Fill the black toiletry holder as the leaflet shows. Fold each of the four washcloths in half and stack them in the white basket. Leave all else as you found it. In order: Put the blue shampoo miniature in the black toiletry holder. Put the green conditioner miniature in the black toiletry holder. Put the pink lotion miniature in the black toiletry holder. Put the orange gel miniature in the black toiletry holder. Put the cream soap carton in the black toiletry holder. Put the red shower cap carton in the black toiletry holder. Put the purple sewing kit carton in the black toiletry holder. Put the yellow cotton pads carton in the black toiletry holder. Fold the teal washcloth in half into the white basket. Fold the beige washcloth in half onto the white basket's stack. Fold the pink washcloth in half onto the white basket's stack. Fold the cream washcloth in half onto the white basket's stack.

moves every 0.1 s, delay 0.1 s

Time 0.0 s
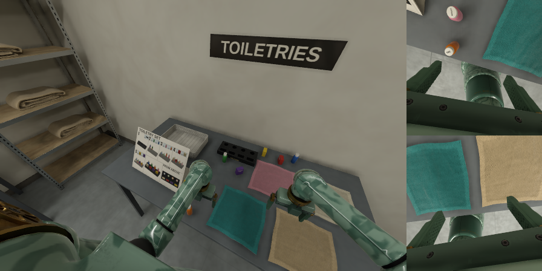C540 R582652311500600500593500462110e605590242 L498663328499600500592501461110e459615268 E523540

hold
E490506
E465519
E431537
E401553
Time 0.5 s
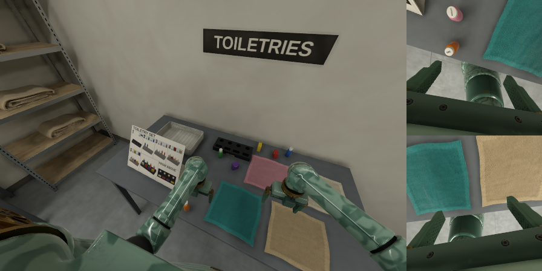C544 R572651320500600500596500473110e603589254 L487661328499600500596501472110e455614264 E516544

E386562
E391560
E415547
hold
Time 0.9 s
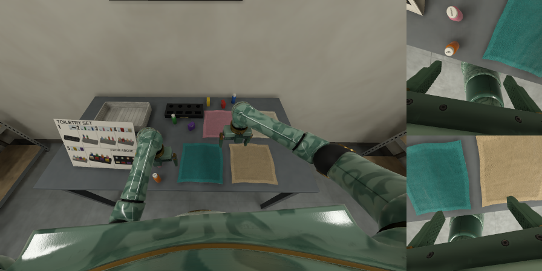C558 R526646345500600500598500517110e582584300 L445657316499600500599501516110e444609244 E491558

hold
hold
hold
hold
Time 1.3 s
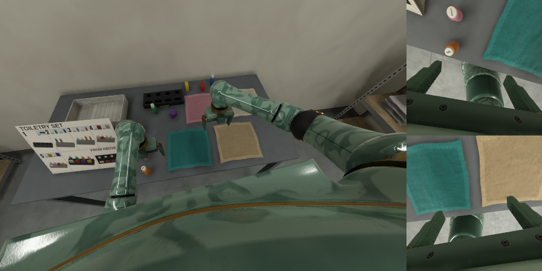C560 R516646348500600500597500525110e576584308 L439656312499600500597501524110e444608240 E486560

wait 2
R500499500 L500499500
Re501502501 Le502504501
Re502505502 Le504507501
Re502506502 L500500499e505509501
R500500500 Le503506501
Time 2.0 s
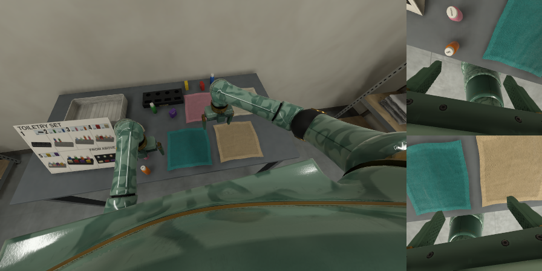C560 R516643348500600500597500525110e577583308 L439653312499600500597501524110e445608241 E486560

hold
hold
R501499499
R506499500501501500500 L498500498
R514500502502503500500 L495499495501499500500
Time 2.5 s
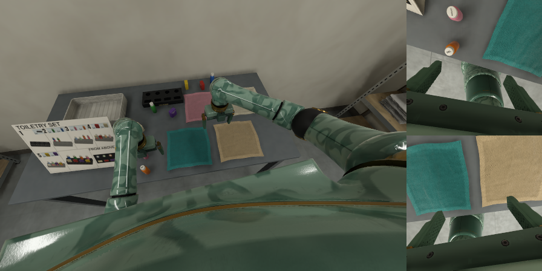C560 R517642348500600500597500525110e578583308 L439653312499600500597501524110e445608240 E486560

R523500503502506500500 L491499492501498500500
R531500504503507500495 L488498490501498501500
R540499506504509499500 L485498487501497501500
R546499507505510499500 L483498485501497501500
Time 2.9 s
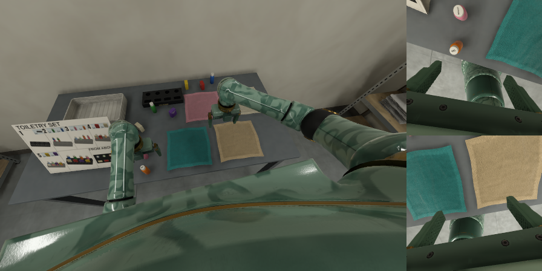C560 R527643349500600504598499517105e588581305 L435652309499600501596501526110e444609236 E486560

R549499507505511499497 L482498484501497501500
R550500507505512500495 L482497484501497501500
R549500507505512500500 L482497483501497501500
R550499508505511499497 L481498484502497501500
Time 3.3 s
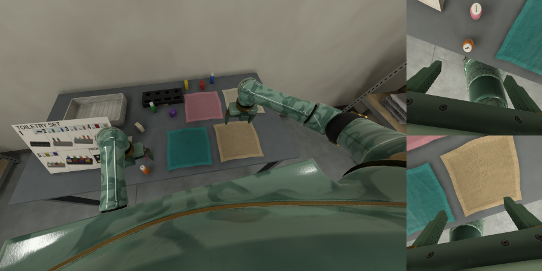C560 R547643353502599511600498500100e602577299 L427651302498600503595502531110e442610230 E486560

R549499508505511499500 L481498484502496500500
R550499507505511499500 L481498484501496500500
R550499506506511499500 L481497484501497501500
R550500505506512499495 L482498484501497501500
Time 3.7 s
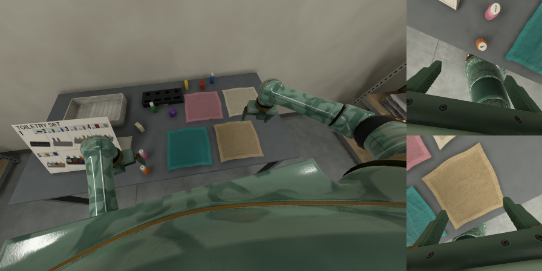C560 R568642356505598518599497485097e613571292 L420650295497600505593501536110e440611224 E486560

R551500503506512499500 L481497483502497501500e490499484
R550500501505512499497 L481497483502496501500e490499483
R549500500505511499500 L481497484501496501500
R549501498505511500497 L481498484501497501500
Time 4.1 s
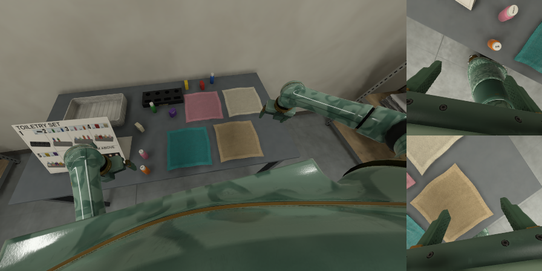C560 R589643357510597524595498468089e621564286 L412649289495600507592501540110e436611217 E486560

R551501497505511499500 L480498483501497501500
R550501494505510498497 L480498482502497501500
R550502492504510498500 L479497482502496500500
R550502491503510498500 L478497482502496501500
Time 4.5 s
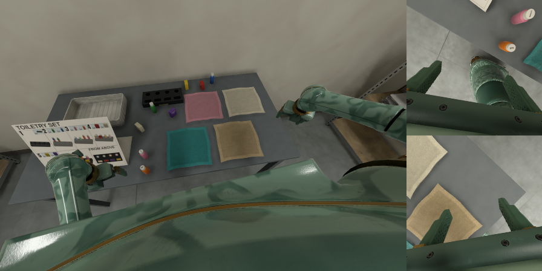C560 R610643355515595529589500453083e627556280 L403648282494599509590501544110e433610210 E486560

R548502490503509497500 L479497482501496501500
R548502488503509497495 L479497482501496501500
R549503485503509497500 L479497482502496501500
R547503484503508497497 L480497482502496501500
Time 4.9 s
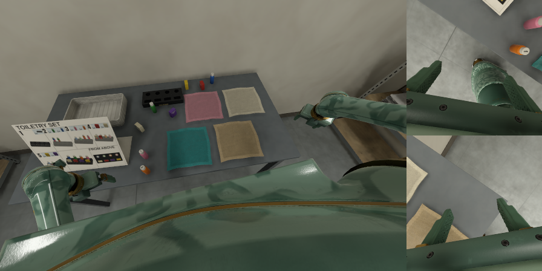C560 R630645351523593530581499442078e631550277 L395647274492599511587501549110e430608204 E486560

R547503482503508497500 L479497482501496501500
R546504482503509498497 L479497482501497501500
R547504482503509498500 L479498482502497501500
R547503482503509497497 L480498482502496501500
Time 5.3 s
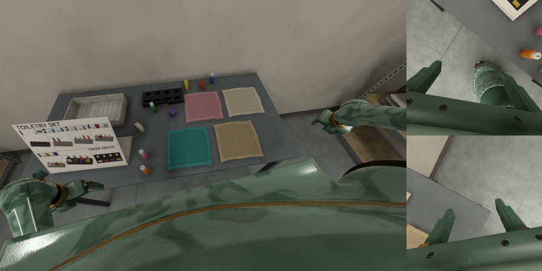C560 R650646344529590531573499432072e632545275 L386646267491599513584501554110e428606198 E486560

R547503481503509497500 L479497482502496501500
R545504481503509497500 L480497483501496501500
R540503484502508498500 L482497485501497500500
R534503487501506498497 L485498487501498500500
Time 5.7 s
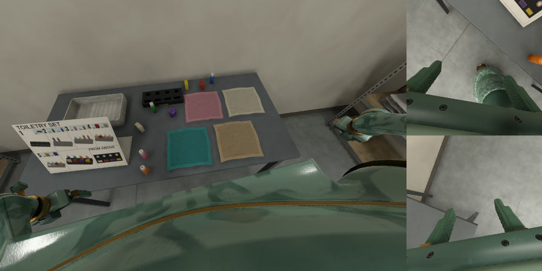C560 R669648336537588531564500423069e633546274 L378645260489598515581500558110e425604193 E486560

R526502490501505498500 L488499490501498501500
R518501492501503498500 L492499493
R510500496501502499500 L496499496
hold
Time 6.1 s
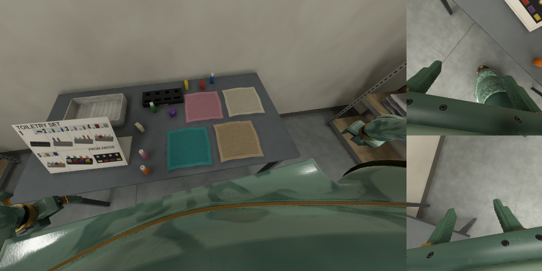C560 R679649332540587530559500420066e632548273 L373644256488598516580500560110e424603191 E486560

hold
hold
hold
R500499500 L500501500
L500502500
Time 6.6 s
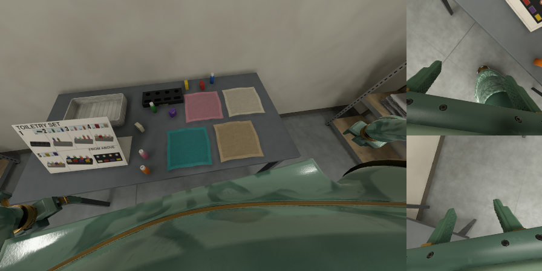C560 R679649332540587530559500419066e632548273 L373644256488598516580500560110e424603191 E486560

Re501498501 L500504500e496502496
L500506500e494503494
Re502498501 L500507500e494505495
Re502498501 L500508500e495505496
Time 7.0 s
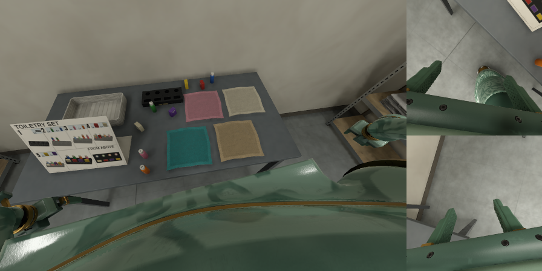C560 R679646332541586530559500419066e633545274 L373644256488598516580500560110e423602190 E486560

R500499500e502498501 L500510500e495507496
Re502497501 L500512500e495509496
Re501497502 L500513500e495510496
Re501497502 L500515500e495511496
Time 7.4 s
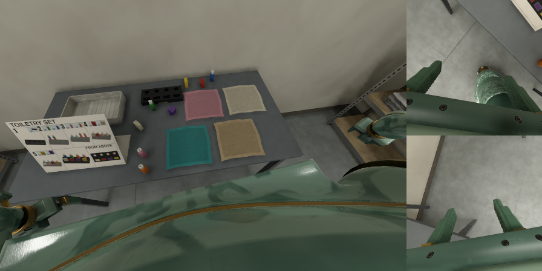C560 R679641332541587529559500419066e633539274 L374644255488598516580500560110e421600187 E486560

Re500497503 L500516500e495512496
R499499500e500497503 L500517499e495514496
Re499497503 L500518500e495515496
Re498497504 L500520500e495516497
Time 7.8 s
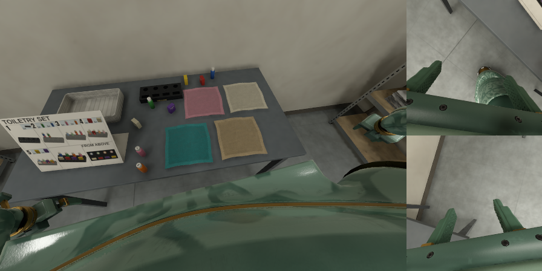C560 R679634331541586530559500419066e634531274 L374644255488598516580500560110e419598185 E486560

Re497498504 L499520500e495516497
Re496498504 L499521499e495517497
Re496498505 L500522500e495517497
R499500500e495499505 L500523500e496517497
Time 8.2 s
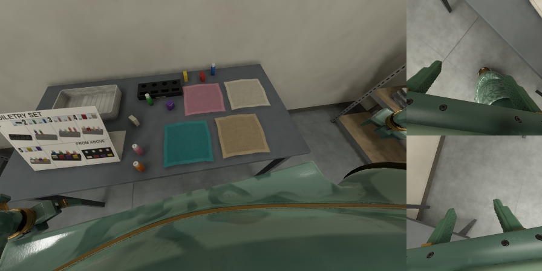C560 R679625330541586530559500419066e632521275 L374644253488598516580500560110e417597183 E486560

Re494499505 L500524500e496517497
Re493499505 L500524500e496517497
Re492500505 L500524499e496517497
Re492500505 L500524499e496517497
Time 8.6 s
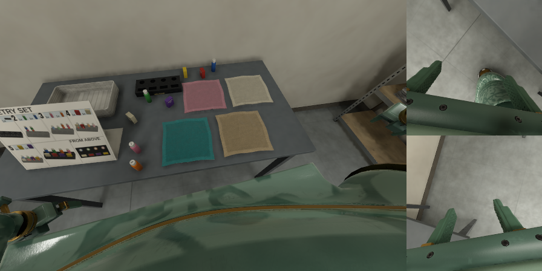C560 R680616328541586530559500419066e630512275 L374645252488598516580500560110e416595180 E486560

Re492501505 L500524500e496517498
R499500500500499500500e492502502 L500522500e496517498
Re494504499 L500521500e496517498
R500500500e495506495 L500522500e496516498
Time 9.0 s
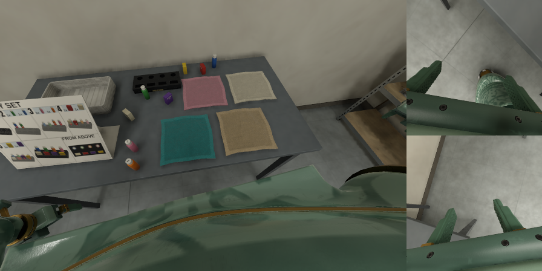C560 R680606326541586530559500420066e628503274 L375646250488598516580500560110e415592177 E486560

Re496507493 L500521500e496515498
Re497508491 L500521499e496515498
Re497509490 L500520500e496515498
Re497510490 L500520500e495515499
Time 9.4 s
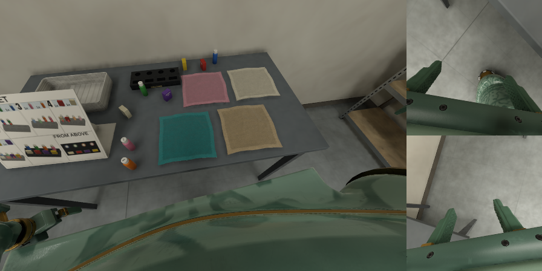C560 R681597324541586530559500420066e627498268 L376646247488598516580500560110e414590173 E486560

Re496510490 L500520500e495515499
R500500499e496511490 L500520500e495515499
Re496512490 L499519500e495514498
Re496512491 L499517499e495513498
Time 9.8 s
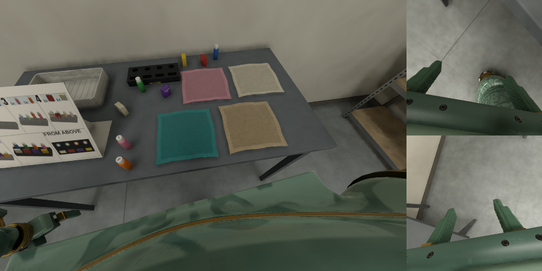C560 R682588321540586530559500420066e626493261 L376645244488598516580500560110e413586170 E486560

Re496511492 L500516499e495511498
Re496510494 L501515500e496509499
R500500500e497509495 L500514500e496508500
Re497508496 L500512500e496506500
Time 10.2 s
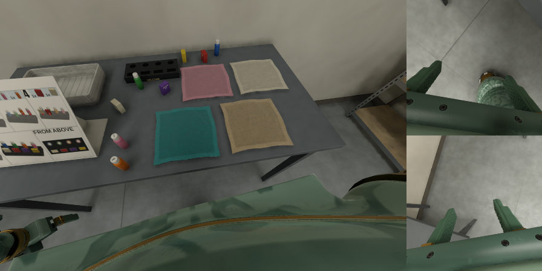C560 R682581318540586530559500420066e625490256 L377644242488598516580500560110e412583166 E486560

Re498507497 L500510500e496504499
R500501500e498506498 L500509500e496503499
Re498505498 L500508500e496502500
L500506500e496501499
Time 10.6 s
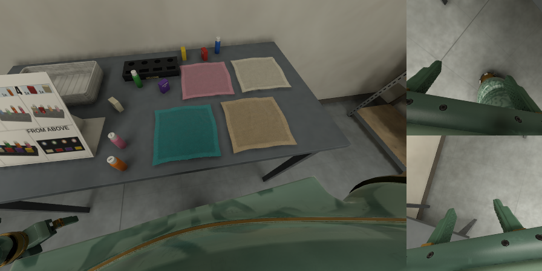C560 R683577316540586530559500420066e624488253 L377644240488598516580500560110e411581165 E486560

L500504500e496499499
Le496498499
hold
hold
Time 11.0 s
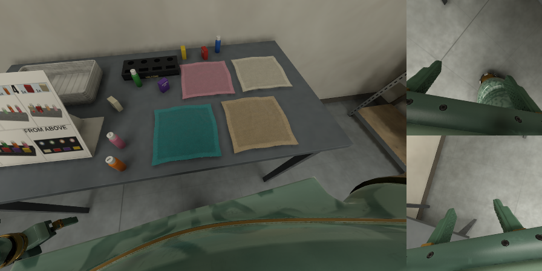C560 R683576316540586530559500420066e624488252 L378643240488598516580500560110e409579164 E486560

L500500499500499500500
hold
hold
B501500502
B503500509
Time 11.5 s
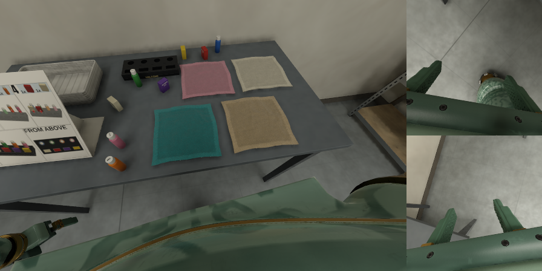C560 R683576316540586530559500420066e624488252 L378643240488598516579500561110e410579164 E486560

B507499520
B511498531
B516498542
B519498552
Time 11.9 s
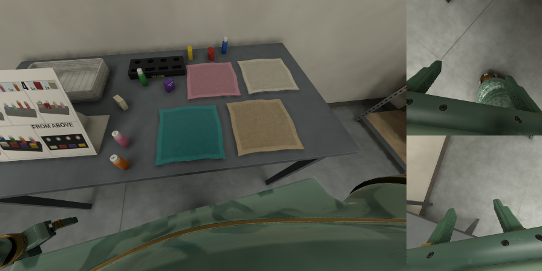C560 R683576316540586530559500420066e623488255 L378643240488598516579500561110e410579163 E486560

B522498561
B525498567
B527498573
B528497578
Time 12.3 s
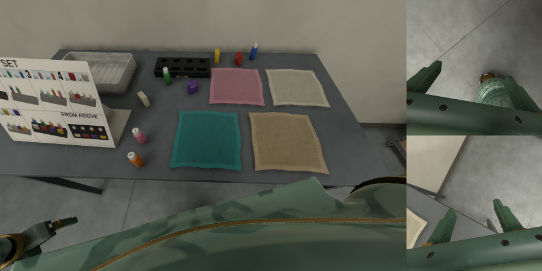C560 R683576316540586530559500420066e622488257 L378643240488598516579500561110e411579163 E486560

B529497581
B531498583
B531498583
L499501501 B529498580
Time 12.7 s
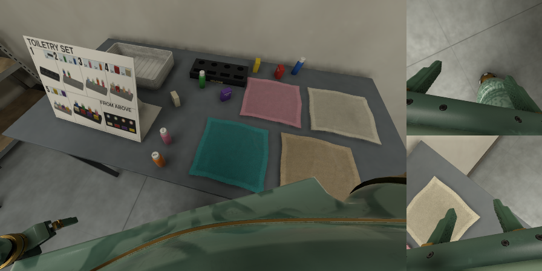C560 R683576316540587530559500420066e622488257 L377643240488598516579500561110e411579162 E486560

B528498577
B526498571
B524497564
B521498557
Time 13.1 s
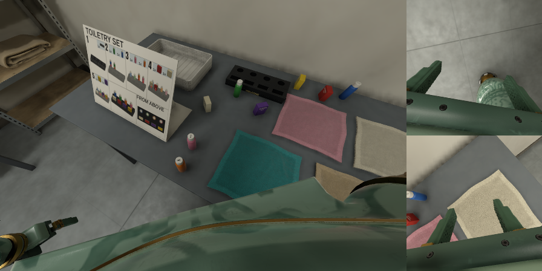C560 R683576316540587530559500419066e623488256 L378643240488598516579500561110e411579163 E486560

B517498548
B513499538
B509499526
B506499515
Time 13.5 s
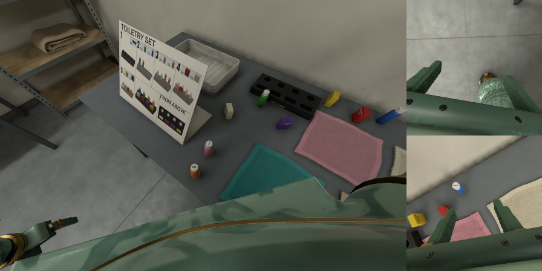C560 R683576316541587530559500419066e624488253 L378643240488598516579500561110e410579163 E486560

hold
hold
hold
hold
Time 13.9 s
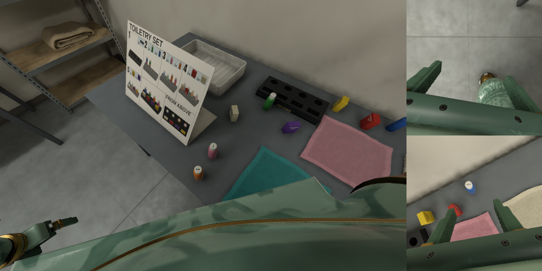C560 R683576316540586530559500420066e624488252 L378643240488598516579500561110e409579164 E486560

hold
E498499
E483491
E455476
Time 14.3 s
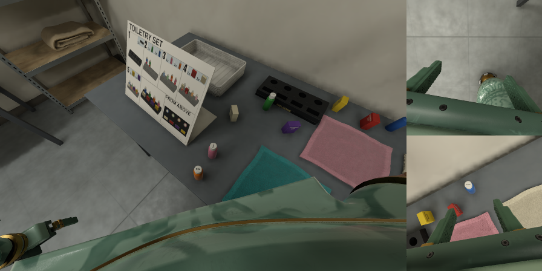C560 R683576317540586530560500420066e624488253 L378643239488598516579500561110e410579163 E486560

E423458
E401446
E397443
E415453
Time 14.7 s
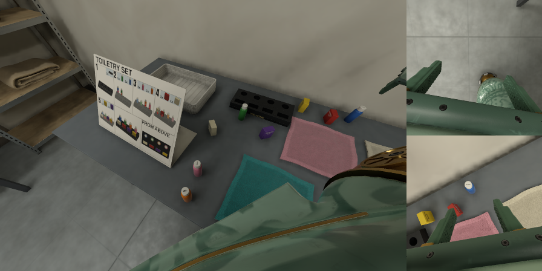C551 R650579364529586541581500441066e613491286 L382646199483598511557500582110e435582136 E468551

E446471
hold
hold
hold
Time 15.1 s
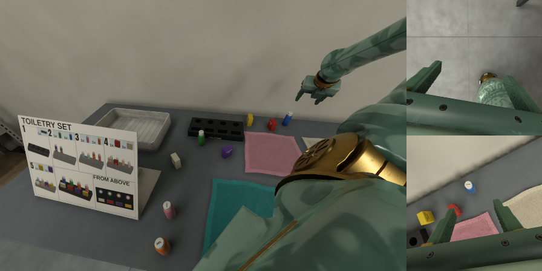C543 R614582394519586546592500462066e597493308 L392649170481598507536500593110e459584122 E454543

hold
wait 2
R500504502
R501509505499500500500
R501515509498500501500
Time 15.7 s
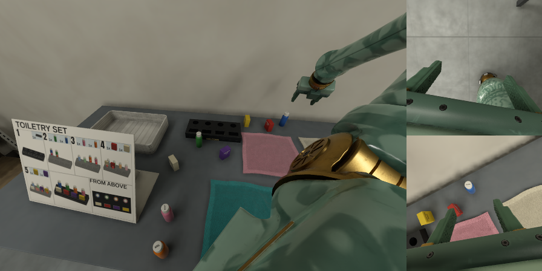C543 R613583395519587546593500463066e596495311 L393649169481598507536500593110e460585122 E454543

R501519511498500501497
R501524514498500501500
R502528516498500501500
R502531517497500501500
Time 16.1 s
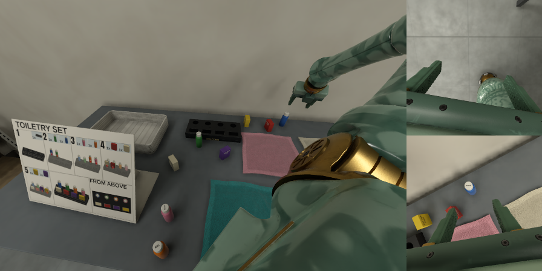C543 R613591400517588544593500463063e598504317 L393649169481598507536500593110e460585122 E454543

R503532518497500501497
R503532517497500501500
R503532516
R504531515
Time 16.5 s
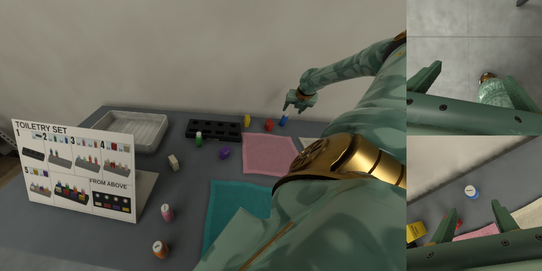C543 R615605407516591539593500463060e599520324 L393649169481598507536500593110e460584121 E454543

R505531515500500500496
R505528513
R505523511
R504516508
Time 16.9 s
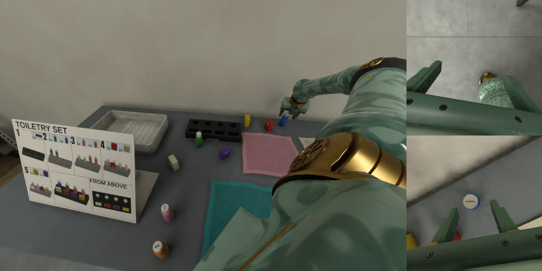C543 R616617413515591539593500463056e597534329 L393649169481598507536500593110e460584121 E454543

R502511505
R501506502
R501502501
hold
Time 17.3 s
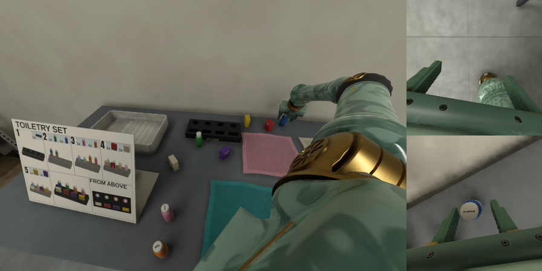C543 R617622415516591539593500463056e596539330 L393649169481598507536500593110e460584121 E454543

hold
R499499500500500500497
R498499500500499500497
R498499500501499500497
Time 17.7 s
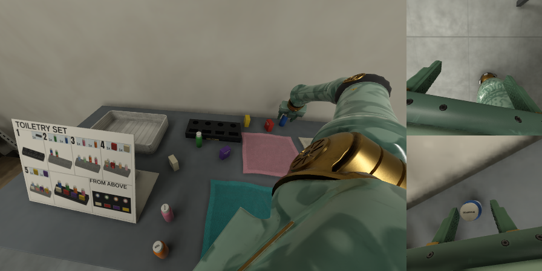C543 R617622415516591539593500463053e596539330 L393649169481598507536500593110e460585121 E454543

R499500500
R500500500500500500497
hold
R500500500500500500497
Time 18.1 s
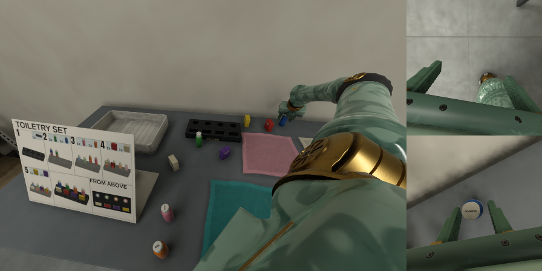C543 R616622415515591540593500464047e596539330 L393649169481598507536500593110e460585121 E454543

hold
R500500500500500500497
hold
R500499500500500500497
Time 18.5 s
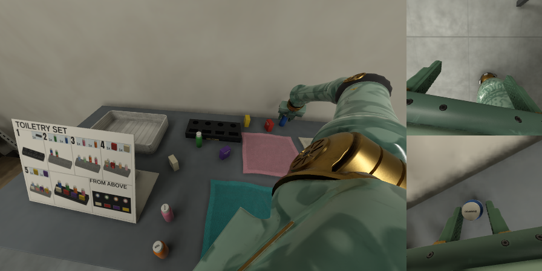C543 R616622415515591540593500464041e596539330 L393649169481598507536500593110e460585121 E454543

hold
R500499499500500500497
hold
R500500500500500500497
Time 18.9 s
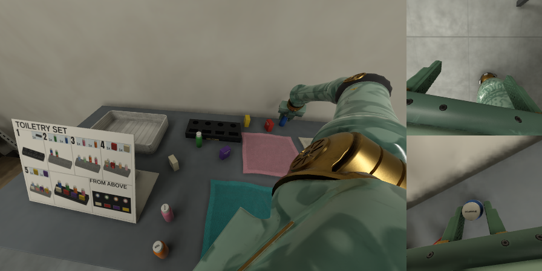C543 R616622415515591540593500464035e596538330 L393649169481598507536500593110e460585121 E454543

hold
R500500500500500500497
hold
R500499500500500500497
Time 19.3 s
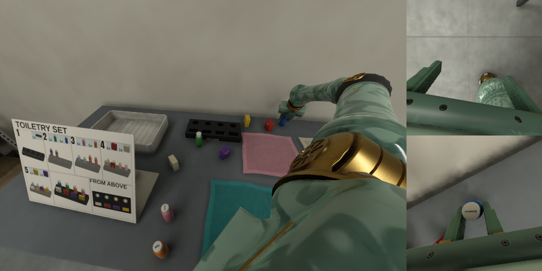C543 R616622415515591540593500464030e596539330 L393649169481598507536500593110e460585121 E454543

hold
R500499500500500500497
R500500500500500500497
R500500500500500500497
R500499499500500500497
R500499499500500500497
R500499500500500500497
R500500500500500500497
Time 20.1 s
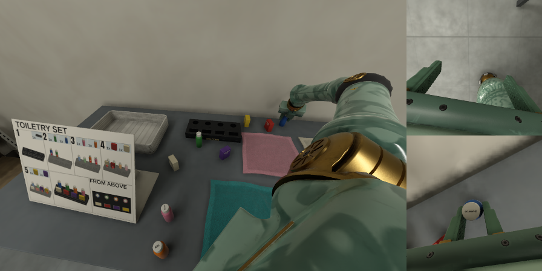C543 R616622415515591539593500464030e596539330 L393649169481598507536500593110e460585121 E454543

R500500500500500500497
R500498500500500500497
R500493499
R499486498500500500497
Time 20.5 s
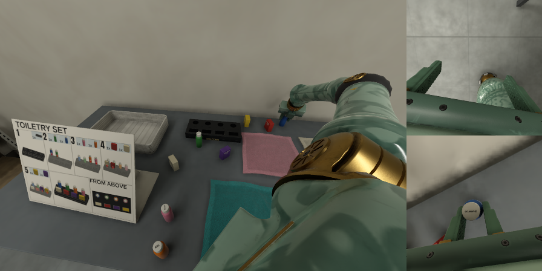C543 R616621415515591539593500464030e596538330 L393649169481598507536500593110e460584121 E454543

R499477496500500500497
R498469496500500500497
R494462495500500500497
R486459494500500500497
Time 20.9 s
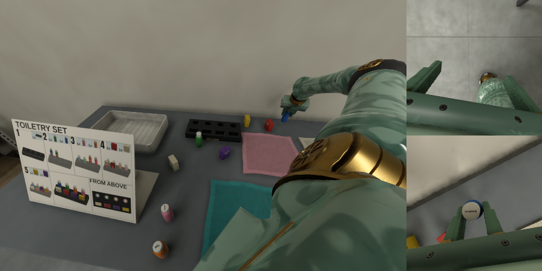C543 R615609414516591539593500464030e598528327 L393649169481598507536500593110e460585121 E454543

R473465495500497500497
R461477496500493500500
R454489498500491500500
R451496499500491501500
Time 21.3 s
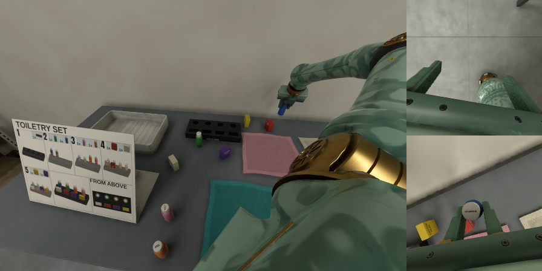C543 R601599412513590541596499471030e597517325 L393649169481598507536500593110e460585121 E454543

R450500499500492501500
R450500499500492500500
R449500499500491500500
R450500499500491501500
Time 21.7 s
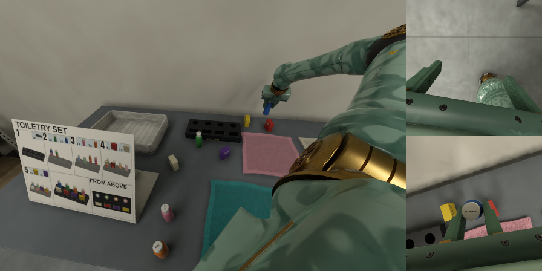C543 R580599412508590542598499482030e595516327 L393649169481598507536500593110e460585121 E454543

R450500499500492501500
R450500499500492500500
R450501498500492500500
R451500498500492501500
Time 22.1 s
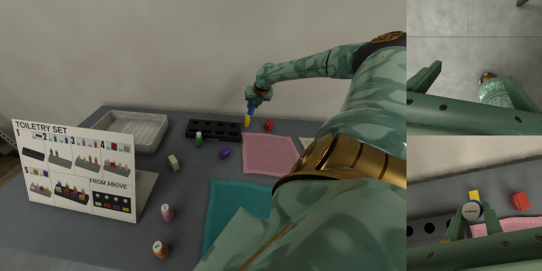C543 R560599411503591542600499494030e593522330 L393649169481598507536500593110e460585121 E454543

R454499499500492501500e493524511
R459499500500493500500e485504512
R458499500500493500500e474485515
R452499499501492501500
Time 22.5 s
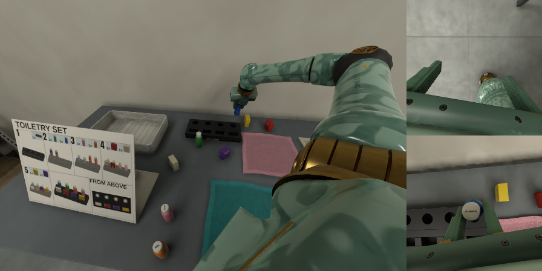C543 R542599411499591542600499504030e586524336 L393649169481598507536500593110e460585121 E454543

R448500498500491501497
R448499498500491501497
R449500498500491501497
R449501498500492501497
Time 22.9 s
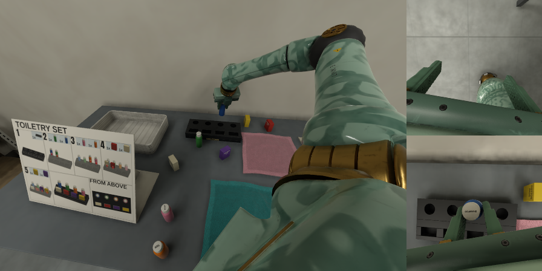C543 R521599410494591542599499516030e571517342 L393649169481598507536500593110e460584121 E454543

R450504499500492501497
R451508500500493501500
R456511500500494501497
R463511501500495500497
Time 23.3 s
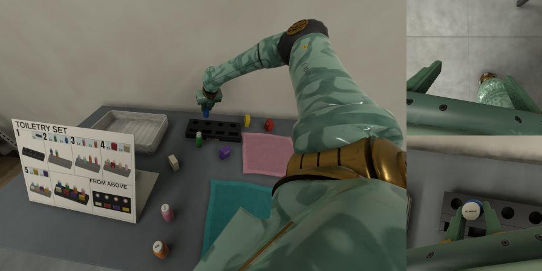C543 R501603410489591541597500526030e554517346 L393649169481598507536500593110e460584121 E454543

R471509501
R479507501501498500500
R487504501501498501500
R495501500
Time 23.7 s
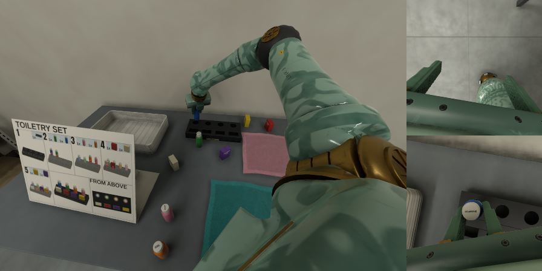C543 R491606411488591541596500529030e545519347 L393649169481598507536500593110e460584121 E454543

R500499500500500500497
R501499500500500500497
R500499500
R500499500500500500497
R500499500500500500497
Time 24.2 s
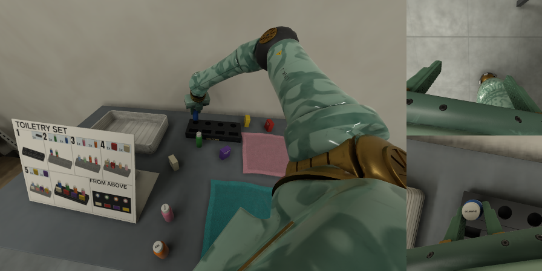C543 R491606411488591541596500530030e544519347 L393649169481598507536500593110e460584121 E454543

R501500500500500500497
R501502500500500500497
R501503501500500500497
R500504501500500500497
R500505501500500500497
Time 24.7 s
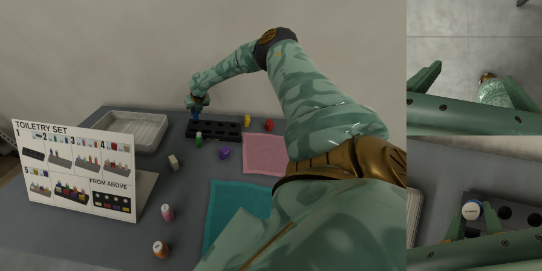C543 R491607411488591541596500530030e544520347 L393649169481598507536500593110e460584121 E454543

R500505501500500501497
R500505501500500501497
R500505501500500500497
R500505501500500500497
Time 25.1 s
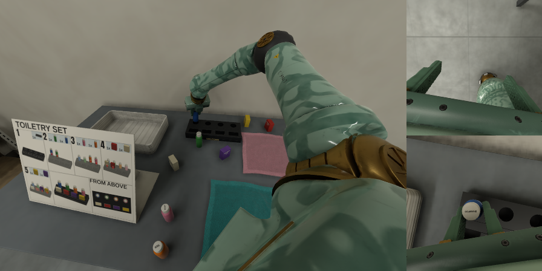C543 R491610412487591540596500530030e543522348 L393649169481598507536500593110e460584121 E454543

R500505500
R500505500500500500497
R500505500500500500497
R500506500500500500497
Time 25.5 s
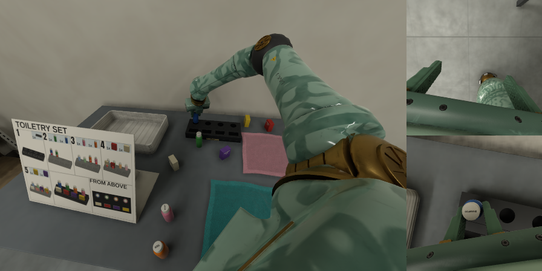C543 R491612412487591540596500530030e542523348 L393649169481598507536500593110e460584121 E454543

R500506500500500500497
R501507500
R500506500
R500506500
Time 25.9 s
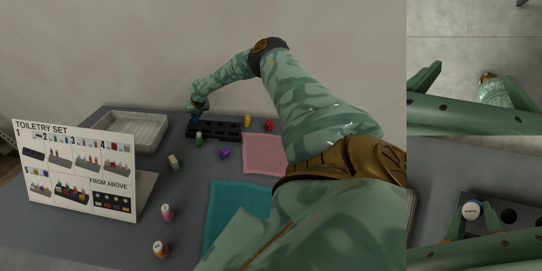C543 R491615412487591540596500530030e542525348 L393649169481598507536500593110e460584121 E454543

R500505500500500500497
R500505501500500500497
R501505501500500500497
R501506500
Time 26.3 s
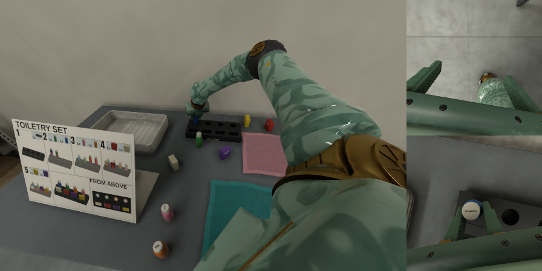C543 R491617412487591540596500530030e541526349 L393649169481598507536500593110e460584122 E454543

R501506500
R500500500
hold
hold
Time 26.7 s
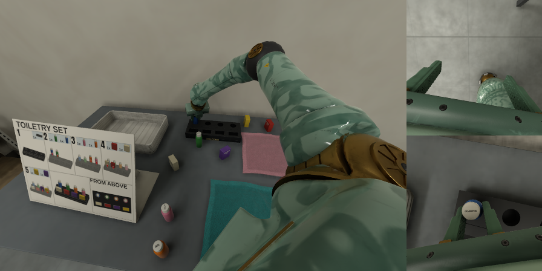C543 R491617412487591540595500530030e541526349 L393649169481598507536500593110e460585121 E454543

R501500500
hold
hold
R501500500500500500520
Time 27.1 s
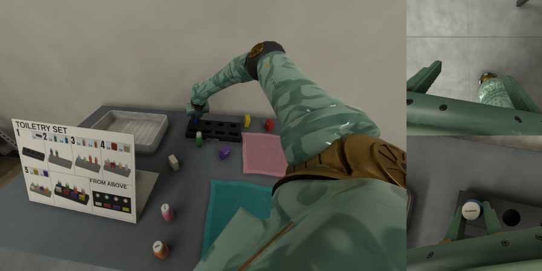C543 R491617412487591540596500530030e541526349 L393649169481598507536500593110e460584121 E454543

hold
hold
hold
R500499500500500500505
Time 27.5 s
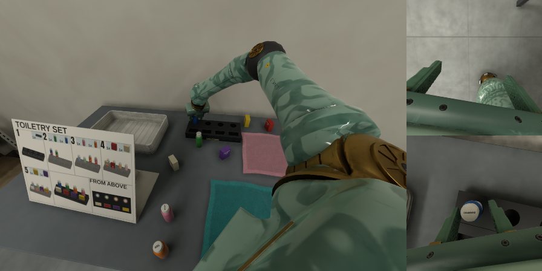C543 R491618412487591540596500530050e541526349 L393649169481598507536500593110e460584121 E454543

hold
hold
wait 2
R501494498
R501488495
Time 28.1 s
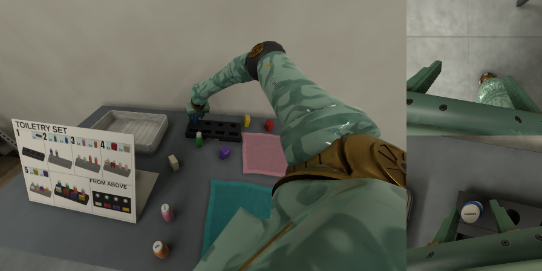C543 R491617412487591540596500530055e541526348 L393649169481598507536500593110e460584121 E454543

R502480493
R502475490
R504470485
R506469479500500500503
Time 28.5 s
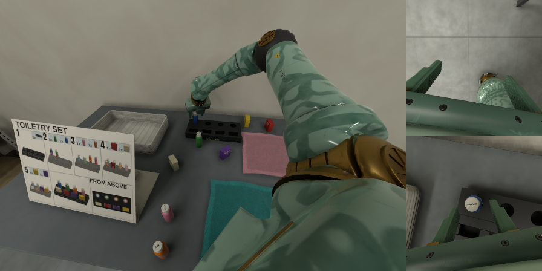C543 R492607407487591540596501530055e546518347 L393649169481598507536500593110e460584121 E454543

R507475471501499500500
R507486464500498499500
R507495459500497499500
R507500458500497500500
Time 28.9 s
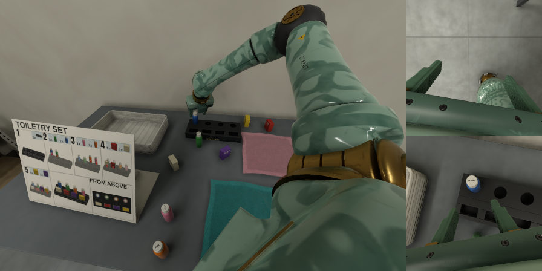C543 R495600394486590541595500532058e554509343 L393649169481598507536500593110e460584121 E454543

R508503458500497500500
R508505458499497499503e516495495
R506509460499497499500
R504516465500497500497
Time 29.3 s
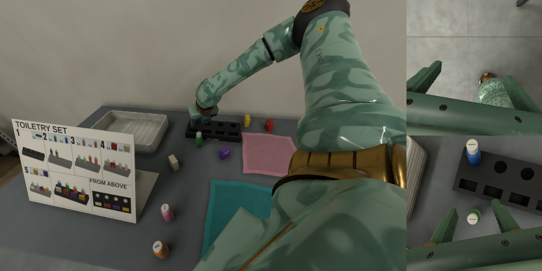C543 R498602376485590540593500536061e560506341 L393649169481598507536500593110e460584121 E454543

R501527481500498500500
R497535497
R495534508
R495528510
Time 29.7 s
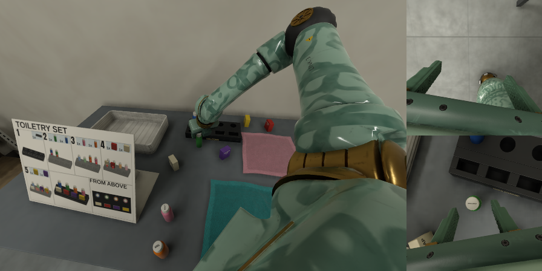C543 R497615373484591540593499538058e556513345 L393649169481598507536500593110e460584121 E454543

R497520508
R498514506500500500497
R499508504
hold
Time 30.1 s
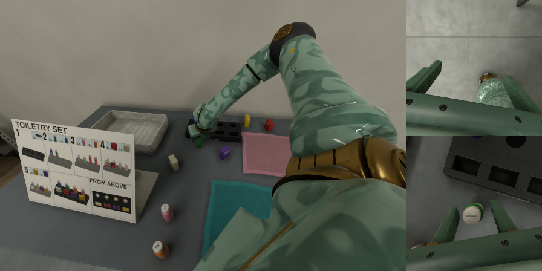C543 R496622376485591539593499538055e552518346 L393649169481598507536500593110e460584121 E454543

hold
hold
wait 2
R500499499500500500497
R500499499500500500497
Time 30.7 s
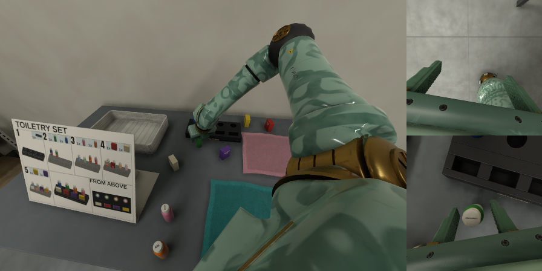C543 R496622376485591539593499538053e552518346 L393649169481598507536500593110e460584121 E454543

R500500500500500500497
hold
R500500500500500500497
hold
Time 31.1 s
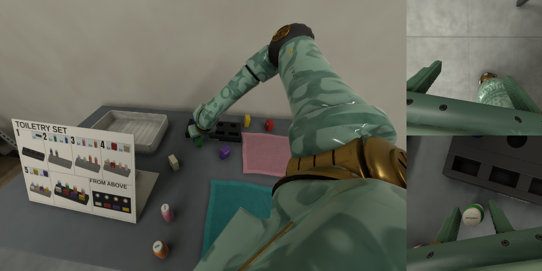C543 R496622376485591539593499538045e552518346 L393649169481598507536500593110e460584121 E454543

R500499500500500500497
hold
R500499500500500501496
hold
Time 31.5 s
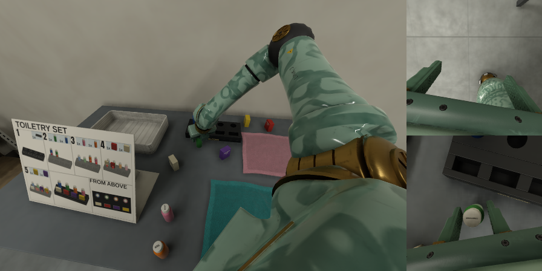C543 R496621376485591539593499538038e552518346 L393649169481598507536500593110e460584121 E454543

R501500499500500500497
hold
R500500500500500500497
hold
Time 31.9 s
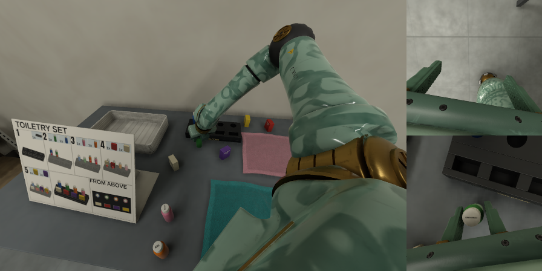C543 R496622376484591539593500538032e552518346 L393649169481598507536500593110e460584121 E454543

R500499500500500500497
hold
R500500500500500500497
hold
R500499500500500500497
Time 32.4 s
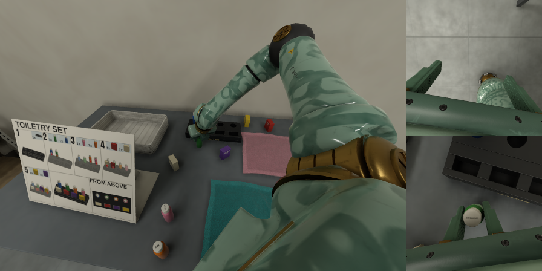C543 R496621376484591539593500538030e552518346 L393649169481598507536500593110e460584121 E454543

R500499500500500500497
R500500500500500500497
R500500499500500500497
R500499499500500500497
R500499500500499500497
R501500500500500500497
R501497500500500500497
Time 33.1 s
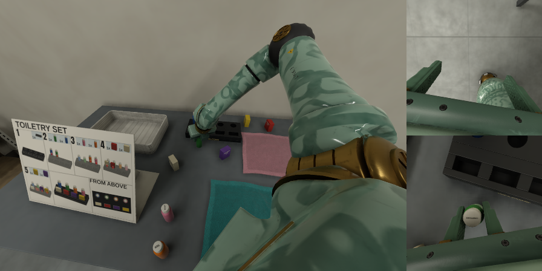C543 R496621376484591539592500538030e552518346 L393649169481598507536500593110e460584121 E454543

R501492500500500500497
R501486500
R502481500500500500497
R503475502500500500497
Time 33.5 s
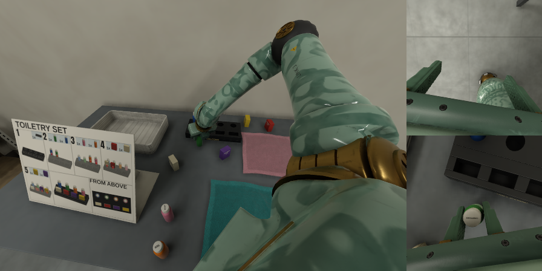C543 R496618376484591539592500538030e554514345 L393649169481598507536500593110e460584121 E454543

R504469504500500500497
R507471511500502500497
R510479520500504500497
R512489528500505500497e508499498
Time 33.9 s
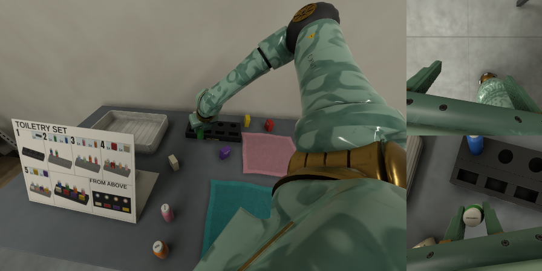C543 R498606379484591539593500537030e559508342 L393649169481598507536500593110e460584122 E454543

R513496532500505500497e505505501
R513499533500505500497e501508503
R514500533501506500497e499507503
R512501533501505500497e497509504
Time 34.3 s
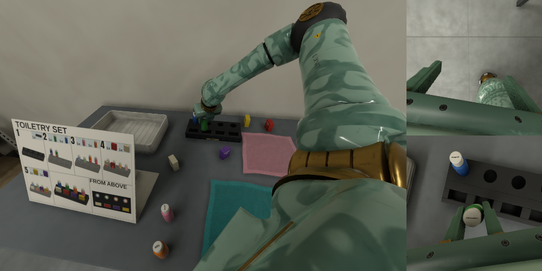C543 R504605392487591540595500530030e560511343 L393649169481598507536500593110e460584121 E454543

R510503533500503500500e495511505
R508504532500502500497e494513506
R505505528501501500497e494514506
R502505521501501500497e493512505
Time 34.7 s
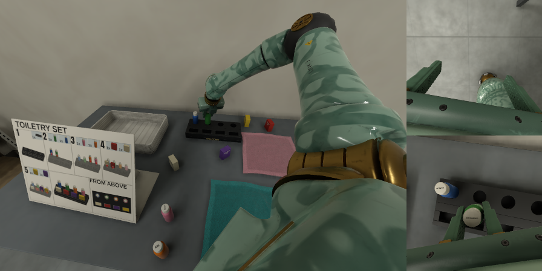C543 R508607406489591541597500525030e558516345 L393649169481598507536500593110e460584121 E454543

R501504515500500500497e494508503
R500501509
R500500504
hold
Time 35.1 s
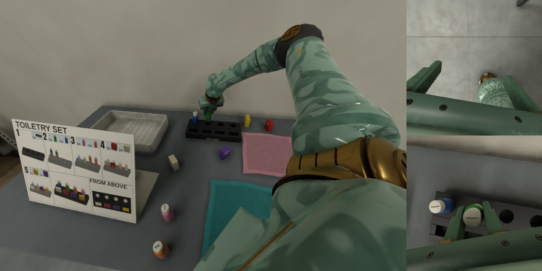C543 R508608411489591541597500525030e556518346 L393649169481598507536500593110e460584121 E454543

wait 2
R501500499
R501501499
R500503499
R500504499
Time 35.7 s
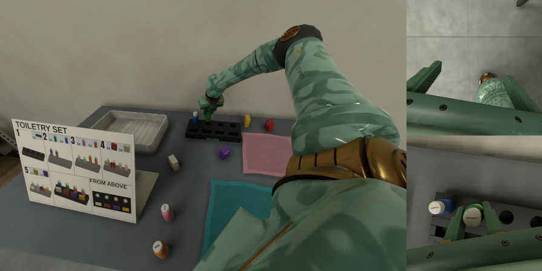C543 R508609411489591541597500525030e556518346 L393649169481598507536500593110e460584121 E454543

R500504499500501499500
R500505499
R500505499
R500505499500500500497
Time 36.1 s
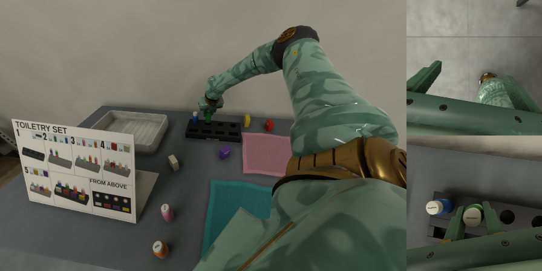C543 R508611411490591541597499524030e555519347 L393649169481598507536500593110e460584121 E454543

R500505499500500500497
R500505499500500500497
R500505500500500501497
R500505500
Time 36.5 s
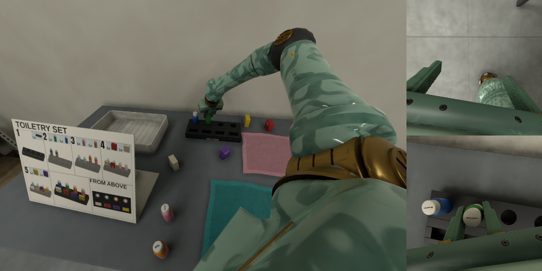C543 R508613411490591541597499524030e554520347 L393649169481598507536500593110e460584121 E454543

R500506500500500500497
R500506500
R500505500
R500505500
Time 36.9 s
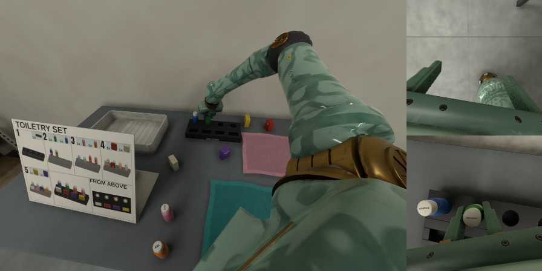C543 R508616411490591541597500524030e553522347 L393649169481598507536500593110e460584121 E454543

R501505500
R500505500500500500497
R500505500500500500497
R500505500
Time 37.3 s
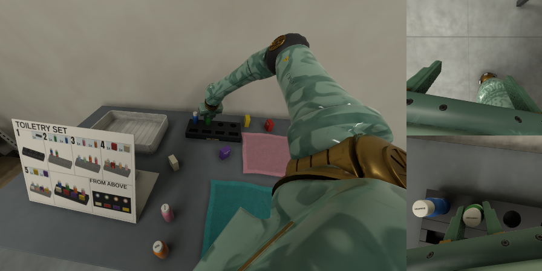C543 R508618411490591541597500524030e552523348 L393649169481598507536500593110e460585121 E454543

R500500500
hold
hold
hold
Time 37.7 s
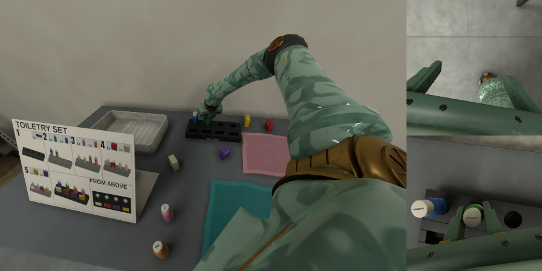C543 R508618411490591541597499524030e552523348 L393649169481598507536500593110e460585122 E454543

hold
hold
R501500500500500500516
hold
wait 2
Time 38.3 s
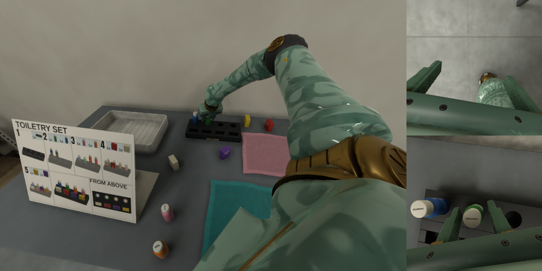C543 R508618411490591541597499525046e552523348 L393649169481598507536500593110e460584121 E454543

R500499499500500500504
hold
hold
hold
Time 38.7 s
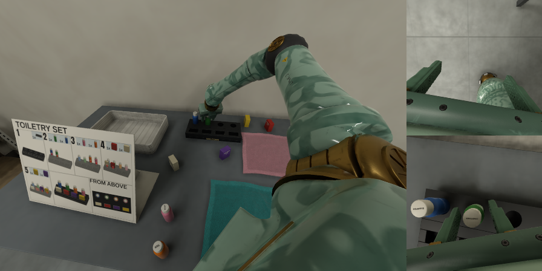C543 R508618411490591541597499525050e552523348 L393649169481598507536500593110e460584121 E454543

R501494498
R502486496
R502477493
R502472490
R504466484
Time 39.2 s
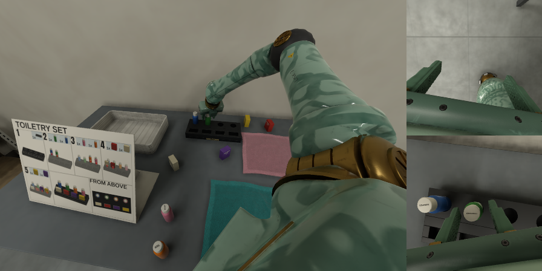C543 R508612409490591541597500525050e556517346 L393649169481598507536500593110e460584121 E454543

R506463476500500500503
R509468467498498500500
R510477460496497499500
R510484456495496498500
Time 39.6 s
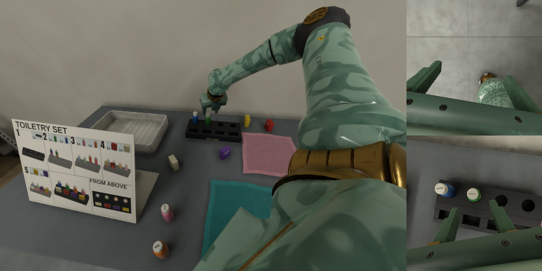C543 R511598398489591539596500526053e568509340 L393649169481598507536500593110e460585122 E454543

R511486454495496498503
R511488453495496498500
R511488452495497498503
R511489453495497498500
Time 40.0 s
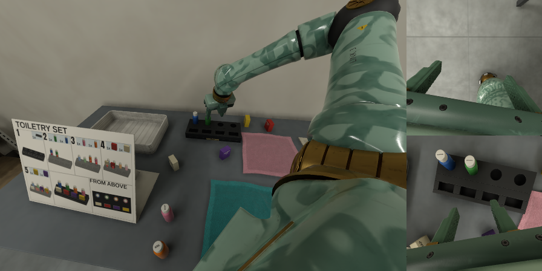C543 R515593379489594533595500532059e579504333 L393649169481598507536500593110e460585121 E454543

R511489454495496498500
R510490458495496498500
R509492465496497498500
R506494474
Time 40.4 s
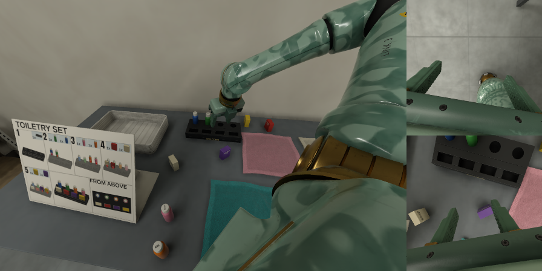C543 R519588361489596527593500537059e584498326 L393649169481598507536500593110e460585122 E454543

R504496482498499499500
R503498490
hold
R500500500499500500500
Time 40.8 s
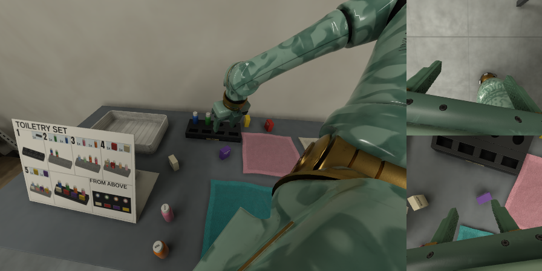C543 R521587355490596525593500538059e585496323 L393649169481598507536500593110e460585122 E454543

R500499500
hold
hold
hold
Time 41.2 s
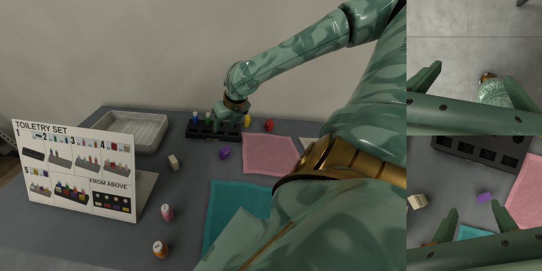C543 R521587355490596524593500538059e585496323 L393649169481598507536500593110e460585122 E454543

R500501500
R502502499499502501500e505506501
R503505497497504503500e511513501
R504508494495506504500e516520501
R503511491493507505500e517528503
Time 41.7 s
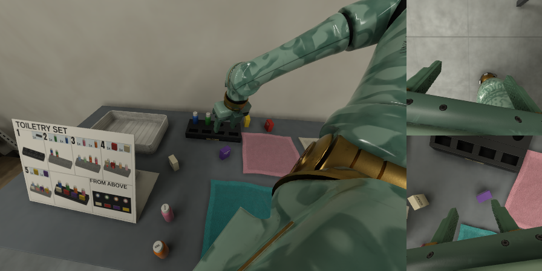C543 R521588354488597522594504534059e589501323 L393649169481598507536500593110e460585122 E454543

R500514488491507506500e520535504
R494518484489507507500e518543507
R487521478487506508500e514551509
R479521472485503508500e506556512
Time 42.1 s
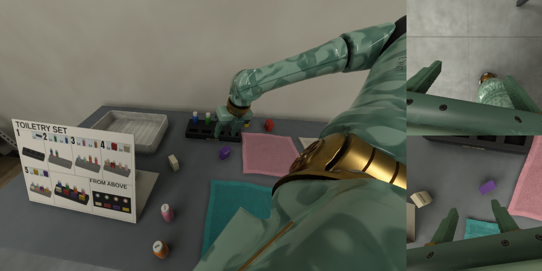C543 R520595348481598510596516523059e596518326 L393649169481598507536500593110e460585122 E454543

R470520466484499507500e497559516
R462517461485495506500
R455513456486491505500e475559522
R452507452488487504500e463554523
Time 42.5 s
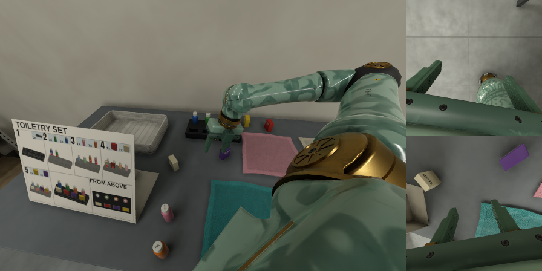C543 R506603334472595488593530521059e592543333 L393649169481598507536500593110e460585121 E454543

R451500451491483502500e451543525
R454496450494480500500e441532525
R458492451499477499500e434520523
R464491454503476498500e433509520
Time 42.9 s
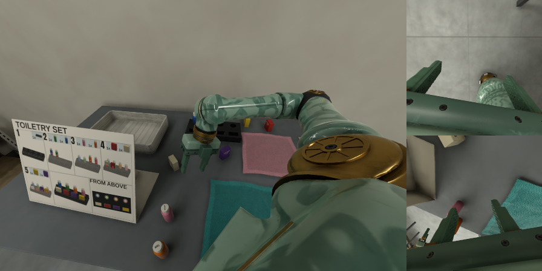C543 R487603313476592471585535540059e568557343 L393649169481598507536500593110e460584121 E454543

R471490459506477497500e432498515
R478490466510478496500e434489510
R484491473512479496500e439483505
R488492480513481497500e447479501
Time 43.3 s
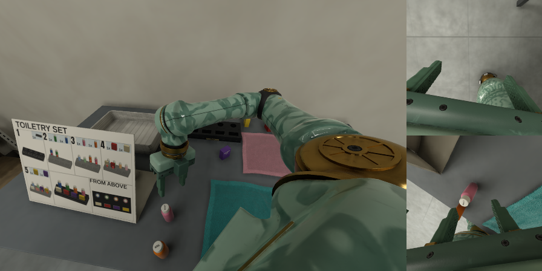C543 R476599298490597476568524569059e541553348 L393649169481598507536500593110e460585122 E454543

R492493485513484497500e454478498
R494494490513487497500e462479496
R496495494511490498500e469481494
R497497497508493498500
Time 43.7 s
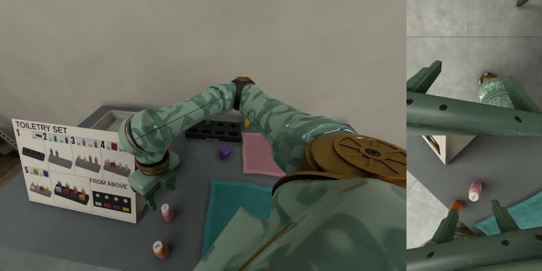C543 R473597292498600493551506586059e524545347 L393649169481598507536500593110e460585122 E454543

R499498499505496499500
R499499499503498500500
R500499499501499500500
hold
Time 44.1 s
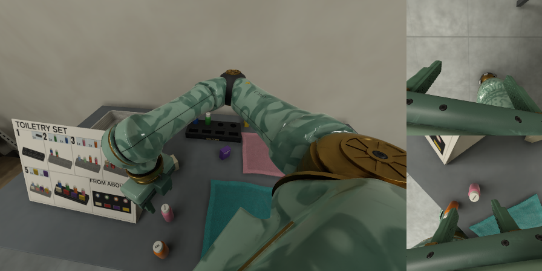C543 R472596292500600500546500589059e520542346 L393649169481598507536500593110e460585121 E454543

hold
R501504500
R501509500
R501514500
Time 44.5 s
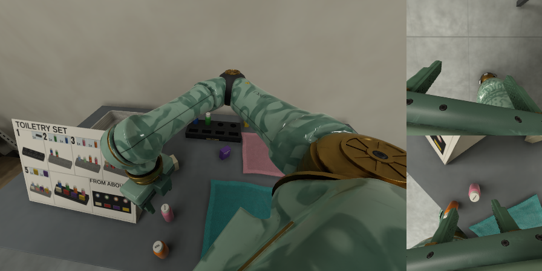C543 R472597292500600500546500589059e521543346 L393649169481598507536500593110e460584122 E454543

R501518500
R501524500
R501529500500500500497
R501530499
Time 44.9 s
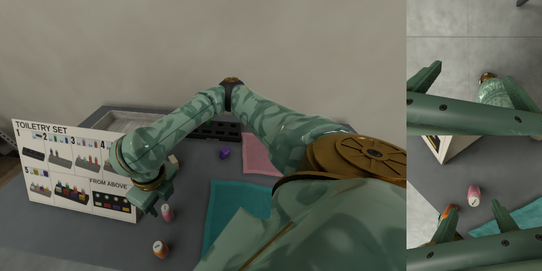C543 R472606292500600500546500589059e521551345 L393649169481598507536500593110e460584121 E454543

R501530499
R502526500
R501522500e506520496
R501516500
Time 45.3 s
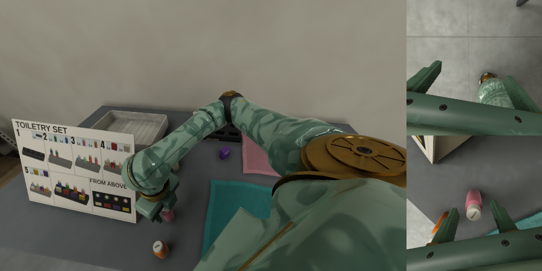C543 R473617292500600500546500589056e523559344 L393649169481598507536500593110e460584121 E454543

R501512499
hold
R500501500
hold
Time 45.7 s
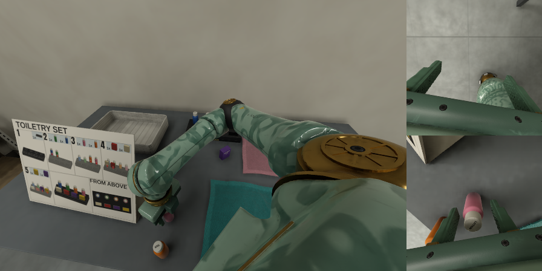C543 R473622291500600500546500589056e524562343 L393649169481598507536500593110e460585122 E454543

hold
R500500500500500500497
R500500500500500500497
R500500499500500500497
hold
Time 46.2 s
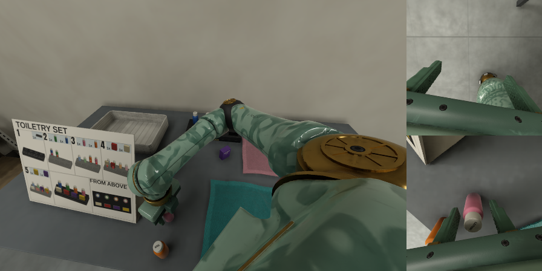C543 R473622291500600500546500589049e524562343 L393649169481598507536500593110e460585122 E454543

R500499500500500500497
hold
R500500500500500500497
hold
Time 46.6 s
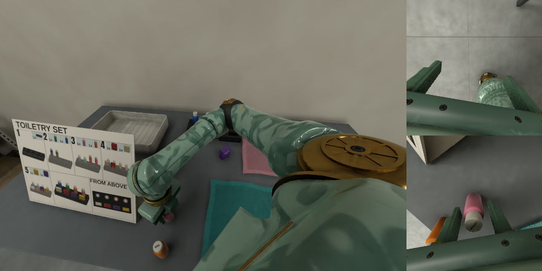C543 R473622291500600500546500589043e524562343 L393649169481598507536500593110e460585122 E454543

R501500500500500500497
hold
R500499500500500500497
hold
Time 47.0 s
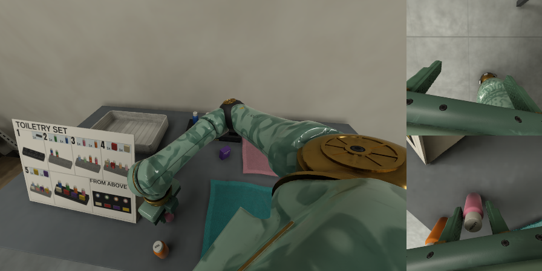C543 R473622291500600500546500589037e524562343 L393649169481598507536500593110e460585122 E454543

R500500500500500500497
hold
R501500500500500500497
hold
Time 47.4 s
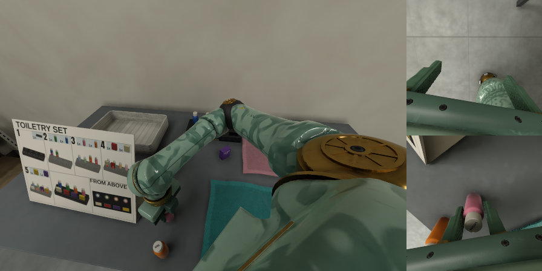C543 R473622291500600500546500589031e524562343 L393649169481598507536500593110e460585122 E454543

R500499500500500500497
hold
R500499500500500500497
hold
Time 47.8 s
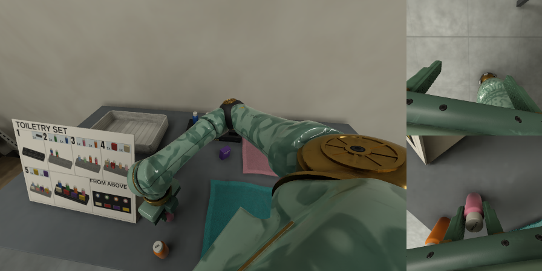C543 R473622291500600500546500589030e524562343 L393649169481598507536500593110e460585122 E454543

R500500499500500500497
R500500499500500500497
R501500500500500500497
R501499500500500500497
R500499500500500500497
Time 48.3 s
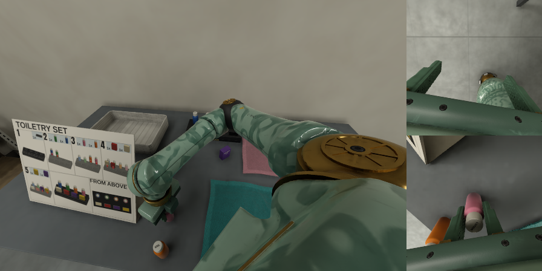C543 R473622291500600500546500589030e524562343 L393649169481598507536500593110e460585122 E454543

R500499500500500500497
R500500500500500500497
R500499500500500500497
R501493500500500500497
R501486501500500500497
R502478502500500500497
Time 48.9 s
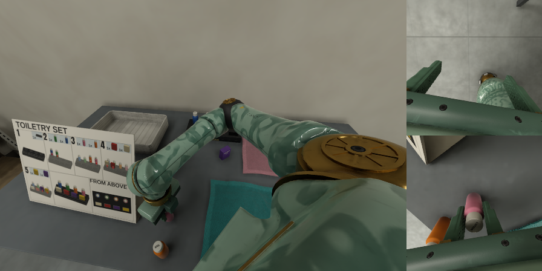C543 R473620291500600500546500589030e524560344 L393649169481598507536500593110e460585122 E454543

R503471504500501500497
R506465509500501500497
R511464516500503500497
R518473527500507500497e533481510
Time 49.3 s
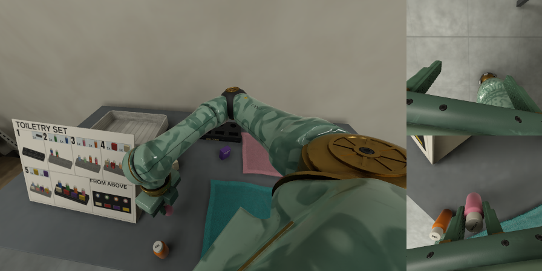C543 R475608294500600500547500588030e527549347 L393649170481598507536500593110e460585122 E454543

R523485535500511500497
R526495539500512500500
R526499541500512500500
R525500540501512499500
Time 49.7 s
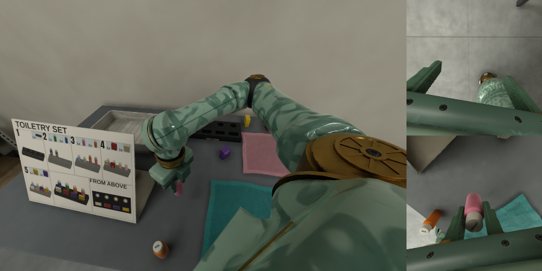C543 R484602308499600499560501580030e547546349 L393649169481598507536500593110e460584121 E454543

R526500540501512499500
R526500540501512500500
R526500540500512500497
R526499541500512500500
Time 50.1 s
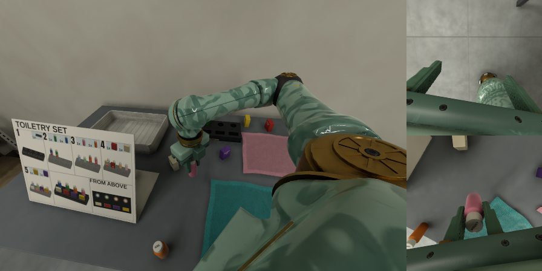C543 R495602325499600500573501569030e566544346 L393649169481598507536500593110e460584121 E454543

R526499541500512499497
R525500540501511499497
R526500539501512500497
R526499539501512500497
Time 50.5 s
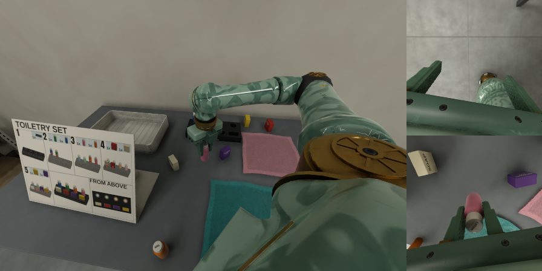C543 R505602342500600499583500556030e579542341 L393649169481598507536500593110e460584121 E454543

R526499540501512500497
R525500540500512500497
R526500540500512500497
R526499539501511500497
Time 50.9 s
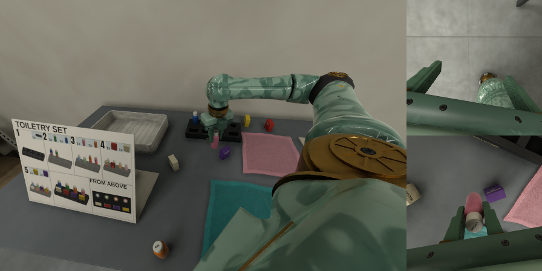C543 R516602358499600499592501540030e586541337 L393649169481598507536500593110e460584121 E454543

R525499540501512500497
R525499540500512499497
R525500539500512499497
R525501540501511500497
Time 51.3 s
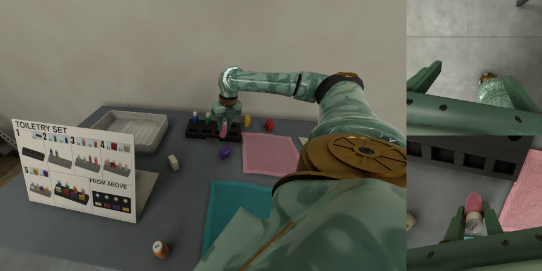C543 R526602375500600499597500524030e587541337 L393649169481598507536500593110e460584121 E454543

R524503539501510500497
R524506539501507500497
R522509538501503500497
R519510535501500500497
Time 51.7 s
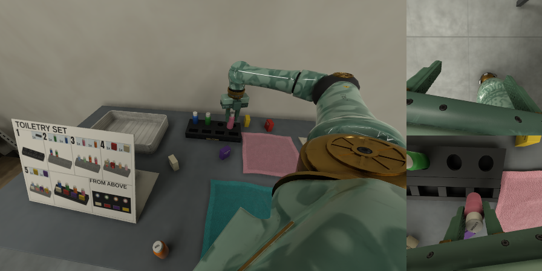C543 R537604391499600500599501512030e585542338 L393649169481598507536500593110e460584121 E454543

R515509529500499500497
R511507521500499499497
R508505515501500499497
R504503508501500500497
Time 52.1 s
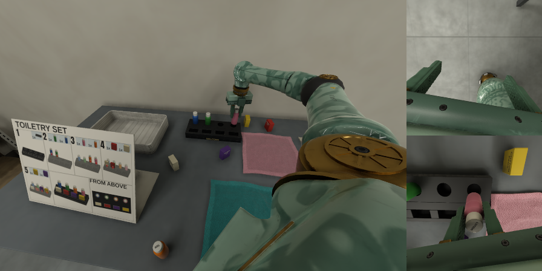C543 R543607402500600499599500513030e579544341 L393649169481598507536500593110e460584121 E454543

R501501502501500500497
R499499500501500500497
R499499499500500500497
R500499500500500500497
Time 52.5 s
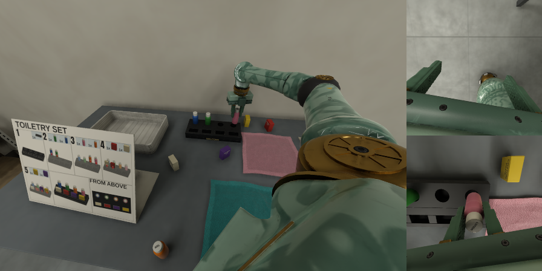C543 R543608404500600500599500512030e579544341 L393649169481598507536500593110e460584121 E454543

R500500500500500500497
R500500500500500500497
R499501499500500500497
R499503499500500500497
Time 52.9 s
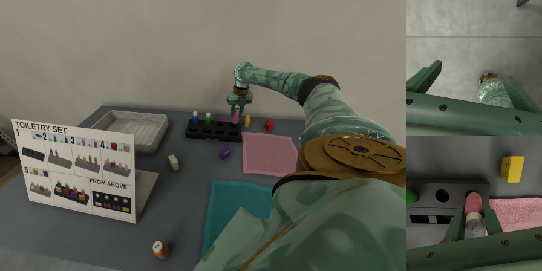C543 R543608404500600500599500512030e579544341 L393649169481598507536500593110e460584121 E454543

R498504499500499500497
R498504500500499500497
R498504500500500500497
R499505500500500500497
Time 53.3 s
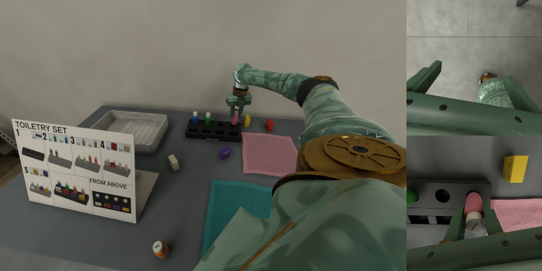C543 R542610404500600500599500513030e578545341 L393649169481598507536500593110e460584121 E454543

R499505499500500500497
R500505499500500500497
R500505500500500500497
R500506500500500500497
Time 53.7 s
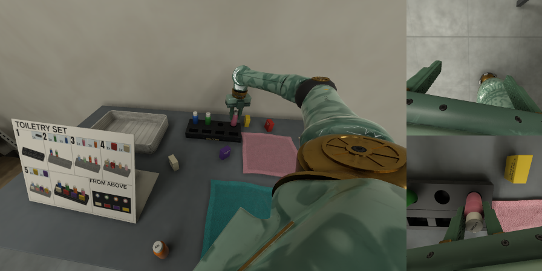C543 R542612404500600500599500513030e578546342 L393649169481598507536500593110e460584121 E454543

R500506500500500500497
R500505500500500500497
R500505500500500500497
R500505499500500500497e498498502
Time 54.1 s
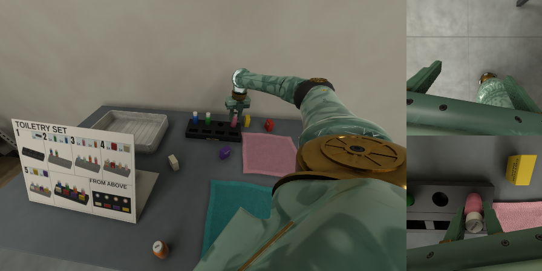C543 R542615404500600500599500513030e577546342 L393649169481598507536500593110e460584121 E454543

R500505499
R500505500
R501506500500500500497
R500505500500500500497
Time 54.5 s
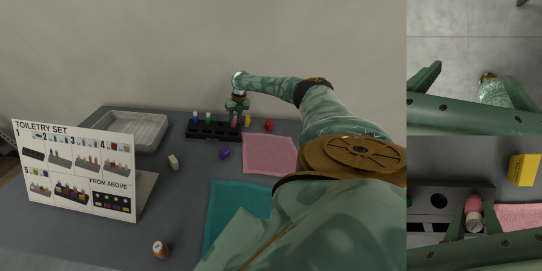C543 R542617404500600500599500513030e577546342 L393649169481598507536500593110e460584121 E454543

R500504500500500500497
R500503499
R500499500
hold
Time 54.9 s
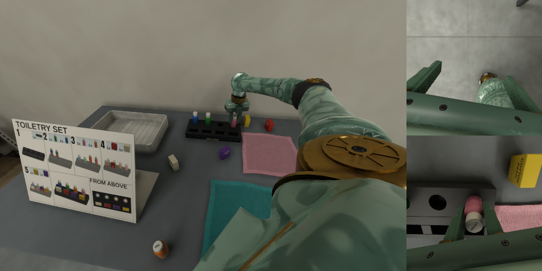C543 R542618404500600500599500513030e576547342 L393649169481598507536500593110e460584122 E454543

hold
R500500499500500500497
R500499499501500500497
R500499500500500500497
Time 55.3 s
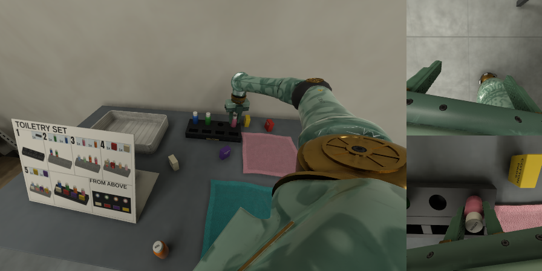C543 R542618404500600500599500513030e576546342 L393649169481598507536500593110e460584121 E454543

R501500500500500500517
hold
hold
hold
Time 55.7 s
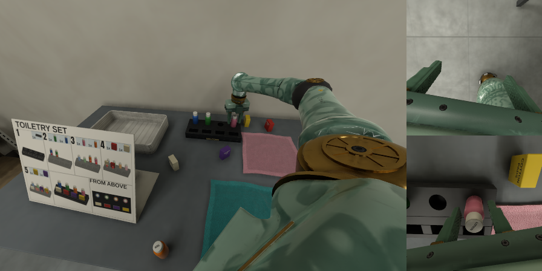C543 R542618404500600500599500513047e577546342 L393649169481598507536500593110e460584121 E454543

R500499500500500500503
hold
hold
hold
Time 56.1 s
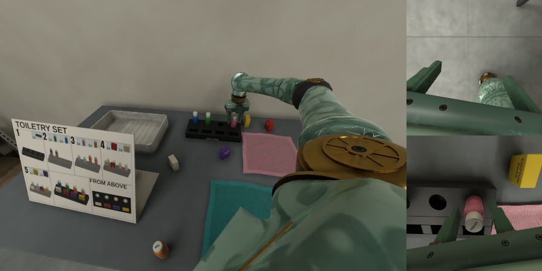C543 R542618404500600500599500513050e576546342 L393649169481598507536500593110e460584121 E454543

R501493499
R500485499
R500476499
R499470497
R496465491500498500500
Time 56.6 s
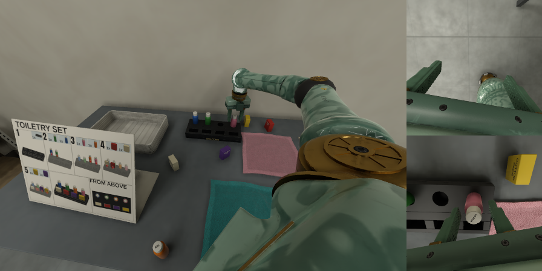C543 R542611403500600500599500513050e579544341 L393649169481598507536500593110e460584121 E454543

R491464484500496500500
R484475474500491500500
R478488466500486500503
R474497461499483499500
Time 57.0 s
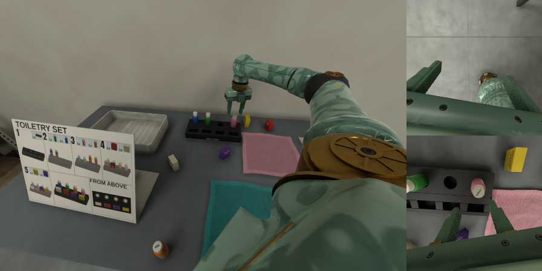C543 R537599395500600501598500522050e584541339 L393649169481598507536500593110e460584121 E454543

R473501459499483499500
R472502458499483500500
R472501458499483501500
R472501458499483500500
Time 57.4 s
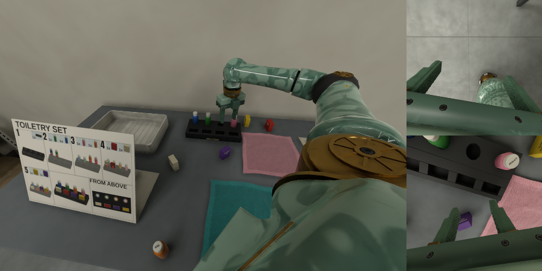C543 R526599379500600501590499545053e586541337 L393649169481598507536500593110e460584121 E454543

R472502457499483500503
R471502457499483500500
R472501458499483500500
R472501457499483500500
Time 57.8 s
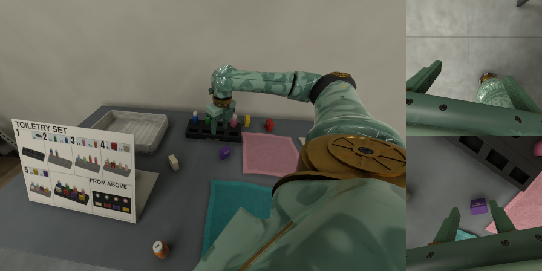C543 R515600361501600501576499565053e583542339 L393649169481598507536500593110e460584121 E454543

R472501458499483501504e482501509
R472501458500483501500
R473500459500483500500
R473501458499483500500
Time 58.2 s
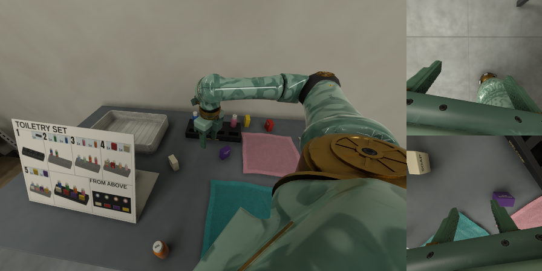C543 R503600344500600501558499582057e574543343 L393649169481598507536500593110e460584121 E454543

R472501459499484500500
R472501459499484500500
R472500458500483500503
R473501458500483501500
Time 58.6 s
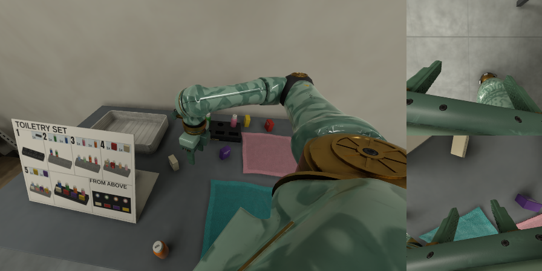C543 R492600327501600500537499593057e559545348 L393649169481598507536500593110e460584121 E454543

R474501457500483501500
R476501456499484500500
R480501455499485500500
R484502453499487500500
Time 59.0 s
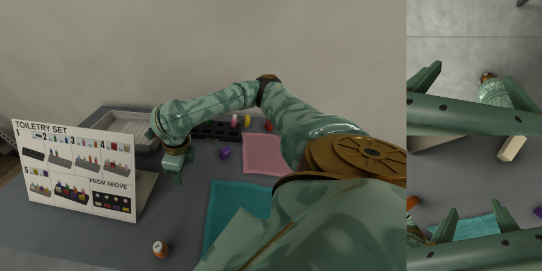C543 R482601309500600501514499599060e539547349 L393649169481598507536500593110e460584121 E454543

R488503452500488500500
R490503450500488501500
R491503451499488501500
R491503451499488500500
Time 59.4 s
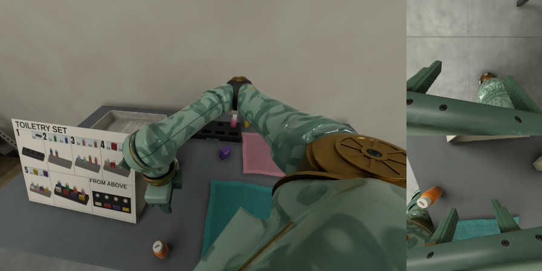C543 R477602289500600501496499600060e519548345 L393649169481598507536500593110e460584121 E454543

R492506453499488500500e454508478
R493517460499490500500e464520478
R495529469499493500496e477530480
R498534483e492533487
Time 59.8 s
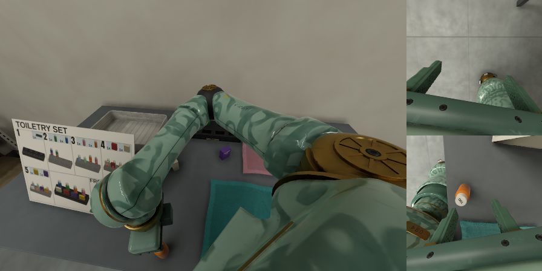C543 R473607272500600501481500598060e503554336 L393649170481598507536500593110e460584122 E454543

R500533493e503531492
R501527499
R501519501
R501510501
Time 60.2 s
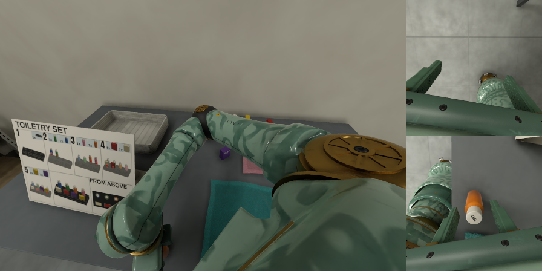C543 R473620268500600500479500598056e505564333 L393649169481598507536500593110e460584121 E454543

R500503500
hold
hold
R500499500500499500497
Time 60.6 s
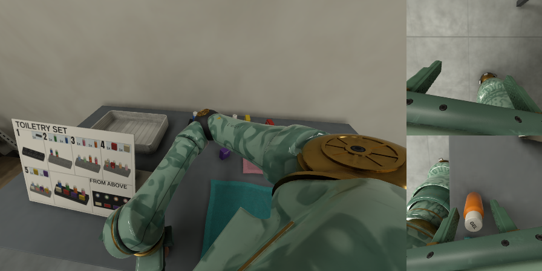C543 R473622268500600500479500598056e505565333 L393649169481598507536500593110e460584121 E454543

R500499500500499500497
R500500500500500500497
R501500500
R501500500500500500497
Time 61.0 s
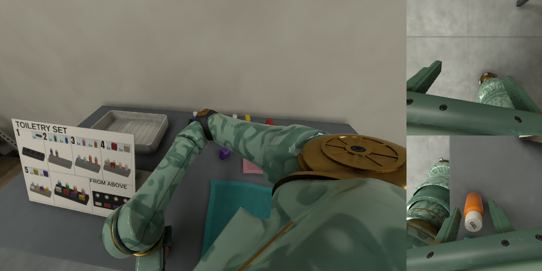C543 R473622268500600500479500598049e505565333 L393649169481598507536500593110e460584121 E454543

hold
R500499500500500500497
hold
R500500500500500500497
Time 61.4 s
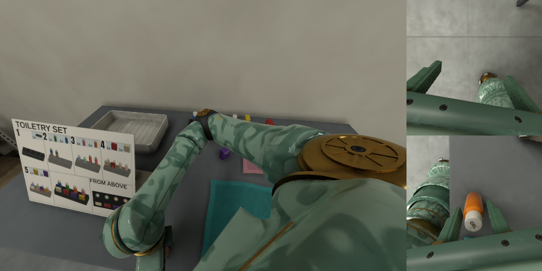C543 R473621269500600500479500598043e505565334 L393649169481598507536500593110e460584121 E454543

hold
hold
R500499500500500500497
R500499500500500500497
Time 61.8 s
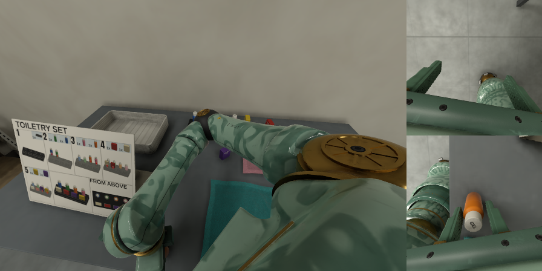C543 R473622269500600500479500598037e505565333 L393649169481598507536500593110e460584121 E454543

R500499500500500500497
hold
R501500500500500501497
hold
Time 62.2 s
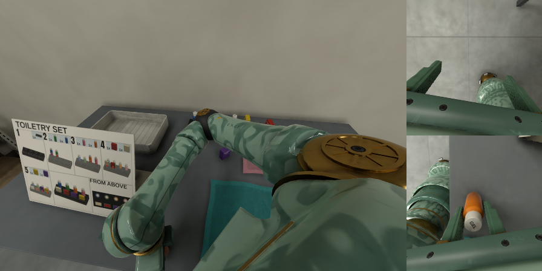C543 R473621269500600500479500598031e505565334 L393649169481598507536500593110e460584121 E454543

R501500500500500500497
hold
R500500500501500500497
hold
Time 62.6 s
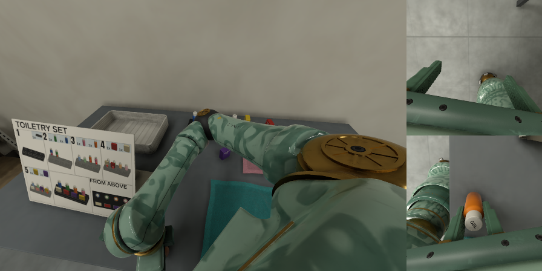C543 R473622269500600500479500598030e505565334 L393649169481598507536500593110e460584121 E454543

R500500500500500500497
R500500500500500500497
R500500500500500500497
R500500500500500500497
R500500500500500500497
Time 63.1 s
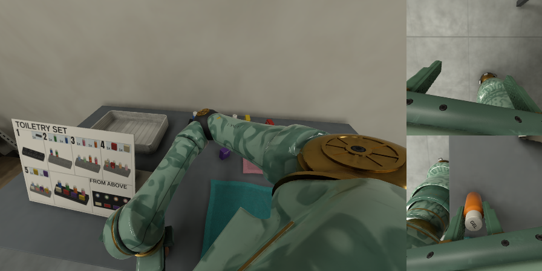C543 R473622269500600500479500598030e505565333 L393649169481598507536500593110e460584121 E454543

R500500500500500500497
R500500500500500500497
R500499500500500500497
R500493501500500500497
R500486503500500500497
R501478506500500500497
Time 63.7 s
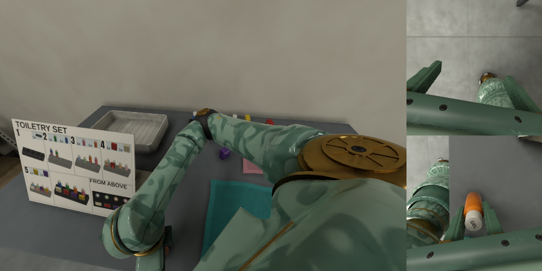C543 R473620269500600500479500598030e504563334 L393649169481598507536500593110e460584121 E454543

R501472509500501500497e502478509
R503470517500504500497e511477513
R505473526500508500497
R508481535500512500497
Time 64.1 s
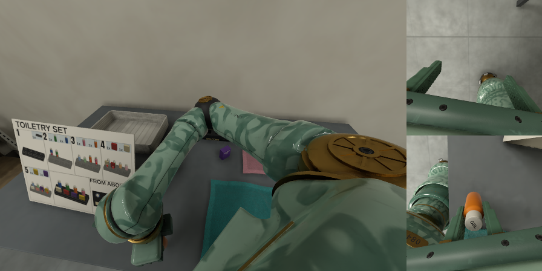C543 R474609274500600500482500598030e509553340 L393649169481598507536500593110e460584122 E454543

R509489540500516500497
R510493543500517500497
R510494543500518500497
R510495542500517500497
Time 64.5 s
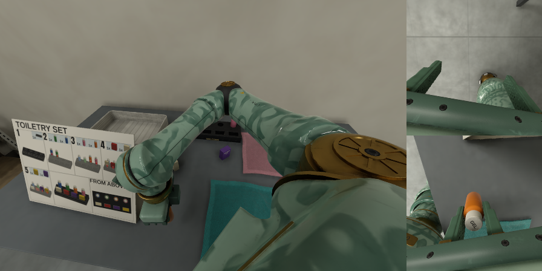C543 R477604291500600500504500600030e527548347 L393649169481598507536500593110e460585121 E454543

R511495543500517500497e543497507
R512496542500517500497
R514497542501518500497
R516498541501517499497
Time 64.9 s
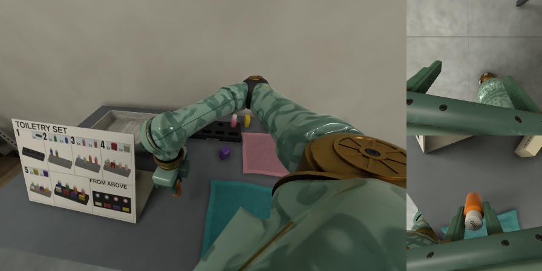C543 R482602308499600499529501596030e545546349 L393649169481598507536500593110e460584121 E454543

R518499540500517499497
R520499539500517500497
R521500539501518500500
R521500539501517500497
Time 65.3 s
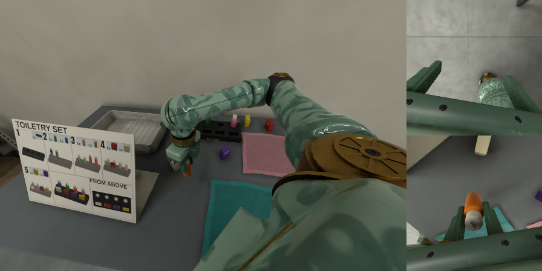C543 R489602325499600499552501585030e560544348 L393649169481598507536500593110e460584121 E454543

R521500540501517500497
R521499539500517500500
R521499539500517500497
R521500539500518500497
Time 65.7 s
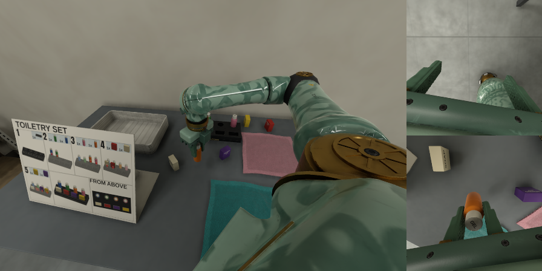C543 R498602341499600499572501570030e572543344 L393649169481598507536500593110e460584121 E454543

R520500539501517499497
R521500539501517499497
R521500539501517500497
R521500538500517500497
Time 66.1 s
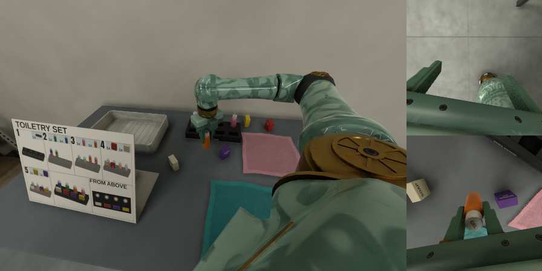C543 R507602358500600500587500550030e578542342 L393649169481598507536500593110e460584121 E454543

R521499539500518500500
R520499539500517500497
R519500539501517500497
R518502540501515500497
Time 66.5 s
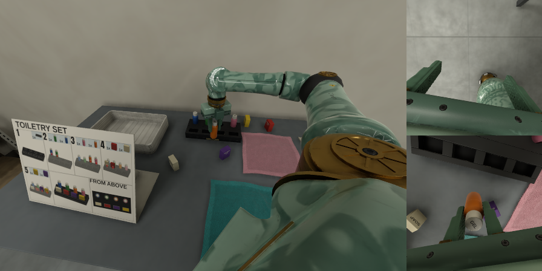C543 R515602374500600499596501527030e579542341 L393649169481598507536500593110e460584121 E454543

R517504541501513500497
R515507543501507500497
R512508544501502500497
R509508539501500500497
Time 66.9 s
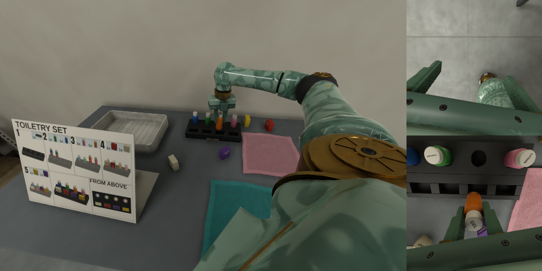C543 R522605391499600500599501512030e574544343 L393649169481598507536500593110e460584121 E454543

R507508533501500500497
R505506525501500499497
R503504518501499499497
R501501509501499500497
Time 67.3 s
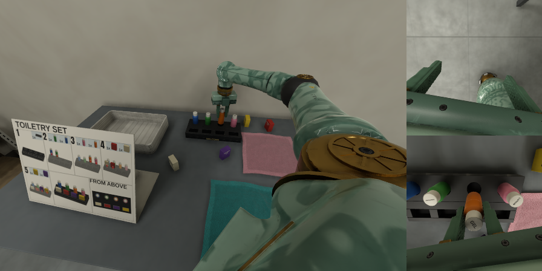C543 R525608404500600500599500512030e566546346 L393649169481598507536500593110e460584121 E454543

R500500503500500500497
R500499500500500500497
R499500499500500500497
R499500499501500500497
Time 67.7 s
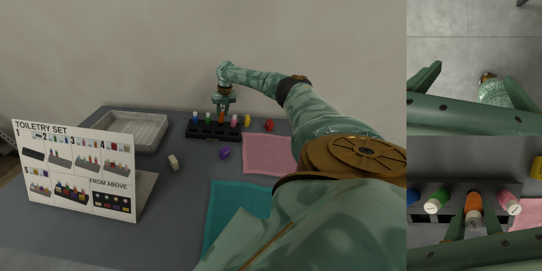C543 R525608406500600500599500512030e566546346 L393649169481598507536500593110e460584121 E454543

R500500500501500500497
R500501500500499500497
R500503500500499500497
R500504500500500500497
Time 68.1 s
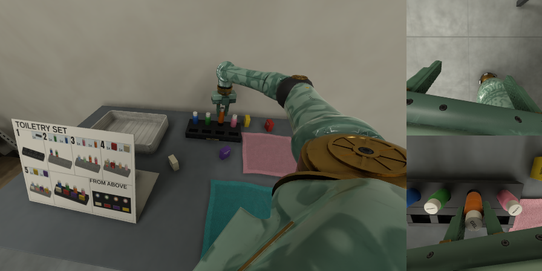C543 R525608406500600500599500513030e566546346 L393649169481598507536500593110e460584121 E454543

R500504500500500500497
R500505499500500500497
R500506499501500500497
R500505500501500500497
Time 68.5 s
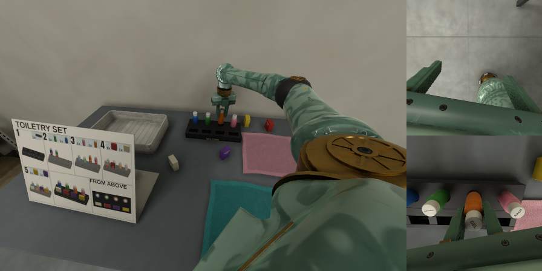C543 R525611406500600500599500513030e566547346 L393649169481598507536500593110e460584121 E454543

R500505500500500500497
R500505500500500500497
R500506500500500500497
R500505500500500500497
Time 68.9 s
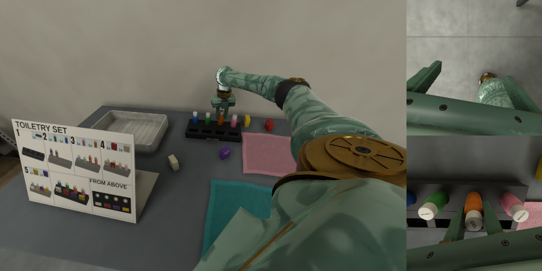C543 R525613406500600501599500513030e565548346 L393649169481598507536500593110e460584121 E454543

R500505500
R501505500500500500497
R501506500500500500497
R501506500500500500497
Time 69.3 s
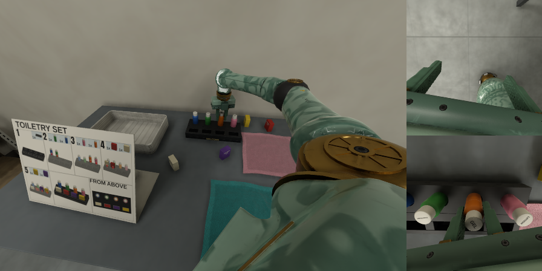C543 R525616406500600501599500513030e565549346 L393649169481598507536500593110e460584121 E454543

R500505500500500500497
R500505500500500500497
R500505500
R500504500
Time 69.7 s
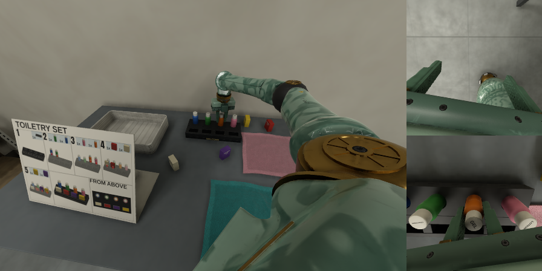C543 R525618406500600500599500513030e564550346 L393649169481598507536500593110e460584121 E454543

R500499500
hold
R500499500500500500497
R500500500500500500497
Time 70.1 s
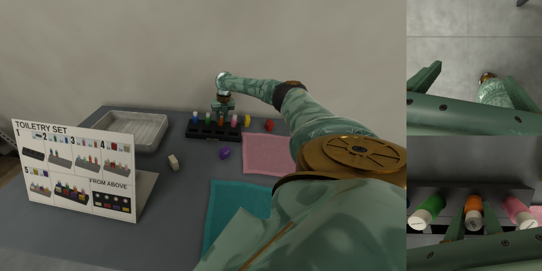C543 R525618406500600500599500513030e564550346 L393649169481598507536500593110e460584121 E454543

R500500500500500500497
R500499500500500500497
R500500500500500500514
hold
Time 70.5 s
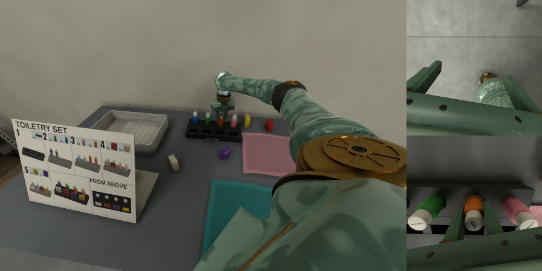C543 R525618406500600500599500513030e564550346 L393649169481598507536500593110e460584121 E454543

hold
hold
hold
hold
hold
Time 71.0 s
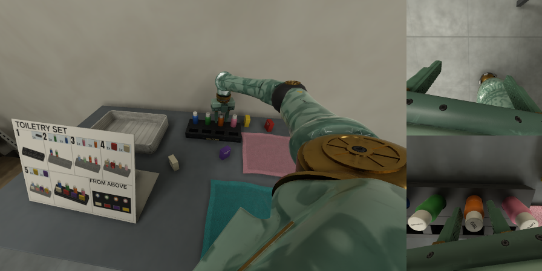C543 R525618406500600500599500513044e564550346 L393649169481598507536500593110e460584121 E454543

R500499499500500500503
hold
hold
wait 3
R501494500
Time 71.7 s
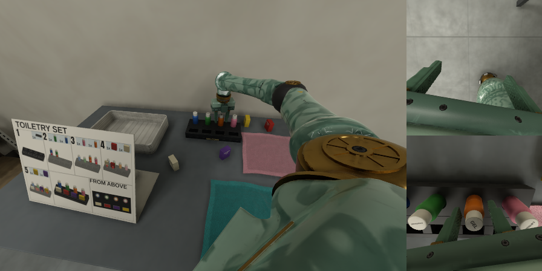C543 R525618406500600500599500513047e564550346 L393649169481598507536500593110e460584121 E454543

R501487499
R500479498
R500473497
R496470491500498500500
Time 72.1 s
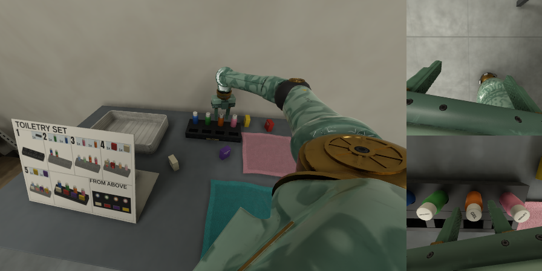C543 R525610405500600501599500513047e566547346 L393649169481598507536500593110e460584121 E454543

R490470483500497500500
R484479475500495500500
R479491468500493500500
R476499465499492500500
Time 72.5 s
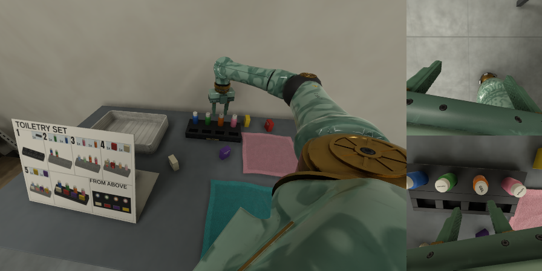C543 R519602396500600501598500520047e571544345 L393649169481598507536500593110e460584121 E454543

R475502464499492500503
R475503463499492500500
R476503463499492500500
R475503464499492501500
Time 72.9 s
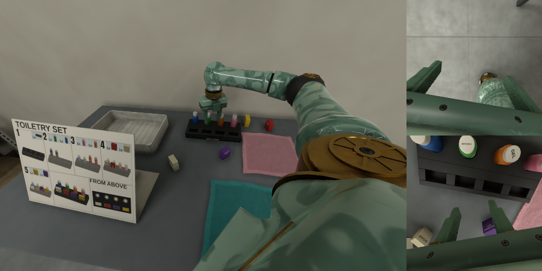C543 R509603381500600501595499531050e572544344 L393649169481598507536500593110e460584121 E454543

R474503466499492501500
R472505467499492500500
R471506468500493500500
R470507470500494500500
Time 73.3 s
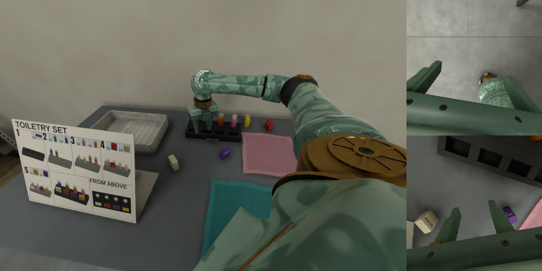C543 R497605367500600501591500541050e567546346 L393649169481598507536500593110e460584121 E454543

R469507471500494500500e477502506
R468508472499494500500
R468507472500494501500
R469508471500494501500
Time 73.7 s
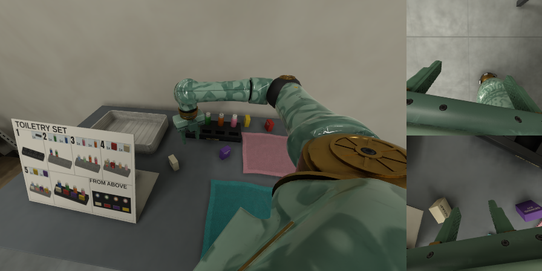C543 R484608355500600500587500549050e557547348 L393649169481598507536500593110e460584121 E454543

R470509471500493500500
R472515474499494500500
R475521479499495500500
R485525487
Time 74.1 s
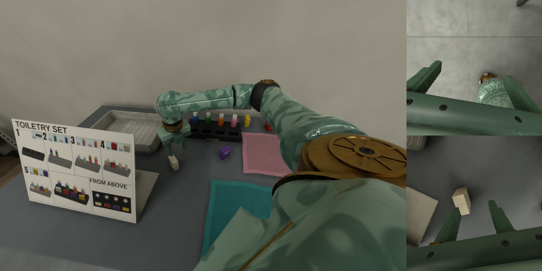C543 R473614345500600500583500556050e545551348 L393649169481598507536500593110e460584121 E454543

R493526494
R498522498
R499516500
R500509500
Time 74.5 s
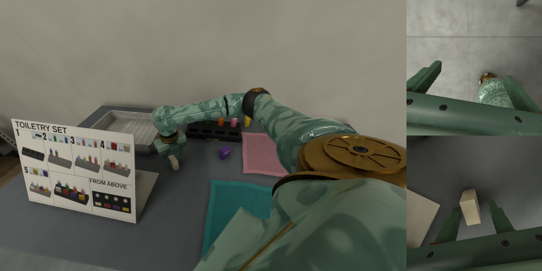C543 R471623343500600500583500557050e542556347 L393649169481598507536500593110e460584121 E454543

R500503500
hold
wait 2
R499499499501500500497
R497499498
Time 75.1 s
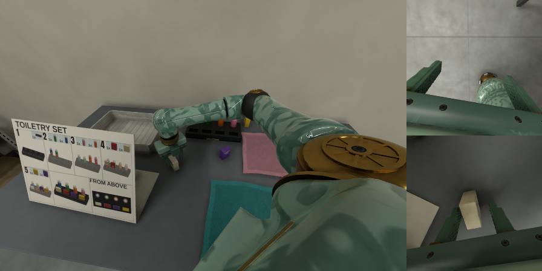C543 R470624343500600500583500556050e542557347 L393649169481598507536500593110e460584121 E454543

R497499498500500500497
hold
R500499500500500500497
hold
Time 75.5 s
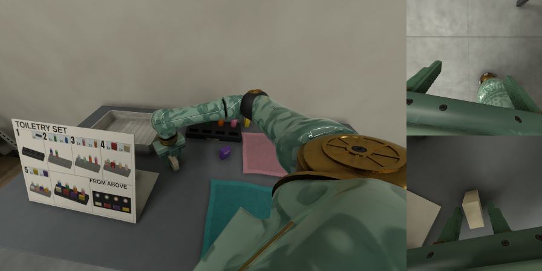C543 R469624342500600500583500556040e541557347 L393649169481598507536500593110e460584121 E454543

R500500499500500500497
hold
R501500500500500500497
hold
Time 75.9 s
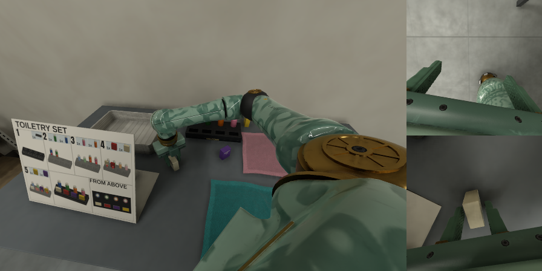C543 R469624342500600500583500556034e541557347 L393649169481598507536500593110e460584121 E454543

R500499500500500500497
hold
R500500500500500500497
hold
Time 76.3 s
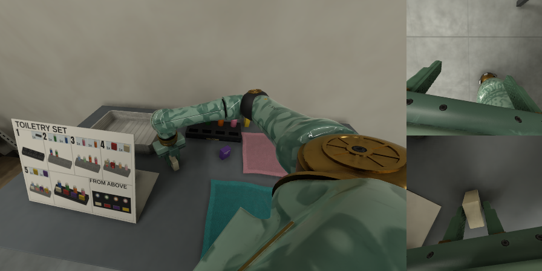C543 R469624342500600500583500556028e541557347 L393649169481598507536500593110e460584121 E454543

R501500500500500500497
hold
R500499499500500500497
hold
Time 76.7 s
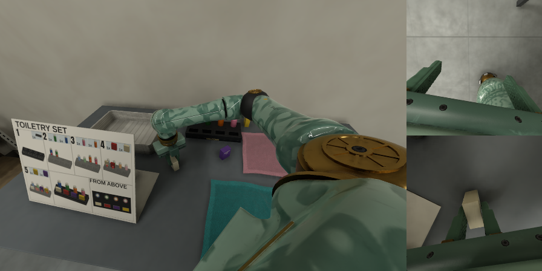C543 R470624342500600500583500556024e541557347 L393649169481598507536500593110e460584121 E454543

hold
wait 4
R501495501
R502489502
R503481503
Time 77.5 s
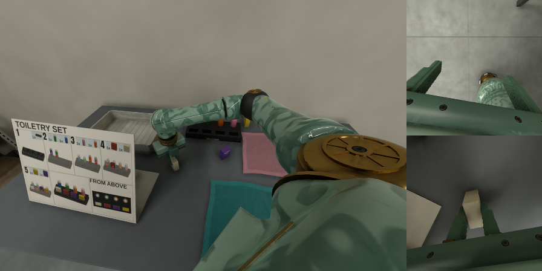C543 R470623343500600500583500556024e541556347 L393649169481598507536500593110e460584121 E454543

R504476505
R505473510500499500500
R507472514500497500500
R508478518500492500500
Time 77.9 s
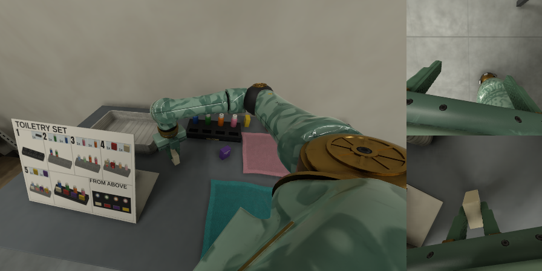C543 R471613346500600500582500557024e544550349 L393649169481598507536500593110e460584121 E454543

R509487521500486500500
R509495524500483500500
R510498526500483500500
R510499527500483500500
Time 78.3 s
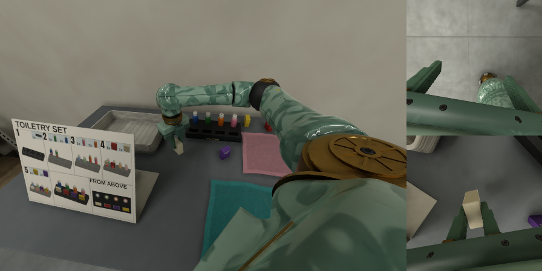C543 R475608355500600500569500572024e548549349 L393649169481598507536500593110e460584121 E454543

R510498528500483500500
R510499527500483500500
R510499527501483500500
R510499527501483500500
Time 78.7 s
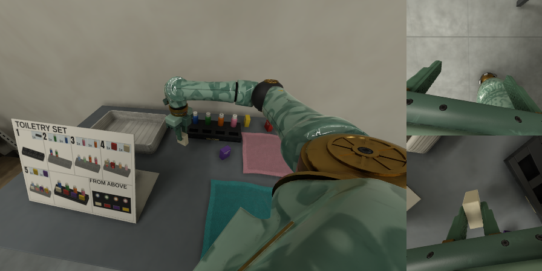C543 R479608366500600499550501587024e550550348 L393649169481598507536500593110e460584121 E454543

R509498528501483500500
R509498527500484500500
R510499527500484500500
R510501528500485500500
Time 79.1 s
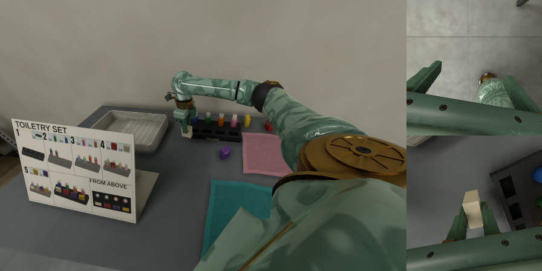C543 R483607378499600499528501596024e549551348 L393649169481598507536500593110e460584121 E454543

R510503529501488500500
R509505527501493500500
R508506524
R506506518
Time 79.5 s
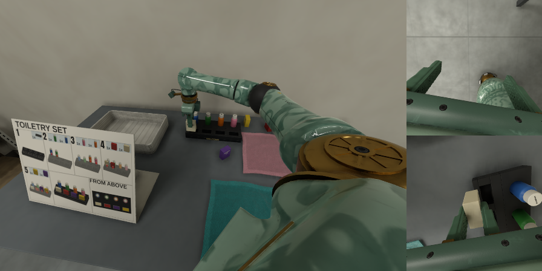C543 R487609389499600499513501599024e546552348 L393649169481598507536500593110e460584121 E454543

R504504513
R502502507
hold
hold
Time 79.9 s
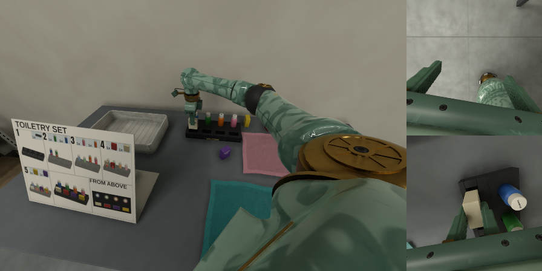C543 R488610394500600499514501599024e544553348 L393649169481598507536500593110e460584121 E454543

hold
hold
R500501500
R500502500
R500503500
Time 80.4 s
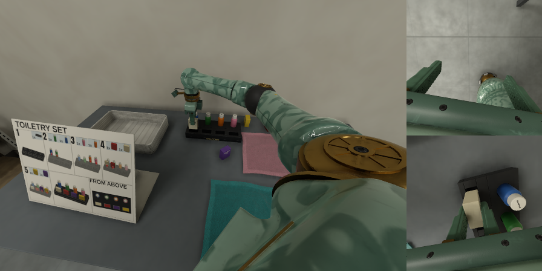C543 R488611394500600500514500599024e544553348 L393649169481598507536500593110e460584121 E454543

R500504500
R500505500501500499500
R500505500
R500505499
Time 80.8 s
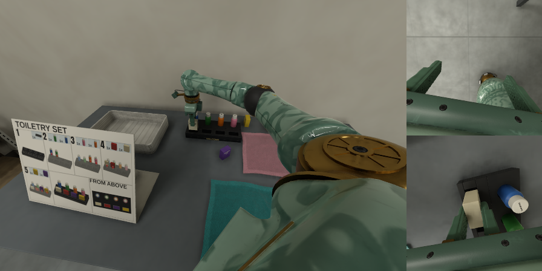C543 R488613394500600500514500599024e544554348 L393649169481598507536500593110e460584121 E454543

R500505500
R500505500
R500506500
R500499500
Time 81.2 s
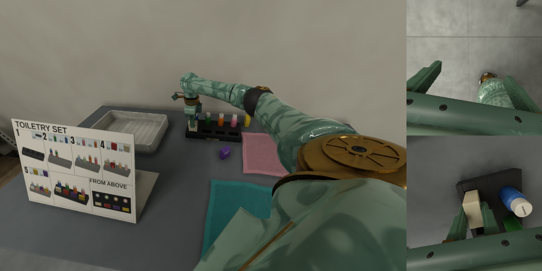C543 R488615394500600501514499599024e543555348 L393649169481598507536500593110e460584121 E454543

hold
hold
hold
hold
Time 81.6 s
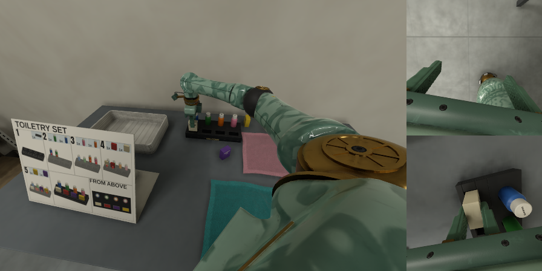C543 R488615394500600501514499599024e543555348 L393649169481598507536500593110e460584121 E454543

hold
hold
R501500498
R501500498499501501500
R501501498
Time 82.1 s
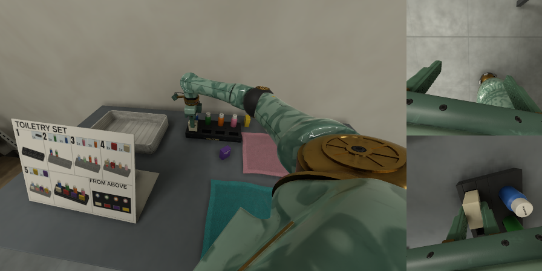C543 R488615394500600500514500599024e544555348 L393649169481598507536500593110e460584121 E454543

R500502499
R500504500
R500505500
R501505500
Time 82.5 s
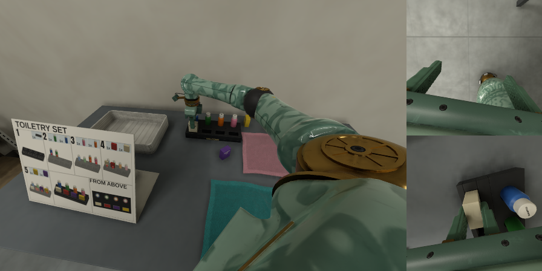C543 R488617394500600500514500599024e544555348 L393649169481598507536500593110e460584121 E454543

R500505500
R500505500
R500505499
R500505499
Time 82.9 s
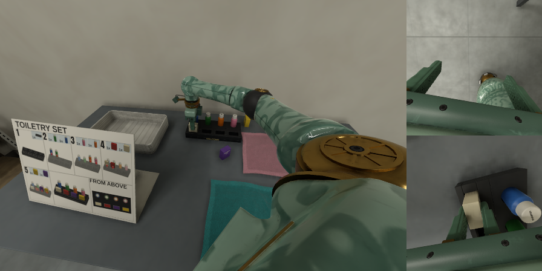C543 R488619394500600500515501599024e544556347 L393649169481598507536500593110e460584121 E454543

R500506500
R500505500
R500504500
R500499500
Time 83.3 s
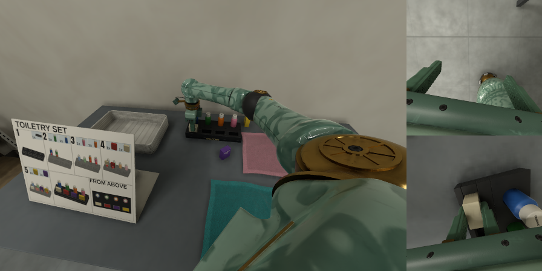C543 R488621394500600500515500599024e543557347 L393649169481598507536500593110e460584121 E454543

hold
hold
hold
R501499499
hold
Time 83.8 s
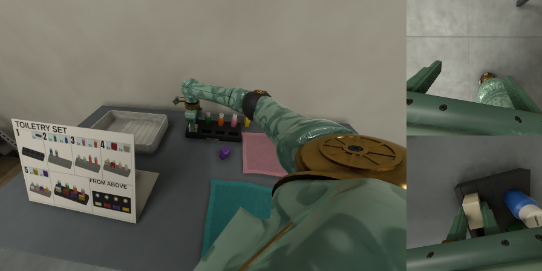C543 R488620394500600500515500599024e543557347 L393649169481598507536500593110e460584121 E454543

R500500500500500500513
hold
hold
hold
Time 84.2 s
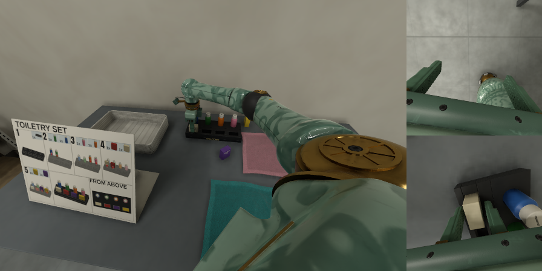C543 R488621394500600500515500599037e543557347 L393649169481598507536500593110e460584121 E454543

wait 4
R501493499
R501485498
R500476498
R501471498
R506465497500501500500
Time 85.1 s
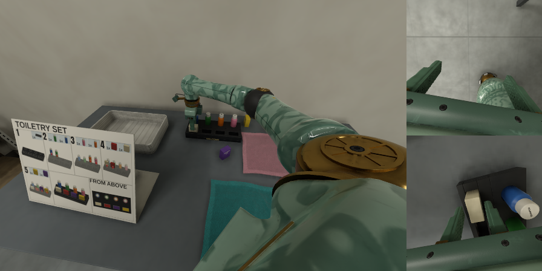C543 R488614393499600500514500599037e545554348 L393649169481598507536500593110e460584121 E454543

R513464496501503500503
R523473498501509501500
R531486499501514502500
R538496500501516502500
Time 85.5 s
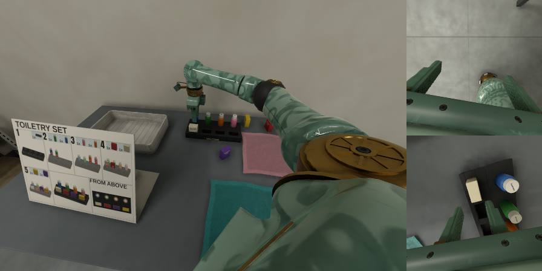C543 R495602392499600501523499597040e556549348 L393649169481598507536500593110e460584121 E454543

R541499500502517502503
R542499499502517502500
R541500499501517502500
R541500500501517503500
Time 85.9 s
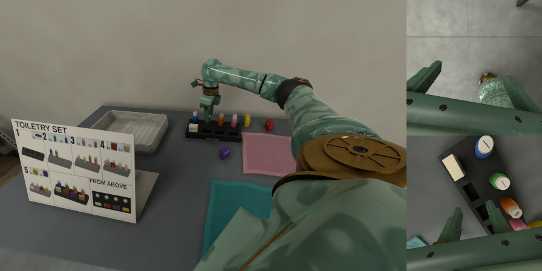C543 R511601392496600505546497589043e572546344 L393649169481598507536500593110e460584121 E454543

R542500500502517503500
R542499500502517502500
R541500500501516502504
R541500500501517502500
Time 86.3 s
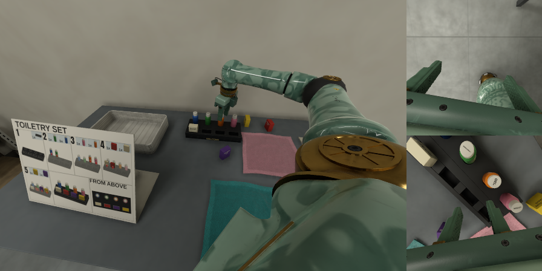C543 R528601392494599509566497575043e586542337 L393649169481598507536500593110e460584121 E454543

R541500500502517502500
R542500500502517502500
R542500500502517502500
R541500500502516502500
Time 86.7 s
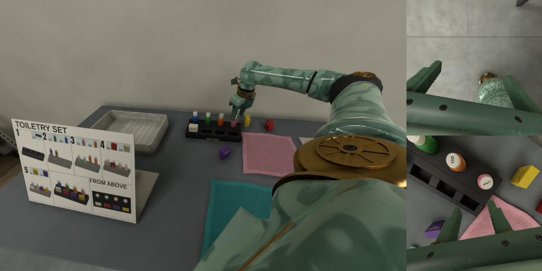C543 R545602392493599513583498556047e597537329 L393649169481598507536500593110e460584121 E454543

R542501502502516502503
R543503506501515502500
R545505509501515501500
R546507512502514501500e507499493
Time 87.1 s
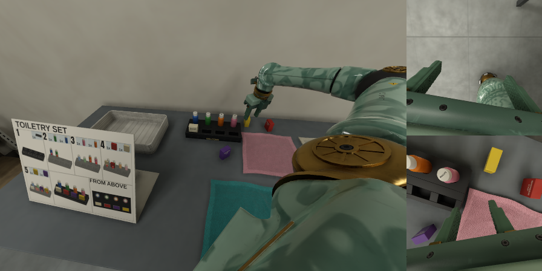C543 R563603394494598516593500536050e603533323 L393649169481598507536500593110e460584121 E454543

R546509514502513500500
R545509516502512500500
R544511516501512500500
R539518515501511500500
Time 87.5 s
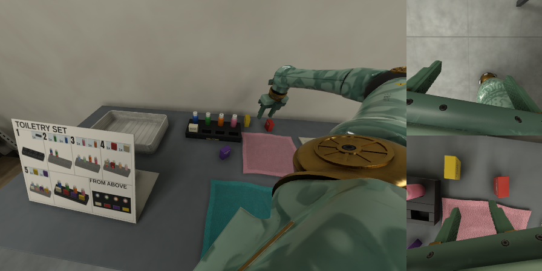C543 R582606400497598519598500518050e603533322 L393649169481598507536500593110e460584121 E454543

R531526514501509500500
R518531512
R506530509
R499525506
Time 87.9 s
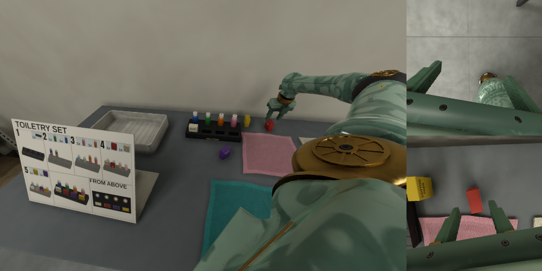C543 R593617405498598520600500508050e599538327 L393649169481598507536500593110e460584121 E454543

R499519504
R500510502
hold
hold
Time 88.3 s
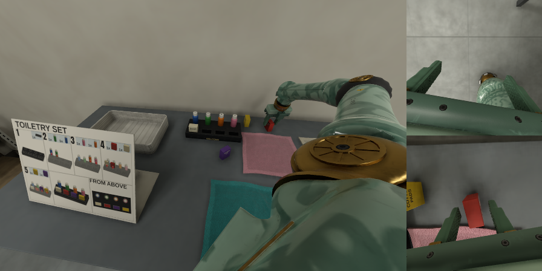C543 R593624407499598520600500508050e596540329 L393649169481598507536500593110e460584121 E454543

hold
hold
R500499500500500500497
hold
R500499500500500500497
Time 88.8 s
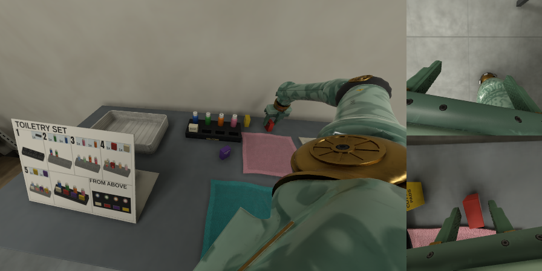C543 R593624407499598520600500508047e596540329 L393649169481598507536500593110e460584121 E454543

hold
R500500500500500500497
hold
R500500499500500500497
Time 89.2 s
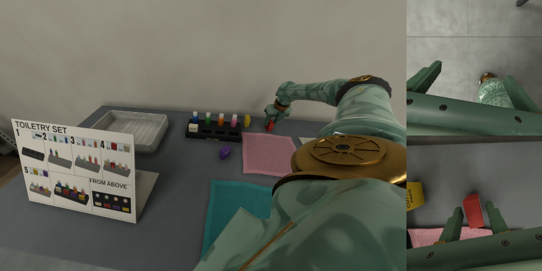C543 R593624407499598520600500508041e596540329 L393649169481598507536500593110e460584121 E454543

hold
R500499500500500500497
hold
R500500500500500500497
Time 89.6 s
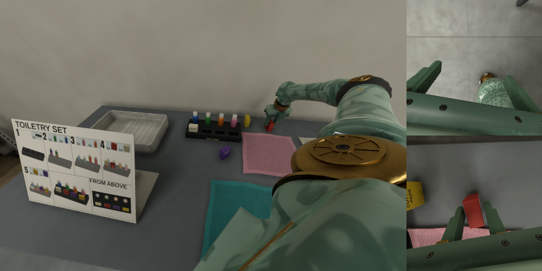C543 R593624407499598520600500508035e596540329 L393649169481598507536500593110e460584121 E454543

hold
R500500500500500500497
hold
R500499500500500500497
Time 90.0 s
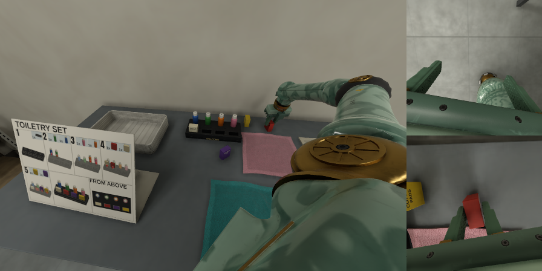C543 R593624407499598520600500508029e596540330 L393649169481598507536500593110e460584121 E454543

hold
R500499499500500500497
hold
R500500500500500500497
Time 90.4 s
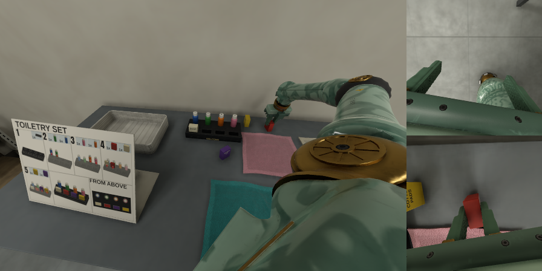C543 R593624407499598520600500508024e597540329 L393649169481598507536500593110e460584121 E454543

hold
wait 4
R500494499
R500487497
R500479495
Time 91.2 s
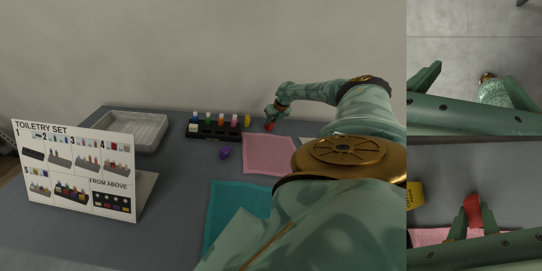C543 R593622406499598520600500508023e598539328 L393649169481598507536500593110e460584121 E454543

R499473494
R496467493
R491466491500498500500
R484474489500491500500
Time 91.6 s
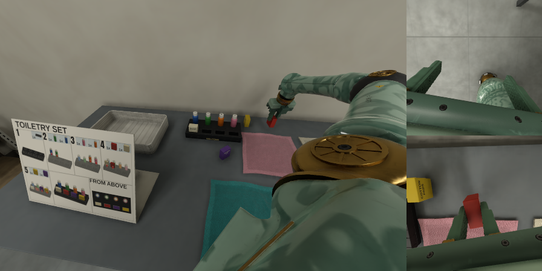C543 R592611404499598521600500508023e602534323 L393649169481598507536500593110e460584121 E454543

R479486489500486500500
R474494490500483500500e505499493
R471497490500482501500e503503497
R470497489500482501500
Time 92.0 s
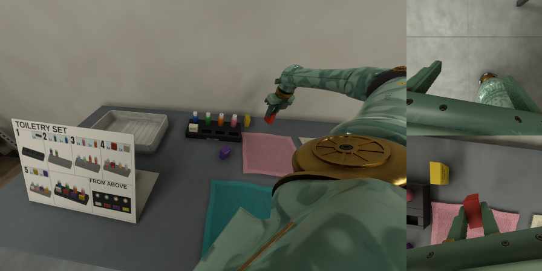C543 R582605400495598520596499528023e605533321 L393649169481598507536500593110e460584121 E454543

R470498488500483500500
R470498488500483500500
R470498488499483500500
R470498489499482500500
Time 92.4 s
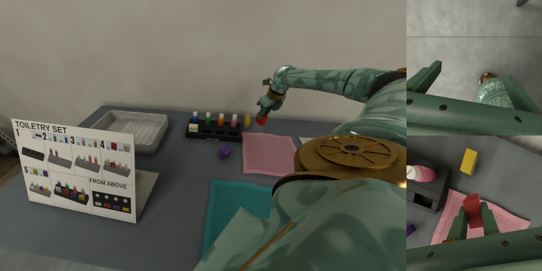C543 R570604395490598518586499551023e605533321 L393649169481598507536500593110e460584121 E454543

R470498489500482501500
R470498489500483501500
R470498490500483500500
R466498492500483500500
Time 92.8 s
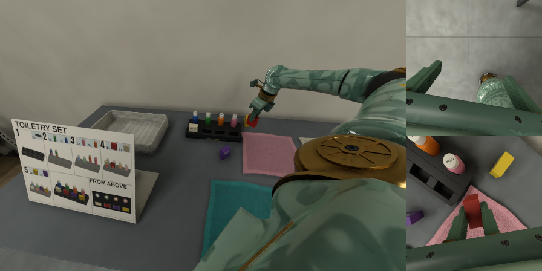C543 R557603390485598515571500571023e603533323 L393649169481598507536500593110e460584121 E454543

R463499494500483500500
R460501498500484501500
R457502501500485501500
R456502502499485500500
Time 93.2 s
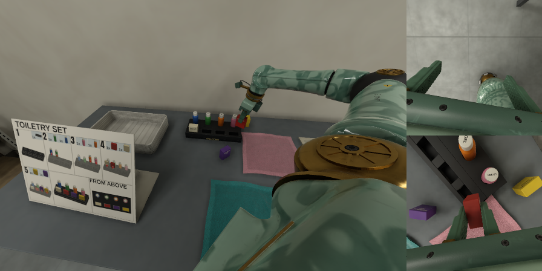C543 R542603389482598511552500586023e597537329 L393649169481598507536500593110e460584121 E454543

R455502503500485500500
R455502503500485500500
R455501503500485500500
R456502503500485500500
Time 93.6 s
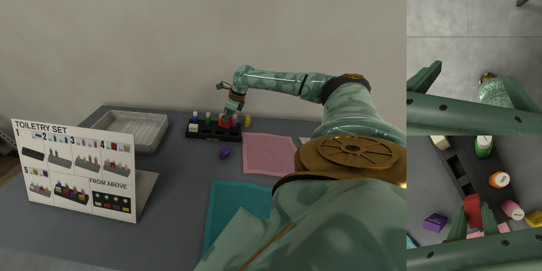C543 R523604390480598506532500595023e585543338 L393649169481598507536500593110e460584121 E454543

R458505503501485500500e467508517
R466511502501489501500
R477515502500495501500
R487517501500499500500
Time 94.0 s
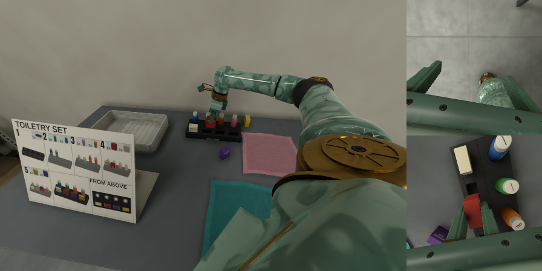C543 R508608391479598503514500599023e574547343 L393649169481598507536500593110e460584121 E454543

R492514501
R497508501
R500503500
hold
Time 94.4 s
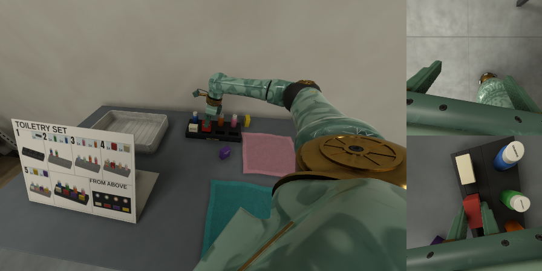C543 R505613392479598503514500599023e571549344 L393649169481598507536500593110e460584121 E454543

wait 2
R500500500
R500501500
R500502500
R501503500500499500500
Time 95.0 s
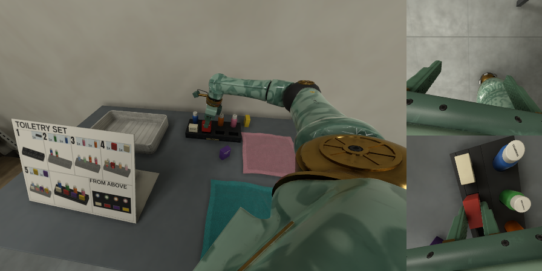C543 R504613391479598503514500599023e571549344 L393649169481598507536500593110e460584121 E454543

R501503500
R500504500
R500505500
R500505500
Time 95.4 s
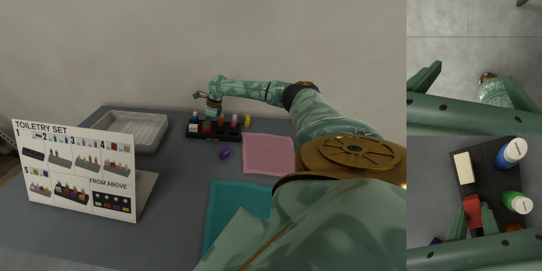C543 R505615392479598503513500599023e571549344 L393649169481598507536500593110e460584121 E454543

R500505500
R500505500
R501505500
R501505500
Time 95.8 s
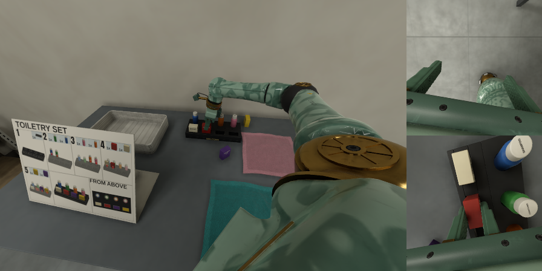C543 R505618392479598503513500599023e571550344 L393649169481598507536500593110e460584121 E454543

R500504499
R500504499
R500505500
R500505500
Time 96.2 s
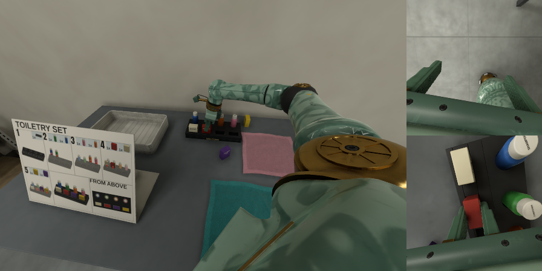C543 R505620392479598503513500599023e570551344 L393649169481598507536500593110e460584121 E454543

R500504500
R500499500
hold
hold
hold
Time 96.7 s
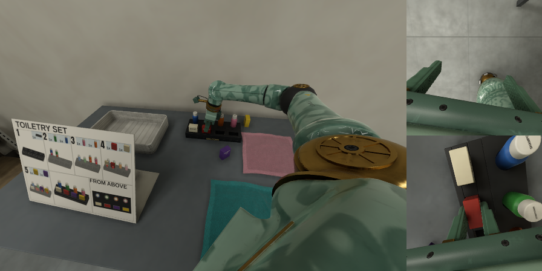C543 R504620392479598503513500599023e570551344 L393649169481598507536500593110e460584121 E454543

hold
hold
R501500500500500500513
hold
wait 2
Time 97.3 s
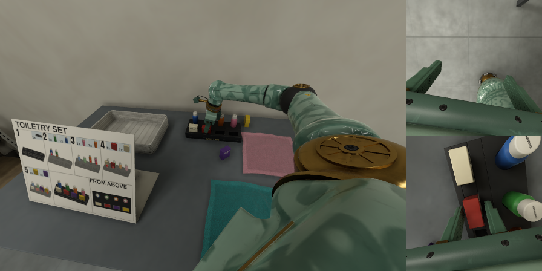C543 R505620392479598503513500599036e570551344 L393649169481598507536500593110e460584121 E454543

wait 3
R500500499500500500503
hold
hold
R500499500
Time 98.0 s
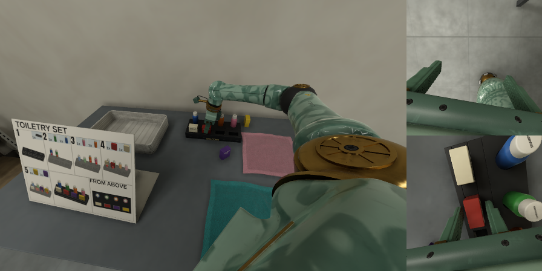C543 R505620392479598503513500599039e570551344 L393649169481598507536500593110e460584121 E454543

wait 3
R501494500
R501488499
R501481499
R502476497
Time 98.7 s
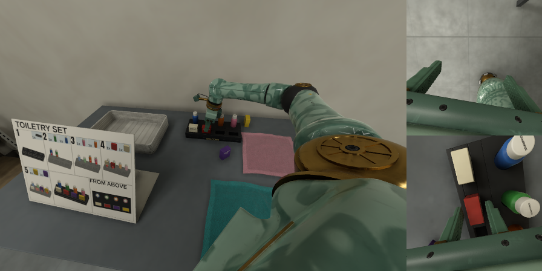C543 R505616391479598503513500599039e571550344 L393649169481598507536500593110e460584121 E454543

R504472494500498499500
R507473489500496499500
R509481485501491498500
R511492481501487496503
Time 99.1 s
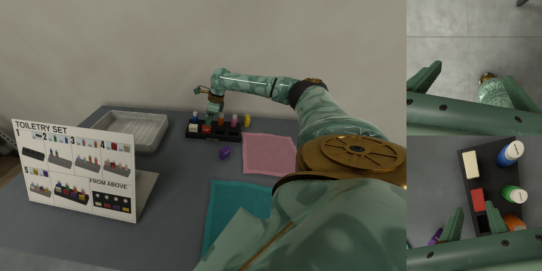C543 R507606387480598503507499600039e576546342 L393649169481598507536500593110e460584121 E454543

R513499479501484495500
R514502477500484495500
R514502476500484495500
R514503476501484495504
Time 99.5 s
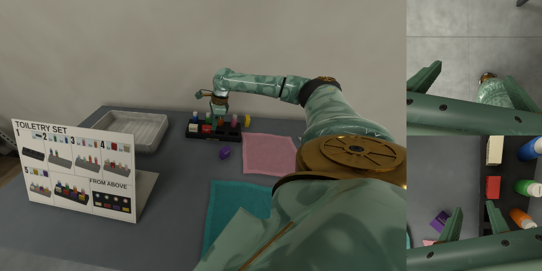C543 R513606378487599500484498599042e581544340 L393649169481598507536500593110e460584121 E454543

R515503477501484495500
R514503477501485495500
R514502477500485495500
R514503477500484495503
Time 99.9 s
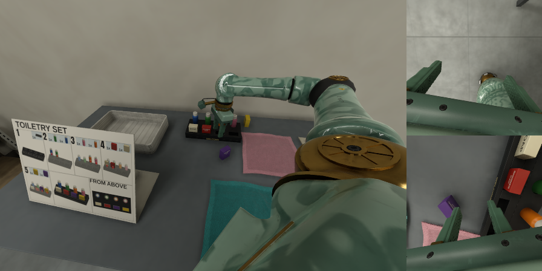C543 R519607369494600500462498593046e587543337 L393649169481598507536500593110e460584121 E454543

R513505479501484496500
R512508481501485496500
R511516483500489497500
R509525485500494498500
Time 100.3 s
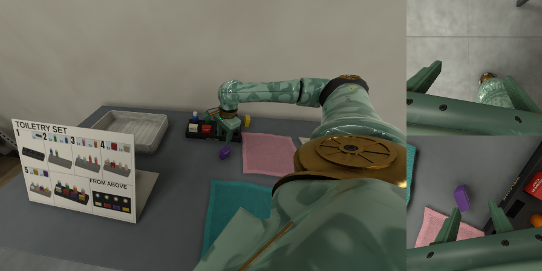C543 R524611360499600500444499583049e590542334 L393649169481598507536500593110e460584121 E454543

R507528490
R504525495
R502520497500500500500
R501515498
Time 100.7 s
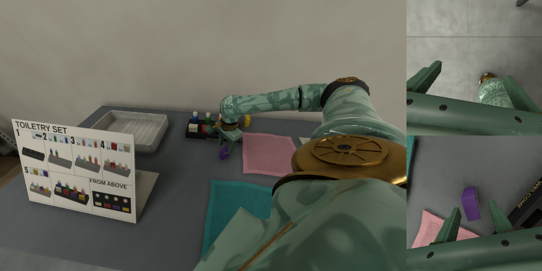C543 R526622357500600500443500582049e590543334 L393649169481598507536500593110e460584121 E454543

R501508499
hold
hold
hold
R499499499500500500497
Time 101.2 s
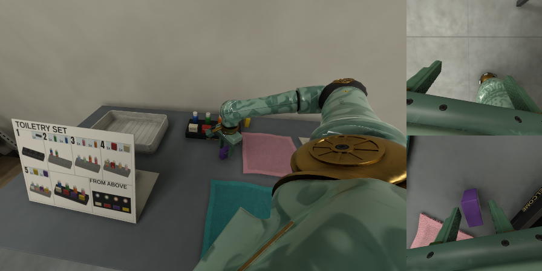C543 R526624357500600500442500582049e590544334 L393649169481598507536500593110e460584121 E454543

R499499498500500500496
hold
R500500499500500500497
hold
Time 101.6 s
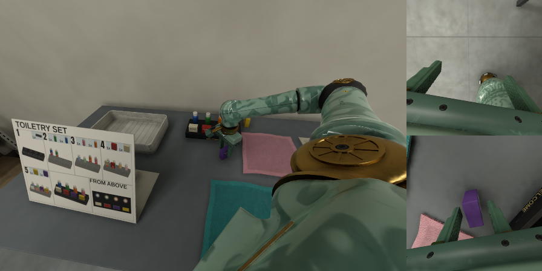C543 R526624357500600500443500582042e590544334 L393649169481598507536500593110e460584121 E454543

R500500499500500500497
hold
R501500500500500500497
hold
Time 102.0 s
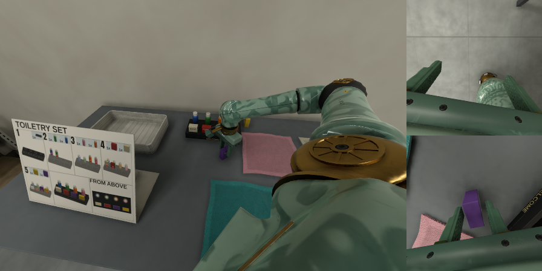C543 R526624357500600500443500582036e590544334 L393649169481598507536500593110e460584121 E454543

R500499500500500500497
hold
R500499500500500500497
R500500500
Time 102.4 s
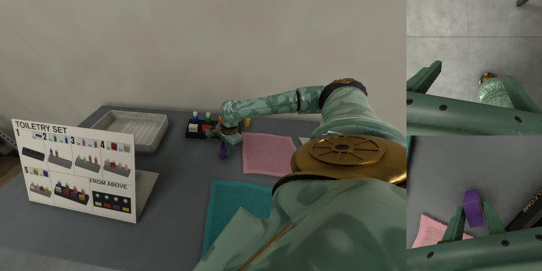C543 R526624357500600500443500582030e590544334 L393649169481598507536500593110e460584121 E454543

R500500500500500500497
hold
R500500500500500500497
hold
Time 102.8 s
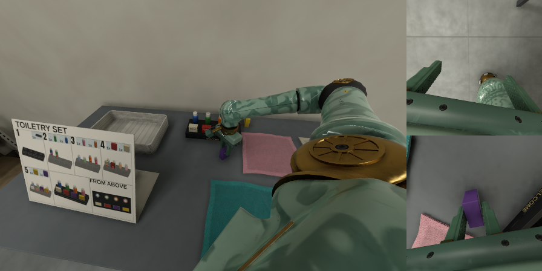C543 R526624357500600500443500582024e590544334 L393649169481598507536500593110e460584121 E454543

R500500500500500500497
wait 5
R501494500
R501488500
R500482501
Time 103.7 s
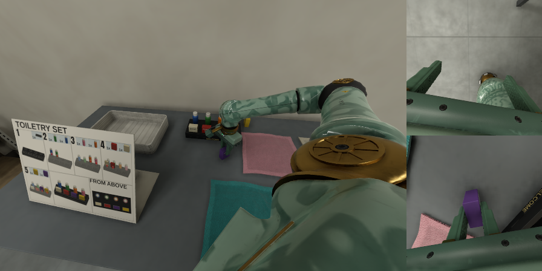C543 R526622357500600500443500582023e591543334 L393649169481598507536500593110e460584121 E454543

R500478503
R500474507500501500500
R499473511500504500500
R499481513500509500500
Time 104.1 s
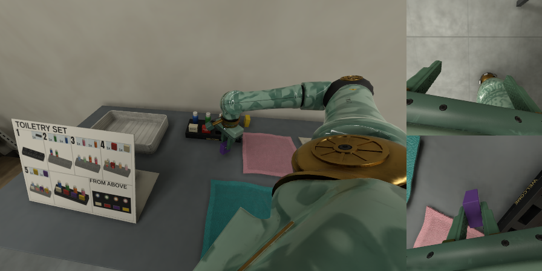C543 R526613359500600500443500582023e592541333 L393649169481598507536500593110e460584121 E454543

R498489514500514500500
R498495515500516500500
R498497518500517500500
R498499519500516500500
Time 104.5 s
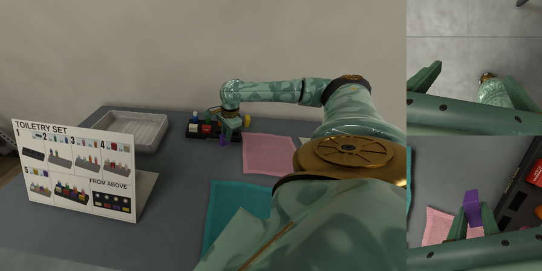C543 R525609365500600500460500592023e590542335 L393649169481598507536500593110e460584121 E454543

R498500519500516500500
R498499518500517500500
R498499518500517501500
R498499518501516501500
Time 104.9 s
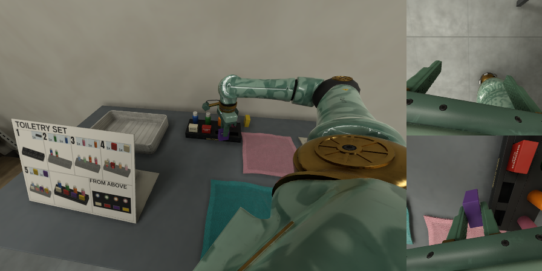C543 R524609373500600499484501599023e586544337 L393649169481598507536500593110e460584121 E454543

R498499519501516500500
R498500519501516500500e490500506
R498502518500515500500
R498506519500510500500
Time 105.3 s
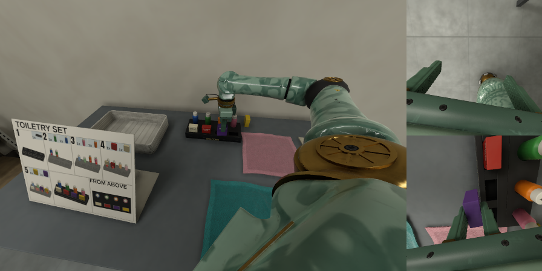C543 R523609381500600500507500600023e582544340 L393649169481598507536500593110e460584121 E454543

R498509519
R499509517501501500500
R499507512
R500504505
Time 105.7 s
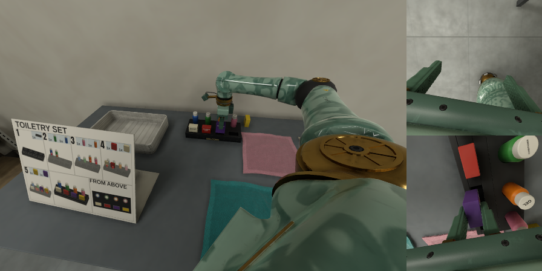C543 R523612388500600500514500599023e577546342 L393649169481598507536500593110e460584121 E454543

R500501501
hold
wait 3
R500500500
R501501501499500500500
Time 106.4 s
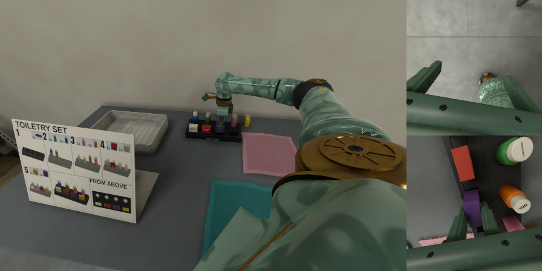C543 R522613389500600501513499599023e577547342 L393649169481598507536500593110e460584121 E454543

R501502501
R501503500
R500504500
R500504500
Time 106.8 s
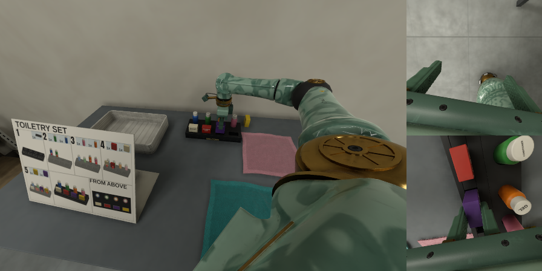C543 R523614389500600500513500599023e576547342 L393649169481598507536500593110e460584121 E454543

R500505500
R500505500
R500499500
R500499500
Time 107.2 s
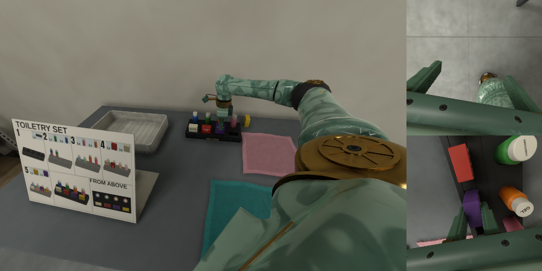C543 R523615390500600500513500599023e576547342 L393649169481598507536500593110e460584122 E454543

hold
hold
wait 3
R501499499
hold
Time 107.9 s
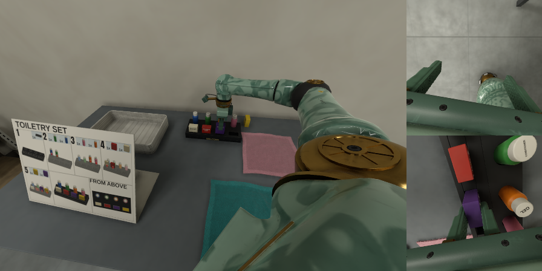C543 R523615389500600500513500599023e576547342 L393649169481598507536500593110e460584121 E454543

R501501499
R501503499
R501504499
R500505500
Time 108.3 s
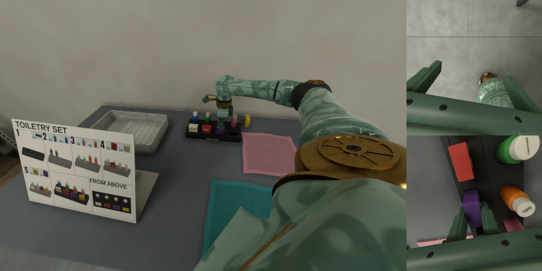C543 R523616389500600500513500599023e577548342 L393649169481598507536500593110e460584121 E454543

R500505500
R500505500
R500505500
R500506500
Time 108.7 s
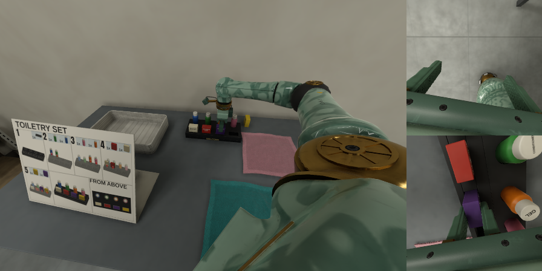C543 R523618389500600500513500599023e576548342 L393649169481598507536500593110e460584121 E454543

R500506499
R500506499
R500505500
R500504500
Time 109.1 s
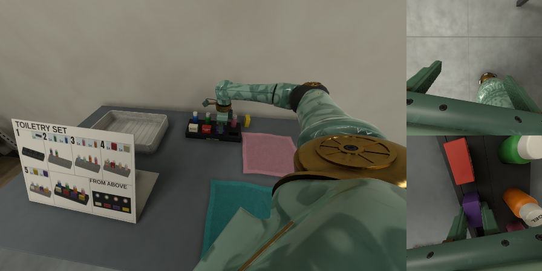C543 R523621389500600500513500599023e576549342 L393649169481598507536500593110e460584122 E454543

R501499500
R501499500
hold
hold
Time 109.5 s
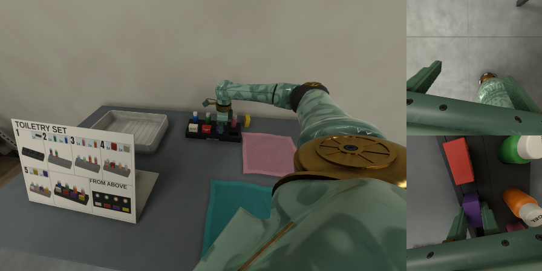C543 R523621389500600500513500599023e576549342 L393649169481598507536500593110e460584121 E454543

hold
hold
R500499500500500500513
hold
hold
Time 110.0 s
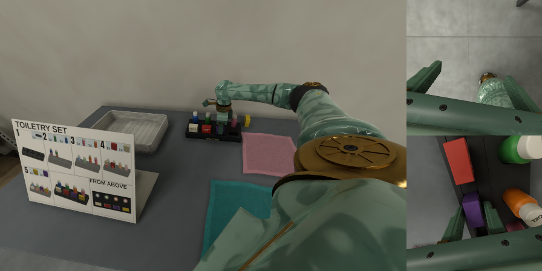C543 R523620389500600500513500599036e576549342 L393649169481598507536500593110e460584121 E454543

hold
hold
hold
hold
R500500500500500500503
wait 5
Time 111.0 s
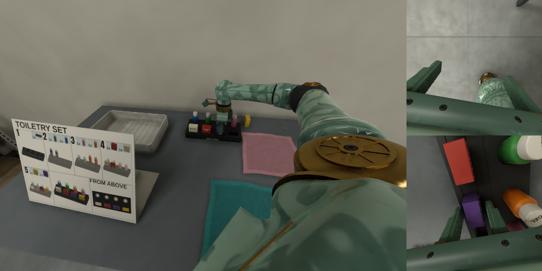C543 R523620389500600500513500599039e576549342 L393649169481598507536500593110e460584121 E454543

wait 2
R501493499
R501486499
R501477499
R502471498
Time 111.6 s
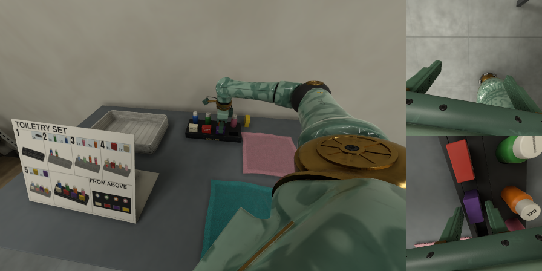C543 R523615389500600500513500599039e577547342 L393649169481598507536500593110e460584121 E454543

R505465499500501500500
R508463500500503500500
R511473501501508501500
R512486503501513502500
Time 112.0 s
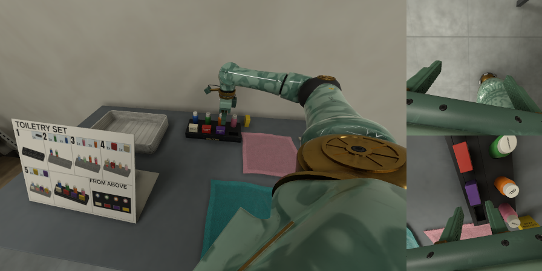C543 R526602389499600501519499598039e581543340 L393649169481598507536500593110e460584121 E454543

R514495504501517502500
R515498505502518502503
R516499506502517502500
R517499506502517502500
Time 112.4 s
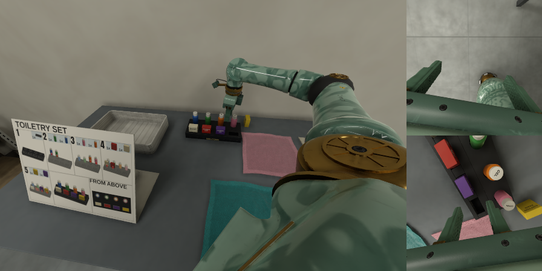C543 R532601391497600504542498591042e585542338 L393649169481598507536500593110e460584121 E454543

R518499506502518502500
R518500506502518502500
R518500506501517502500
R518500506501517502500
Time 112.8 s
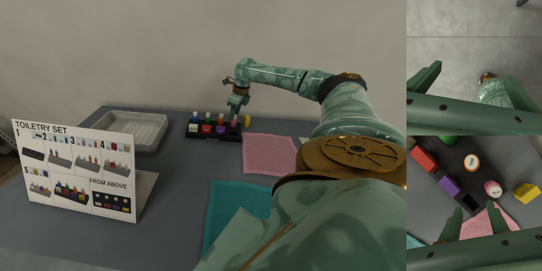C543 R539601393495600507563498577042e590540335 L393649169481598507536500593110e460584121 E454543

R518499506502517502500
R518499506502517502503
R518500506502517502500
R518500506502517502500
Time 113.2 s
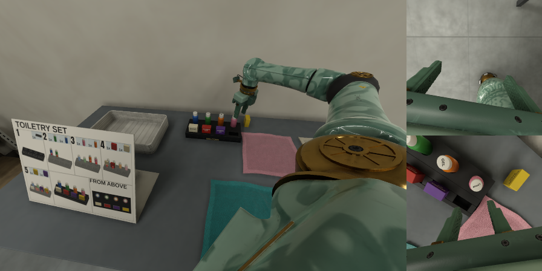C543 R547601396494599511581498559045e593539332 L393649169481598507536500593110e460584121 E454543

R517500507502517502500
R516501509502517502500
R515503511502517502500
R514504512502518501500
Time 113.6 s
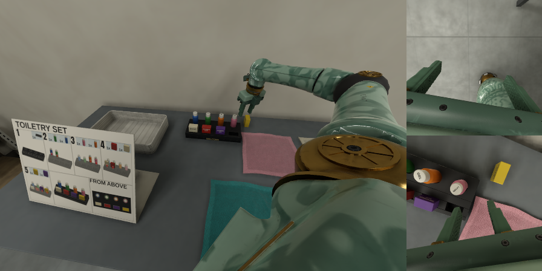C543 R554601400495599515593500537045e595538331 L393649169481598507536500593110e460584121 E454543

R514504514502518501500
R513505515502517500500
R512506516502517500500
R511507516502517500500
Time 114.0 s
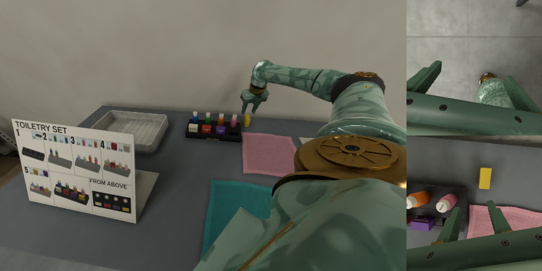C543 R559604406498598518599499513045e593539332 L393649169481598507536500593110e460584121 E454543

R510508515502517500500
R510511514502517500500
R508520515502512500500
R507528515501507500500
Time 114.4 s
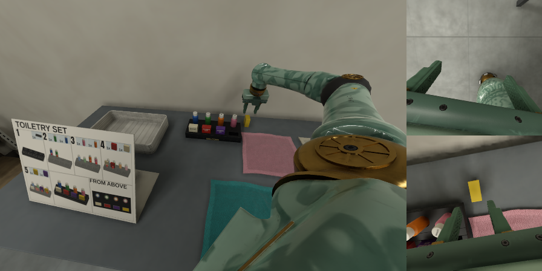C543 R563609412502598520600500490045e589542335 L393649169481598507536500593110e460584121 E454543

R504532512501503500500
R502531508
R501524505
R501517503
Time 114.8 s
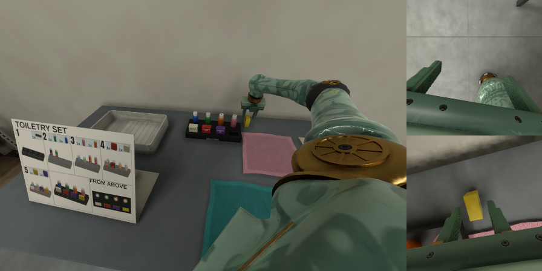C543 R564621416503598521599500487045e583547338 L393649169481598507536500593110e460584121 E454543

R501509502500500500500
hold
hold
hold
hold
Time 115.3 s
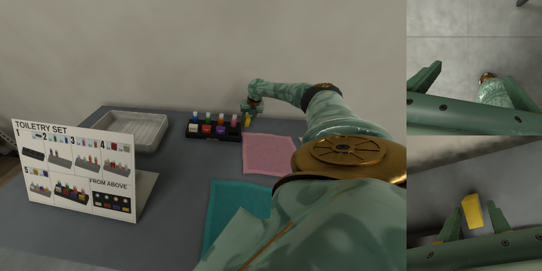C543 R564624417503598521599500487045e582548339 L393649169481598507536500593110e460584121 E454543

R499499500500500500497
R499499500500500500496
hold
R499500499500500500497
hold
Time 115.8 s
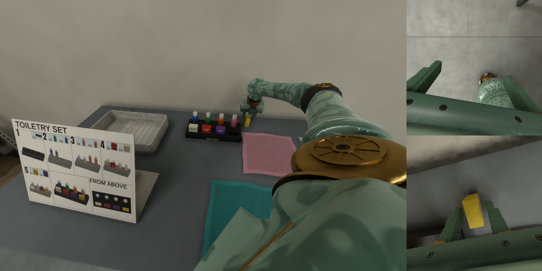C543 R564624417503598521599500487038e582548339 L393649169481598507536500593110e460584121 E454543

R500500500500500500497
hold
R500499500500500500497
hold
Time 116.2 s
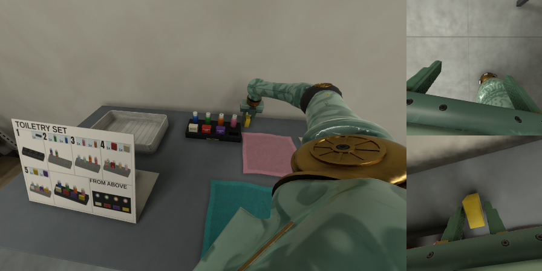C543 R564624417503598520599500487032e582549339 L393649169481598507536500593110e460584121 E454543

R501499499500500500497
hold
R500500500500500500497
hold
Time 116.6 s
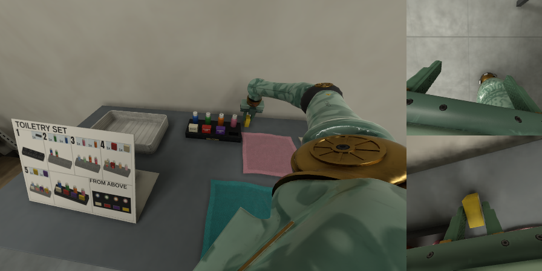C543 R564623417503598520599500487026e582548339 L393649169481598507536500593110e460584121 E454543

R500500500500500500497
hold
R500499500500500500497
hold
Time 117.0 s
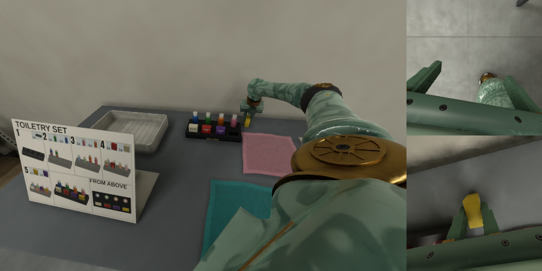C543 R564624417503598520599500487023e582548339 L393649169481598507536500593110e460584121 E454543

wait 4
R501495498
R501489497
R502481495
R502476493
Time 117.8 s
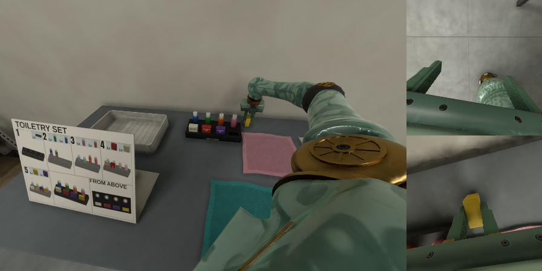C543 R564621416503598520599500487023e584546338 L393649169481598507536500593110e460584121 E454543

R502472490500499500500
R501473486500497500500
R499480487500491500500
R498489489500486500500
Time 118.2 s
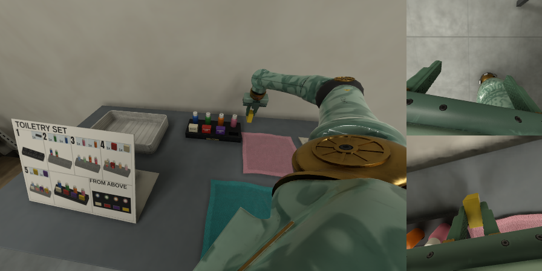C543 R565610412502598521600500490023e591541334 L393649169481598507536500593110e460584121 E454543

R497495490499483500500
R497497489499483500500
R497497488500483500500
R496498488500482500500
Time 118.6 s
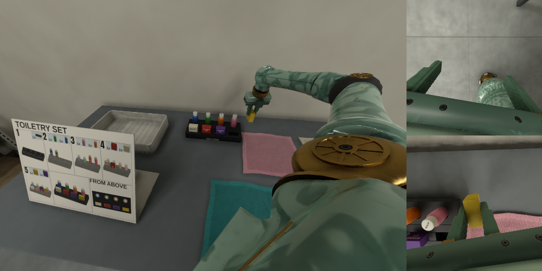C543 R563608407497598520599500514023e595539331 L393649169481598507536500593110e460584121 E454543

R496499487500482500500
R496500487500483500500
R496499487500483500500
R496498487499483501500e507499493 Le500500500
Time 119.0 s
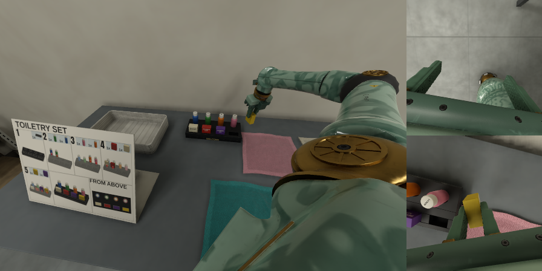C543 R562608402493598520592499538023e598536328 L393649169481598507536500593110e460584121 E454543

R496499487499483500500
R496499487500483500500
R496500487500483500500
R496499487500483500500
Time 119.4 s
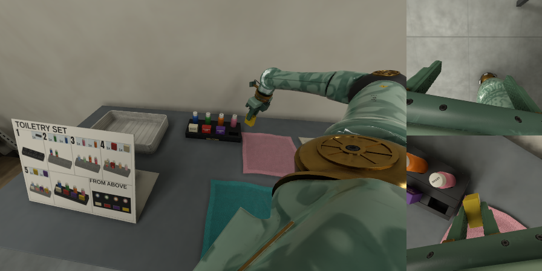C543 R560607397488598517580500560023e601535325 L393649169481598507536500593110e460584121 E454543

R495499488500483500500
R494499489500482500500
R492499490499482500500
R492499491499483500500
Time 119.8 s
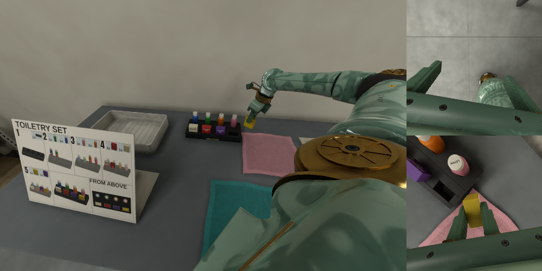C543 R558607392484598513562500578023e602535324 L393649169481598507536500593110e460584121 E454543

R488500491500483500500
R484500491500483500500
R481500493500483500500
R480500495500483501500
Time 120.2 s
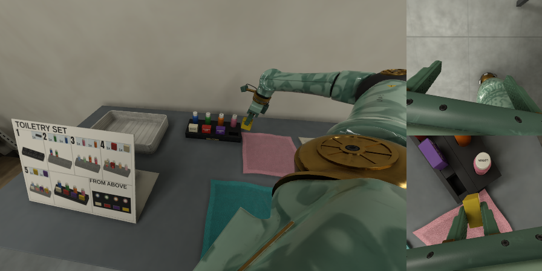C543 R552607388481598509541500591023e601535325 L393649169481598507536500593110e460584121 E454543

R479501496500483501500
R479502497500484500500
R482506498500488500500
R485510499500492500500
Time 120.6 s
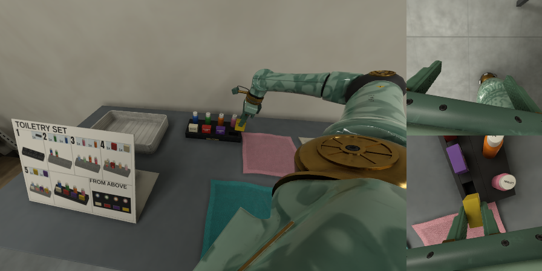C543 R544608387479598504519500598023e597537329 L393649169481598507536500593110e460584121 E454543

R490512499500496500500
R493510500
R497506500
hold
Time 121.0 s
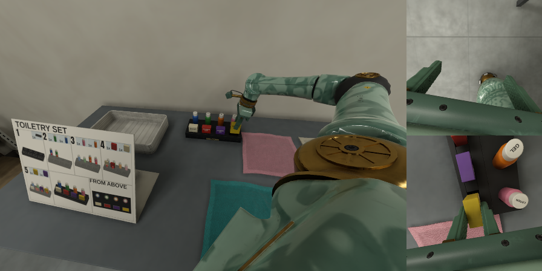C543 R540612387479598503513500599023e595539331 L393649169481598507536500593110e460584121 E454543

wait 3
R500500500
hold
R499501500
R499502500
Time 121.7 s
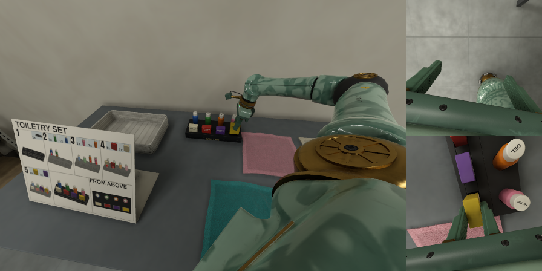C543 R540613387479598503514500599023e595539331 L393649169481598507536500593110e460584121 E454543

R499504500500500499500
R500505500
R500505500
R500505500
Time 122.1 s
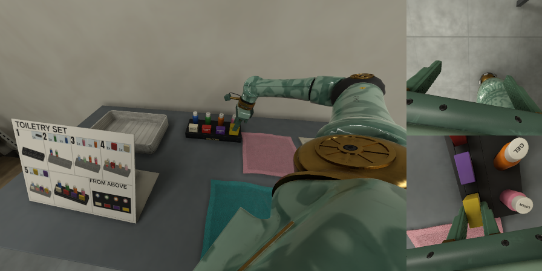C543 R539615387480598503514500599023e594540331 L393649169481598507536500593110e460584121 E454543

R500505500
R501505499
R501506499
R500506500
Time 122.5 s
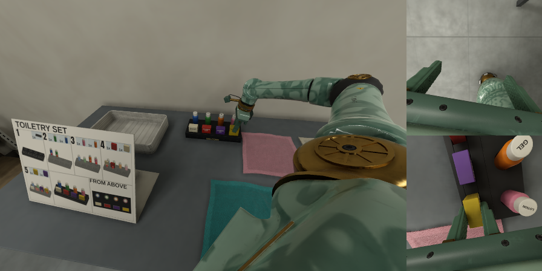C543 R539617387480598503514500599023e594540332 L393649169481598507536500593110e460584121 E454543

R500506500
R500505500
R500505500
R500504500
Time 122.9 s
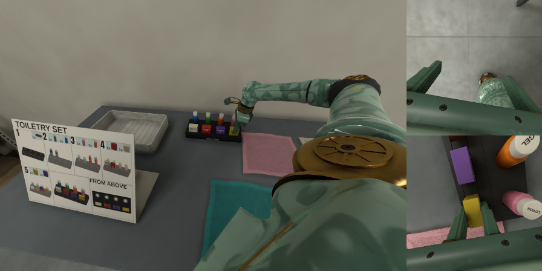C543 R539620387480598503514500599023e593541332 L393649169481598507536500593110e460584121 E454543

R500504500
R500500500
hold
hold
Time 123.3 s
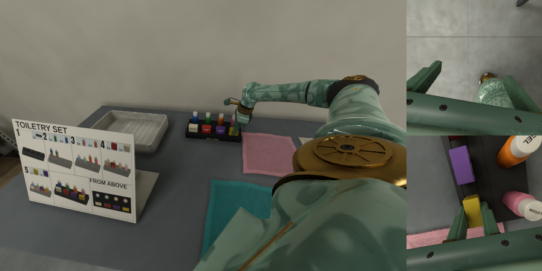C543 R539620387480598503514500599023e593541332 L393649169481598507536500593110e460584121 E454543

hold
hold
hold
R500499500500500500513
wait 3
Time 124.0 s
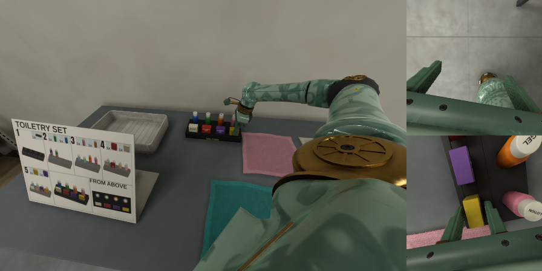C543 R539620387480598503514500599036e593541332 L393649169481598507536500593110e460584121 E454543

hold
hold
hold
R500500499500500500503
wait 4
R501495500 L499496503500501500495
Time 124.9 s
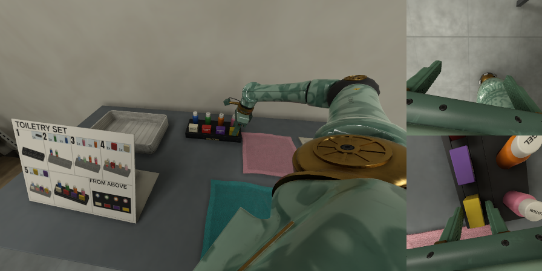C543 R539620387480598503514500599039e593541332 L393649169481598507536500593110e460584121 E454543

R502489500 L497492507500502500485
R502482500 L495487511500503500500
R502477499 L494484514500504500485
R503471497 L492479518500506500500
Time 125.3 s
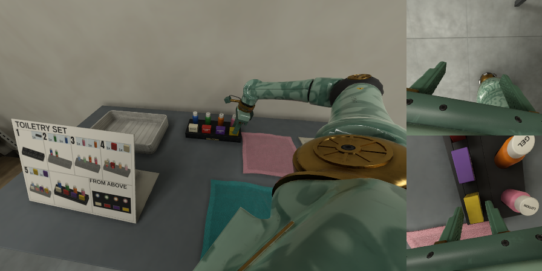C543 R540615387480598503514500599039e595539331 L391645173481598507539500592082e455583121 E454543

R503468495500500500505 L490476521500507500486
R503469492 L489473523500507500500
R503474489500499500504 L490474523500507499489
R503480488 L491477520501506499500
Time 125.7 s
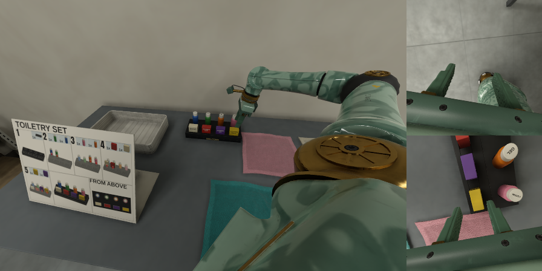C543 R541602384480598503514499599049e599536327 L387635182482598509547501588055e441579121 E454543

R502484488499500500500 L493481516501505500495
R501489490 L494485512500504500500
R501492493 L496489509500503500500
R501495497 L498494505
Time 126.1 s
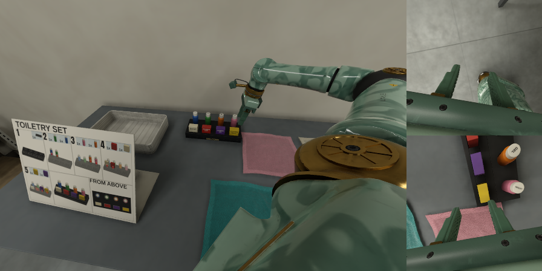C543 R542596380480598503513500599048e601534325 L384628188483598510553500585050e432575121 E454543

R501498499500500500503 Le500503502
L500500500
hold
hold
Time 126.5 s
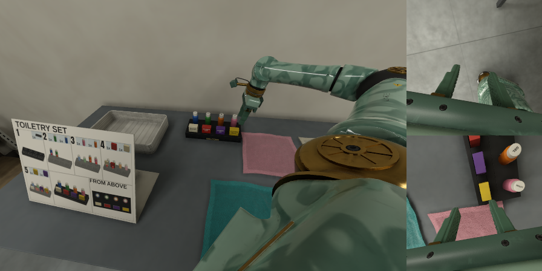C543 R542596379480598503513500599051e602534324 L384627189483598511554500584050e432576122 E454543

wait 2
L501500503501501500500
L503500507502501499500
L505501513503502499500e497505505
L506501519504504498500e496508507
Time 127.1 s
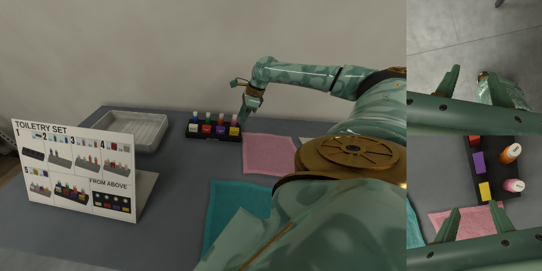C543 R542596379480598503513500599051e602534324 L385627191484598513555498584050e432577123 E454543

L508501525506505498500e496511509
L510500530508506497500e494511511
L512499535509507497500e493513513
L514496540510508497500e491514516
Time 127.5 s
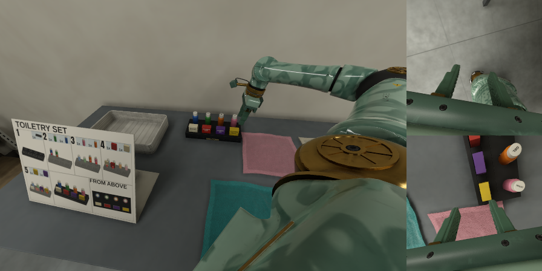C543 R542596379480598503513500599051e602534324 L388627202489597522561489579050e429582127 E454543

L517494546511510496500e489516519
L520492550512512496500e487516522
L523489553512513496500e486515525
L527485554513515496500e485514527
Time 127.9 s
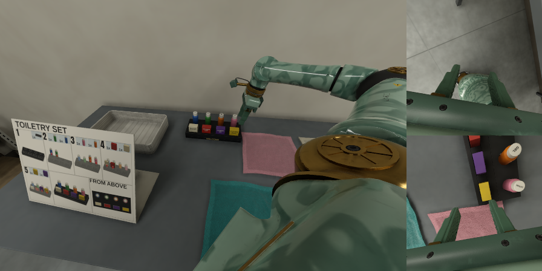C543 R542596379480598503513500599051e602534324 L396625221498593537571475566050e424588136 E454543

L530480556514517497500e482512530
L533477556514518498500e480511532
L536473555513519498500e478507535
L539471551513521499500e477504537
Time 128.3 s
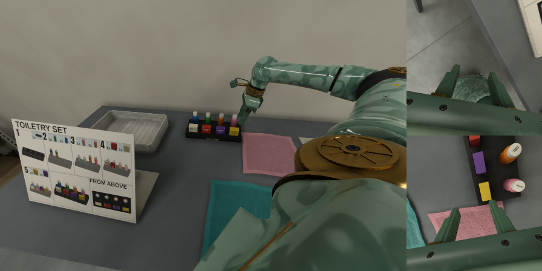C543 R542596379480598503513500599051e602534324 L409617244513584552582462542050e415592150 E454543

L542469547512522499500e476500538
L546469542511523500500e474496540
L547469536510524502500e473490541
L547471528509524503500e474486540
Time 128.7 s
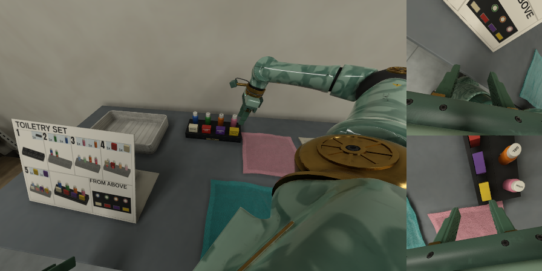C543 R542596379480598503513500599051e602534324 L426605263530576558590458508050e405591166 E454543

L547473522507525504500e474480541
L546478515505525506500e475475540
L542483508504524507500e476470538
L538488501502523508500e478466536
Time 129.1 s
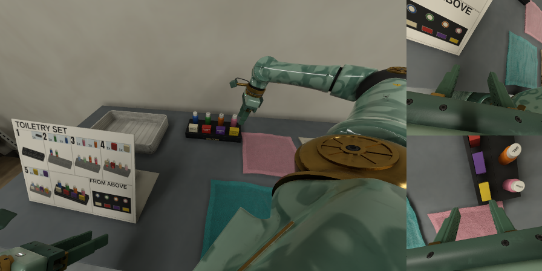C543 R542596379480598503513500599051e602534324 L445596271544574551590466473050e394581183 E454543

L532493496500522509500e480461534
L525497492498520511500e483458531
L518502488497519512500e485455528
L511505486495516512500e488454524
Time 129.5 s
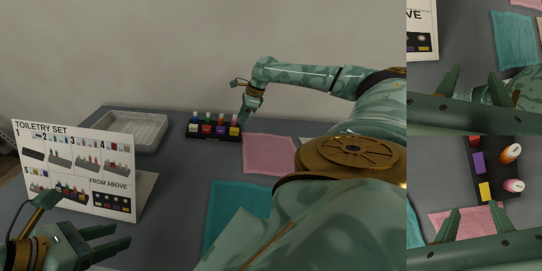C543 R542596379480598503513500599051e602534324 L457593270546581537582478447050e387564196 E454543

L503508484494514513500e491452521
L497508484494512513500e494452517
L491509483494510513500e496453513
L486509483493508513500e499453511
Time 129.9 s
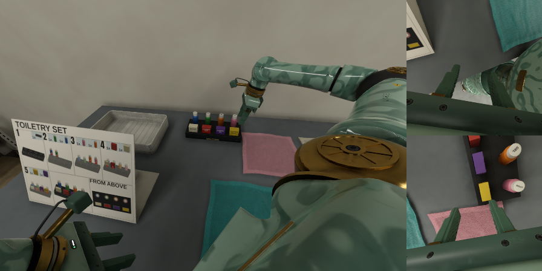C543 R542596379480598503513500599051e602534324 L458597263536591522574487434050e384545203 E454543

L481508484493506513500e502456508
L478505485493504512500e504458505
L478504485493502511500e505462504
L477503486494501511500e506463503
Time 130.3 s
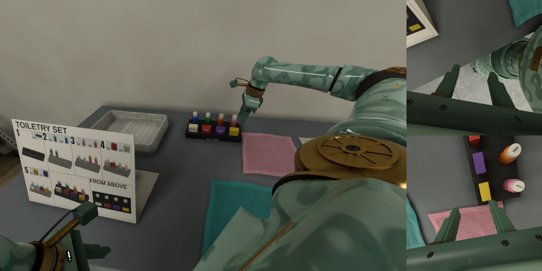C543 R542596379480598503513500599051e601534324 L450600257521597511570493429050e385528205 E454543

L477501487495501510500e507466500
Re500498500 L478499489495500509500e507471499
L480499490496499508500e507474499
L483500491496499506500e506480499
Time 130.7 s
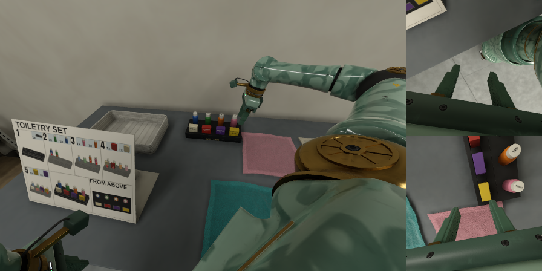C543 R542596379480598503513500599051e601534325 L440600252508600504570497429050e388516205 E454543

L485498493497499505500e506481498
L488497495498499504500e504488498
L493498495499499503500e503493499
L496499498e502496500
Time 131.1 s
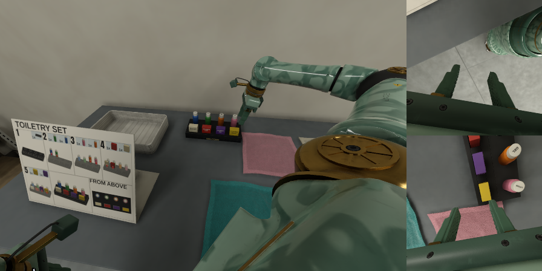C543 R542596379480598503513500599051e602534324 L435600249501600500572500430050e389510204 E454543

hold
hold
L500500499
hold
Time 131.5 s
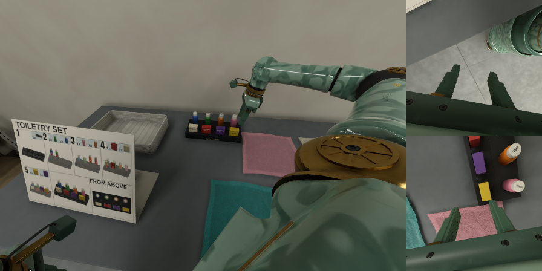C543 R542596379480598503513500599051e602534324 L434600249500600500572500430050e390509204 E454543

B500500499
B500500494
B499499485
B498499475
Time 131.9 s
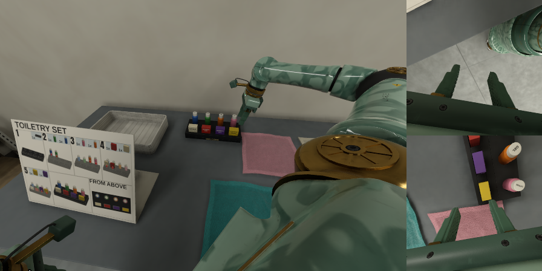C543 R542596379480598503513500599051e603534324 L434600249500600500572500430050e390509205 E454543

B497498465
B497498455
B497498446
B496498438
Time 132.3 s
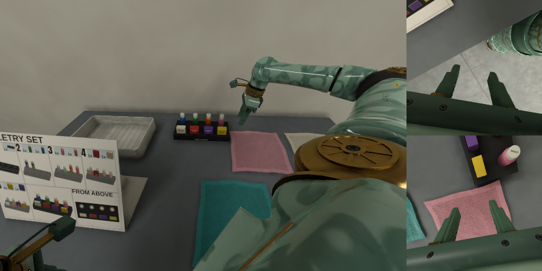C543 R542596379480598503513500599051e604534322 L434600249500600500572500430050e390510207 E454543

B495497432
B495497425
B495497422
B494496417
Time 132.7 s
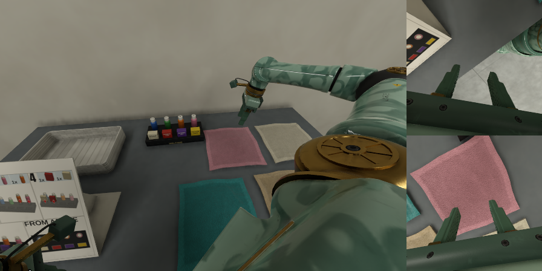C543 R542596379480598503513500599051e605534322 L434600249500600500572500430050e389509207 E454543

B494496415
B494496415
B495497417
R499499499 B495497418
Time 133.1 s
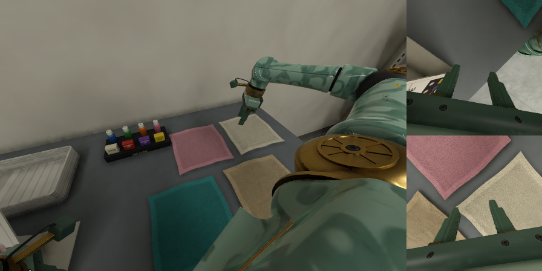C543 R542596379480598503513500599051e605534321 L434600249500600500572500430050e389509207 E454543

B495497422
B495497426
B495497432
B496497439
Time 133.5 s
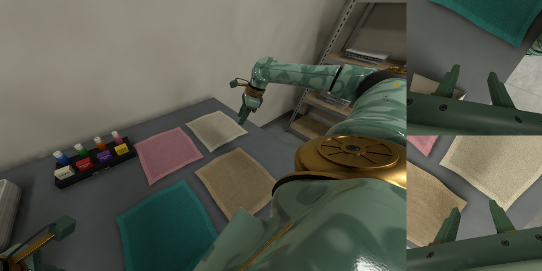C543 R542596379480598503513500599051e604534322 L434600249500600500572500430050e389509207 E454543

B496497447
B497498456
B498499466
B499499476
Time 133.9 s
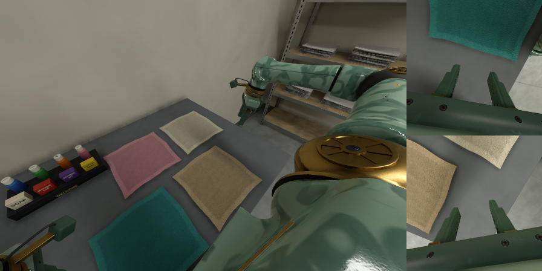C543 R542596379480598503513500599051e602534323 L434600249500600500572500430050e389509205 E454543

B499499487
hold
hold
hold
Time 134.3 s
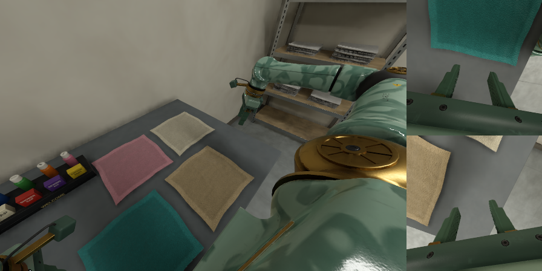C543 R542596379480598503513500599051e601534324 L434600249500600500572500430050e389509204 E454543

hold
hold
E502500
E516502
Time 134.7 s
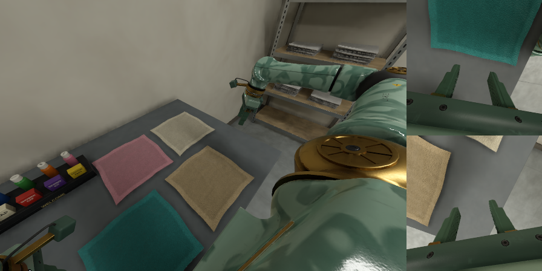C543 R542596379480598503513500599051e602534324 L434600249500600500572500430050e389510204 E454543

E544505
E579510
E610513
E627516
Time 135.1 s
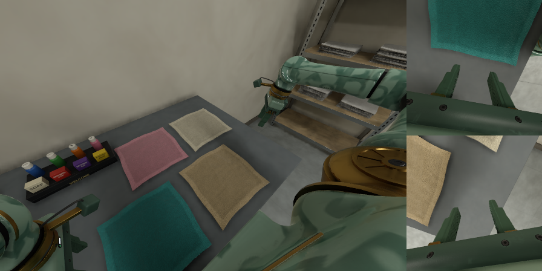C545 R579595364481598508538500592051e623533296 L441599266500600500551500414050e387509234 E469545

E627516
E609514
E576509
hold
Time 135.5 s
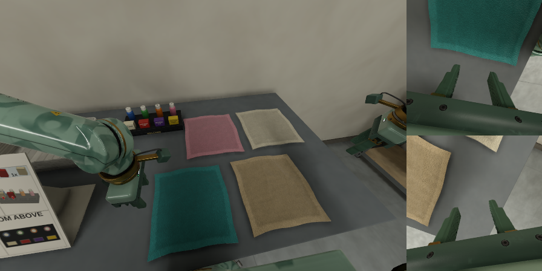C548 R632594314487598515577500564051e639532233 L465598290500600500506500400050e401508286 E496548

hold
hold
hold
hold
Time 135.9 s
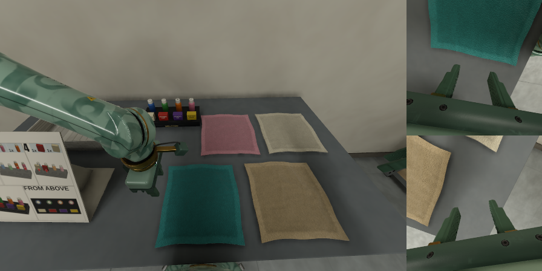C549 R637594306488598516580500560051e639532225 L468598292500600500500500400050e405508293 E500549

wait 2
R498500501
R491502505500499501500
R478506511500497503500
R462510519501494504500
R447512525501492505500
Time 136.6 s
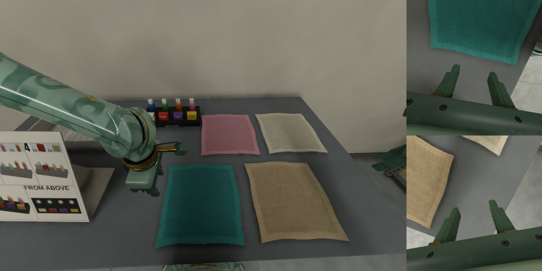C549 R631596309485598516579502562051e639534229 L468598292500600500500500400050e405508293 E500549

R432512528501490506500
R418510528500487507500e495515546
R406506525500485507500e490511552
R398501520501483505500e485505557
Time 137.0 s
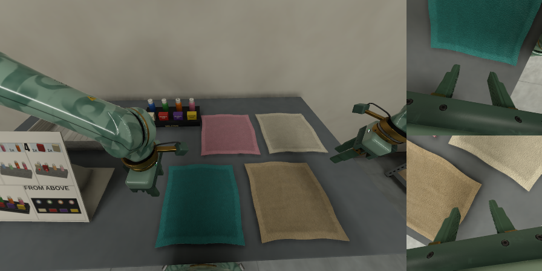C549 R601601320474596513567508574051e637540247 L468598292500600500500500400050e405508293 E500549

R395499508501481503500e479500559
R396495497501480502500e472493561
R401494485500480500500e466486560
R410496474500480497500e459480558
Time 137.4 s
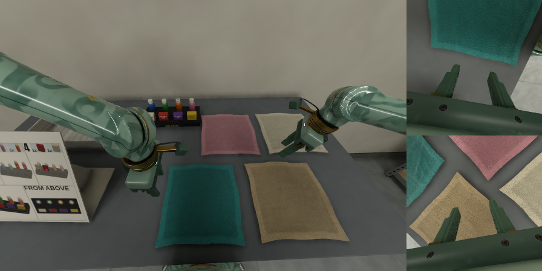C549 R559600322469595506545509589051e626537272 L468598292500600500500500400050e405507293 E500549

R423498466500480494500e457474551
R440500461501481493500e453470543
R456503460501483491500e454469535
R471505461501485490500e455468527
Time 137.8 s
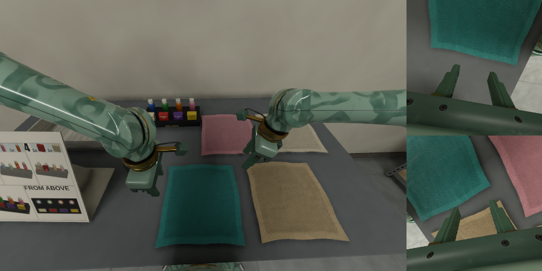C549 R530600309478597499520506598051e607526291 L468598292500600500500500400050e405508293 E500549

R484507465502488489500e457469520
R493507471502490490500e462472513
R499506476501492491500e467476508
R502504483501494493500e476483505
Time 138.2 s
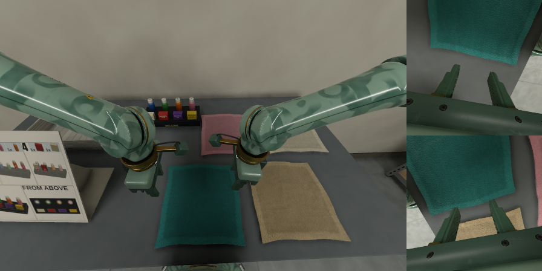C549 R524603295493600499504501600051e591513297 L468597292500600500500500400050e405507292 E500549

R503504488501497495500e483491503
R502502494501498497500e491495502
Re494496500
hold
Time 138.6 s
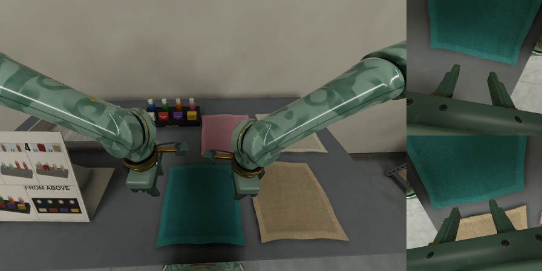C549 R525605292500600500499500600051e586511298 L468599293500600500500500400050e405508293 E500549

hold
hold
hold
R500502499 L501504499
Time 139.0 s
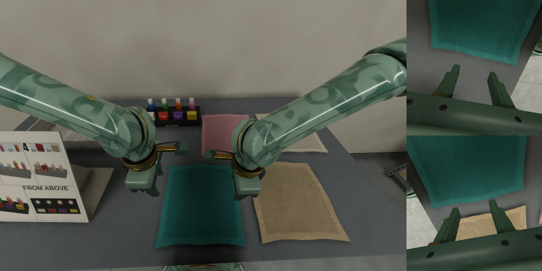C549 R525604291500600500499500600051e586510298 L468597292500600500500500400050e405507292 E500549

R501506500 L502508499
R501510500 L503514499
R501513500 L504518498
R501516500 L505523498500499500500
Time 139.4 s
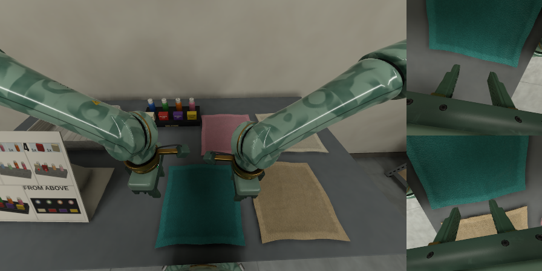C549 R525607291500600500499500600051e586513299 L469602292500600500500500400050e407511295 E500549

R501519501 L506526498
R501521501 L507529497
R501521500 L507529497
R501522500 L506529498
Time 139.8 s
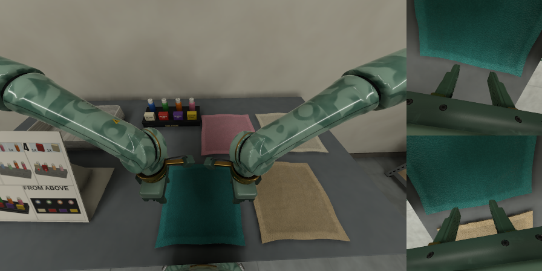C549 R526615291500600500499500600051e584519301 L472613291500600500501500400050e413519300 E500549

R501523500 L504528498500499500500
R500522500500500500500 L502525499
R500520500 L501521499
R500516499 L500516499
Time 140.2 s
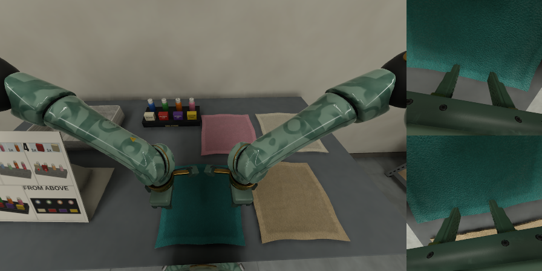C549 R526624292500600500499500600051e583527303 L473624291500600499502499400050e416528303 E500549

R500511499 L500511500
R500505500500500500500 L500505500
hold
hold
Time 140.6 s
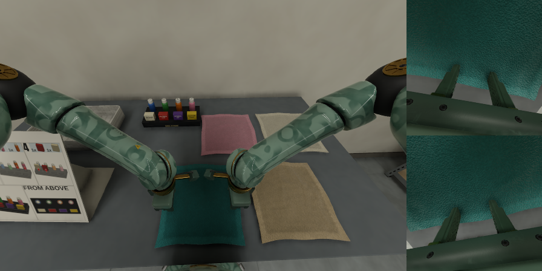C549 R526628292500600500499500600051e583530304 L473628291500600499502499400050e416531303 E500549

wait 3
R500501499 L500501499
R500502499 L500502499
R500502500 L500502500
R500502500500500500497 L500502500
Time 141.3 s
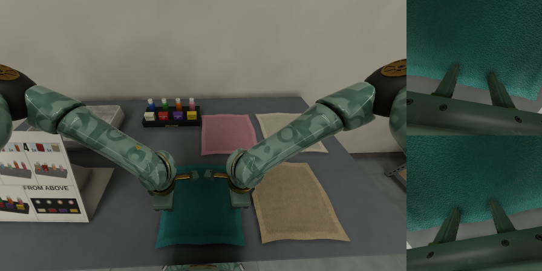C549 R526629292500600500499500600051e583530304 L473629291500600500502500400050e416531303 E500549

R500502500
R500502500
hold
R500502500500500500497 L500502500500500500496
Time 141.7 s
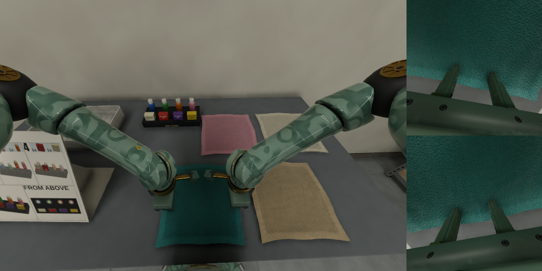C549 R526629292500600500499500600049e583530304 L473629291500600500502500400050e416532303 E500549

hold
L500502499500500500497
hold
R500502500500500500494 L500502499500500500496
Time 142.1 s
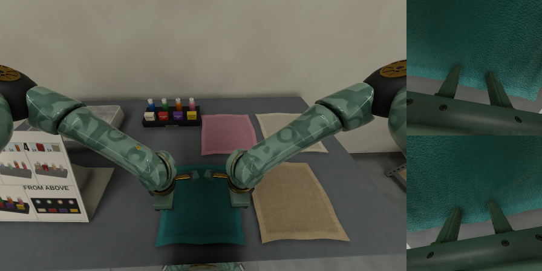C549 R526629292500600500499500600047e583530304 L473629291500600500502500400045e416532303 E500549

hold
R500502499500500500494 L500501500500500500494
hold
R500502500500500500494 L500502500500500500494
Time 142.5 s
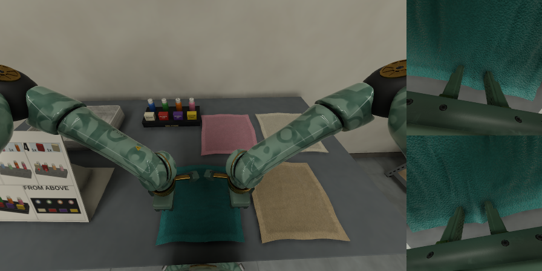C549 R526629292500600500499500600036e582530304 L473629291500600500502500400036e416532303 E500549

hold
R500502500500500500494 L500502500500500500494
hold
R500502500500500500494 L500502500500500500495
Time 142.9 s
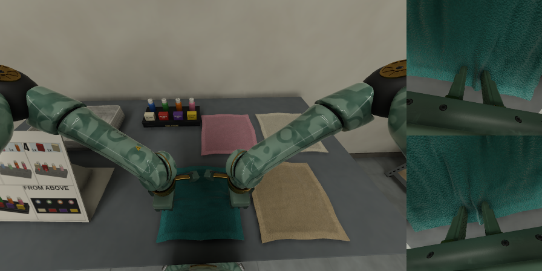C549 R526629292500600500499500600026e582530304 L473629291500600500502500400026e416532303 E500549

hold
R500503500500500500494 L500502500500500500494
hold
R501502499500500500494 L499501500500500500494
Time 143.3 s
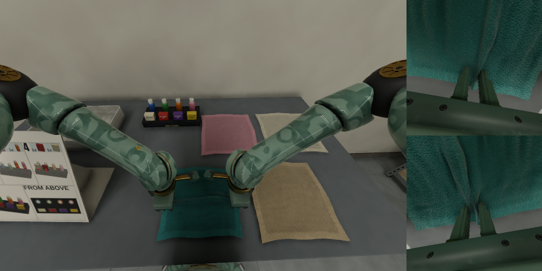C549 R526629292500600500499500600016e582530304 L473629291500600500502500400017e416532303 E500549

hold
R500502499499500500495 L499502501500500500496
hold
hold
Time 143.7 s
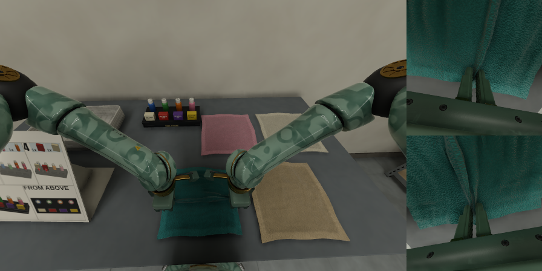C549 R526629292500600500499500600007e583530304 L473629291500600500502500400008e416532303 E500549

hold
hold
hold
hold
hold
hold
hold
hold
hold
hold
hold
R500503500
hold
R500502500
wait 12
R500503500
hold
R500502500
hold
hold
hold
hold
hold
hold
hold
hold
hold
R500503500
hold
R500502500
hold
hold
hold
hold
hold
hold
hold
R500503500
hold
R500502500
hold
hold
hold
hold
R500498500 L499498501
R500493500 L499493501
R500487500 L499487501
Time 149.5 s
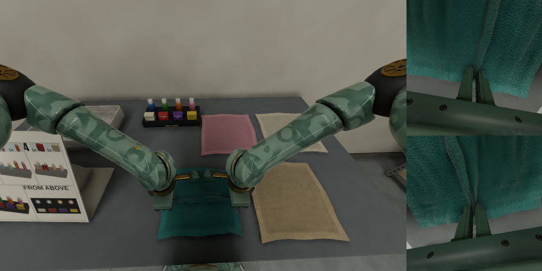C549 R526628292500600500499500600007e583529304 L473628290500600500502500400007e416530303 E500549

R500481499 L500482500
R501475499 L500475499500500501495
R501471499 L500471499
R500470500500499499500 L500470500
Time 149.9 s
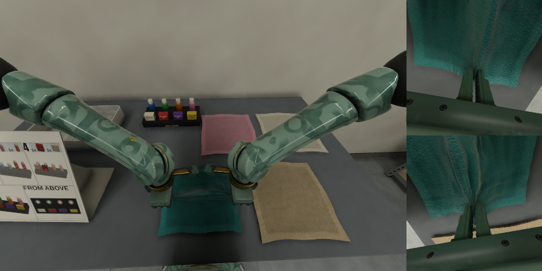C549 R526618292500600500499500600007e584521302 L473618291500600500502500400004e415522301 E500549

R500469500 L499469500
R500469499 L499469500
R500469499 L500469500
R501470500500500500500 L500470500
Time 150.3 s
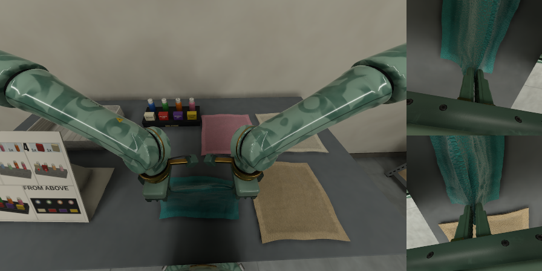C549 R526605292500600500498500600007e586511299 L473605291500600500502500400004e413512298 E500549

R500469502 L500470501
R500469504 L499470503
R500471507 L499471507501500501500
R501474514501499500500 L500474514
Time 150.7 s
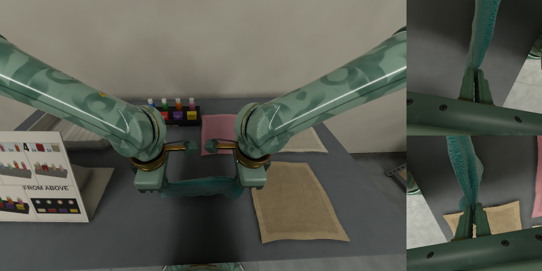C549 R526593293500600500498500600007e589503294 L473593292500600500502500400004e410503293 E500549

R501478519502499500500 L500478520502500500500
R500482525503500500500 L500483525503500500500
R499487528504501499500 L499487528504500500500
R500492530504501499500 L499492530504501501500
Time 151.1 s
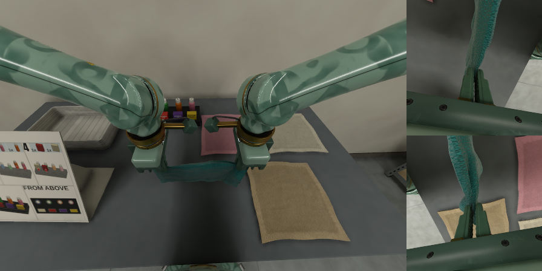C549 R526585303500600504498496600007e591500291 L473585302500600504502504400004e408500291 E500549

R501495530504500500500 L500495531504501500500
R501496531504500500500 L500496531504500500500
R500496531503500500500 L500496531504500500500
R500496530503500500500 L500497532504500501500
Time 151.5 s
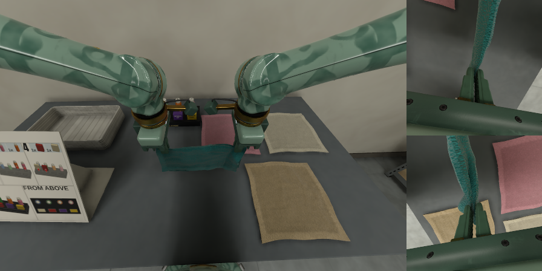C549 R526583316500600508498492600007e590501293 L473583315500600508502508400004e409502292 E500549

R500497530504500500500 L500497532504500501500
R500497530504501500500 L500497531504500500500
R500496531504501500500 L500496531504501500500
R500496531504500500500 L499496531504501500500
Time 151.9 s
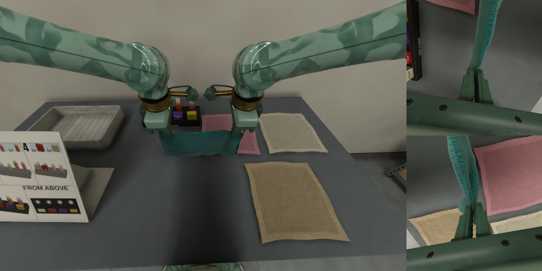C549 R526582329500599513499487599007e589504295 L473582328499599513501513401004e411505294 E500549

R500497531504500500500 L500496531505500500500
R500497530504500500500e491503505 L500497531505500500500
R500496530504501500500 L500497532504500500500
R500496530504501500500 L500496532504500500500
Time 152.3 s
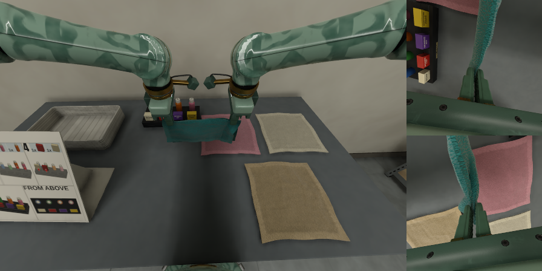C549 R526581342500598517499483598007e586506297 L473581341499598517501517402004e413507296 E500549

R500497531504500500500 L500497531504500500500
R500497531504500500500 L500496531505501500500e510503505
R500496531504500500500 L500496531504501500500e511504505
R500495531504501500500 L499495532504500500500
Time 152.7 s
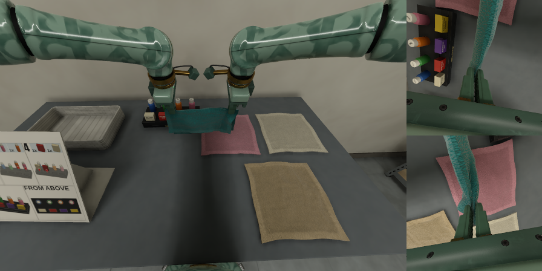C549 R526580355500598522499478598007e582509299 L473579354500598522500522402004e418510299 E500549

R500497530504501500500 L500497531504500500500
R500496527504500500500 L500496528504500500500
R500497521503500500500 L500497522504500500500
R500497516503500500500 L500497516
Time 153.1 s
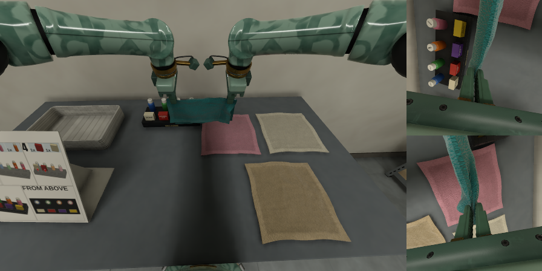C549 R526578365500597526500474597007e577513302 L473578366500597526500526403004e422513301 E500549

R500498511 L500498511
R500499506 L500499506
L500499502501500501500
hold
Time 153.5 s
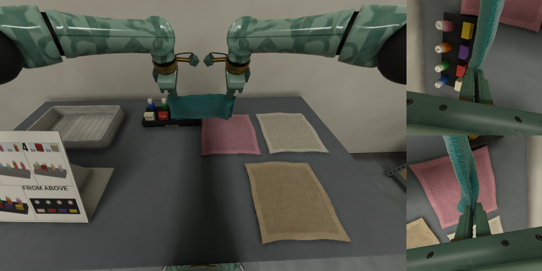C549 R526577369500596527500473596007e575514302 L473577369499596527500527404004e424514302 E500549

L500499499501500500500
hold
hold
hold
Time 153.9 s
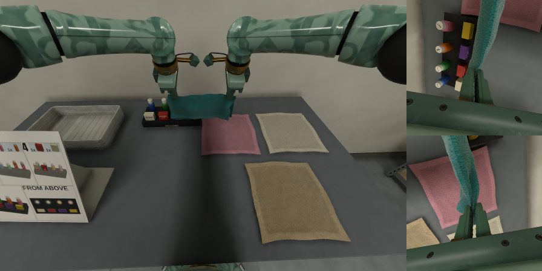C549 R526577369500596527500473596007e576514302 L473577369500596528500528404004e424514302 E500549

hold
hold
R500498498 L499499499
hold
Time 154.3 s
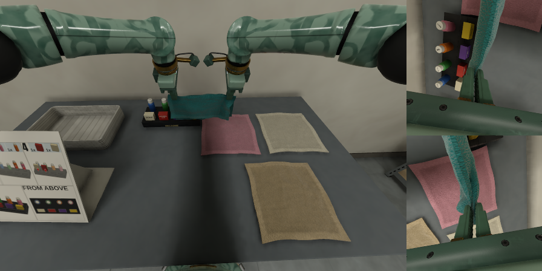C549 R526577369500596527500473596007e576514302 L473577369500596528500528404004e424514302 E500549

R501499499
hold
L500499500
hold
hold
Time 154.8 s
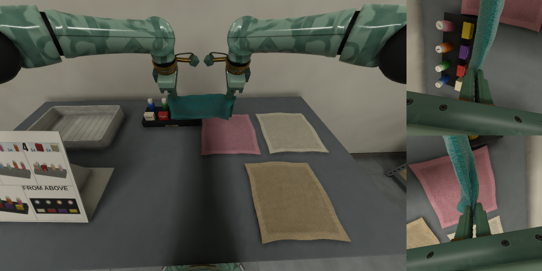C549 R526577369500596527500473596007e576514302 L473577369500596528500528404004e424514302 E500549

hold
hold
hold
hold
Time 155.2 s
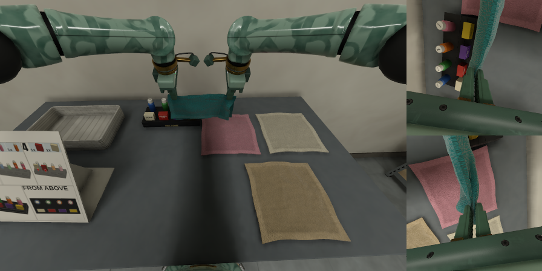C549 R526577369500596527500473596007e576514302 L473577369500596528500528404004e424514302 E500549

hold
hold
hold
hold
hold
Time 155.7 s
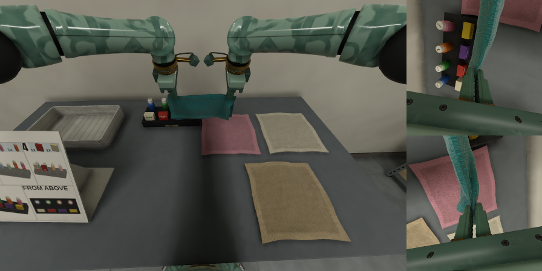C549 R526577369500596527500473596007e576514302 L473577369500596528500528404004e424514302 E500549

hold
hold
hold
B500501500
B500506500
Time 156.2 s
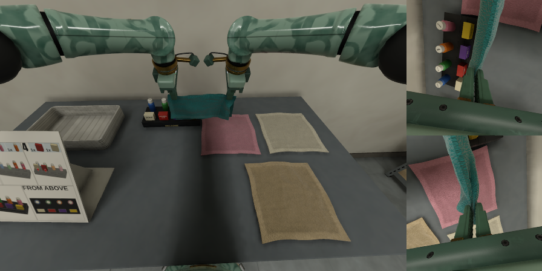C549 R526577369500596527500473596007e576514302 L473577369500596528500528404004e424514302 E500549

B500513500
B501520500
B501527501
B501533501
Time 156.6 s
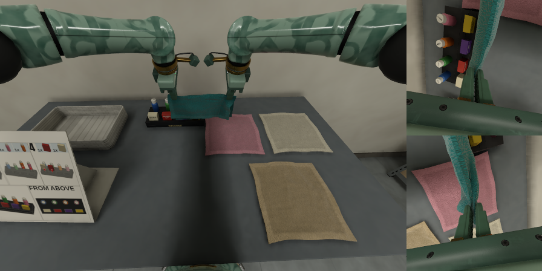C549 R526577369500596527500473596007e576514302 L473577369499596528500528404004e423514302 E500549

B501539500
B502545500
B502551501
B502555501
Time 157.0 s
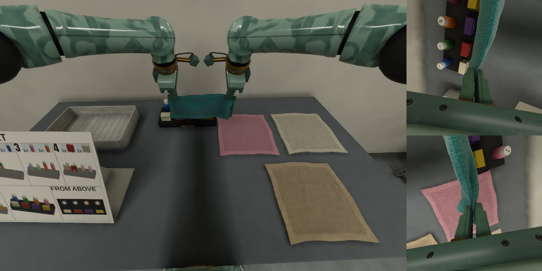C549 R526577369500596527500473596007e575514302 L473577369499596528500528404004e423514302 E500549

B502559501
B502562501
B502565501
B503568501
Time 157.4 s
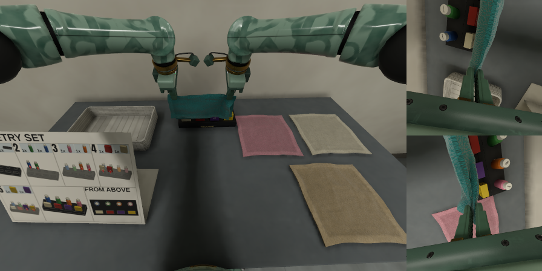C549 R526577369500596527500473596007e576514302 L473577369500596528500528404004e424514302 E500549

B503571501
B503571501
B502570502
B502570501
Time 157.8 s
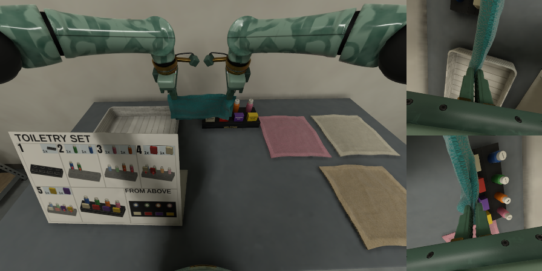C549 R526577368500596527500473596007e576514302 L473577369500596528500528404004e424514302 E500549

B502568501
B503566501
B503565501
B502560501
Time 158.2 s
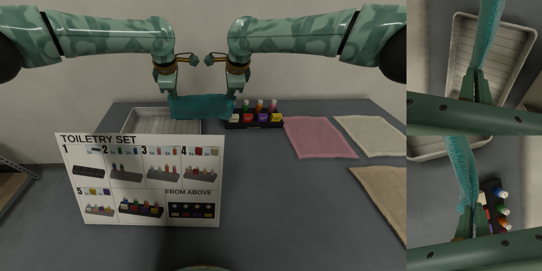C549 R526577369500596527500473596007e576514302 L473577369500596528500528404004e424514302 E500549

B502557501
B502551501
B501547501
B501541501
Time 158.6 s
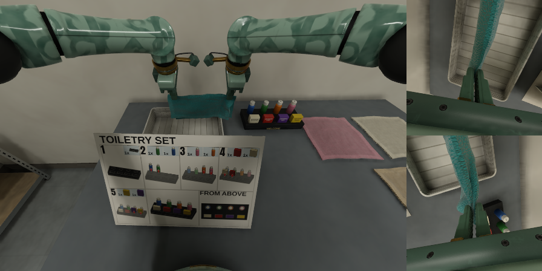C549 R526577368500596527500473596007e576514302 L473577369500596528500528404004e424514302 E500549

R501499499 B501536501
B501529500
B501522500
B501515500
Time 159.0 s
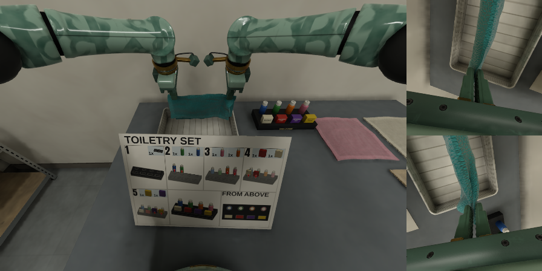C549 R526577369500596527500473596007e576514302 L473577369500596528500528404004e424514302 E500549

B500508500
hold
hold
hold
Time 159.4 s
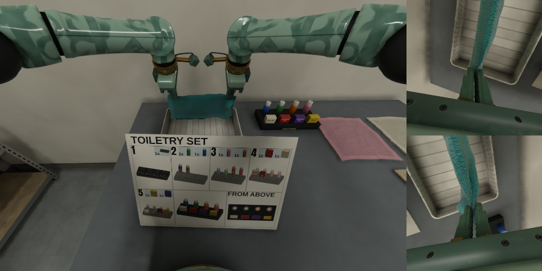C549 R526577369500596527500473596007e576514302 L473577369500596528500528404004e424514302 E500549

hold
hold
hold
hold
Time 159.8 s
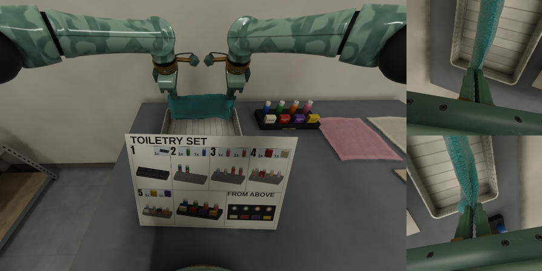C549 R526577369500596527500473596007e576514302 L473577369500596528500528404004e424514302 E500549

hold
hold
hold
hold
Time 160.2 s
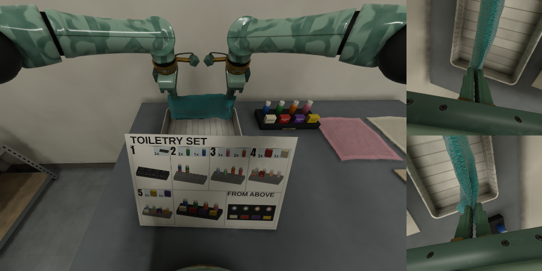C549 R526577369500596527500473596007e576514302 L473577369500596528500528404004e424514302 E500549

hold
hold
R500501501 L500501501
R500502504501500500500 L500502504501500500500
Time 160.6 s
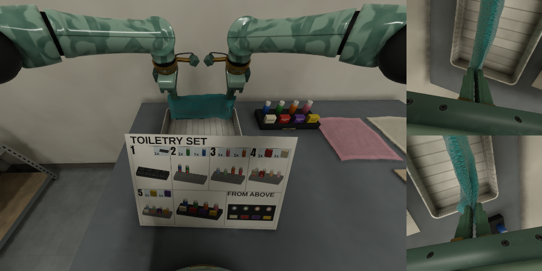C549 R526577369500596527500473596007e576514302 L473577369500596528500528404004e424514302 E500549

R500504507502500500500 L500504507502500500500
R500506509503500500500 L500506509503500500500
R500508511503500500500 L500508511503500500500
R500509513503500500500 L500509513504500500500
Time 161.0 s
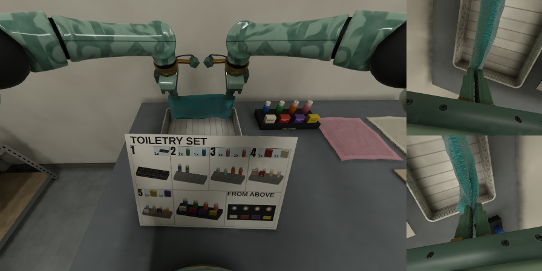C549 R526580373500595530500470595007e574516303 L473580373500595530500530405004e425517303 E500549

R500509515504500500500 L500509515504500500500
R500510515504500500500 L500509515504500500500
R500509515504500500500 L500509515504500500500
R500510514504500500500 L500509514504500500500
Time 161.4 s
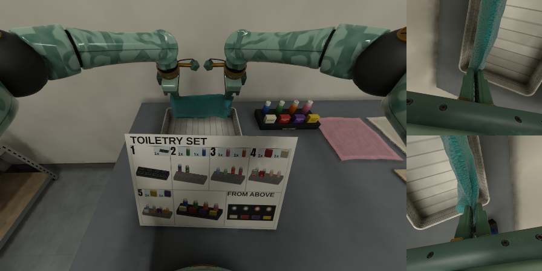C549 R526584379500594535500465594007e571521305 L473584379500594535500535406004e428521304 E500549

R500509514504500500500 L500509514504500500500
R500509514504500500500 L500509514504500500500
R500509514504500500500 L500510514505500500500
R500511513504501500500 L500511513504500500500
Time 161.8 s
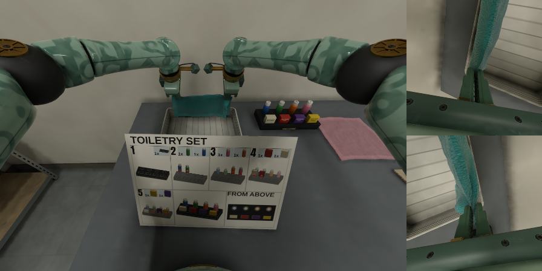C549 R525589385500592539500461592007e568526306 L473589385500592539500539408004e431526306 E500549

R500513510503501500500 L500512510503500500500
R500515507502500500500 L500514507
R500516503 L500516504502500500500
R500516500501500500500 L500517501
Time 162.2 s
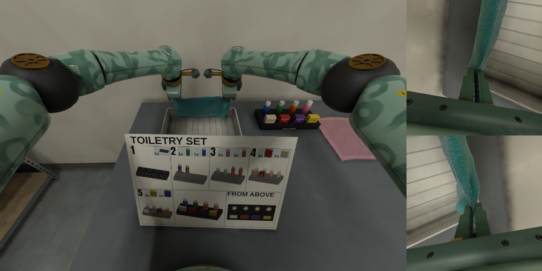C549 R525595388500591542500458591007e566531307 L473595389500591542500542409004e434531306 E500549

R500516498 L500516497
R500516496e500504500 L500516495500500500500e499504500
R500515492499500500500 L499514492499500500500e498501500
R500513488498500500500 L500513488498500500500
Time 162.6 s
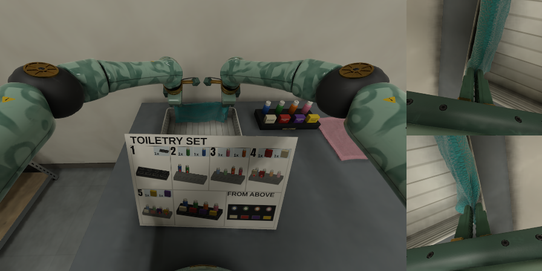C549 R525602387500591542500458591007e566533307 L473602387500591542500542409004e433533306 E500549

R501512485497500500500 L500512486497500500500
R501510485497500500500 L500511485497500500500
R500510485497500500500 L500510485497500500500
R500510485498500500500 L500510484497500500500
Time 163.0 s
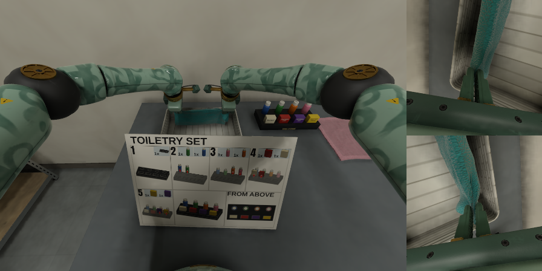C549 R525607381500593538500462593007e569534306 L473607381500592538500538408004e430534306 E500549

R500510484497500500500 L499510484497500500500
R500510484497500500500 L500510484497500500500
R500510485497500500500 L500510485497500500500
R500511485497500500500 L499511485497500500500
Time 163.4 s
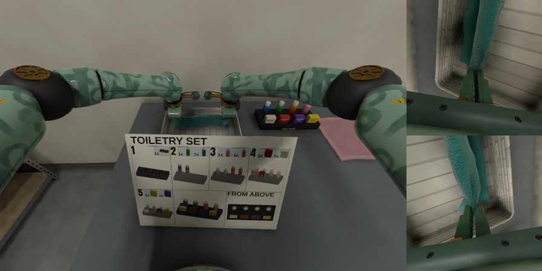C549 R525611375500594534500466594007e572534306 L473611375500594534500534406004e428534306 E500549

R500511484497500500500 L499511484497500500500
R500510484497500500500 L500511484497500500500
R500510484496500500500 L500510484497500500500
R500510485496500500500e501500500 L500510485496500500500
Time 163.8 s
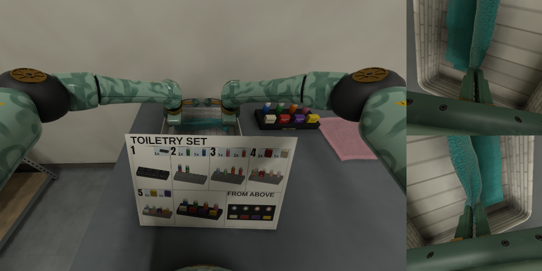C549 R525616369500595530500470595007e574535306 L473616369500595530500530405004e425535306 E500549

R500511485496500500500 L500510485496500500500
R500510485497500500500 L500511484496500500500e499500500
R500511484496500500500 L500510484496500501500
R500510484496500500500 L500510485496500501500
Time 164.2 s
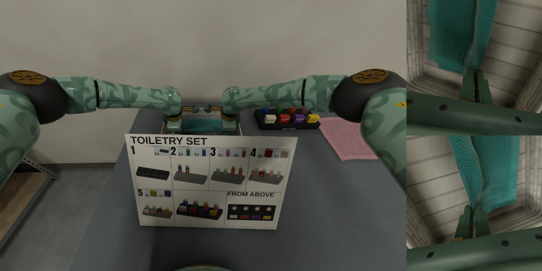C549 R525621363500597525500475597007e574535306 L473621363500597525500525403004e425535305 E500549

R500509486497500500500 L500509486497500500500
R500507489498500500500 L499508488497500500500
R500505492498500499500 L500505491
R500503494 L500503494498500500500
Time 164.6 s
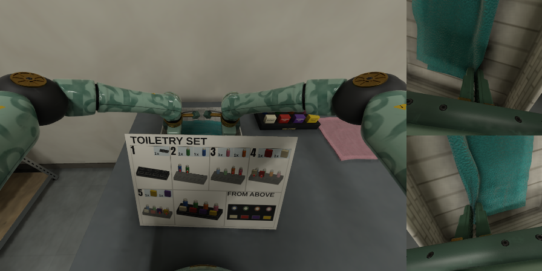C549 R525624358500598522500478598007e575537306 L473624358500598522500522402004e424536305 E500549

R500502496499500500500 L500502496
hold
hold
hold
R500499499500500500509 L499499499500500500511
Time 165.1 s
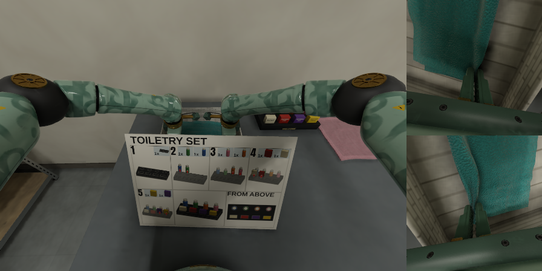C549 R525625357500598521500479598007e575537306 L473625357500598521500521402004e424537305 E500549

R500499498500500500524 L499499499500500500527
R500499497 L500500498
L500500498
hold
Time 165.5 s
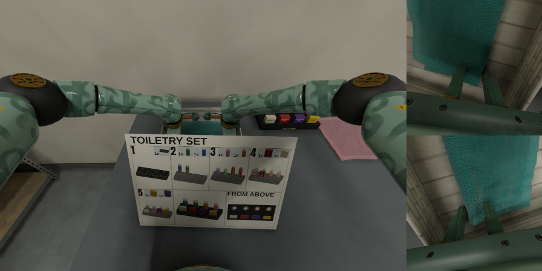C549 R525625356500598521500479598031e576537306 L473625357500598521500521402031e423537305 E500549

hold
hold
R500497496 L500497496
R500494493499500500503 L500494493499501500500
R500491489498499500500 L500490489498501500500
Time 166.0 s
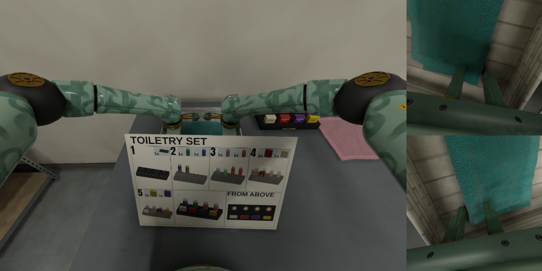C549 R525624355500598520500480598031e576535305 L472624355500598520500520402031e422536305 E500549

R500487488497500500509 L501486488497500500509
R500481490 L500481490
R500475494499500500508 L500475494499500500512
R500472497e503480498 L500472497
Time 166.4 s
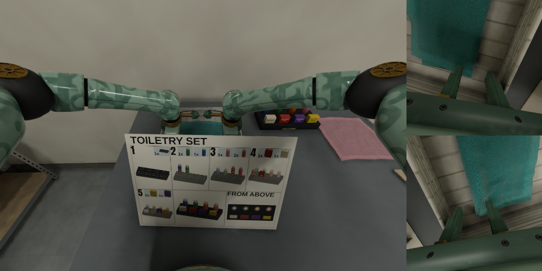C549 R525616351500598518500482598048e579530305 L473616352500598518499518402047e420530304 E500549

R500472500500500500503 L500472500500500500503
R500472504 L500472504
R500472507 L500472507e501485498
R500473510 L500473510e505485499
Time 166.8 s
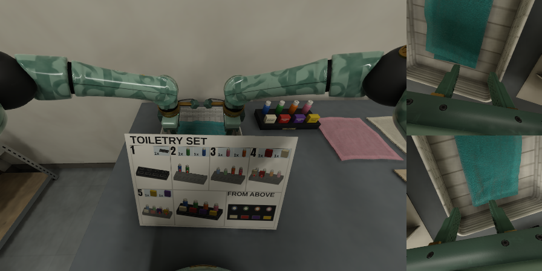C549 R525605353500598518500482598051e580523303 L473604353500598518499518402050e419524303 E500549

R499475511 L500475512
R500475513 L500476512
R500475513 L500476513
R500478511 L501478511
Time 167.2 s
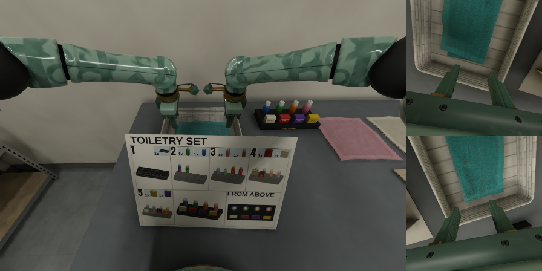C549 R525594358500598518500482598051e578519303 L473595358500598518500518402050e421520303 E500549

R500482509 L500481509
R500486507 L500486507
R500490504 L500490505
R500495502 L500495502
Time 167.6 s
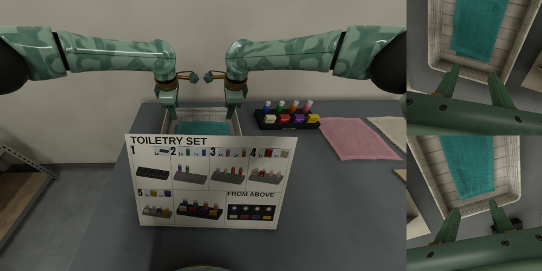C549 R525589361500598518500482598051e577518303 L473589361500598518500518402050e422518303 E500549

hold
hold
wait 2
L500503499499500500496
L500508499499500500488
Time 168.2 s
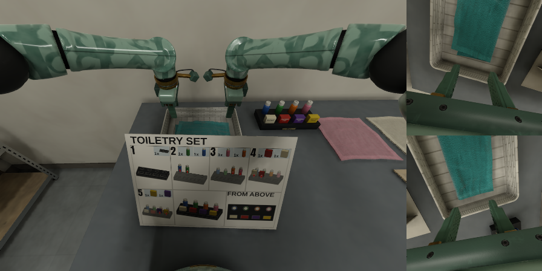C549 R525588362500598518500482598051e577518303 L473588362500598518500518402050e422518303 E500549

L500513499498500500500
L500518498498500500489
L501523498498500500500
L501527498497500500488
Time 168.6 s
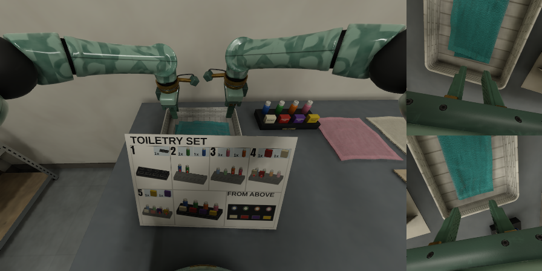C549 R525588362500598518500482598051e577518303 L473595361500599515500515401027e423523304 E500549

L500528498496500500500
L500529498497500500491e507514503
L500529497497500500500e507515503
L501528497497500500495
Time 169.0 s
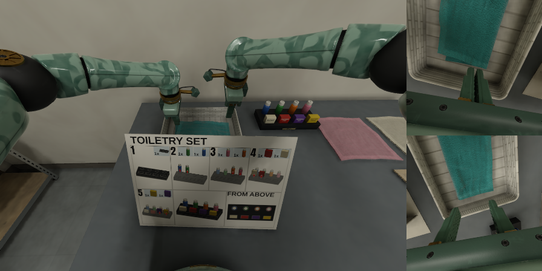C549 R525588362500598518500482598051e577518303 L473607361500599510499510401003e426530305 E500549

L500528498
L500527499499500500500
L500524499
L500521500
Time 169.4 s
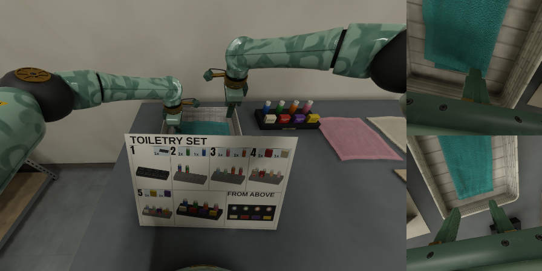C549 R525588362500598518500482598051e577518303 L473618360500600507499507400000e429538306 E500549

L500515500
L500511499
hold
hold
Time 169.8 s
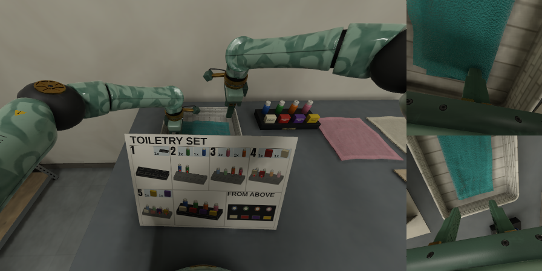C549 R525588362500598518500482598051e577518303 L473625360500600507499507400000e430541306 E500549

L500499500
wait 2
L500500499
hold
L500501500
hold
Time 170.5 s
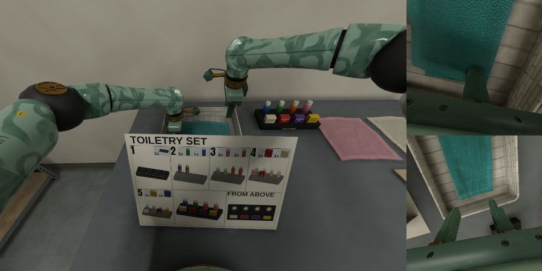C549 R525588362500598518500482598051e577518303 L473625360500600507499507400000e430541306 E500549

hold
L500500499
L500501499
L500501499
L500500498
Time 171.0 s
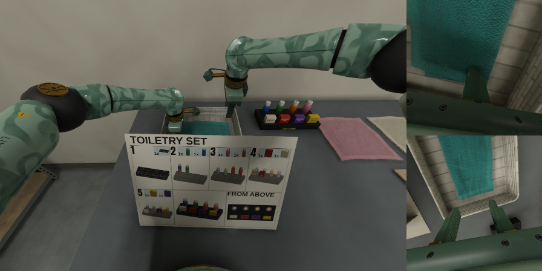C549 R525588362500598518500482598051e577518303 L473626360500600507499507400000e430542306 E500549

L499500496
L499500495
L499501494
L499500495
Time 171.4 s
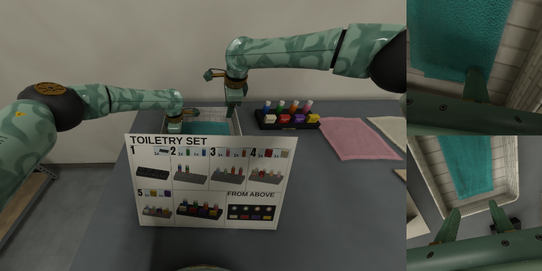C549 R525588362500598518500482598051e577518303 L473626358500600507499507400000e429541306 E500549

L499500495
L499500495
L499500495
L499500495
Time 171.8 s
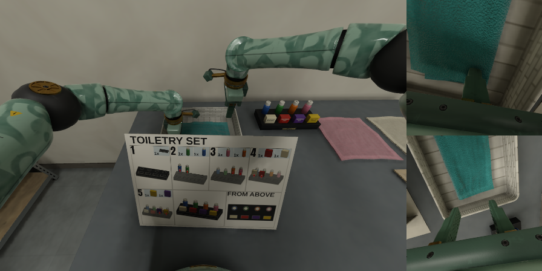C549 R525588362500598518500482598051e577518303 L472626357500600507499507400000e427540306 E500549

L499500495
hold
hold
hold
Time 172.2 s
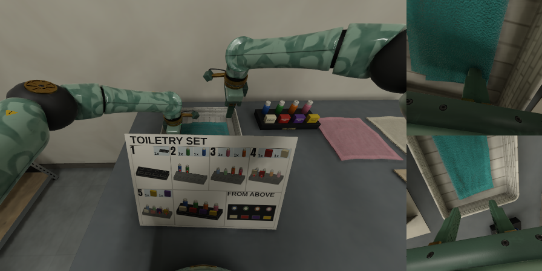C549 R525588362500598518500482598051e577518303 L472626356500600507499507400000e426540306 E500549

L500496499
L500491499
R500499499 L500485499
L500480500500500500510
L500475501500500500507
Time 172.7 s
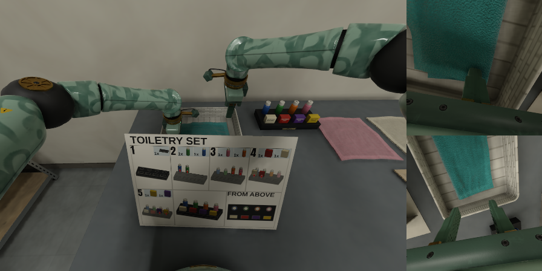C549 R525588361500598518500482598051e577518303 L472622355500600507500507400000e425537305 E500549

L500471502501500500511
L500469504502500500500
L500470505503500500508
L501469506503500500500e499480498
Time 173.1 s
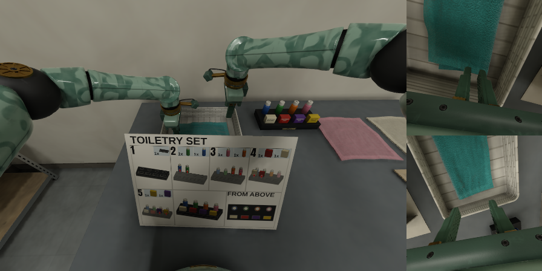C549 R525588361500598518500482598051e577518303 L472610357500600509500509400022e423530305 E500549

L501469506503500500509
L501469506503500500500
L500470506503499500506
L500474505503499500500
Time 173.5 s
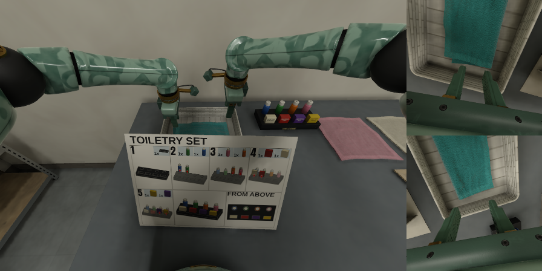C549 R525588361500598518500482598051e577518303 L472597359500599514500514401037e422522303 E500549

L500478504503500500503
L501483503
L501488502501500500500
L500493501
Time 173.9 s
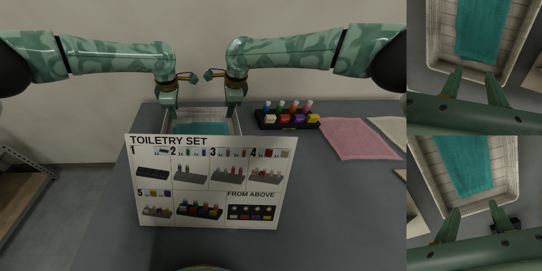C549 R525588361500598518500482598051e577518303 L472589361500599517500517401040e422519303 E500549

hold
hold
hold
B500499500
B500496500
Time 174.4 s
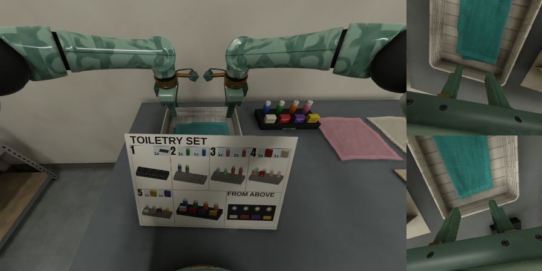C549 R525588361500598518500482598051e577518303 L472588362500599517500517401040e422519303 E500549

B500492500
B500487500
B499482500
B499477500
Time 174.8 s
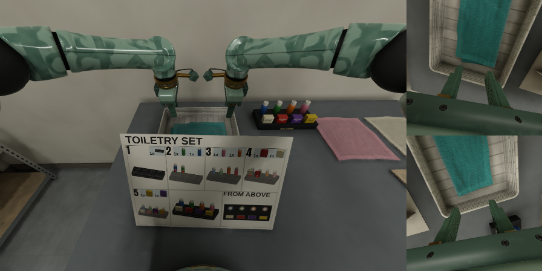C549 R525588361500598518500482598051e577518303 L473588362500599517500517401040e422519303 E500549

B499473500
B499469499
B499465499
B499461500
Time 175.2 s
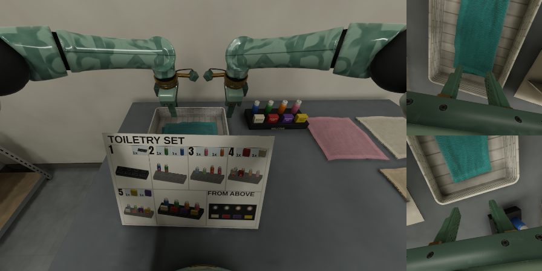C549 R525588361500598518500482598051e577518303 L473588362500599517500517401040e422519303 E500549

B499457500
B499453500
B498449499
B498446499
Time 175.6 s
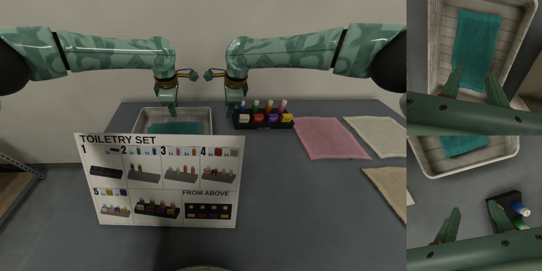C549 R525588361500598518500482598051e577518303 L472588362500599517500517401040e422519303 E500549

B498444499
B499442500
B498438500
B498435500
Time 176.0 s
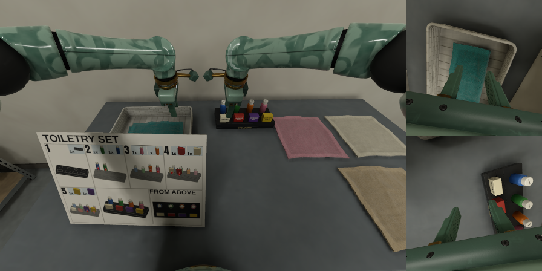C549 R525588361500598518500482598051e577518303 L473588362500599517500517401040e422519303 E500549

B498434499
B498433499
B498432499
B498431499
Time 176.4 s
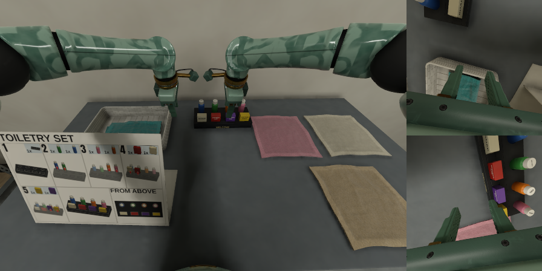C549 R525588361500598518500482598051e577518303 L472588362500599517500517401040e422519303 E500549

B498429499
B498428499
B498430499
B498429500
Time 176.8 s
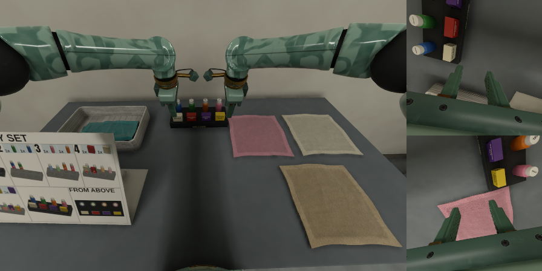C549 R525588361500598518500482598051e577518303 L472588362500599517500517401040e422519303 E500549

B498430500
B498431499
B498433499
B498433499
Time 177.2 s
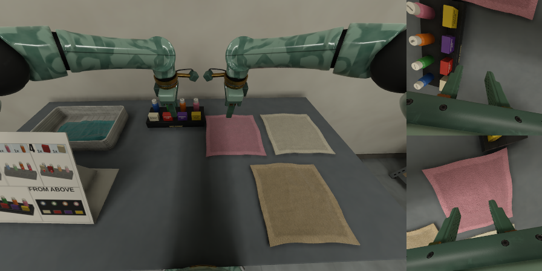C549 R525588361500598518500482598051e577518303 L472588362500599517500517401040e422519303 E500549

B498435500
B498438499
B498439499
B498441499
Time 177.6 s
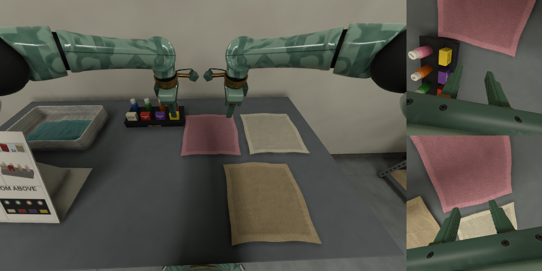C549 R525588361500598518500482598051e577518303 L472588362500599517500517401040e422519303 E500549

B498445500
B499449500
B499451500
B499454499
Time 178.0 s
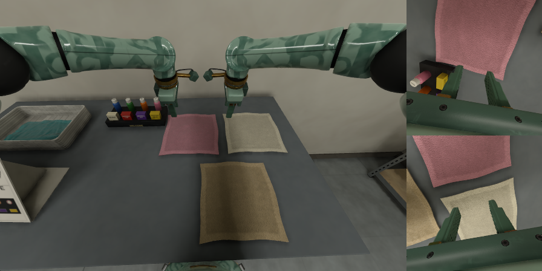C549 R525588361500598518500482598051e577518303 L472588362500599517500517401040e422519303 E500549

B498459499
B499463499
B499467500
B499471500
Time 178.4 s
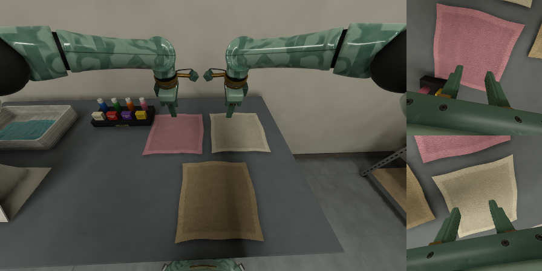C549 R525588361500598518500482598051e577518303 L472588362500599517500517401040e422519303 E500549

B499475500
B500479500
B500484500
B500489500
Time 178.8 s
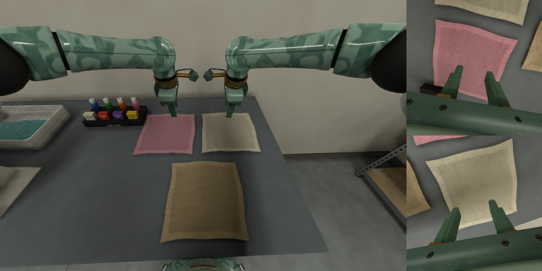C549 R525588361500598518500482598051e577518303 L472588362500599517500517401040e422519303 E500549

B500494500
hold
hold
hold
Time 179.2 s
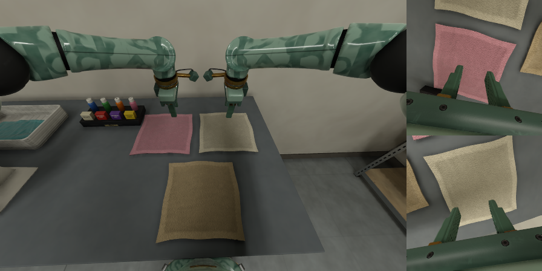C549 R525588361500598518500482598051e577518303 L472588362500599517500517401040e422519303 E500549

hold
hold
R500501494 L500501494
R500504487499500500500 L500504487499500500500
R500507480 L500507479
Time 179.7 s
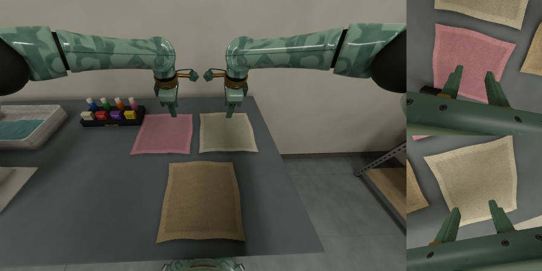C549 R525588360500598518500482598051e578517303 L472589360500599517500517401040e421518302 E500549

R501509474498500500497 L500509473498500500500
R501511466497499500500 L500511466497500500500
R500513461497499500500 L500514460496499500500
R500514458497500500500 L500515457496500500500
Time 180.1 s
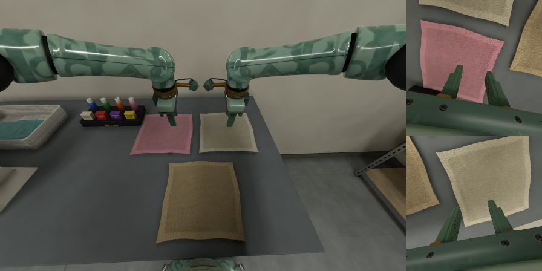C549 R525593348500599515500485599048e583516301 L473593348500599514500514401040e415517300 E500549

R501515458496500500497e509495496 L500515457497500500500e490496495
R501515458496500500500 L500514458497500500500
R500515458496500500500 L500515457496500500500
R500515458496499500500 L500515457496500500500
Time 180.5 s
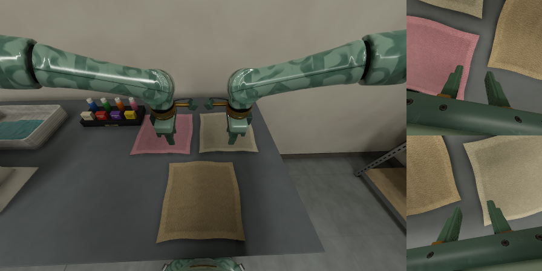C549 R526599331500599510500490599045e587515300 L473599331500599510501510401040e411517299 E500549

R501515458496499500497 L500515458496500500500
R501515458496500500500 L500515457496499500500
R500515458497500500500 L501515457496499500500
R500516458497499500500 L500515457497500500500
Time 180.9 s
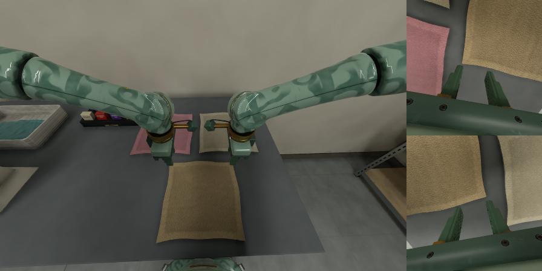C549 R526606314500600505499495600042e588516299 L473606313500600505502505400040e410518298 E500549

R500516459496499500500 L500516459497500501500
R500522464 L500522464497500501500
R500528471497500500497 L501527471497500500500
R500531483 L500531482
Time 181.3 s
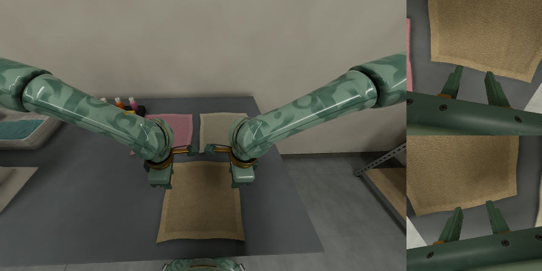C549 R526614298500600502499498600042e587521301 L473614298499600501501501400040e412523301 E500549

R500528493 L500528493
R500522499 L500523498
R501516500 L500516500
R501509500 L500508500
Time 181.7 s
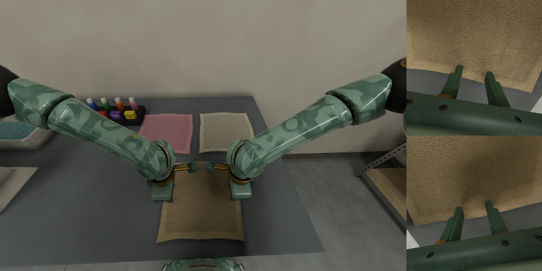C549 R526625295500600500498500600039e585529303 L473625295500600500501500400040e413531302 E500549

R500503499
hold
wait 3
R499499501
L500500499
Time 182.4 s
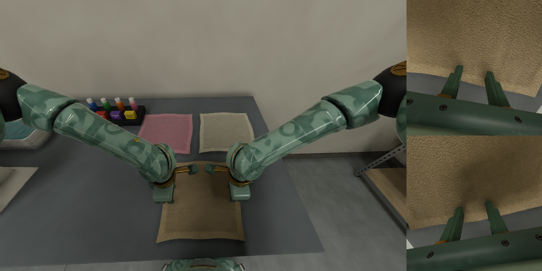C549 R526627295500600500498500600039e585530303 L473626295500600500501500400040e414531302 E500549

hold
hold
hold
R500502499 L500501500
R500505499 L500505501
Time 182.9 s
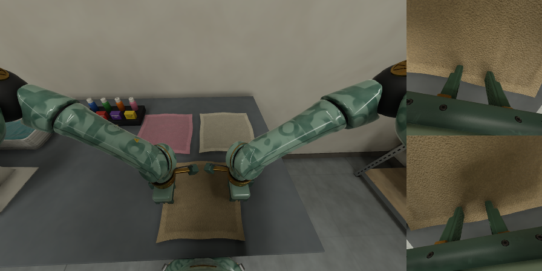C549 R526626296500600500498500600039e585530303 L473626295500600500501500400040e414531302 E500549

R500507500 L500506501
R500505500 L500505501
R500503499 L500503500
R500503500
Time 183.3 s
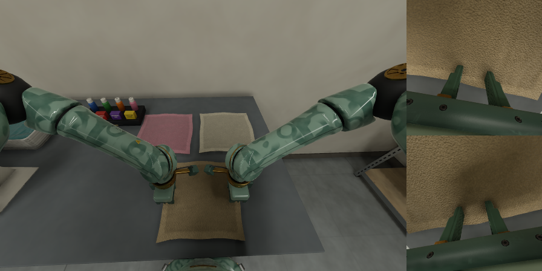C549 R526628296500600500498500600039e584531304 L473628295500600500502500400040e414533302 E500549

hold
L500502500
R500502500500500500495 L500503500500500500494
L500502500
hold
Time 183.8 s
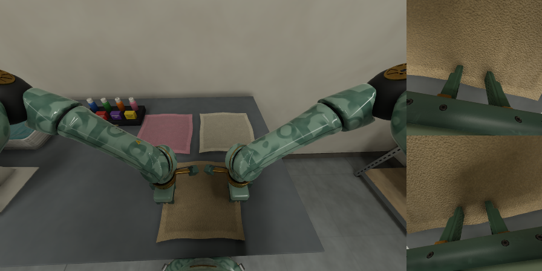C549 R526629296500600500498500600034e584531304 L473629295500600500502500400035e414533303 E500549

hold
R501503500500500500494 L500502500500500500494
hold
R501502499
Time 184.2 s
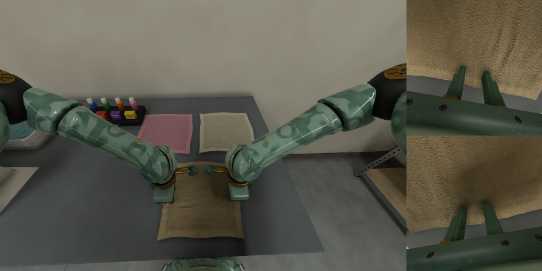C549 R526629296500600500498500600029e585531304 L473628295500600500502500400029e414533303 E500549

hold
R500502500500500499493 L500502500500500500493
hold
R500503500
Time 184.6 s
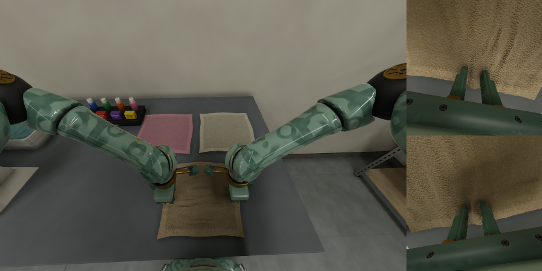C549 R526629296500600500498500600023e584531304 L473628295500600500502500400023e414533303 E500549

hold
R501502500500500500494 L500503499500500500494
hold
L500502499
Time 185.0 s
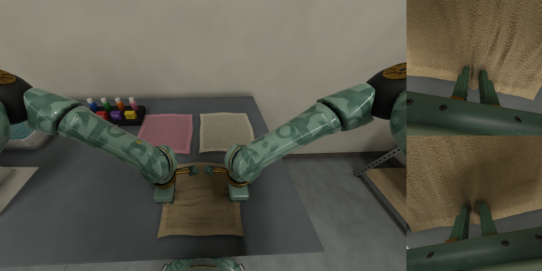C549 R526629296500600500498500600018e584531304 L473629295500600501502501400018e414533303 E500549

hold
R501503500500501500493 L499502499499500500493
hold
hold
R501502499
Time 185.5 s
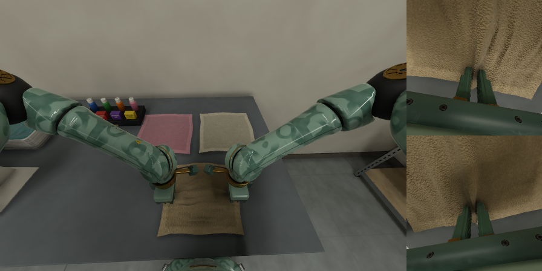C549 R526629296500600500499500600012e584531304 L473628295500600500502500400012e414533302 E500549

R501502499500500500496 L500503500500500500496
hold
R500503500
L499502500
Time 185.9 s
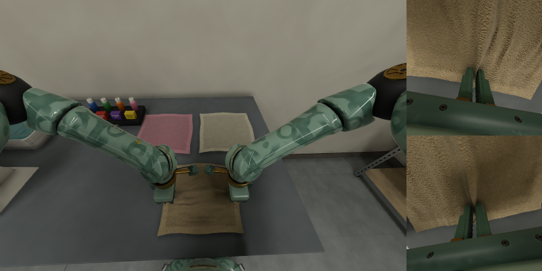C549 R526629296500600501499499600007e584531304 L473628295500600500502500400007e414533303 E500549

hold
hold
R501502500
L500503499
hold
R500503500
L499502500
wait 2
R501502500
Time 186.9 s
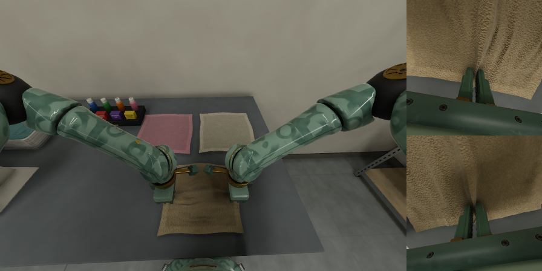C549 R526629296500600500499500600007e584531304 L473629295500600500502500400007e414533302 E500549

hold
L500503499
R500503500
hold
L499502500
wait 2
R501502500
L500503500
hold
R500503500
L499502499
hold
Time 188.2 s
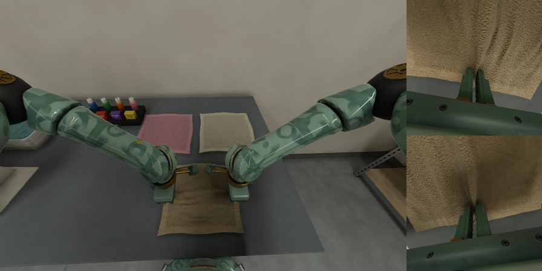C549 R526629296500600501499499600007e584531304 L473628295500600500502500400007e414533302 E500549

hold
L500503500
hold
R501502500
L499502500
R500503500
hold
hold
L500503500
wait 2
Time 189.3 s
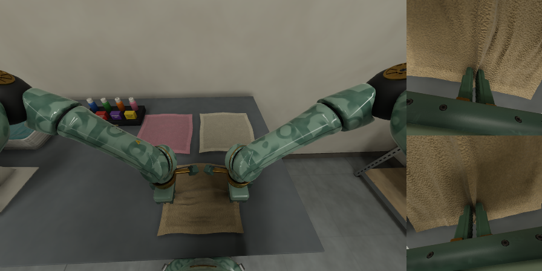C549 R526629296500600501499499600007e584531304 L473628295500600500502500400007e414533302 E500549

hold
L499502499
hold
hold
hold
L500503500
R501502500
hold
hold
R500503500 L499502499
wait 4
L500503500
hold
R501502500
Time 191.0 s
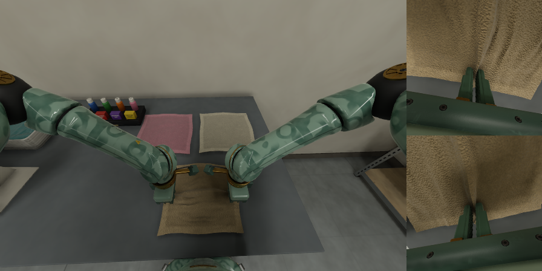C549 R526628296500600501499499600007e584531304 L473629295500600500502500400007e414533303 E500549

hold
L499502499
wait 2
R500499500 L499498500
R500494500 L499494500
R500487500 L500488499
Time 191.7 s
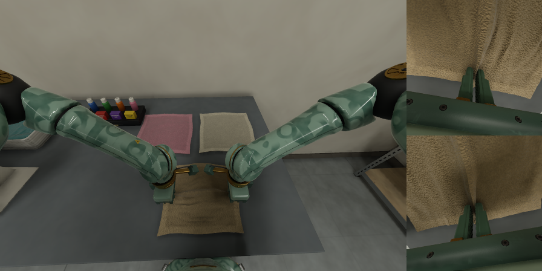C549 R526627296500600500499500600007e584530303 L473627295500600500502500400006e413532302 E500549

R501481499500500500495 L500482499500501500495
R501476499 L500476499
R500473499 L500472499
R500471499 L500470500
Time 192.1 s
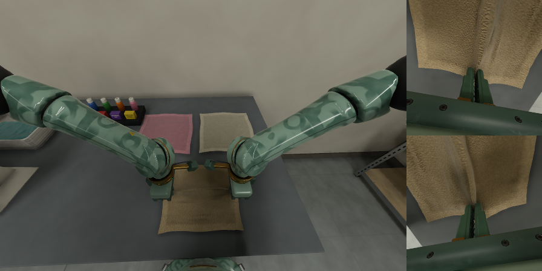C549 R526618296500600501499499600004e586523302 L473618295501600500501500400004e412525301 E500549

R500470499 L500471500
R500470500 L500471500
R500471500 L500470499
R500470500 L500470499
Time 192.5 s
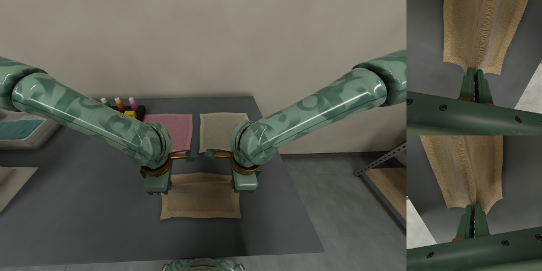C549 R526606296500600501499499600004e588513299 L473606295501600500501500400004e410515298 E500549

R500471500 L500471500
R500470502 L500471503
R500471505 L500471506500500501500
R500473511 L500473511
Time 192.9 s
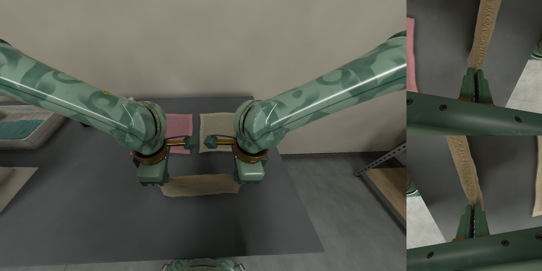C549 R526594297500600501499499600004e590505295 L473594296500600500501500400004e408507294 E500549

R500476516 L500476515501500500500
R500481521502500499500 L500481521502500500500
R500485525504500500500 L500485526504500500500
R500490528504500500500 L500489529504500500500
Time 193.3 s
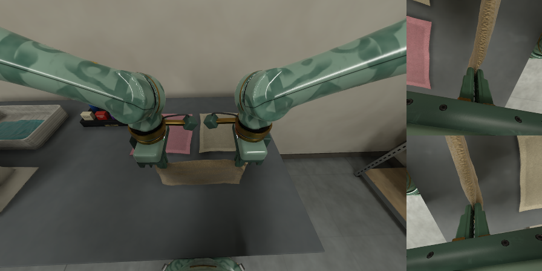C549 R526585305500600503499497600004e591502292 L473585304500600503500503400004e407503292 E500549

R501493530504500500500 L500493530504500500500
R500495529504500500500 L500496529504500500500
R500496529504500500500 L499496529504500500500
R500496530504500500500 L500496530504500500500
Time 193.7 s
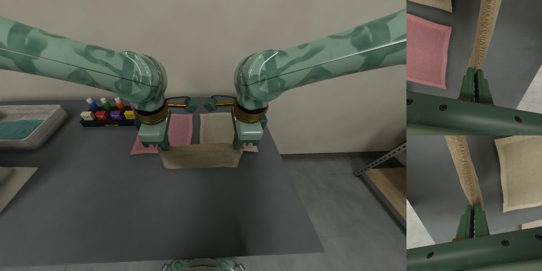C549 R526583317500600507499493600004e591503293 L473583317500600507500507400004e408504292 E500549

R500497530504500500500 L500497530504500500500
R500497530504500500500 L500497530504500501500
R500496530504500500500 L500496530504500500500
R500496530504500500500 L500496530504500500500
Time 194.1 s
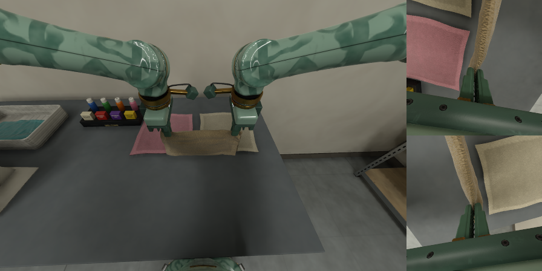C549 R526582330500599512499488599004e589506295 L473582330500599512500512401004e410507295 E500549

R500496529504500500500 L500496530504500500500
R500496529504500500500 L500496529504500500500
R501496530504501500500 L500496530505500500500
R501497530504501500500 L500496530505500500500
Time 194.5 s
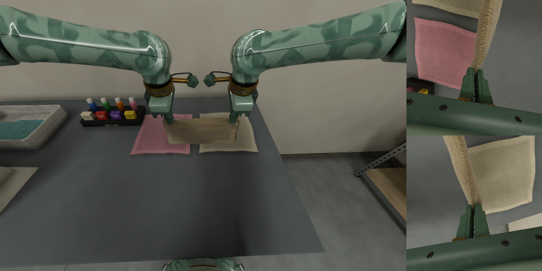C549 R526580343500599516499484599004e586508297 L473580342500599517500517401004e413509297 E500549

R500496529505500500500e491503504 L500496530504500500500
R500496529505500500500 L500496529504500500500e511502505
R500496529504500500500 L500496529504500500500e512502505
R500495530504500500500 L501495530505500500500
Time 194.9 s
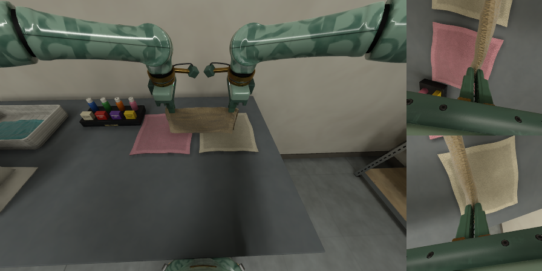C549 R526579355500598521499479598004e582510300 L473579355500598521500521402004e418511299 E500549

R500498529504500500500 L500498529504500500500
R500496527504500500500 L500496527504500500500
R500497521503500500500 L500497521503500500500
R500497515503500500500 L500496515503500500500
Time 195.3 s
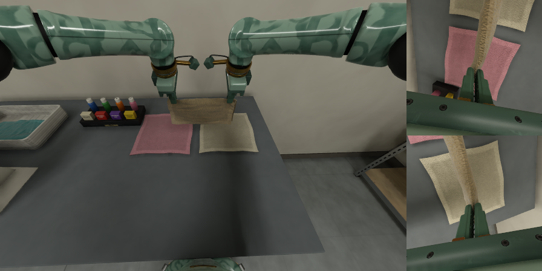C549 R526578366500597525499475597004e577514302 L473578366500597525500525403004e422514301 E500549

R500498511 L500497511
hold
R500499501 L500500501501500500500
hold
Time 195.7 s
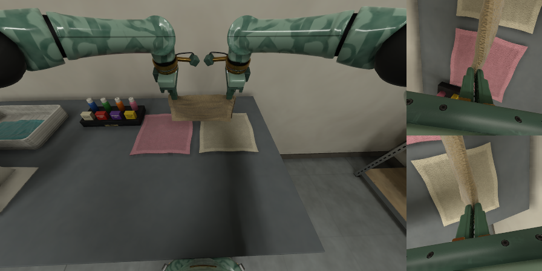C549 R526577369500596527499473596004e576515302 L473577369500596527500527404004e424515302 E500549

hold
L500499500
hold
hold
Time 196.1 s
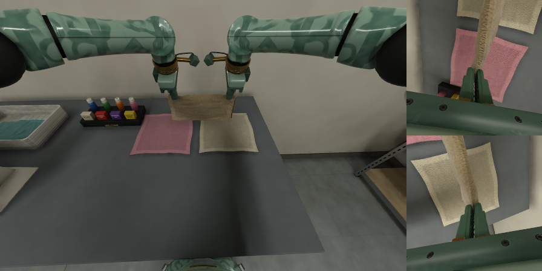C549 R526577369500596527499473596004e576515302 L473577369500596527500527404004e424515302 E500549

L500499499
hold
hold
hold
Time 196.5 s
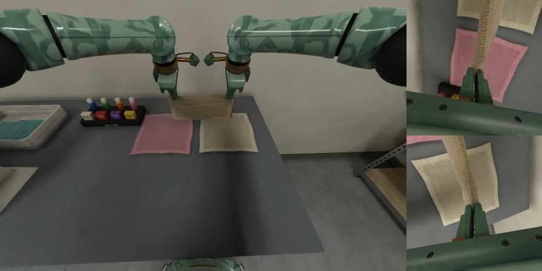C549 R526577369500596527499473596004e576515302 L473577369500596527500527404004e424515302 E500549

hold
hold
hold
hold
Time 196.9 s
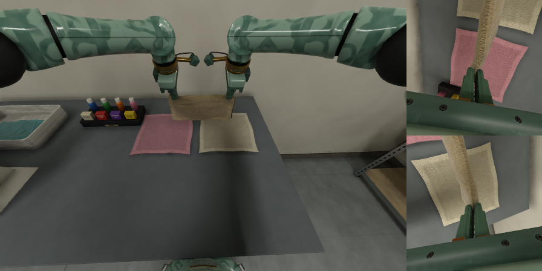C549 R526577369500596527499473596004e576515302 L473577369500596527500527404004e424515302 E500549

hold
hold
hold
hold
hold
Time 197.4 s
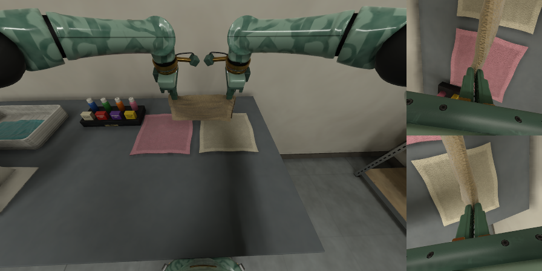C549 R526577369500596527499473596004e576515302 L473577369500596527500527404004e424515302 E500549

hold
hold
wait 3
B500501500
B500504500
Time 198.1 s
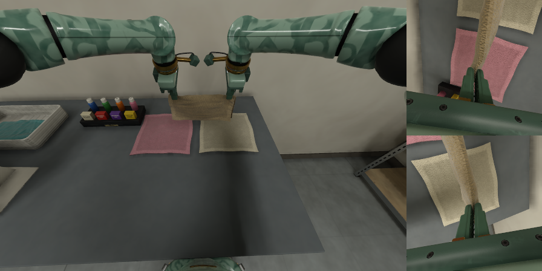C549 R526577369500596527499473596004e576515303 L473577369500596527500527404004e424515302 E500549

B500509500
B501515500
B501520500
B501524500
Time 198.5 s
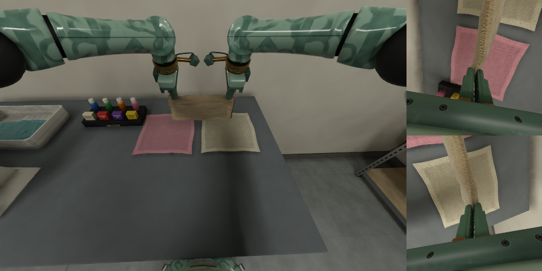C549 R526577369500596527499473596004e574515303 L473577369500596527500527404004e422515302 E500549

B500528500
B501532500
B501537500
B502541500
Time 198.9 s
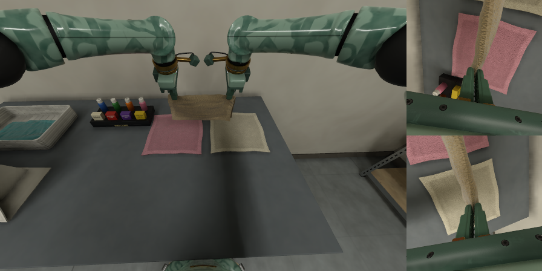C549 R525577369500596527499473596004e573515303 L473577369499596527500527404004e421515302 E500549

B501545499
B501548499
B501553500
B502556500
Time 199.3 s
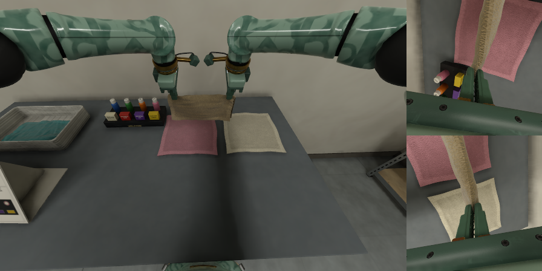C549 R526577369500596527499473596004e572515303 L473577369500596527500527404004e420515302 E500549

B502558500
B502562500
B502563500
B502566499
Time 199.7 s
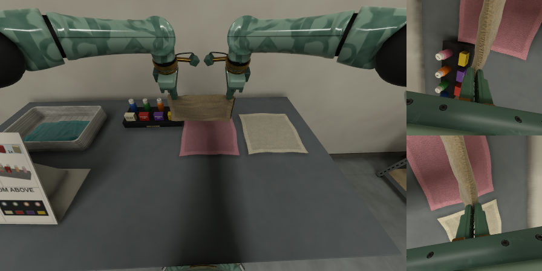C549 R526577369500596527499473596004e572515303 L473577369500596527500527404004e420515302 E500549

B502569500
B502570500
B503571500
B503571499
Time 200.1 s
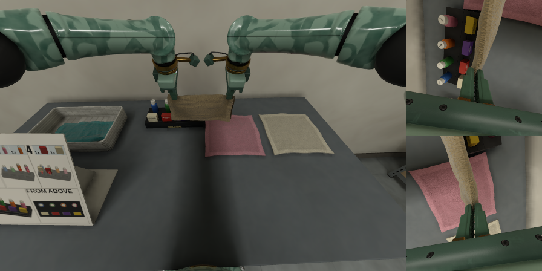C549 R526577369500596527499473596004e572515303 L473577369500596527500527404004e420515302 E500549

B502572500
B502573500
B502572500
B502572499
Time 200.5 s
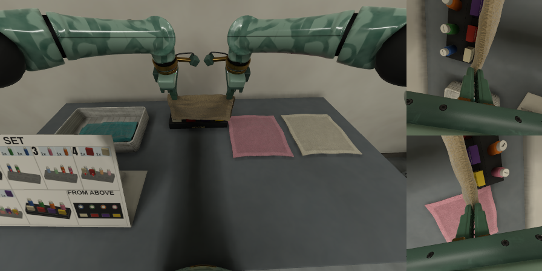C549 R526577369500596527499473596004e572515303 L473577369500596527500527404004e420515302 E500549

R501500500501500500500 B502572499
B502571500
B502569500
B502568500
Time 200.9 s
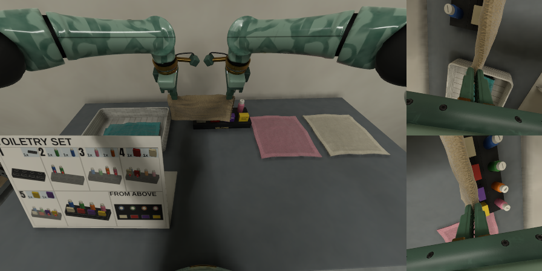C549 R526577369500596527499473596004e572515303 L473577369500596527500527404004e420515302 E500549

B502566500
B502564500
B502561499
B502559500
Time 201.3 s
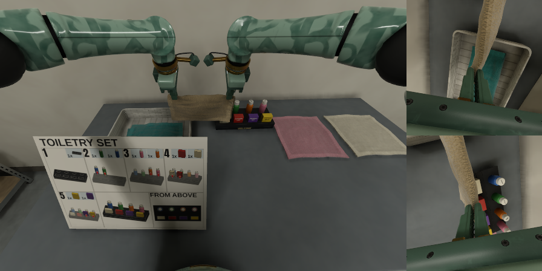C549 R526577369500596527499473596004e573515303 L473577369500596527500527404004e421515302 E500549

B502555500
B502552500
B502549500
B501546500
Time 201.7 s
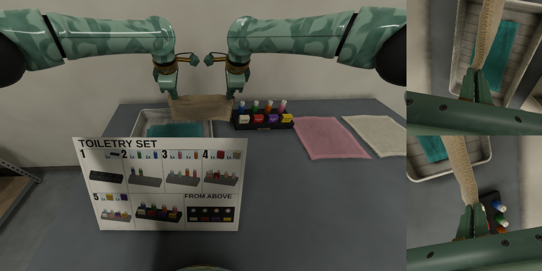C549 R525577369500596527499473596004e573515303 L473577369500596527500527404004e421515302 E500549

B501541500
B501537499
B501532499
B501528500
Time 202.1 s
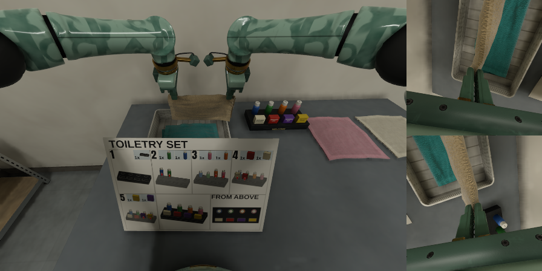C549 R526577369500596527499473596004e574515303 L473577369500596527500527404004e422515302 E500549

B501524501
B501519500
B500515500
B500510500
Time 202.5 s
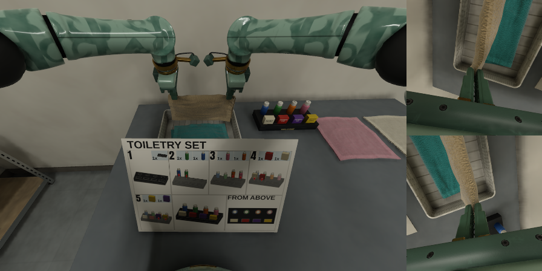C549 R526577369500596527499473596004e575515302 L473577369500596527500527404004e423515302 E500549

hold
hold
hold
hold
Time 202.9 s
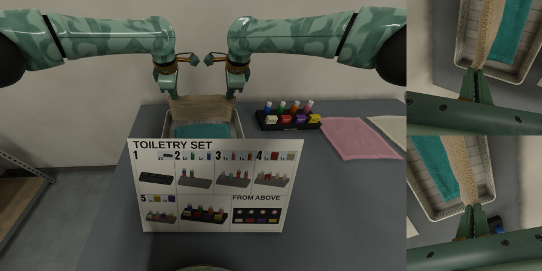C549 R526577369500596527499473596004e576515302 L473577369500596527500527404004e424515302 E500549

hold
hold
hold
hold
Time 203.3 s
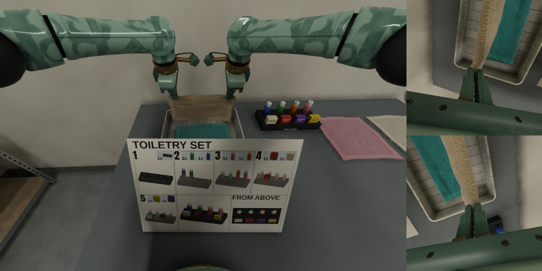C549 R526577369500596527499473596004e576515302 L473577369500596527500527404004e424515302 E500549

hold
hold
hold
hold
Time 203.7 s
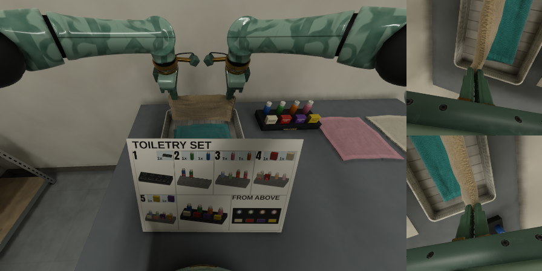C549 R526577369500596527499473596004e576515302 L473577369500596527500527404004e424515302 E500549

R500500501501500500500 L500500501
R500502504 L500502503501500500500
R500504507502499500500 L501504505502499500500
R501506509503499500500 L501506507503499500500
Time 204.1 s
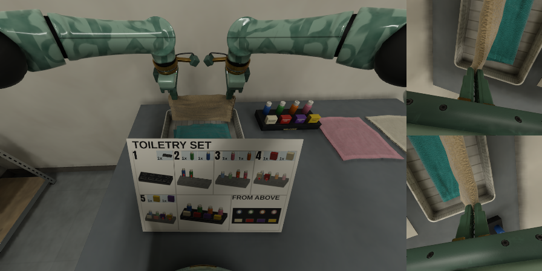C549 R525578370500596528499472596004e575516303 L473578370500596527500527404004e424516303 E500549

R501507511504499500500 L501508509504498500500
R501509513504498500500 L501509510504498500500
R501509514504498500500 L501509511504498500500
R501509515504498500500 L501509511504498500500
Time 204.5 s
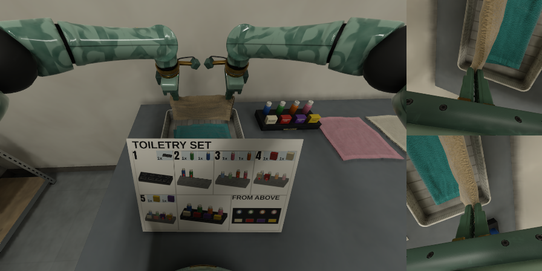C549 R526582375499595532497468595004e574520304 L473582374499595532503532405004e426519304 E500549

R501509514504499500500 L501509511504498500500
R501509514504499500500 L501509511504498500500
R501510514504498500500 L501510511504498500500
R500511513504498501500 L501511510504498500500
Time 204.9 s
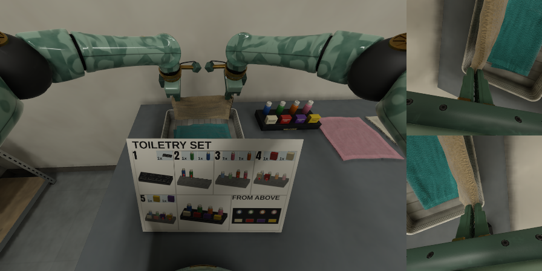C549 R526586381498593536495464593004e572524305 L474586379498593536505536407004e429523305 E500549

R500513510 L500512507
R500514506 L501514504
R500516502 L500516502501500500500
R500516499 L500516499
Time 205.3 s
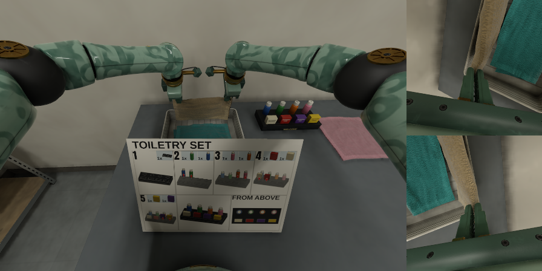C549 R526592385497592539494461592004e570529306 L474592382497592538506539408004e431527306 E500549

R501516495 L500516495
R501515491500500500500e504502501 L500515491499500500500
R500513488499500500500 L500513488
R500511486498499500500 L500512486498500500500e495499499
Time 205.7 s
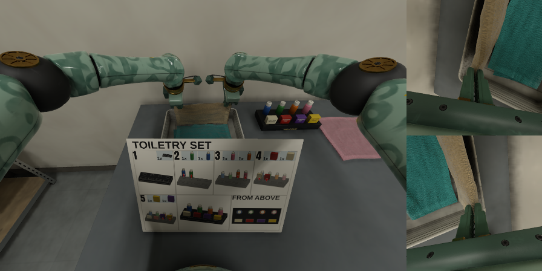C549 R526599383497592538494462592004e571531306 L474598379497592538506538408004e429529306 E500549

R500510485498499499500 L500510485498500500500e495498499
R501510485498500499500 L501510485498500500500e495499499
R501510485498500500500 L500510485498500500500e494501499
R500510485497500500500 L500510485497500500500e495501499
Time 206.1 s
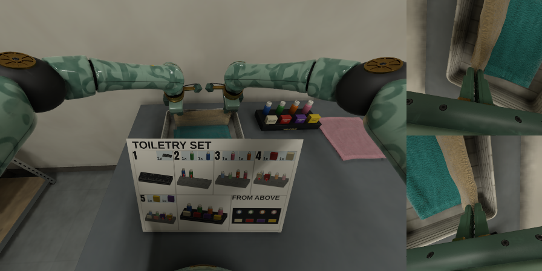C549 R527603377498593536493464593004e574531306 L474603373497593535506536407004e427529305 E500549

R500510486 L500510485497500500500e496500499
R500511485498500500500 L500511485
R501511485498500500500 L500511486498499500500
R500511485497500500500 L501511485497499499500
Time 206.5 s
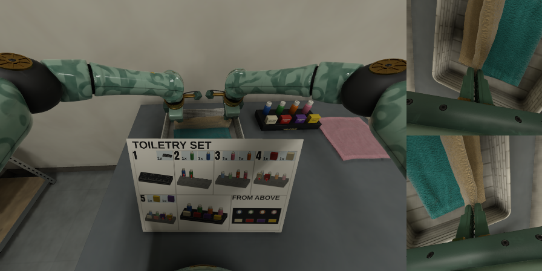C549 R527608371498595532493467594004e577532305 L474608368497595533506533406004e425529305 E500549

R500511486497500500500 L500511485497500499500
R500511486497500500500 L500511486497500500500
R501511485497500499500 L500511486497500500500
R501511485497499499500 L501511485497500500500
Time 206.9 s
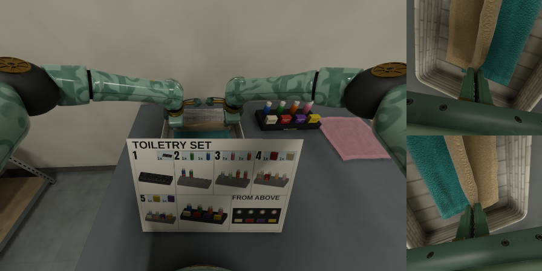C549 R527613366498596529494471596004e578533305 L474613362498596528507528404004e424531305 E500549

R500511486497499500500 L500511485497500500500
R500511486497500500500 L500511486497500500500
R500511485497500500500 L500511486497500500500
R500511485497500500500 L500511486497500500500
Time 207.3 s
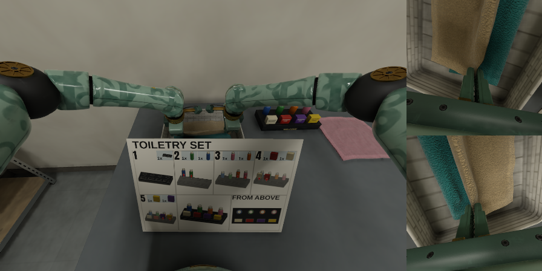C549 R527618360498597525493475597004e580534305 L475618356498597525507525403004e423533305 E500549

R500510487497500500500e500500500 L500510487497500499500
R500508490 L500508489
R500505492498500499500 L500506491498500500500
R500504494 L500504493
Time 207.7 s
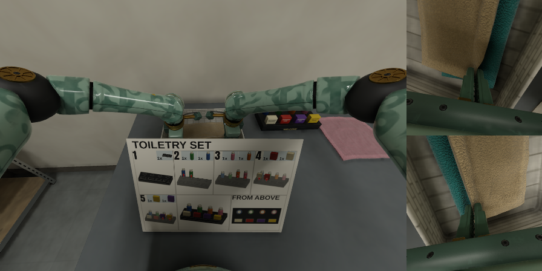C549 R527622355498598522493478597004e580535305 L475622351499598522507522403004e422534305 E500549

R500502496
hold
hold
hold
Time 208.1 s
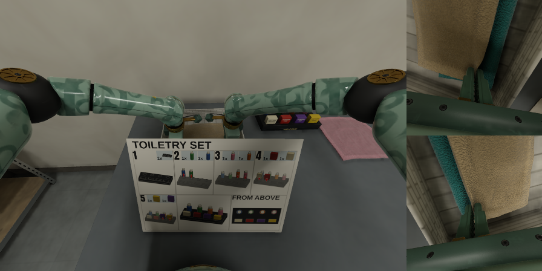C549 R527622354499598521493479598004e580535305 L475622350498598521507521402004e422534305 E500549

R500500499500500501510 L500500499500500500510
R500500499500500501522 L500500498500500500522
R500500498 L499500498
hold
L499499499
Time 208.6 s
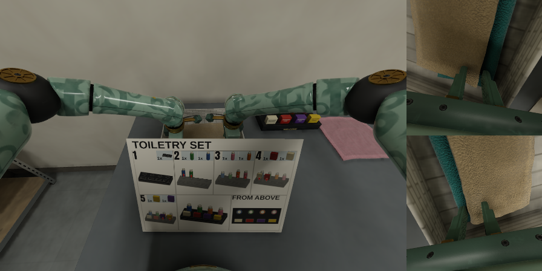C549 R527623353498598521493479598026e580535305 L474623350498598521507521402026e422534305 E500549

hold
hold
hold
R500497497499500500500 L500497497499500500500
R499493494498500500503 L500493494498499499503
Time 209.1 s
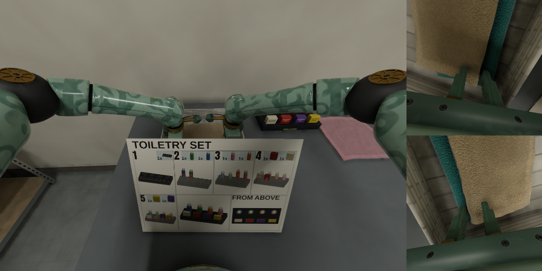C549 R527622353498598520493480598026e580535305 L474622349498598520507520402026e421534304 E500549

R499489491498500499500 L500489492498499499500
R499485491498499499505 L500485491497500500505
R500479493 L500480493
R500475496499500500504 L501475495499500500504
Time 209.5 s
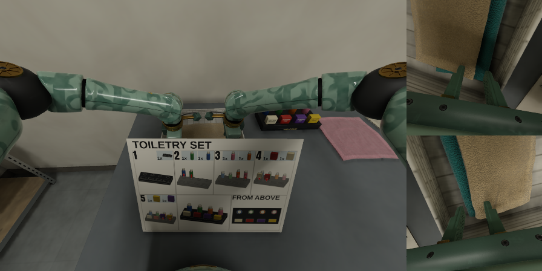C549 R527616350499598518492482598034e582530304 L474616346499599517507517402034e419530304 E500549

R500473498 L500473498e497481497
R500472500 L500473500e498482497
R500474503 L500474504e498486497
R500475506499501500500 L500475508500501500500e501487498
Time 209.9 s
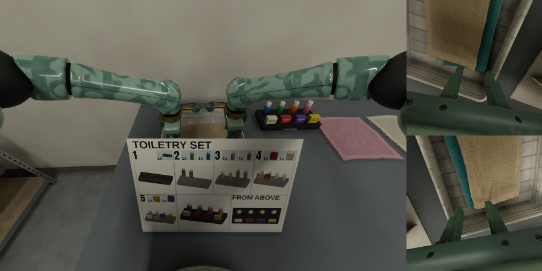C549 R527605350499598518493482598038e583524303 L474605347499599517508517402038e418523303 E500549

R500476509499502500500 L499476512500502500500
R500476511500502500500 L500477515500502500500
R500478512500502500500 L500477515500502500500
R499479512500502500500 L500478515500502500500
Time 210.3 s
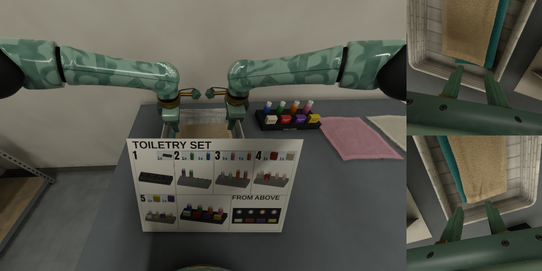C549 R527596355499599517495483598038e582520303 L474596352500599517505517402038e419519302 E500549

R499480510500502500500 L500480514500502500500
R500484508 L500484511
R501488506 L500488508
R500491504500501500500 L500491505500501500500
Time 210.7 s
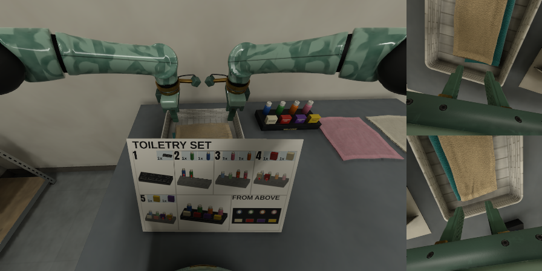C549 R527589358500599517497483599038e580518303 L474589357500599517503517401038e421518302 E500549

L500495503
R500498501
hold
hold
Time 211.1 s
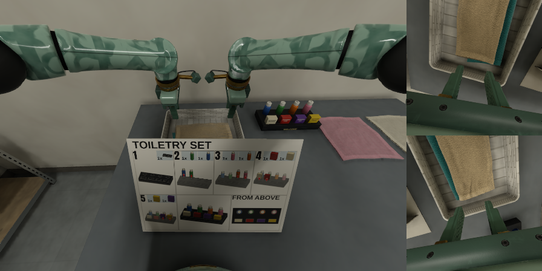C549 R527588359500599517498483599038e579518303 L474588358500599517502517401038e421518302 E500549

R500499499
hold
hold
R500499498
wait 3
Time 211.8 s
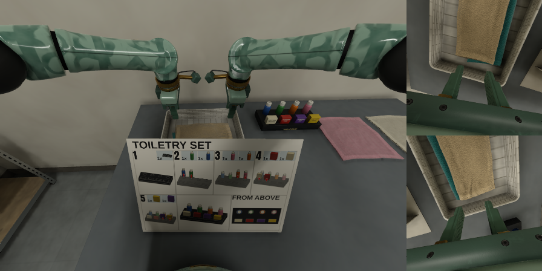C549 R526588359500599517498483599038e579517302 L474588358500599517502517401038e421518302 E500549

B500499500
B500496500
B500490500
B500484500
B500478500
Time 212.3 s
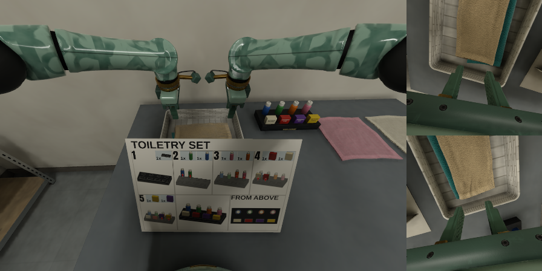C549 R527588359500599517498483599038e581517302 L474588358500599517502517401038e423518302 E500549

B500472500
B500467501
B500462501
B500457501
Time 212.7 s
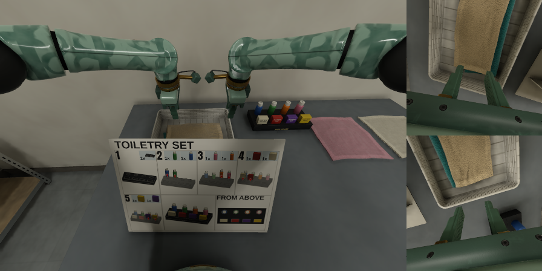C549 R527588359500599517498483599038e582517302 L474588358500599517502517401038e424518302 E500549

B500453500
B500449500
B500445500
B500442501
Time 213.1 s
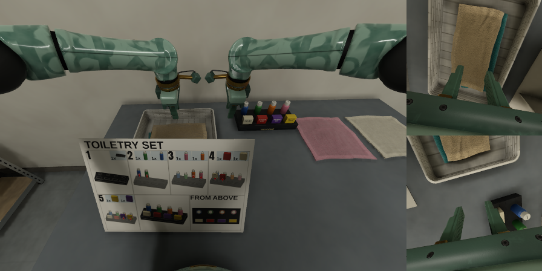C549 R527588359500599517498483599038e583517302 L474588358500599517502517401038e425518302 E500549

B500439501
B500436501
B500434501
B500432501
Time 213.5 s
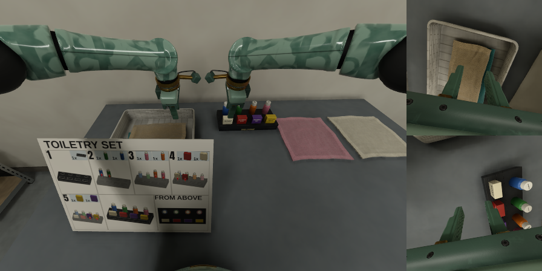C549 R526588359500599517498483599038e583517302 L474588358500599517502517401038e425518302 E500549

B500429501
L501499499 B500430500
B500430500
B500431501
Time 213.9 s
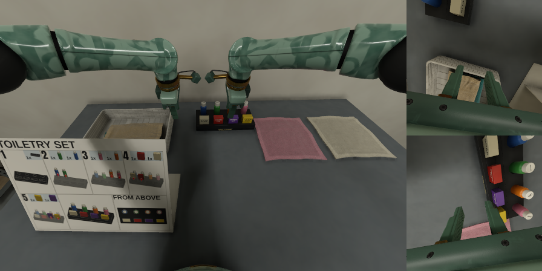C549 R526588359499599517498483599038e582518302 L474588358500599517502517401038e424518302 E500549

B500429501
B500431501
B500432500
B500435501
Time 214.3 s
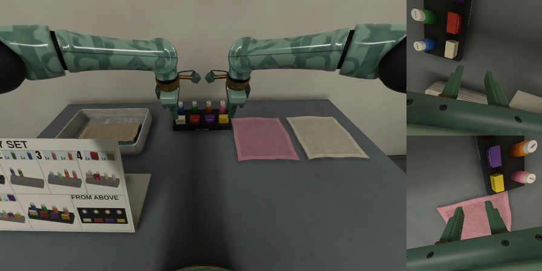C549 R526588359500599517498483599038e583517302 L474588358500599517502517401038e425518302 E500549

B500438501
B500440501
B500443500
B500447500
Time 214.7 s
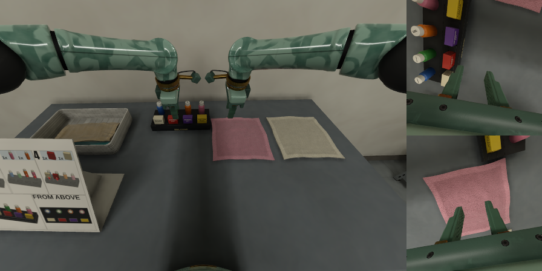C549 R527588359500599517498483599038e583518302 L474588358500599517502517401038e424518302 E500549

B500452500
B500456501
B500459501
B500465500
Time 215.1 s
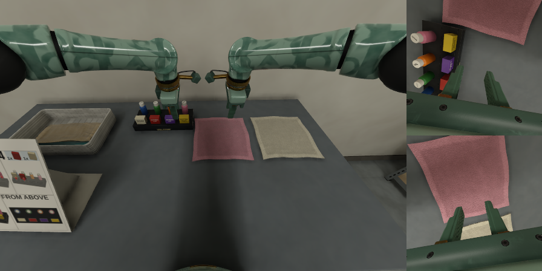C549 R527588359500599517498483599038e582518302 L474588358500599517502517401038e423518302 E500549

B500470500
B500476500
B500482501
B500487500
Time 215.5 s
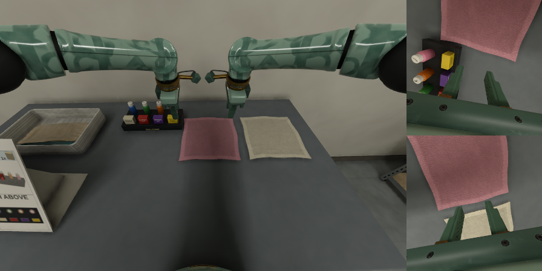C549 R526588359499599517498483599038e580517302 L474588358500599517502517401038e422518302 E500549

B500492500
hold
hold
hold
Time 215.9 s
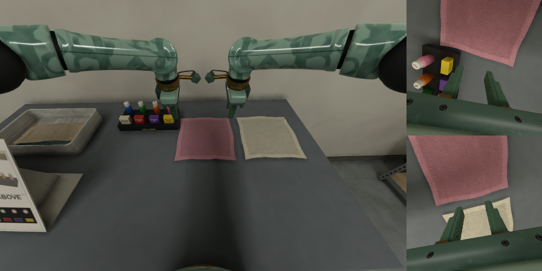C549 R526588359499599517498483599038e579518302 L474588358500599517502517401038e421518302 E500549

hold
hold
hold
hold
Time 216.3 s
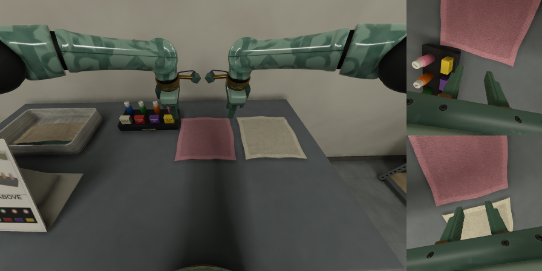C549 R526588359500599517498483599038e579518302 L474588358500599517502517401038e421518302 E500549

R501504501499500500500 L501504501499500500500
R502510502498500500500 L502510502498500500500
R502517503496500500500 L503517504496501500500
R503522505495501500500 L504522506495501500500
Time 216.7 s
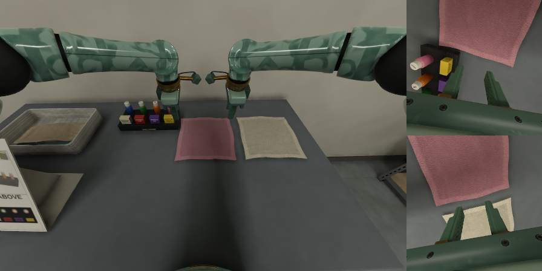C549 R527591360500599515498485599038e578521303 L475591359500599515502515401038e423521304 E500549

R504529507494501500500 L505528507494501500500
R505533508493501500500 L506532508493500500500
R505536506492500500500 L506535508493500500500
R504537505493500499500 L505536506494501500500
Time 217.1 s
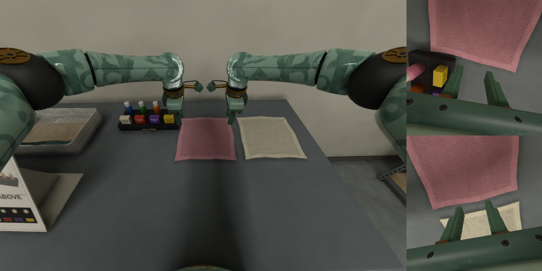C549 R529603363500600505499495600038e573532306 L477603362500600505501505400038e432532306 E500549

R503537503 L503537504496501500500
R501536502 L502536502
R501532501e492518500 L501532501
R500526500e492514499 L501526500e508514499
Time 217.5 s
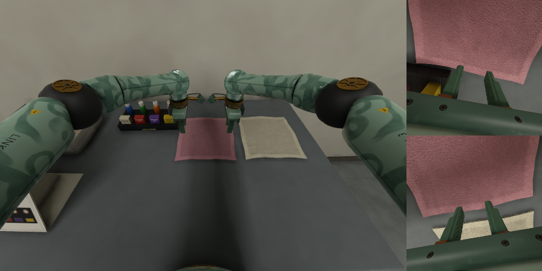C549 R530619364500600500499500600038e567542306 L478619364500600499500499400038e440544307 E500549

R500519500e494511499 L500520500
R500514499 L500513500
R500507499 L500507499
hold
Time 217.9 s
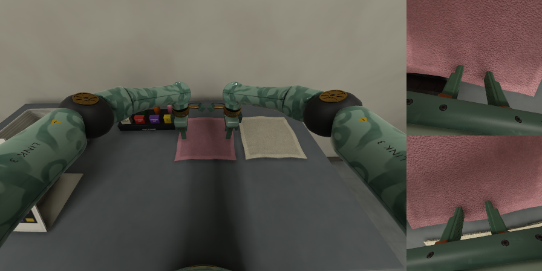C549 R530626364500600500499500600038e565546306 L478626364500600499500499400038e442548306 E500549

hold
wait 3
R501500500
R501500501
hold
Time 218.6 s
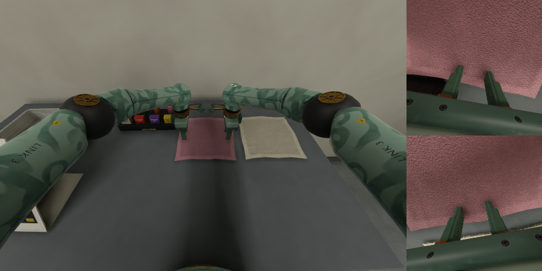C549 R530627364500600500499500600038e565546306 L478627364500600500500500400038e442548306 E500549

hold
R500499499
hold
R500501500 L500501499
R500505500 L499505499
R500507499 L499507499
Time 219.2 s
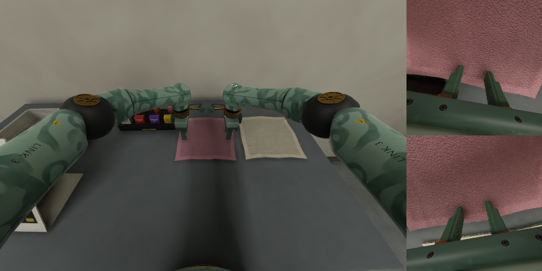C549 R530627364500600500499500600038e565547306 L478627364500600500500500400038e442548306 E500549

R500505499 L499506499
R500504499 L500504499
hold
hold
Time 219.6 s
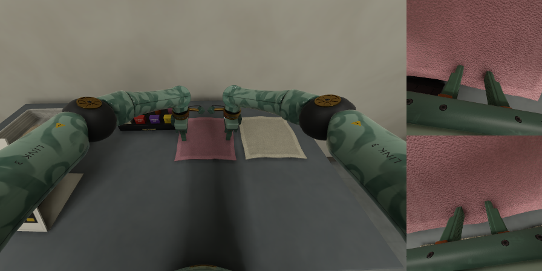C549 R530628365500600501499499600038e564548306 L478629364500600500500500400038e442549306 E500549

R500503499
R500503499499501500495 L500503499500500500495
hold
R500503499500500500500
hold
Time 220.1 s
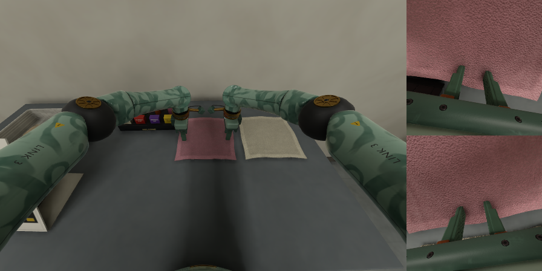C549 R530628365500600500500500600034e564548306 L478629364500600500500500400034e442549306 E500549

R500503499500500500493 L500503500500500500493
hold
hold
hold
R500504499499500500492 L500502500500500500492
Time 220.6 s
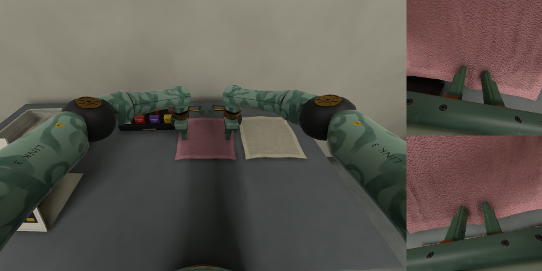C549 R530628365500600501499499600028e565548306 L478629364500600500500500400028e442549306 E500549

hold
R500503500 L500503500
R500503500500500500500
R500503499500500500493 L500503500500500500493
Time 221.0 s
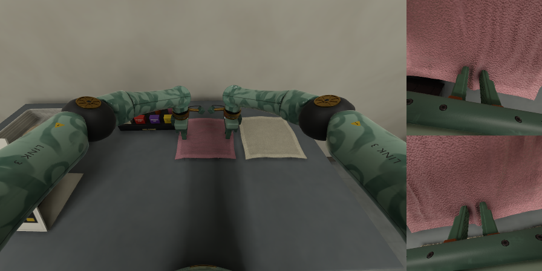C549 R530628365500600500499500600020e564548306 L478629364500600500500500400020e442549306 E500549

hold
R500504499
hold
R500503499500500500494 L499503500500500500494
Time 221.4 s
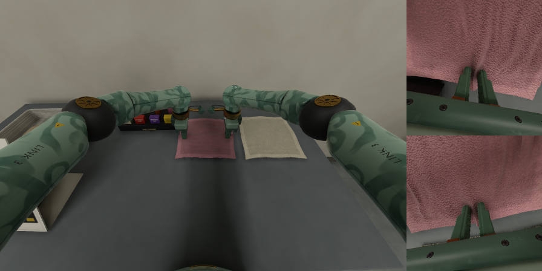C549 R530628365500600501500499600014e564548306 L478629364500600500500500400014e442549306 E500549

hold
hold
hold
R500504499
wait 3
R500503499 L500504500
hold
L499503500
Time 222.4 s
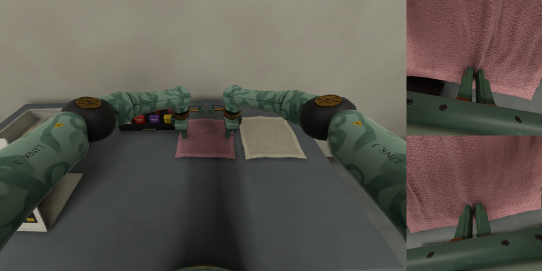C549 R530628365500600501500499600008e565548306 L478629364500600500500500400007e442549306 E500549

R500504499
hold
hold
hold
hold
hold
hold
R500503499
hold
hold
R500504499
hold
hold
hold
hold
hold
hold
hold
R500503499
hold
R500504499
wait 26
R500500499 L499500500
R500496499 L499497500
R500490500500500500495 L499491500500499500495
R501484500 L500484500
R501479499 L500478499
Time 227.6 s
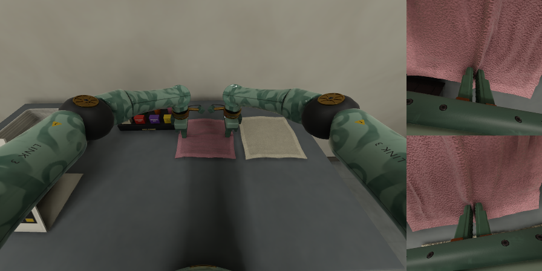C549 R530626364500600501500499600004e567545306 L478626364500600500501500400004e440546306 E500549

R500477499500499500500 L500476499501500501500
R500475500 L500475500
R500475500501499500500 L499475500
R500475499 L499475500
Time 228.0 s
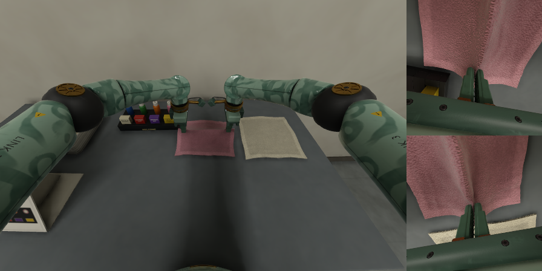C549 R530616365500600501499499600004e570539306 L478616364500600501501501400004e437540307 E500549

R499475499 L500475499501499500500
R500475500e502482500 L500475500e496481499
R500475500501500500500 L499475500
R499474501 L499474501501500500500
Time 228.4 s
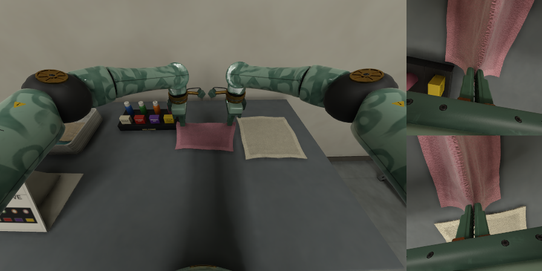C549 R530606365500600502498498600004e571532306 L478606364500600502502502400004e435533307 E500549

R498474501502500500500 L499475501503500500500
R497475502505500500500 L498475502505500500500
R498475503507500500500 L497475503507500500500
R498475503508500500500 L497475504508500500500
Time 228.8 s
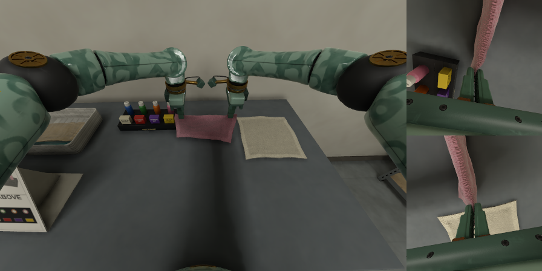C549 R529595365500600507499493600004e574526305 L477595365500600507502507400004e431526306 E500549

R497475503508500500500 L497475505508501500500
R496475504508500500500 L496474505508501501500
R496475505508501500500 L496475505508500501500
R497478504507501500500 L497478504507500500500
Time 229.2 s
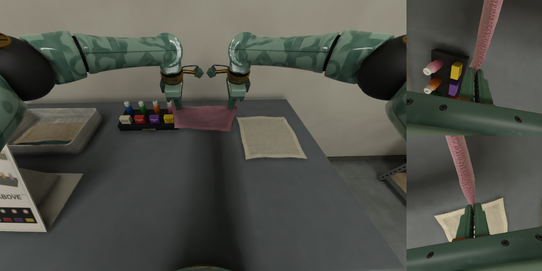C549 R528585367500598518499482598004e576519304 L476585367499598519501519402004e427520304 E500549

R498481503506500500500e502485496 L498481504506500500500e495488496
R498486502505500500500e501488497 L498487503504501500500e496490496
R498490501504500500500 L498490502503501500500
R499495500 L499495500502500500500
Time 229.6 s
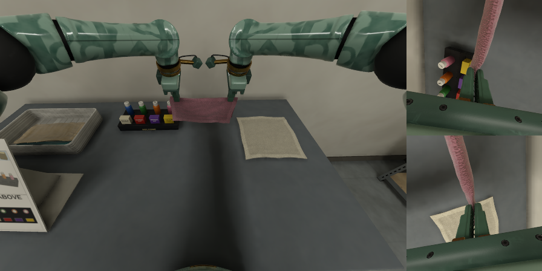C549 R527578369500597526500474597004e577515303 L475578369500597526500526403004e425516303 E500549

hold
hold
hold
hold
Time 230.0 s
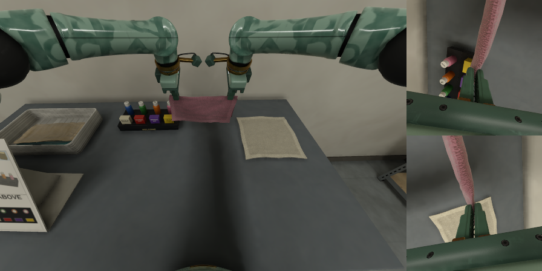C549 R527578369500596527499473596004e577515302 L474578369499596527501527404004e425515302 E500549

hold
hold
hold
hold
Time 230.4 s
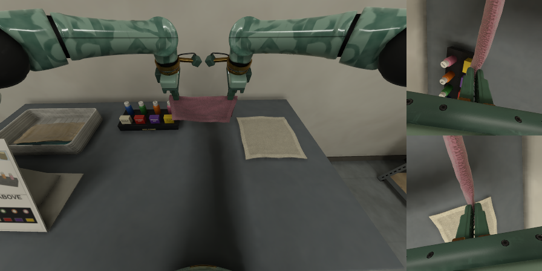C549 R527578369500596527499473596004e577515302 L474578369499596527501527404004e425515303 E500549

hold
B500502500
B500506500
B500512500
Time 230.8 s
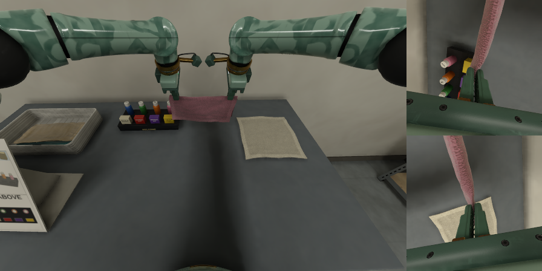C549 R527578369500596527500473596004e576515302 L474578369499596527500527404004e424515303 E500549

B500518500
B500524500
B500529500
B500534500
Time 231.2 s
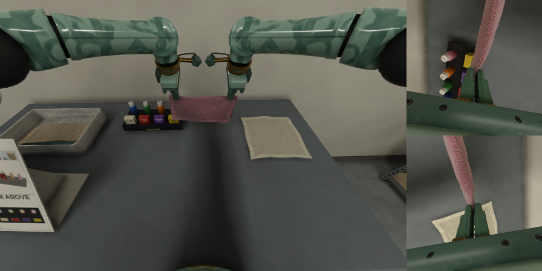C549 R527578369500596527499473596004e575515302 L474578369499596527501527404004e423515303 E500549

B500539500
B500544501
B499548501
B499552501
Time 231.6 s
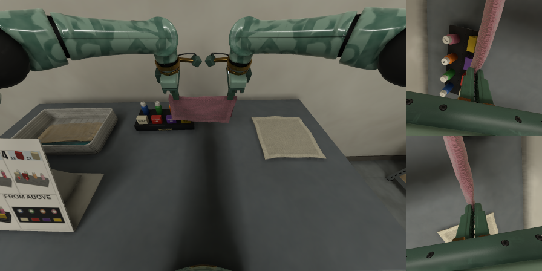C549 R527578369500596527499473596004e574515302 L474578369499596527501527404004e422515302 E500549

B500556500
B500561500
R499499500 B500563500
B500566501
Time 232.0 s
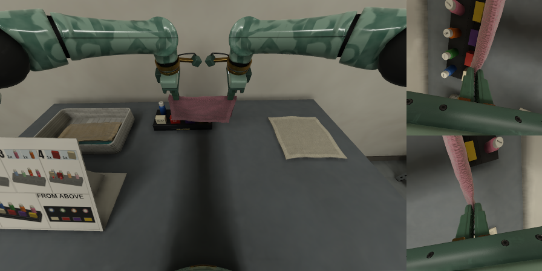C549 R527578369500596527499473596004e573515302 L474578369499596527501527404004e421515302 E500549

B500568501
B499568501
B499570500
B500570500
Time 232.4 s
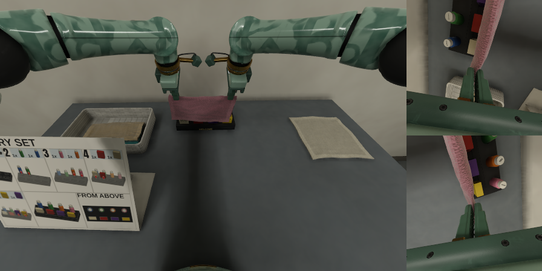C549 R527578369500596527499473596004e573515302 L475578369499596527501527404004e421515302 E500549

B500571501
B499570501
B499569501
B500568500
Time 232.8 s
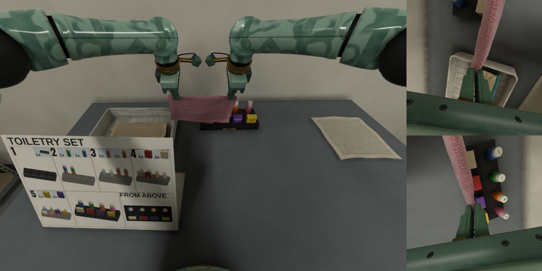C549 R527578369500596527499473596004e573515302 L475578369500596527501527404004e421515302 E500549

B500565500
B500564501
B500560501
B500558501
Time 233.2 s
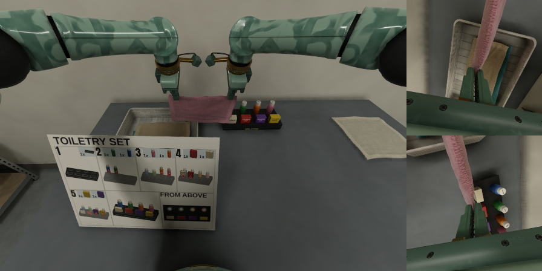C549 R527578369500596527499473596004e574515302 L475578369500596527501527404004e422515302 E500549

B499554500
B499550500
B500545500
B500541501
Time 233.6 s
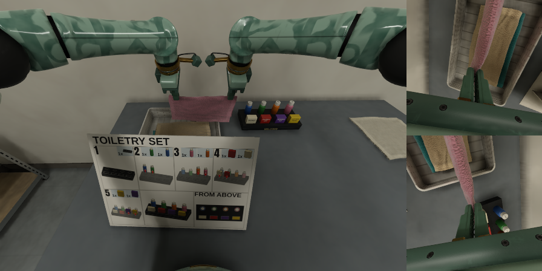C549 R527577369500596527499473596004e575515302 L475578369500596527501527404004e423515303 E500549

B500535501
B500531500
B500525500
B500520500
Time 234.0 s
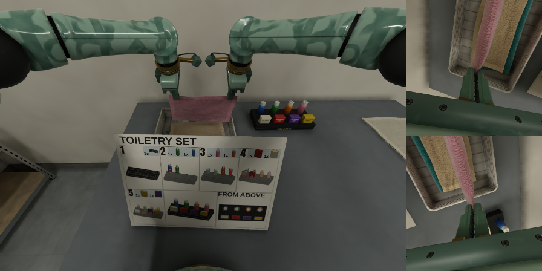C549 R527577369500596527499473596004e576515302 L475578369500596527500527404004e424515303 E500549

B500514500
B500508500
hold
hold
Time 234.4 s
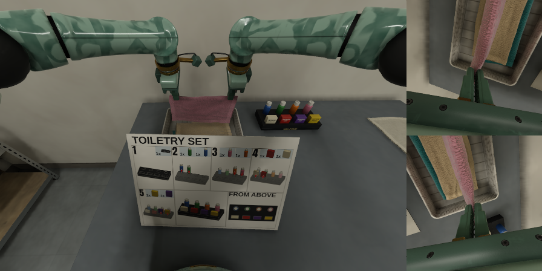C549 R527577369500596527499473596004e577515302 L475578369500596527501527404004e425515303 E500549

hold
hold
hold
hold
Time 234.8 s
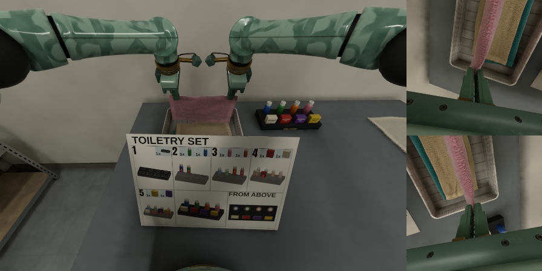C549 R527578369500596527500473596004e577515302 L475578369499596527500527404004e425515302 E500549

hold
R500500501501500500500 L500500501501500500500
R500502504 L500502503
R500504507502499500500 L500504505502499500500
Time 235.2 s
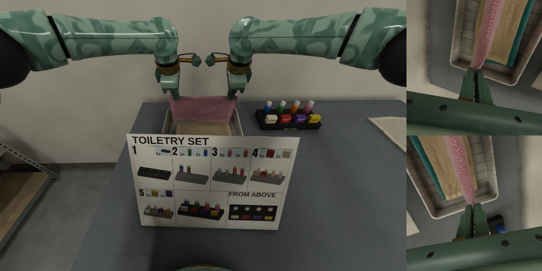C549 R527578369500596527500473596004e577515303 L474578369499596527500527404004e425516303 E500549

R499505510503499500500 L500505508503499500500
R499505513504499500500 L500506510504499500500
R499506514504498500500 L499507511504499500500
R500508515505498500500 L499507512504498500500
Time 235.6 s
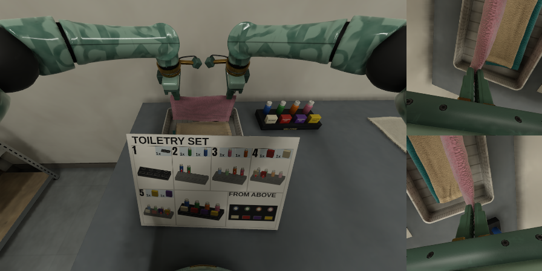C549 R526581374499595531498469595004e575519304 L474581373499595531502531405004e427518304 E500549

R500508516505498500500 L500507513505498500500
R499508516505499500500 L500508513505498500500
R499508515504499500500 L500508512505499500500
R499510513504499500500 L499510510504499500500
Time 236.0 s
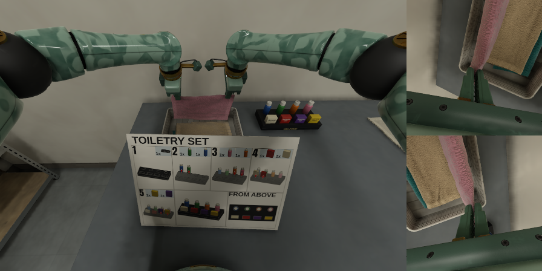C549 R526584381499593536496464593004e572523305 L474584379498593537504537407004e429521305 E500549

R499512510504499500500 L499512508503499500500
R499515506 L500514505502499500500
R500516502 L500515501
R500516498 L500516498
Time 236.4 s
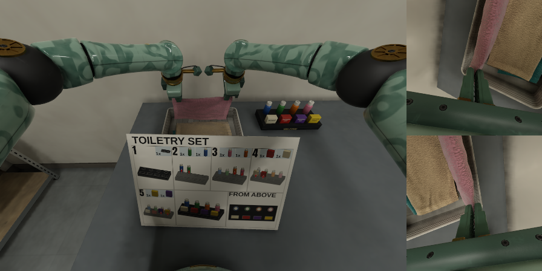C549 R526590384498592539495461592004e570527306 L474590381498592539505539408004e430525305 E500549

R500515495500499500500 L500516495
R500514491499499500500e503501500 L500515491499500500500
R501513489498500500500 L500513488498500500500
R500512487498500500500 L500511487498500499500
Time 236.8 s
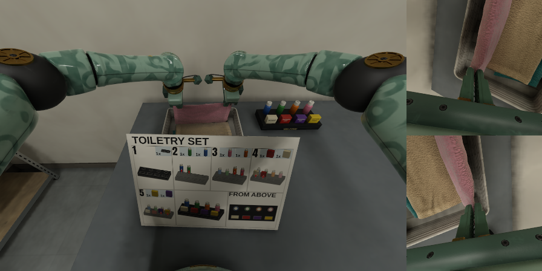C549 R526597381498593538494462592004e571529306 L474597378498593538505538408004e428528306 E500549

R500512485497500500500 L500512486498500499500e496499500
R500512485 L500512485497500500500
R500511486498500500500 L500511485
R500511486498500500500 L500511486498500500500
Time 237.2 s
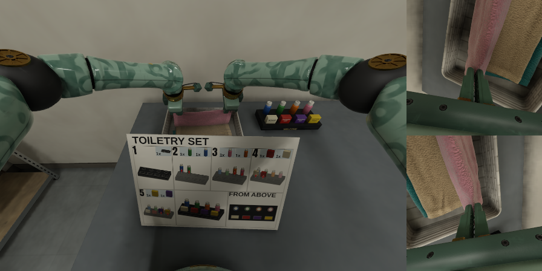C549 R526602376498594535495465594004e574530306 L474602373498594535505535406004e426528305 E500549

R499511486497500500500 L500511486498500500500
R500511486497500500500 L499511486497500500500
R500511486497500500500 L499511486497500500500
R500511486498500500500 L500511486497500500500
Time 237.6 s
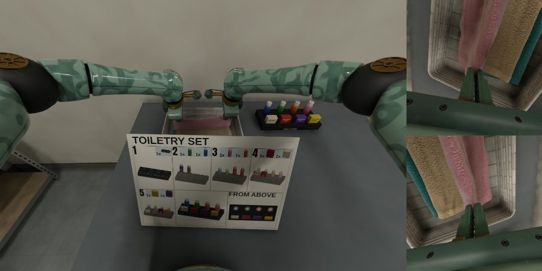C549 R526607370498595531495469595004e576531305 L474607367498595531505531405004e424529305 E500549

R500512486498500500500 L500512486497500500500
R500512486497500500500 L500512486497499500500
R500512486496500500500 L500512486497499500500
R500512486497499499500 L500512486497500499500
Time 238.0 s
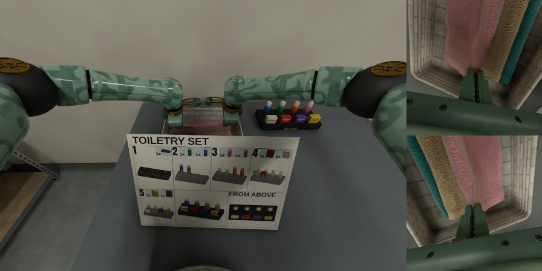C549 R526612365498596527495473596004e577532305 L474612362498596528506528404004e423531305 E500549

R500512486497499499500 L500512486497500499500
R500512486497500500500 L500512486497500500500
R500512487497500500500 L500512487497500500500
R500511488497500500500 L500511488497500500500
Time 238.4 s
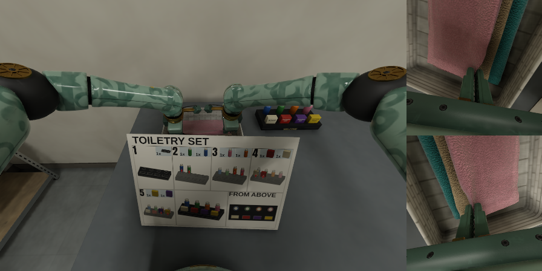C549 R526618359499597524494476597004e578534305 L474618356499597524506524403004e422533305 E500549

R500509490497500500500 L500509490497500500500
R500506492 L500506492
R500504494499500500500 L500504494
R500502496499500500500 L500502496499500500500
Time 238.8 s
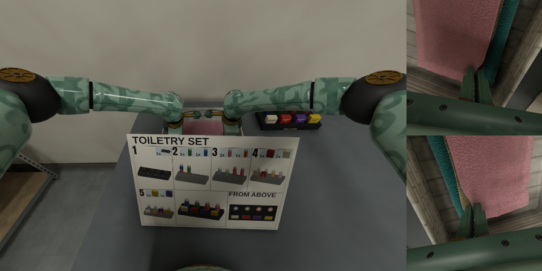C549 R526621356499598521494479598004e579536305 L474621353499598522505522403004e422534305 E500549

hold
hold
R500499499500500500510 L500499499500500500510
R500498499500500500522 L500499499500500500522
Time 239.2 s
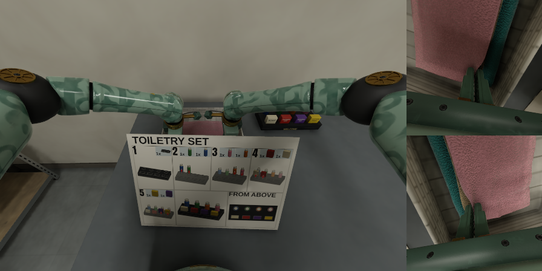C549 R526621356499598521494479598012e579536305 L474621353499598521505521402012e422534305 E500549

L500499499
R500498499 L501499499
hold
hold
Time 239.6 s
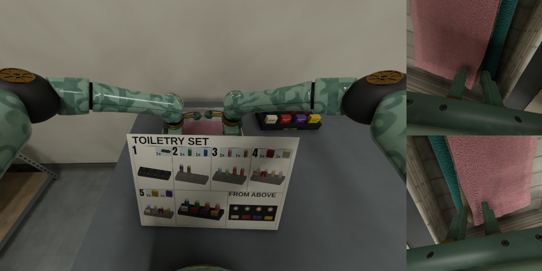C549 R526620355499598521494479598026e579535305 L474621352499598521505521402026e422534305 E500549

hold
R500497498499500499500e498494500 L500496497499500499500
R500494495499500499503 L500493495499500499503
R500489493498500500500 L499488493498500500500
R501486492497500500504 L499485492497500500504
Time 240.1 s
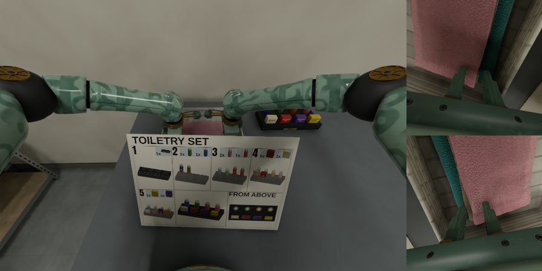C549 R526618354499598519495481598029e579533305 L474618351499598519506519402029e421533304 E500549

R501480494 L500480494e497484498
R500477496499500500505 L500477497499500500505
R500474499 L500474499
R500474500 L500474500
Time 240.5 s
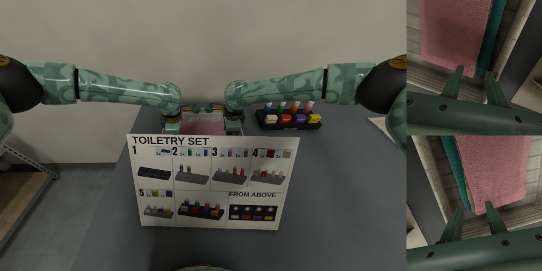C549 R526609352499598517495483598038e581527304 L474609349499598517506517402038e419526303 E500549

R500474502 L500474503
R500475505500501499500 L500475507500501500500
R500478509500502500500 L500477512500502500500
R499479511500502500503 L500480514500502500500
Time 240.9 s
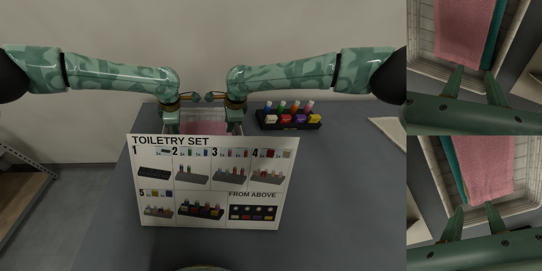C549 R526599354500598517496483598038e581522303 L474599352500598517504517402038e419522303 E500549

R500480512500502500500 L500480516500502500500
R500480511500502500500 L500480516500503500500
R501482510500502500500 L500482514
R500485508500502500500 L501485512500502500500
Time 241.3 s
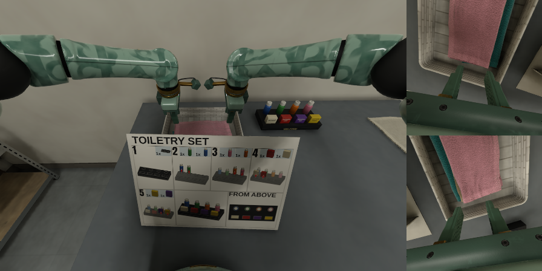C549 R526591359500599517499483599041e579520303 L474591359500599517501517401038e421520303 E500549

R500490506 L500489509
R500493504 L500493506501501500500
R500496502 L500496502
R500497501
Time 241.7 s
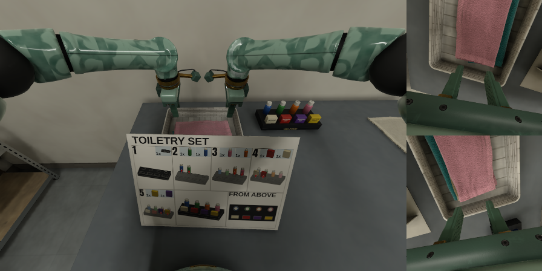C549 R526588361500599517500483599041e578519303 L474588362501598517500517402038e423520303 E500549

Re498495499
hold
hold
hold
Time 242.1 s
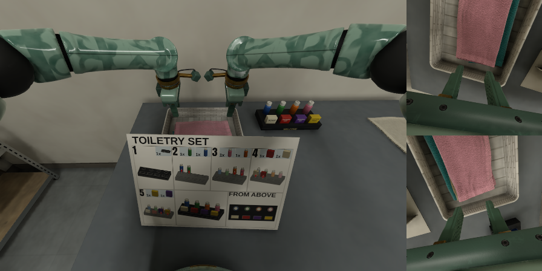C549 R526588362500599517500483599041e577518303 L474588362501598518500518402038e423520303 E500549

B500498500
B501493499
R501500499 L501499500 B501488499
L502499500 B501482499
R502500499500501500500 B501477499
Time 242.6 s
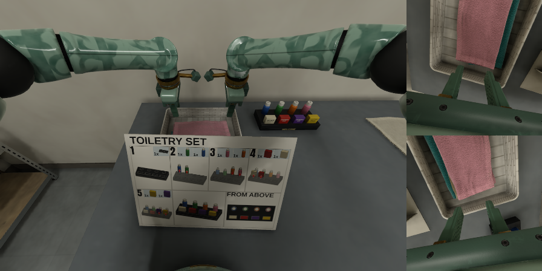C549 R526588362500599517500483599041e578518303 L474588362501598518500518402038e424520303 E500549

B502472498
B503468498
B503464497
B503458497
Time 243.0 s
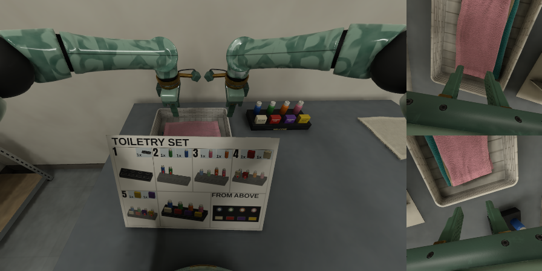C549 R526588361501599517500483599041e579518303 L474588362501598518500518402038e425520303 E500549

B503454497
B503450497
B504447496
B504443496
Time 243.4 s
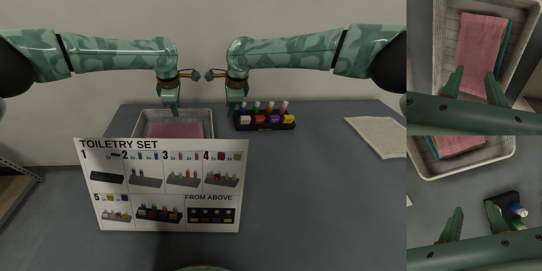C549 R526588361501599517500483599041e580518303 L474588362501598518500518402038e426520303 E500549

B504440496
B504437496
B505435495
B505431495
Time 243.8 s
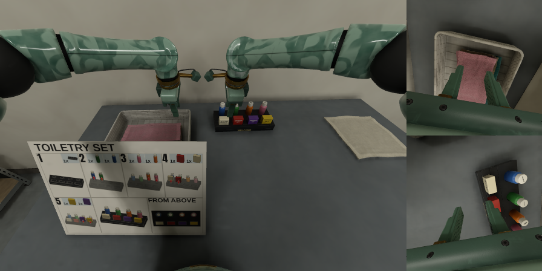C549 R526588361501599517500483599041e581518303 L474588362501598518500518402038e426520304 E500549

B505430495
B505428495
B505426495
B505425495
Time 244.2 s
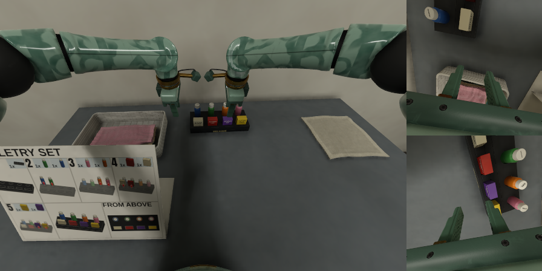C549 R526588361501599517500483599041e581518303 L474588362501598518500518402038e427520304 E500549

B506426495
B506426495
B505425495
B505426495
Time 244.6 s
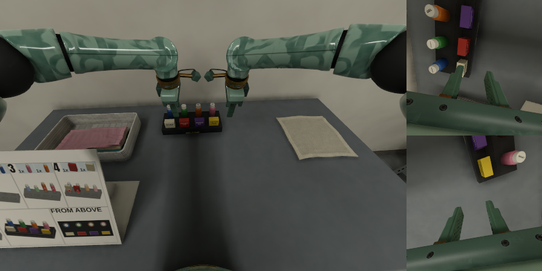C549 R526588361501599517500483599041e581518303 L474588362501598518500518402038e427520303 E500549

B505426495
B505427495
R500500500 B505429495
B505432495
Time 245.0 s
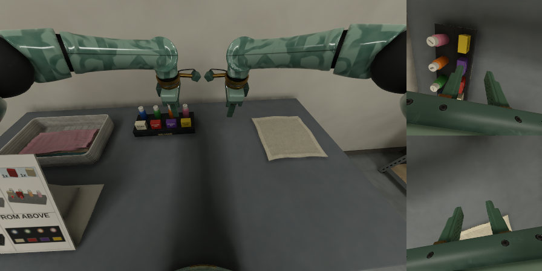C549 R526588361500599517501483599041e580518303 L474588362501598518500518402038e426520303 E500549

B505434495
B504436496
B504439496
B504442496
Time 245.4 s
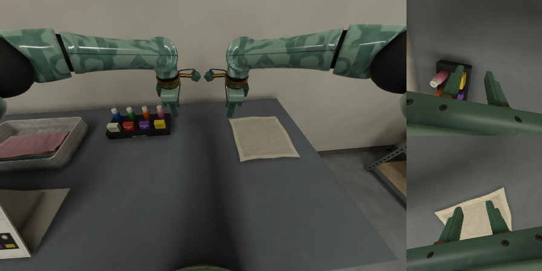C549 R526588361500599517500483599041e580518303 L474588362501598518500518402038e426520303 E500549

B504446496
B504450497
B503453497
B503458497
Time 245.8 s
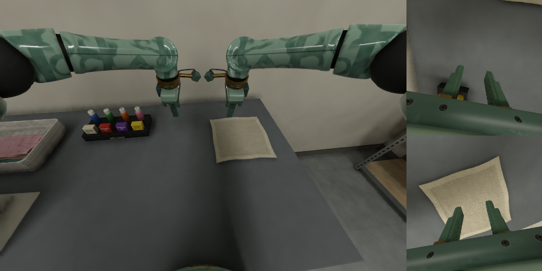C549 R526588361500599517500483599041e579518303 L474588362501598518500518402038e425520303 E500549

B503463497
B503467498
B502472498
B501477498
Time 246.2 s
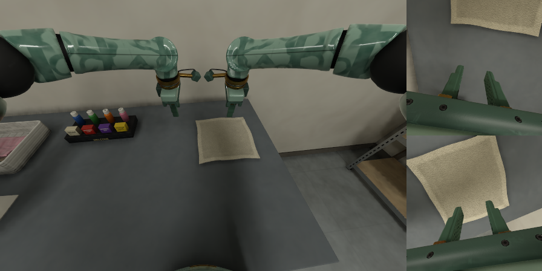C549 R526588361500599517500483599041e578518303 L474588362501598518500518402038e424520303 E500549

B501482498
B501487499
B501492500
hold
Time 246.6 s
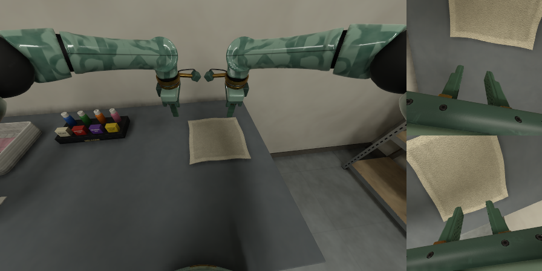C549 R526588361500599517500483599041e577518303 L474588362501598518500518402038e423520303 E500549

hold
R502503500499499500500 L501503499499500500500
R505508501 L505508499498499500500
R509513502497499500500 L510513498497498500500
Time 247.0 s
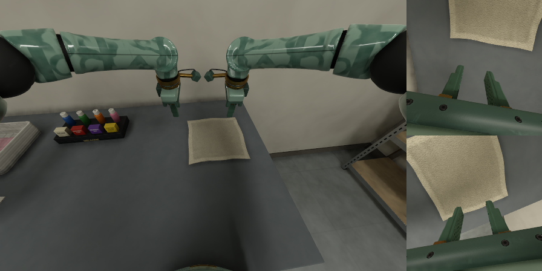C549 R527589362500599516500484599041e578519304 L475589362501599517500517401038e424521304 E500549

R512517502496498500500 L512517498497497500500
R515522502495497500500 L514522497496497500500
R517526504495496500500 L516526497495497500500
R518527504495496500500 L518528497494497500500
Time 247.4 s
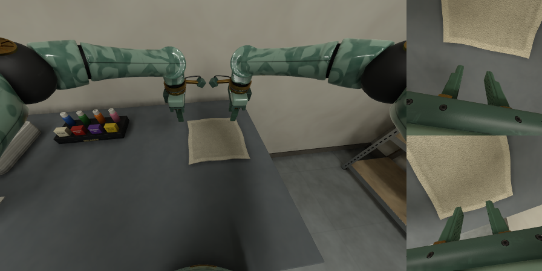C549 R532597363500599510496490599041e579526304 L480597361500599511504511401038e431527306 E500549

R518528504495496499500 L518528497494496500500
R516529503494497499500 L516528497494496499500
R513530502495497500500 L513530497495497499500
R509531502497498500500 L509532498497498500500
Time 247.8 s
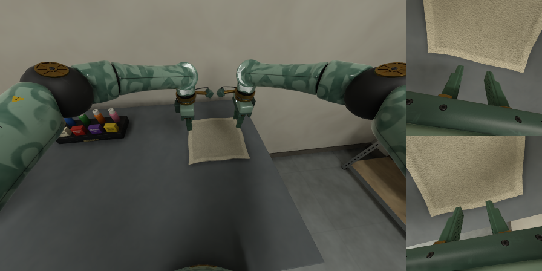C549 R539610365500600502491498600041e577536305 L487609360500600502509502400038e441537307 E500549

R506531501e493518501 L506531499
R502528500 L503528499
R501523500 L500523499e507513498
R500518499 L500518500e506509498
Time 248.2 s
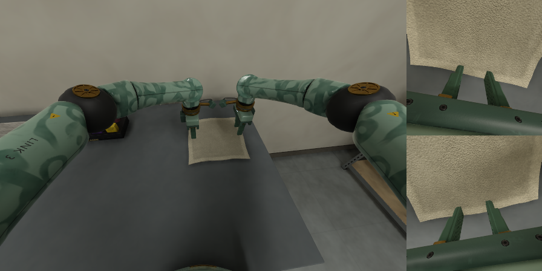C549 R541622365500600500490500599041e574544305 L489622359500600500510500401038e446545306 E500549

R500512499 L500512500
R500506499 L500507499
R500501500
hold
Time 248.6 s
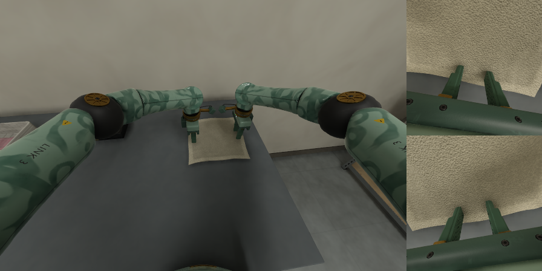C549 R541627365500600500490500599041e574546305 L489627359500600500510500401038e447547306 E500549

hold
R500500499 L500500500
R500503500 L500503502
R500506500 L500505503
R500506500 L500505502
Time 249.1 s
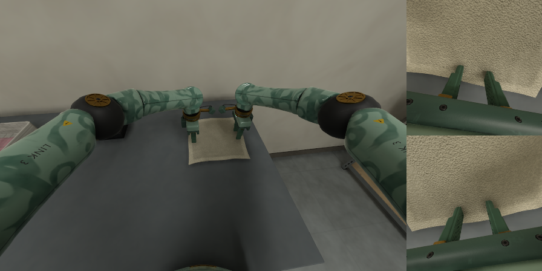C549 R541627365500600500490500599041e573547305 L489627360500600500510500401038e449548306 E500549

R500504500 L500504500
R500503500500500500497 L500504500
hold
R500503500500500500490
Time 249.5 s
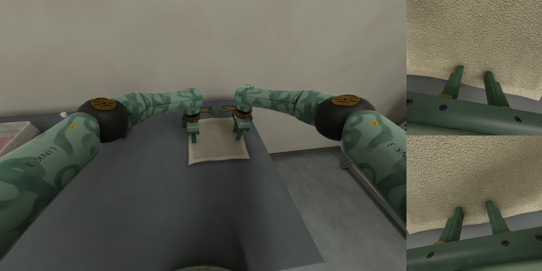C549 R541628366500600500490500599038e572548306 L489629361500600500510500401038e449549306 E500549

R500503500500500500494 L500503500500500500495
hold
hold
hold
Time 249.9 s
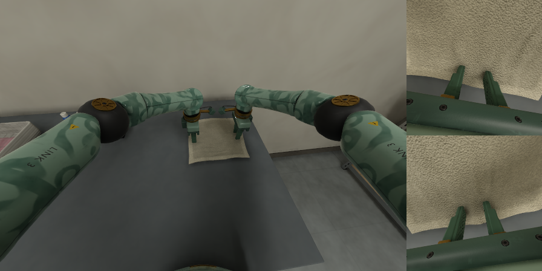C549 R541628366500600500490500600032e572548306 L489629361500600500510500401034e449549306 E500549

R500503500500500500495 L500502500500500500493
hold
L499503499
hold
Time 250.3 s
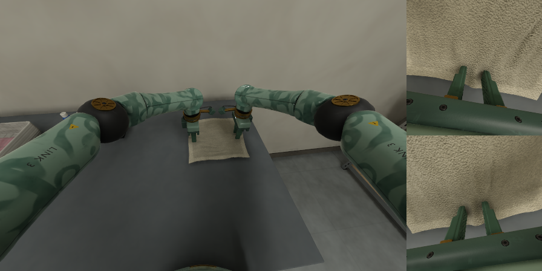C549 R541628366500600500490500600028e572548306 L489629361500600501510501401028e449549306 E500549

R500503499500500500492 L500503500499500500492
hold
R500503500500500500493 L500503500500500500493
hold
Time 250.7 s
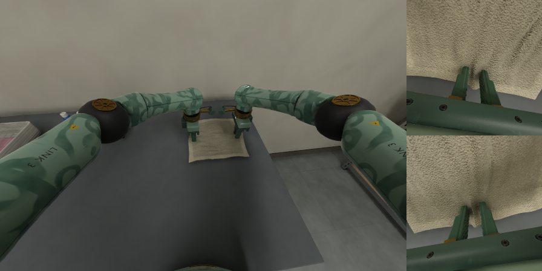C549 R541628366500600500490500600014e573548306 L489629361500600500510500401014e449549306 E500549

R500503500500500500494 L499503499500500500494
hold
hold
hold
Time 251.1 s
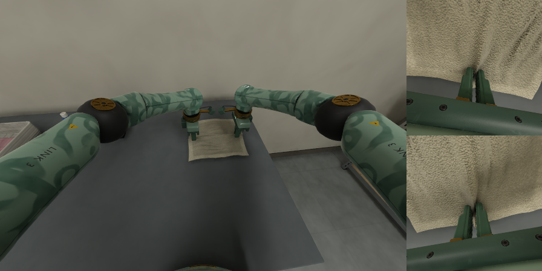C549 R541628366500600501490499600008e573548306 L489629361500600500510500401007e449549306 E500549

hold
hold
hold
hold
hold
hold
hold
hold
L499504500
hold
hold
L499503500
hold
hold
hold
hold
hold
hold
hold
hold
hold
hold
L499504500
hold
L499503500
hold
hold
hold
hold
R500504500
hold
R500503500
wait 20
R500500500 L499500500
R500496500 L499496500
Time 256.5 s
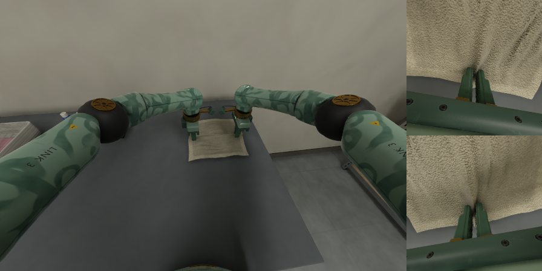C549 R541628366500600501490499600008e573547306 L489629361500600500510500401007e449549306 E500549

R500490500 L499490500
R500484500500500500495 L500484499501501500495
R500479500 L500479499
R500476499501500500500 L500476499
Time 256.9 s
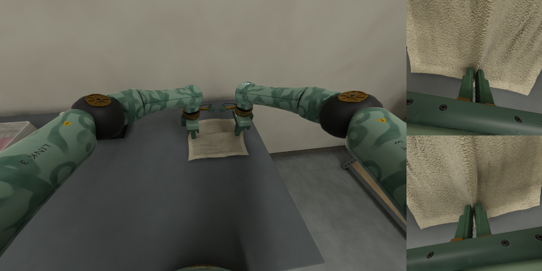C549 R541624365500600500490500600004e575544305 L489624361500600501509501400004e446545306 E500549

R500474500 L499474500500500501500
R500474500 L499474500
R500474499 L500474499501500500500
R500474499501500500500e505482499 L500475499501500500500
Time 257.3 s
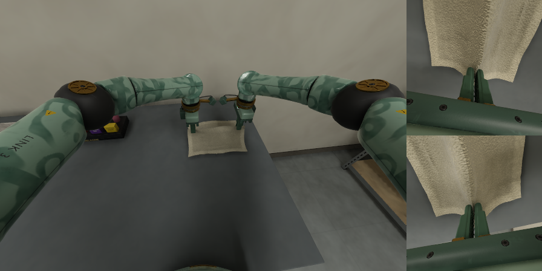C549 R541613365500600501490499600004e578537305 L489614361499600501509501400004e443538307 E500549

R500474500e504482499 L500474500
R500474500e503484499 L500474500e499482499
R498475500e501486498 L498475500500501500500
R496474500501501500500 L497474501501501500500
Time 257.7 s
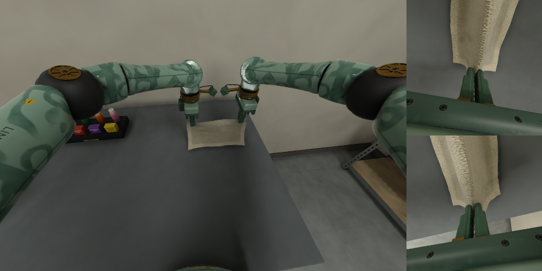C549 R541603365500600502491498600004e579530305 L489603361500600503509503400004e442531307 E500549

R494475500502501500500 L495475502502501501500
R493475501504501500500 L493475504504501501500
R492476503506502501500 L491476505505502500500
R490477503507502501500 L489477507507502500500
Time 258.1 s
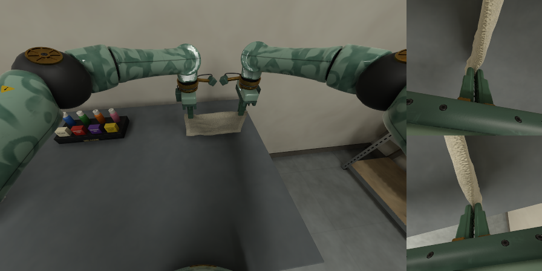C549 R538593366500600506492494599004e580525304 L486593362499600506507507400004e438525306 E500549

R488478503507503501500 L487478508508503501500
R486479504508503500500 L486479508508503501500
R485479504508503500500 L486479508508503500500
R486479504508502500500 L486480508507502500500
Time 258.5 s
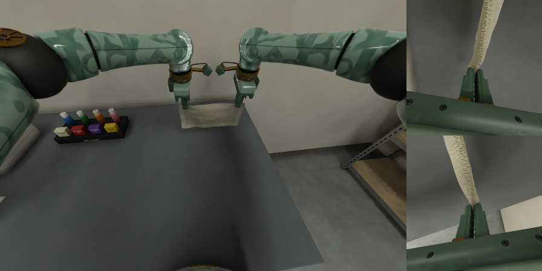C549 R533584368500599517496483599004e579519303 L481584366499599517503517402004e431520305 E500549

R488481503507502501500 L487481507507502500500
R490485502506502501500e495488499 L490485506506502500500
R493489501504501500500 L493488505504502501500
R495491501503501500500 L495491503503501501500
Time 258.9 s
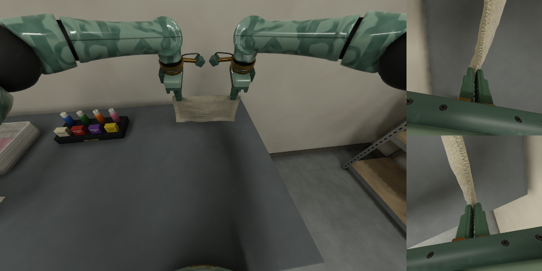C549 R528577369500597526499474597004e577515302 L476577369500597526500526403004e426517303 E500549

R498496501 L497495501
R499498500
hold
hold
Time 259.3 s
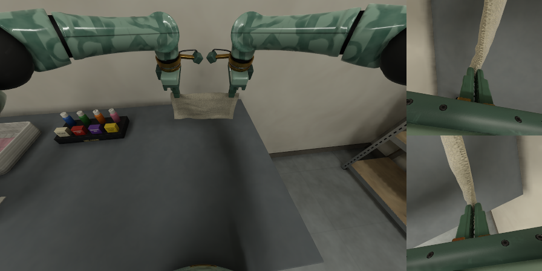C549 R527576370500596527500473596004e577514302 L475575369499596527500527404004e426516303 E500549

hold
hold
L500500500
hold
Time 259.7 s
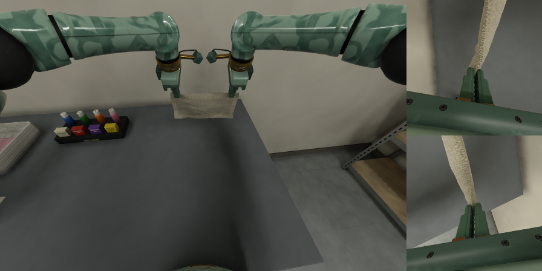C549 R528576370500596527500473596004e577514302 L475576369499596527500527404004e426516303 E500549

hold
hold
hold
hold
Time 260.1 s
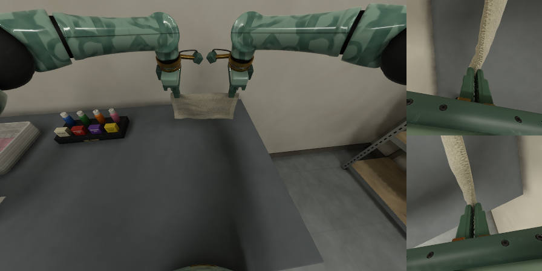C549 R528576370500596527500473596004e577514302 L475576370499596527500527404004e426516303 E500549

hold
hold
hold
hold
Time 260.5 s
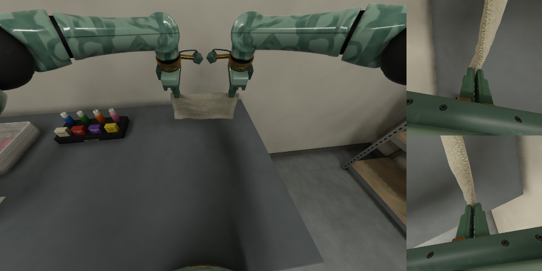C549 R528576370500596527500473596004e577514302 L475576370499596527500527404004e426516303 E500549

hold
hold
hold
B499506501
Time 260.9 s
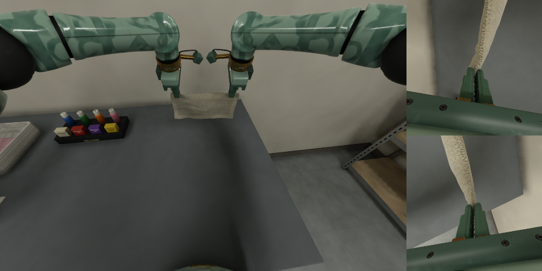C549 R528576370500596527500473596004e577514302 L475576370499596527500527404004e426516303 E500549

B498515504
B496526506
B494535509
B493544510
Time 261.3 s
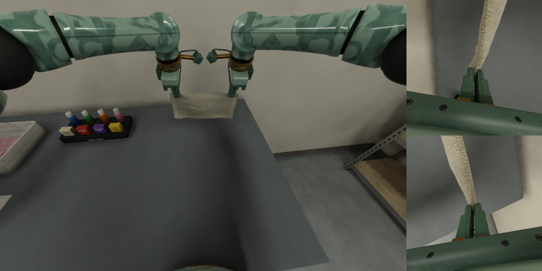C549 R527576370499596527500473596004e574514302 L475576370499596527500527404004e423516302 E500549

B492551512
B491555512
B491556513
B491557514
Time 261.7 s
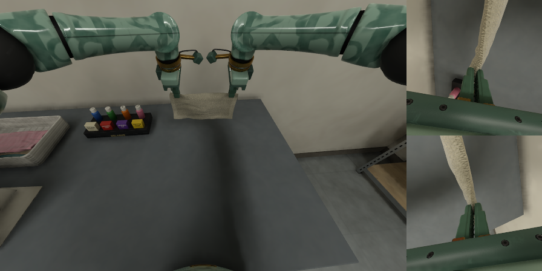C549 R528576370500596527500473596004e574514302 L475576370499596527500527404004e422516302 E500549

B491555513
B492551512
B493545510
B494537509
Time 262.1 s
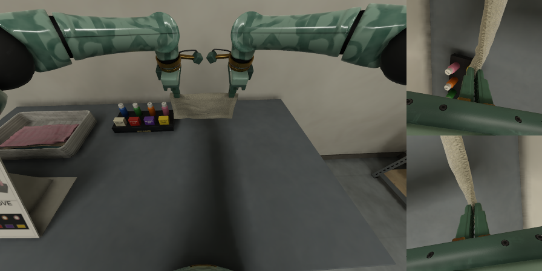C549 R528576370500596527500473596004e575514302 L475576370499596527500527404004e424516303 E500549

B496527507
B497517504
B499508502
B500505500
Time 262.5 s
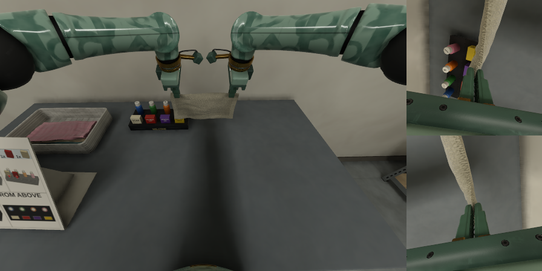C549 R528576370500596527500473596004e577514302 L476576370500596527500527404004e426516303 E500549

B500508500
B500514500
B500521500
B500528500
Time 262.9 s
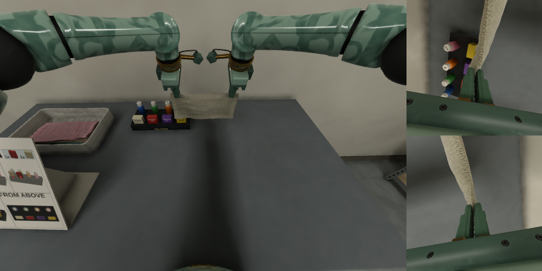C549 R527576370499596527500473596004e575514302 L475576370499596527500527404004e424516303 E500549

B500533500
B500538500
B500543500
B500548500
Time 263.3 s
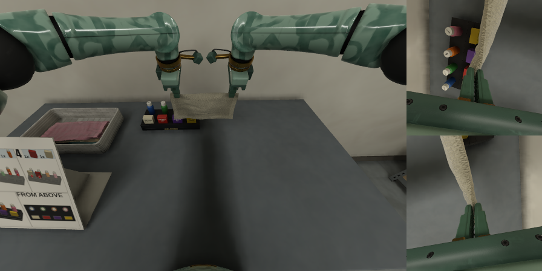C549 R527576370500596527500473596004e574514302 L475576370499596527500527404004e423516303 E500549

B500552500
B500557500
B500560500
B500564500
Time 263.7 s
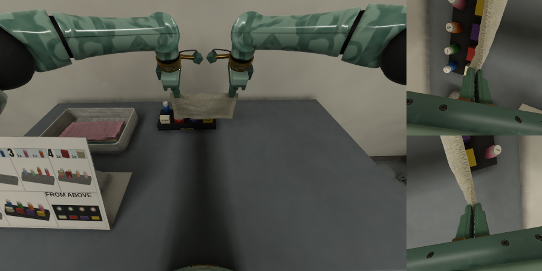C549 R527576370500596527500473596004e573514302 L475576370499596527500527404004e422516303 E500549

B500565500
B500567500
B500568500
B500569500
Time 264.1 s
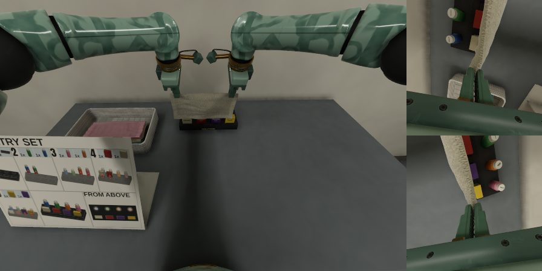C549 R528576370500596527500473596004e574514302 L475576370499596527500527404004e422516303 E500549

B500570500
B500569500
B500569500
B500568500
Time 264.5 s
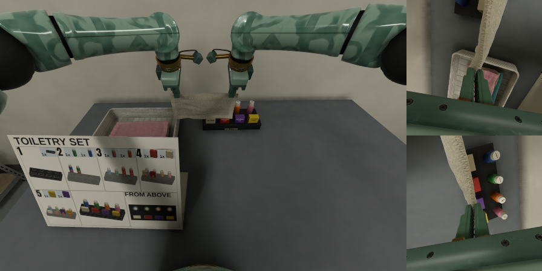C549 R527576370500596527500473596004e573514302 L475576370499596527500527404004e422516303 E500549

B500566500
B500563500
B500560500
B499556500
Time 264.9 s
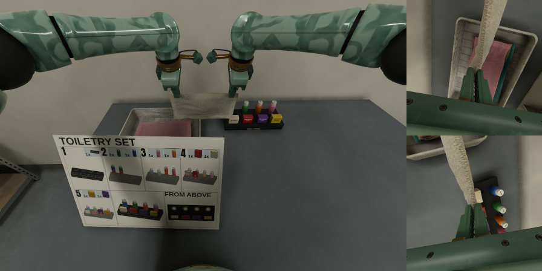C549 R528576370500596527500473596004e575514302 L475576370499596527500527404004e423516303 E500549

B499554499
B500549500
B500544500
B500538500
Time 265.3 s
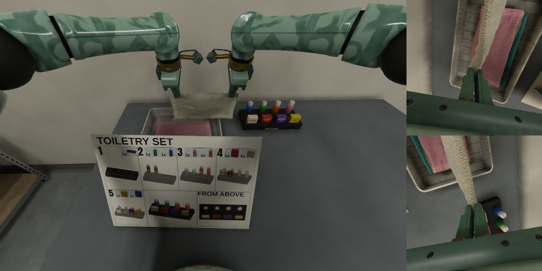C549 R528575370500596527500473596004e575514302 L476576370499596527500527404004e424516303 E500549

B500533500
R501499499 B500528500
B500522500
B500516500
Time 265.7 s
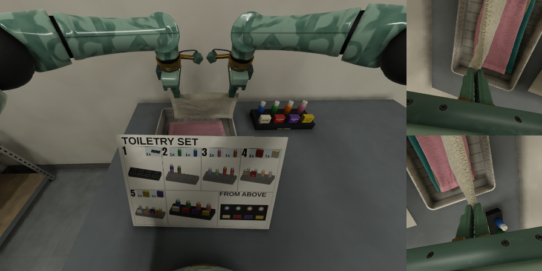C549 R528576370500596527500473596004e576514302 L475576370499596527500527404004e425516303 E500549

B500509500
hold
hold
hold
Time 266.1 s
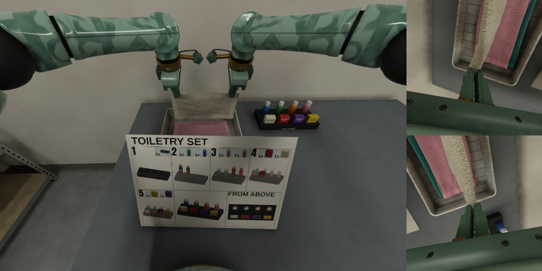C549 R528576370500596527500473596004e577514302 L475576370499596527500527404004e426516303 E500549

hold
hold
hold
hold
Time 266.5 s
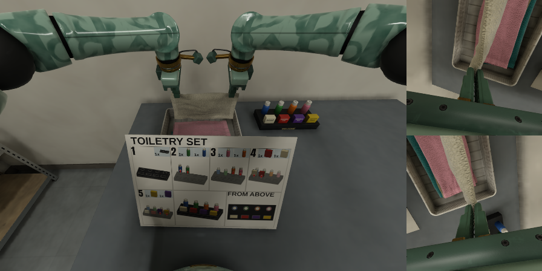C549 R528576370500596527500473596004e577514302 L475576370499596527500527404004e426516303 E500549

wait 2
R499500501 L499500501
R499502504501499500500 L499502503501499500500
R498504507502499500500 L499504505502499500500
R498505509503499500500 L498505506503499500500
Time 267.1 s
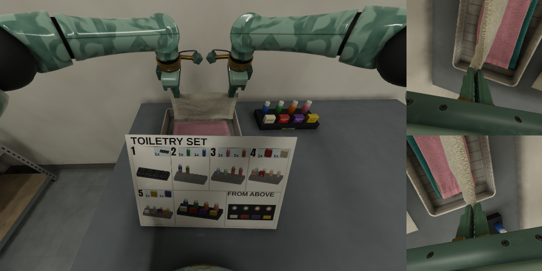C549 R527577371500596528499472596004e576515303 L475577371499596528500528404004e426517303 E500549

R497506511504498500500 L497506508504498500500
R496507513505498500500 L496507510504498500500
R496508514504498500500 L497508511504498500500
R496508515504498500500 L497508511504498500500
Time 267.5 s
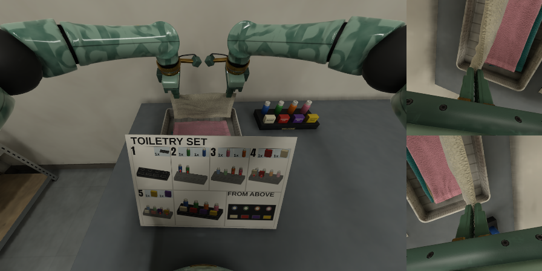C549 R526580377499595533497467594004e573519304 L474580375498595533502533405004e426520304 E500549

R496508515505498500500 L497508510505497499500
R496508513505498500500 L496508510505497499500
R497510511504498500500 L497510508504498500500
R498513509503498500500 L498512507503499500500
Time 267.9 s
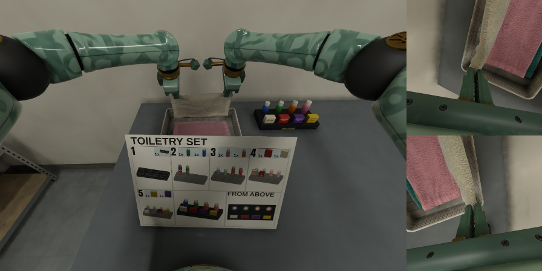C549 R524584382498593538494462592004e570523305 L472584379497593538506538408004e427523305 E500549

R499515506 L499514504502499500500
R499515502 L499516501
R499515498 L499516498
R500516495 L500515495500500500500
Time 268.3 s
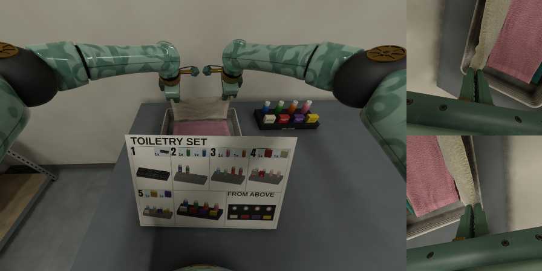C549 R524590384497592539493461592004e569528306 L472590380497592539507539408004e427526305 E500549

R500514491499500500500 L500514492499500500500
R500513488498500500500e504500500 L500513489498500500500
R500511487498500500500 L500511487498500500500
R501511486498500500500 L500511486498500499500e495499499
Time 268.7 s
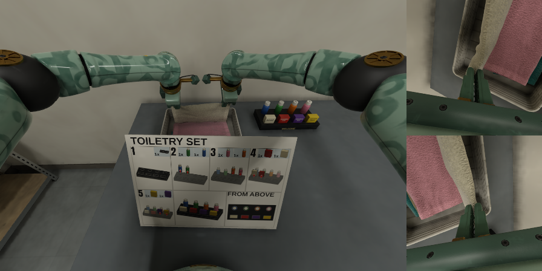C549 R524596380497593537493463593004e571528306 L472596376497593537506537407004e425528305 E500549

R501510486498500500500 L500511486498500499500
R500511486497500500500 L500511485497500500500
R500511486 L500511485
R500511486498500499500 L500511486498500500500
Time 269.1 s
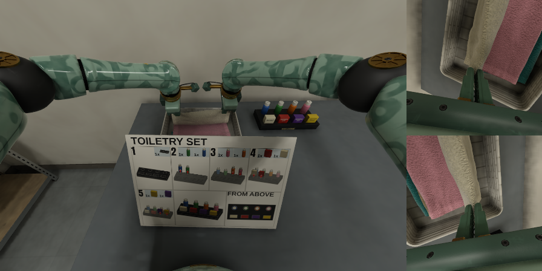C549 R524601374497594534494466594004e574529306 L472601371498594534506534406004e423528305 E500549

R500511486498500500500 L500511486497499500500
R499511486497499500500 L500511486497499500500
R500511486497499500500 L500511487497500500500
R500511486497500499500 L500511486497500499500
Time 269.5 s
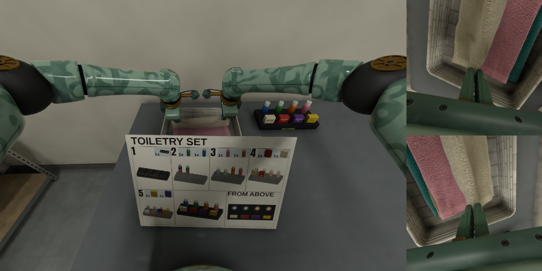C549 R524606369498595530493470595004e575530305 L472606365497595530507530405004e421530304 E500549

R500511486497500500500 L500511486497500499500
R500512487497500500500 L500511486497500500500
R501512487497500500500 L500512487497500500500
R500512486497500499500 L500512487497500500500
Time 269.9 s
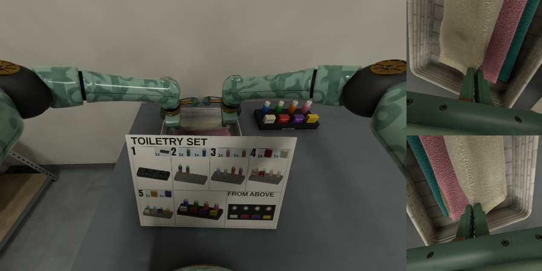C549 R524611364498596527494473596004e577532305 L472611360498596526507527404004e420532304 E500549

R500511486496499499500 L500512486497500500500
R500511487496500500500 L500511487497500500500
R500510488497500500500 L500510488497500499500
R500508490498500500500e500500500 L500508490497499499500
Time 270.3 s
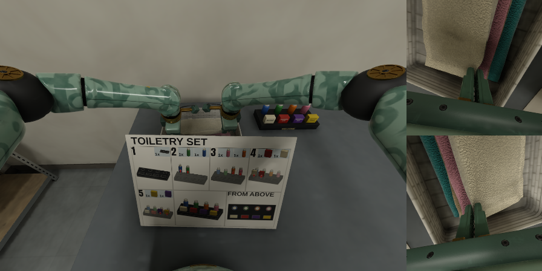C549 R524616358498597522493478597004e577534305 L472616355498597523507523403004e419534304 E500549

R500506492 L500506492
R500504494499500500500 L500504494498500500500
L500502496
R500500498499500500500
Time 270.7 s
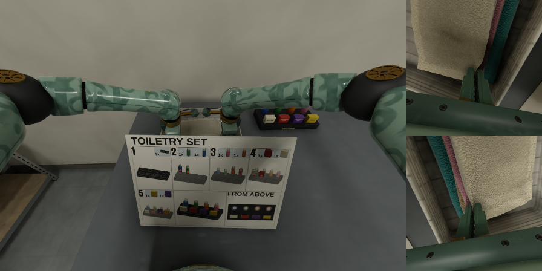C549 R524618356498598521493479597004e577534305 L472618352499598520507520402004e418535304 E500549

hold
hold
R500500499500500500510 L500499499501500500510
R500500499500500500522 L500500499501500500522
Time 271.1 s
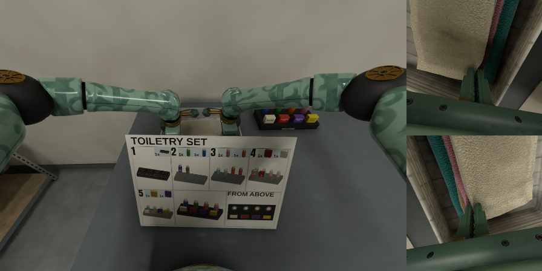C549 R524618356498598521493479598007e577534305 L472618352499598521507521402009e418535304 E500549

R500500498
L500500499500500501500
hold
L500499499
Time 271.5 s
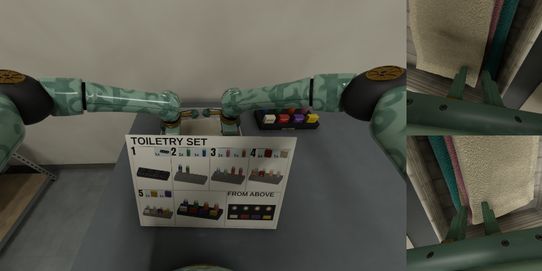C549 R524618356498598521493479598026e578534305 L472618352498598521507521403026e419535304 E500549

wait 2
R500497497 L500496497499500499500
R500493494499499499507 L500493494498500499507
R500488492498499499500 L500488492498500500500
R500484492497500500526 L500484491498500500533
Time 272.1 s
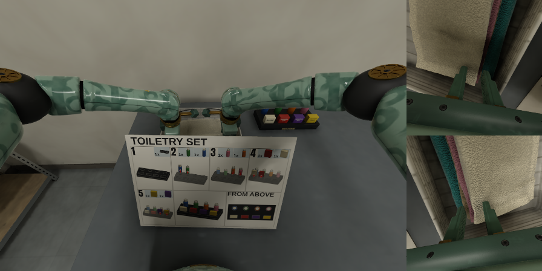C549 R524617354499598520492480598033e578532305 L472617351499598520507520402033e417533303 E500549

R500478494 L500478494498500500500e497483498
R500473497499500500526 L500473496499500500526
R499470499 L500470499
R500471501 L499471502
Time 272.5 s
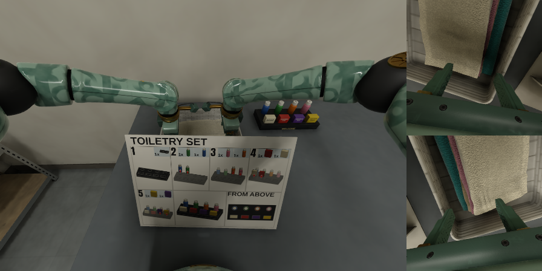C549 R524607352499598517493482598085e580526304 L472607348499598518507518402085e416525302 E500549

R500474505500501500503 L500474509499501500503
R500477510500502500500 L500477514499503500500
R500479514500503500500 L500479518500504500500
R500480515500503500500e492492500 L500480520
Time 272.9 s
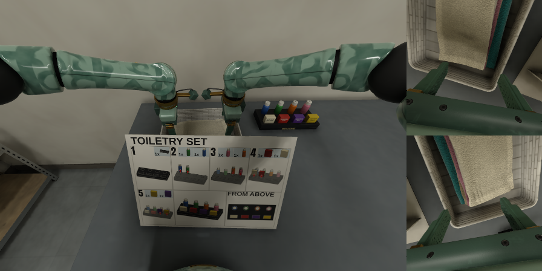C549 R524597355499598518495482598088e579521303 L472596353499599517504517402088e417522302 E500549

R500483513500503500500e492493500 L500483518500502500500
R500485511e492493500 L501485515500502500500
R501490507500502500500e495496500 L500489511500502500500
R500492505 L500492508
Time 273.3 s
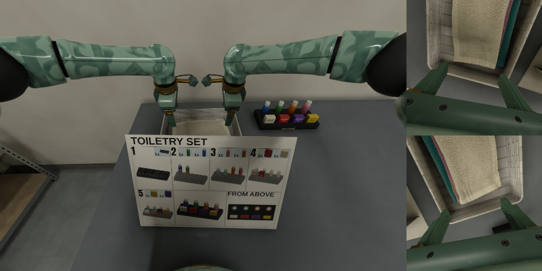C549 R524590361500599517498483598088e576519304 L472590360500599517501517401088e420521303 E500549

L500496503501501500500
R500498501
hold
hold
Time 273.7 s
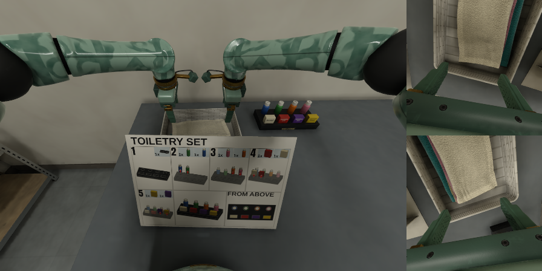C549 R524589362500598517499483598088e576519304 L472589362500598518500518402088e420521303 E500549

R501495498501500500503 L500495499500500500503
R502490497501500500506 L498490498501500500507
R504483497502500500500 L497483497
R505478496502500500507 L496478496502500500506
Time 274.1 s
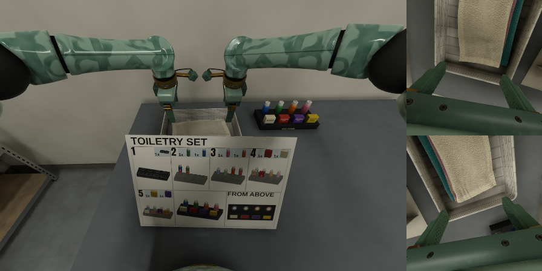C549 R525586361500598518499482598094e577517303 L471586361500598518500518402095e419519302 E500549

R507471495502500500500 L495472495502500500500
R508467494502501500507 L494468494503499500507
R508465492503501499500 L494465492
R508465490503500500500 L494465490503500500500e490477488
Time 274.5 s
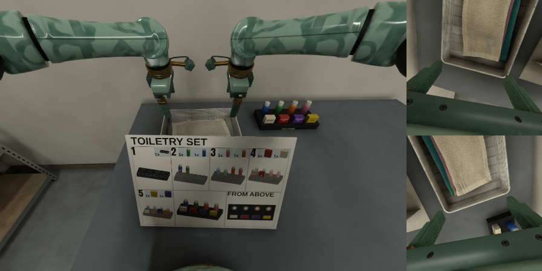C549 R527575360500598522500478598108e582509299 L469575359500598522501522402108e415512299 E500549

R506466486504500500500 L496466487504500500500
R505468484504500500500e512476484 L497468484504500500500
R503469480505500499500e511477484 L498470480504500500500
R501471478505500500500e511479484 L498472478505500501500
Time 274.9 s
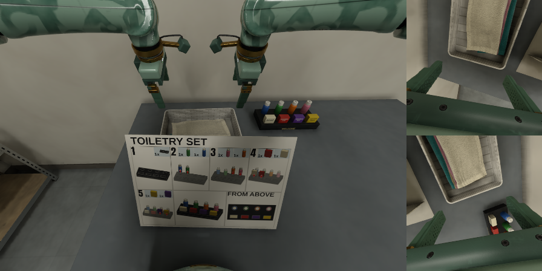C549 R530561354500596528500472596108e587500293 L468560354500596527501527404108e410503293 E500549

R500476479504500500500 L500476479504500501500
R500480482503500500500 L500480482503500500500
R500486487502500500500 L500486487502500500500
R500490491502500500500 L500490491502500500500
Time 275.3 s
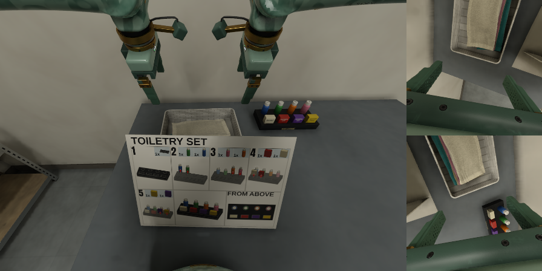C549 R530552346500594533500467594108e591494288 L467552346500594533501533406108e407497288 E500549

R500494495 L500494495
hold
hold
hold
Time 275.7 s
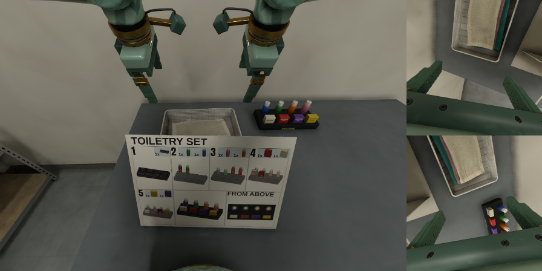C549 R530550344500594535500465594108e591493287 L467550344500594534501534406108e406496287 E500549

hold
hold
hold
hold
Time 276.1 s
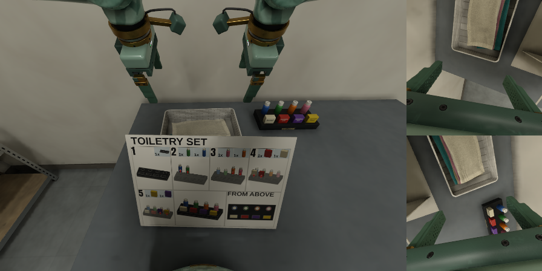C549 R530550344500594535500465594108e591493287 L467550344500594534500534406108e407496287 E500549

hold
hold
hold
hold
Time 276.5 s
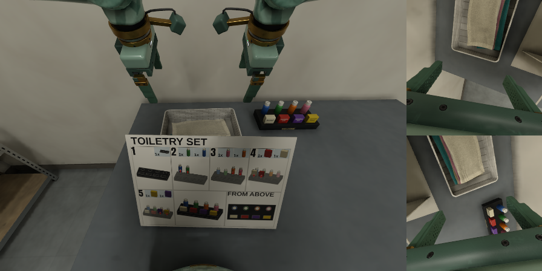C549 R530550344500594535500465594108e591493287 L467550344500594534500534406108e407496287 E500549

done
